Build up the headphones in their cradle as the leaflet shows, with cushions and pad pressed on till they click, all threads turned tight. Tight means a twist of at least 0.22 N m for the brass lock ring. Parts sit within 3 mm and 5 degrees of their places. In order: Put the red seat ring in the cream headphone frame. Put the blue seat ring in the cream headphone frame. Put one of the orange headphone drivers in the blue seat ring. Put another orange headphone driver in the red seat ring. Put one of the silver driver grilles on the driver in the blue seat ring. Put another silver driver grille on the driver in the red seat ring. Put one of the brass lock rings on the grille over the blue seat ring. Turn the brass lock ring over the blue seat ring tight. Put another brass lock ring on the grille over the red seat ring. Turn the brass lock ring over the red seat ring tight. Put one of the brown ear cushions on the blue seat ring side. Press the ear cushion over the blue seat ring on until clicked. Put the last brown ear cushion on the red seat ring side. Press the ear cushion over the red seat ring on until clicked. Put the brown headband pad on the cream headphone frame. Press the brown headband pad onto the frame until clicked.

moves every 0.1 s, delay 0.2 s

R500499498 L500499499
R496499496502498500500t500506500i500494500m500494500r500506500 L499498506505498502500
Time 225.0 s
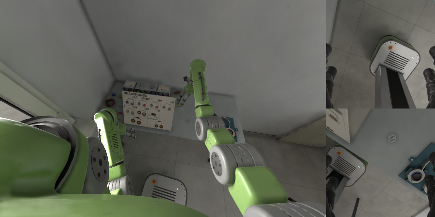C555 R543657377500600500588500547126t518426647i518574647m482574647r482426647e546614302 L435682320502600504598497517126t518574647i518426647m482426647r482574647e457637247

R489498493506494501500t500512500i500489500m500489500r500511500 L497495518513494505500
R481496490509491502500t500511500i500489500m500489500r500511500 L495492528520490508500
R476495488511489502500t500509499i500490499m500490499r500510499 L494490536526487511500
R474496486512487503500t500506500i500489500m500489500r500511500 L494489541528486513500
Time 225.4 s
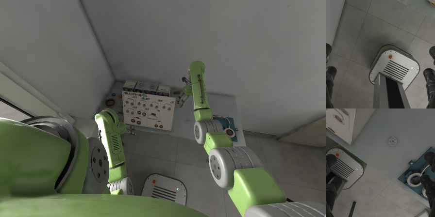C555 R539657375499600506585498552114t518435647i518565647m482565647r482435647e545617299 L433681326497599516597500523126t518574647i518426647m482426647r482574647e458639245

R472497486512487505500t500505500i500489500m500489500r500511500 L494488543529486515500
R471496487511487506500t500505500i500488500m500488500r500512500 L493488544529487516500
R471496487510486507500t500507500i500489500m500489500r500511500 L493488546529488517500
R470496487509486508500t500508500i500489500m500489500r500511500 L492488547528490518500
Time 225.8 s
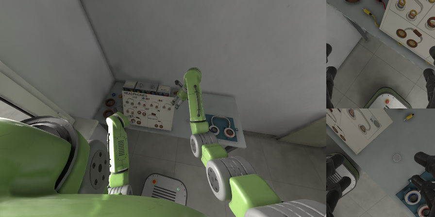C555 R527655371491597523574491566092t518444647i518552647m482552647r482448647e542628290 L430676345472582549590505543126t518574647i518426647m482426647r482574647e457644241

R468496486508486509500t500508500i500490500m500490500r500510500 L490487547528491520500
R467496486507486509500t500509500i500495500m500495500r500505500 L487485547528494519500
R467496485506486509500t500509500i500496500m500496500r500504500 L485482547527498518500
R466495485506486510500t500509500 L481479545526504516500
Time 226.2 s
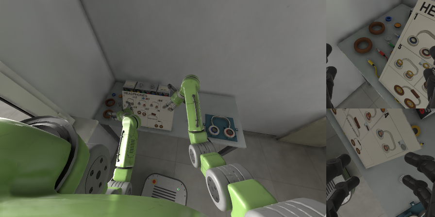C555 R513653366474591532560489579070t518453647i518539647m482539647r482461647e541635281 L424670366445547569580507559126t518574647i518426647m482426647r482574647e454648245

R465495485505486511500t500504499i500489498m500489498r500511498 L478477542525510513500
R465495485504486511500t500519496i500468491m500468491r500532491 L475476536521518508500
R466495485503486511500t500505499i500494499m500494499r500506499 L473475528516525505500
R473496488502489509500t500497501i500511502m500511502r500489502 L475479516510525503500
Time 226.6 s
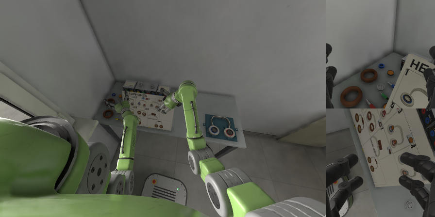C555 R498651360455584532544490589052t518463646i518531646m482531646r482469646e540638276 L416660386446507584584502554126t518574647i518426647m482426647r482574647e454650255

R484498492500493506500 L483484506504520502500
R492498495500496504500 L490487500501515501500
R495498496500497503500 L493489499500513501500e494490508
R495499496500497503500 L493489499500512501500
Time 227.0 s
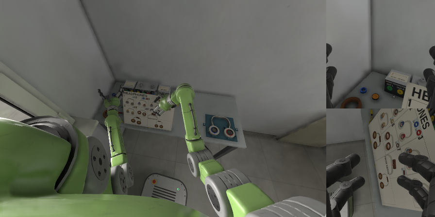C555 R487650356442577526532492594053t518465646i518534646m482534646r482466646e540639274 L408652393475495597597500525126t518574647i518426647m482426647r482574647e453650261

R495499497 L492486499499514501500
R497499498500499501500 L489479497494521502500
L487472493487526503500
L488469490479526505500
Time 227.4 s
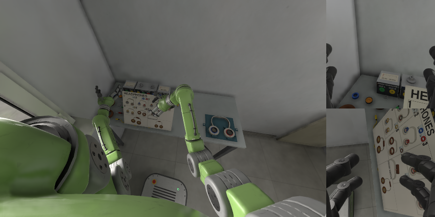C555 R484650355439575524529493595056t518464647i518536646m482536646r482464646e539639274 L405647394496496600600501504126t518574647i518426647m482426647r482574647e449648265

L490466489474523506500
L492463488471518507500
L494464489471514508500
L496469492476510508500
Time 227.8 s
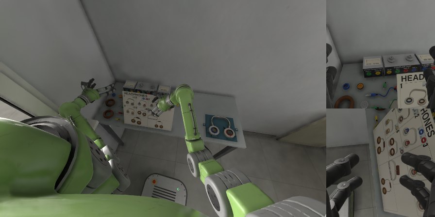C555 R485650355439575524529493595056t518464647i518536646m482536646r482464646e540639274 L401635390530527591595502468126t518574647i518426647m482426647r482574647e436639276

L498477494482507507500
L499487496490504504500
hold
hold
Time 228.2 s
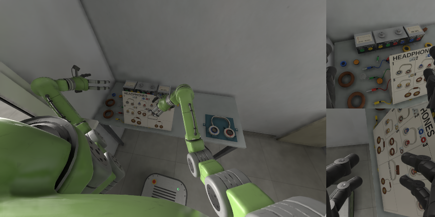C555 R485650355439575524529493595056t518464647i518536646m482536646r482464646e540639273 L399624386537556574590500456126t518574647i518426647m482426647r482574647e424625288

hold
hold
hold
R502499498 L503498498
hold
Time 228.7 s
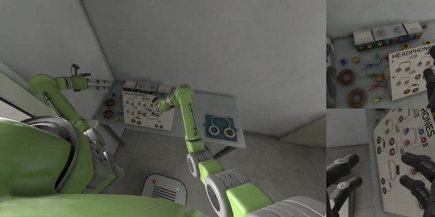C555 R485650355439575524529493595056t518464647i518536646m482536646r482464646e540639274 L399624386537557573589499455126t518574647i518426647m482426647r482574647e423623290

hold
R501499498
hold
hold
B502500500
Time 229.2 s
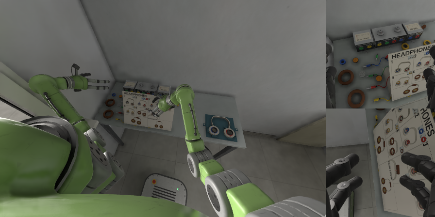C555 R485650355439575524529493595056t518464647i518536646m482536646r482464646e540640273 L399624386537557573589499455126t518574647i518426647m482426647r482574647e423623289

B507500500
B515500500
B523500500
B531500500
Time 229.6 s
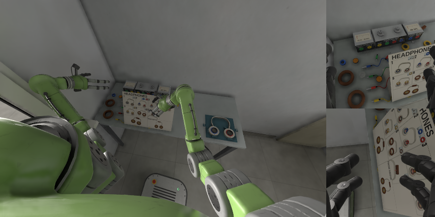C555 R485650355439575524529493595056t518464647i518536646m482536646r482464646e540640274 L400624386537557573589500455126t518574647i518426647m482426647r482574647e423623290

B538500500
B543500500
B547499500
B550499500
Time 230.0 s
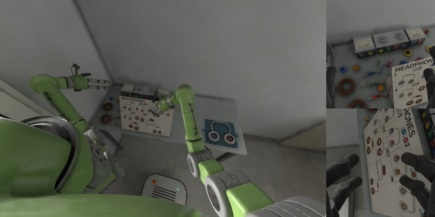C555 R485650355439575524529493595056t518464647i518536646m482536646r482464646e539640272 L400624386537557573589499455126t518574647i518426647m482426647r482574647e423623288

B552500500
B554500499
B554500499
B552500500
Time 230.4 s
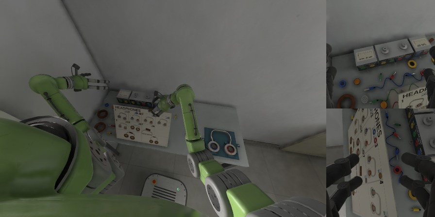C555 R485650355439575524529493595056t518464647i518536646m482536646r482464646e539640271 L399624386537557573589500455126t518574647i518426647m482426647r482574647e422623287

B548500500
B544500500
B539500500
B534500500
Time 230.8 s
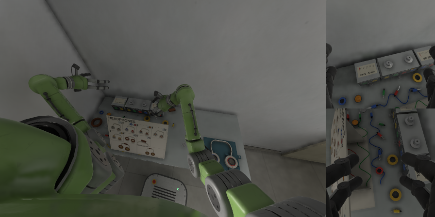C555 R485650354439575524529494595056t518464647i518536646m482536646r482464646e539639270 L399624385537557573589499455126t518574647i518426647m482426647r482574647e422623286

B526499500
B519500500
B511500500
hold
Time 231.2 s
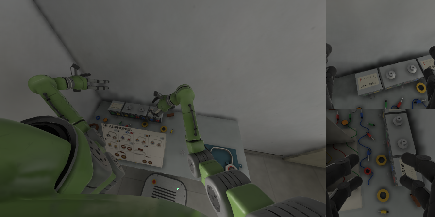C555 R485650354439575524529493595056t518464647i518536646m482536646r482464646e539640271 L399624385537557573589499455126t518574647i518426647m482426647r482574647e423623287

hold
hold
hold
hold
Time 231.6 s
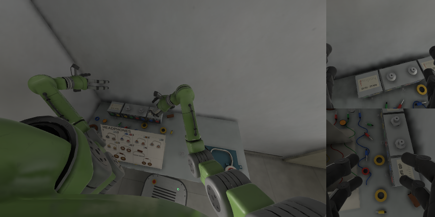C555 R485650354439575524529493595056t518464647i518536646m482536646r482464646e540640273 L399624385537557573589499455126t518574647i518426647m482426647r482574647e423623289

hold
R501501500 L501501500
R501504498e500505500 L501504498e499505500
R500510497e500512501 L500509497e499512501
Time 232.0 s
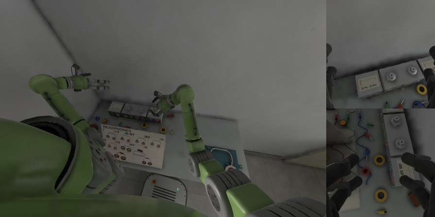C555 R485650355439575524529493595056t518464647i518536646m482536646r482464646e540640273 L399624386537557573589499455126t518574647i518426647m482426647r482574647e423623290

R500517497e499518501 L500516497e499518501
R500522498e500521500 L501521498e500521500
R501527499e500522499 L501527499e501524499
R501525500e500521500 L501525499e500523500
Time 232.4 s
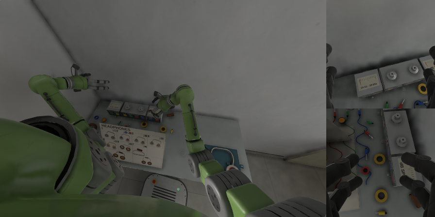C555 R485650355439575524529493595056t518464647i518536646m482536646r482464646e540639273 L399624386537557573589499455126t518574647i518426647m482426647r482574647e423622290

R501521499e500520501 L501520499e500521501
R501519499e500520501 L501518498e500520501
R501519498e500520501 L501519498e500520501
R501519498e500520501 L501519498e500520501
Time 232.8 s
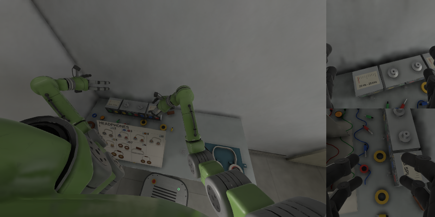C555 R485652354439575524529493595056t518464647i518536646m482536646r482464646e540639272 L399626386537557573589499455126t518574647i518426647m482426647r482574647e424623289

R501518499e500520501 L501518499e499519501
R501519499e500520501 L501519499e499520501
R501520499e500520501 L501519499e499520501
R500519499e500520501 L501519499e499520501
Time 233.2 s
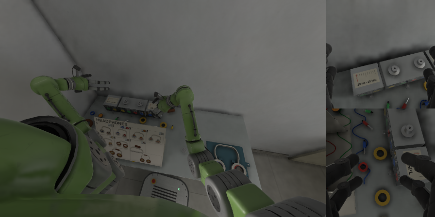C555 R485652355439575524529493595056t518464647i518536646m482536646r482464646e540639273 L399626386537557573589499455126t518574647i518426647m482426647r482574647e424623289

R500518499e499520501 L501519498e499520501
R501516498e499519502 L500516498e499519501
R501510498e499516503 L500509498e498514502
hold
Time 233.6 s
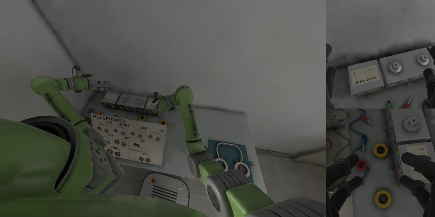C555 R485652355439575524529493595056t518464647i518536646m482536646r482464646e540639273 L399626386537557573589499455126t518574647i518426647m482426647r482574647e424623289

hold
hold
hold
L501500499
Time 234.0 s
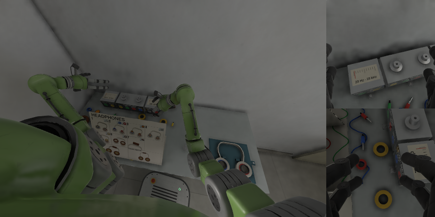C555 R485650354439575524529493595056t518464647i518536646m482536646r482464646e540640273 L399624386537557573589500455126t518574647i518426647m482426647r482574647e423623289

R499503499500499501500
R492514497500496504500
R484526494500492507500
R477536492500489509500
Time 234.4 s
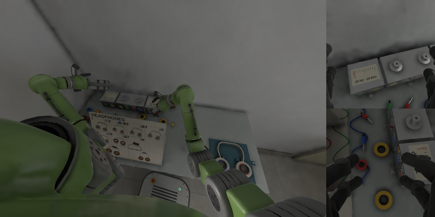C555 R484651355437575523528494596056t518464647i518536646m482536646r482464646e540640273 L399624386537557573589499455126t518574647i518426647m482426647r482574647e423623290

R473542491500487511500
R470543489499486512500
R471540489498487511500
R479534492499491508500
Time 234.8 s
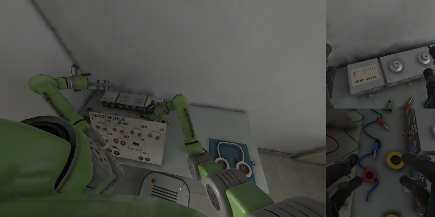C555 R473667351425565510512497599056t518464647i518536646m482536646r482464646e540641271 L399624386537557573589499455126t518574647i518426647m482426647r482574647e423623290

R489526495500495505500
R496513497500498502500
hold
hold
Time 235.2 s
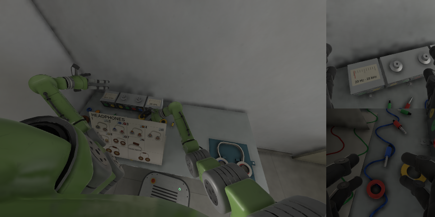C555 R465680348418557500500500600056t518464647i518536646m482536646r482464646e538640273 L399624386537557573589499455126t518574647i518426647m482426647r482574647e423623289

hold
R500505496t500503500i500497500m500497500r500503500
R500510494t500505499i500492499m500492499r500508499
R501513494t500520495i500472492m500472492r500528492
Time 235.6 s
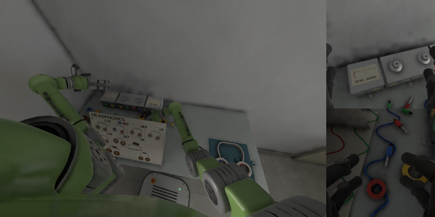C555 R465680348418557500500500600056t518464647i518536646m482536646r482464646e538640274 L399624386537557573589499455126t518574647i518426647m482426647r482574647e423623290

R501513495t500501500i500498500m500498500r500502500
R501514496t500496502i500506502m500506502r500494502
R501514497
R501514498
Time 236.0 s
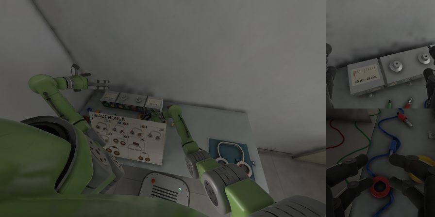C555 R465686346418557500500500600033t518473645i518522644m482522644r482478644e538640272 L399624386537557573589499455126t518574647i518426647m482426647r482574647e423623290

R501512498
R501506499
R501502499
hold
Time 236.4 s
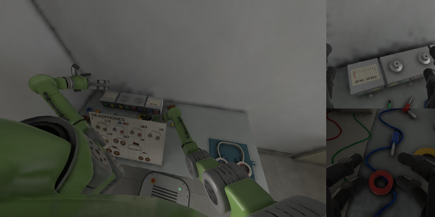C555 R465692345418557500500500600047t518468647i518531647m482531647r482469647e538640273 L399624386537557573589499455126t518574647i518426647m482426647r482574647e423623289

hold
Rt500504500i500497500m500497500r500503500
Rt500506500i500495500m500495500r500505500
Rt500506500i500495500m500495500r500505500
Rt500505500i500495500m500495500r500505500
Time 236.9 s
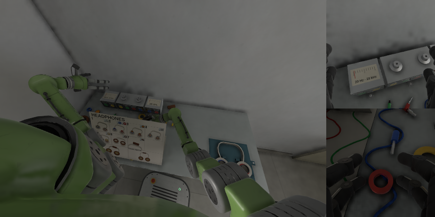C555 R465693346418557500500500600046t518469647i518531647m482531647r482469647e538640273 L399624386537557573589499455126t518574647i518426647m482426647r482574647e423623290

Rt500506498i500493498m500493498r500507498
Rt500518493i500475491m500475491r500525491
Rt500527487i500463481m500462481r500538481
Rt500495502i500506503m500499501r500501501
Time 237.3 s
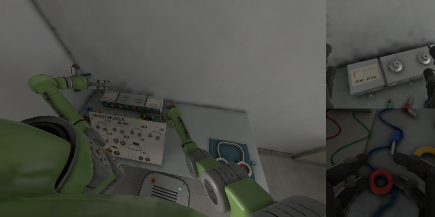C555 R465693345418557500500500600031t518477647i518524646m482525646r482475646e538640273 L399624386537557573589499455126t518574647i518426647m482426647r482574647e423623290

Ri500519508
Rr500500501
hold
R500496499m500497500r500502500
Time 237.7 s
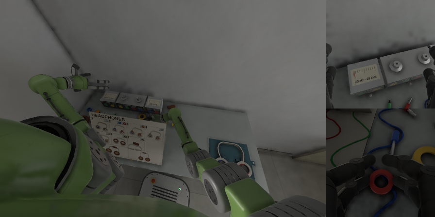C555 R465693345418557500500500600017t518482645i518515644m482525647r482475647e538640273 L399624386537557573589499455126t518574647i518426647m482426647r482574647e423623290

R501492499t500499500
R501486501m500496499r500503500
R502483502
R502488501m500496499r500504499
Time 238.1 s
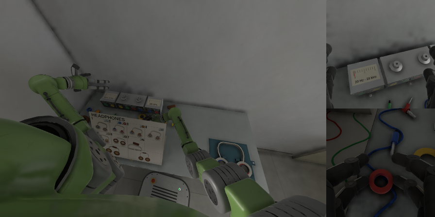C555 R465691345418557500500500600030t518477646i518523647m482525648r482475647e538640273 L399624386537557573589499455126t518574647i518426647m482426647r482574647e423623289

Rm500496499
Rr500505499
hold
Rm500495498r500505498
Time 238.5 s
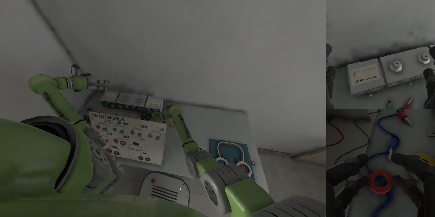C555 R465687346418557500500500600030t518477646i518523647m482525647r482475647e538640273 L399624386537557573589499455126t518574647i518426647m482426647r482574647e423623290

Rr500506498
R503493500500501500500
R508483502500502500500
R520480506500505500500m500494498
R537484511500510500500r500506498
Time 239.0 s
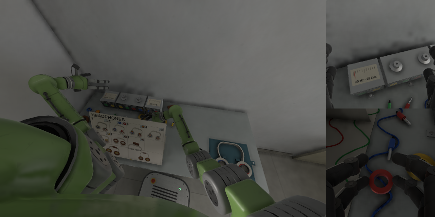C555 R466685347418558501501500600030t518477646i518523647m482525647r482476647e538640272 L399624386537557573589499455126t518574647i518426647m482426647r482574647e423623289

R549489511500513500500
R554491506500515500500m500493499
R555494498500515500500r500507499
R555495490500515500500
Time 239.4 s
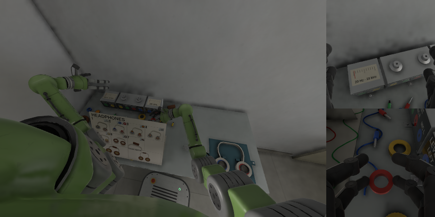C555 R483679351419558513516500599030t518477646i518523647m482525646r482476646e544643268 L399624386537557573589499455126t518574647i518426647m482426647r482574647e423623289

R553495484500515500500
R552495479500515500500m500492498
R551496476500514500500
R550496474500514500500
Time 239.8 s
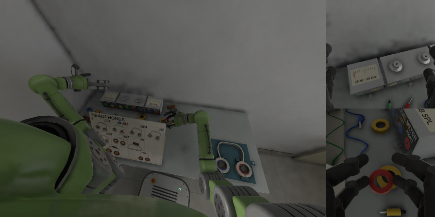C555 R506676348425558531538500592030t518477646i518523647m482525647r482476647e550649254 L399624386537557573589499455126t518574647i518426647m482426647r482574647e423623290

R549497473500514500500r500508498
R549498472501514500500m500491498
R548498471501514500500
R548498470500514500500
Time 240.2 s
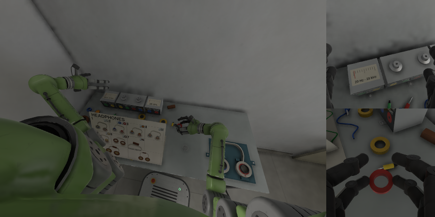C555 R528675337433558546557500582030t518477646i518523647m482525647r482476647e551652236 L399624386537557573589499455126t518574647i518426647m482426647r482574647e423623290

R548499470500514500500
R548500470500514500500m500491497
R547500470500514500500r500509498
R547499469500515500500m500490497
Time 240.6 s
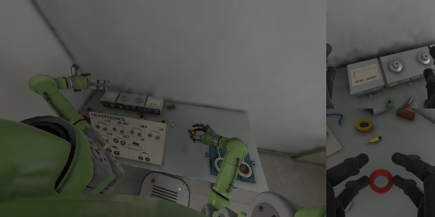C555 R549674325444557560573500569030t518477646i518523647m482524647r482476647e545651224 L399624386537557573589499455126t518574647i518426647m482426647r482574647e423623290

R547499469500515500500
R547500468500515500500r500509497
R546501467499514499500
R545500466499514499500r500510497
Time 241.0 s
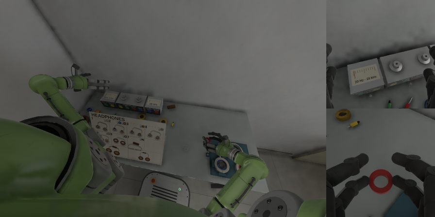C555 R569674313458557571586500551030t518477646i518523647m482524647r482476647e537650220 L399624386537557573589499455126t518574647i518426647m482426647r482574647e423623290

R546500465500515500500
R545500465500515500500
R545501465500514500500m500490497
R544501465500514500500
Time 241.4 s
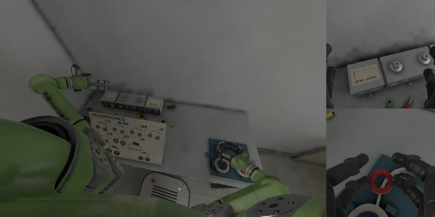C555 R589674298474557578595500531030t518477646i518523647m482524647r482476647e533650225 L399624386537557573589499455126t518574647i518426647m482426647r482574647e423623290

R544502464499515500500m500489497
R542503465499514499500r500511497
R535507471500512499500
R524513480500508500500
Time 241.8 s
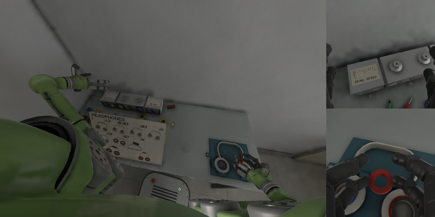C555 R607674284491557582599500511030t518477646i518523647m482524647r482476647e536650231 L399624386537557573589499455126t518574647i518426647m482426647r482574647e423623290

R513512489499504500500
R505506495
hold
hold
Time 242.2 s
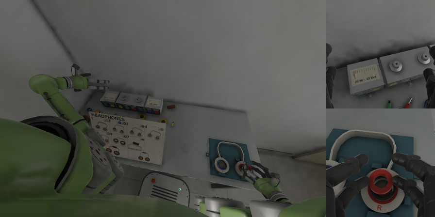C555 R616678276499557582600500501030t518477646i518523647m482524647r482476647e541651233 L399624386537557573589499455126t518574647i518426647m482426647r482574647e423623290

Rr500512497
Rm500488497
R501500499
R502504499
R502508499
R501509500
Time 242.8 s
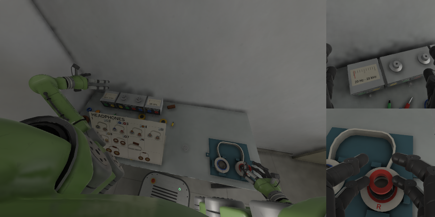C555 R616678276499558582600500501030t518477646i518523647m482524647r482476647e541651232 L399624386537557573589499455126t518574647i518426647m482426647r482574647e423623290

R500509499
R500508499r500512497
R501505499m500487497
R500503499
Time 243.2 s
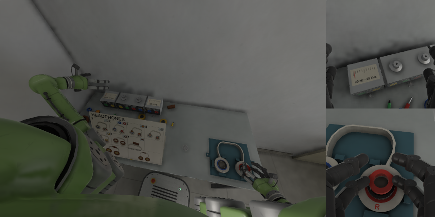C555 R617682276499558582600500501030t518477646i518523647m482524647r482476647e541651232 L399624386537557573589499455126t518574647i518426647m482426647r482574647e423623290

R500503499m500487496
hold
Rr500513497
Rm500487496
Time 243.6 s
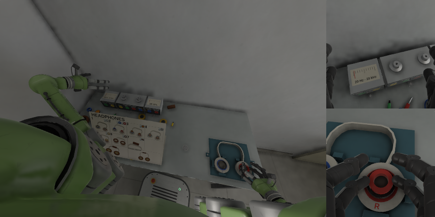C555 R617684277499557582600500501030t518477646i518523647m482524647r482476647e541651232 L399624386537557573589499455126t518574647i518426647m482426647r482574647e423623290

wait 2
R500499499
R500498499
hold
Rr500514496
R500501499m500487495
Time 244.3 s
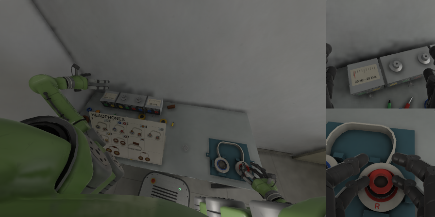C555 R617683276499558582600500501030t518477646i518523647m482524647r482476647e541651232 L399624386537557573589499455126t518574647i518426647m482426647r482574647e423623290

R500502499
R501502499
R501501499m500486496
hold
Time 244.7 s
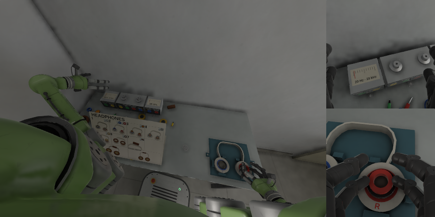C555 R617684276499558582600500501030t518477646i518523647m482524646r482476647e541651232 L399624386537557573589499455126t518574647i518426647m482426647r482574647e423623290

hold
R500500499
hold
R499501499r500515495
hold
R500500499
hold
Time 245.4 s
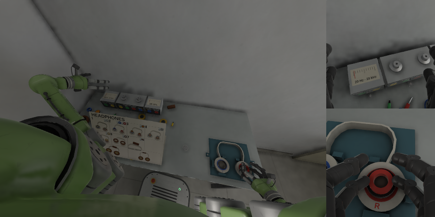C555 R617684276499558582600500501030t518477646i518523647m482524646r482476647e541651232 L399624386537557573589499455126t518574647i518426647m482426647r482574647e423623290

hold
Rt500494500i500506500m500492497r500508496
Rt500489500i500511500m500498498r500502497
Rm500500498r500500498
Rm500501498r500498499
Rm500502499r500497500
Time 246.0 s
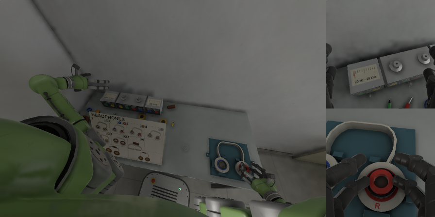C555 R617684276499558582600500501041t518471646i518528647m482525646r482476645e541651232 L399624386537557573589499455126t518574647i518426647m482426647r482574647e423623290

Rm500503500r500496500
Rm500506501r500494501
Rm500506502r500494502
Rm500505502r500495502
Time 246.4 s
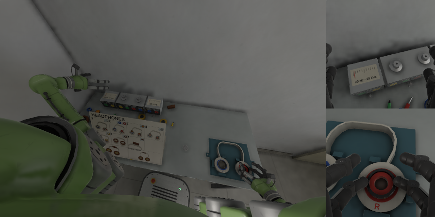C555 R617684276499558582600500501052t518466646i518534647m482527645r482473645e541651232 L399624386537557573589499455126t518574647i518426647m482426647r482574647e423623290

Rm500503501r500497501
hold
R501494499
R502482499500501500500
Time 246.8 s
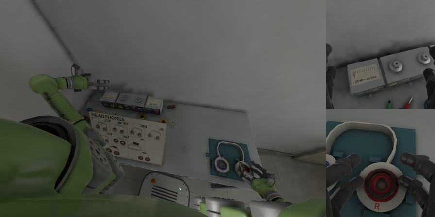C555 R617684276499558582600500501052t518466646i518534647m482533647r482467647e541651232 L399624386537557573589499455126t518574647i518426647m482426647r482574647e423623290

R511478501500503500500
R525482504501505500500
R537488507501507500500
R545492508500508500500
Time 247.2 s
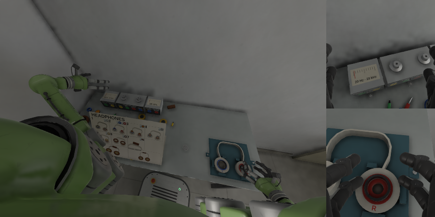C555 R620677277502558582600500498052t518466646i518534647m482534647r482466647e542651232 L399624386537557573589499455126t518574647i518426647m482426647r482574647e423623290

R548492509500509500500
R549490509500510500500
R548488508500510500500
R547488508500510499500
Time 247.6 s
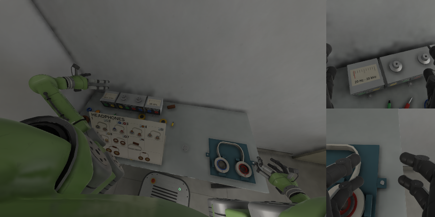C555 R639674281511557581599500486052t518466646i518534647m482534647r482466647e555651231 L399624386537557573589500455126t518574647i518426647m482426647r482574647e423623290

R541489507500509499500
R532492505500507499500
R521495503500505500500
R509498501
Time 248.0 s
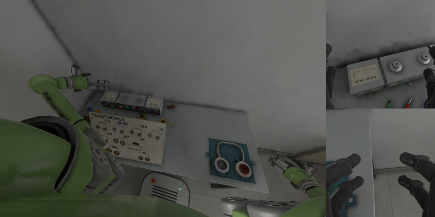C555 R658669285521557579597500474052t518466646i518534647m482534647r482466647e568649232 L399624386537557573589500455126t518574647i518426647m482426647r482574647e423623290

hold
hold
hold
B497503500
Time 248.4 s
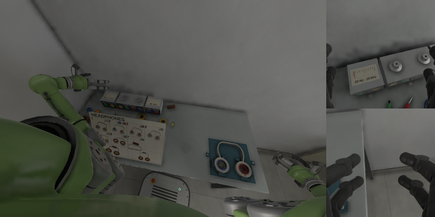C555 R662668286524557578596500471052t518466646i518534647m482534647r482466647e572648233 L399624386537557573589500455126t518574647i518426647m482426647r482574647e423623290

B489511500
B478523500
B469533500
B463539501
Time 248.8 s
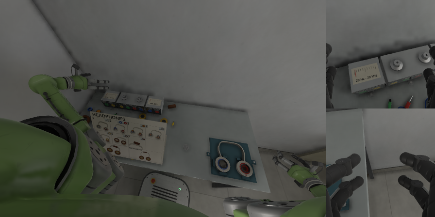C555 R660669285523558578596501471052t518466646i518534647m482534647r482466647e570648232 L398624385537558573589500455126t518574647i518426647m482426647r482574647e421623289

B462540501
B465536501
R504503502500500500500 B473528500
R506504502 B483517500
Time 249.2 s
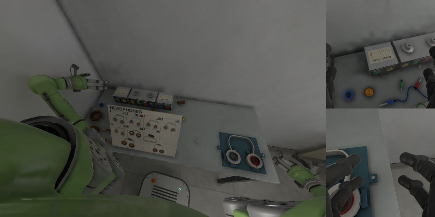C555 R662667286524557579596500471052t518466646i518534647m482534647r482466647e575648235 L399624386537557573589499455126t518574647i518426647m482426647r482574647e427623292

hold
hold
hold
hold
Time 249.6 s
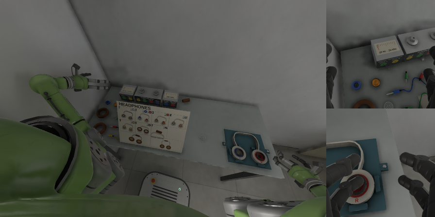C555 R663668286524557579596500471052t518466646i518534647m482534647r482466647e573648233 L400624386537557573589499455126t518574647i518426647m482426647r482574647e424623291

hold
hold
R498498498
hold
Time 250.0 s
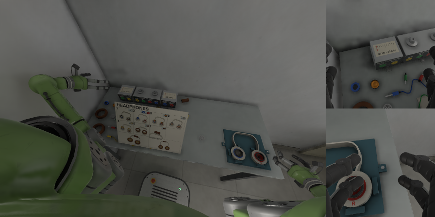C555 R662668285524557578596500471052t518466646i518534647m482534647r482466647e571648232 L399624386537557573589500455126t518574647i518426647m482426647r482574647e422623290

hold
hold
L496514503500494500500t500496500i500504500m500504500r500496500
L491530506500488500500t500490500i500510500m500510500r500490500
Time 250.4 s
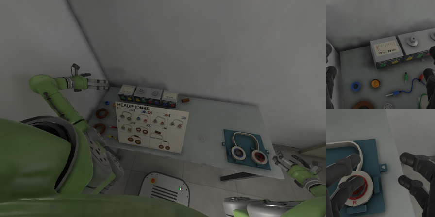C555 R662668285524557578596500471052t518466646i518534647m482534647r482466647e571648232 L399624386537557573589500455126t518574647i518426647m482426647r482574647e422623290

L488543509500484500500t500488500i500512500m500512500r500488500
L486549512500482500500t500490500i500511500m500511500r500489500
L486553513500480501500t500493500i500511500m500511500r500489500
L487553513501480501500t500495500i500511500m500511500r500489500
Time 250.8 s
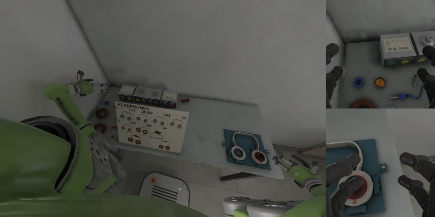C555 R662668285524557578596500471052t518466646i518534647m482534647r482466647e572648233 L395638390524558578596499471109t518563647i518437647m482437647r482563647e427628288

L486552513501480501500t500495500i500511500m500511500r500489500
L485551513500479501500t500494500i500511500m500511500r500489500
L484549512500479501500t500493500i500511500m500511500r500489500
L484547511501480501500t500492500i500511500m500511500r500489500
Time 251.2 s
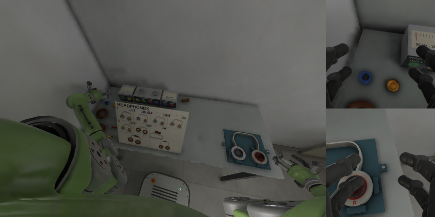C555 R662668285524557578596500471052t518466646i518534647m482534647r482466647e571648233 L388661396501558582600499500088t518555647i518451647m482451647r482549647e433636284

L487540508501485501500t500491500i500505500m500505500r500495500
L492530505500491501500t500491500i500505500m500505500r500495500
L496516502500495500500t500491500
L499505500t500498499i500507499m500507499r500493499
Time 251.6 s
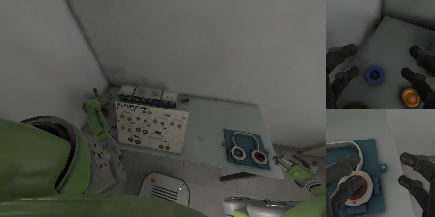C555 R662668285524557578596500471052t518466646i518534647m482534647r482466647e571648232 L382679401481558579597500523068t518545647i518461647m482461647r482539647e435639286

Lt500483496i500529492m500529492r500471492
Lt500498500i500502500m500502500r500498500
Lt500500501i500492501m500492501r500508501
Li500485503m500485503r500515503
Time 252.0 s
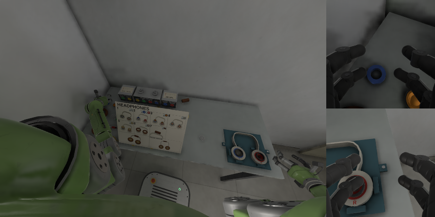C555 R662668285524557578596500471052t518466646i518534647m482534647r482466647e571648233 L381682401479558579597500526037t518531645i518478644m482478644r482522644e435639287

L499500500
L498500500
hold
L499499499
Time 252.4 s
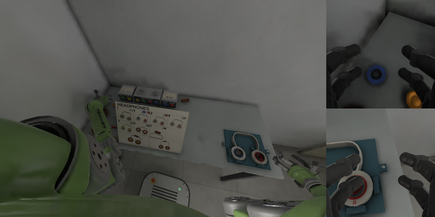C555 R662668285524557578596500471052t518466646i518534647m482534647r482466647e571648232 L381682401479558579596500526055t518536647i518465647m482465647r482535647e435639287

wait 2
L497505502t500496500i500504500m500504500r500496500
L495512504501500500500t500488498i500516497m500516497r500484497
L495516504t500498500i500502500m500502500r500498500
L496516502t500491498i500513497m500513497r500487497
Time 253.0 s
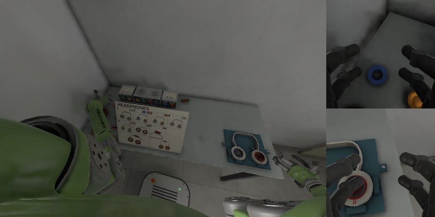C555 R662668285524557578596500471052t518466646i518534647m482534647r482466647e571648233 L380683402478558579596500526054t518535647i518465647m482465647r482535647e435639288

L498515501t500503500i500495501m500495501r500505501
L499514500t500503501
L500508499t500505501
hold
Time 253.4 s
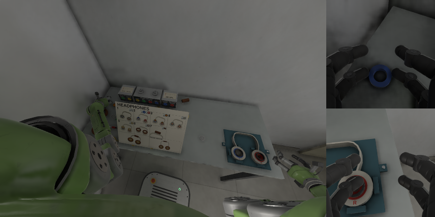C555 R662668285524557578596500471052t518466646i518534647m482534647r482466647e572648232 L379690403479557579597500526034t518526645i518476645m482476645r482524645e433639290

L500500499
hold
Lt500498500i500502500m500502500r500498500
Lt500495500i500504500m500504500r500496500
L500500499i500504500m500504500r500496500
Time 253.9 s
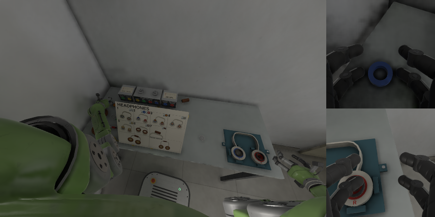C555 R662668285524557578596500471052t518466646i518534647m482534647r482466647e571648232 L379693403478557579596500526046t518531646i518469646m482469646r482531646e432639290

Lt500495500i500504500m500504500r500496500
Lt500496500i500504500m500504500r500496500
Lt500499500i500501500m500501500r500499500
Lt500489497i500516496m500516496r500484496
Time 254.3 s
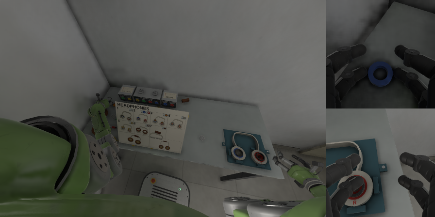C555 R662668285524557578596500471052t518466646i518534647m482534647r482466647e571648232 L379693403478557579596500526036t518525646i518473646m482473646r482527646e432639290

L499496500t500476490i500534485m500534485r500466485
L500492499t500468483i500544474m500547473r500454473
L500486498t500511504i500487505m500501501r500500501
L501483496r500500501
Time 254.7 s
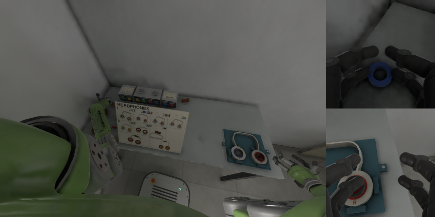C555 R662668285524557578596500471052t518466646i518534647m482534647r482466647e571648232 L379692403479557579597500526000t518508641i518496639m482477645r482523646e432639290

L501487497r500499501
hold
Lt500501500r500497500
Lr500496499
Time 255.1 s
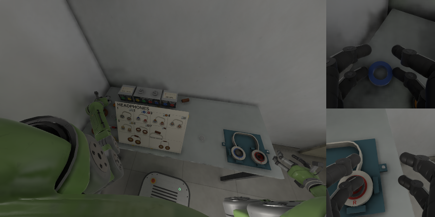C555 R662668285524557578596500471052t518466646i518534647m482534647r482466647e571648233 L379687402478557579596500526028t518523647i518478646m482475647r482526647e433639289

Lm500503500
Lr500496499
Lm500504499r500496499
Lr500495499
L504490500500502500500m500505499
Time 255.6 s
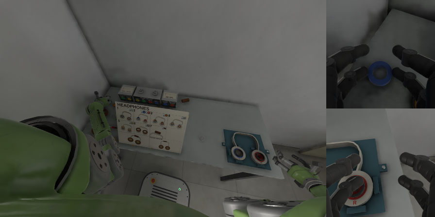C555 R662668285524557578596500471052t518466646i518534647m482534647r482466647e571648232 L379687402479557579596500526030t518523646i518477647m482475648r482525647e434639289

L510477501500503500500m500505499
L521466503500506500500r500495498
L533462505500509500500m500506498r500494498
L540461506500510500500
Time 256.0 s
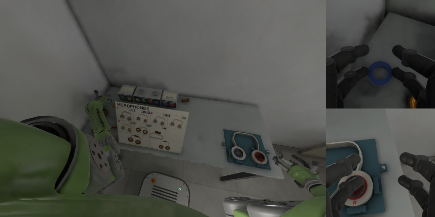C555 R662668285524557578596500471052t518466646i518534647m482534647r482466647e572648232 L381683403480557580597500524030t518523646i518477647m482475647r482525647e435639288

L543463506500511500500
L544465505500512500500m500506498
L545466504500512499500r500493498
L546467503500512499500m500507498
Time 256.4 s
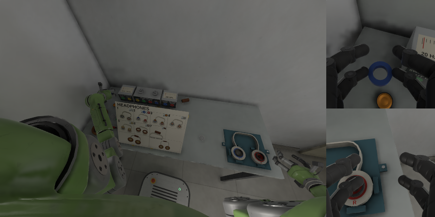C555 R662668285524557578596500471052t518466646i518534647m482534647r482466647e571648233 L397667405491557582599501511030t518523646i518477647m482475647r482525647e438637286

L547469502500512500500e507498502
L549471501500512500500e508498502
L550472500500512499500e508496503
L550474498500512499500r500492498e508496503
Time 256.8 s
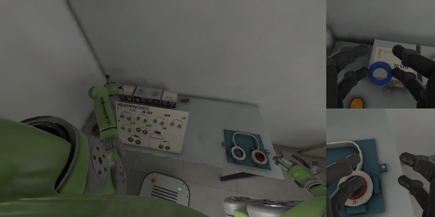C555 R662668285524557578596500471052t518466646i518534647m482534647r482466647e571648233 L418653407505557582600501494030t518523646i518477647m482476647r482525647e442636286

L551477496500512499500m500508498
L552480494500511500500
L553481492500511500500
L553484491500511499500r500491498
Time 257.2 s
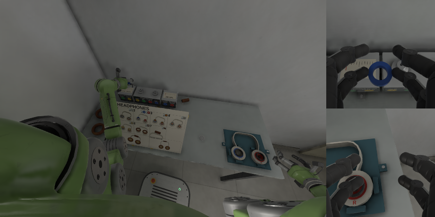C555 R662668285524557578596500471052t518466646i518534647m482534647r482466647e571648232 L440642406519557580597500477030t518523646i518477647m482476646r482524647e446634287

L553486489500510499500
L553488487499510500500m500509498
L553489487500510500500
L553491485500510499500r500491498
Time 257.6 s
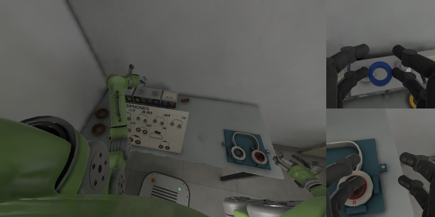C555 R662668285524557578596500471052t518466646i518534647m482534647r482466647e571648232 L463635402530557576593501463030t518523646i518477647m482476647r482524647e451633286

L552492484500510499500
L552494483500510500500m500509498r500490497
L552495481500510500500m500510498
Re500499500 L552496480499510499500e512502499
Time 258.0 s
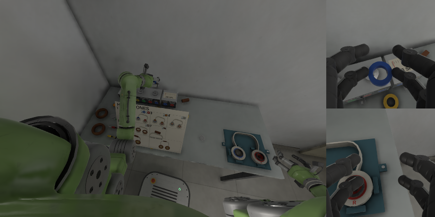C555 R662668285524557578596500471052t518466646i518534647m482534647r482466647e571648233 L486631396541558571587501450030t518523646i518477647m482476646r482524647e456632285

L551497479499510499500r500490497
L551498478500509500500
L550500477500509500500r500489497
L549500476500510499500
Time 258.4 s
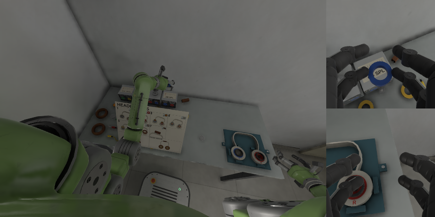C555 R662668285524557578596500471052t518466646i518534647m482534647r482466647e571648233 L510629388550558564579500438030t518523646i518477647m482476647r482524647e461633284

L549500474500510499500m500511498
L548501473500510500500
L548503473500510500500
L547504472500510499500m500511497
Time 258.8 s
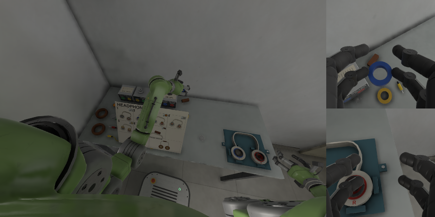C555 R662668285524557578596500471052t518466646i518534647m482534647r482466647e571648233 L532630377558558557570500428030t518523646i518477647m482476647r482524647e466632282

L546505470500510499500
L545507469499510500500r500488497
L544509468499510500500m500512496
L543510468500511499500
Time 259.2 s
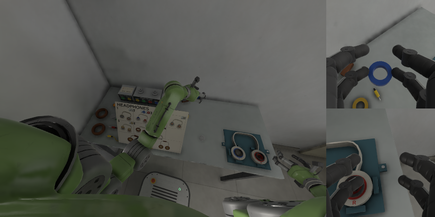C555 R661668285524557578596500471052t518466646i518534647m482534647r482466647e571648233 L553632365566558548559501419030t518523646i518477647m482476647r482524647e471632281

Re499500500 L542512467500511499500e513505498
L540515466500511500500
L539517465500511500500r500487496
L537519464500511499500
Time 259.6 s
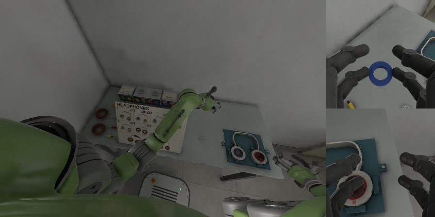C555 R661668285524557578596500471052t518466646i518534647m482534647r482466647e571648233 L573637351572558537546500411030t518523646i518477647m482477647r482525647e477633279

L535521463500511499500
L533524463500512499500r500486496
L532525463500512499500
L529528463500512499500
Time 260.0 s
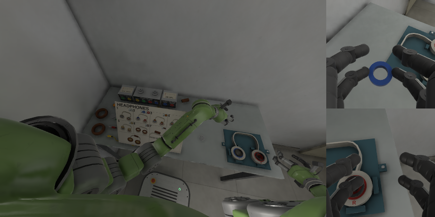C555 R661668285524557578596500471052t518466646i518534647m482534647r482466647e571648233 L590645336577559525531500405030t518523646i518477647m482476647r482524647e482634277

L528530462500512499500m500512496
L526531462500512499500
L524532463500512500500r500486496
L523534464500511500500
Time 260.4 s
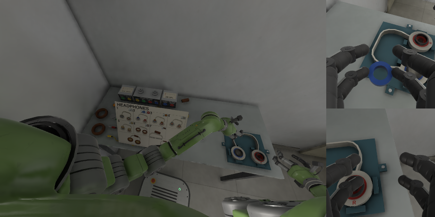C555 R661668286524557578596500471052t518466646i518534647m482534647r482466647e571648233 L604657319581558512514500401030t518523646i518477647m482476647r482524647e486635275

L522535464500511499500r500485495
L517534471500509499500
L510529481500506499500
L504519490
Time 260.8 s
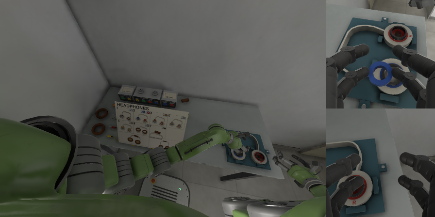C555 R661668286524557578596500471052t518466646i518534647m482534647r482466647e570648233 L614672303582558498497501400030t518523646i518477647m482476647r482524647e492635274

L501508496
L499500499500501500500m500513496
hold
hold
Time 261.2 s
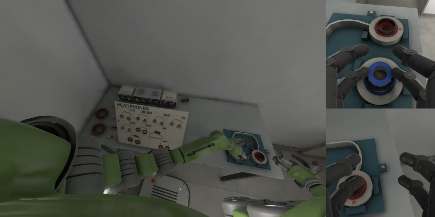C555 R661668286524557578596500471052t518466646i518534647m482534647r482466647e570648233 L618681298582557494492501400030t518523646i518477647m482476647r482524646e495635273

L499500500r500485496
L499502500
L499504500m500514496
L499504500
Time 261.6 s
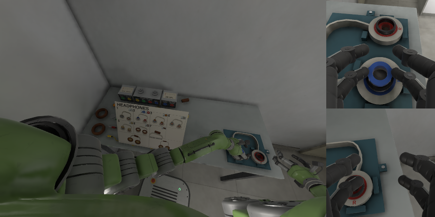C555 R661668286524557578596500471052t518466646i518534647m482534647r482466647e570648233 L618681298582557493491501400030t518523646i518477647m482476647r482524646e495635274

L499504499r500485495
L499503499
L499502499
hold
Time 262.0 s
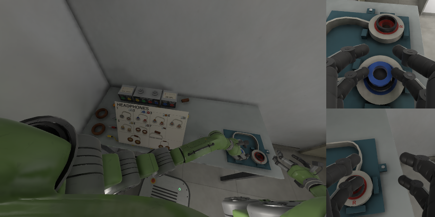C555 R661668286524557578596500471052t518466646i518534647m482534647r482466647e570648233 L618683298582557493491501400030t518523646i518477647m482476647r482524647e496635274

hold
Lm500515496
hold
Lt500503500i500497500m500512496r500488496
Lt500509500i500491500m500506497r500494497
Lt500510500i500490500m500502498r500498497
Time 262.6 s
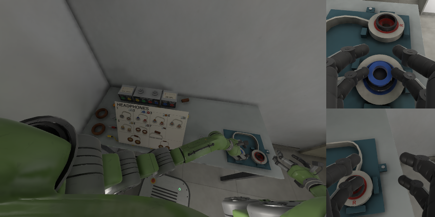C555 R661668286524557578596500471052t518466646i518534647m482534647r482466647e570648233 L618684298582557493491500400030t518523646i518477647m482476647r482524647e496635274

Lm500500498r500500498
Lm500498499r500501498
Lm500497499r500502499
Lm500496500r500504500
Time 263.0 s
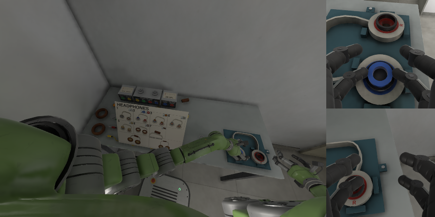C555 R661668286524557578596500471052t518466646i518534647m482534647r482466647e570648233 L618684298582557493491500400050t518533646i518467647m482474645r482525645e496635274

Lm500494501r500506502
Lm500494502r500507502
hold
Lr500503501
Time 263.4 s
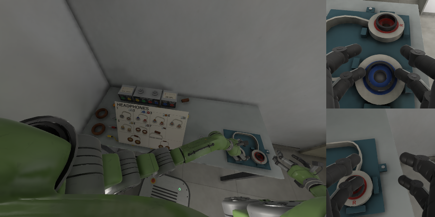C555 R661668286524557578596500471052t518466646i518534647m482534647r482466647e570648233 L618684298582557493491501400051t518534646i518466647m482469645r482530645e496635274

hold
hold
L496485503t500502500i500498500m500498500r500502500
L492470507500499500500
L484461515500498501500t500502500i500498500m500498500
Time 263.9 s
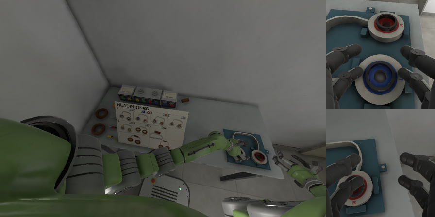C555 R661668286524557578596500471052t518466646i518534647m482534647r482466647e570648233 L618684298581558493491500400051t518534646i518466647m482466647r482534647e496635274

L476461523500497501500
L472461528500497501500
L471463530500497502500
L470464530500496502500
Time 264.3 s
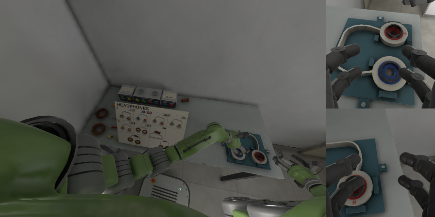C555 R661668286524557579596500471052t518466646i518534647m482534647r482466647e570648233 L610668306581558496494500400055t518536646i518465647m482465647r482536647e490635275

L468465531500496501500
L466467531500497501500
L465468531500497502500
L464471531500497502500e492495511
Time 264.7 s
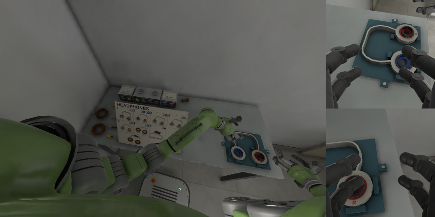C555 R661668286524557579596500471052t518466646i518534647m482534647r482466647e570648233 L597653319580560500500500400055t518536646i518464647m482465647r482536647e485634277

L463472531500497501500e491496512
L461475531500497501500e491496512
L460476531500497501500
L458478531500497501500
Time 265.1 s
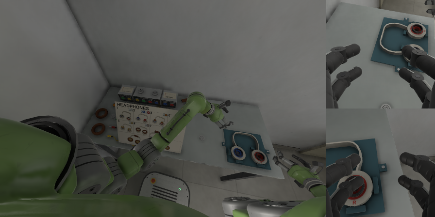C555 R661668285524557579596500471052t518466646i518534647m482534647r482466647e571648233 L582641332579561504504500400055t518536646i518464647m482465647r482536647e480632281

L456481530
L455484529499498501500
L454487529
L453490529500498500500
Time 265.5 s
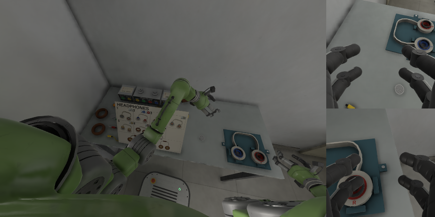C555 R661668285524557579596500471052t518466646i518534647m482534647r482466647e571648233 L564632345578562506508500400055t518536646i518464647m482465647r482536647e475629286

L452492528
L451495526500499501500
L450496525500499501500
L450500524500499500500
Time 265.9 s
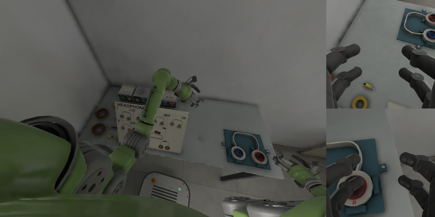C555 R661668285524557579596500471052t518466646i518534647m482534647r482466647e571648232 L544628358578562508510500401055t518536646i518464647m482465647r482536647e469627290

L450501523e483498511
L450504521500499500500e483498511
L449506520500499500500e482497510
L448507520e482496510
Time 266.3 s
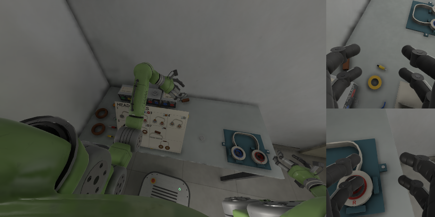C555 R662668285524557579596500471052t518466646i518534647m482534647r482466647e571648232 L523628368578562509511500401055t518536646i518464647m482465647r482536647e462624295

L448510519e481496511
L448512517500500499500e481497511
L449513516e480497511
L449514514
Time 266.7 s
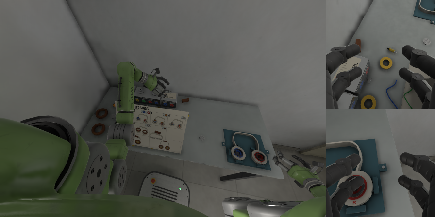C555 R662668285524557579596500471052t518466646i518534647m482534647r482466647e571648232 L501632377578562509512500401055t518536646i518464647m482465647r482536647e454623299

L449515513
L448517511
L449518509500499500500
L449519507
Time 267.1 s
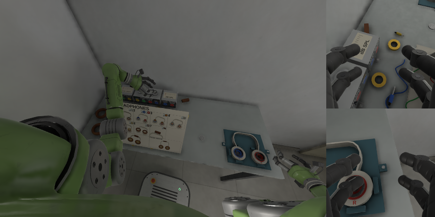C555 R662668285524557579596500471052t518466646i518534647m482534647r482466647e571648232 L479639383579561509512499401055t518536646i518464647m482465647r482536647e445621304

L449520505501499500500
L449521502
L450522498500498500500
L452522492500498501500
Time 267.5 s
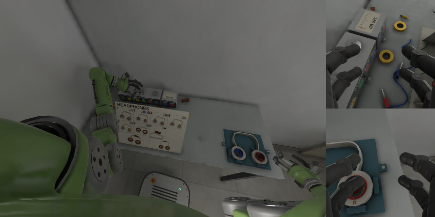C555 R662668285524557579596500471052t518466646i518534647m482534647r482466647e571648232 L457647386580560510513500401055t518536646i518464647m482465647r482536647e436619308

L453523485500497501500
L457524477500496502500e484511487
L461524471500495502500e489515479
L468523464499495502500e494517473
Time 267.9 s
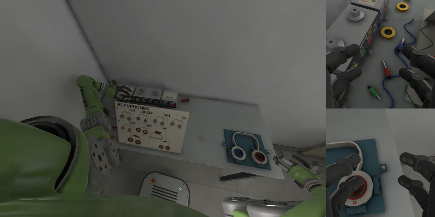C555 R662668285524557578596500471052t518466646i518534647m482534647r482466647e571648232 L437657382579560513516500401055t518536646i518464647m482465647r482536647e426618308

L473521458499495502500e499517469
L478522454499494502500e504519465
L482522455500494502500e507519466
L488521465500496502500
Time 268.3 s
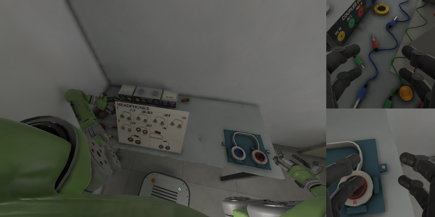C555 R662668285524557578596500471052t518466646i518534647m482534647r482466647e572648232 L423668367576562519524500403055t518536646i518464647m482465647r482536647e423625297

L493519478499498501500
L497512490
L499504497
hold
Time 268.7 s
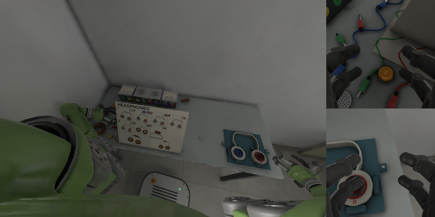C555 R662669286524557578596500471052t518466646i518534647m482534647r482466647e571648233 L418677354574564523530500405055t518536646i518464647m482465647r482536647e426632286

hold
L504505498500505500500t500497500i500503500m500503500r500497500
L508511497501510500500t500495499i500507499m500507499r500493499
L508516497501511501500t500480495i500528492m500528492r500472492
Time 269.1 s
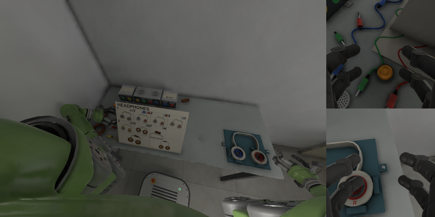C555 R662669285524557578596500471052t518466646i518534647m482534647r482466647e571648233 L418677354574564522529499404055t518536646i518464647m482465647r482536647e426633285

L507518497500509501500t500499500i500503500m500502500r500498500
L506519497500507500500t500504502i500494502m500494502
L504520497500505500500
L502518498i500494501
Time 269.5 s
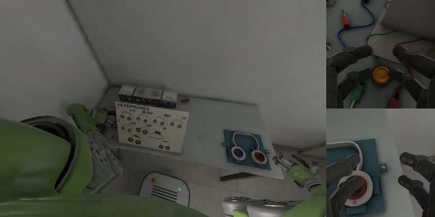C555 R662669285524557578596500471052t518466646i518534647m482534647r482466647e571648232 L422685352576564511514500401032t518526645i518478645m482478644r482523644e425633288

L501514499
L500508499
hold
hold
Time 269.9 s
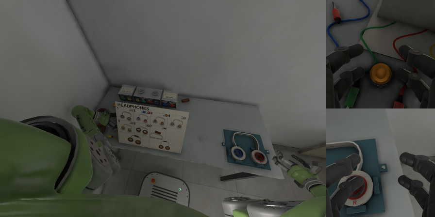C555 R662668285524557578596500471052t518466646i518534647m482534647r482466647e571648232 L423692352576564508511500401046t518531647i518469647m482469647r482531646e424634290

hold
L500500499t500497500i500503500m500503500r500498500
Lt500494500i500505500m500505500r500495500
L499500500i500505500m500505500
Lt500495500i500505500m500505500r500496500
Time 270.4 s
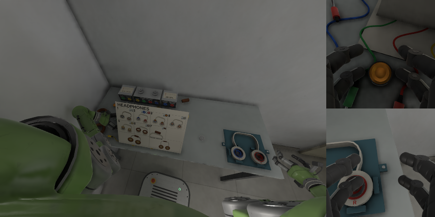C555 R662668285524557578596500471052t518466646i518534647m482534647r482466647e571648233 L423692352576564509511500401044t518530647i518470647m482470647r482530646e424635290

L500500499500501500500t500498500i500502500m500502500r500499500
L500499499t500488496i500516495m500516495r500484496
L500496499t500478491i500531487m500531487r500469488
L500492499t500476489i500534483m500536482r500464483
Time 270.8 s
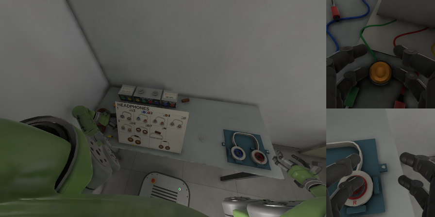C555 R662668285524557578596500471052t518466646i518534647m482534647r482466647e571648233 L422692352576564508510500401032t518524647i518475647m482475647r482526646e424634291

L498487499t500510504i500488505m500500501r500499501
L497483499i500480508m500500501
L498488499
Lt500505501
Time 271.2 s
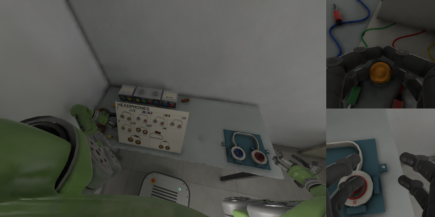C555 R662668285524557578596500471052t518466646i518534647m482534647r482466647e571648232 L422688352576564508510500401007t518514644i518491642m482476647r482525647e424633290

Lm500503500r500497499
Lr500496499
L500497500
L502486505m500504499r500496499
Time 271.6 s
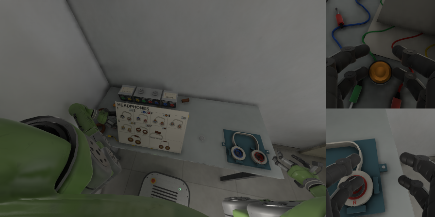C555 R662668285524557578596500471052t518466646i518534647m482534647r482466647e571648233 L422687352576564508510500401029t518523647i518477646m482475647r482525647e424632290

L505474512500502501500
L510466523500504501500m500505498r500495499
Re500501500 L515463533500505501500e498472526
L520464536500506501500m500505498e501472529
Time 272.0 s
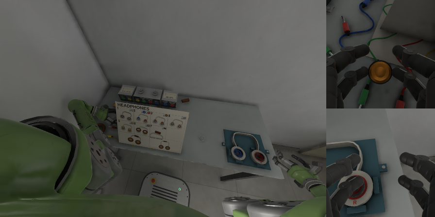C555 R662668285524557578596500471052t518466646i518534647m482534647r482466647e571648233 L423679356576565506509500400030t518523646i518477646m482475647r482525647e424630292

L525466535501506502500r500494498e505477527
Re500500500 L531469531501505502500m500506498e510481523
L537470526500504501500e514485519
L543473519500504501500e518490513
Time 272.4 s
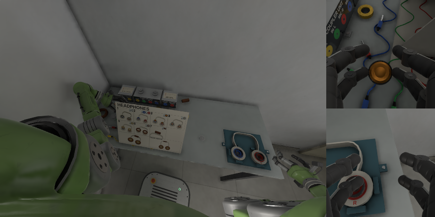C555 R662669285524557578596500471052t518466646i518534647m482534647r482466647e571648232 L433665371574567500500500400030t518523646i518477646m482475647r482525647e425619303

L546475514501503501500r500494499
L550480507500502501500m500507499r500493499
L551483503500502501500
L552485499r500493498
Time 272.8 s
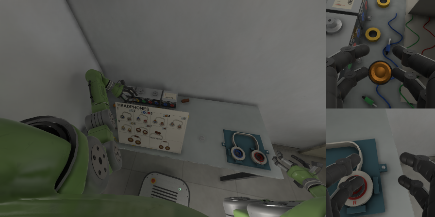C555 R662669285524557578596500471052t518466646i518534647m482534647r482466647e571648232 L451654379573568496495500400030t518523646i518477646m482475646r482525647e432614309

L553487496501501500500r500493498
L553489493m500508498r500492498
L553490491500501499500
L552491490m500509498e521508492
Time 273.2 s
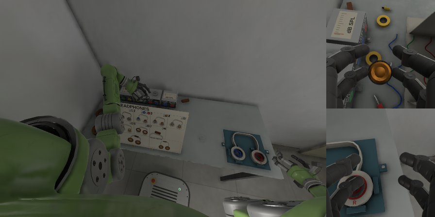C555 R662669285524557578596500471052t518466646i518534647m482534647r482466647e571648232 L474649378572570495493501400030t518523646i518477646m482475647r482524647e443615307

L551492489500501500500e521508492
L552493488r500492498e521507492
Re501500500 L552493487m500509498e520507493
L552496485m500510498
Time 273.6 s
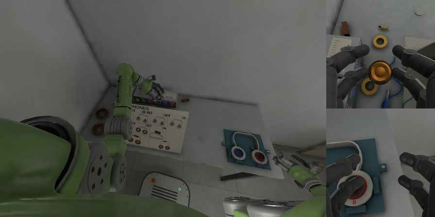C555 R662668285524557578596500471052t518466646i518534647m482534647r482466647e571648232 L497644374571570494491500400030t518523646i518477646m482475647r482524647e452617303

L551496485
L551497484500500500500m500510497
L551497483r500491497
L550499482
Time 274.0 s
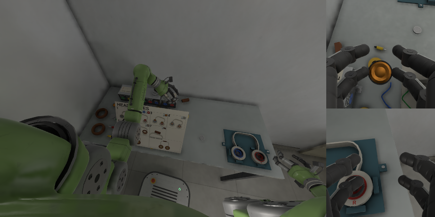C555 R662668285524557578596500471052t518466646i518534647m482534647r482466647e571648232 L520642368571570494491500400030t518523646i518477646m482476647r482524647e461620300

L550501481m500510497
L549501480
L549502479r500490498
L549504477
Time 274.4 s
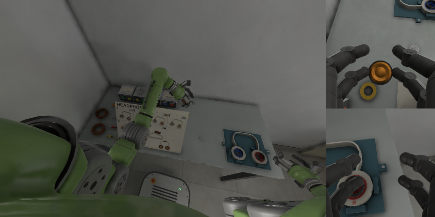C555 R661668285524557578596500471052t518466646i518534647m482534647r482466647e571648232 L542643361571571494491500400030t518523646i518477646m482476647r482525647e469621297

L547505476m500511497r500489498
L546506475r500489497
L545509474500501499500
Re501499500 L544511472e519506493
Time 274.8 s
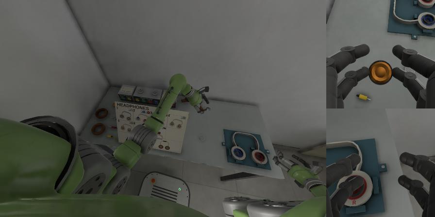C555 R661668285524557578596500471052t518466646i518534647m482534647r482466647e571648232 L564645351571570494491500400030t518523646i518477646m482476647r482525647e477622294

L543512471r500488497
L541514469
L539516467500500498500m500511496
L536518466
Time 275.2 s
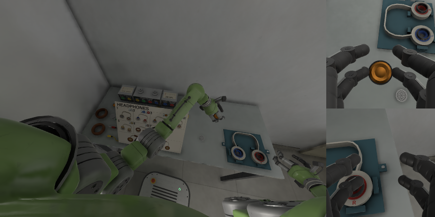C555 R661668285524557578596500471052t518466646i518534647m482534647r482466647e571648232 L584650339571570493490500400030t518523646i518477646m482476647r482524647e485623290

L534520464500499498500
L532521463500499497500r500487496
L530523462m500512497
L527525461500500497500
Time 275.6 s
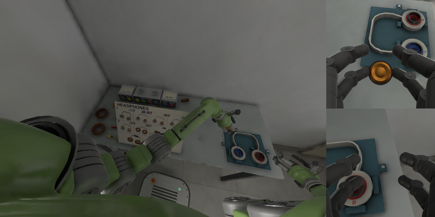C555 R661668285524557578596500471052t518466646i518534647m482534647r482466647e571648233 L600658324572569493491500400030t518523646i518477646m482476646r482524647e491625285

L525527460500500497500
L523528461500499497500
L520528464500499497500
L514528473r500487496
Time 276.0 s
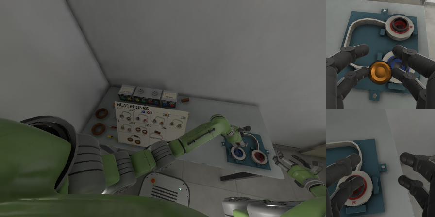C555 R661668285524557578596500471052t518466646i518534647m482534647r482466647e570648233 L612669307575566493491500400030t518523646i518477646m482476647r482524647e495628279

L507524484
L502514493m500513496
hold
Lm500514496
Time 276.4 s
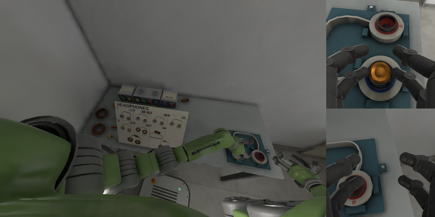C555 R661668286524557578596500471052t518466646i518534647m482534647r482466647e570648233 L618680298576565494491500400030t518523646i518477646m482476647r482524646e498630274

hold
hold
Lr500486496
L499501500m500515496
L499503500
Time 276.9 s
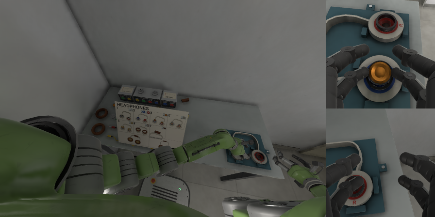C555 R661668286524557578596500471052t518466646i518534647m482534647r482466647e570648233 L618681297576564494492500400030t518523646i518477646m482476647r482524646e498630274

L499504500
L499504500
L499503499m500515496
L499503499
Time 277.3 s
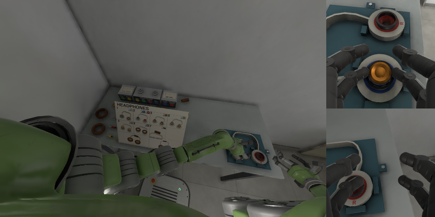C555 R661668286524557578596500471052t518466646i518534647m482534647r482466647e570648233 L618682298576565494491500400030t518523646i518477646m482476647r482524646e499630274

L499502499
Lm500516496
hold
hold
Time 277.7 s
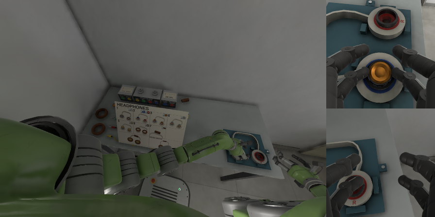C555 R661668286524557578596500471052t518466646i518534647m482534647r482466647e570648233 L618684298576565494491500400030t518523646i518477646m482476647r482524646e499630274

Lr500485496
Lm500516495
hold
L498498500
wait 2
Lm500516494
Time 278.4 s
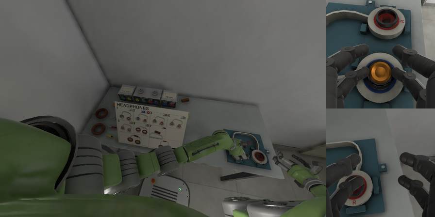C555 R661668286524557578596500471052t518466646i518534647m482534647r482466647e570648233 L618684298576565494492500400030t518523646i518477646m482476647r482524647e499630274

Lt500503500i500497500m500514495r500487496
Lt500509500i500491500m500507496r500493497
Lt500510500i500489500m500503497r500497498
L499499499i500492500m500501497r500499498
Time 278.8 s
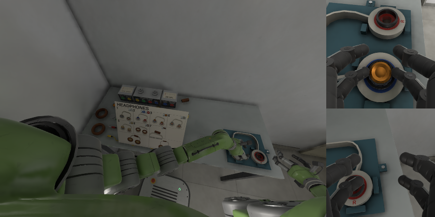C555 R661668286524557578596500471052t518466646i518534647m482534647r482466647e570648233 L618684298576565494492500400033t518525647i518476646m482476647r482524647e499630274

Lm500499498r500500498
Lm500498499r500502499
Lm500497500r500503500
Lm500495501r500505501
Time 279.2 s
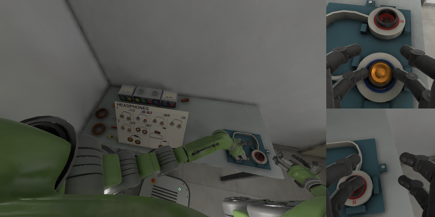C555 R661668286524557578596500471052t518466646i518534647m482534647r482466647e570648233 L618684298576565494492500400051t518533647i518466646m482474644r482526645e499630274

Lm500494502r500506501
Lm500494502r500505501
hold
Lr500502501
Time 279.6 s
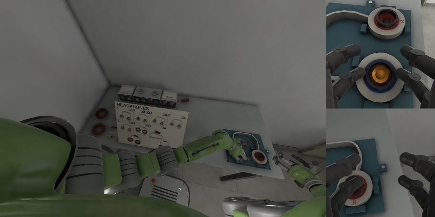C555 R661668286524557578596500471052t518466646i518534647m482534647r482466647e570648233 L618684298576565494492500400051t518534647i518466646m482469645r482531646e499630274

hold
L499497499t500502500i500498500m500497500r500503500
L498488499
L495479499t500502500
L486478496
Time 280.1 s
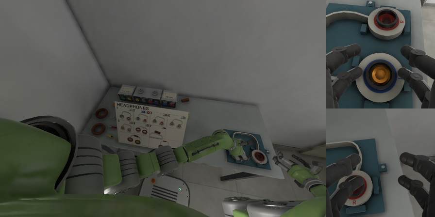C555 R661668286524557578596500471052t518466646i518534647m482534647r482466647e570648233 L618683298576565494492500400053t518535646i518466646m482465646r482535647e499630274

L476481493
L466483491
L463482490
L468485491
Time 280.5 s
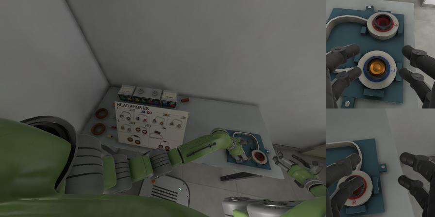C555 R661668286524557579596500471052t518466646i518534647m482534647r482466647e570648233 L611674296576564494492500400055t518536646i518465646m482464646r482536646e492632272

L476489493
L487494496
hold
hold
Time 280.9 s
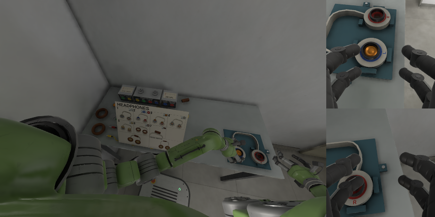C555 R661668286524557579596500471052t518466646i518534647m482534647r482466647e571648233 L599669293576564494492500400055t518536646i518465646m482464646r482536646e481635268

L499500500
hold
hold
B500497500
B500487500
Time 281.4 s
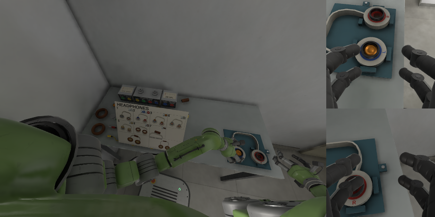C555 R661668286524557578596500471052t518466646i518534647m482534647r482466647e571648233 L599669293576565494492500400055t518536646i518465646m482464646r482536646e479635268

B500473500
B500462500
B500457500
B500459500
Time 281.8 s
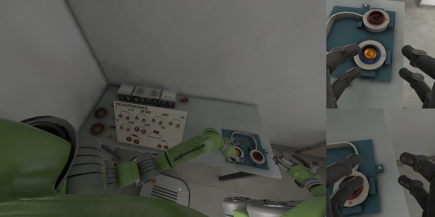C555 R663667285525557578596499471052t518466646i518534647m482534647r482466647e574648232 L600668292577564493491500400055t518536646i518465646m482464646r482536646e483635267

B500467501
L495498500500500499500 B499480501
hold
hold
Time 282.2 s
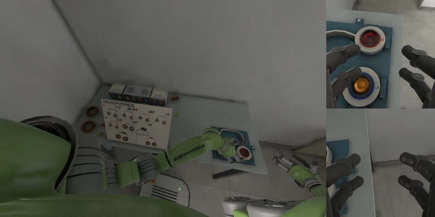C555 R660669286524557579596501471052t518466646i518534647m482534647r482466647e568648234 L597669293576565494492500400055t518536646i518465646m482464646r482536646e477635269

hold
hold
hold
hold
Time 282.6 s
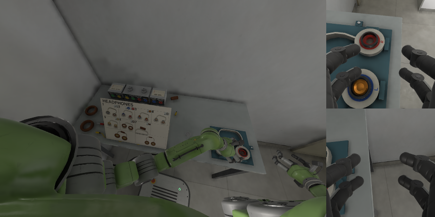C555 R661667286524557578596500471052t518466646i518534647m482534647r482466647e571648233 L599668293577564494492500400055t518536646i518465646m482464646r482536646e480635268

hold
hold
L496498500
hold
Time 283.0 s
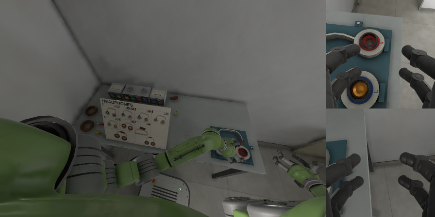C555 R661669286524557579596500471052t518466646i518534647m482534647r482466647e570648233 L598669293576564494491500400055t518536646i518465646m482464646r482536646e479635268

L495497502500499500500
L486490510500497500500
L475481519500495499500
L466475525500493499500
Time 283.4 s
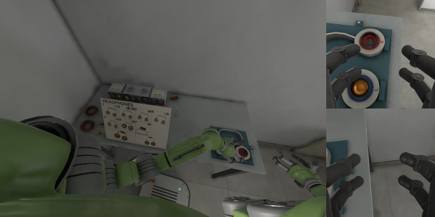C555 R661668286524557578596500471052t518466646i518534647m482534647r482466647e571648233 L598668293576564494492500400055t518536646i518465646m482464646r482536646e479635268

L461473528500492499500
L459472530500491499500
L459472530500491499500
L460472530500492500500
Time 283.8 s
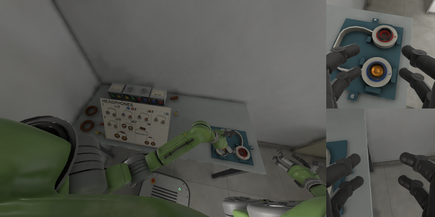C555 R661668286524557579596500471052t518466646i518534647m482534647r482466647e571648233 L585659303577563501501500400055t518536646i518465646m482464646r482536646e470635266

L460473530500492500500
L459474530501491499500
L458475530501491499500
L457475530500491500500
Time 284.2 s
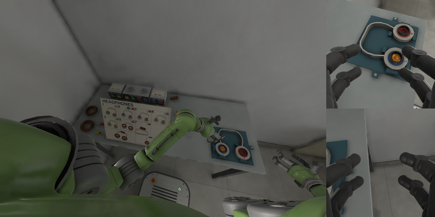C555 R661668286524557579596500471052t518466646i518534647m482534647r482466647e571648233 L568647317577562511514500401055t518536646i518465646m482464646r482536646e463633265

L457476531500491500500
L457477531500492500500
L456478530500492500500
L455479530500491500500e498495504
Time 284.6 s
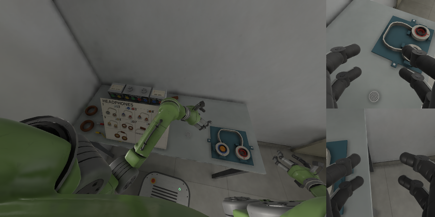C555 R662668286524557579596500471052t518466646i518534647m482534647r482466647e571648233 L550637330576561521527500404055t518536646i518465646m482464646r482536646e459631263

L455481530500491500500e498496507
L454482530501492500500e499496510
L453483530501492501500e498494511
Re499499500 L452485530500491501500e497492511
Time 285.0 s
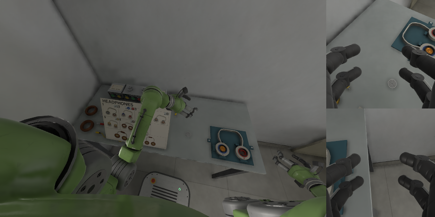C555 R662668286524557579596500471052t518466646i518534647m482534647r482466647e571648233 L532628344573561530538500408055t518536646i518465646m482464646r482536646e457628265

L452487530500491500500
L452490529500491500500
L452492529500492501500
L451493528500492501500
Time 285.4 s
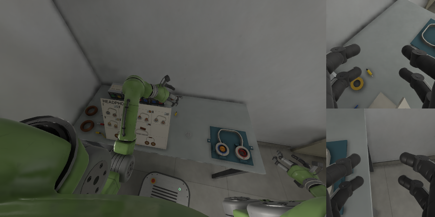C555 R662669286524557578596500471052t518466646i518534647m482534647r482466647e571648233 L512622357569561539549500413055t518536646i518465646m482464646r482536646e456626270

L450495527500491501500
L449498527500491501500
L449501526499492501500
L449503526499492501500
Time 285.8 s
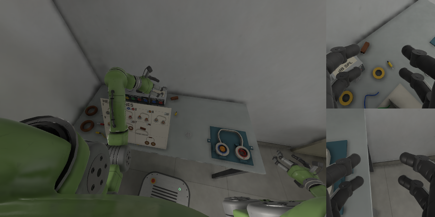C555 R662669286524557578596500471052t518466646i518534647m482534647r482466647e571648233 L491619370563562546559500419055t518536646i518465646m482464646r482536646e453622276

L450505525500492502500
L449507524500491502500e486499516
L449510522499491501500e485500516
L449513521499491501500e484500514
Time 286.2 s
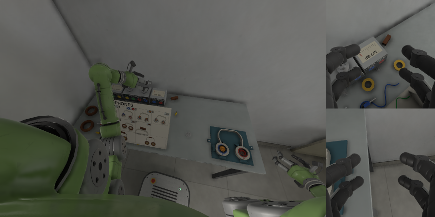C555 R662669285524557578596500471052t518466646i518534647m482534647r482466647e571648233 L469621381557563552568500426055t518536646i518465646m482464646r482536646e448620284

Re500500500 L450515520500491501500e485501513
L450518518500491501500
L450521516500490501500
L451524514500490501500
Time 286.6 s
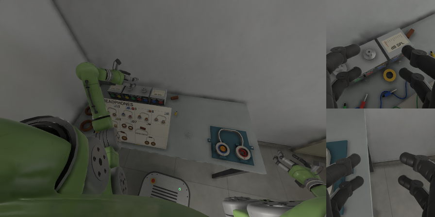C555 R662667285524557579596500471052t518466646i518534647m482534647r482466647e571648232 L447625391550565558576499435055t518536646i518465646m482464646r482536646e441618290

L451527512501489500500
L452529510501489500500
L454531507502488500500
L455534505502488500500
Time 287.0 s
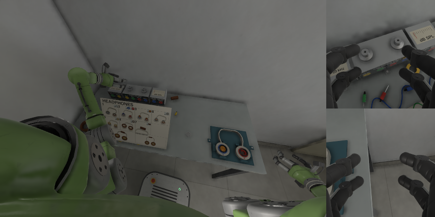C555 R662668285524557578596500471052t518466646i518534647m482534647r482466647e571648232 L426635398541565564584499446055t518536646i518465646m482464646r482536646e434620293

L456536503502488500500
L457537502503487500500
L459538501503487500500
L460540499503487500500
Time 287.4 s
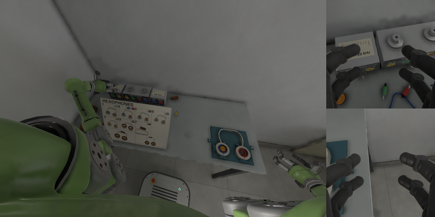C555 R662668285524557578596500471052t518466646i518534647m482534647r482466647e572648232 L406649401531563571592499461055t518536646i518465646m482464646r482536646e429623293

L460541498503487500500
L462542497503487500500
L467540497503489501500
L477534497502492501500
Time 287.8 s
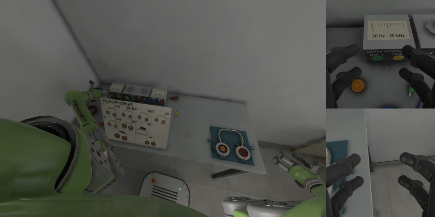C555 R662668285524557578596500471052t518466646i518534647m482534647r482466647e572648232 L388666401518560578598499478055t518536646i518465646m482464646r482536646e425627292

L486525498502494500500
L495512499
L500503499500499501500
hold
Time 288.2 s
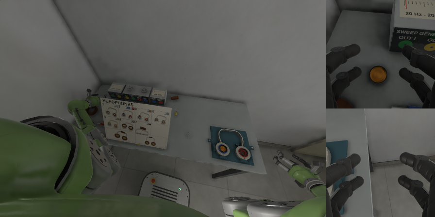C555 R662667285524557578596500471052t518466646i518534647m482534647r482466647e572648232 L377680400508557582600499490055t518536646i518465646m482464646r482536646e422630293

hold
hold
hold
L501500500
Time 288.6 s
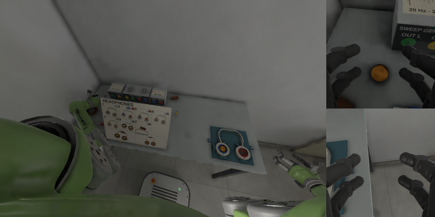C555 R662668285524557578596500471052t518466646i518534647m482534647r482466647e572648232 L376681400507557582600500491055t518536646i518465646m482464646r482536646e422630292

L502500500
hold
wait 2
L500504502t500496500i500504500m500504500r500496500
L499508505t500494499i500508499m500508499r500492499
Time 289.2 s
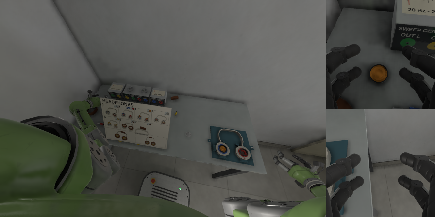C555 R662668285524557578596500471052t518466646i518534647m482534647r482466647e572648232 L377681400507557582600500491055t518536646i518465646m482464646r482536646e422630292

L499511505t500480495i500529492m500529492r500471492
L499511504t500499500i500501500m500501500r500499500
L500512503i500493502m500494502
L500512501
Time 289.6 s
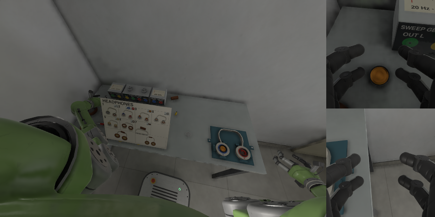C555 R662668285524557578596500471052t518466646i518534647m482534647r482466647e572648232 L376684402507557582600500491035t518527645i518476645m482475644r482525645e421629295

L500512500
L500511499
L500506500
hold
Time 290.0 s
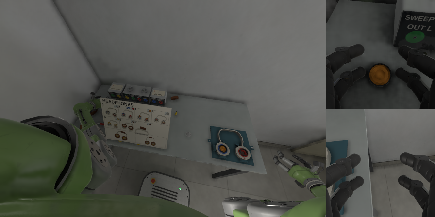C555 R662668285524557578596500471052t518466646i518534647m482534647r482466647e572648232 L376690403507557582600500491046t518531646i518469647m482470646r482531646e419629297

hold
L500499498
Lt500498500i500503500m500502500r500498500
L500500499t500496500i500505500m500505500r500496500
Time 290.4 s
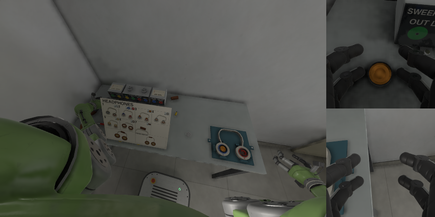C555 R662668285524557578596500471052t518466646i518534647m482534647r482466647e572648232 L377692404507557582600500491046t518531646i518469647m482469646r482531646e419629297

Lt500496500i500505500
L500500499t500496500i500505500m500505500r500496500
Lt500496500i500504500m500504500r500496500
Lr500496500
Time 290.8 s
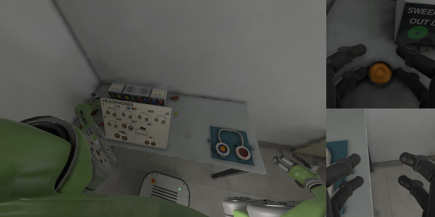C555 R662668285524557578596500471052t518466646i518534647m482534647r482466647e572648232 L376692403507557582600500491038t518527646i518473647m482473646r482528646e419629297

Lt500496499i500507498m500507498r500494499
L500496499t500485495i500523491m500524491r500477492
L500491499t500475489i500537481m500539481r500462482
L500485498t500504502i500493503m500500501r500498501
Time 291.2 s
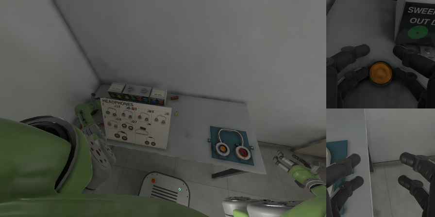C555 R662668285524557578596500471052t518466646i518534647m482534647r482466647e572648232 L376692403507557582600500491026t518522646i518480645m482476646r482526646e419629297

L500483496i500480508r500498501
L500488496m500499501
Lr500496499
Lr500496499
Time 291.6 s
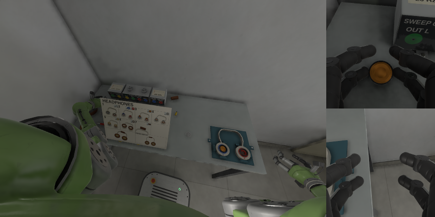C555 R662668285524557578596500471052t518466646i518534647m482534647r482466647e572648232 L376686402507557582600500491022t518521646i518482646m482476647r482526647e420629295

Lr500495499
hold
Lm500503499
L500498499m500504499
L505489500500502500500r500496499
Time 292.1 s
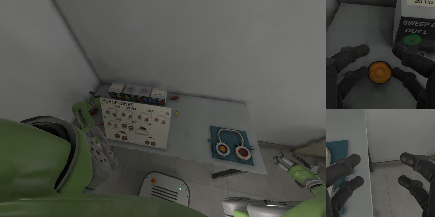C555 R662668285524557578596500471052t518466646i518534647m482534647r482466647e572648232 L376686402507557582600500491029t518523647i518477646m482474647r482524647e421629295

L512476501500504500500m500505499r500495499
L523467503499508500500
L534464505498512500500m500506498
L542463506498514500500
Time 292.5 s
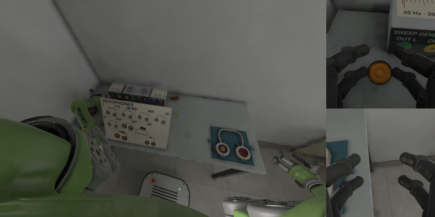C555 R662667285524557578596500471052t518466646i518534647m482534647r482466647e572648232 L380680403510558581599500487030t518523647i518477646m482474647r482524647e422629294

L545465506498515500500m500507498
L545467506498515500500r500494498
L546467505498515500500
L548469503498515500500
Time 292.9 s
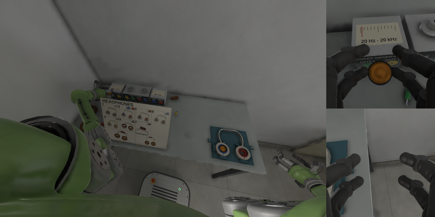C555 R662668285524557578596500471052t518466646i518534647m482534647r482466647e571648232 L398665405525560576595500468030t518523647i518477646m482475647r482524647e426627295

L549470501498514500500m500507498
L550472499499513500500m500508498
L551473497499513500500
L551475495499512500500r500493498
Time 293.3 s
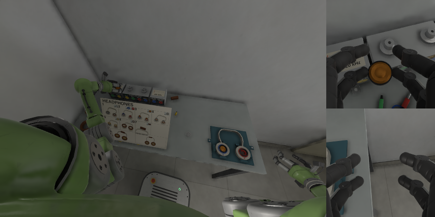C555 R662668285524557578596500471052t518466646i518534647m482534647r482466647e572648232 L419652406539563567586500450030t518523647i518477646m482475647r482524647e431623297

Re500499500 L552477493499512500500e514499502
L553480490499511500500m500508498
L552482488500509499500r500492498
L552484486500508499500m500509498
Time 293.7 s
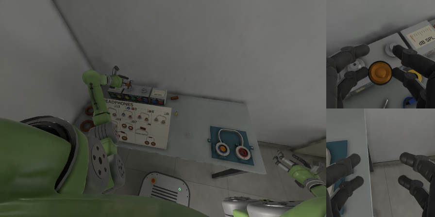C555 R662668285524557578596500471052t518466646i518534647m482534647r482466647e571648232 L441642404549564559577500436030t518523647i518477646m482476647r482525647e437621298

L553485484500508499500
L553488483500508499500
L552490482500507499500r500491498
L552491480500507499500
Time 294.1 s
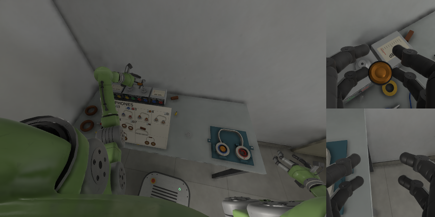C555 R662668285524557578596500471052t518466646i518534647m482534647r482466647e571648232 L464636398556564553569500428030t518523647i518477646m482476647r482525647e444622294

L551492478501506499500m500510498
L551494478501506499500
L551496477500506499500r500490497
L550498476500506499500m500510498
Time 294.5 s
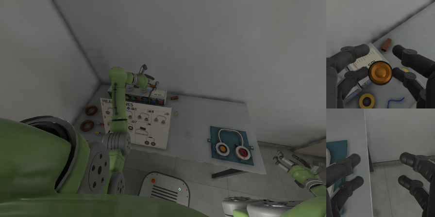C555 R662668285524557578596500471052t518466646i518534647m482534647r482466647e571648232 L486632389560563549563500422030t518523647i518477646m482476647r482525647e451623289

L549499475500506498500
L549500474500506498500
Re500499500 L549501474500506499500r500490497e511507490
L548503473500506499500m500511497
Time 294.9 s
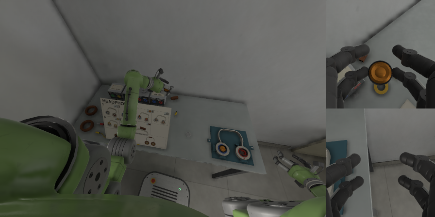C555 R662668285524557578596500471052t518466646i518534647m482534647r482466647e571648233 L509631379565562544556500417030t518523647i518477646m482476647r482524647e457624283

L548505473500506499500r500489497
L547507472500506499500
L547507471501506499500
L546508471501506499500
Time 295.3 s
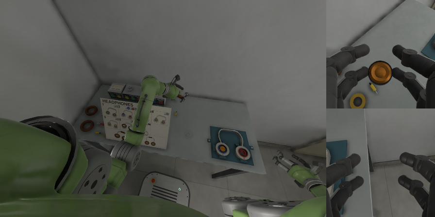C555 R662668285524557578596500471052t518466646i518534647m482534647r482466647e571648233 L530634368569562538549499413030t518523647i518477646m482476647r482524647e461627279

L545510471500506499500
L544512470500506499500m500512496
L544512470500506499500r500488497
L544513470500507499500
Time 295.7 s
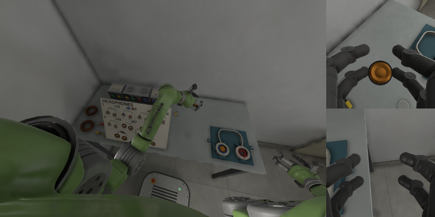C555 R662668285524557578596500471052t518466646i518534647m482534647r482466647e571648233 L551638355572561532541500409030t518523647i518477646m482476647r482524647e465629276

L543515469500507499500
L542516469500507498500
L541518469500507499500r500487497
L540518469501507499500
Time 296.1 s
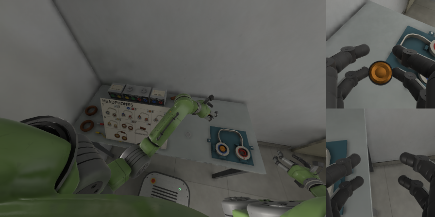C555 R661668285524557578596500471052t518466646i518534647m482534647r482466647e571648233 L570644342575561525532500405030t518523647i518477646m482476647r482525647e470630274

L540519468500507498500m500512496
L540521468500507498500
L539521469500507499500r500486496
L538522468500507499500
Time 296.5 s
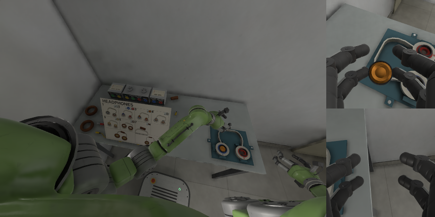C555 R661668286524557578596500471052t518466646i518534647m482534647r482466647e571648233 L589653328579559518522499403030t518523647i518477646m482476647r482525647e476631274

L538523468500507499500
L538524468500507499500
L537525469500507499500
L536526470500507498500r500485495
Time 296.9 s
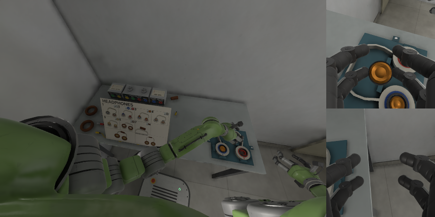C555 R661668286524557578596500471052t518466646i518534647m482534647r482466647e571648233 L606663314580559509512499401030t518523647i518477646m482476646r482524647e485631274

L535527470500507498500
L527526476500505499500
L517524485500503499500m500513496
L507516493
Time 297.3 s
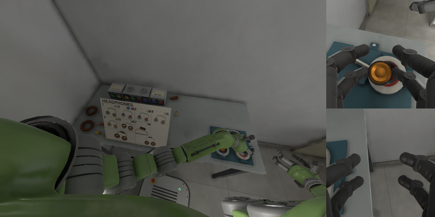C555 R661668286524557578596500471052t518466646i518534647m482534647r482466647e570648233 L622675301582557501502499400030t518523647i518477646m482476647r482524647e497629274

hold
Lm500514496
L498499500
hold
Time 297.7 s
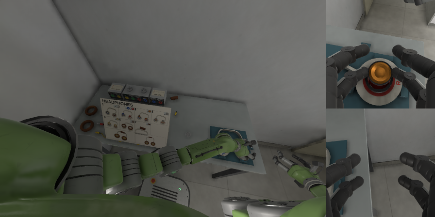C555 R661668286524557578596500471052t518466646i518534647m482534647r482466647e570648233 L625681298582557500500499400030t518523647i518477646m482476647r482524647e502628274

Lr500485495
hold
L499501500m500515496
L499503500
L499504500
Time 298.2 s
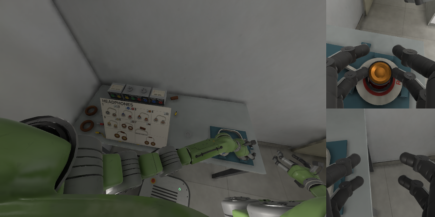C555 R661668286524557578596500471052t518466646i518534647m482534647r482466647e570648233 L625681298582557500500499400030t518523647i518477646m482476647r482524646e502628274

L499504500
L499504500
L499503500m500516496
hold
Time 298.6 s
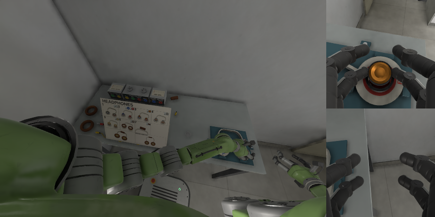C555 R661668286524557578596500471052t518466646i518534647m482534647r482466647e570648233 L625683298582557500500499400030t518523647i518477646m482476647r482523646e503628274

L498500499
hold
Lm500516495
hold
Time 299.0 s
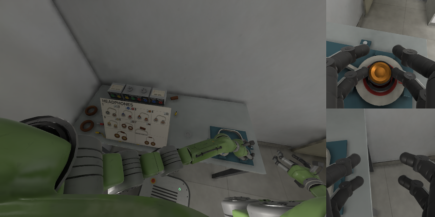C555 R661668286524557578596500471052t518466646i518534647m482534647r482466647e570648233 L625684298582557500500499400030t518523647i518477646m482476647r482524646e503628274

Lm500517495
hold
L498499499
hold
L498499499m500517494r500485496
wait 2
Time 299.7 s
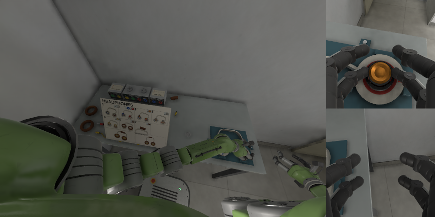C555 R661668286524557578596500471052t518466646i518534647m482534647r482466647e570648233 L625684298582557500500499400030t518523647i518477646m482476647r482524646e502628274

Lm500517494
Lt500503500i500496500m500514495r500487496
Lt500509500i500491500m500507496r500494497
Lt500510500i500490500m500504497r500497497
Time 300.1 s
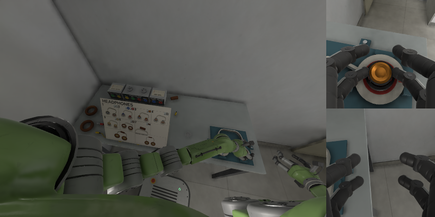C555 R661668286524557578596500471052t518466646i518534647m482534647r482466647e570648233 L625684298582557500500499400030t518523647i518477646m482476647r482524647e502628274

Lm500502497r500499497
Li500496500m500500498r500500498
Lm500499499r500502499
Lm500497500r500503500
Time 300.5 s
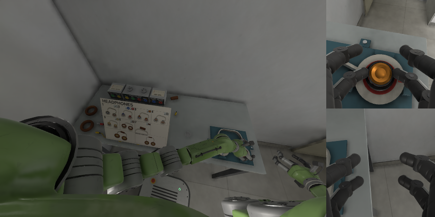C555 R661668286524557578596500471052t518466646i518534647m482534647r482466647e570648233 L625684298582557500500499400050t518533647i518467647m482475644r482526645e502628274

Lm500496501r500504501
Lm500493502r500506502
Lm500494502
Lm500495502r500504501
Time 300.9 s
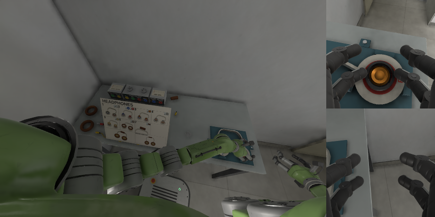C555 R661668286524557578596500471052t518466646i518534647m482534647r482466647e570648233 L625684298582557500500499400051t518534647i518466647m482472645r482529645e502628274

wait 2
Lt500501500i500499500
Lt500507502i500493502m500493502r500507502
Lt500521503i500480503m500480503r500520503
Lt500529502i500468501m500468501r500532501
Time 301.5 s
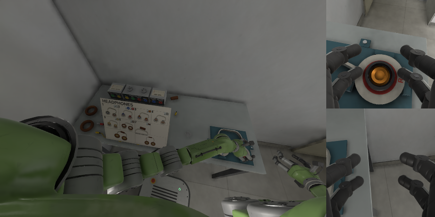C555 R661668286524557578596500471052t518466646i518534647m482534647r482466647e570648233 L625684298582557500500499400052t518534647i518466647m482466647r482534646e502628274

Lt500531498i500468498m500468498r500532498
hold
Lt500510497r500510498
hold
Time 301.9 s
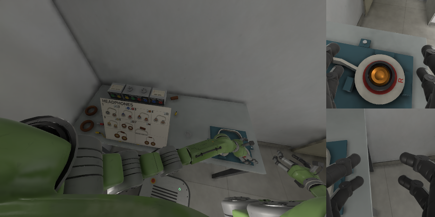C555 R661668286524557578596500471052t518466646i518534647m482534647r482466647e570648233 L625684298582557500500499400120t518568648i518432648m482431649r482568648e502628274

Lm500499499
hold
L498496500t500493500i500503500m500503499r500497500
L495486501t500488500i500508500m500509500r500491500
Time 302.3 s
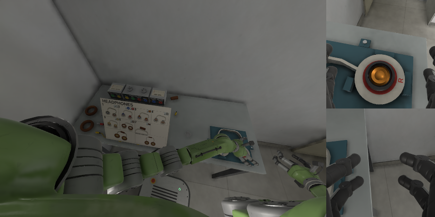C555 R661668286524557578596500471052t518466646i518534647m482534647r482466647e570648233 L625684298582557500500499400126t518574646i518427647m482426647r482574647e502628274

L489478503500497500500t500488500i500511500m500512500r500489500
L474481508500492501500t500491500i500510500m500511500r500489500e473512492
L459488514500488501500t500494500i500510499m500511499r500489499
L450495518501485500500t500496500i500510500m500511500r500489500
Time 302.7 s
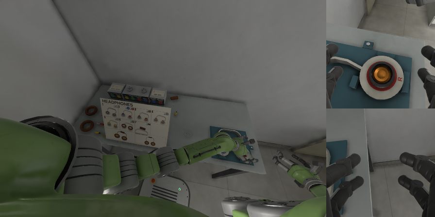C555 R661668286524557578596500471052t518466646i518534647m482534647r482466647e570648233 L621678299582557502504499400109t518561647i518437647m482437647r482564647e499629273

L449499518501484500500t500496500i500511500m500512500r500489500
L448501519500483500500t500494500i500511500m500512498r500488499
L449501520500483500500t500493500i500511496m500512493r500489495
L448502520500484500500t500492500i500511492m500513488r500488490
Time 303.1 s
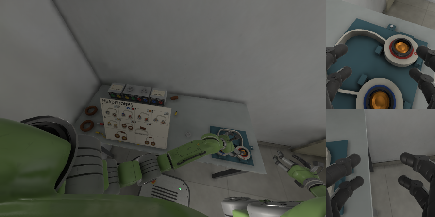C555 R661668286524557579596500471052t518466646i518534647m482534647r482466647e571648233 L601676308579558520525500403089t518555647i518449647m482451647r482550647e482636268

L448502519501484500500t500492498i500512485m500511486r500487485
L448502519501484500500t500491495i500510487m500504493r500495493
L448502519501484500500t500491492i500504494m500503496r500497494
L448504520501484500500t500491488i500502497r500499497
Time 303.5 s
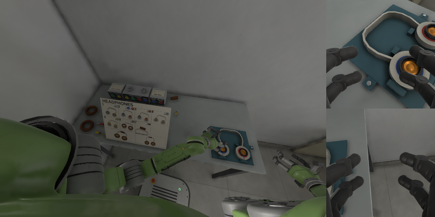C555 R661668286524557579596500471052t518466646i518534647m482534647r482466647e571648233 L579676317572558538547500412063t518544646i518466635m482468633r482533634e465639262

L448506520500484500500t500488491i500504498m500505498r500496498
L449507519500484500500t500483496i500519491m500519491r500481492
L453509517501485500500t500502500i500499500m500499499r500500499
L465513513501488500500t500502498i500498501m500497501r500501500
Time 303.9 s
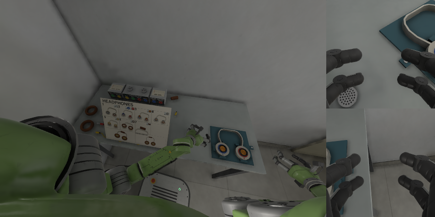C555 R662668286524557579596500471052t518466646i518534647m482534647r482466647e571648233 L557678326562558553566499425043t518530633i518471630m482471630r482530631e452639256

L478515508501492501500t500505497i500490504m500490504r500509503
L490510503t500501497
L497504501500499500500
hold
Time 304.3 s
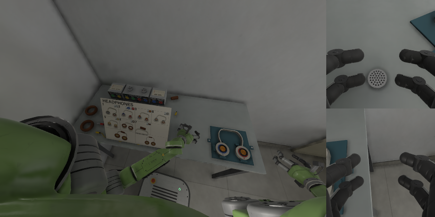C555 R662668286524557579596500471052t518466646i518534647m482534647r482466647e571648233 L544683331553558562576501435043t518530632i518471630m482471630r482529630e446639252

Lr500501500
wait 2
L500503502
L502509505
L503514507
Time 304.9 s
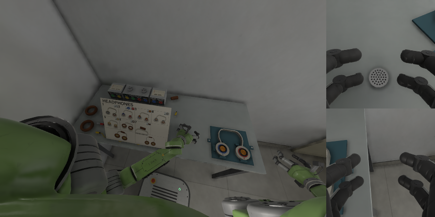C555 R662668286524557578596500471052t518466646i518534647m482534647r482466647e571648233 L544684331553558563576500435046t518531631i518469631m482470631r482531630e445640252

L502518505
L501518503
L499516501
L499510500
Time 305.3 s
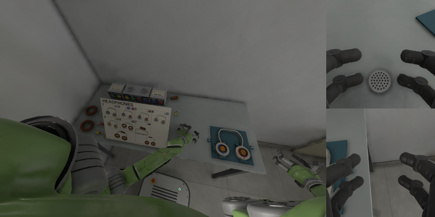C555 R662668286524557578596500471052t518466646i518534647m482534647r482466647e571648233 L545689334553558563576500435046t518531631i518469631m482470631r482531630e448641254

L499504500
hold
L499500499
Lt500501500i500501500m500501500
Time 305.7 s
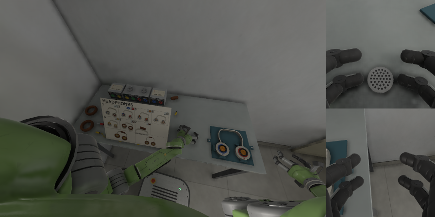C555 R662668286524557578596500471052t518466646i518534647m482534647r482466647e571648233 L546694334553557563576500435046t518531631i518469631m482470631r482531630e449642254

Lt500495500i500506500m500506500r500494500
L499501500t500489500i500512500m500512500r500488500
Lt500488500i500512500m500512500r500488500
Lt500490500i500511500m500507500r500489500
L498500499t500494500i500505500m500499499r500501500
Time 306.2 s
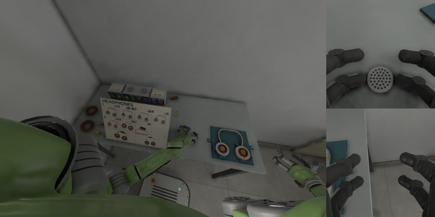C555 R662668286524557578596500471052t518466646i518534647m482534647r482466647e571648233 L546695334553558563576500435036t518526631i518474631m482475631r482526631e449642254

Lt500506500i500501499m500504498r500497498
Lt500506498i500502497m500508496r500494496
Lt500503498i500505496m500511495r500490495
Li500506497m500511495
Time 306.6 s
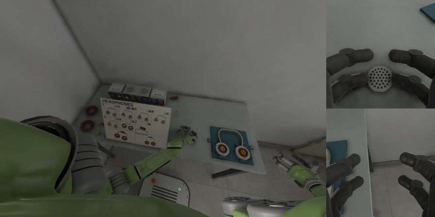C555 R662668286524557578596500471052t518466646i518534647m482534647r482466647e571648233 L546695334553558563576500435018t518518631i518484631m482476631r482523631e449642254

hold
L499498499i500502500r500490496
L499495499
L499488499
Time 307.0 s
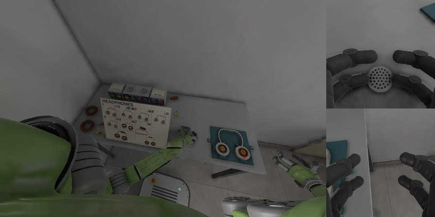C555 R662668286524557578596500471052t518466646i518534647m482534647r482466647e571648233 L546695334553558563576500435016t518521629i518489627m482477631r482523631e449642254

L498483498
L498485498
L499493498
hold
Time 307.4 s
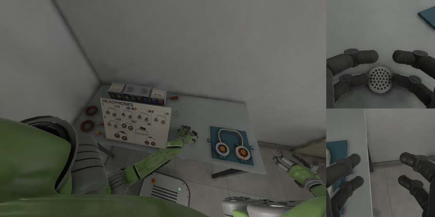C555 R662668286524557578596500471052t518466646i518534647m482534647r482466647e571648233 L545691334553558563576500435016t518521629i518489627m482477631r482523631e448641253

hold
hold
hold
hold
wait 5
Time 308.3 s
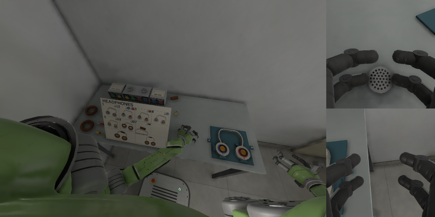C555 R662668286524557578596500471052t518466646i518534647m482534647r482466647e571648233 L545689333553558563576500435016t518521629i518489627m482477631r482523631e448641253

L502488498
L507477495500503499500
L520476488500508499500
L533481481500512500500
L542485478500515500500
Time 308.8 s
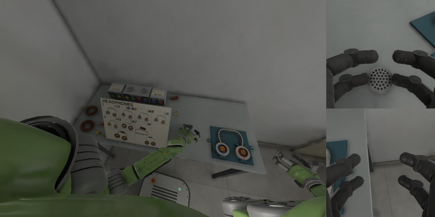C555 R662668286524557578596500471052t518466646i518534647m482534647r482466647e571648233 L548683332555557561574500433016t518521629i518489627m482477631r482523631e448640253

L544490476500516500500
L545492476500516500500
L545494475500516499500
L545497475500516499500
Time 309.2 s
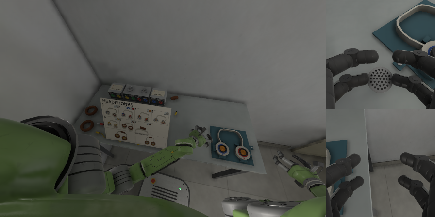C555 R662668286524557578596500471052t518466646i518534647m482534647r482466647e571648233 L566678322566557548558501419016t518521629i518489627m482477631r482523631e454639257

L545499475499516500500
L544502476499515500500
L540506478500514499500
L528512484500511499500
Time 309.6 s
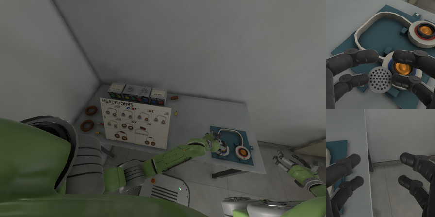C555 R661668286524557578596500471052t518466646i518534647m482534647r482466647e571648233 L586677311576557532539500408016t518521629i518489627m482477631r482523631e465639262

L514515492499506500500
L504511497
hold
L498500499
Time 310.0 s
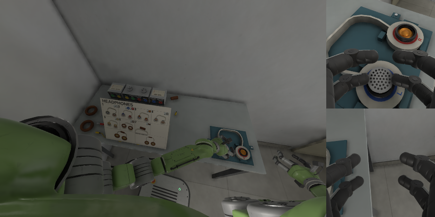C555 R661668286524557578596500471052t518466646i518534647m482534647r482466647e570648233 L597682305579557522527500404016t518521629i518489627m482477631r482523631e475638265

L499499499
hold
hold
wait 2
L499503500500501501500
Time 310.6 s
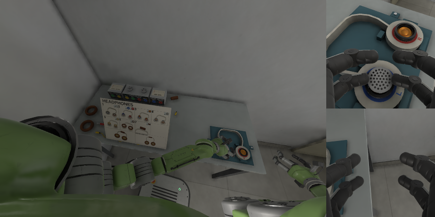C555 R661668286524557578596500471052t518466646i518534647m482534647r482466647e571648233 L597682305579557522527500404016t518521629i518489627m482477631r482523631e475638265

L499506501499501503500
L500505501499500504500
L500502500499499504500
hold
L499500499
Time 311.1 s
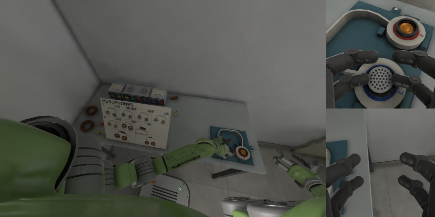C555 R661668286524557578596500471052t518466646i518534647m482534647r482466647e571648233 L597685305577560521526500403016t518521629i518489627m482477631r482523631e477638266

hold
L499500499
hold
hold
hold
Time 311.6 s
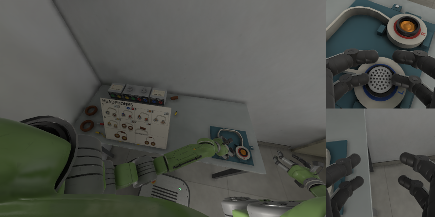C555 R661668286524557578596500471052t518466646i518534647m482534647r482466647e571648233 L597685305576562521527500404016t518521629i518489627m482477631r482523631e478637266

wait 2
Li500499500
Lt500502500i500495501m500507497r500493497
Lt500506502i500487503m500499499r500501499
Lt500509502i500482503m500493499r500507499
Li500485502m500491500r500509500
hold
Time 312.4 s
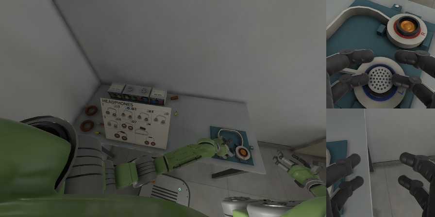C555 R661668286524557578596500471052t518466646i518534647m482534647r482466647e571648233 L597685305576562521527500404027t518525630i518482629m482477630r482523630e478637266

Lm500497500r500503500
Li500498500
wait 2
L496484502
L491470506500499500500
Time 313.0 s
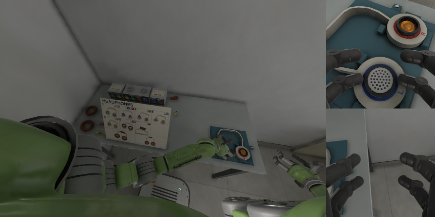C555 R661668286524557578596500471052t518466646i518534647m482534647r482466647e571648233 L597685305576562521527500404045t518531631i518469630m482469630r482531630e478637266

L482463514500497501500
L472463522500495501500
L467464526499494500500
L465467528500493500500
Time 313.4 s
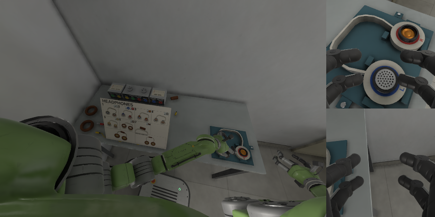C555 R661668286524557579596500471052t518466646i518534647m482534647r482466647e571648233 L593675308575562522529500404045t518531631i518469630m482469630r482531630e474636266

L464469529500492501500
L463471529500492501500
L462472529500493501500
L461472529500493501500
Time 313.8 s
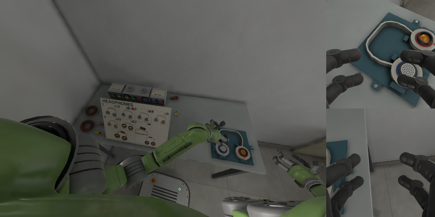C555 R661668286524557579596500471052t518466646i518534647m482534647r482466647e571648233 L579661320572563529538499407045t518531631i518469630m482469630r482531630e467634265

L460473529500493501500
L459474529500493501500
L458475529500492501500e494496501
L458476528499492501500e496496502
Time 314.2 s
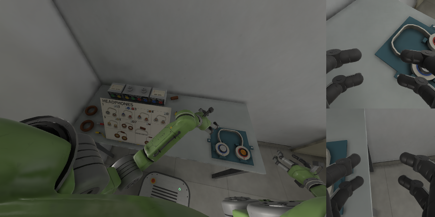C555 R661668286524557579596500471052t518466646i518534647m482534647r482466647e571648233 L563649333568564536547499412045t518531631i518469630m482469630r482531630e462631264

L457477528499493501500e497495503
L456478528500493501500
L455480527500493501500
L454481526499493502500
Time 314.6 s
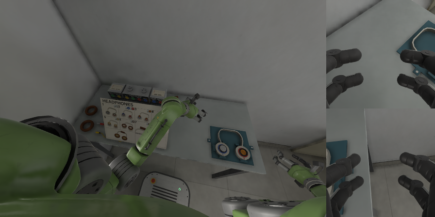C555 R662668286524557579596500471052t518466646i518534647m482534647r482466647e571648233 L545639346564565542556499417045t518531631i518469630m482469630r482531630e460629265

L454482525499493502500
L453483525500493501500
L452484524500493501500
L451485523500493501500
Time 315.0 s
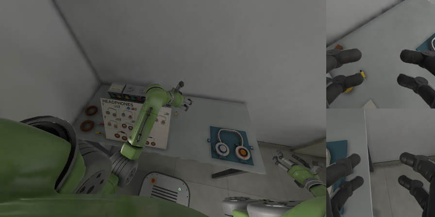C555 R662668286524557579596500471052t518466646i518534647m482534647r482466647e571648233 L526631357558566547564499423045t518531631i518469630m482469630r482531630e459626267

L451487522499494501500
L450488521499494501500
L449489521500494501500
L449490520500494501500
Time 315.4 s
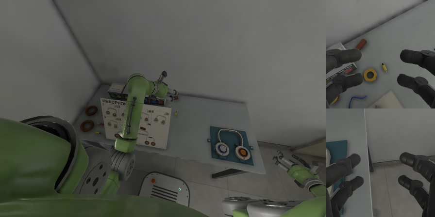C555 R662668286524557579596500471052t518466646i518534647m482534647r482466647e571648233 L505625368553567552570499429045t518531631i518469630m482469630r482531630e457623271

Re499500500 L448491519499494501500e491498519
L448493517499494501500e490500520
L447494517499494501500e488498518
L447495516499494501500
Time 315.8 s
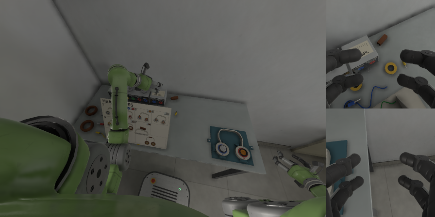C555 R662668286524557579596500471052t518466646i518534647m482534647r482466647e571648233 L483621377548568555576499435045t518531631i518469630m482469630r482531630e453620278

L447497514500494501500
L447498513500494501500
L446500513499494501500
L446502512499494501500
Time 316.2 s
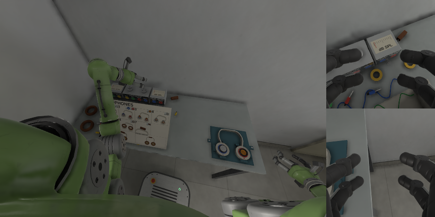C555 R662668285524557578596500471052t518466646i518534647m482534647r482466647e571648232 L461619384543569558581499442045t518531631i518469630m482469630r482531630e448617284

L446505510500494501500
L446507509500493501500
L447510507501492501500
Re500499500 L447514505501491501500e483506504
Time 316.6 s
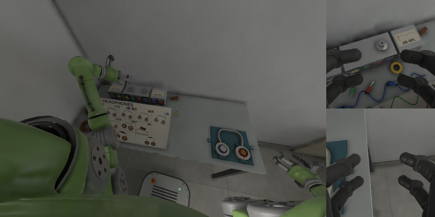C555 R662668285524557579596500471052t518466646i518534647m482534647r482466647e571648232 L437620389537570560586499448045t518531631i518469630m482469630r482531630e440614290

L449519502501490500500
L452523499502489500500
L455530496502488500500
L458534493503488500500
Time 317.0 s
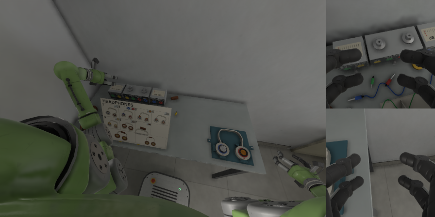C555 R662668285524557578596500471052t518466646i518534647m482534647r482466647e571648232 L415626392530570565591499459045t518531631i518469630m482469630r482531630e432615292

L463539490504487500500
L467543488504486500500
L472545486504486500500
L475546484504485500500
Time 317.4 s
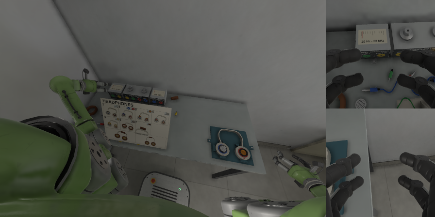C555 R662668285524557578596500471052t518466646i518534647m482534647r482466647e571648232 L396640390519567572597499476045t518531631i518469630m482469630r482531630e430622288

L478548483505485500500
L481549482505486501500
L482550482505486501500
L485549483504486501500
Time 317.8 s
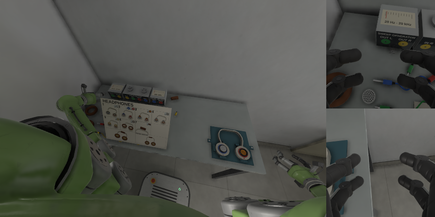C555 R662668285524557578596500471052t518466646i518534647m482534647r482466647e571648233 L384660384504563578600499496045t518531631i518469630m482469630r482531630e433631279

L489542486503490501500
L494531491502494501500
L498517495
hold
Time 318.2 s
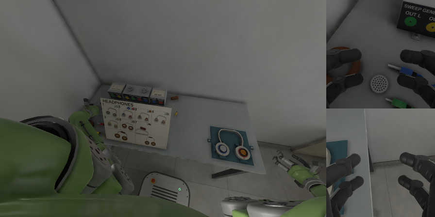C555 R662668286524557578596500471052t518466646i518534647m482534647r482466647e571648233 L377680378489558580599500514045t518531631i518469630m482469630r482531630e438638273

L500500499500499500500
hold
hold
hold
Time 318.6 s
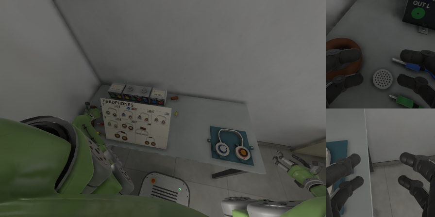C555 R662668286524557578596500471052t518466646i518534647m482534647r482466647e571648233 L376684377486558580599500517045t518531631i518469630m482469630r482531630e439639272

hold
L501499500
hold
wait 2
L500506503501500500500
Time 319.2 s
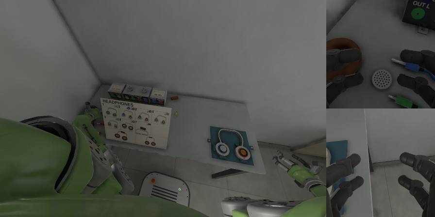C555 R662668286524557578596500471052t518466646i518534647m482534647r482466647e571648233 L376684377486558580599500517045t518531631i518469630m482469630r482531630e439639272

L501513506
L501517506
L500518504
L500517501
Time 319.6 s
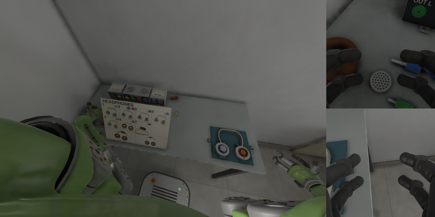C555 R662668286524557578596500471052t518466646i518534647m482534647r482466647e571648233 L377688379486557581599500517045t518531631i518469630m482469630r482531630e438640273

L500514499
L500508499
hold
hold
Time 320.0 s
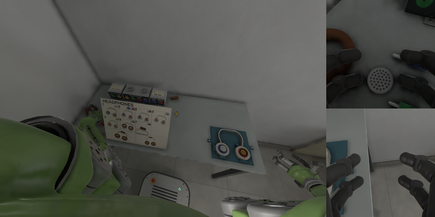C555 R662668286524557578596500471052t518466646i518534647m482534647r482466647e571648233 L377695380486557581599500517045t518531631i518469630m482469630r482531630e437641275

hold
L500500499t500493500i500505500m500505500r500495500
Lt500487500i500511500m500511500r500489500
Lt500488500i500512500m500512500r500488500
L499500499t500492500i500512500m500511500r500489500
Lt500496500i500505500m500499500r500501500
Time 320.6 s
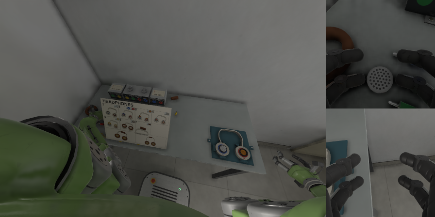C555 R662668286524557578596500471052t518466646i518534647m482534647r482466647e571648233 L377695380486557581599500517034t518524631i518473630m482474630r482526630e437641275

Lt500502500i500500499m500502499r500498499
L500501499t500506499i500501499m500506497r500494497
Lt500504498i500505497m500510496r500490496
Lt500500498i500507497m500511496r500489496
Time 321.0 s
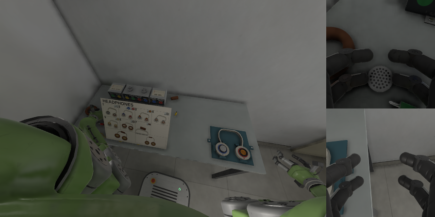C555 R662668286524557578596500471052t518466646i518534647m482534647r482466647e571648233 L377695380486557581599500517018t518517631i518483630m482476631r482524631e437641275

L500500499m500511495
L500497499
L500493499i500501500
L499486498r500489495
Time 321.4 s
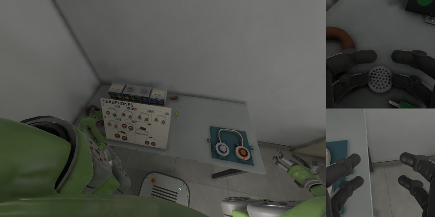C555 R662668286524557578596500471052t518466646i518534647m482534647r482466647e571648233 L377695380486557581599500517015t518520629i518488627m482477631r482523631e437641275

L499483497
L500488497
hold
hold
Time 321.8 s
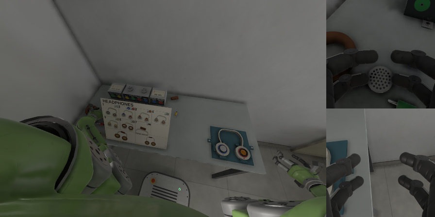C555 R662668285524557578596500471052t518466646i518534647m482534647r482466647e571648233 L377690379486557581599500517014t518519629i518489627m482477631r482523631e438640274

L499499500
hold
hold
hold
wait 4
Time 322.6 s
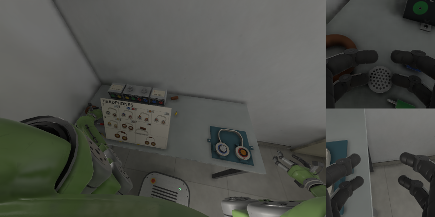C555 R662668286524557578596500471052t518466646i518534647m482534647r482466647e571648233 L377689379486557581599500517014t518519629i518489627m482477631r482523631e438640273

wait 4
L502485502500501500500
L506469507499503500500
L512458514496507500500
L517455520494510499500
L520454523494511499500
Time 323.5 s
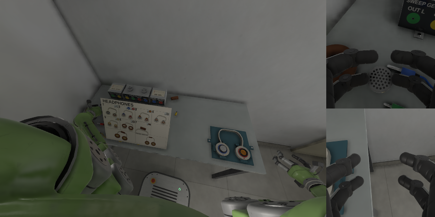C555 R662668286524557578596500471052t518466646i518534647m482534647r482466647e571648233 L379681381489558580599500514014t518519629i518489627m482477631r482523631e438639274

L522455524494512499500
L524456522494513500500
L527455521494513500500
L531457518494513500500
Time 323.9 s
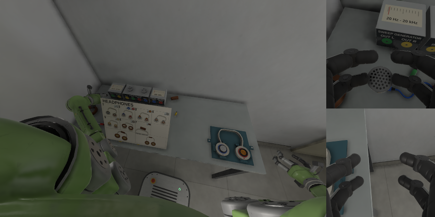C555 R662668286524557578596500471052t518466646i518534647m482534647r482466647e571648233 L388662391502565576600500497014t518519629i518489627m482477631r482523631e434631282

L534459515495513500500e497480522
L538462511496512500500e501484519
L541464508497512501500
L544469502498511501500
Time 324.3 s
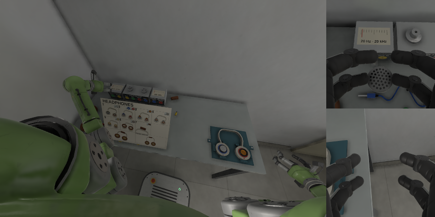C555 R662668285524557578596500471052t518466646i518534647m482534647r482466647e571648232 L403644398515571569598500479014t518519629i518489627m482477631r482523631e432622291

L546473497499511500500
L549477493500510499500
L550481489500509499500
L551485486501509499500
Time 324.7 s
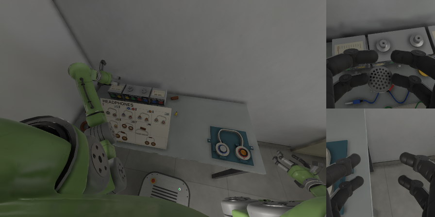C555 R662668285524557578596500471052t518466646i518534647m482534647r482466647e571648232 L422632399524573564593501463014t518519629i518489627m482477631r482523631e436617295

L550488484502508498500
L551491482502507498500
L551494480502507498500
L550496479502508498500
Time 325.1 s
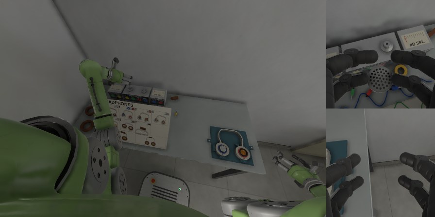C555 R662668285524557578596500471052t518466646i518534647m482534647r482466647e571648232 L444626393532572562588501453014t518519629i518489627m482477631r482523631e443617290

L550497479502507497500e514509482
Re501502500 L550498478502507497500e513511483
L550500477502507498500
L549501477502507498500
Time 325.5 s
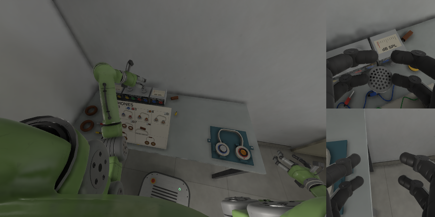C555 R662668285524557578596500471052t518466646i518534647m482534647r482466647e571647233 L467623384540569560583500444014t518519629i518489627m482477631r482523631e450619282

L549503477502507498500
L549504477502507498500
L549505477501507498500
L548506477501508498500
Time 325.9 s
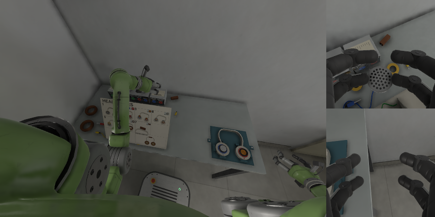C555 R662668285524557578596500471052t518466646i518534647m482534647r482466647e571648233 L489624375547566558577501437014t518519629i518489627m482477631r482523631e454623274

L548506477501508498500
L548508476501508498500
L547508476501508498500
L547510476501508498500
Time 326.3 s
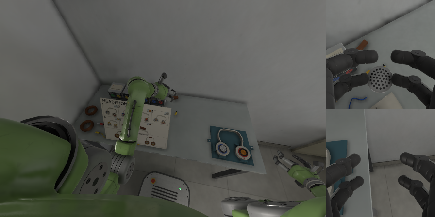C555 R662668286524557578596500471052t518466646i518534647m482534647r482466647e571648233 L510627365554564554570501429014t518519629i518489627m482477631r482523631e457625268

L547510476501508498500
Re500499500 L546512476500508499500e506508501
L546513476500508499500
L546513476500509499500
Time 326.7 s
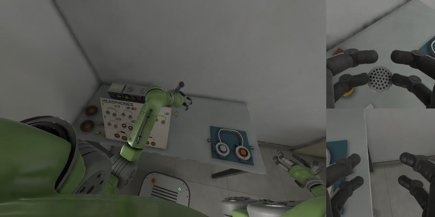C555 R662668286524557578596500471052t518466646i518534647m482534647r482466647e571648233 L532631354561563548561500421014t518519629i518489627m482477631r482523631e458627266

L545514476500509498500
L545515476501508498500
L544517475501508499500
L544517475500509499500
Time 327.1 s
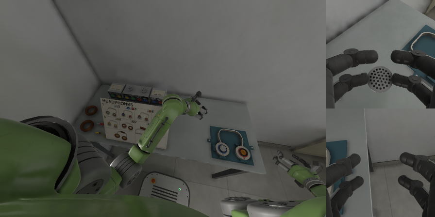C555 R662668286524557578596500471052t518466646i518534647m482534647r482466647e571648233 L552638344567562540552500414014t518519629i518489627m482477631r482523631e462630267

L544518475500509499500
L543519475500509498500
L543520475500509498500
L542521475501509498500
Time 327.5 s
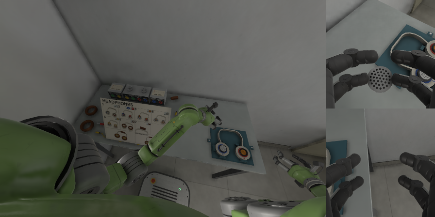C555 R661668286524557578596500471052t518466646i518534647m482534647r482466647e571648233 L572646333572561532541500409014t518519629i518489627m482477631r482523631e468631268

L541522475501509499500
L540523475500509499500
L540523475500509498500
L540524475500509498500
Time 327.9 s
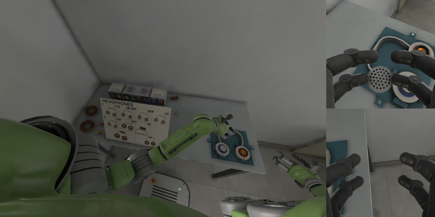C555 R661668286524557578596500471052t518466646i518534647m482534647r482466647e571648233 L591655322577560523528500404014t518519629i518489627m482477631r482523631e476632270

L540524474500509498500
L539525474500509498500
L538526475500509499500
L538527476500509499500
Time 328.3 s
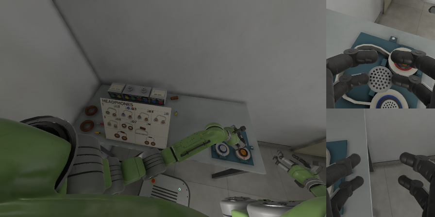C555 R661668286524557578596500471052t518466646i518534647m482534647r482466647e571648233 L609666310580558512515500401014t518519629i518489627m482477631r482523631e486632272

L535527477500508498500
L525526483500506498500
L515522490500504499500
L506512497
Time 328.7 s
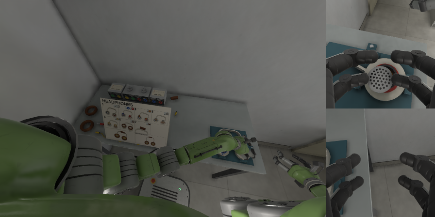C555 R661668286524557578596500471052t518466646i518534647m482534647r482466647e570648233 L625678299582557502503500400014t518519629i518489627m482477631r482523631e500629273

L500503500
hold
L498499500
hold
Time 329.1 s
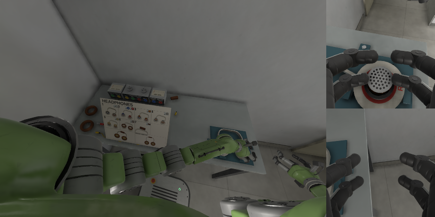C555 R661668286524557578596500471052t518466646i518534647m482534647r482466647e570648233 L628683298582557500501500400014t518519629i518489627m482477631r482523631e505627274

hold
hold
L498499499
hold
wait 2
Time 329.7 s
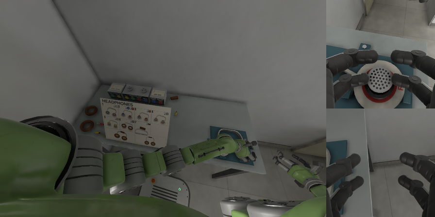C555 R661668286524557578596500471052t518466646i518534647m482534647r482466647e570648233 L627683298582557500501500400014t518519629i518489627m482477631r482523631e505627274

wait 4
L498502500
L498505500
L498504500
L499502500
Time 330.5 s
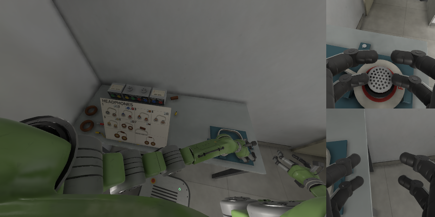C555 R661668286524557578596500471052t518466646i518534647m482534647r482466647e570648233 L627684298582557500501500400014t518519629i518489627m482477631r482523631e505627274

hold
L499501499
hold
hold
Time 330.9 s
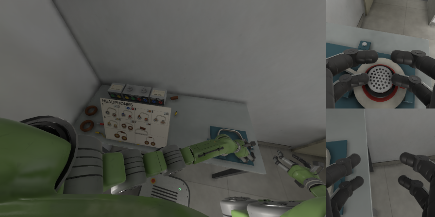C555 R661668286524557578596500471052t518466646i518534647m482534647r482466647e570648233 L627685298582557500501500400014t518519629i518489627m482477631r482523631e505627274

hold
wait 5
Lt500503500i500496501m500507496r500493496
Lt500508502i500487503m500499499r500501499
Lt500511502i500482503m500493499r500507499
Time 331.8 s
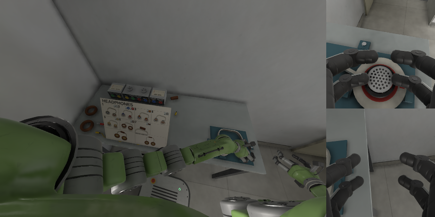C555 R661668286524557578596500471052t518466646i518534647m482534647r482466647e570648233 L627685298582557500501500400014t518519629i518489627m482477631r482523631e505627274

Li500484502m500492500r500508500
hold
hold
hold
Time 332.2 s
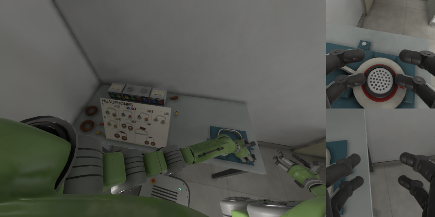C555 R661668286524557578596500471052t518466646i518534647m482534647r482466647e570648233 L627685298582557500501500400042t518530631i518472630m482471630r482529630e505627274

Rt500498500i500502500m500503500r500498500 L496484501
Rt500493500i500507500m500507500r500493500 L491470503
L478464508500499500500
R496498500500499499500 L466465513500497500500
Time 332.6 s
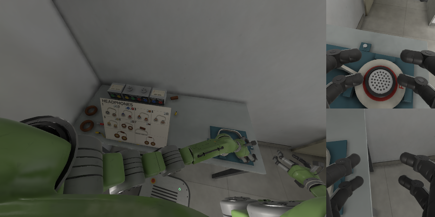C555 R661668286524557578596500471054t518465646i518535647m482535647r482465647e570648233 L626681299582557501501500400045t518531631i518469630m482469630r482531631e504627274

R486498505498495496500 L458468517500497500500
R473498511496490492500 L455471519500497500500
R462498516495485488500 L454473520500497501500
R455498519495482486500 L455473520500496501500e470506496
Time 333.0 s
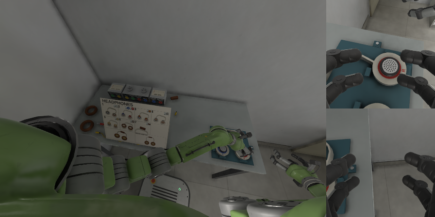C555 R657668287522558579597496476066t518459646i518540647m482540647r482460647e569648233 L612667305582557504504500400046t518531631i518469630m482469630r482531631e491631273

R452498520495480486500 L455473519500496500500e472505495
R452497520494480486500 L455473518500497500500e474503495
R452497520494480486500 L456472519500497500500
R452498521494480486500 L456472519500496500500
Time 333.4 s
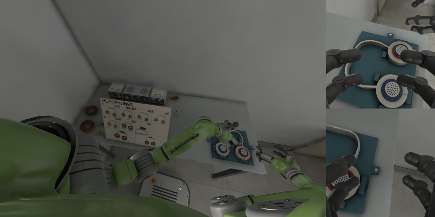C555 R639667295514561578597475503066t518459646i518541647m482540647r482460647e558650233 L593655313582557508510500400046t518531631i518469630m482469630r482531631e478633270

R452498521494480486500 L456471519500496500500
R452497521494480486500 L456471519500497501500
R452497520493480486500 L456471518500497501500
R452497521492480487500 L456470518500496500500
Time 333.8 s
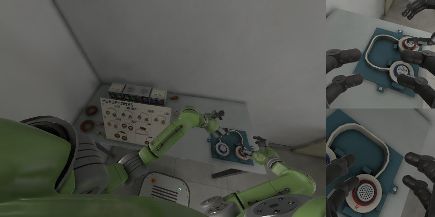C555 R618667305505566575584457533066t518459646i518541647m482540647r482459647e548650231 L575643322581557513515500401046t518531631i518469630m482469630r482531631e468633268

R451498521491480487500 L456470519500496500500
R452497521491480487500 L456470519500497500500
R452497521490480488500e508502499 L456470519500497501500
R452497521488480488500e514502508 L457471519500496501500
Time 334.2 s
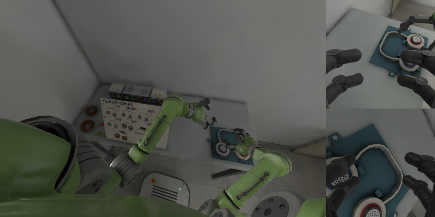C555 R597666314499575566560448561066t518459646i518541647m482540647r482459647e544650228 L556631330580557517521500402046t518531631i518469630m482469630r482531631e462630267

R452497522486480489500e517500518 L457471519500496500500
R452497522485479489500e517497530 L456470519500497500500
R452497522483479490500e513496541 L456471518500497500500
R454497521482480491500 L456471519500496500500
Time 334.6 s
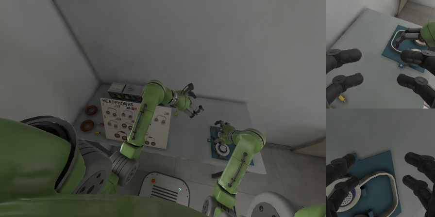C555 R577666323496587550529453583066t518459646i518541647m482540647r482459647e549650230 L538618338579557521526500403046t518531631i518469630m482469630r482531631e459625268

R462498518485483494500 L456471519500496501500e497493522
R472498513489487496500 L456470518500496501500
R485499506494493499500 L458470518500497500500e494493530
L459472517500497500500e492492531
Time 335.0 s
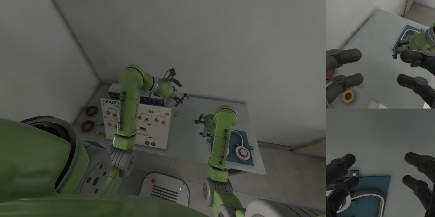C555 R559666330498596527500473596066t518459646i518541647m482540647r482459647e552647247 L519606347578557526531500405046t518531631i518469630m482469630r482531631e458621272

L466476514500497501500e491491526
R501499499500500500500 L475482510e493489516
R500499499 L487490505500499500500e496493508
Le499498502
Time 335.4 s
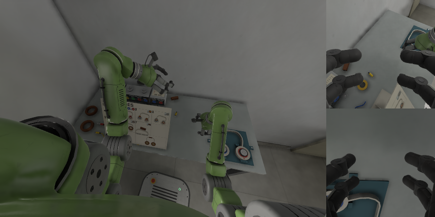C555 R557666331497597524496476597066t518459646i518541647m482540647r482459647e552645251 L503595354577558529535500406046t518531631i518469630m482469630r482531631e455617284

hold
hold
hold
hold
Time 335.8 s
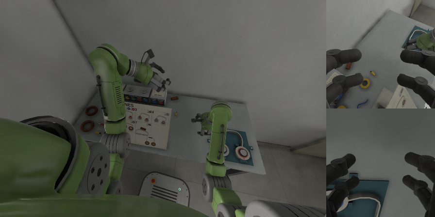C555 R557666331497597523496477597066t518459646i518541647m482540647r482459647e552646251 L501594355577557529535500407046t518531631i518469630m482469630r482531631e454616285

R501499499 L501500498
hold
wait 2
R500498499 L500497499
R500492499e501494501 L500492499e500493501
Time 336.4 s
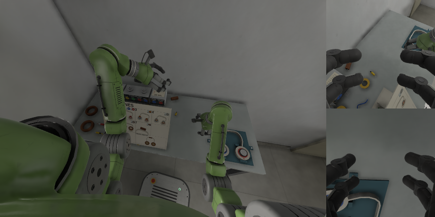C555 R557666331497597523496477597066t518459646i518541647m482540647r482459647e552646251 L501594354576558529536500407046t518531631i518469630m482469630r482531631e454616285

R500485499e500485500 L500485499e500485500
R500478499e500477499 L500478498e500477499
R500473499e500474500 L500473498e500473500
R500469499e500473502 L500469498e500472502
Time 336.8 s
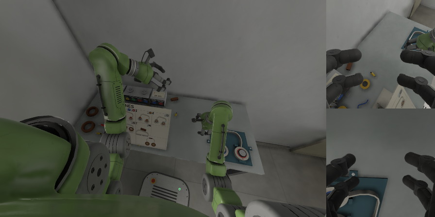C555 R557666331497597523496477597066t518459646i518541647m482540647r482459647e552647251 L501594354577558529535500407046t518531631i518469630m482469630r482531631e454617285

R500471499e500474502 L500472499e500474502
R500476499e500477501 L500476499e500477501
R500478499e500479500 L500478499e500478500
R500478499e500479500 L500478499e500479500
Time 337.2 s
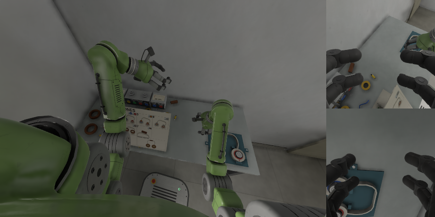C555 R557664331497597523496477597066t518459646i518541647m482540647r482459647e552645252 L501592355576558529536500407046t518531631i518469630m482469630r482531631e454615286

R500478499e500478500 L500478499e500479501
R500481499e500480499 L500481498e500480500
R500486499e500484498 L500486498e500485498
hold
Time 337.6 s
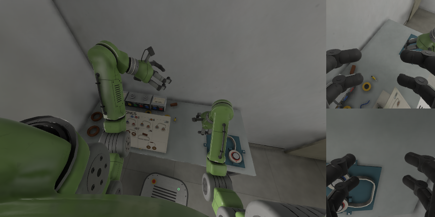C555 R557664331497597523496476597066t518459646i518541647m482540647r482459647e552645252 L501592355576558529535500407046t518531631i518469630m482469630r482531631e454615286

hold
hold
hold
hold
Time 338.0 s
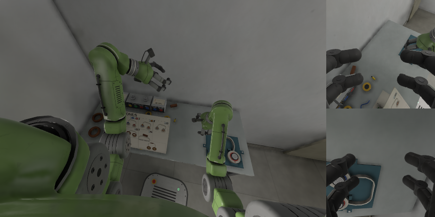C555 R557665331497597523496476597066t518459646i518541647m482540647r482459647e552644251 L501593355576558529536500407046t518531631i518469630m482469630r482531631e454615285

B501499501
B504497507
L500499499 B509494518
B515491531
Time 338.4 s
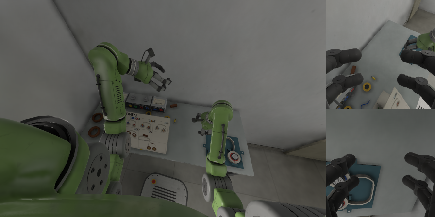C555 R557665331497597523496476597066t518459646i518541647m482540647r482459647e552644251 L501593355577557529535500407046t518531631i518469630m482469630r482531631e454614285

B522487542
B528483552
B532481561
B536480569
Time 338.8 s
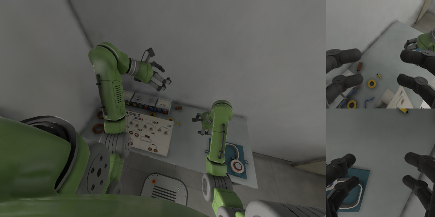C555 R558664332498597524496476597066t518459646i518541647m482540647r482459647e552644250 L501593355577557529536500407046t518531631i518469630m482469630r482531631e454615286

B539478574
B540477577
B541477578
B541478577
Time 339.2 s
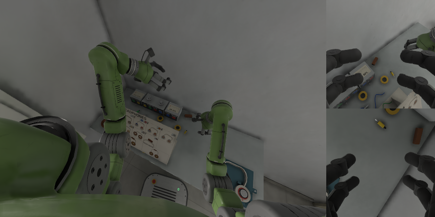C555 R557665332497597523496476597066t518459646i518541647m482540647r482459647e550644249 L501593355576558529536500407046t518531631i518469630m482469630r482531631e453614285

B539478574
B536480569
B532482562
B528484554
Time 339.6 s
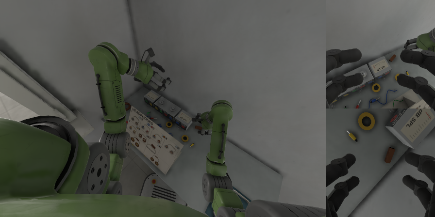C555 R557665331497597523496477597066t518459646i518541647m482540647r482459647e550644248 L501593355576558529535500407046t518531631i518469630m482469630r482531631e453614284

B522486544
B516490533
B510494520
hold
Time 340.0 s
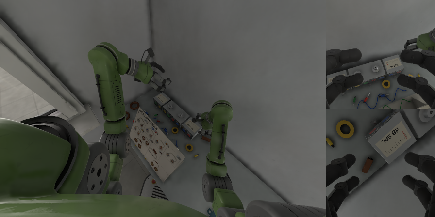C555 R557665331497597523496477597066t518459646i518541647m482540647r482459647e551644249 L501593354576558529535500407046t518531631i518469630m482469630r482531631e453614284

hold
hold
R489510503497496498500 B500500501
R479523509494491497500
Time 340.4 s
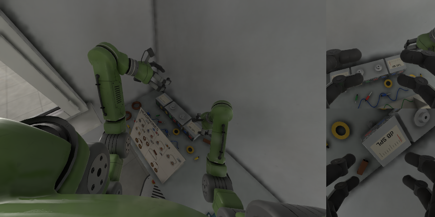C555 R557665331497597523496477597066t518459646i518541647m482540647r482459647e552644251 L501593354576558529535500407046t518531631i518469630m482469630r482531631e453614285

R471532514492487497500
R466536516491485497500
R463537514492484497500
R461536512492483498500
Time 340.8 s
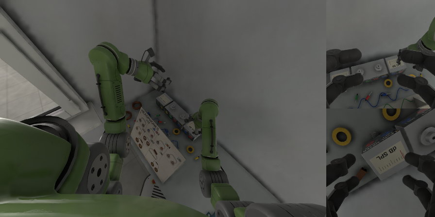C555 R548675336499599514481486597066t518459646i518541647m482540647r482459647e550645255 L501593355576558529536500407046t518531631i518469630m482469630r482531631e454614285

R462537512493483499500
R464539512495482500500
R471543512498482500500
R478545511500483500500
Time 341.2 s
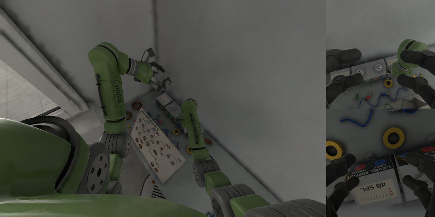C555 R531692341500600501457499590066t518459646i518541647m482540647r482459647e545643265 L501593354576557529536500407046t518531631i518469630m482469630r482531631e454614285

R487539507501487501500
R494530503501492501500
R499517500
hold
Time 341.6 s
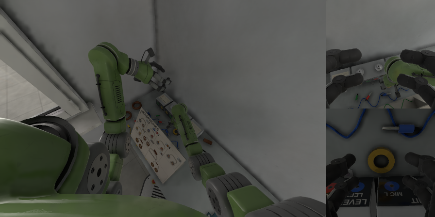C555 R523709345501600499439501579066t518459646i518541647m482540647r482459647e541641270 L501593354576558529536500407046t518531631i518469630m482469630r482531631e454614285

hold
hold
R503504500501500500500t500503500i500497500m500497500r500503500
R506508502t500505499i500493499m500493499r500507499
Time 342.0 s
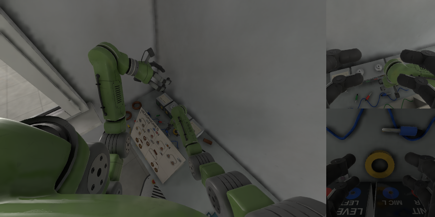C555 R523712346500600500437500578066t518459646i518541647m482540647r482459647e540641271 L501593354577557529536500407046t518531631i518469630m482469630r482531631e454614285

R506510502t500520496i500471493m500471493r500529493
R505510502501500501500t500504500i500495500m500495500r500505500
R504511501t500496501i500506501m500506501r500494501
R503512500t500491502m500514503
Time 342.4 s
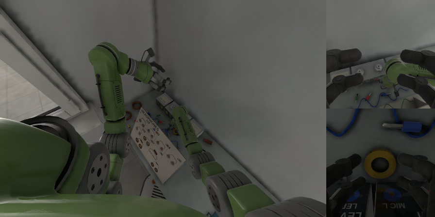C555 R525716347500600500437500578037t518472644i518524644m482524644r482476644e541641272 L501593354576558529536500407046t518531631i518469630m482469630r482531631e454614285

R502512499
R501511499
hold
R500501499
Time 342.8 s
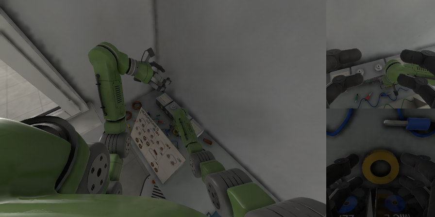C555 R526721347500600501437499578056t518464646i518536646m482536647r482465646e541640273 L501593354576557529536500407046t518531631i518469630m482469630r482531631e454614285

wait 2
R500500499t500503500i500498500m500497500r500502500
Rt500508500i500492500m500492500r500508500
Rt500502500i500497500m500497500r500503500
Rt500505499i500491499m500491498r500509499
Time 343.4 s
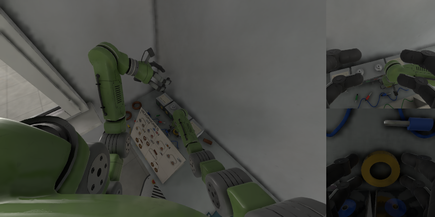C555 R526723347500600501437499578056t518464646i518536646m482536647r482464646e541640273 L501593354577557529535500407046t518531631i518469630m482469630r482531631e454614285

Rt500504500i500497500m500496500r500503500
Ri500496500m500496500r500504500
Rt500499501i500500501m500500501r500500501
Rt500503499i500494499m500493499r500507499
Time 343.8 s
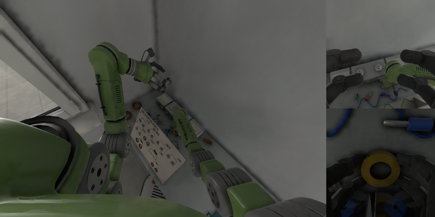C555 R526723347500600501437499578042t518471646i518528646m482529646r482471646e541640273 L501593354577557529536500407046t518531631i518469630m482469630r482531631e454614285

Rt500508498i500487497m500487497r500513497
Rt500511497i500484495m500483495r500517495
R500496499i500486496m500485495
R500492499
R499486498m500486496
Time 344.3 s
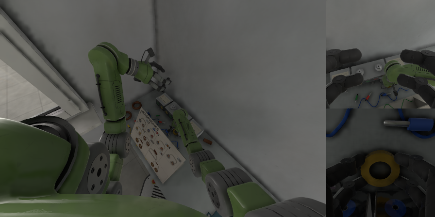C555 R526723347500600501437499578037t519473646i518526646m482526646r482473646e541640273 L501593354577557529536500407046t518531631i518469630m482469630r482531631e454614285

R497483498
R498488498
hold
hold
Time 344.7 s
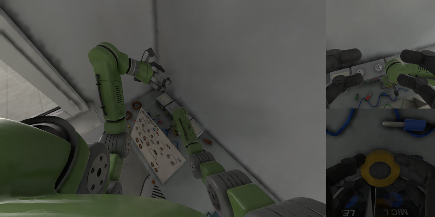C555 R525718347500600501437499578037t519473646i518525646m482526646r482473646e541641272 L501593354577557529535500407046t518531631i518469630m482469630r482531631e454614285

hold
hold
R502485496499500500500
R504470493497501499500
R509460486494503499500
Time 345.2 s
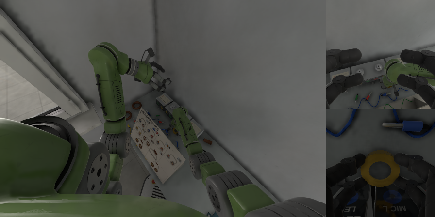C555 R525717347500600501437499578037t519473646i518525646m482526646r482473646e541641271 L501593354577558529536500407046t518531631i518469630m482469630r482531631e454614285

R514455480492504499500
R517454477490504498500
R519456477490504498500
R520462481493504499500
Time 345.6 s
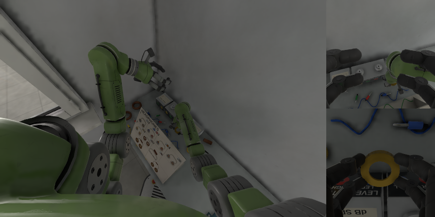C555 R528701341500600494440505580037t519473646i518525646m482526646r482473646e542642269 L501593354577557529535500406046t518531631i518469630m482469630r482531631e454614285

R521470484496505499500
R523475486498505500500
R529481490503506500500
R536488494509507500500
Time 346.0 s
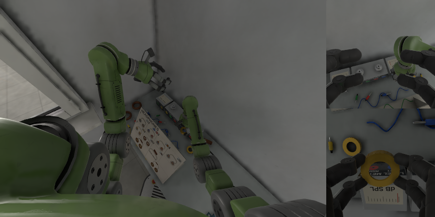C555 R536685333501599485446513583037t519473646i518525646m482526646r482473646e545639267 L501593354577557529535500406046t518531631i518469630m482469630r482531631e454614285

R539494499512507500500
R539495502511506499500
R532490501505505499500
R522486498500504500500
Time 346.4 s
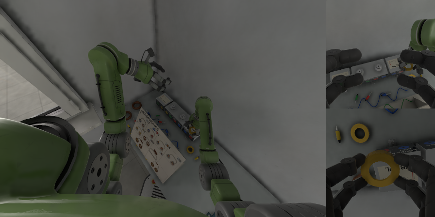C555 R550680331499600496454503589037t519473646i518525646m482526646r482473646e550640260 L501593354577557529535500406046t518531631i518469630m482469630r482531631e454614285

R511489498
hold
hold
hold
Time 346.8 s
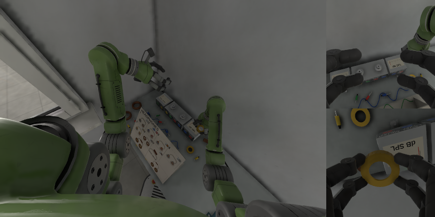C555 R560676332499600500459500591037t519473646i518525646m482526646r482473646e552640260 L501593355576558529535500407046t518531631i518469630m482469630r482531631e454614285

B500500499
B497502494
B490506483
B482511471
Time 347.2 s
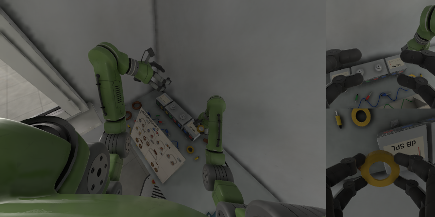C555 R560675332500600500459500591037t519473646i518525646m482526646r482473646e553640260 L501593354576558529536500407046t518531631i518469630m482469630r482531631e454614285

B476515460
B470519450
B464523440
B460527433
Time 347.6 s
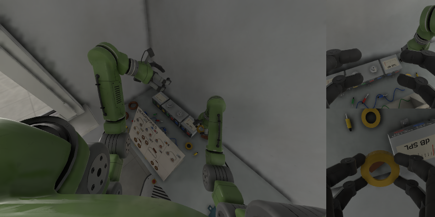C555 R560676330500600499459500591037t519473646i518525646m482526646r482473646e551639258 L501593353576558529535500407046t518531631i518469630m482469630r482531631e452614283

B458529428
R499499500 B456531423
B455531421
B455531422
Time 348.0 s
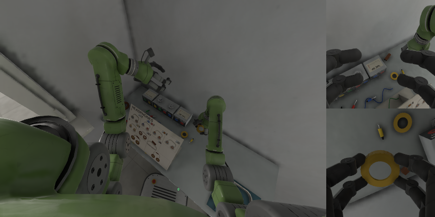C555 R560675332500600500459500591037t519473646i518525646m482526646r482473646e552640260 L501593354576558529535500407046t518531631i518469630m482469630r482531631e453614285

B456530425
B458529428
B462526434
B466523442
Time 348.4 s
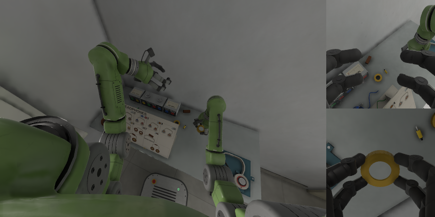C555 R560675332500600500459500591037t519473646i518525646m482526646r482473646e552640260 L501593355576558529536500407046t518531631i518469630m482469630r482531631e453614286

B471519451
B477514461
B484510473
B491505485
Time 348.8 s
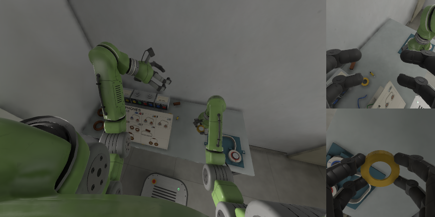C555 R561675332500600500459500591037t519473646i518525646m482526646r482473646e553640261 L501593355576557529536500407046t518531631i518469630m482469630r482531631e454614286

R502501501
hold
hold
hold
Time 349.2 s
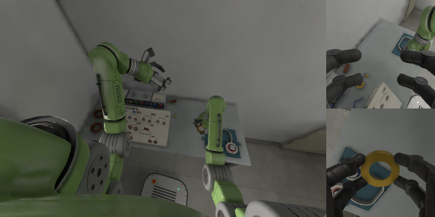C555 R561675332500600500459500591037t519473646i518525646m482526646r482473646e553640261 L501593355577557529536500407046t518531631i518469630m482469630r482531631e455614286

hold
hold
hold
hold
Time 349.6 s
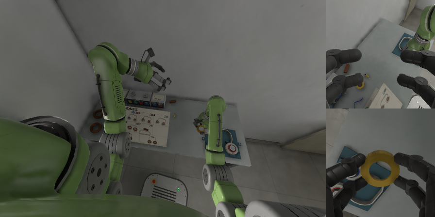C555 R560676331500600500459500591037t519473646i518525646m482526646r482473646e552639259 L501593354576558529535500407046t518531631i518469630m482469630r482531631e453614284

hold
hold
R500503499e500503500 L500503499e500503500
R500509498e500510500 L500509498e500510500
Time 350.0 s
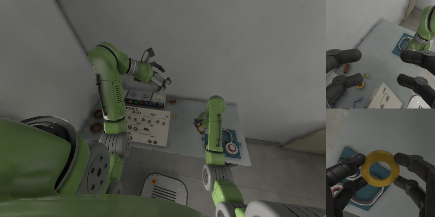C555 R560675332500600500459500591037t519473646i518525646m482526646r482473646e553640260 L501593355576558529536500407046t518531631i518469630m482469630r482531631e454614285

R500516498e500518501 L500516497e500518501
R500523499e500523501 L500523498e500523500
R500527500i501487496m501487496r501516495e500526500 L500527499e500526499
R500526500e500525500 L500526499e500525500
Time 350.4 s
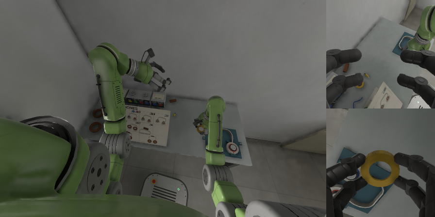C555 R560676331500600500459500591037t519473646i518525646m482526646r482473646e553640260 L501593354576558529536500407046t518531631i518469630m482469630r482531631e454615285

R500523499e500523500 L500523499e500523500
R500521498e500522500 L500521499e500522501
R500521498e500522500 L500522498e500522501
R500521499e500522501 L500521498e500522501
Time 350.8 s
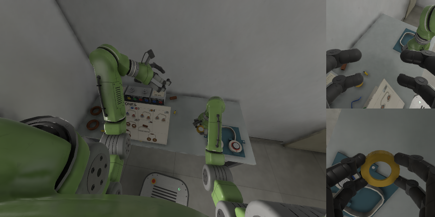C555 R560677331500600500459500591036t519473646i518526646m482526646r482473646e553640259 L501594354576557529536500407046t518531631i518469630m482469630r482531631e454615284

R500521499e500522501 L500521499e500522501
R500517499i501487496m501486496r501516495e500520502 L500517499e500519503
R500510499i501487496m501486496r501516495e500513502 L500510499e500513503
Ri501487496m501486496r501516495
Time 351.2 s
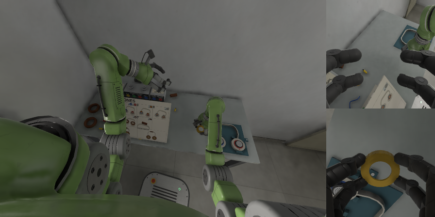C555 R560677332500600500459500591036t519473646i518526646m482526646r482473646e553640260 L501594355576557529536500407046t518531631i518469630m482469630r482531631e454615285

Ri501487496m501486496r501516495
Ri501487496m501486496r501515495
R500500499i501487496m501486496r501515495
Ri501487496m501486496r501515495
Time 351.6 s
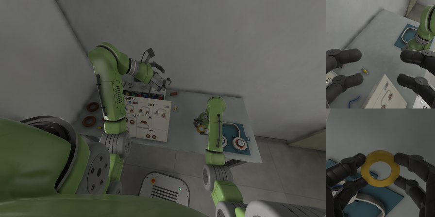C555 R560676331500600500459500591036t519473646i518526646m482526646r482473646e553640259 L501593354577557529535500407046t518531631i518469630m482469630r482531631e454615285

R504500498500501500500i501487496m501486496r501515496
R515501494500503500500i501487496m501486496r501515496 L500500499
R526503488500505500500i501487496m501486496r501515496
R537505484500507500500i501487496m501486496r501516496
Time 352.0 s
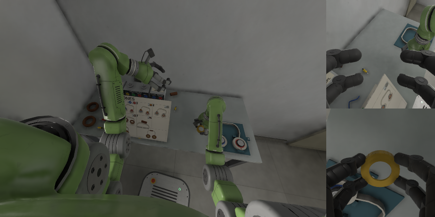C555 R561676331500600500459500591036t519473646i518526646m482526646r482473646e553640260 L501593354576558529536500407046t518531631i518469630m482469630r482531631e454615285

R543506483500508500500i501487496m501486496r501516496
R544506482500508500500i501487496m501486496r501516496
R543506482500508499500i501487496m501486496r501516495
R540505483500508499500i501487496m501486496r501516495
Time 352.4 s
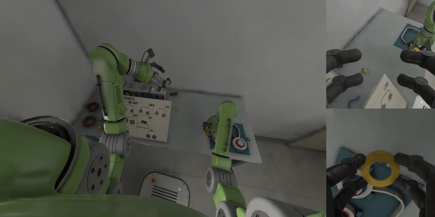C555 R576678326499600500468500595036t519473646i518526646m482526646r482473646e556641256 L501593354577557529535500407046t518531631i518469630m482469630r482531631e454615285

R533506487500507499500i501487496m501487496r501516495
R520511492i501487496m501486496r501515495
R509512496500501499500i501487496m501486496r501515495
R502508498i501487496m501486496r501515496
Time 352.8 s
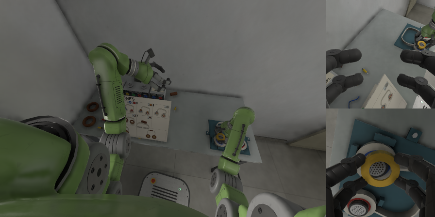C555 R592681319499600500479500598036t519473646i518526646m482526646r482473646e560643254 L501594355576558529535500407046t518531631i518469630m482469630r482531631e454615285

Ri501487496m501486496r501515496
R499499499i501487496m501486496r501515496
Ri501487496m502487496r501515496
Rt499509497i502487496m502487496r502515496
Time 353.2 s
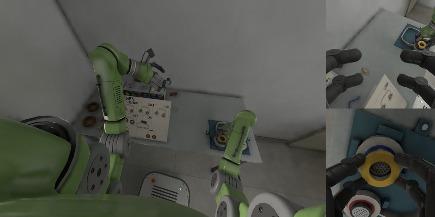C555 R595685318500600500480500598036t519473646i518526646m482526646r482473646e561644253 L501594355576558529536500407046t518531631i518469630m482469630r482531631e453615285

Ri502487496m502486496r502515496
R499499500i502487496m502486496r502515496
Ri502487496m502486496r502515496e498490497
Ri502487496m502486496r502515496
Ri502487496m502486496r502515496
Ri502487496m502486496r502515496
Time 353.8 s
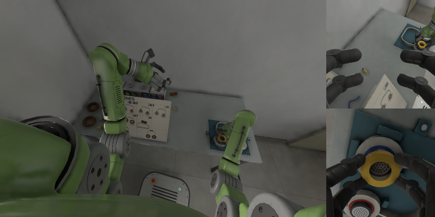C555 R595685318500600500480500598036t518473646i518526646m482526646r482473646e560644253 L501594355576558529536500407046t518531631i518469630m482469630r482531631e453615285

Ri501487496m502486496r501515496
R500501499i501487496m501486496r501515496
R500503498i501487496m501486496r501515496
R499504498i501487496m501486496r501515496
R499504499i501487496m501486496r501515496
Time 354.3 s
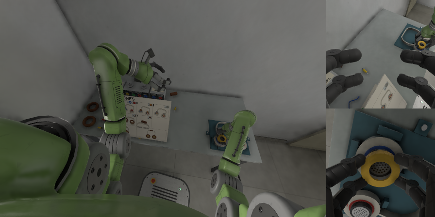C555 R595685318500600500480500598036t518473646i518526646m482526646r482473646e560644253 L501594355576558529536500407046t518531631i518469630m482469630r482531631e454615285

R500504499i501487496m501486496r501515496
R500504499i501486496m501486496r501515496
R500503499i501486496m501486496r501515496
Ri501487496m501486496r501515496
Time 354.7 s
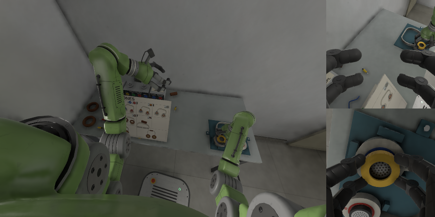C555 R595687318500600500480500598036t518473646i518526646m482526646r482473646e560644252 L501594355576558529536500407046t518531631i518469630m482469630r482531631e454615285

Ri501487496m501486496r501515496
Ri501487496m501486496r501515496
R500499499500502500500i501486496m501486496r501516496
R500499499500517500500t500510497i501486496m501486496r501516496
R499499499500537500500i501486496m501485496r501516495
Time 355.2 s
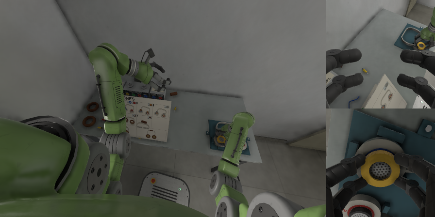C555 R595688318500600500480500598036t518473646i518525646m482526646r482473646e560645252 L501594355576558529536500407046t518531631i518469630m482469630r482531631e454615285

R499499499500548500500i501486496m501485496r501516495
R499499499500550500500i501486496m501485496r501516495
R500499499500550499500i501486496m501485496r501516495
R500499499500550499500i501486496m501485496r501516495
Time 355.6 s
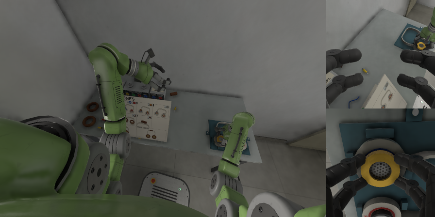C555 R594688318500600500525500597036t518473646i518525646m482526646r482473646e560643251 L501594354576558529535500407046t518531631i518469630m482469630r482531631e453615285

R500499499500550500500i501486496m501485496r501516495e500497501
R499499499500551500500i501486496m501485496r501516495
R499499500500550500500i501486496m501485496r501516496
R499499500500550500500i501485496m501485496r501516496
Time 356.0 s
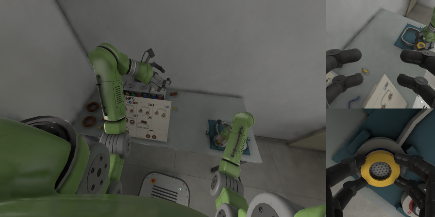C555 R595688318500600500584500554036t518473646i518526646m482526646r482473646e560641251 L501594355576558529536500407046t518531631i518469630m482469630r482531631e454615285

R499499499500550500500i501485496m501485496r501516496e500497500
R499499499500550500500i501485496m501485496r501516496
R499499499500551500500i501485496m501485496r501516496
R499499499500549500500i501485496m501485496r501516496
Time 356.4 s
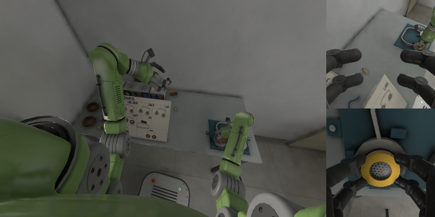C555 R594688318500600499598500483036t518473646i518526646m482527646r482473646e559639251 L501593355576558529535500407046t518531631i518469630m482469630r482531631e453615285

R499499499500533499500i501485496m501485496r501516496
R499499499500514500500i501485496m501485496r501516495
Ri501485496m501485496r501516495
Ri501485495m501485495r501515495
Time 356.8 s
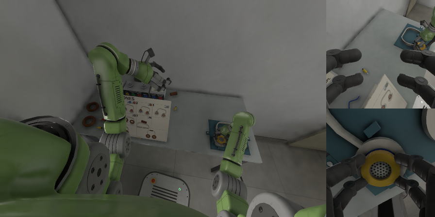C555 R595688318500600499568499426036t518474646i518526646m482527646r482474646e559637251 L501593355576558529535500407046t518531631i518469630m482469630r482531631e453615285

Rt500508498i501487496m501487496r501513496
Rt500503499i500494499m500494499r500506499
Rt500499500i500501500m500501500r500500501
Rt500499500i500501500m500501500r500499500
Rt500498500i500501500m500501500r500499500
Rt500498500i500502500m500502500r500498499
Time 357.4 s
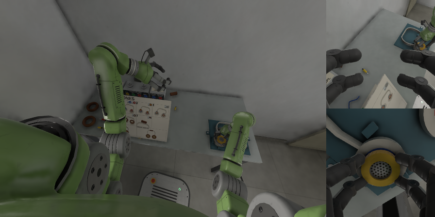C555 R595688318500600499566500425040t519472646i518528646m482529646r482472647e559637251 L501593355576558529536500407046t518531631i518469630m482469630r482531631e453615285

Rt500496500i500504500m500505500r500495500
Rt500495500i500507500m500507500r500493500
Rt500495500m500505500
Rt500497501
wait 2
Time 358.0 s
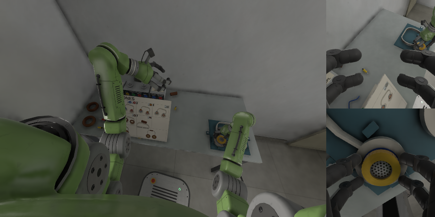C555 R595688318499600499566500425052t519466646i518534646m482535646r482466647e560637251 L501593355576558529536500407046t518531631i518469630m482469630r482531631e454615285

R500499499500499500500
R500499499500482500500
R500499500501461500500
R500499500501450500500
R500500499500448500500
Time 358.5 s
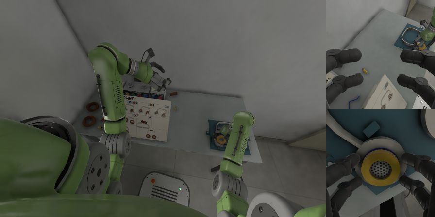C555 R595688318500600499573500432055t519465647i518535646m482535646r482465646e560637251 L501593355576558529536500407046t518531631i518469630m482469630r482531631e454615285

R500500499500448500500
R499499499500448501500
R499499499500447501500
R500499499501447501500
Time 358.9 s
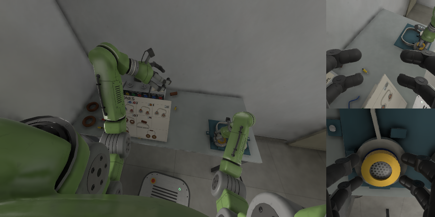C555 R595688318500600499600500501055t519465647i518535646m482535646r482465646e560639251 L501593355576558529536500407046t518531631i518469630m482469630r482531631e454615285

R500500499501447501500
R500499499500447500500
R500499499500447500500
R500500500500447501500
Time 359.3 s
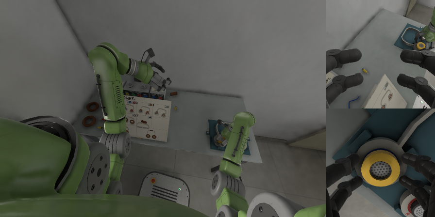C555 R595688318499600500570501571055t519465647i518535646m482535646r482465646e560640251 L501593355576558529536500407046t518531631i518469630m482469630r482531631e454615285

R500500500500447501500
R500499499500447500500
R499499499501448500500
R499499499501448501500
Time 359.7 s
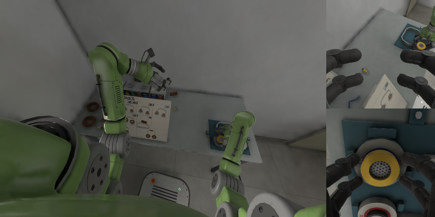C555 R595688318499600499499501600055t519465647i518535646m482535646r482465646e560641252 L501593355576558529536500407046t518531631i518469630m482469630r482531631e454615285

R500500499500447501500
R500500499500447500500
R500499499500447500500
R500499499500447501500
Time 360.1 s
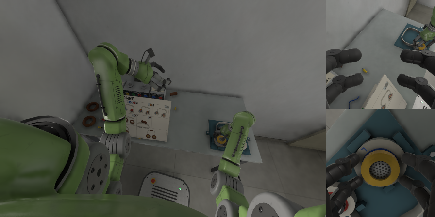C555 R595688318499600499429500570055t519465647i518535646m482535646r482465646e560643252 L501593355576558529535500407046t518531631i518469630m482469630r482531631e454615285

R500499500500447501500
R499500499501447500500
R499499499501448500500
R500499499500448500500
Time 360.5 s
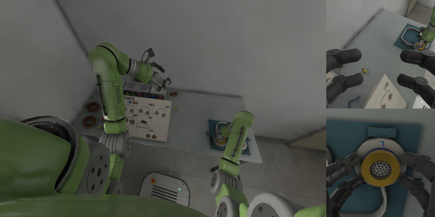C555 R595688318499600498400499499055t519465647i518535646m482535646r482465646e561644253 L501593355576558529536500407046t518531631i518469630m482469630r482531631e454615285

R500499500500448501500
R500500499500447501500
R500499499501447500500
R499499499501447500500
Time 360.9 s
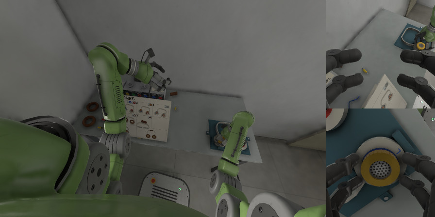C555 R595687318500600499430499429055t519465647i518535646m482535646r482465646e561645253 L501593355576558529536500407046t518531631i518469630m482469630r482531631e454615285

R499499499500447501500
R500500499500448501500
R500500499501465500500
R500499500501486500500
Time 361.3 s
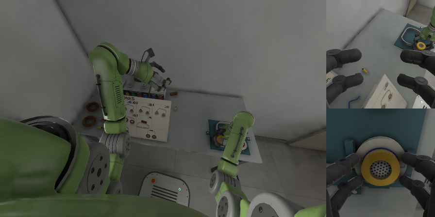C555 R594687318500600499501499400055t519465647i518535646m482535646r482465646e561646253 L501593355576558529536500407046t518531631i518469630m482469630r482531631e454615285

hold
R500499499
Rt500502500i500499500m500499500r500502500
Rt500505500i500496500m500495500r500505500
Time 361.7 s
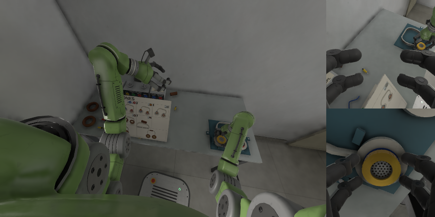C555 R595687318500600500532500405055t519465647i518535646m482535646r482465646e561647253 L501593355576558529536500407046t518531631i518469630m482469630r482531631e454615285

Rt500505500
Rt500505500i500496500m500495500r500505500
Rt500505500i500496500m500495500r500505500
Ri500496500m500495500r500505500
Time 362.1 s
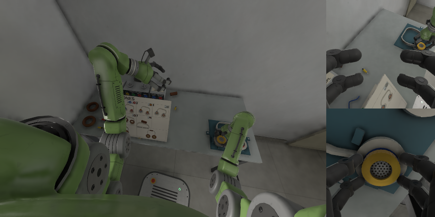C555 R595687318500600500532500405047t519470647i518532646m482531646r482469647e561647253 L501593355576558529536500407046t518531631i518469630m482469630r482531631e454615285

Ri500496500
Rt500502499i500498500
Rt500507498i500492499m500491498r500509498
Rt500512496i500485496m500484495r500516495
Rt500513496i500483495m500482494r500518494
Rm500483495
Rr500516495
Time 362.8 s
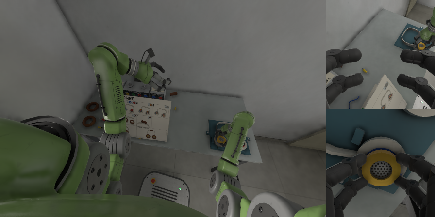C555 R595688318500600499532500405037t519475646i518528646m482527646r482474646e560647253 L501593355576558529536500407046t518531631i518469630m482469630r482531631e454615285

Rt499511497
R500500499500501500500
R500500499500518500500
R499499499500539500500
R499499499500551499500
R500500499499554499500
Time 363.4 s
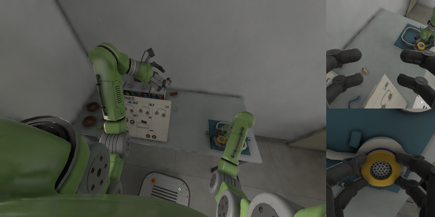C555 R595688318500600500514500401037t519475646i518527646m482527646r482474646e561647253 L501593355576558529536500407046t518531631i518469630m482469630r482531631e454615285

R500500499500554500500
R499499499500554500500
R499499499500554500500
R499500499500554500500
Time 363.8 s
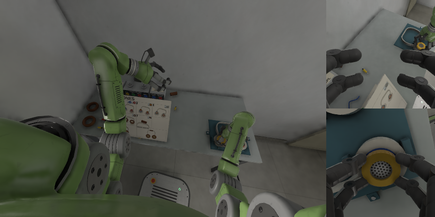C555 R595688318500600500439500421037t519475646i518527646m482527646r482474646e560645252 L501593354576558529535500407046t518531631i518469630m482469630r482531631e454615285

R499499499500554500500
R499499500500554500500
R499500500500554500500e500498500
R499499500500554500500
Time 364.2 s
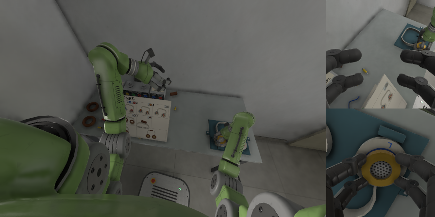C555 R595688318500600499401499489037t519475646i518527646m482526646r482474646e560643252 L501593355576558529535500407046t518531631i518469630m482469630r482531631e453615285

R499499500500554500500
R499499500500554500500
R499499499500554500500
R499499499500554500500e500497500
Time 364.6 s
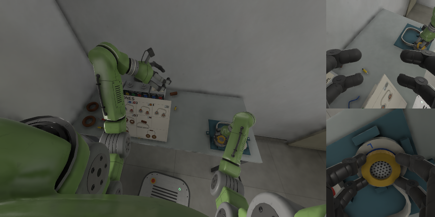C555 R595688318500600500423500564037t519475646i518527646m482526646r482474646e560642252 L501593355576558529535500407046t518531631i518469630m482469630r482531631e453615285

R499500499500554500500
R499499500500554500500
R499499500500554500500
R499500499500554500500
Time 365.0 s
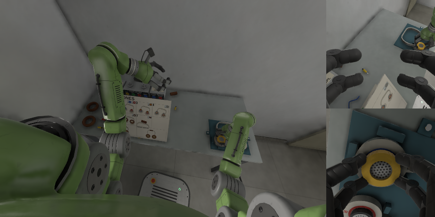C555 R595688318500600500492500600037t519475646i518527646m482527646r482474646e560640251 L501593355576558529535500407046t518531631i518469630m482469630r482531631e453615285

R499499499500554500500e500496500
R499499499500554499500
R499499499500554499500
R500499499500554500500
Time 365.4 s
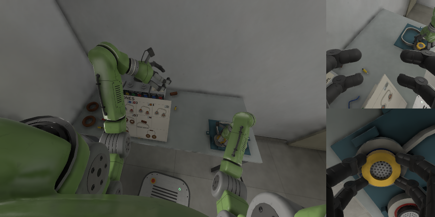C555 R595688318500600500566500575037t519475646i518527646m482527646r482474646e559637251 L501593355576558529535500407046t518531631i518469630m482469630r482531631e453615285

R500499499500554500500
R500499499500554500500e500495501
R499499499500554500500
R500499499500554500500
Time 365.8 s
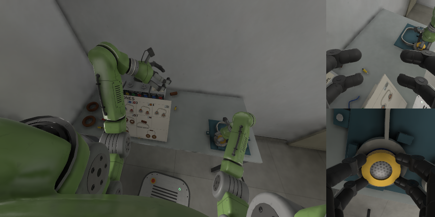C555 R595688318500600500600500504037t519475646i518527646m482527646r482474646e559634250 L501593355576558529535500407046t518531631i518469630m482469630r482531631e454615285

R500499499500554499500
R500499499500552499500e500495501
R499499499500536500500
R499499499500515500500
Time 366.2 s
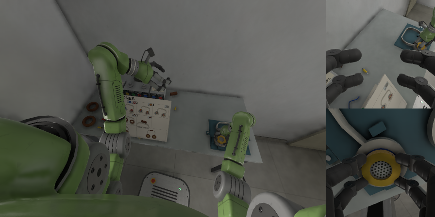C555 R595688318500600500573499431037t519475646i518527646m482527646r482474646e559632250 L501593355576558529535500407046t518531631i518469630m482469630r482531631e454615285

hold
hold
Rt500510497i500487496m500486496r500514496
Rt500504499i500494499m500494499r500506499
Rt500499500i500501500m500501500r500499500
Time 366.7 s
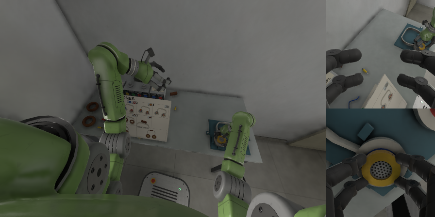C555 R594688318500600499555499417037t519475646i518528646m482527646r482474646e559631250 L501593355576558529536500407046t518531631i518469630m482469630r482531631e454615285

Rm500501500r500499500
Rt500498500i500501500m500501500r500498500
Rt500498500i500502500m500502500r500498500
Rt500495500i500504500m500504500r500496500
Rt500493500i500507500m500508500r500493500
Ri500505500m500505500
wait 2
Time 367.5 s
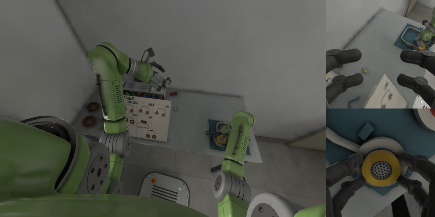C555 R595688318500600499556499417049t519468646i518533646m482533646r482469646e559631250 L501593355576558529536500407046t518531631i518469630m482469630r482531631e454615285

hold
R500499499500499500500
R500499499500482500500
R500499499500461500500
R500500499500449501500
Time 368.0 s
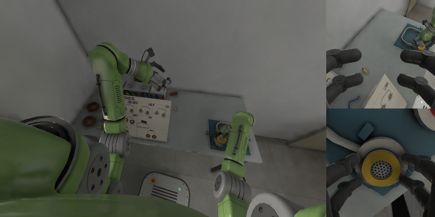C555 R595688318500600499556499417055t519465646i518536646m482535646r482465646e559631250 L501593355576558529536500407046t518531631i518469630m482469630r482531631e454615285

R499500499500446501500
R500499500500446500500
R500499499500446500500
R500500499500446500500
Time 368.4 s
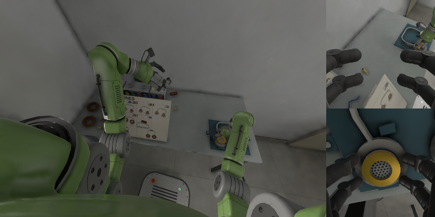C555 R595688318500600499595500470055t519465646i518536646m482535646r482465646e559633250 L501593355576558529536500407046t518531631i518469630m482469630r482531631e454615285

R500499499500446500500
R500499499500446501500
R500500499500446501500
R500500499500446500500
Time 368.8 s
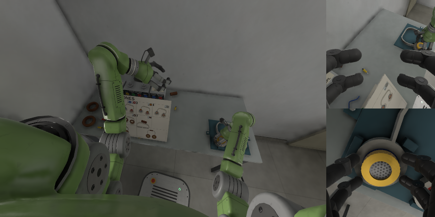C555 R595688318501600499588500548055t519465646i518536646m482535646r482465646e559635250 L501593355576558529536500407046t518531631i518469630m482469630r482531631e454615285

R499499500500446500500
R499499500500446501500
R500500499500446501500
R500499499500446500500
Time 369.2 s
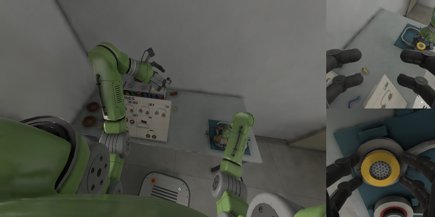C555 R595688318500600500526500596055t519465646i518536646m482535646r482465646e559637251 L501593355576558529536500407046t518531631i518469630m482469630r482531631e454615285

R500500499500446500500
R500500499500446500500
R500499499500446500500
R499499499500446500500
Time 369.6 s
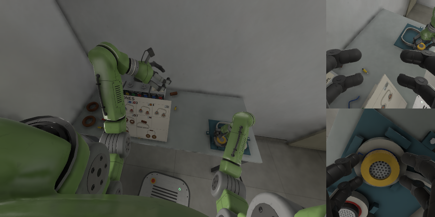C555 R595688318500600499449501586055t519465646i518536646m482535646r482465646e560639251 L501593355576558529536500407046t518531631i518469630m482469630r482531631e454615285

R499499500500446500500
R500499500500446500500
R500500499500446501500
R500499499500447501500
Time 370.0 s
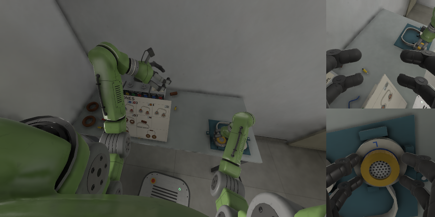C555 R594688318500600500403500523055t519465646i518536646m482535646r482465646e560641251 L501593355576558529536500407046t518531631i518469630m482469630r482531631e454615285

R500499499500446500500
R500500499500446500500
R499500499500446500500
R499499499500447500500
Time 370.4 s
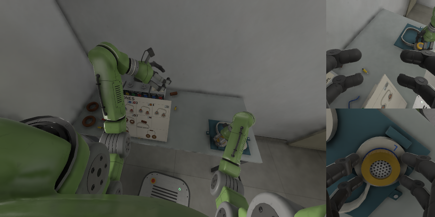C555 R595688318500600499416500446055t519465646i518536646m482535646r482465646e560642252 L501593355576558529536500407046t518531631i518469630m482469630r482531631e454615285

R500499499500446500500
R500499499500446500500
R500500499500448501500
R500499500500464501500
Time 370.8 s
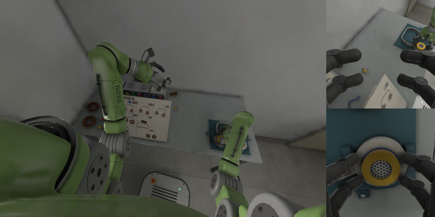C555 R595688318500600499480499402055t519465646i518536646m482535646r482465646e560644252 L501593355576558529536500407046t518531631i518469630m482469630r482531631e454615285

R500499499500485500500
hold
hold
Rt499501500i500499500m500499500r500501500
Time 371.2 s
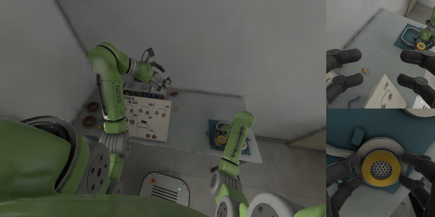C555 R595688318500600499532499405055t519465646i518536646m482535646r482465646e560644252 L501593355576558529536500407046t518531631i518469630m482469630r482531631e454615285

Rt499505500i500495500m500495500r500505500
hold
Rt500505500m500495500r500505500
Rt500504500i500496500m500495500r500505500
Rt500504500i500496500m500495500r500505500
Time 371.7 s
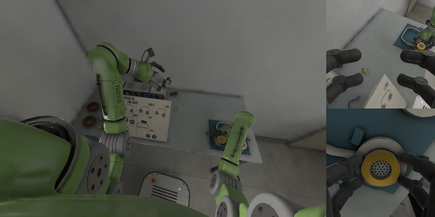C555 R595688318500600499532499405048t518469646i518532646m482532646r482468646e560644252 L501593355576558529536500407046t518531631i518469630m482469630r482531631e454615285

Rt500499500i500496500m500500501
Rt500503499m500495499r500504499
Rt500508498i500490498m500488497r500510497
Rt500513496i500484495m500481494r500517495
hold
Rt500512497i500485496
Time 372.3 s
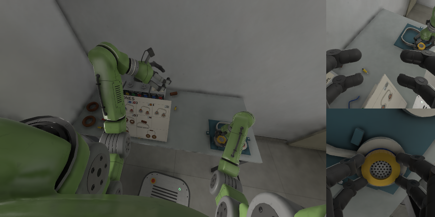C555 R595688318500600499532499405039t518473646i518527646m482527646r482474646e560644252 L501593355576558529536500407046t518531631i518469630m482469630r482531631e454615285

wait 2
R500500499500501500500
R500500499500517500500
R499499499500537499500
R499500499500548499500
R500500500500551500500
R500500499500551500500
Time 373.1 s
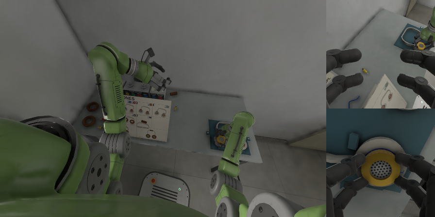C555 R595688318500600499506499400038t519473646i518527646m482527646r482474646e560644252 L501593355576558529536500407046t518531631i518469630m482469630r482531631e454615285

R499499499500551499500
R499500499500551499500
R500500500500551499500
R500499499500551499500
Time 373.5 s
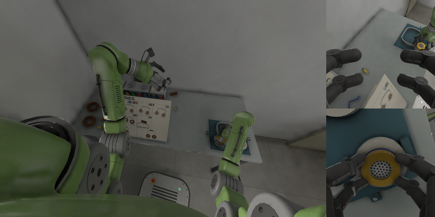C555 R595688318500600499436499423038t519473646i518527646m482527646r482474646e560642252 L501593355576558529535500407046t518531631i518469630m482469630r482531631e454615285

R499499499500551499500
R499500499500551500500e500497501
R500500500500551500500
R500499499500551499500
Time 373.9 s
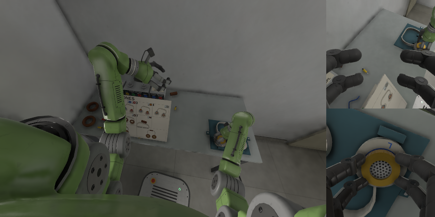C555 R595688318501600499401501488038t519473646i518527646m482527646r482474646e560639251 L501593355576558529535500407046t518531631i518469630m482469630r482531631e454615285

R499499499500551499500
R499500499500551499500
R499500499500551499500
R499499500500551500500
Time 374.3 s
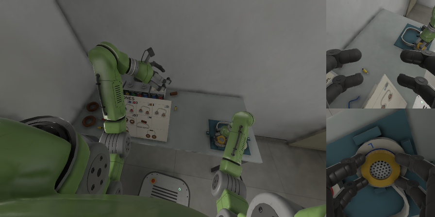C555 R595688318500600498420501560038t519473646i518526646m482527646r482474646e560637251 L501593355576558529536500407046t518531631i518469630m482469630r482531631e454614285

R499499500500551500500e501496501
R499500500500551499500
R499499499500551499500
R499499499500551499500
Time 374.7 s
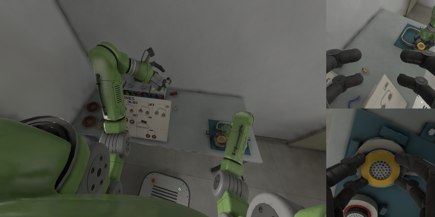C555 R595688318499600498483502599038t519473646i518526646m482527646r482474646e560635251 L501593355576558529536500407046t518531631i518469630m482469630r482531631e453614286

R499500499500550499500
R499499499500542499500
R499499499500533500500
R499500500500528500500e501499501
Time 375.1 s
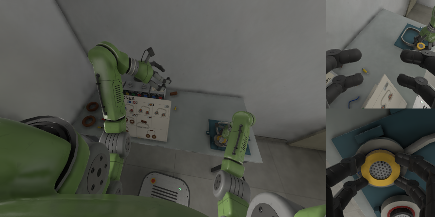C555 R595688318500600498555501583037t519473646i518526646m482527646r482474646e559632251 L501593355576558529535500407046t518531631i518469630m482469630r482531631e453614286

R499500500500526500500
R499499499500526500500i501486496m501484496r501515496
R499499499500527500500i501486496m501484496r501516496
R499500499500527499500i501486496m501484496r501515496
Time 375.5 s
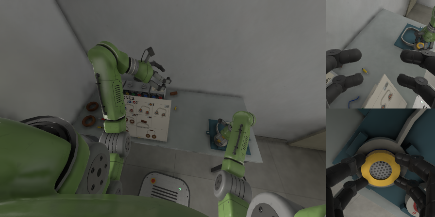C555 R595687318499600499586501551037t519473646i518526646m482527646r482474646e559630251 L501592355576558529536500407046t518531631i518469630m482469630r482531631e453614286

R499500498500526499500i501485496m501484496r501515496
R499500498500527500500i501485496m501483496r501515496
R500500498500527500500i501484496m501483496r501514496
R500499499500522500500i501483495m501486496r501512496
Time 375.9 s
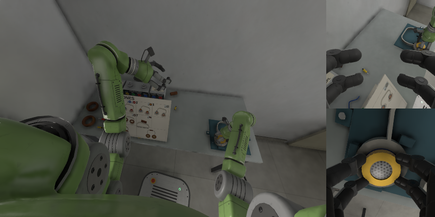C555 R594687318500600499599500516037t519474646i518527646m482527646r482475646e559629250 L501592354576558529536500407046t518531631i518469630m482469630r482531631e453614285

R500499501500515500500i501483495m501488496r501510496
R500500501500511500500i501483495m501488496r501510497
R499499499500510500500i501484496m501486496r501511497
R499499498500509500500i501484496m501485496r501512497
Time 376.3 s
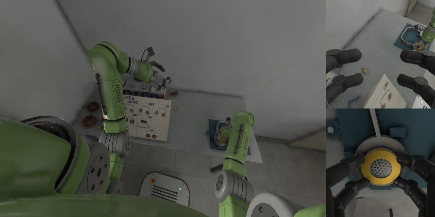C555 R595687318499600499599501485040t519472646i518528646m482526646r482476646e559627251 L501592355576558529536500407046t518531631i518469630m482469630r482531631e454614286

R500500499500509499500i501484496m501485496r501512497
R500499499500507499500i501484496m501485496r501512497
R500499499500504500500i501484496m501485496r501512497
Ri501484496m501486496r501511497
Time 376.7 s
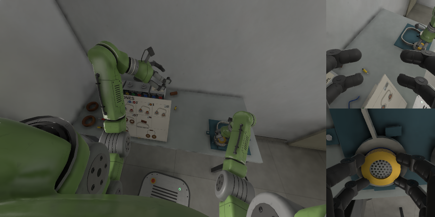C555 R594687318500600499596500474039t518473646i518528646m482526646r482476646e559627250 L501592354576558529536500407046t518531631i518469630m482469630r482531631e453614286

Ri501484496m501486496r501511497
Rt500511497i501486496m501488497r501510497
Rt500504499i501494499m501495499r501504499
Rt500499500i500501500m500501500r500499500
Rt500499500i500501500m500501500r500499500
Rt500499500i500502500m500502500r500499500
Rt500499500i500502500m500502500r500498500
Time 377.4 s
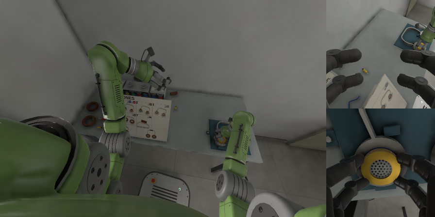C555 R595687318500600499596500471042t518471647i518529646m482527646r482475646e559627250 L501592355576558529535500407046t518531631i518469630m482469630r482531631e454614286

Rt500496500i500504500m500505500r500495500
Rt500494500i500507500m500507500r500490500
Rt500496500i500504500
Rr500495500e499504499
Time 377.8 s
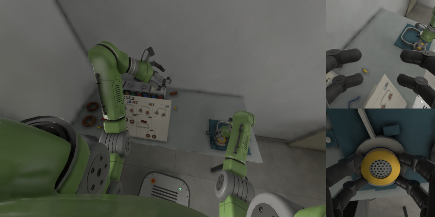C555 R595687318500600499596500470048t518468647i518532646m482530646r482472646e559627250 L501592355576558529536500407046t518531631i518469630m482469630r482531631e454614286

hold
hold
hold
R497487500501499499500t500495500i500504500m500505500r500495500
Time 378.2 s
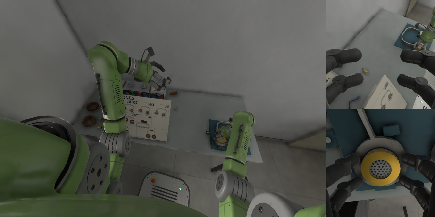C555 R595687318500600499595500470056t518465647i518536646m482535646r482465646e559627250 L501592355576558529536500407046t518531631i518469630m482469630r482531631e454614286

R494475503503498499500t500490500i500509500m500510500r500490500
R485476510507495497500
R477485516511493495500t500495500
R471493520514491495500
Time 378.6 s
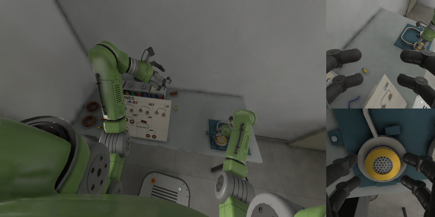C555 R593682319501600501596500472064t518460647i518539646m482539646r482460646e558626249 L501592355576558529535500407046t518531631i518469630m482469630r482531631e453614286

R469497522515489495500
R467500524515489496500
R466501525515489497500
R465501527516488498500
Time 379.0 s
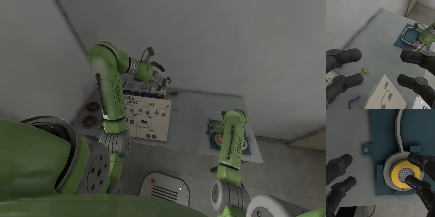C555 R582678328507598520599497484074t518455647i518544646m482545646r482455646e554628243 L501592355576558529535500407046t518531631i518469630m482469630r482531631e454614286

R463500528515487499500
R460499530514486501500
R459499532514485502500
R458499533513485502500
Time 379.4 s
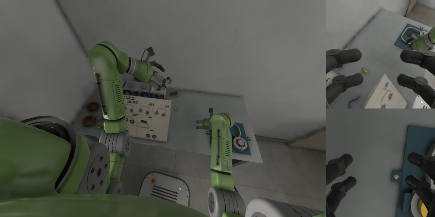C555 R567678340505591542600494501074t518455647i518545646m482545646r482455646e551632239 L501592355576558529535500407046t518531631i518469630m482469630r482531631e454614286

R458499534512485503500
R458500534511485504500
R458500534511484505500
R458499534510484506500
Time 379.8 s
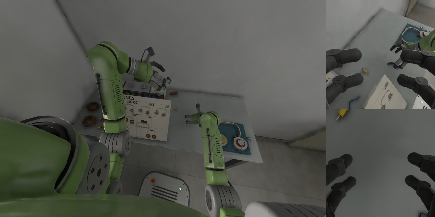C555 R549678355492582557598495521074t518455647i518545646m482545646r482455646e550635243 L501592355576558529536500407046t518531631i518469630m482469630r482531631e454614286

R458499535510484506500
R459499535509485506500
R459499534508485507500
R460500534508485508500
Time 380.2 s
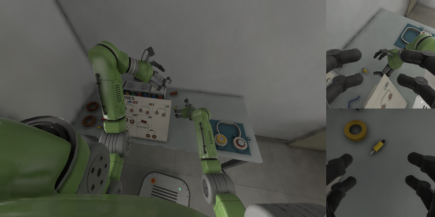C555 R530678371472572564590497543074t518455647i518545646m482545646r482455646e549636253 L501592355576558529536500407046t518531631i518469630m482469630r482531631e454614286

R463502532507485508500
R473506523505489506500
R484509513503494503500
R494507505502497502500
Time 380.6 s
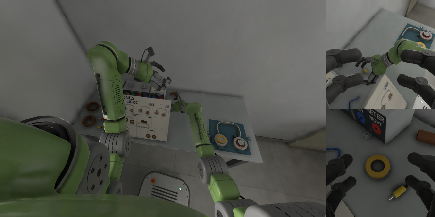C555 R512678385452561563579499561074t518455647i518545646m482545646r482455646e547634269 L501592354576558529536500407046t518531631i518469630m482469630r482531631e454614286

R499501501501499501500
hold
hold
R501500499
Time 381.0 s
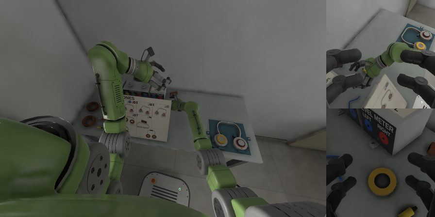C555 R508681389446557562575500566074t518455647i518545646m482545646r482455646e547633274 L501592354576558529536500407046t518531631i518469630m482469630r482531631e454614285

hold
R501500499
hold
hold
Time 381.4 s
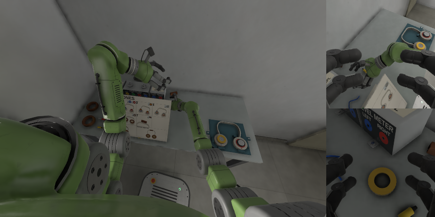C555 R508681389446557562575500566074t518455647i518545646m482545646r482455646e547633274 L501592354576558529536500407046t518531631i518469630m482469630r482531631e454614285

hold
R498505503t500505500i500496500m500496500r500505500
R496511506t500504500i500494500m500494500r500507500
R496514506t500501500i500498500m500498500r500502500
R497515503t500502500i500496500m500496500r500504500
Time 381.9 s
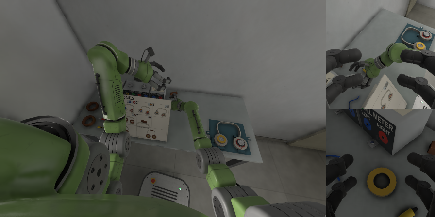C555 R507683390446557562575500566070t518457647i518543646m482543646r482457646e547632275 L501592354576557529536500407046t518531631i518469630m482469630r482531631e454614286

R498516501t500501500i500500501m500500501r500500501
R499514500
R500508499i500501500m500501500r500499500
hold
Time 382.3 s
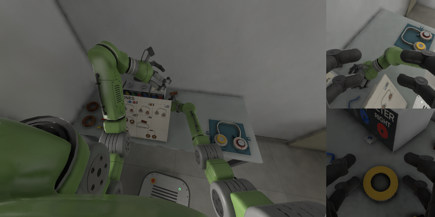C555 R506690392446557562575500566065t518459647i518540647m482540647r482460647e546632279 L501592354576558529536500407046t518531631i518469630m482469630r482531631e454614285

hold
R500499499
hold
hold
R500498499
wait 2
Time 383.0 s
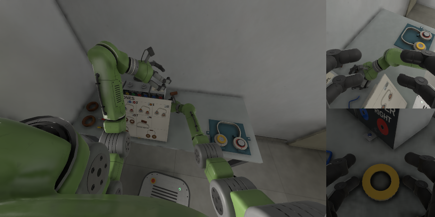C555 R506691392446557562575500566066t518459647i518541647m482541647r482460646e546632279 L501592354577557529536500407046t518531631i518469630m482469630r482531631e454614285

hold
R500500499t500505500i500495500m500495500r500505500
hold
Rt500505500i500495500m500495500r500505500
Rt500505500i500495500m500495500r500505500
Rt500505500i500495500m500495500r500505500
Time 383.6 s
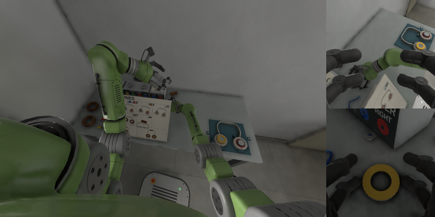C555 R506691392446557562575500566059t518463647i518537647m482538647r482463646e546632280 L501592354577557529536500407046t518531631i518469630m482469630r482531631e454614285

Rt500511498i500484497m500484497r500516497
Rt500525492i500464487m500463487r500537487
Rt500499500i500502500m500498500r500502500
Rm500498500
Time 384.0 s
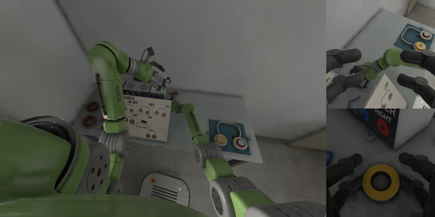C555 R506691392446557562575500566044t518470646i518530646m482533647r482467646e546632280 L501592354577557529536500407046t518531631i518469630m482469630r482531631e454614285

Rt500486504
R500496499i500508502m500496500r500503500
R500492498
R501486497m500495499r500504500
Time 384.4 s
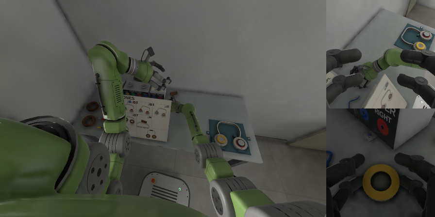C555 R506691392446557562575500566042t518470646i518529646m482534647r482466647e546632280 L501592354577557529536500407046t518531631i518469630m482469630r482531631e454614285

R502483496m500495499r500505500
R502487497m500495499
R501495498m500495499r500506499
Rm500494499
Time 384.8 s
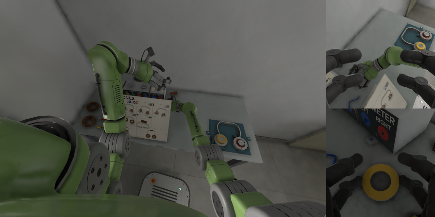C555 R506686391446557562575500566046t518469647i518531647m482533647r482466647e546632277 L501592354577557529535500407046t518531631i518469630m482469630r482531631e454614285

Rr500507499
Rm500493499r500507499
hold
R501497498r500508499
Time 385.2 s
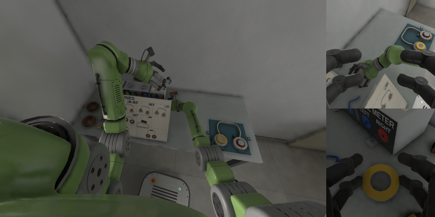C555 R506685391446557562575500566046t518469647i518531647m482533647r482466647e546632277 L501592354577558529536500407046t518531631i518469630m482469630r482531631e454614285

R504490496m500492499
R510483493500501500500r500509498
R524484486500503500500m500492498
R538490478500504500500m500491498
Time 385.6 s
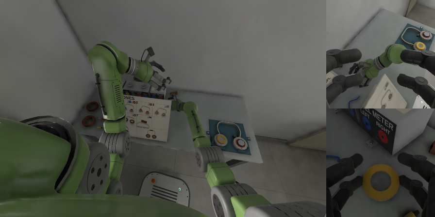C555 R507683390446557562575500566046t518469647i518531647m482533647r482467647e546632276 L501592354577557529535500407046t518531631i518469630m482469630r482531631e454614285

R545496473500505501500r500509498
R546498473500505501500m500490498
R547499472500505500500
R546498473500505500500r500510498
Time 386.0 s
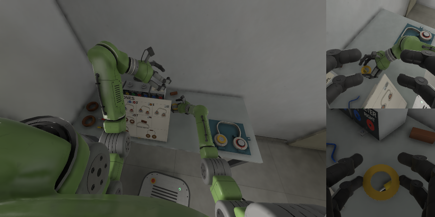C555 R523679381450557565580500561046t518469647i518531647m482533647r482467647e550635265 L501592354577557529535500406046t518531631i518469630m482469630r482531631e454614285

R546498472500505500500m500489498
R546497472500505500500
R546496471500505500500
R545496471500505500500m500488498r500511498
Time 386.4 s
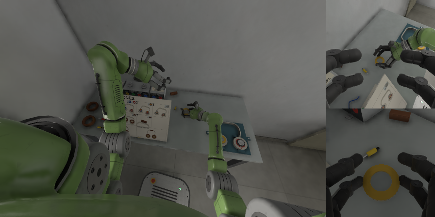C555 R543678370455557569584500555046t518469647i518531647m482533647r482467647e554638253 L501592354577557529535500406046t518531631i518469630m482469630r482531631e454614286

R545496471500505500500
R545496471500504500500
R544496470500504500500m500487498
R544497470500505500500
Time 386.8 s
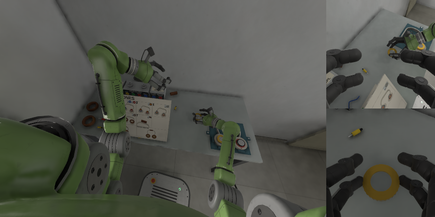C555 R563677357460557572587501548046t518469647i518531647m482533647r482467647e555639244 L501592355577557529535500406046t518531631i518469630m482469630r482531631e454614286

R545497470500505499500r500512498
R545497470500504499500m500487497
R544499469499504500500m500486497
R543499468499505500500r500513498
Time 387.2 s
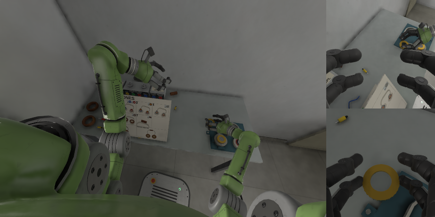C555 R582675345465557574590500543046t518469647i518531647m482533647r482467647e555639239 L501592355577557529535500406046t518531631i518469630m482469630r482531631e454614286

R543499469500505500500
R544499468500505500500m500486497
R544500468500505500500
R544501468500505500500m500485497r500514497
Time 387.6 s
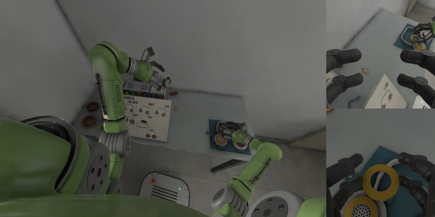C555 R600675332470557576593500536046t518469647i518531647m482533647r482467647e557638238 L501592355576558529535500407046t518531631i518469630m482469630r482531631e454614286

R542503470500504500500
R539505472500504500500
R527510479500503499500m500485496
R515513488500502499500m500484496r500515497
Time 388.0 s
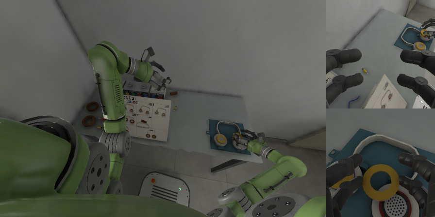C555 R619676319475557578595501530046t518469647i518531647m482532647r482467647e563637238 L501592355576558529535500407046t518531631i518469630m482469630r482531631e453614286

R506510495
hold
Rr500516497
hold
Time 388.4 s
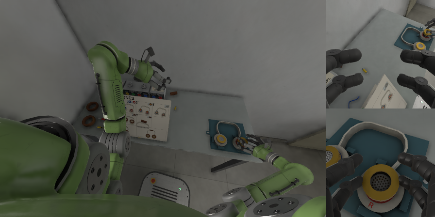C555 R625680314477557579596500528046t518469647i518531647m482532647r482467647e567637238 L501592355576558529535500407046t518531631i518469630m482469630r482531631e453614286

R499499499m500484496
R499501499r500516496
R499504499r500517496
R499505500m500483496
R499504500
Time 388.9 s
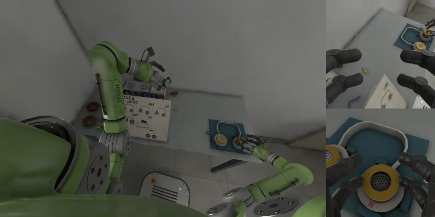C555 R625680314477557579596500528046t518469647i518531647m482532647r482467647e567637238 L501592355576558529536500407046t518531631i518469630m482469630r482531631e453614286

R499504499
R499504499r500518496
hold
hold
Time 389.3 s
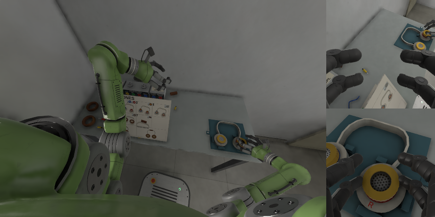C555 R625683314477557579596500528046t518469647i518531647m482532647r482467647e567638238 L501592355576558529536500407046t518531631i518469630m482469630r482531631e453614286

Rm500482496
hold
Rt500497500i500503500m500485496r500516496
Rt500491500i500509500m500491497r500510497
Rt500491500i500510500m500494498r500507498
Ri500507500m500495498r500505498
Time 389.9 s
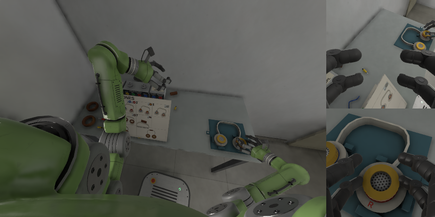C555 R625683314477557579596500528049t518467647i518532647m482533647r482468647e567638238 L501592355576558529536500407046t518531631i518469630m482469630r482531631e453614286

Rm500496499r500503499
Rm500497499r500502499
Rm500499499r500501499
Rm500500499r500500499
Rm500501500r500498500
Rm500502501r500497501
Rm500504501r500497501
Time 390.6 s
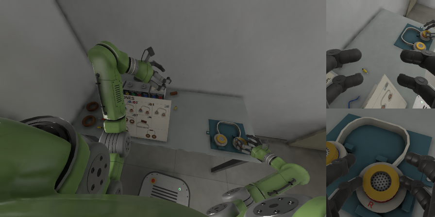C555 R625683314477557579596500528065t518460647i518541647m482534645r482465645e567638238 L501592355576558529536500407046t518531631i518469630m482469630r482531631e453614286

Rm500505501r500495501
Rm500505500
Rm500503500r500497500
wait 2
R500488499498500500500t500505500i500495500m500495500r500505500
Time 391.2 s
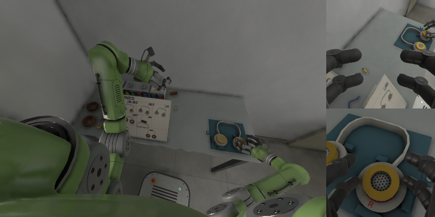C555 R625683314477557579596500528065t518459647i518541647m482540646r482460647e567638238 L501592355576558529536500407046t518531631i518469630m482469630r482531631e453614286

R500479499495498498500t500512499i500483498m500483498r500517498
R499483500486493494500t500502500i500498500m500498500r500502500
R499495501476487488500t500506499i500491499m500491499r500509499
R500504501473479479500t500497500i500505501m500505501r500495501
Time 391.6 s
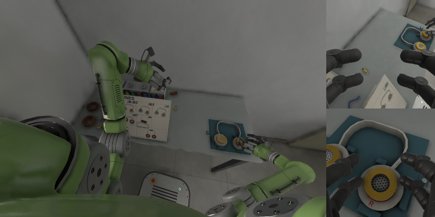C555 R625678314477562575595500530049t518467646i518531646m482531646r482469646e568637239 L501592355576558529536500407046t518531631i518469630m482469630r482531631e453614286

R500509501475472472500
R499508500480466470500
R498505499485461471500i500502500
R498502499488458475500
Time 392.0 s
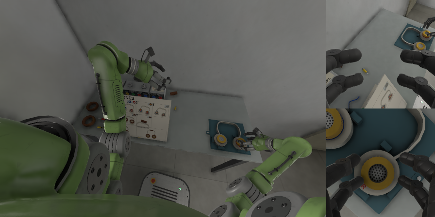C555 R625682314484591539577487562054t518465646i518534647m482534647r482466647e571633245 L501592355576558529536500407046t518531631i518469630m482469630r482531631e453614286

R498502500488456480500
R499500500486458487500
R500500500484462492500
R500506500488474497500
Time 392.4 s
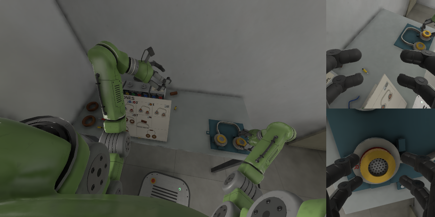C555 R625683313500599516519485597055t518464646i518535647m482535647r482465647e570634250 L501592355576558529536500407046t518531631i518469630m482469630r482531631e454614286

R500511500493486501500
R499509499
Re503509503
Re502509502
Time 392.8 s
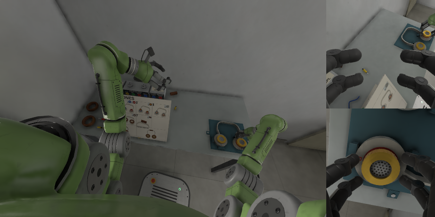C555 R625686313500600500485500599055t518464646i518535647m482535647r482465647e572633256 L501592354576558529536500407046t518531631i518469630m482469630r482531631e453614285

hold
R500499500500500500500t500502500i500497500m500497500r500503500
R500499500t500505500i500495500m500495500r500505500
Ri500495500m500495500r500505500
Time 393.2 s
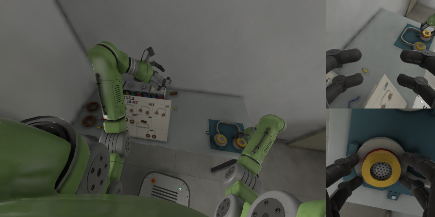C555 R625687313500600500486500599055t518464646i518535647m482535647r482465647e573634257 L501592355576558529536500407046t518531631i518469630m482469630r482531631e453614286

Rt500505500i500495500m500495500r500505500
Rt500505500i500495500m500495500r500505500
Rt500502500i500499500m500499500r500501500
Rt500504499i500493498m500493498r500507498
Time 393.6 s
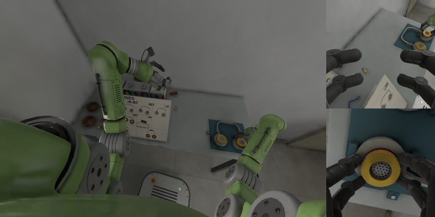C555 R625687313500600500485500599044t518470646i518530647m482530647r482470647e573634257 L501592355576558529535500407046t518531631i518469630m482469630r482531631e453614286

Rt500508497i500486496m500487496r500513496
Rt500512497i500481495m500482495r500518495
R500498499
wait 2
R499498499500503500500
R499499499500521500500
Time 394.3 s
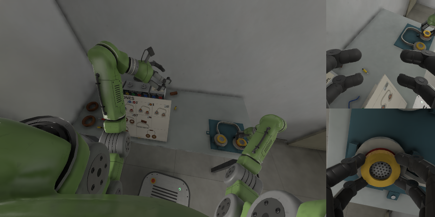C555 R625687313500600500485500599037t519474646i518526646m482526646r482474646e573634257 L501592354576558529536500407046t518531631i518469630m482469630r482531631e453614286

R499499499500540500500
R499499499500549500500
R499499499500550499500
R499499499500550499500
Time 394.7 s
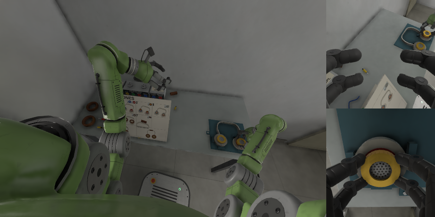C555 R625687313500600500524500597037t519474646i518526646m482526646r482474646e573633257 L501592354576558529536500407046t518531631i518469630m482469630r482531631e453614286

R500498499501551500500
R500498499501551500500
R500499500500551500500
R499499500500551500500
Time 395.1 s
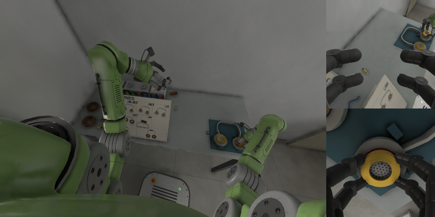C555 R625687313500600500584500554037t519473646i518526646m482526646r482474646e573630256 L501592354576558529535500407046t518531631i518469630m482469630r482531631e453614286

R499499499500550500500
R499499499500550500500
R500498499500551499500
R499498499500551499500
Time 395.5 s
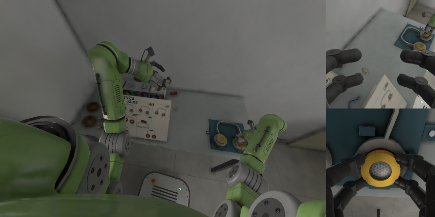C555 R625687313500600500598500482037t519473646i518526646m482526646r482474646e573627256 L501592355576558529536500407046t518531631i518469630m482469630r482531631e453614286

R499499500500550500500
R500499500500550500500
R500499499500548500500
R499499499500530500500
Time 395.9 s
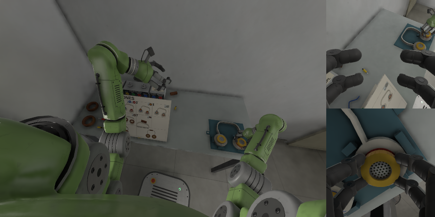C555 R625687313500600500560500420037t519473646i518526646m482526646r482474646e573624256 L501592355576558529536500407046t518531631i518469630m482469630r482531631e453614286

hold
hold
R499498499500500500500
hold
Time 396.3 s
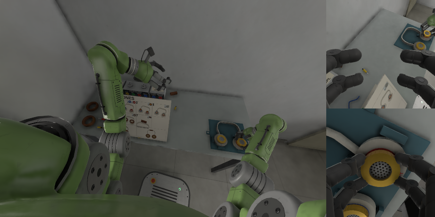C555 R625687313500600500528500404037t519473646i518526646m482526646r482474646e573622256 L501592355576558529536500407046t518531631i518469630m482469630r482531631e453614286

hold
Rt500508498i500488497m500488497r500513497
Rt500503499i500496499m500496499r500504499
Rt500499500i500501500m500501500r500499500
Rt500499500i500501500m500501500r500499500
Rt500498500i500501500m500501500r500498500
Rt500498500i500502500m500502500r500498500
Rt500494500i500506500m500506500r500494500
Ri500507500m500507500r500494500
Rt500496500
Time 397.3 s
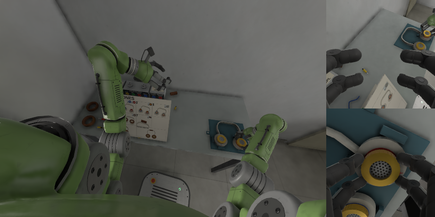C555 R625687313500600500528500404044t519470646i518530647m482529646r482470647e573622256 L501592355576558529536500407046t518531631i518469630m482469630r482531631e453614286

hold
Rt500499500i500501500
hold
R500499499500496500500
R500499499500478500500
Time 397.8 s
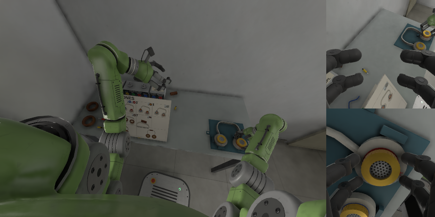C555 R625687313500600500528500404055t519465646i518535647m482535646r482465646e573621256 L501592355576558529536500407046t518531631i518469630m482469630r482531631e453614286

R499499500500459500500
R499499500501450500500
R500499499501448500500
R500499498500447500500
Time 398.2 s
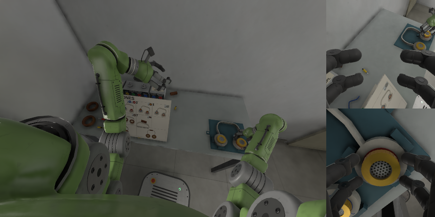C555 R625687313500600500564500423055t519465646i518535647m482535646r482465646e573622257 L501592355576558529536500407046t518531631i518469630m482469630r482531631e453614286

R499499499500447500500
R499499500500447500500
R500500500500447500500
R500499499500447500500
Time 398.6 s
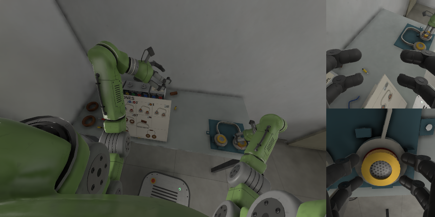C555 R625686313500600500600500490055t519465646i518535647m482535646r482465646e573625256 L501592355576558529536500407046t518531631i518469630m482469630r482531631e453614286

R499499499500447500500
R499499499500448500500
R500499499500448501500
R500500499500447501500
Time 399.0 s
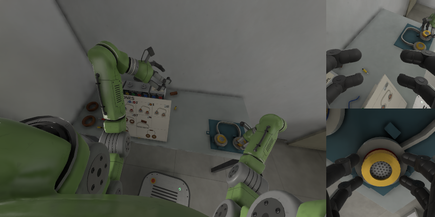C555 R625686313500600500577500564055t519465646i518535647m482535646r482465646e573627256 L501592355576558529536500407046t518531631i518469630m482469630r482531631e453614286

R500500500501447500500
R499499499501448500500
R499499499500447500500
R500499499500447500500
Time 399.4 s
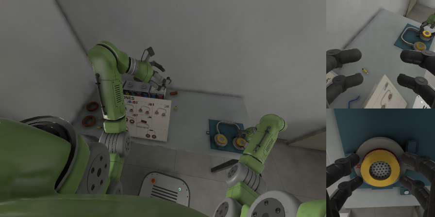C555 R625687313500600500510500600055t519465646i518535647m482535646r482465646e573629256 L501592355576558529536500407046t518531631i518469630m482469630r482531631e453614286

R500499499500447500500
R499500499500447500500
R499499500500447500500
R499499500500447500500
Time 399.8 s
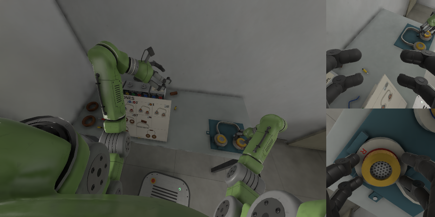C555 R625686313500600500436500577055t519465646i518535647m482535646r482465646e573631257 L501592355576558529536500407046t518531631i518469630m482469630r482531631e453614286

R499499499500448500500
R500499499500448500500
R500499499500447500500
R499500499500447500500
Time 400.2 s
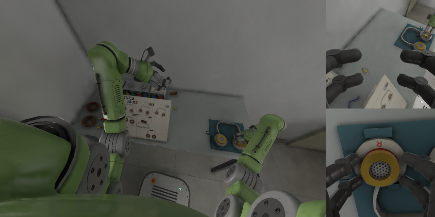C555 R625686313500600499400500510055t519465646i518535647m482535646r482465646e573633257 L501592355576558529536500407046t518531631i518469630m482469630r482531631e453614286

R499500499501448500500
R500499500501448500500
R500498500500447500500
R499499499500447500500
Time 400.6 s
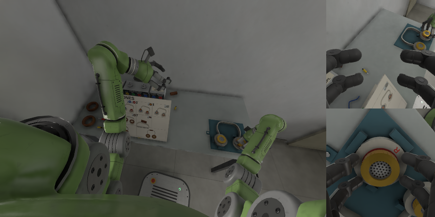C555 R625687313500600500423500437055t519465646i518535647m482535646r482465646e573635257 L501592355576558529536500407046t518531631i518469630m482469630r482531631e453614286

R499500499500451500500
R500499499500469500500
R499499499500488500500
hold
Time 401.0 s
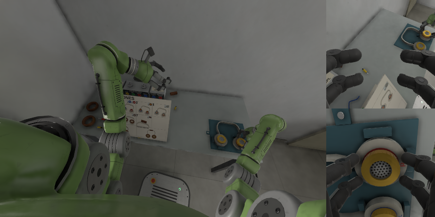C555 R625687313500600500485500401055t519465646i518535647m482535646r482465646e573637257 L501592355576558529536500407046t518531631i518469630m482469630r482531631e453614286

hold
Rt500502500i500497500m500498500r500503500
Rt500504500i500495500m500495500r500505500
Rt500505500i500495500
Rt500504500i500495500m500495500r500505500
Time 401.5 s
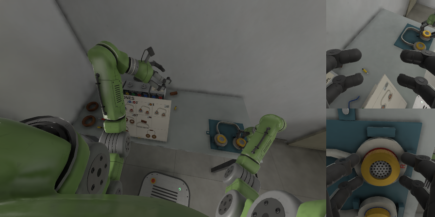C555 R625687313500600500489500401053t519466646i518534647m482534646r482466647e573637257 L501592355576558529536500407046t518531631i518469630m482469630r482531631e453614286

Rt500504500i500495500m500495500r500505500
Rt500504500i500495500
Ri500495499m500496499r500505499
Rt500507498i500488497m500490497r500511497
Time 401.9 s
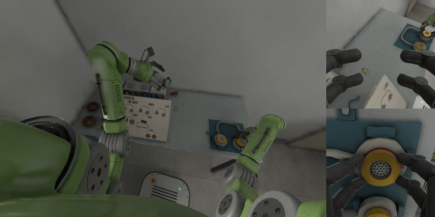C555 R625687313500600499489499401042t519471646i518529647m482529646r482471647e573637257 L501592355576558529536500407046t518531631i518469630m482469630r482531631e453614286

Rt500511496i500482494m500484495r500518494
Rt500511497m500485496r500517495
hold
Rt499509498
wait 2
R500499499500504500500
R500499499500522500500
R499499499500542500500
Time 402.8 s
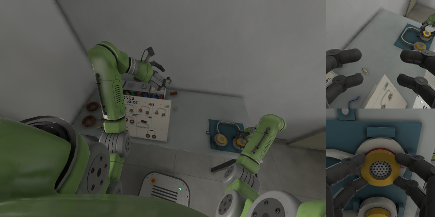C555 R625687313500600500489500401038t519473646i518527646m482526645r482473646e573637257 L501592354576558529536500407046t518531631i518469630m482469630r482531631e453614286

R499499500500552499500
R499499500500554499500
R499499499500554500500
R500499499500554500500
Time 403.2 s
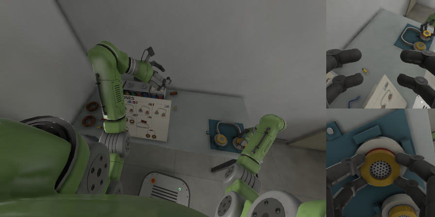C555 R625687313500600499441500419038t519473646i518527646m482526645r482473646e573636257 L501592354576558529536500407046t518531631i518469630m482469630r482531631e453614286

R500499499500554500500
R499499499500554499500
R499499499500554499500
R499499499500555500500
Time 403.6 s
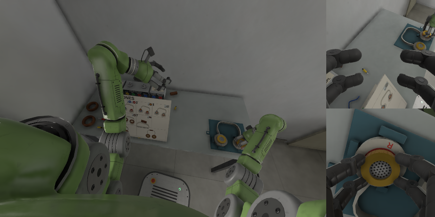C555 R625687313500600500401500486038t519473646i518527646m482526645r482473646e573633257 L501592354576558529536500407046t518531631i518469630m482469630r482531631e453614286

R500499499500554500500
R499499499500554500500e501496501
R499499499500554500500
R499499499500554499500
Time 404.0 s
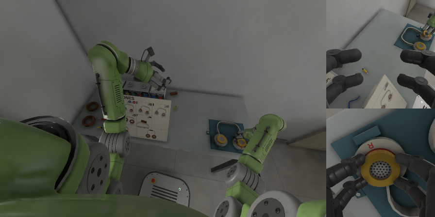C555 R625687313500600499421501562038t518473646i518527646m482526645r482473646e573630257 L501592354576558529536500407046t518531631i518469630m482469630r482531631e453614286

R499499499500554499500
R499499499500554500500
R500499499500554500500
R500499499500554500500
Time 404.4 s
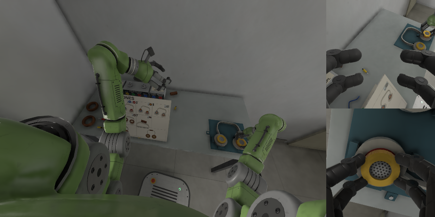C555 R625687313500600499490501599038t518473646i518527646m482526645r482473646e573628257 L501592354576558529536500407046t518531631i518469630m482469630r482531631e453614286

R499499499500554499500e500496500
R499499499500554499500t500510497i500485496m500487497
R499499499500554499500
R500499499500554500500
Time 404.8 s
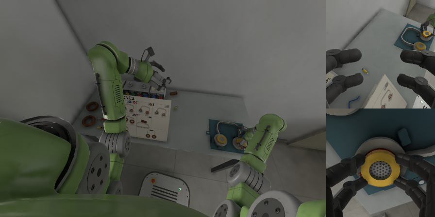C555 R625687313500600499565501576038t518473646i518527646m482526645r482473646e573625257 L501592354576558529536500407046t518531631i518469630m482469630r482531631e453614286

R500499499500554500500
R500499500500554499500
R499499500500554499500e500496500
R499499499501554499500
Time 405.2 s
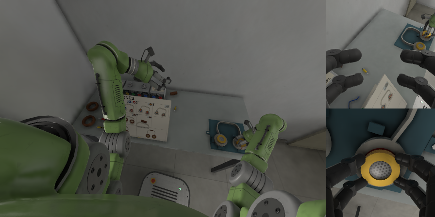C555 R625687313500600499600501507038t519473646i518527646m482526646r482473646e573622257 L501592355576558529536500407046t518531631i518469630m482469630r482531631e453614286

R499499499501554500500
R499499499500554500500
R500499500500554500500
R500499500500550499500
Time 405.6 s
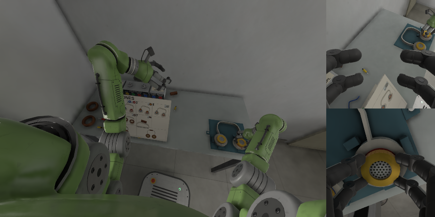C555 R625687313500600500574500433038t519474646i518527646m482526646r482473646e573620256 L501592355576558529536500407046t518531631i518469630m482469630r482531631e453614286

R500499499500532499500
R499499499500512500500
hold
hold
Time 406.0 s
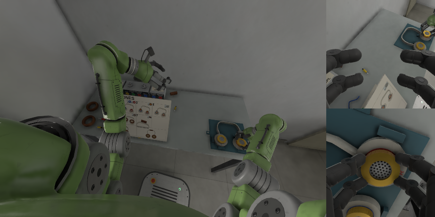C555 R625687313500600500516500401038t519474646i518527646m482526646r482473646e573617257 L501592355576558529536500407046t518531631i518469630m482469630r482531631e453614286

Rt500507498i500488497m500490497r500512497
Rt500503499i500496499m500496499r500504499
Rt500499500i500501500m500501500r500499500
Rt500499500i500501500m500501500r500499500
Rt500498500i500501500m500502500r500498500
Rt500498500i500502500m500502500r500498500
Rt500494500i500506500m500506500r500494500
Ri500506500m500506500
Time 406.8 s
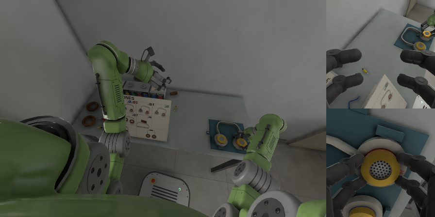C555 R625687313500600500515500401042t519471646i518529646m482528646r482471646e573617257 L501592355576558529536500407046t518531631i518469630m482469630r482531631e453614286

hold
hold
Rt499499501m500502501
hold
R500498499500497500500
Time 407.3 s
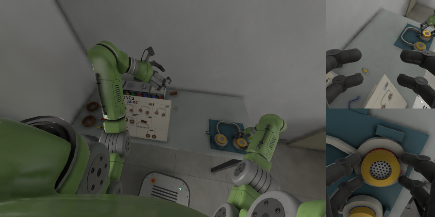C555 R625687313500600500515500401054t519465646i518535646m482534646r482466646e573617257 L501592355576558529536500407046t518531631i518469630m482469630r482531631e453614286

R500498499500478500500
R499499500500457500500
R499500500500447500500r500499501
R500499499501445500500
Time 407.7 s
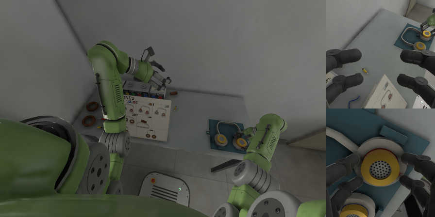C555 R625687313500600499536499407055t518465647i518535646m482536647r482465646e573617257 L501592355576558529536500407046t518531631i518469630m482469630r482531631e453614286

R500499499501445501500
R499499499500445501500
R499499499500444500500
R500499499500445500500
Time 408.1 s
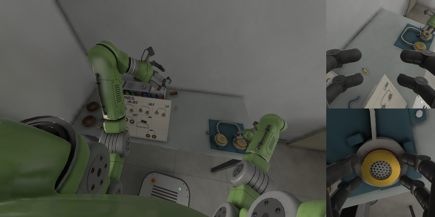C555 R625687313499600500593500463055t518465647i518535646m482536647r482464647e573619257 L501592355576558529536500407046t518531631i518469630m482469630r482531631e453614286

R500500499500445500500
R499500499500445500500
R499499499500445501500
R499499499500445501500
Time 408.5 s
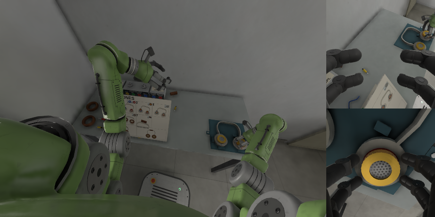C555 R625687313500600499590500543055t518465647i518535646m482536647r482464647e573622257 L501592355576558529536500407046t518531631i518469630m482469630r482531631e453614286

R500499500501445500500
R500500500500445500500
R500499499500445500500
R499499499500445501500
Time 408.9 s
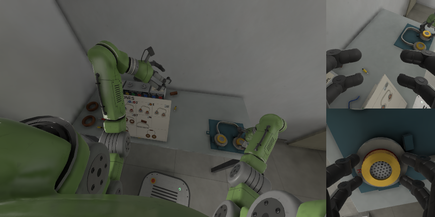C555 R625687313500600500530500595055t518465647i518535646m482536647r482464647e573624257 L501592355576558529536500407046t518531631i518469630m482469630r482531631e453614286

R499499499500445501500
R500499500500445500500
R500499499500445500500
R499500499500445500500
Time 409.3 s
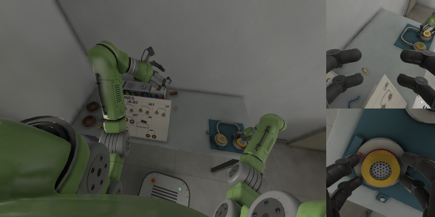C555 R625687313500600499451501587055t518465647i518535646m482536647r482464647e573627257 L501592355576558529536500407046t518531631i518469630m482469630r482531631e453614286

R499500499500445500500
R499499499500445500500
R500498500500445501500
R500499499500445501500
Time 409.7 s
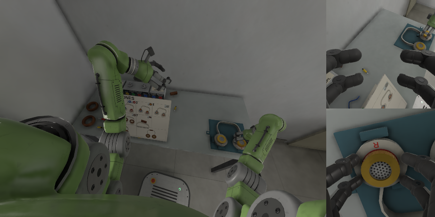C555 R625687313500600499403501523055t518465647i518535646m482536647r482464647e573629257 L501592355576558529536500407046t518531631i518469630m482469630r482531631e453614286

R499500499501445500500
R499499499501445500500
R499499499500445500500
R500499499500449500500
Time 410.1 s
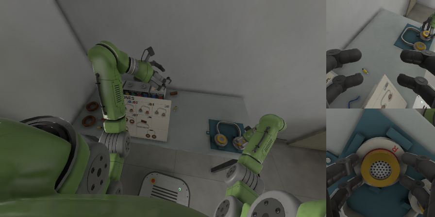C555 R625687313500600500416500445055t518465647i518535646m482536647r482464647e573632257 L501592355576558529536500407046t518531631i518469630m482469630r482531631e453614286

R499500499500468500500
R500499500500488500500
hold
hold
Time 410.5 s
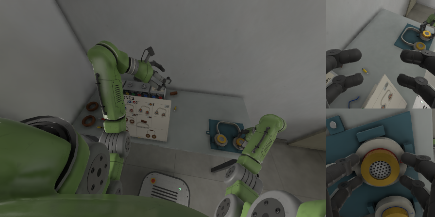C555 R625687313500600499461500408055t518465647i518535646m482536647r482464647e573634257 L501592355576558529536500407046t518531631i518469630m482469630r482531631e453614286

Rt500503500i500498501m500497500r500503500
Rt500505500i500496501m500495500r500505500
Rt500505500i500495501m500495500r500505500
Rt500506500i500495500m500495500r500506500
Rt500505500i500494500m500494500r500506500
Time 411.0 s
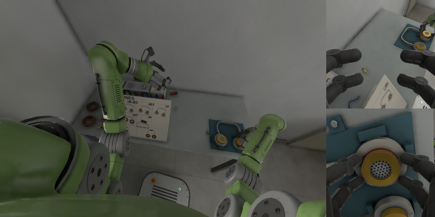C555 R625687313500600499462500408049t518468647i518533647m482533647r482467647e573633257 L501592355576558529536500407046t518531631i518469630m482469630r482531631e453614286

Rt500503499i500495499m500495499r500505499
Rt500506498i500490498m500491498r500509498
Rt500509497i500487496m500488496r500512496
Rm500489497
R499499499
hold
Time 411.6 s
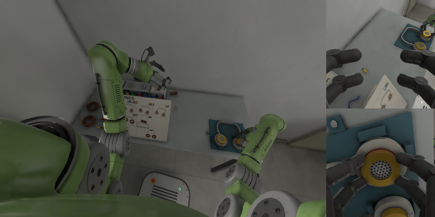C555 R625687313500600499462499408038t518473646i518527646m482527646r482473646e573634257 L501592354576558529536500407046t518531631i518469630m482469630r482531631e453614286

hold
R500499499500503500500
R500499499500521500500
R499499499500540500500
R499499499500549499500t500508498i500488497m500489497r500512497
R499499499500551499500t500510497i500486496m500487496r500513496
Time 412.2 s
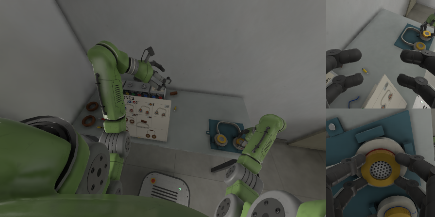C555 R625687313500600499450499413038t518473646i518527646m482527646r482473646e573633257 L501592354576558529536500407046t518531631i518469630m482469630r482531631e453614286

R499499499500551500500t500511497i500484496m500486496r500515496
R499499499500551500500i500484495m500485496r500516495
R499499499500551499500
R499499499500551499500t500511497
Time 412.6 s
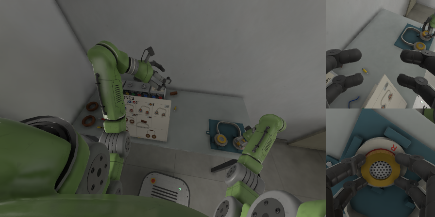C555 R625687313500600499405500470037t518474646i518527646m482526646r482473646e573631257 L501592354576558529536500407046t518531631i518469630m482469630r482531631e453614286

R499499499500551500500
R499499499500551500500
R500499499500551499500
R500499499500551499500
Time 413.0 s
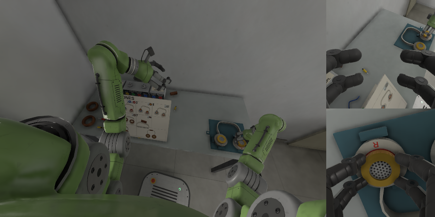C555 R625687313500600499410501544037t519474646i518526646m482526646r482473646e573628257 L501592354576558529536500407046t518531631i518469630m482469630r482531631e453614286

R499499499501551500500
R499499499501551500500e501497500
R499499499500551500500
R500499499500550499500
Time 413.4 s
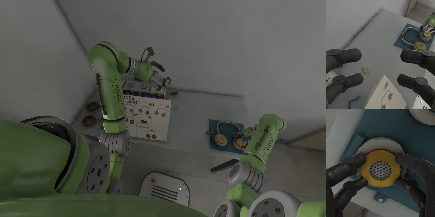C555 R625687313500600499464501593037t519474646i518527646m482526646r482473646e573625256 L501592354576558529536500407046t518531631i518469630m482469630r482531631e453614286

R500499499500551499500
R499499499500551500500
R499499499500551500500
R500499499500549500500
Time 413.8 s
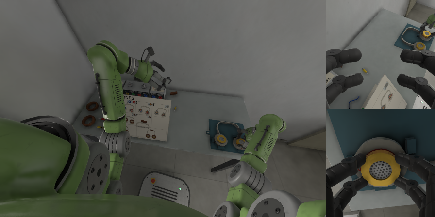C555 R625687313500600499538500592037t519474646i518527646m482526646r482473646e573623256 L501592354576558529536500407046t518531631i518469630m482469630r482531631e453614286

R500499499500541500500
R500499499500532499500t499509498i501487497m501488497r501513497
R499499500500527499500t499507498i501490498m501491498r501510498
R499499500500526500500t499509498i501488497m501489497r501512497
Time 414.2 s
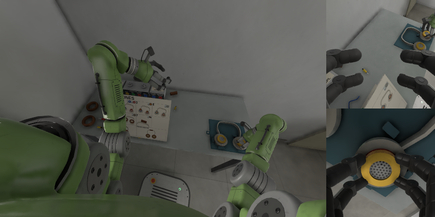C555 R625687313500600499589501546037t519474646i518527646m482526646r482474646e573620257 L501592354576558529536500407046t518531631i518469630m482469630r482531631e453614286

R499499499500526500500t500510497i501486496m501486496r501514496
R500499499500526500500t500511496i501484495m501484495r501516495
R500499499500526500500i501484496m501484496r501515496e501499501
R500499499500527500500i501485496m501484496r501515496
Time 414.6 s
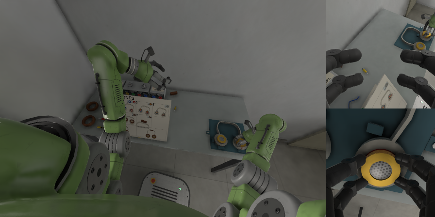C555 R625687313500600499600500509037t518474646i518527646m482527646r482474646e573618257 L501592355576558529536500407046t518531631i518469630m482469630r482531631e453614286

R499499499500527499500t500512497i501485496m501484496r501515496
R499499499500527499500
R499499499500528500500
R500499499500526500500
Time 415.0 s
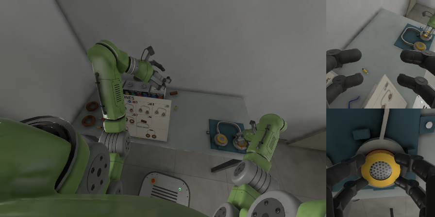C555 R625687313500600499596500471037t518473646i518526646m482527646r482474646e573617257 L501591354576558529536500407046t518531631i518469630m482469630r482531631e453614286

R500499499500517500500
hold
hold
Rt500508497i501488496m501485495r501515495
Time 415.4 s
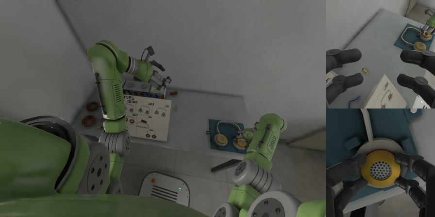C555 R625687313500600499582500442035t519475646i518526646m482527647r482473646e573615257 L501592354576558529536500407046t518531631i518469630m482469630r482531631e453614286

R498500498500502500500t500507498i501490497m501487496r501513496
R498500498500510500500t499506498i501491497m501487496r501513496
R498499498500518500500t499508498i501488497m501483495r501517495
R498500498500522500500t500509498i501487497m501482495r501518495
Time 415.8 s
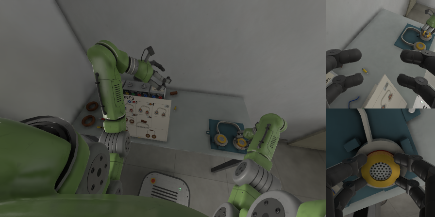C555 R625687313500600499580500440034t519475646i518525646m482528646r482472646e573615257 L501592354576558529536500407046t518531631i518469630m482469630r482531631e453614286

R499499499500522500500t500511497i501486496m501483495r501516495
R500499499500523500500i501485496m501484495r501515496
R500500499500522499500i501485495m501483495r501514496
R500499499500514499500
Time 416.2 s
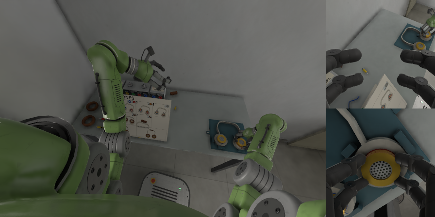C555 R625687313500600500561500420037t518473646i518526646m482527646r482475646e573614257 L501591354576558529536500407046t518531631i518469630m482469630r482531631e454614286

R500499499500506500500i501485496m501484496r501515496
Ri501484496m501485496r501515496
Ri501484496m501485496r501515496
Rt499509497i501487496m501489497r501511497
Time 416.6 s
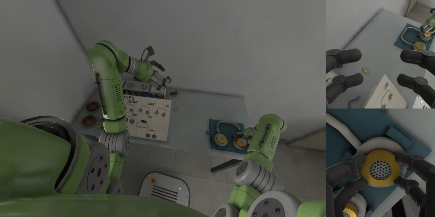C555 R625687313500600500544500410038t519473646i518527646m482526646r482474646e573613257 L501592355576558529535500407046t518531631i518469630m482469630r482531631e454614286

Rt500503499i500495499m500496499r500504499
Rt500499500i500501500m500501500r500499500
Rt500499500i500501500m500501500r500499500
Rt500499500i500501500m500502500r500498500
Rt500498500i500502500m500502500r500498500
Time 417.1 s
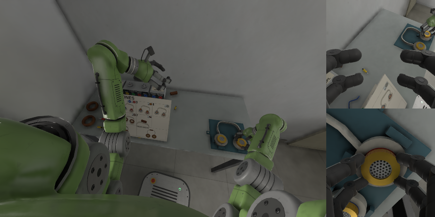C555 R625687313500600499544499410041t519472646i518529647m482527646r482474646e573613257 L501592355576558529536500407046t518531631i518469630m482469630r482531631e454614286

Rt500495500i500505500m500506500r500495500
Rt500494500i500506500m500508500r500492500
Rm500506500r500494500
Ri500502500
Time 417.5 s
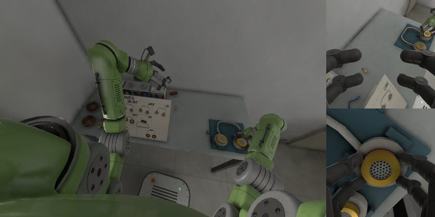C555 R625687313500600500543500410049t519468646i518532647m482531646r482469646e573613257 L501592355576558529536500407046t518531631i518469630m482469630r482531631e453614286

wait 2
Lt500502502i500498502m500498502r500502502
Lt500510510i500489510m500489510r500511510
Lt500523515i500474516m500474516r500526516
Lt500536513i500468514m500468514r500532514
Li500474506m500474506r500526506
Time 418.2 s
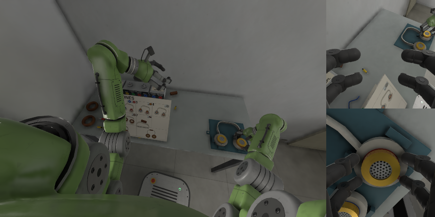C555 R625687313500600500543500410055t519465646i518535647m482536646r482464646e573613257 L501592355576558529536500407053t518534635i518465634m482465634r482535634e453614286

Lt500518500i500482500m500482500r500518500
Lt500507499i500491499r500509499
hold
hold
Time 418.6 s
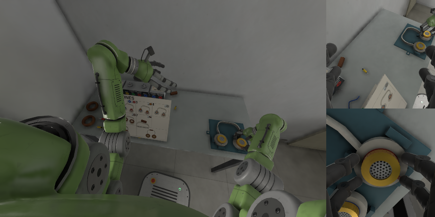C555 R625687313500600500543500410055t519465646i518535647m482536646r482464646e573613257 L501592355576558529536500407124t518570648i518430647m482430647r482570647e453614286

R500486500501499499500 L485495498500495500500t500493500i500506500m500506500r500495500e496500499
R502473501502498498500e497494497 L470490498500490500500t500494500e492500498
R506468502505495495500e496499494 L458486498500486501500i500505500m500505500r500496500
R511472503508492493500 L451485498499484501500t500498500i500504500m500504500r500496500
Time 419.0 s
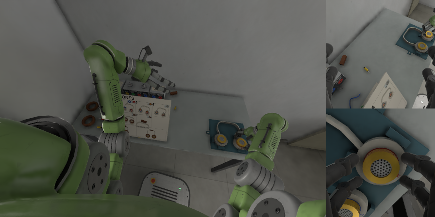C555 R625683313501600501544500410055t519465646i518535647m482536646r482464646e572613256 L497590354575558533540500408124t518569647i518430647m482430647r482571647e452614285

R514476505510490491500 L447487498499483501500t500498500r500496500
R516480506511490490500 L448490498500482501500t500501500r500499500
R516482507511490490500 L448494498500482501500t500496501i500508502m500508502r500493502
R517482507511489490500 L447498498499482501500t500501500i500501500m500501500r500500499
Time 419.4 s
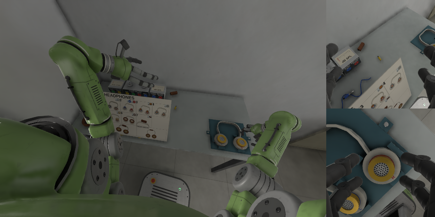C555 R631672316511598513555505416055t519465646i518535647m482536646r482464646e571613253 L476585355565559549560500420115t518566647i518435647m482435647r482566647e448611282

R518481507511489490500 L447502498499483501500t500497501i500506501m500506501r500494501
R519479508512490490500 L447507498499483501500t500500499i500496499m500496499r500502499
R518477508512490489500 L448512498500483501500
R518476508511489489500 L449517497500483501500m500496499
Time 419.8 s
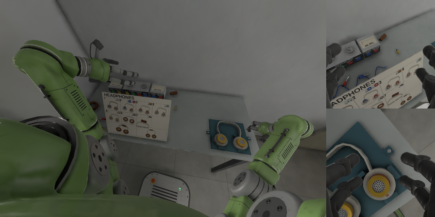C555 R639663320522592532568509427055t519465646i518535647m482536646r482464646e569615249 L453584355550559563579500438109t518565648i518439648m482439648r482562648e443611278

R517476508511489489500 L450520497500484500500
R516476508511490489500 L452523498499484500500
R514477507511491489500 L454526498499484501500
R512477506512491489500 L455529497500484501500
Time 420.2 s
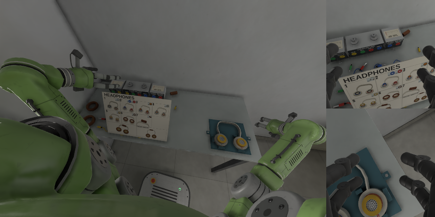C555 R647653324529581550580508441055t519465646i518535647m482536646r482464646e569617247 L431592354533560573591500459114t518565647i518435647m482435647r482564647e440615274

R509478505512491489500 L456531497500484501500
R508479504511491489500 L458533497499484500500
R506483503510493491500 L461535498499485500500
R505487502508495494500 L462537499499485501500
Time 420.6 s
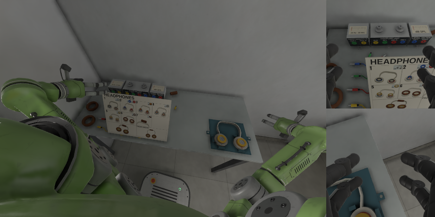C555 R652643327533567567588503453055t519465646i518535647m482536646r482464646e569619245 L412605354515560578598500481114t518565647i518435647m482435647r482564647e439623270

R502493501504497497500 L464538499500485501500
L466540499500485501500
L467542500499485500500
L469543501499485500500
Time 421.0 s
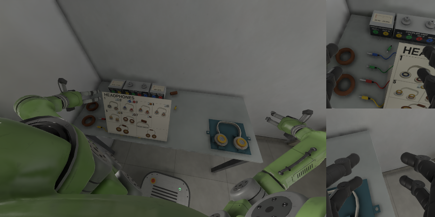C555 R654638329533558575591500460055t519465646i518535647m482536646r482464646e569621243 L395621353498561579600500503114t518565647i518435647m482435647r482564647e441631267

L470544501499485500500
L471544501499485501500
L472545501499485501500
L474545502500486500500
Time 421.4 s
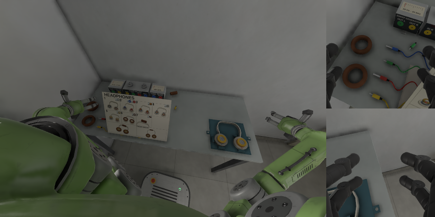C555 R654638329533558575591500460055t519465646i518535647m482536646r482464646e569621243 L381640354481563576597499524114t518565647i518435647m482435647r482564647e444638265

L474546502500486500500
L475547503499486500500
L476547503499486500500
L478545503500487500500
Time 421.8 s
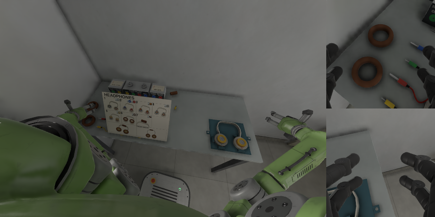C555 R654638329533558575591500460055t519465646i518535647m482536646r482464646e569621243 L369659355466564569590500544114t518565647i518435647m482435647r482564647e446642264

L484538502500490500500
L491529501500494500500
L496515500
hold
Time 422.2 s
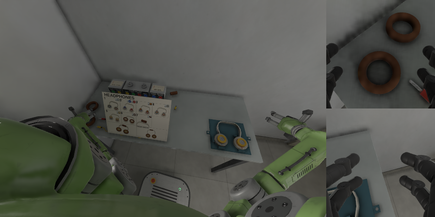C555 R654638329533558575591500460055t519465646i518535647m482536646r482464646e569621243 L360677356456564562582500558114t518565647i518435647m482435647r482564647e445644265

L500499500
hold
hold
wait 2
L499499499
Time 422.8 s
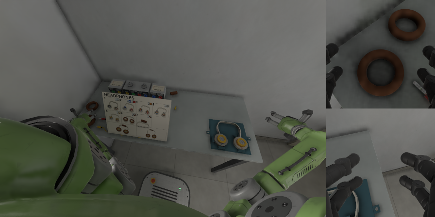C555 R654638329533558575591500459055t519465646i518535647m482536646r482464646e569621243 L359680356455564562581500559114t518565647i518435647m482435647r482564647e445645265

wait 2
L500500500
hold
L499503501t500495500i500505500m500505500r500496500
L497508504
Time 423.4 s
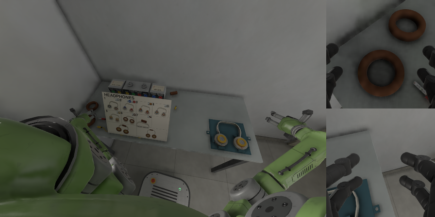C555 R654638329533558575591500459055t519465646i518535647m482536646r482464646e569621243 L359680356455564562581500559114t518565647i518435647m482435647r482564647e444645266

L496514506500499500500t500498500i500501500m500501500r500500499
L496517506t500496501i500505501m500505501r500495501
L498517503t500501500i500501500m500501500r500499500
L499516501t500500501i500503500m500504500r500496500
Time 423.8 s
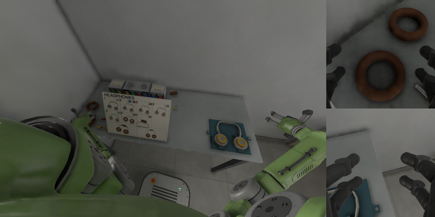C555 R654638329533558575591500460055t519465646i518535647m482536646r482464646e569621243 L358683358455564562581500559106t518561647i518439647m482439647r482561647e443645267

L500511500t500496501i500509501m500509501r500491501
Lt500500499i500499500m500499500r500501500
Lt500501499i500497499
L500499499i500495499r500505499
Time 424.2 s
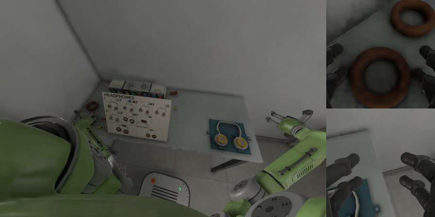C555 R654638329533558575591500460055t519465646i518535647m482536646r482464646e569621243 L358690359455564561580500559100t518559648i518443647m482444647r482557647e442645268

hold
Lt500493500i500505500m500505500r500496500
L500500498i500510500m500510500r500490500
Li500505500
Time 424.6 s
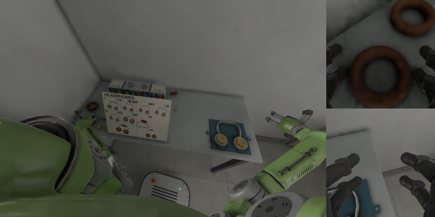C555 R654638329533558575591500459055t519465646i518535647m482536646r482464646e569621243 L358690359454564562580500559103t518560647i518441647m482441647r482559647e442645268

Li500505500m500504500r500496500
Li500503500m500499500r500501500
Lt500499500
Lt500497500
Lt500496500i500507500m500507500r500493500
Lt500480499i500530496m500531497r500469497
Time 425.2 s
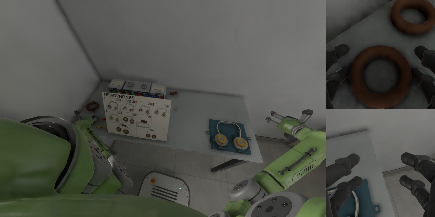C555 R654638329533558575591500459055t519465646i518535647m482536646r482464646e569621243 L358691359454564562580500559087t518553647i518450647m482447647r482553647e442646268

Lt500463493i500552485m500554486r500446486
L500497499t500462490i500551480m500561480r500439480
L500494499t500518501i500472504m500499500r500499500
L500489499i500454511r500502500
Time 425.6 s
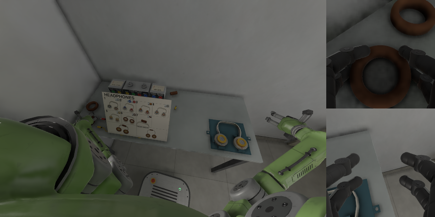C555 R654638329533558575591500459055t519465646i518535647m482536646r482464646e569621243 L358691359454564562580500559019t518523643i518488639m482452647r482549646e442646268

L501484497
L502486496m500497499
L501492498m500499500
hold
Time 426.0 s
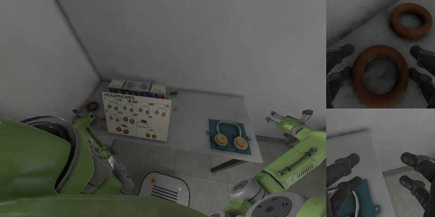C555 R654638329533558575591500459055t519465646i518535647m482536646r482464646e569621243 L358686358454564562580500559078t518548646i518454647m482451647r482549646e443645267

Lm500501500
hold
Lr500499500
Lm500502500
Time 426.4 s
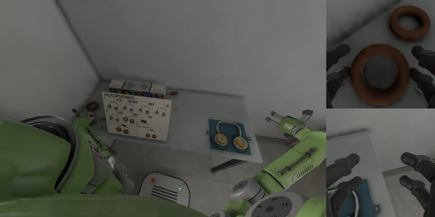C555 R654638329533558575591500459055t519465646i518535647m482536646r482464646e569621243 L358685358454564562580500559082t518549646i518451646m482449647r482550646e443645267

L501496499
L504483499500502500500m500503500r500498500
L509468500500504500500r500497500
L515456500499507499500
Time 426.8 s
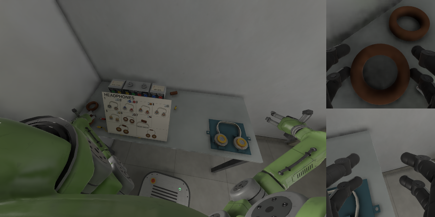C555 R654638329533558575591500459055t519465646i518535647m482536646r482464646e569621243 L359683358455564562581500559082t518549646i518451646m482449646r482551646e443645267

L521451500498510498500m500504500
L525449500498511499500r500496500
L526450501498511499500m500504501r500496501
L527451501498512498500
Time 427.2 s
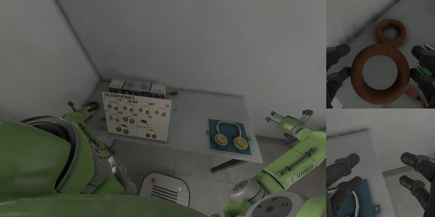C555 R654638329533558575591500459055t519465646i518535647m482536646r482464646e569621243 L366665358463566565587500550082t518549646i518451646m482450646r482551646e444642266

L528451501498512498500r500496501
L529452502497512499500m500504500
L531453502497512499500r500496500
L533453502498512499500m500505500r500495500e492485512
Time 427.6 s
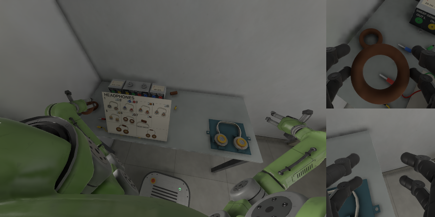C555 R654638329533558575591500459055t519465646i518535647m482536646r482464646e569621243 L378644359474568568594500535082t518549646i518451646m482450647r482550647e443638268

L534455502498512499500
L536457503498512499500
L538459503498512498500
L540462504499512499500
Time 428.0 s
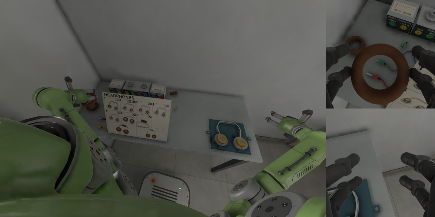C555 R654638329533558575591500459055t519465646i518535647m482536646r482464646e569621243 L393625360486571569598501518082t518549646i518451646m482450647r482550647e440631272

L543465505499512499500
L546468505499512499500
L548473505499511499500
L550477505500511499500e508488507
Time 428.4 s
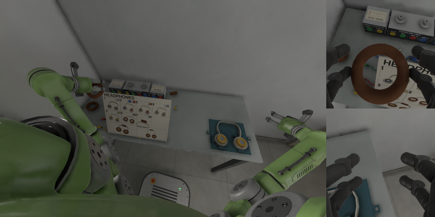C555 R654638329533558575591500459055t519465646i518535647m482536646r482464646e569621243 L411609362499572569600501502082t518549646i518451646m482450647r482550647e441622276

L551481505500510499500e508494510
L553485504500510500500e510496509
L554489503501510500500e512497505
L554493502501509499500r500495499e514499502
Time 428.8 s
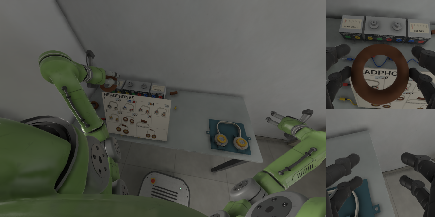C555 R654638329533558575591500459055t519465646i518535647m482536646r482464646e569621243 L433600365509572568599500487082t518549646i518451646m482451647r482549647e444616279

Re500499500 L554497501501509498500e514503502
Re500498500 L554500499501509499500m500505499e514506502
L554503497502509499500r500496500
L554505495502509499500
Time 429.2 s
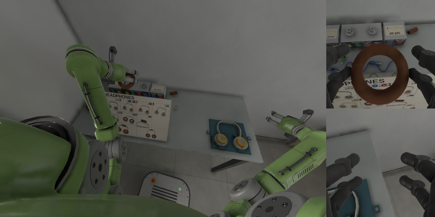C555 R654638329533558575591500459055t519465646i518535647m482536646r482464646e569620243 L457597366518571568596500474082t518549646i518451646m482451647r482549646e450616280

L553508493501508499500m500504500
L552510491501508499500
L551512490502509498500m500504501r500496501
L551514488502509498500
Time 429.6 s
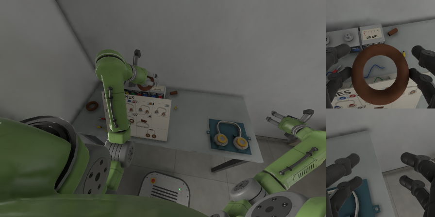C555 R654638329533558575591500459055t519465646i518535647m482536646r482464646e569620243 L481600363526570566593501462082t518549646i518451646m482451646r482549646e456619279

L550516487502508499500
L549517486501508499500
L548519485501508498500m500503500
L547521483501509498500
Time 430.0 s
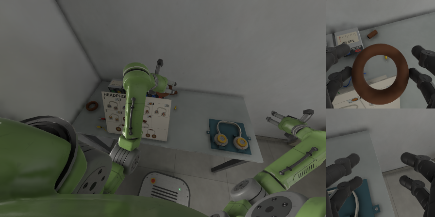C555 R654638329533558575591500459055t519465646i518535647m482536646r482464646e569620243 L503607359535568564587501452082t518549646i518451646m482451647r482549647e461624276

L546522482501509499500
L545523482501508499500r500497500
L545525482501508499500
R499499499 L544526482501508498500
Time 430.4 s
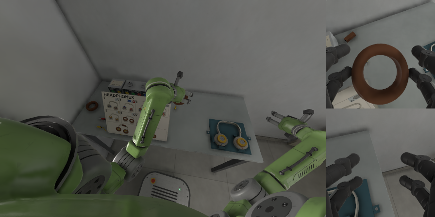C555 R654638329533558575591500459055t519465646i518535647m482536646r482464646e569620243 L524616352543567561581500441082t518549646i518451646m482451647r482549647e464629272

L543527482501509498500
L541529482501509499500
L541530482501508499500
L540531482500508499500
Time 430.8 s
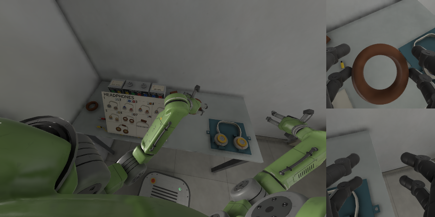C555 R654638329533558575591500459055t519465646i518535647m482536646r482464646e569620243 L544628344551565556573500432082t518549646i518451646m482451647r482549647e466634269

L540532482500509499500
L539533482500509499500m500502500
L538533482500508499500
L537533482500508499500r500498500
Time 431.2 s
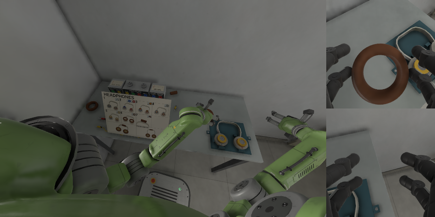C555 R654638329533558575591500459055t519465646i518535647m482536646r482464646e569620243 L562641336558565550565501424082t518549646i518451646m482451647r482549647e469637267

L537534482500508499500
L536535482500508499500
L536536483500508499500
L535537483500508499500
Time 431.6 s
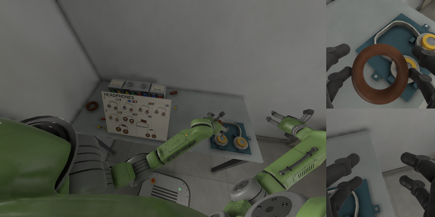C555 R654638329533558575591500459055t519465646i518535647m482536646r482464646e568620243 L579656328563564543555501417082t518549646i518451646m482451647r482549647e473639267

L531536485500508499500
L522532489499506500500
L512525493499503500500
L504513497
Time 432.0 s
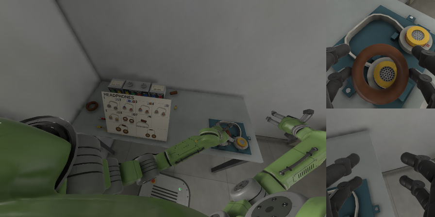C555 R654638329533558575591500459055t519465646i518535647m482536646r482464646e568620243 L594672321568564535546501411082t518549646i518451646m482451647r482549647e480640268

hold
Lr500498500
Lm500503501
hold
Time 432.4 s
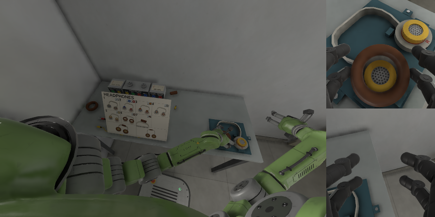C555 R653638329533558575591500459055t519465646i518535647m482536646r482464646e568620243 L596677320569564534544500410082t518549646i518451646m482450646r482550647e482640269

hold
Lr500496500
L499498501m500505500
Lr500495500
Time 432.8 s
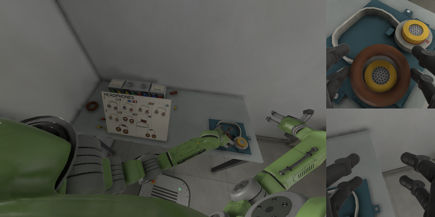C555 R654638329533558575591500460055t519465646i518535647m482536646r482464646e568620243 L596677320569564534544500410082t518549646i518451646m482449647r482551646e482640269

L499499500m500506500r500494501
hold
Lr500493500
Lm500507499r500492500
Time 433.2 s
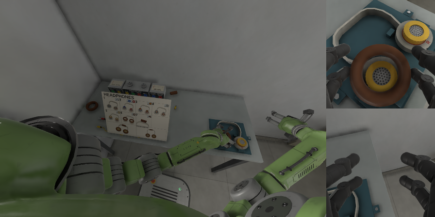C555 R654638329533558575591500459055t519465646i518535647m482536646r482464646e568620243 L596677320569564534544500410082t518549646i518451646m482449647r482552646e482640269

L498500499
L498501498m500508500r500492500
L498502498
L498502498r500491500
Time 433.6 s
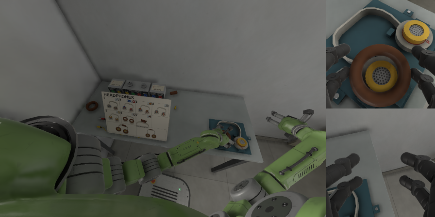C555 R653638329533558575591500459055t519465646i518535647m482536646r482464646e568620243 L596677320569564534544500410082t518549646i518451646m482449646r482551646e482640269

L498504499m500509500
L499505499
L499506499m500510500r500491500
L499506499r500490500
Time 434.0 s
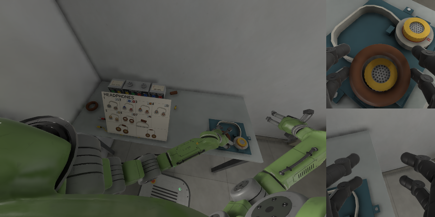C555 R654638329533558575591500459055t519465646i518535647m482536646r482464646e568620243 L596679320569564534544500410082t518549646i518451646m482449646r482551646e481640269

L499505499m500511500
L499505500m500511501
hold
L498502500m500512501r500489501
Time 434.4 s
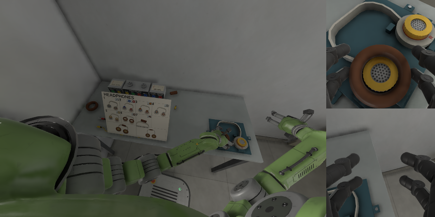C555 R654638329533558575591500459055t519465646i518535647m482536646r482464646e568620243 L596681320569564534544500410082t518549646i518451646m482449646r482551646e481640269

hold
Lr500488500
Lt500502500i500498500m500510500r500488500
L499499499t500507500i500493500m500504501r500494501
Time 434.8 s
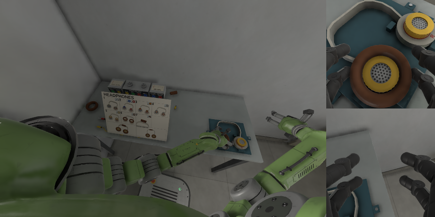C555 R653638329533558575591500459055t519465646i518535647m482536646r482464646e568620243 L596683320569564534544500410082t518549646i518451646m482450647r482552647e481641269

Lt500508500i500492500m500501501r500497501
Lm500500501r500498501
Lm500500501r500499501
Lm500499500r500499501
Lm500498500r500500501
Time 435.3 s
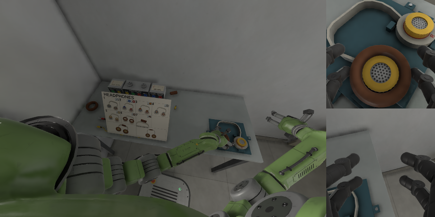C555 R653638329533558575591500459055t519465646i518535647m482536646r482464646e568620243 L596683320569564534544500410098t518557646i518443647m482448648r482553648e481641269

Lm500497499r500501500
Lm500496499r500502499
Lr500503499
Lr500504499
hold
Lm500499500
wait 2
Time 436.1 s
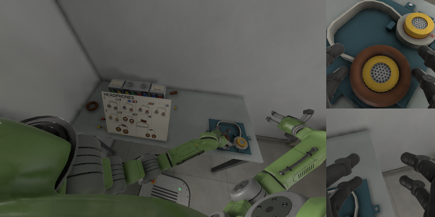C555 R654638329533558575591500459055t519465646i518535647m482536646r482464646e568620243 L596683320569564534544500410098t518557646i518443647m482443647r482557647e481641269

hold
L498500499
hold
L499499499
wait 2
Re499495500 L499490499t500496500i500504500m500503500r500497500e500492500
L499482499t500490500i500509500m500508500r500492500
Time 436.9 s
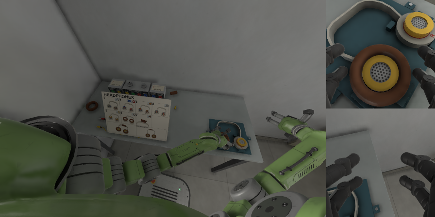C555 R654638329533558575591500459055t519465646i518535647m482536646r482464646e568620243 L596683320569564534544500410098t518557646i518443647m482443647r482557647e481641269

L499483499t500488500i500512500m500511500r500489500
L499490499t500491500i500512500m500511500r500489500
L500493500t500495500i500512500m500512500r500488500
L500496500t500497500i500505500m500511500r500489500
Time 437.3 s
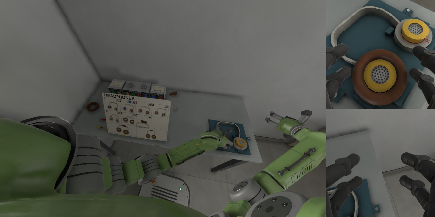C555 R653640329533558575591500460055t519465646i518535647m482536646r482464646e568620243 L596680319569564534544500410082t518548646i518451647m482450647r482550647e481640268

Lt500496500i500505500m500505500r500495500
Lt500494500i500504500m500504500r500495500
Li500504500r500497500
Lt500495500
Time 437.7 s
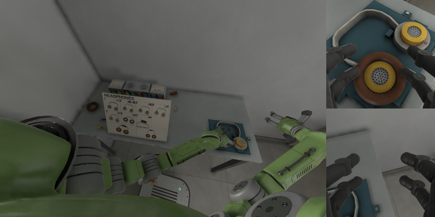C555 R653640329533558575591500459055t519465646i518535647m482536646r482464646e568620243 L596678319569564534544500410066t518542646i518460647m482462647r482538647e481640269

Lt500490499i500516498m500516497r500484497
L499500499t500498500i500501500m500501500r500499500
L499501499r500503500
L499501499
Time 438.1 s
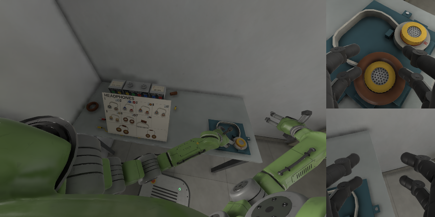C555 R654640329533558575591500459055t519465646i518535647m482536646r482464646e568620243 L596678320569564534544500410051t518534646i518467646m482467646r482532646e482640269

L499505499
L498509499
L498510500
L498513500
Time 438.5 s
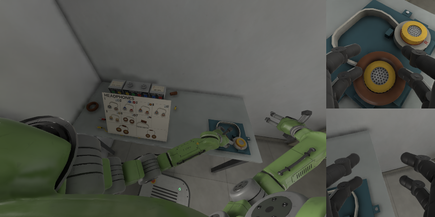C555 R654640329533558575591500459055t519465646i518535647m482536646r482464646e568620243 L596679319569564534544500410054t518535646i518465647m482465647r482535646e482640269

L498516499
L498519499r500501501
L498520500
Lm500500501
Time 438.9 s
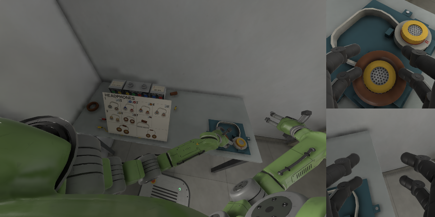C555 R654639329533558575591500459055t519465646i518535647m482536646r482464646e569620244 L597680320570563534544500410054t518535646i518465647m482465646r482535646e483640269

L497514500r500502502
L497507500
L498500500m500500502r500502502
L498494500
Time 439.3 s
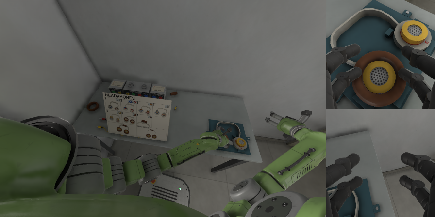C555 R654639329533558575591500459055t519465646i518535647m482536646r482464646e569620244 L597680320570563534544500410054t518535646i518465647m482464646r482535646e483640269

L498493500m500499501r500502501
hold
Lm500500499r500499499
hold
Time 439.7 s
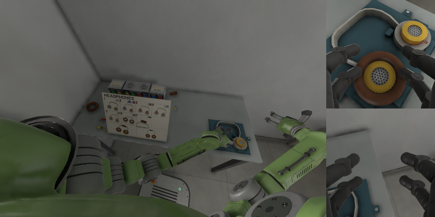C555 R654640329533558575591500460055t519465646i518535647m482536646r482464646e568620243 L596678319569565534544500410054t518535646i518465647m482464648r482536648e481640268

L499500499
L499506499
L499511499
L499513499
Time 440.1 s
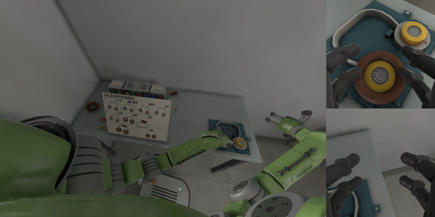C555 R654639329533558575591500459055t519465646i518535647m482536646r482464646e568620243 L596678320569564534544500410054t518535646i518465647m482464647r482535647e482640269

L498515499
L498519500
L498523500m500501501r500501501
L498524500
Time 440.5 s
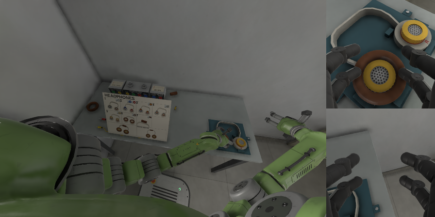C555 R654639329533558575591500459055t519465646i518535647m482536646r482464646e569620244 L597680320570563534544500410054t518535646i518465647m482463646r482535646e482640269

Lm500502502r500501502
L498516500
L498508500r500502502
L498500500
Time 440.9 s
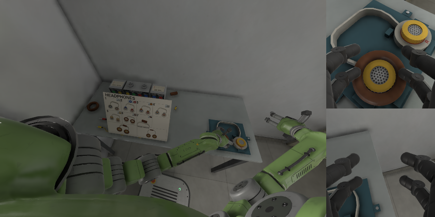C555 R654639329533557575591500459055t519465646i518535647m482536646r482464646e570620244 L598680320570562535544500410054t518535646i518465647m482463645r482535645e483640270

L498493500m500502501
L499492500r500502501
L499493499m500500499r500501500
Lr500499499
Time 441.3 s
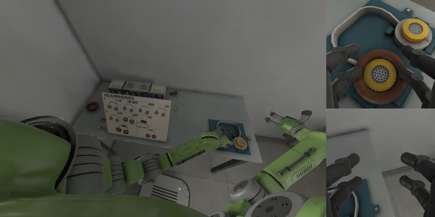C555 R654640329533558575591500460055t519465646i518535647m482536646r482464646e568620243 L596679319568565534544500410054t518535646i518465647m482465647r482536647e481640268

Lm500499499
L498497500t500503500i500497500m500496500r500502499
L494486504500499500500t500508500i500491500m500491500r500508500
L488474509500498499500t500513500i500486500m500486500r500513500
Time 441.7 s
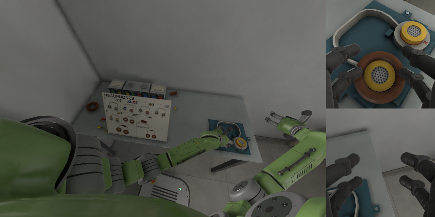C555 R654639329533558575591500459055t519465646i518535647m482536646r482464646e568620243 L596678319569564534544500410054t518535646i518465647m482465646r482536647e482640269

L478466517501495499500t500516500i500483500m500483500r500516500
L469464523501493499500t500517500i500482500m500482500r500518500
L465464527501492499500t500517500i500483500m500483500r500517500
L464467528500492499500t500511500
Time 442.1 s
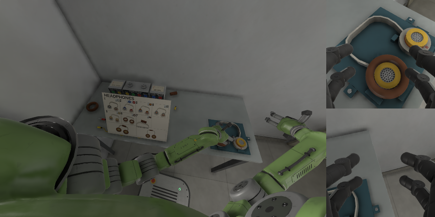C555 R653640329533558575591500460055t519465646i518535647m482536646r482464646e568620243 L591669323568564537547500412081t518548647i518452647m482452647r482548647e478639268

L463468529500491500500
L462468529501491500500
L462469528501491500500
L460470528501491499500
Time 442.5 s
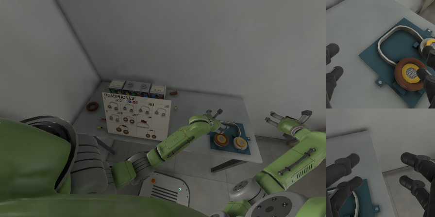C555 R654639329533558575591500460055t519465646i518535647m482536646r482464646e568620243 L576654336564563544557500418113t518565647i518436647m482436647r482564647e473638269

L459471528501492499500
L458473527501492500500
L457475527501491500500e495497505
L456475526501491500500e496497506
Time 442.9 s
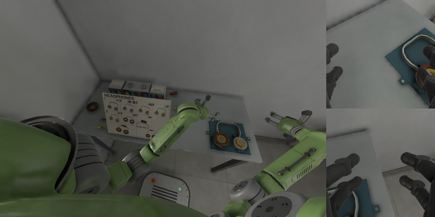C555 R654639329533558575591500460055t519465646i518535647m482536646r482464646e568620243 L559641348559561553567500426114t518565647i518435647m482435647r482564647e469636270

L455477525500491500500e495496506
L454479525500491500500e495495507
L453481524501492500500
L453481523501492500500
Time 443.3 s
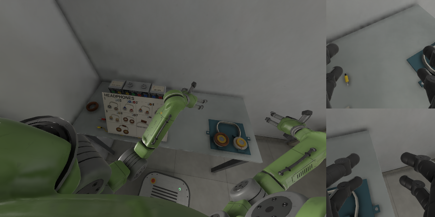C555 R654639329533558575591500460055t519465646i518535647m482536646r482464646e568620243 L540631360552561560576500435114t518565647i518435647m482435647r482564647e466634272

L451483523500491500500
L450485522500491500500
L450487521500492500500
L449488520500492501500
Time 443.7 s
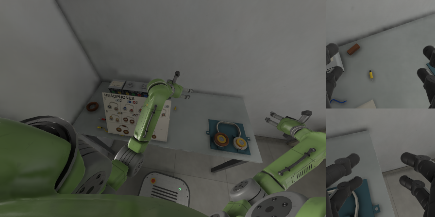C555 R654640329533558575591500460055t519465646i518535647m482536646r482464646e568620243 L520623371545560566583500444114t518565647i518435647m482435647r482564647e463632275

L448489520500492501500
L448490519500492500500
L448492517500492500500e490497511
L447493516500492501500e490497511
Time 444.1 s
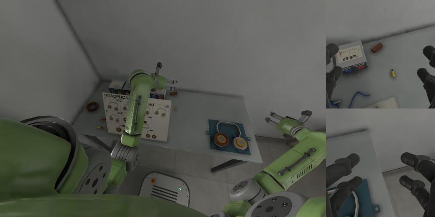C555 R654640329533558575591500460055t519465646i518535647m482536646r482464646e568620243 L498618380537561570589500454114t518565647i518435647m482435647r482564647e460630279

L446495516500492501500e489496511
L446496516500492501500e487495511
L446499514499492501500e487496512
L445499513499492500500e486497512
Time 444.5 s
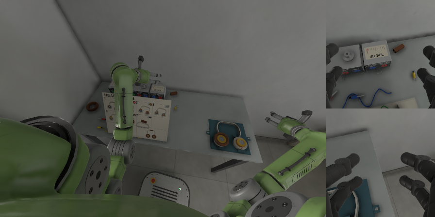C555 R654639329533558575591500460055t519465646i518535647m482536646r482464646e569620243 L475615388529561574593500464114t518565647i518435647m482435647r482564647e455628284

L445501512500492500500
L445503511500492501500
L446506509499492501500
L446507508499491501500
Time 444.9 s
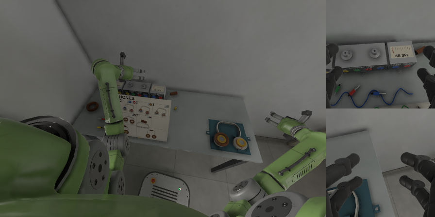C555 R654639329533558575591500460055t519465646i518535647m482536646r482464646e569620243 L452615394520562576597499475114t518565647i518435647m482435647r482564647e448626288

L446510507500491500500
L446513505500491500500
L447516504501491501500
L448520502501490501500
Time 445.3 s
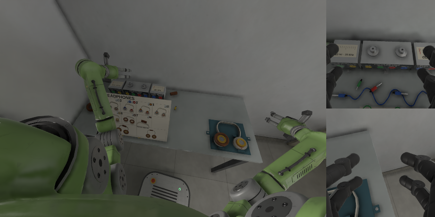C555 R654639329533558575591500460055t519465646i518535647m482536646r482464646e569620243 L428619398511563577599500486114t518565647i518435647m482435647r482564647e442624291

L451523500501490500500
L452526498502490500500
L454530496503490501500
L456533494503489501500
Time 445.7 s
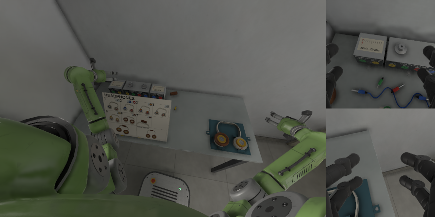C555 R654639329533558575591500460055t519465646i518535647m482536646r482464646e569620243 L406627400501563578600500500114t518565647i518435647m482435647r482564647e436626291

L459535493503489501500
L460538492504489501500
L462540491504489501500
L464541490504489502500
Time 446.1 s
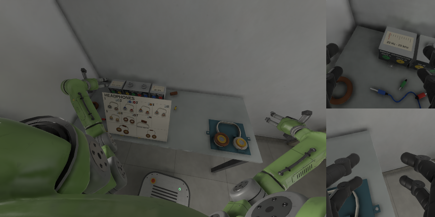C555 R654639329533558575591500460055t519465646i518535647m482536646r482464646e569620243 L386641398488560579599500515114t518565647i518435647m482435647r482564647e433630288

L466542489504490502500
L467543488504490502500
L469544488504490502500
L472543489504490502500
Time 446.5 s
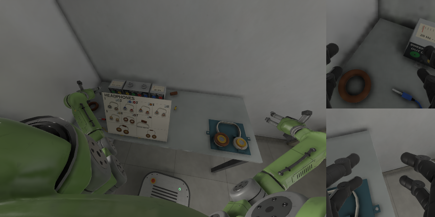C555 R654639329533558575591500460055t519465646i518535647m482536646r482464646e569620243 L369658394476555580596500529114t518565647i518435647m482435647r482564647e432635285

L478538491503492502500
L487528495502495501500
L495516497
L499505498501499501500
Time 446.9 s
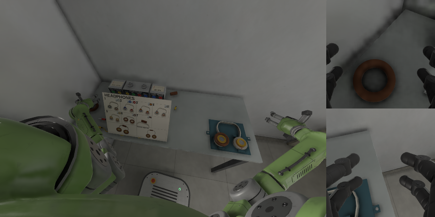C555 R654639329533558575591500460055t519465646i518535647m482536646r482464646e569620243 L356676390464551578591500542114t518565647i518435647m482435647r482564647e430638283

hold
hold
hold
hold
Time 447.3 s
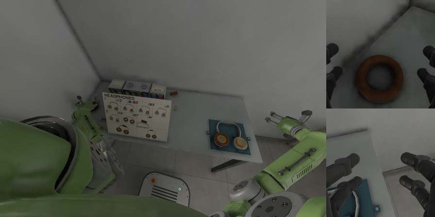C555 R654639329533558575591500460055t519465646i518535647m482536646r482464646e569620243 L355681389462549578590500544114t518565647i518435647m482435647r482564647e430639283

L501499500
L502499499
hold
L501499499
hold
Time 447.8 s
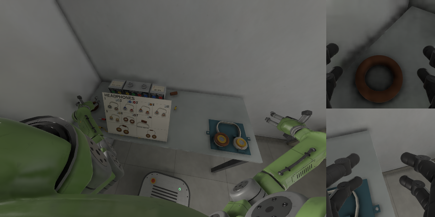C555 R654639329533558575591500459055t519465646i518535647m482536646r482464646e569620243 L355680389462549578590500544114t518565647i518435647m482435647r482564647e430639283

hold
L498504502t500495500i500504500m500504500r500496500
L496508504500500499500
L496510504i500504500m500504500
L497511502t500489502i500516502m500516502r500483502
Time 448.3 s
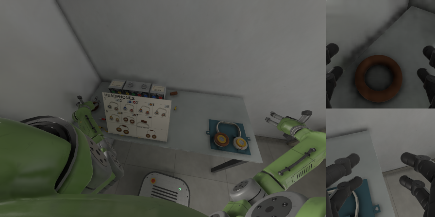C555 R654639329533558575591500459055t519465646i518535647m482536646r482464646e569620243 L355681390462549578590500544112t518564647i518436647m482436647r482564647e430639284

L498512501t500501500i500501500m500501500r500499500
L499511500t500493501i500513501m500513501r500487501
L500512500t500504499i500493499m500493499r500507499
L500511499t500503499i500494499m500494499
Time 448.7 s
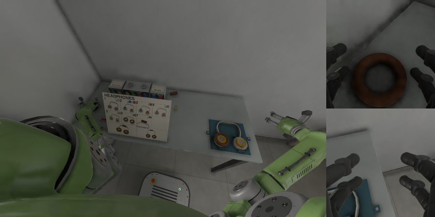C555 R654639329533558575591500460055t519465646i518535647m482536646r482464646e569620243 L354686391462550578590500544093t518556648i518447648m482447648r482553648e428638286

L500506499m500491498r500509498
L500502499m500496499r500504499
hold
hold
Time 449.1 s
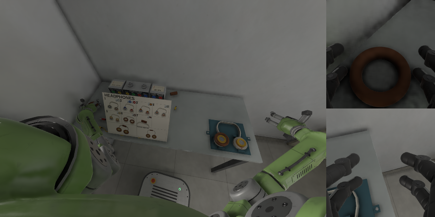C555 R654639329533558575591500460055t519465646i518535647m482536646r482464646e569620243 L354691391462550578590500544102t518559647i518441647m482441647r482559647e427638287

Lt500494500i500501500m500503500r500497500
Lt500493500i500507500m500508500r500492500
Li500510500m500511500r500490500
Lt500498500i500504500m500505500r500495500
Li500504500m500504500r500496500
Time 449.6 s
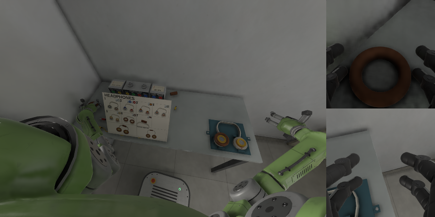C555 R654639329533558575591500459055t519465646i518535647m482536646r482464646e569620243 L353691392462550578590500544093t518554647i518444647m482445647r482555647e427638287

Lm500499500r500500501
Lt500498500m500499500r500501500
Lt500501500i500500499m500501500r500499500
Lt500488500i500517499m500520499r500480499
Lt500470497i500542492m500545492r500456492
L500496499t500456489i500559478m500564478r500436478
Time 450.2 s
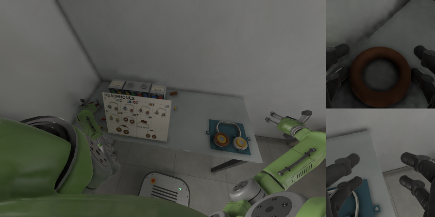C555 R654639329533558575591500459055t519465646i518535647m482536646r482464646e569620243 L353691392462550578590500544086t518552647i518451647m482448647r482552647e427638287

L501492498t500510500i500484501m500501500r500499500
L501486497m500499500r500501500
L502483496m500497500
L501487497r500502500
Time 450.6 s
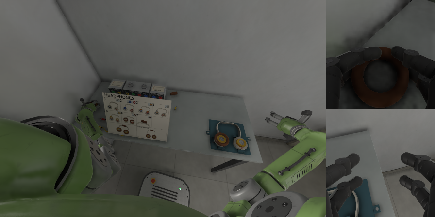C555 R654639329533558575591500459055t519465646i518535647m482536646r482464646e569620243 L354689391462550578590500544035t518531645i518480643m482453647r482548647e427638287

Lr500501500
hold
Lr500499500
Li500499500m500501500
hold
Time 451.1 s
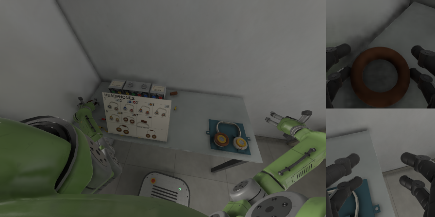C555 R654639329533558575591500459055t519465646i518535647m482536646r482464646e569620243 L354685391462550578590500544081t518549647i518452647m482450647r482550647e428639286

L502496499m500502500
L506484500499501500500r500498500
L511470502498503499500
L519460504497506499500m500503500
L527456506497509499500r500497500e506497499
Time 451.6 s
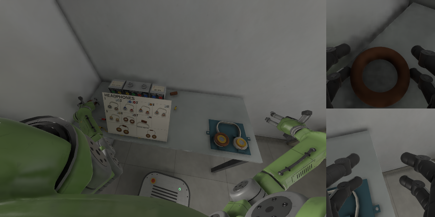C555 R654639329533558575591500459055t519465646i518535647m482536646r482464646e569620243 L355683391463550578590500543082t518549647i518451647m482449647r482550647e429638285

L531454507496511498500e504496501
L533454507496511498500m500503500
L534455507496511499500
L535457506496511499500m500504500r500497500
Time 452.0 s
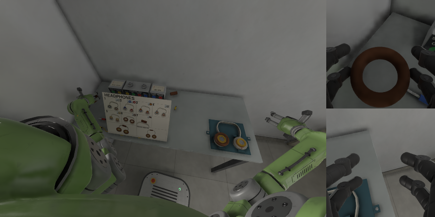C555 R654639329533558575591500459055t519465646i518535647m482536646r482464646e569620243 L365665393473555579594500533082t518549646i518451647m482450647r482550646e431637284

L537457506496512499500
L539460505496512498500
L540461504496512499500r500496500
L542462503496512499500
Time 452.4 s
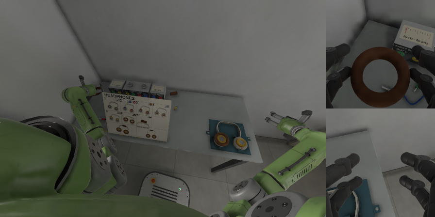C555 R654639329533558575591500459055t519465646i518535647m482536646r482464646e569620243 L381647396486560579598501518082t518549646i518451647m482450646r482550646e432632287

L544464502497511499500m500504500
L545466500497511500500
L547469498498512500500
L548472497498512499500e508491507
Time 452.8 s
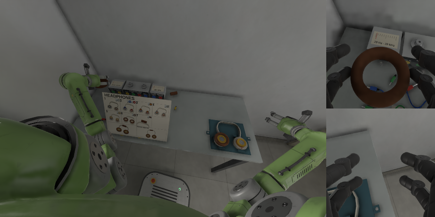C555 R654639329533558575591500459055t519465646i518535647m482536646r482464646e569620243 L399631398499564577600500502082t518549646i518451647m482450646r482550646e434627290

L550476496499511499500e510494505
L551479494499510499500e512496503
L553483492500510499500r500496500
L553485491501510500500r500496501
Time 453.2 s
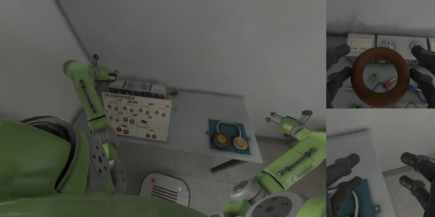C555 R654639329533558575591500459055t519465646i518535647m482536646r482464646e569620243 L419619397510566575599500486082t518549646i518451647m482451646r482550646e438623293

L553489489501510500500
L554491487500510499500r500496501
L553493487501509499500m500504501
L553496486501508499500r500496500
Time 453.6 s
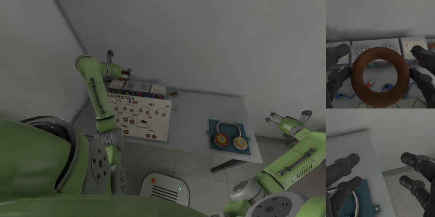C555 R654639329533558575591500459055t519465646i518535647m482536646r482464646e569620243 L442613393520565573596501472082t518549647i518451647m482451646r482549647e445623291

L553499485501509499500
Re500499500 L552500484501509498500e514508492
L552501483502508498500
L552503483502508499500m500504500
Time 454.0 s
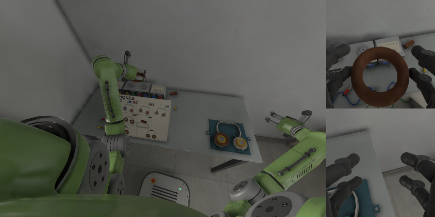C555 R654639329533558575591500459055t519465646i518535647m482536646r482464646e569620243 L466611387530564571592501461082t518549647i518451647m482451647r482549647e451624287

L551504483501509499500
L551506482501509499500r500496499
L551508481501508499500
L550509481501508499500
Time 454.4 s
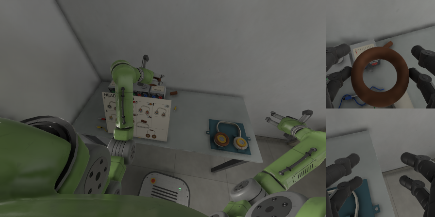C555 R654639329533558575591500459055t519465646i518535647m482536646r482464646e568619243 L488612380539562568587501450082t518549647i518451647m482451647r482549647e457626282

L549510480501508498500m500504499r500497500
L549511480501509498500
L548512480501509499500
L548513480500508499500
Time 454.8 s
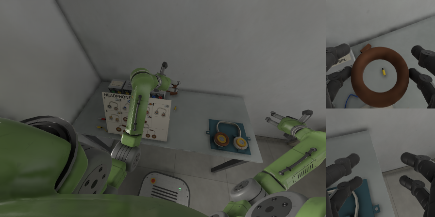C555 R654639329533558575591500459055t519465646i518535647m482536646r482464646e568619243 L511616372547560564580500441082t518549647i518451647m482451647r482549646e461629277

L547514479500508499500
L547516478501508499500
L546517478501509499500r500497501
L546517478501509499500m500503501
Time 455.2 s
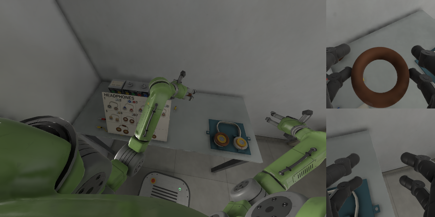C555 R654639329533558575591500459055t519465646i518535647m482536646r482464646e568619243 L532622363555560558573500431082t518549647i518451647m482451646r482549646e465631275

L545518478501508499500
L544519478501508498500
L544521478500509498500
L543522477500509498500
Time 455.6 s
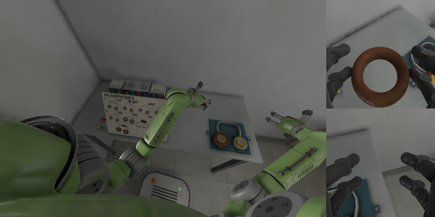C555 R654639329533558575591500459055t519465646i518535647m482536646r482464646e568619243 L553629354562558552564501423082t518549647i518451647m482451647r482549647e469633273

L543522477501509498500
L542523477501508498500r500498500
L541524477501508498500
L541524476501509498500
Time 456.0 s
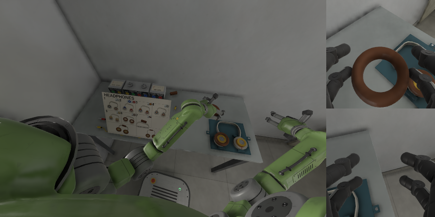C555 R654639329533558575591500459055t519465646i518535647m482536646r482464646e568619243 L573639344569557544554500416082t518549647i518451647m482451647r482549647e474634273

L541525476501509498500m500502500
L541526477500509498500
L540526477500508498500
L539526477501508498500
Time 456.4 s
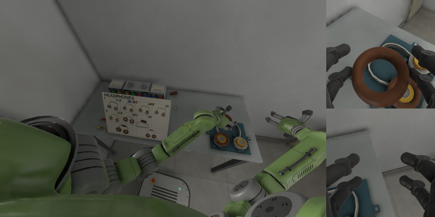C555 R654639329533558575591500459055t519465646i518535647m482536646r482464646e568619243 L592650334576555536543500410082t518549647i518451647m482451647r482549647e480635273

L538528477501509498500r500497499
L538528477500509498500
L538529478500508498500
L535529479500507498500r500498500
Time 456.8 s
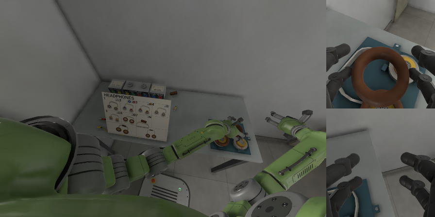C555 R653639329533558575591500459055t519465646i518535647m482536646r482464646e568619243 L610662323581553527531501405082t518549647i518451647m482451647r482549647e489634274

L526527484500506498500
L515522491
L505513497500502499500
Lr500498501
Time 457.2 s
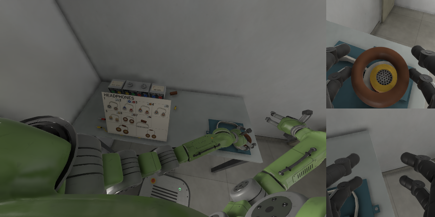C555 R653639329533558575591500459055t519465646i518535647m482536646r482464646e568619243 L625675314584551518521500402082t518549647i518451647m482451647r482549646e500631275

hold
L499499500
hold
L499499499r500496500
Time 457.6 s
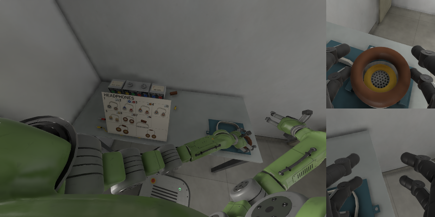C555 R653639329533558575591500459055t519465646i518535647m482536646r482464646e568619243 L626678313585550517519500402082t518549647i518451647m482451647r482551647e502630276

Lr500495500
hold
Lr500494500
Lm500505499
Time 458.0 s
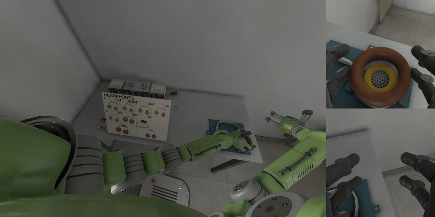C555 R653639329533558575591500460055t519465646i518535647m482536646r482464646e568619243 L626678313585550517519500402082t518549646i518451647m482449647r482551647e503630276

L498500499r500493500
L498501499m500507500
L498502499
L498503499m500508501r500493500
L498505500
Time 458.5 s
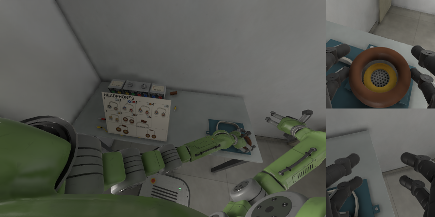C555 R653639329533558575591500459055t519465646i518535647m482536646r482464646e568619243 L626679313585550517519500402082t518549646i518451647m482448646r482551646e502630276

L498505500m500509501r500492501
L499505499
L499505499
L499504499m500509500r500491500
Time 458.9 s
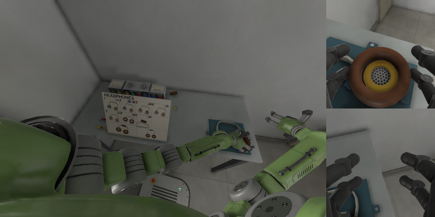C555 R653639329533558575591500459055t519465646i518535647m482536646r482464646e568619243 L626681313585550517519500402082t518549646i518451647m482449646r482551647e503630276

L499502500m500510500
Lr500490500
hold
Lm500511500
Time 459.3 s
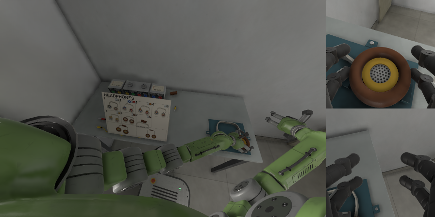C555 R653639329533558575591500459055t519465646i518535647m482536646r482464646e568619243 L626683313585550517519500402082t518549646i518451647m482449646r482551647e503630276

Lr500489499
hold
L498499499
L497499499m500512500r500488500
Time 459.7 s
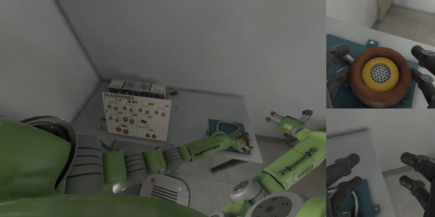C555 R653639329533558575591500459055t519465646i518535647m482536646r482464646e568619243 L626683313585550517519500402082t518549646i518451647m482449646r482551646e503630276

hold
hold
L499498499m500513500r500487500
hold
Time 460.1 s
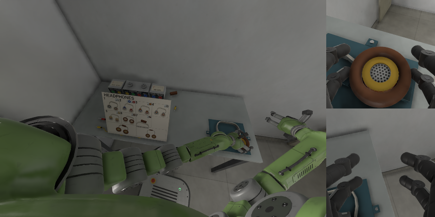C555 R653639329533558575591500460055t519465646i518535647m482536646r482464646e568619243 L625683313585550517519500402082t518549646i518451647m482449646r482551646e503630276

Lt500505500i500495500m500508501r500492501
Lt500509500i500491500m500504502r500496502
Lm500502502r500498502
Lt500504500m500502501r500498502
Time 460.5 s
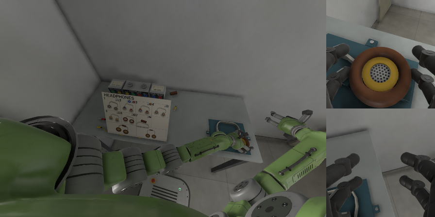C555 R653639329533558575591500459055t519465646i518535647m482536646r482464646e568619243 L626683313585550517519500402087t518552647i518449647m482449647r482551646e503630276

Lm500501501r500499501
Lm500499500r500500501
Lm500499500r500501500
Lm500498499r500502499
Lm500497499r500504499
Lm500496499r500504499
Lr500503499
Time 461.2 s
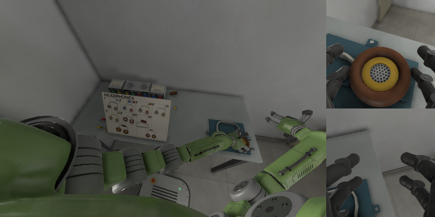C555 R653639329533558575591500459055t519465646i518535647m482536646r482464646e568619243 L626683313585550517519500402099t518557647i518442647m482447648r482553648e503630276

hold
hold
L499491499t500494500i500504500m500504500r500496500
L499483499t500488500i500510500m500509500r500491500
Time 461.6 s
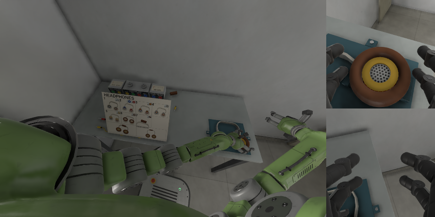C555 R653639329533558575591500459055t519465646i518535647m482536646r482464646e568619243 L626683313585550517519500402099t518557647i518442647m482443647r482557647e503630276

L499482499t500488500i500512500m500511500r500488500
L498488499i500512500m500511500r500488500
L499493500t500496500i500512500m500511500r500488500
Lt500497500i500510500m500511500r500490500
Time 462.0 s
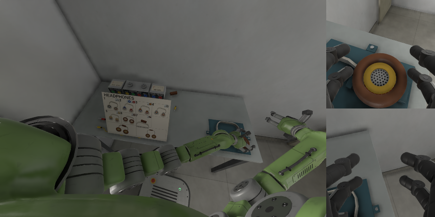C555 R653639329533558575591500460055t519465646i518535647m482536646r482464646e568619243 L626678313585550517519500402077t518546647i518453647m482452647r482547647e502631275

L499498499t500495500i500505500m500505500r500495500
Lt500493500i500504500m500504500r500497500
Lt500496500i500502500
L499499500t500499500i500502500r500498500
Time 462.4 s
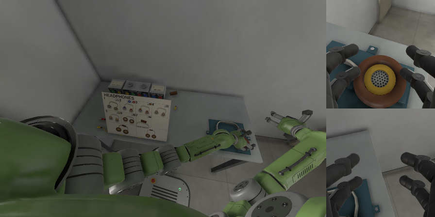C555 R653639329533558575591500459055t519465646i518535647m482536646r482464646e568619243 L625677313585550517519500402062t518541647i518463647m482463647r482537647e501630275

Lt500491498i500514497m500515497r500485497
L499500499t500498500i500501500m500501500r500499500
Li500497500m500497500
L499501499r500507501
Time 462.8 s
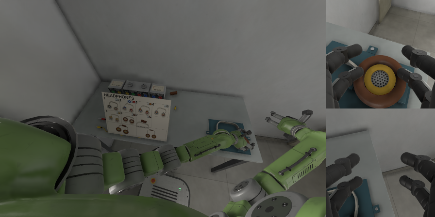C555 R653639329533558575591500459055t519465646i518535647m482536646r482464646e568619243 L626677313585550517519500402047t518533646i518470645m482471646r482529646e501630275

L499506500
L498510500
L498511499
L498514499
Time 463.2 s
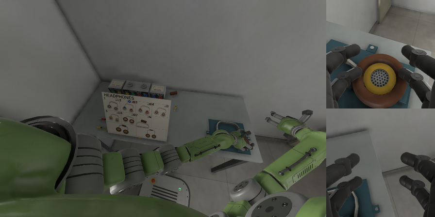C555 R653639329533558575591500459055t519465646i518535647m482536646r482464646e568619243 L626679313585550517519500402054t518535647i518465646m482465646r482535646e502630276

L498517499m500499501
L498520499r500500501
L497522498
hold
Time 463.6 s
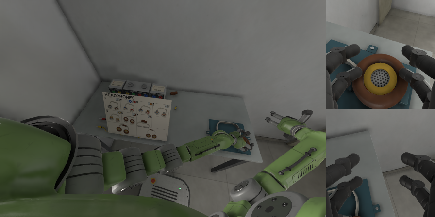C555 R654638329533558575591500460055t519465646i518535647m482536646r482464646e569619244 L627679314586548517520500402055t518535647i518465646m482465646r482536646e504630277

L497515498m500498502
L497507498
L498499498
L498492498r500500501
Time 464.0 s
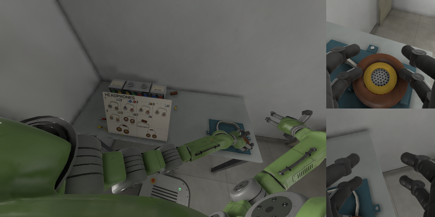C555 R654639329533558575591500459055t519465646i518535647m482536646r482464646e569619244 L627679314586549517520500402055t518535647i518465646m482465646r482536646e504630277

L498491499m500498501r500500501
L498492499r500499500
Lm500501499r500500499
hold
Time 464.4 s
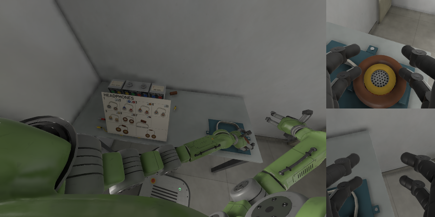C555 R653639329533558575591500460055t519465646i518535647m482536646r482464646e568619243 L625677313585550517519500402055t518535647i518465646m482463648r482536647e501630275

L498497500
L493486501500499500500
L486474502500498501500
L472469505500498502500
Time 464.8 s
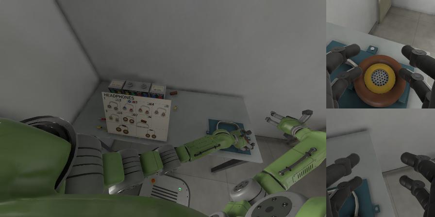C555 R653639329533558575591500459055t519465646i518535647m482536646r482464646e568619243 L625676313585550517519500402055t518536647i518465646m482465647r482535646e501630275

L459469508500497502500
L452470510499496502500
L451471511499496502500
L452471511500496502500
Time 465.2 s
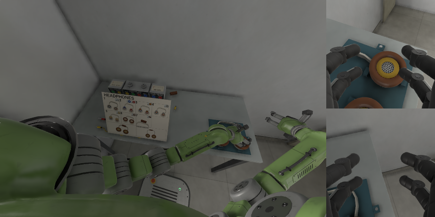C555 R653639329533558575591500460055t519465646i518535647m482536646r482464646e568619243 L612663316583552520523500403055t518536647i518465646m482465647r482536646e491634273

L453471510500496502500
L454470510499496502500
L454469511499496501500
L453469511500496501500
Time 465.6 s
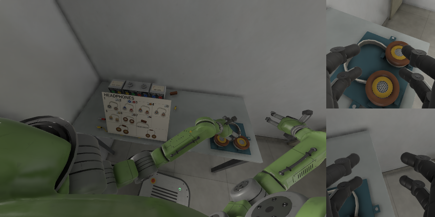C555 R654639329533558575591500460055t519465646i518535647m482536646r482464646e568619243 L592651321580555524529500404055t518536647i518465646m482465647r482536646e477636270

L453469510500495501500
L453468510500495501500
L453469510500496501500
L453469510499496501500
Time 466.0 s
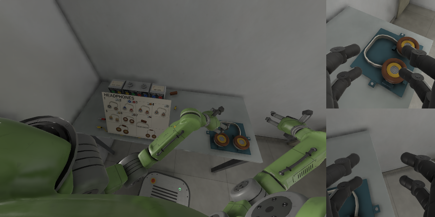C555 R654639329533558575591500460055t519465646i518535647m482536646r482464646e568619243 L572638326578556529535500406055t518536647i518465646m482465647r482536646e467635267

L453469511499496501500
L453469511500496501500
L453469510500496501500
L454469510500496501500
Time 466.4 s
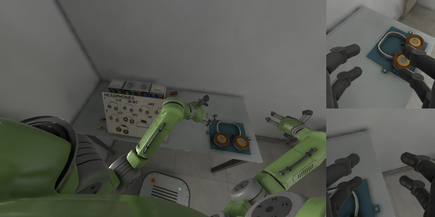C555 R654639329533558575591500460055t519465646i518535647m482536646r482464646e568619243 L552624331575557533541500409055t518536647i518465646m482465647r482536646e461632264

L455470510500496501500
L462475508500496501500
L472482506
L485490503
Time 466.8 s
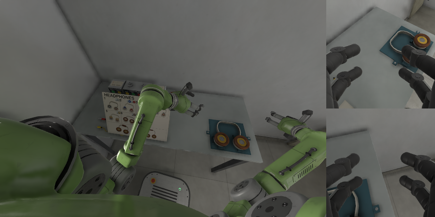C555 R654639329533558575591500460055t519465646i518535647m482536646r482464646e569619243 L533612335573557538546500411055t518536647i518465646m482465647r482536646e457627262

L494497501500499500500
hold
hold
B500501500
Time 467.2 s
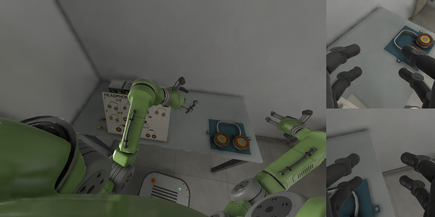C555 R654639329533558575591500460055t519465646i518535647m482536646r482464646e569619243 L528608337572557539547500412055t518536647i518465646m482465647r482536646e456624262

L499499499 B504508501
B511522503
B518536504
B522545505
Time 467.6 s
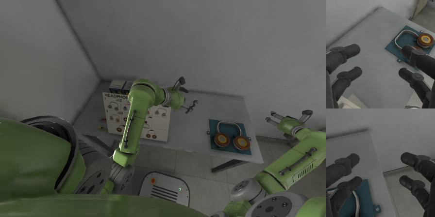C555 R653639329533558575591501460055t519465646i518535647m482536646r482464646e568619244 L527608337572558539548501412055t518536647i518465646m482465647r482536646e456625263

B522546505
B519540505
B513527503
hold
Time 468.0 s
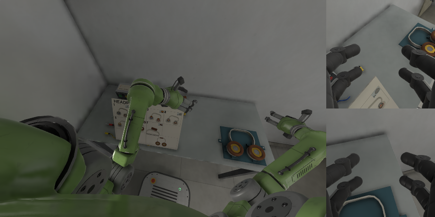C555 R654638328533558574591499460055t519465646i518535647m482536646r482464646e571619240 L528608336572557539548500412055t518536647i518465646m482465647r482536646e460624259

hold
hold
hold
hold
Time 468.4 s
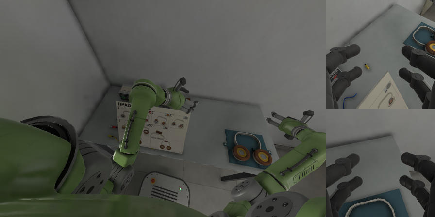C555 R655639328533558575591500459055t519465646i518535647m482536646r482464646e569619243 L529608336572557539547501412055t518536647i518465646m482465647r482536646e457624262

hold
hold
hold
hold
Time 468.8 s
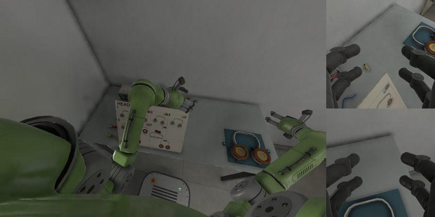C555 R654639329533558575591500460055t519465646i518535647m482536646r482464646e569619243 L528608337572557539548500412055t518536647i518465646m482465647r482536646e457624262

hold
R489504510500497500500t500497500i500503500m500503500r500497500
R476509523499494500500t500491500i500509500m500508500r500492500
R467512531499492500500t500486500i500514500m500514500r500487500
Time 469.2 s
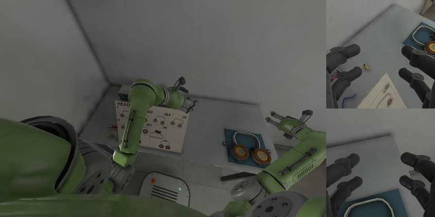C555 R653639329533558575592500460055t519465646i518535647m482536646r482464646e568619243 L528608337572558539548501412055t518536647i518465646m482465647r482536646e456624262

R462513535500491500500r500489500
R459515535500491500500m500507500
R459516534500491500500
R458515532500491500500
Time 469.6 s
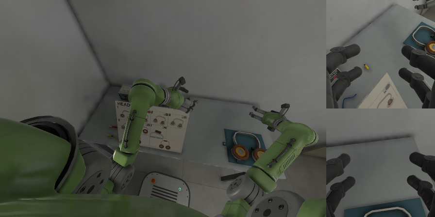C555 R639645343524559577596500471081t519451647i518548647m482548646r482452646e567621245 L528608337572558539548500412055t518536647i518465646m482465647r482536646e457624262

R456515531501492500500
R455515531502493500500
R454516530501493500500
R455514529501493500500
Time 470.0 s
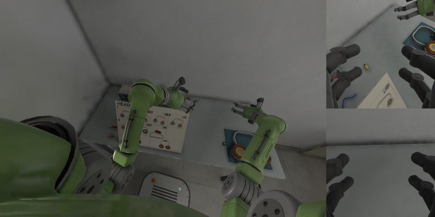C555 R621652358514558580598500483083t519450646i518549647m482550646r482451646e563623248 L528608337572558539548501412055t518536647i518465646m482465647r482536646e456624262

R455515529502493500500
R455515529502493501500
R455515530502493500500
R456515530502492500500
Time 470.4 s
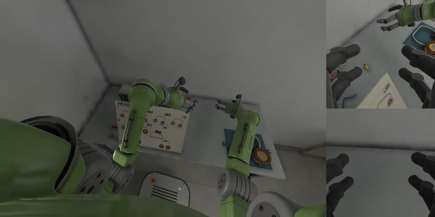C555 R601659371506557582600500492083t519450646i518549647m482550646r482451646e561625251 L528608336572558539548500412055t518536647i518465646m482465647r482536646e457624262

R455515530501492500500
R455513530502493501500
R455513530502493501500
R456513529503493500500
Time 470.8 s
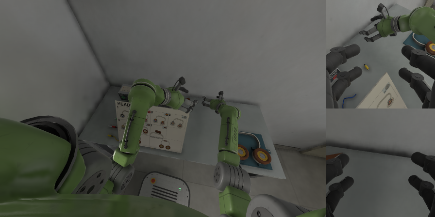C555 R582666384497556583600500503083t519450646i518549647m482550646r482451646e559626258 L528608336572558539548500412055t518536647i518465646m482465647r482536646e457624262

R456512530503492500500
R457513530503492501500
R459513529503493501500
R469515521502495500500
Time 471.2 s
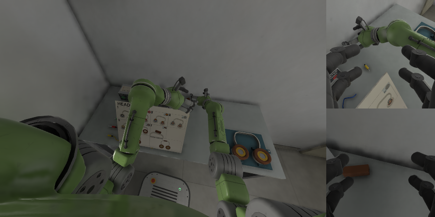C555 R562671398488552584599500514083t519450646i518549647m482550646r482451646e557627268 L528608336572558539548501412055t518536647i518465646m482465647r482536646e457624262

R481515512502497500500
R492510504
hold
hold
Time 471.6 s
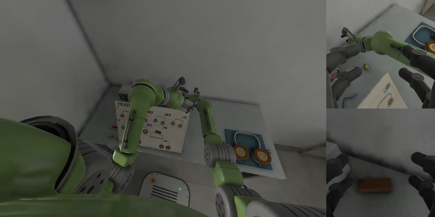C555 R550678406482550585598500521083t519450646i518549647m482550646r482451646e554626278 L528608336572557539548500412055t518536647i518465646m482465647r482536646e457624261

hold
R497505502t500503500i500497500m500497500r500503500
R493511504500499500500t500506500i500495500m500494500r500506500
R493514504t500503500i500498500m500497500r500502500
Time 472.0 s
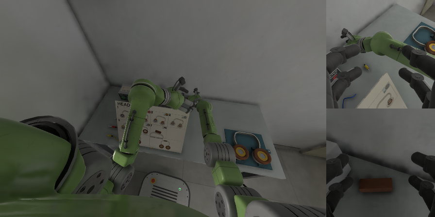C555 R550679406482550585598500521083t519450646i518549647m482550646r482451646e554627279 L528608336572557539548500412055t518536647i518465646m482465647r482536646e457624262

R495515503t500503500i500495500m500494500r500505500
R497515501t500499500i500501500m500501500r500499500
R499514499i500501500
R500508499
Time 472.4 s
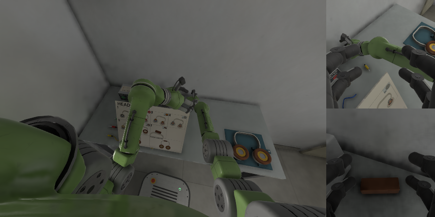C555 R548685408481550585598500521074t519455646i518545647m482544646r482456646e554627282 L528608336572557539548500412055t518536647i518465646m482465647r482536646e457624261

R500502499
hold
hold
R499500499t500506500i500494500m500494500r500506500
Rt500511500i500489500m500489500
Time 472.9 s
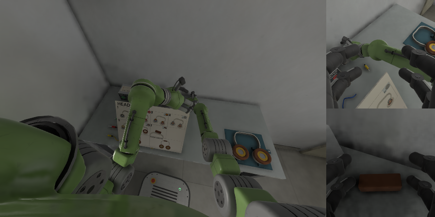C555 R548688408481550585598500521077t519454646i518546647m482546646r482454646e554628284 L528608336572557539548500412055t518536647i518465646m482465647r482536646e457624262

R499499499t500505500i500495500m500494500
R499499499t500505500i500495500m500495500r500505500
Ri500497500m500497500r500505500
Rt500501500i500498500m500498500r500502500
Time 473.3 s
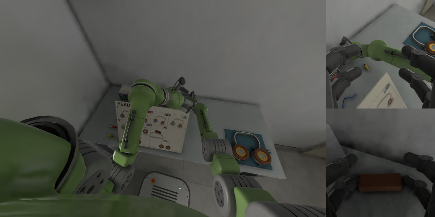C555 R547689408481550585598500521061t519462647i518539647m482539646r482459646e553628284 L528608336572557539548500412055t518536647i518465646m482465647r482536646e457624262

Rt500503499i500494499m500493499r500507499
R500498499t500507499i500489498m500487498r500512499
R500495499t500508499i500488498m500485498r500514498
R500492499t500498501i500503501m500498501r500503501
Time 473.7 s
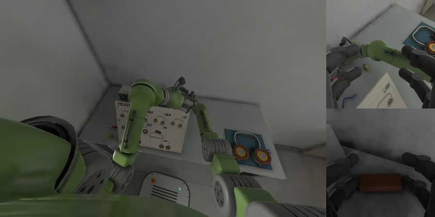C555 R547689408481550585598500521053t519465646i518534646m482538646r482461646e553628284 L528608336572557539548500412055t518536647i518465646m482465647r482536646e457624262

R501486498r500504501
R503483497
R503488497m500496500r500506500
R501495498
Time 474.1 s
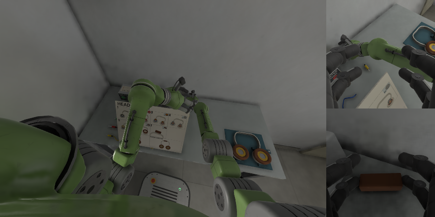C555 R547685408481550585598500521052t519466647i518533647m482539647r482461647e553627282 L528608336572557539548500412055t518536647i518465646m482465647r482536646e457624261

Ri500501500m500494499r500506499
Rr500506499
Rm500493499r500507499
Rm500493499
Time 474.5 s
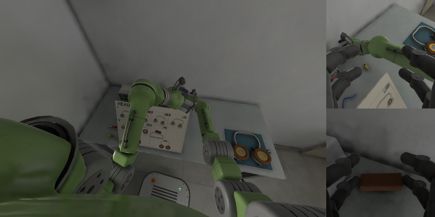C555 R548683408481550585598500521054t519465647i518535647m482539647r482462647e554627281 L528608336572557539548500412055t518536647i518465646m482465647r482536646e457624262

R502494497m500492499r500507499
R505486494499500500500r500508499
R515483486499502500500m500491499
R528488476499504500500r500509498
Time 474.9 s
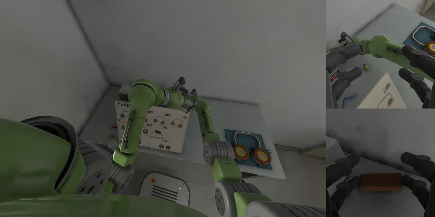C555 R549681407481550585598500522055t519465647i518535647m482538647r482462647e554627281 L528608336572557539548500412055t518536647i518465646m482465647r482536646e457624261

R537495468498505500500m500490499
R541497465498505500500
R541498465498505500500m500489499r500509499
R541499466498505499500r500510499
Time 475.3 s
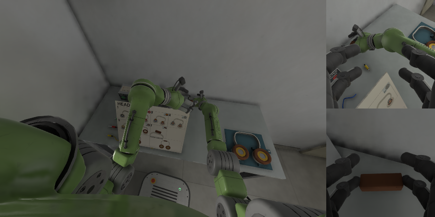C555 R561677397486552584599500516055t519465647i518535647m482538647r482463646e556628271 L528608336572557539548500412055t518536647i518465646m482465647r482536646e457624262

R542498466498506499500m500488498
R542496466499506500500m500488498
R542495466500505500500r500511499
R541495466500505500500m500487498r500512498
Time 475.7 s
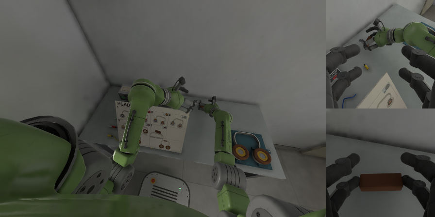C555 R579676382493555583600500508055t519465647i518535647m482538647r482462647e558630259 L528608336572557539548500412055t518536647i518465646m482465647r482536646e457624262

R541495466500506500500
R542494467500506500500r500513498
R542494467500505500500m500487498
R541495467500505500500m500486498r500514498
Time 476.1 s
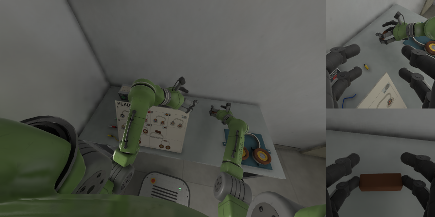C555 R597675367500555584600501500055t519465647i518535647m482537647r482462647e559631249 L528608336572557539548500412055t518536647i518465646m482465647r482536646e457624262

R542496466501506499500
R541497466501506499500
R540499466501506500500m500485498r500515498
R540502465502506500500
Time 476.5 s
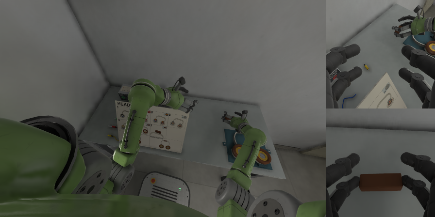C555 R616673353506554584600500492055t519465647i518535647m482537647r482462647e560631244 L528608337572557539548500412055t518536647i518465646m482465647r482536646e457624262

R538505465502506499500r500516498
R536508465502506499500m500484498
R529512471502505499500
R518516481501503500500m500483497r500517497
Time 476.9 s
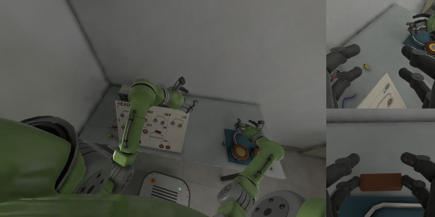C555 R633674338514552585599500484055t519465647i518535647m482537647r482462647e562633241 L528608337572557539548500412055t518536647i518465646m482465647r482536646e456624262

R508514491500502500500
R503506497
Rm500483497r500518497
Rm500482497
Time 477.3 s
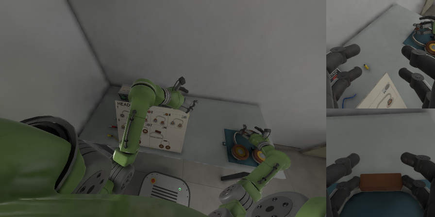C555 R640680331517550585598501480055t519465647i518535647m482537647r482462647e564634240 L528608337572558539548500412055t518536647i518465646m482465647r482536646e456624262

Rr500519497
hold
Rm500481496
R498499500r500519496
Rr500520496
hold
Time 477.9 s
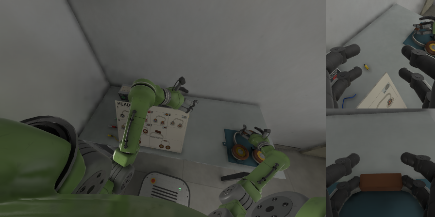C555 R640680331517550585598500480055t519465647i518535647m482537647r482463647e564635240 L528608337572558539548500412055t518536647i518465646m482465647r482536646e456624262

Rm500480496
Rr500521496
hold
R500500500
R500501501m500479496r500522496
R500502501m500479495r500522495
R499502500
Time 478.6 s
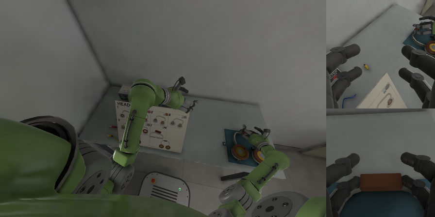C555 R640680332517550585598500480055t519465647i518535647m482537647r482463647e564635240 L528608337572558539548500412055t518536647i518465646m482465647r482536646e456624262

R499504499
R499506499m500478495r500523495
R500506499
R500505499
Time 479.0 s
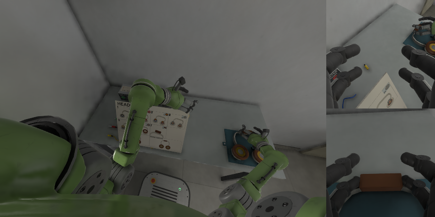C555 R640682332517550585598500480055t519465647i518535647m482537647r482463647e564635240 L528608337572558539548500412055t518536647i518465646m482465647r482536646e456624262

R499503499500501500500r500524495
Rm500477495
hold
hold
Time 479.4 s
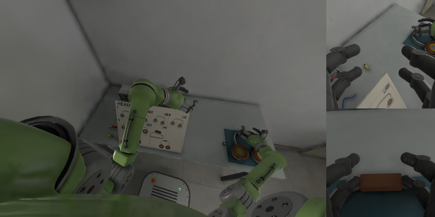C555 R640684332518550585598500479055t519465647i518535647m482537647r482463647e564636241 L528608337572558539548500412055t518536647i518465646m482465647r482536646e456624262

Rm500476495
Rt500497500i500503500m500479495r500522495
Rt500491500i500509500m500485497r500516497
Rm500486497r500515497
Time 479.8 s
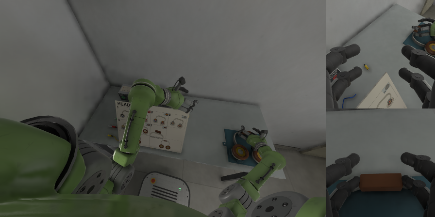C555 R640684332518550584598500479055t519465647i518535647m482537647r482463647e564636241 L528608337572558539548500412055t518536647i518465646m482465647r482536646e456624262

Rm500487498r500514497
Rm500488498r500512498
Rm500489498r500511498
Rm500490498r500510498
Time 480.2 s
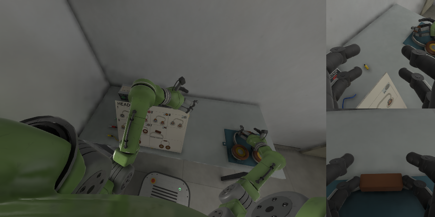C555 R640684332518550584598500479071t519456647i518543647m482538646r482463646e564636241 L528608337572558539548500412055t518536647i518465646m482465647r482536646e456624262

Rm500491499r500508499
Rm500493499r500507499
Rm500494499r500506499
Rm500495499r500505499
Rm500496500r500504499
Rm500497500r500503500
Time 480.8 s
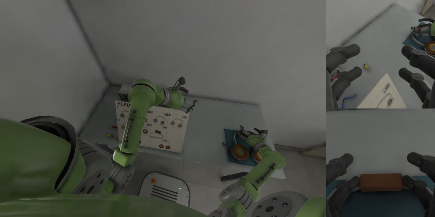C555 R640684332518550584598500479072t519456647i518544647m482538646r482462646e564636241 L528608337572558539548500412055t518536647i518465646m482465647r482536646e456624262

Rt500499500i500501500m500499500r500501500
Rt500494500i500506500m500505501r500494501
Rm500507501r500492501
Rm500508500r500491500
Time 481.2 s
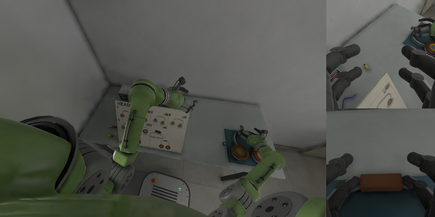C555 R640684332518550584598500479073t519455647i518544647m482539646r482461646e564636241 L528608337572558539548500412055t518536647i518465646m482465647r482536646e456624262

Rm500507500r500493500
hold
Rm500503500
hold
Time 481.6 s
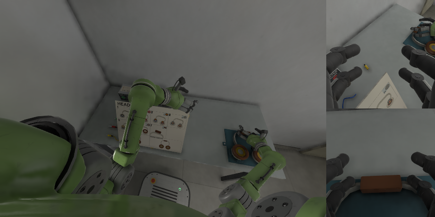C555 R640684332518550584598500479083t519450647i518549647m482548647r482452647e564636241 L528608337572558539548500412055t518536647i518465646m482465647r482536646e456624262

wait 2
R499496499t500507500i500495500m500495500r500505500
R499493499t500512500i500489500m500490500r500510500
R500492500t500511500i500488500m500489500r500511500
R500493500t500507500i500488500m500488500r500512500
Rt500508500i500488500m500488500r500512500
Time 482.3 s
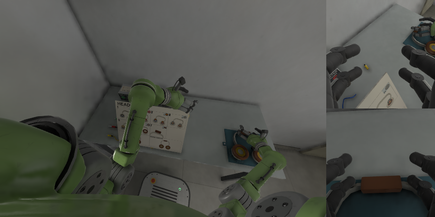C555 R640683332518551584598500479073t519457647i518545647m482545647r482455647e564635240 L528608337572558539548500412055t518536647i518465646m482465647r482536646e456624262

R499498499t500511500i500488500m500488500r500512500
Rt500502500i500498500m500498500r500502500
R500498499t500505498i500492498m500492498r500508498
Rt500503500i500497500m500497500r500503500
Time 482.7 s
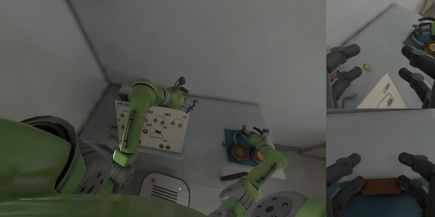C555 R640682332518551584598500479046t519468647i518530647m482531647r482469647e564635240 L528608337572558539548500412055t518536647i518465646m482465647r482536646e456624262

Rt500503500i500497500m500497500r500503500
R499499500t500505500i500494499m500493499r500507499
Rt499500500i500500501m500499500r500501500
R499500499t500504499i500495499m500495499r500505499
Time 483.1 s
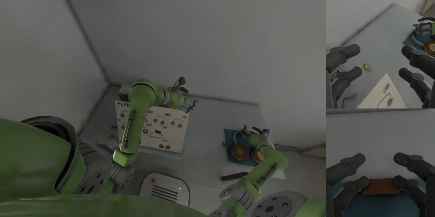C555 R641681332518550584598500479037t519472647i518526646m482527647r482474647e564635240 L528608337572558539548500412055t518536647i518465646m482465647r482536646e456624262

R499500499t500500501i500502501m500502501r500498501
R499500499t500501500
R499501499
R499505499m500501500
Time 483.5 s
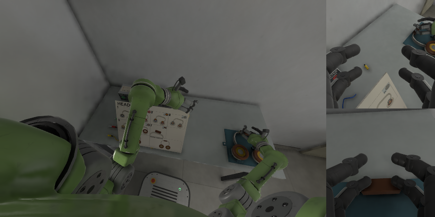C555 R640682332518550584598500479031t519476646i518522646m482523646r482478646e564635240 L528608337572558539548500412055t518536647i518465646m482465647r482536646e456624262

R500508500
R499509499
R498513499
R498516499m500502501
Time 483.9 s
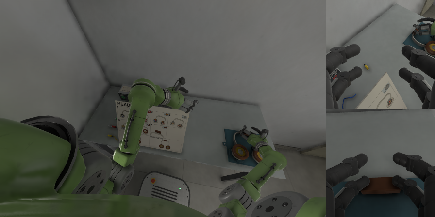C555 R641683332518550585598500479033t518475646i518525647m482524646r482475647e565635241 L528608337572557539548500412055t518536647i518465646m482465647r482536646e457624262

R498517499
R498518499m500503501r500501500
hold
R498513500m500504501
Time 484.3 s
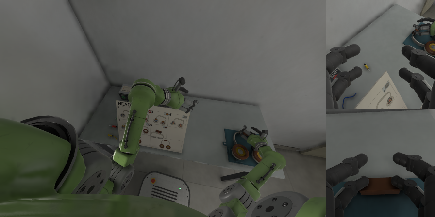C555 R642683333519549585598500479033t518475646i518525647m482523646r482474646e566636242 L528608337572557539548501412055t518536647i518465646m482465647r482536646e458625263

R497507500m500505502
R498500499r500502500
R498494499
R499493499m500504502
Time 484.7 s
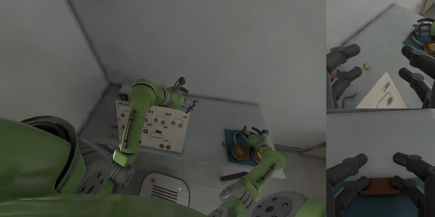C555 R642683333519549585598500479033t518475646i518525647m482524646r482475646e566636241 L528608337572557539548500412055t518536647i518465646m482465647r482536646e457625263

Rm500501500
Rm500498499r500499500
hold
R499498500t500497500i500503499m500501499r500497500
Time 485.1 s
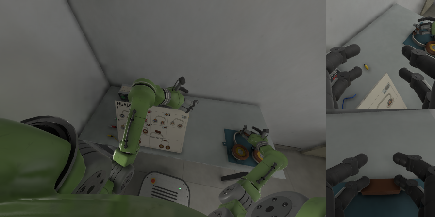C555 R640682332518551584598500479033t518475646i518525647m482528648r482475646e564635240 L528608337572558539548500412055t518536647i518465646m482465647r482536646e456624262

R500490502501501500500t500491500i500509500m500508500r500492500
R501481504503503499500t500486500i500514500m500513500r500487500
R502482508505508498500t500484500i500517500m500517500r500483500
R502487513507512498500t500485500i500516500m500516500r500484500
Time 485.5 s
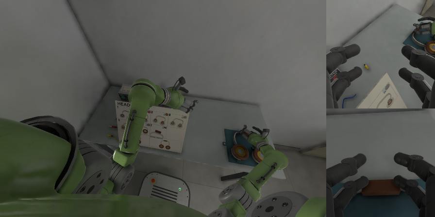C555 R641680332518550585598501478040t518472646i518528646m482528647r482472646e564635240 L528608337572558539548500412055t518536647i518465646m482465647r482536646e456624262

R502492517509515497500
R503495518510516496500
R504496517509516495500
R504496515509516494500
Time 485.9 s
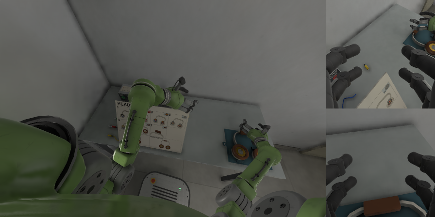C555 R643674338533541585593500463077t518453646i518546647m482546647r482454647e560635240 L528608337572558539548500412055t518536647i518465646m482465647r482536646e457624262

R502496513509515494500
R500495509509514494500
R498492500508510494500
R495491490506505495500
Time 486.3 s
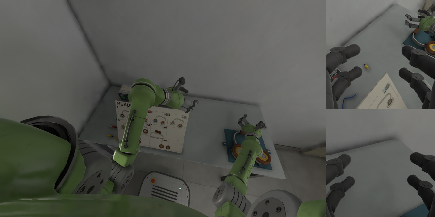C555 R645672345555527579582500443080t518452646i518548647m482548647r482452646e558636241 L528608337572558539548500412055t518536647i518465646m482465647r482536646e456624262

R493490479504498497500
R490489472501493499500
R489487468499490500500
R486486464498486501500
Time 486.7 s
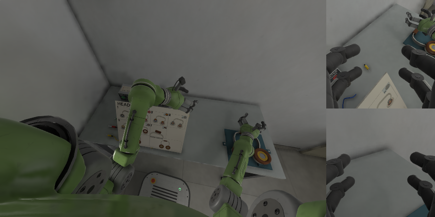C555 R644669341562516577578500437080t518452646i518548647m482548647r482452646e554641237 L528608336572558539548500412055t518536647i518465646m482465647r482536646e457624262

R484484460496483502500
R483483462494483503500
R482484466491484504500
R481485472488485505500
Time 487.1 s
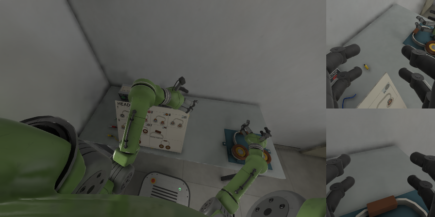C555 R637664326546520586588500453080t518452646i518548647m482548647r482452646e545646229 L528608337572558539548500412055t518536647i518465646m482465647r482536646e457624262

R481486478486487505500
R482487485485490505500
R483488491484493504500
R486490496485496504500
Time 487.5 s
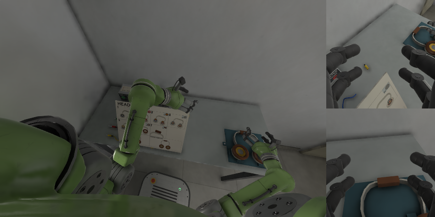C555 R629658314526537589596500472080t518452646i518548647m482548647r482452646e542643229 L528608337572557539548500412055t518536647i518465646m482465647r482536646e457624262

R490492498489498503500
R494495499494499501500
R498497500498499500500e501493500 Le500501500
hold
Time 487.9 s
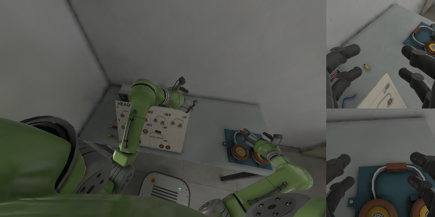C555 R623654311518555581598500478080t518452646i518548647m482548647r482452646e544639229 L528608337572557539548500412055t518536647i518465646m482465647r482536646e457624262

R500500499
hold
hold
hold
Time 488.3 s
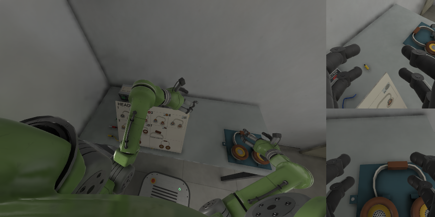C555 R622655312517557580598500479080t518452646i518548647m482548647r482452646e544638229 L528609337572557539548501412055t518536647i518465646m482465647r482536646e457626262

hold
hold
hold
hold
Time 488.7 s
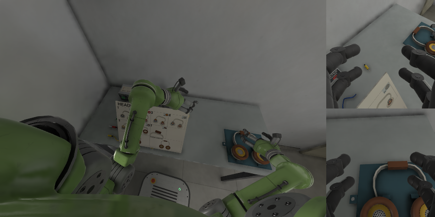C555 R622655312517557580598500479080t518452646i518548647m482548647r482452646e544638229 L528609337572557539548500412055t518536647i518465646m482465647r482536646e457626262

hold
hold
hold
hold
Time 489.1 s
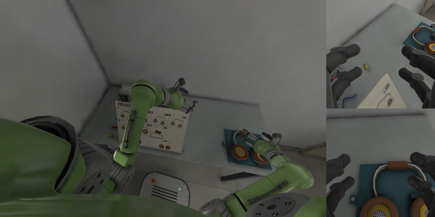C555 R622655312517557580598500479080t518452646i518548647m482548647r482452646e544638229 L528609337572557539548500412055t518536647i518465646m482465647r482536646e457626262

done
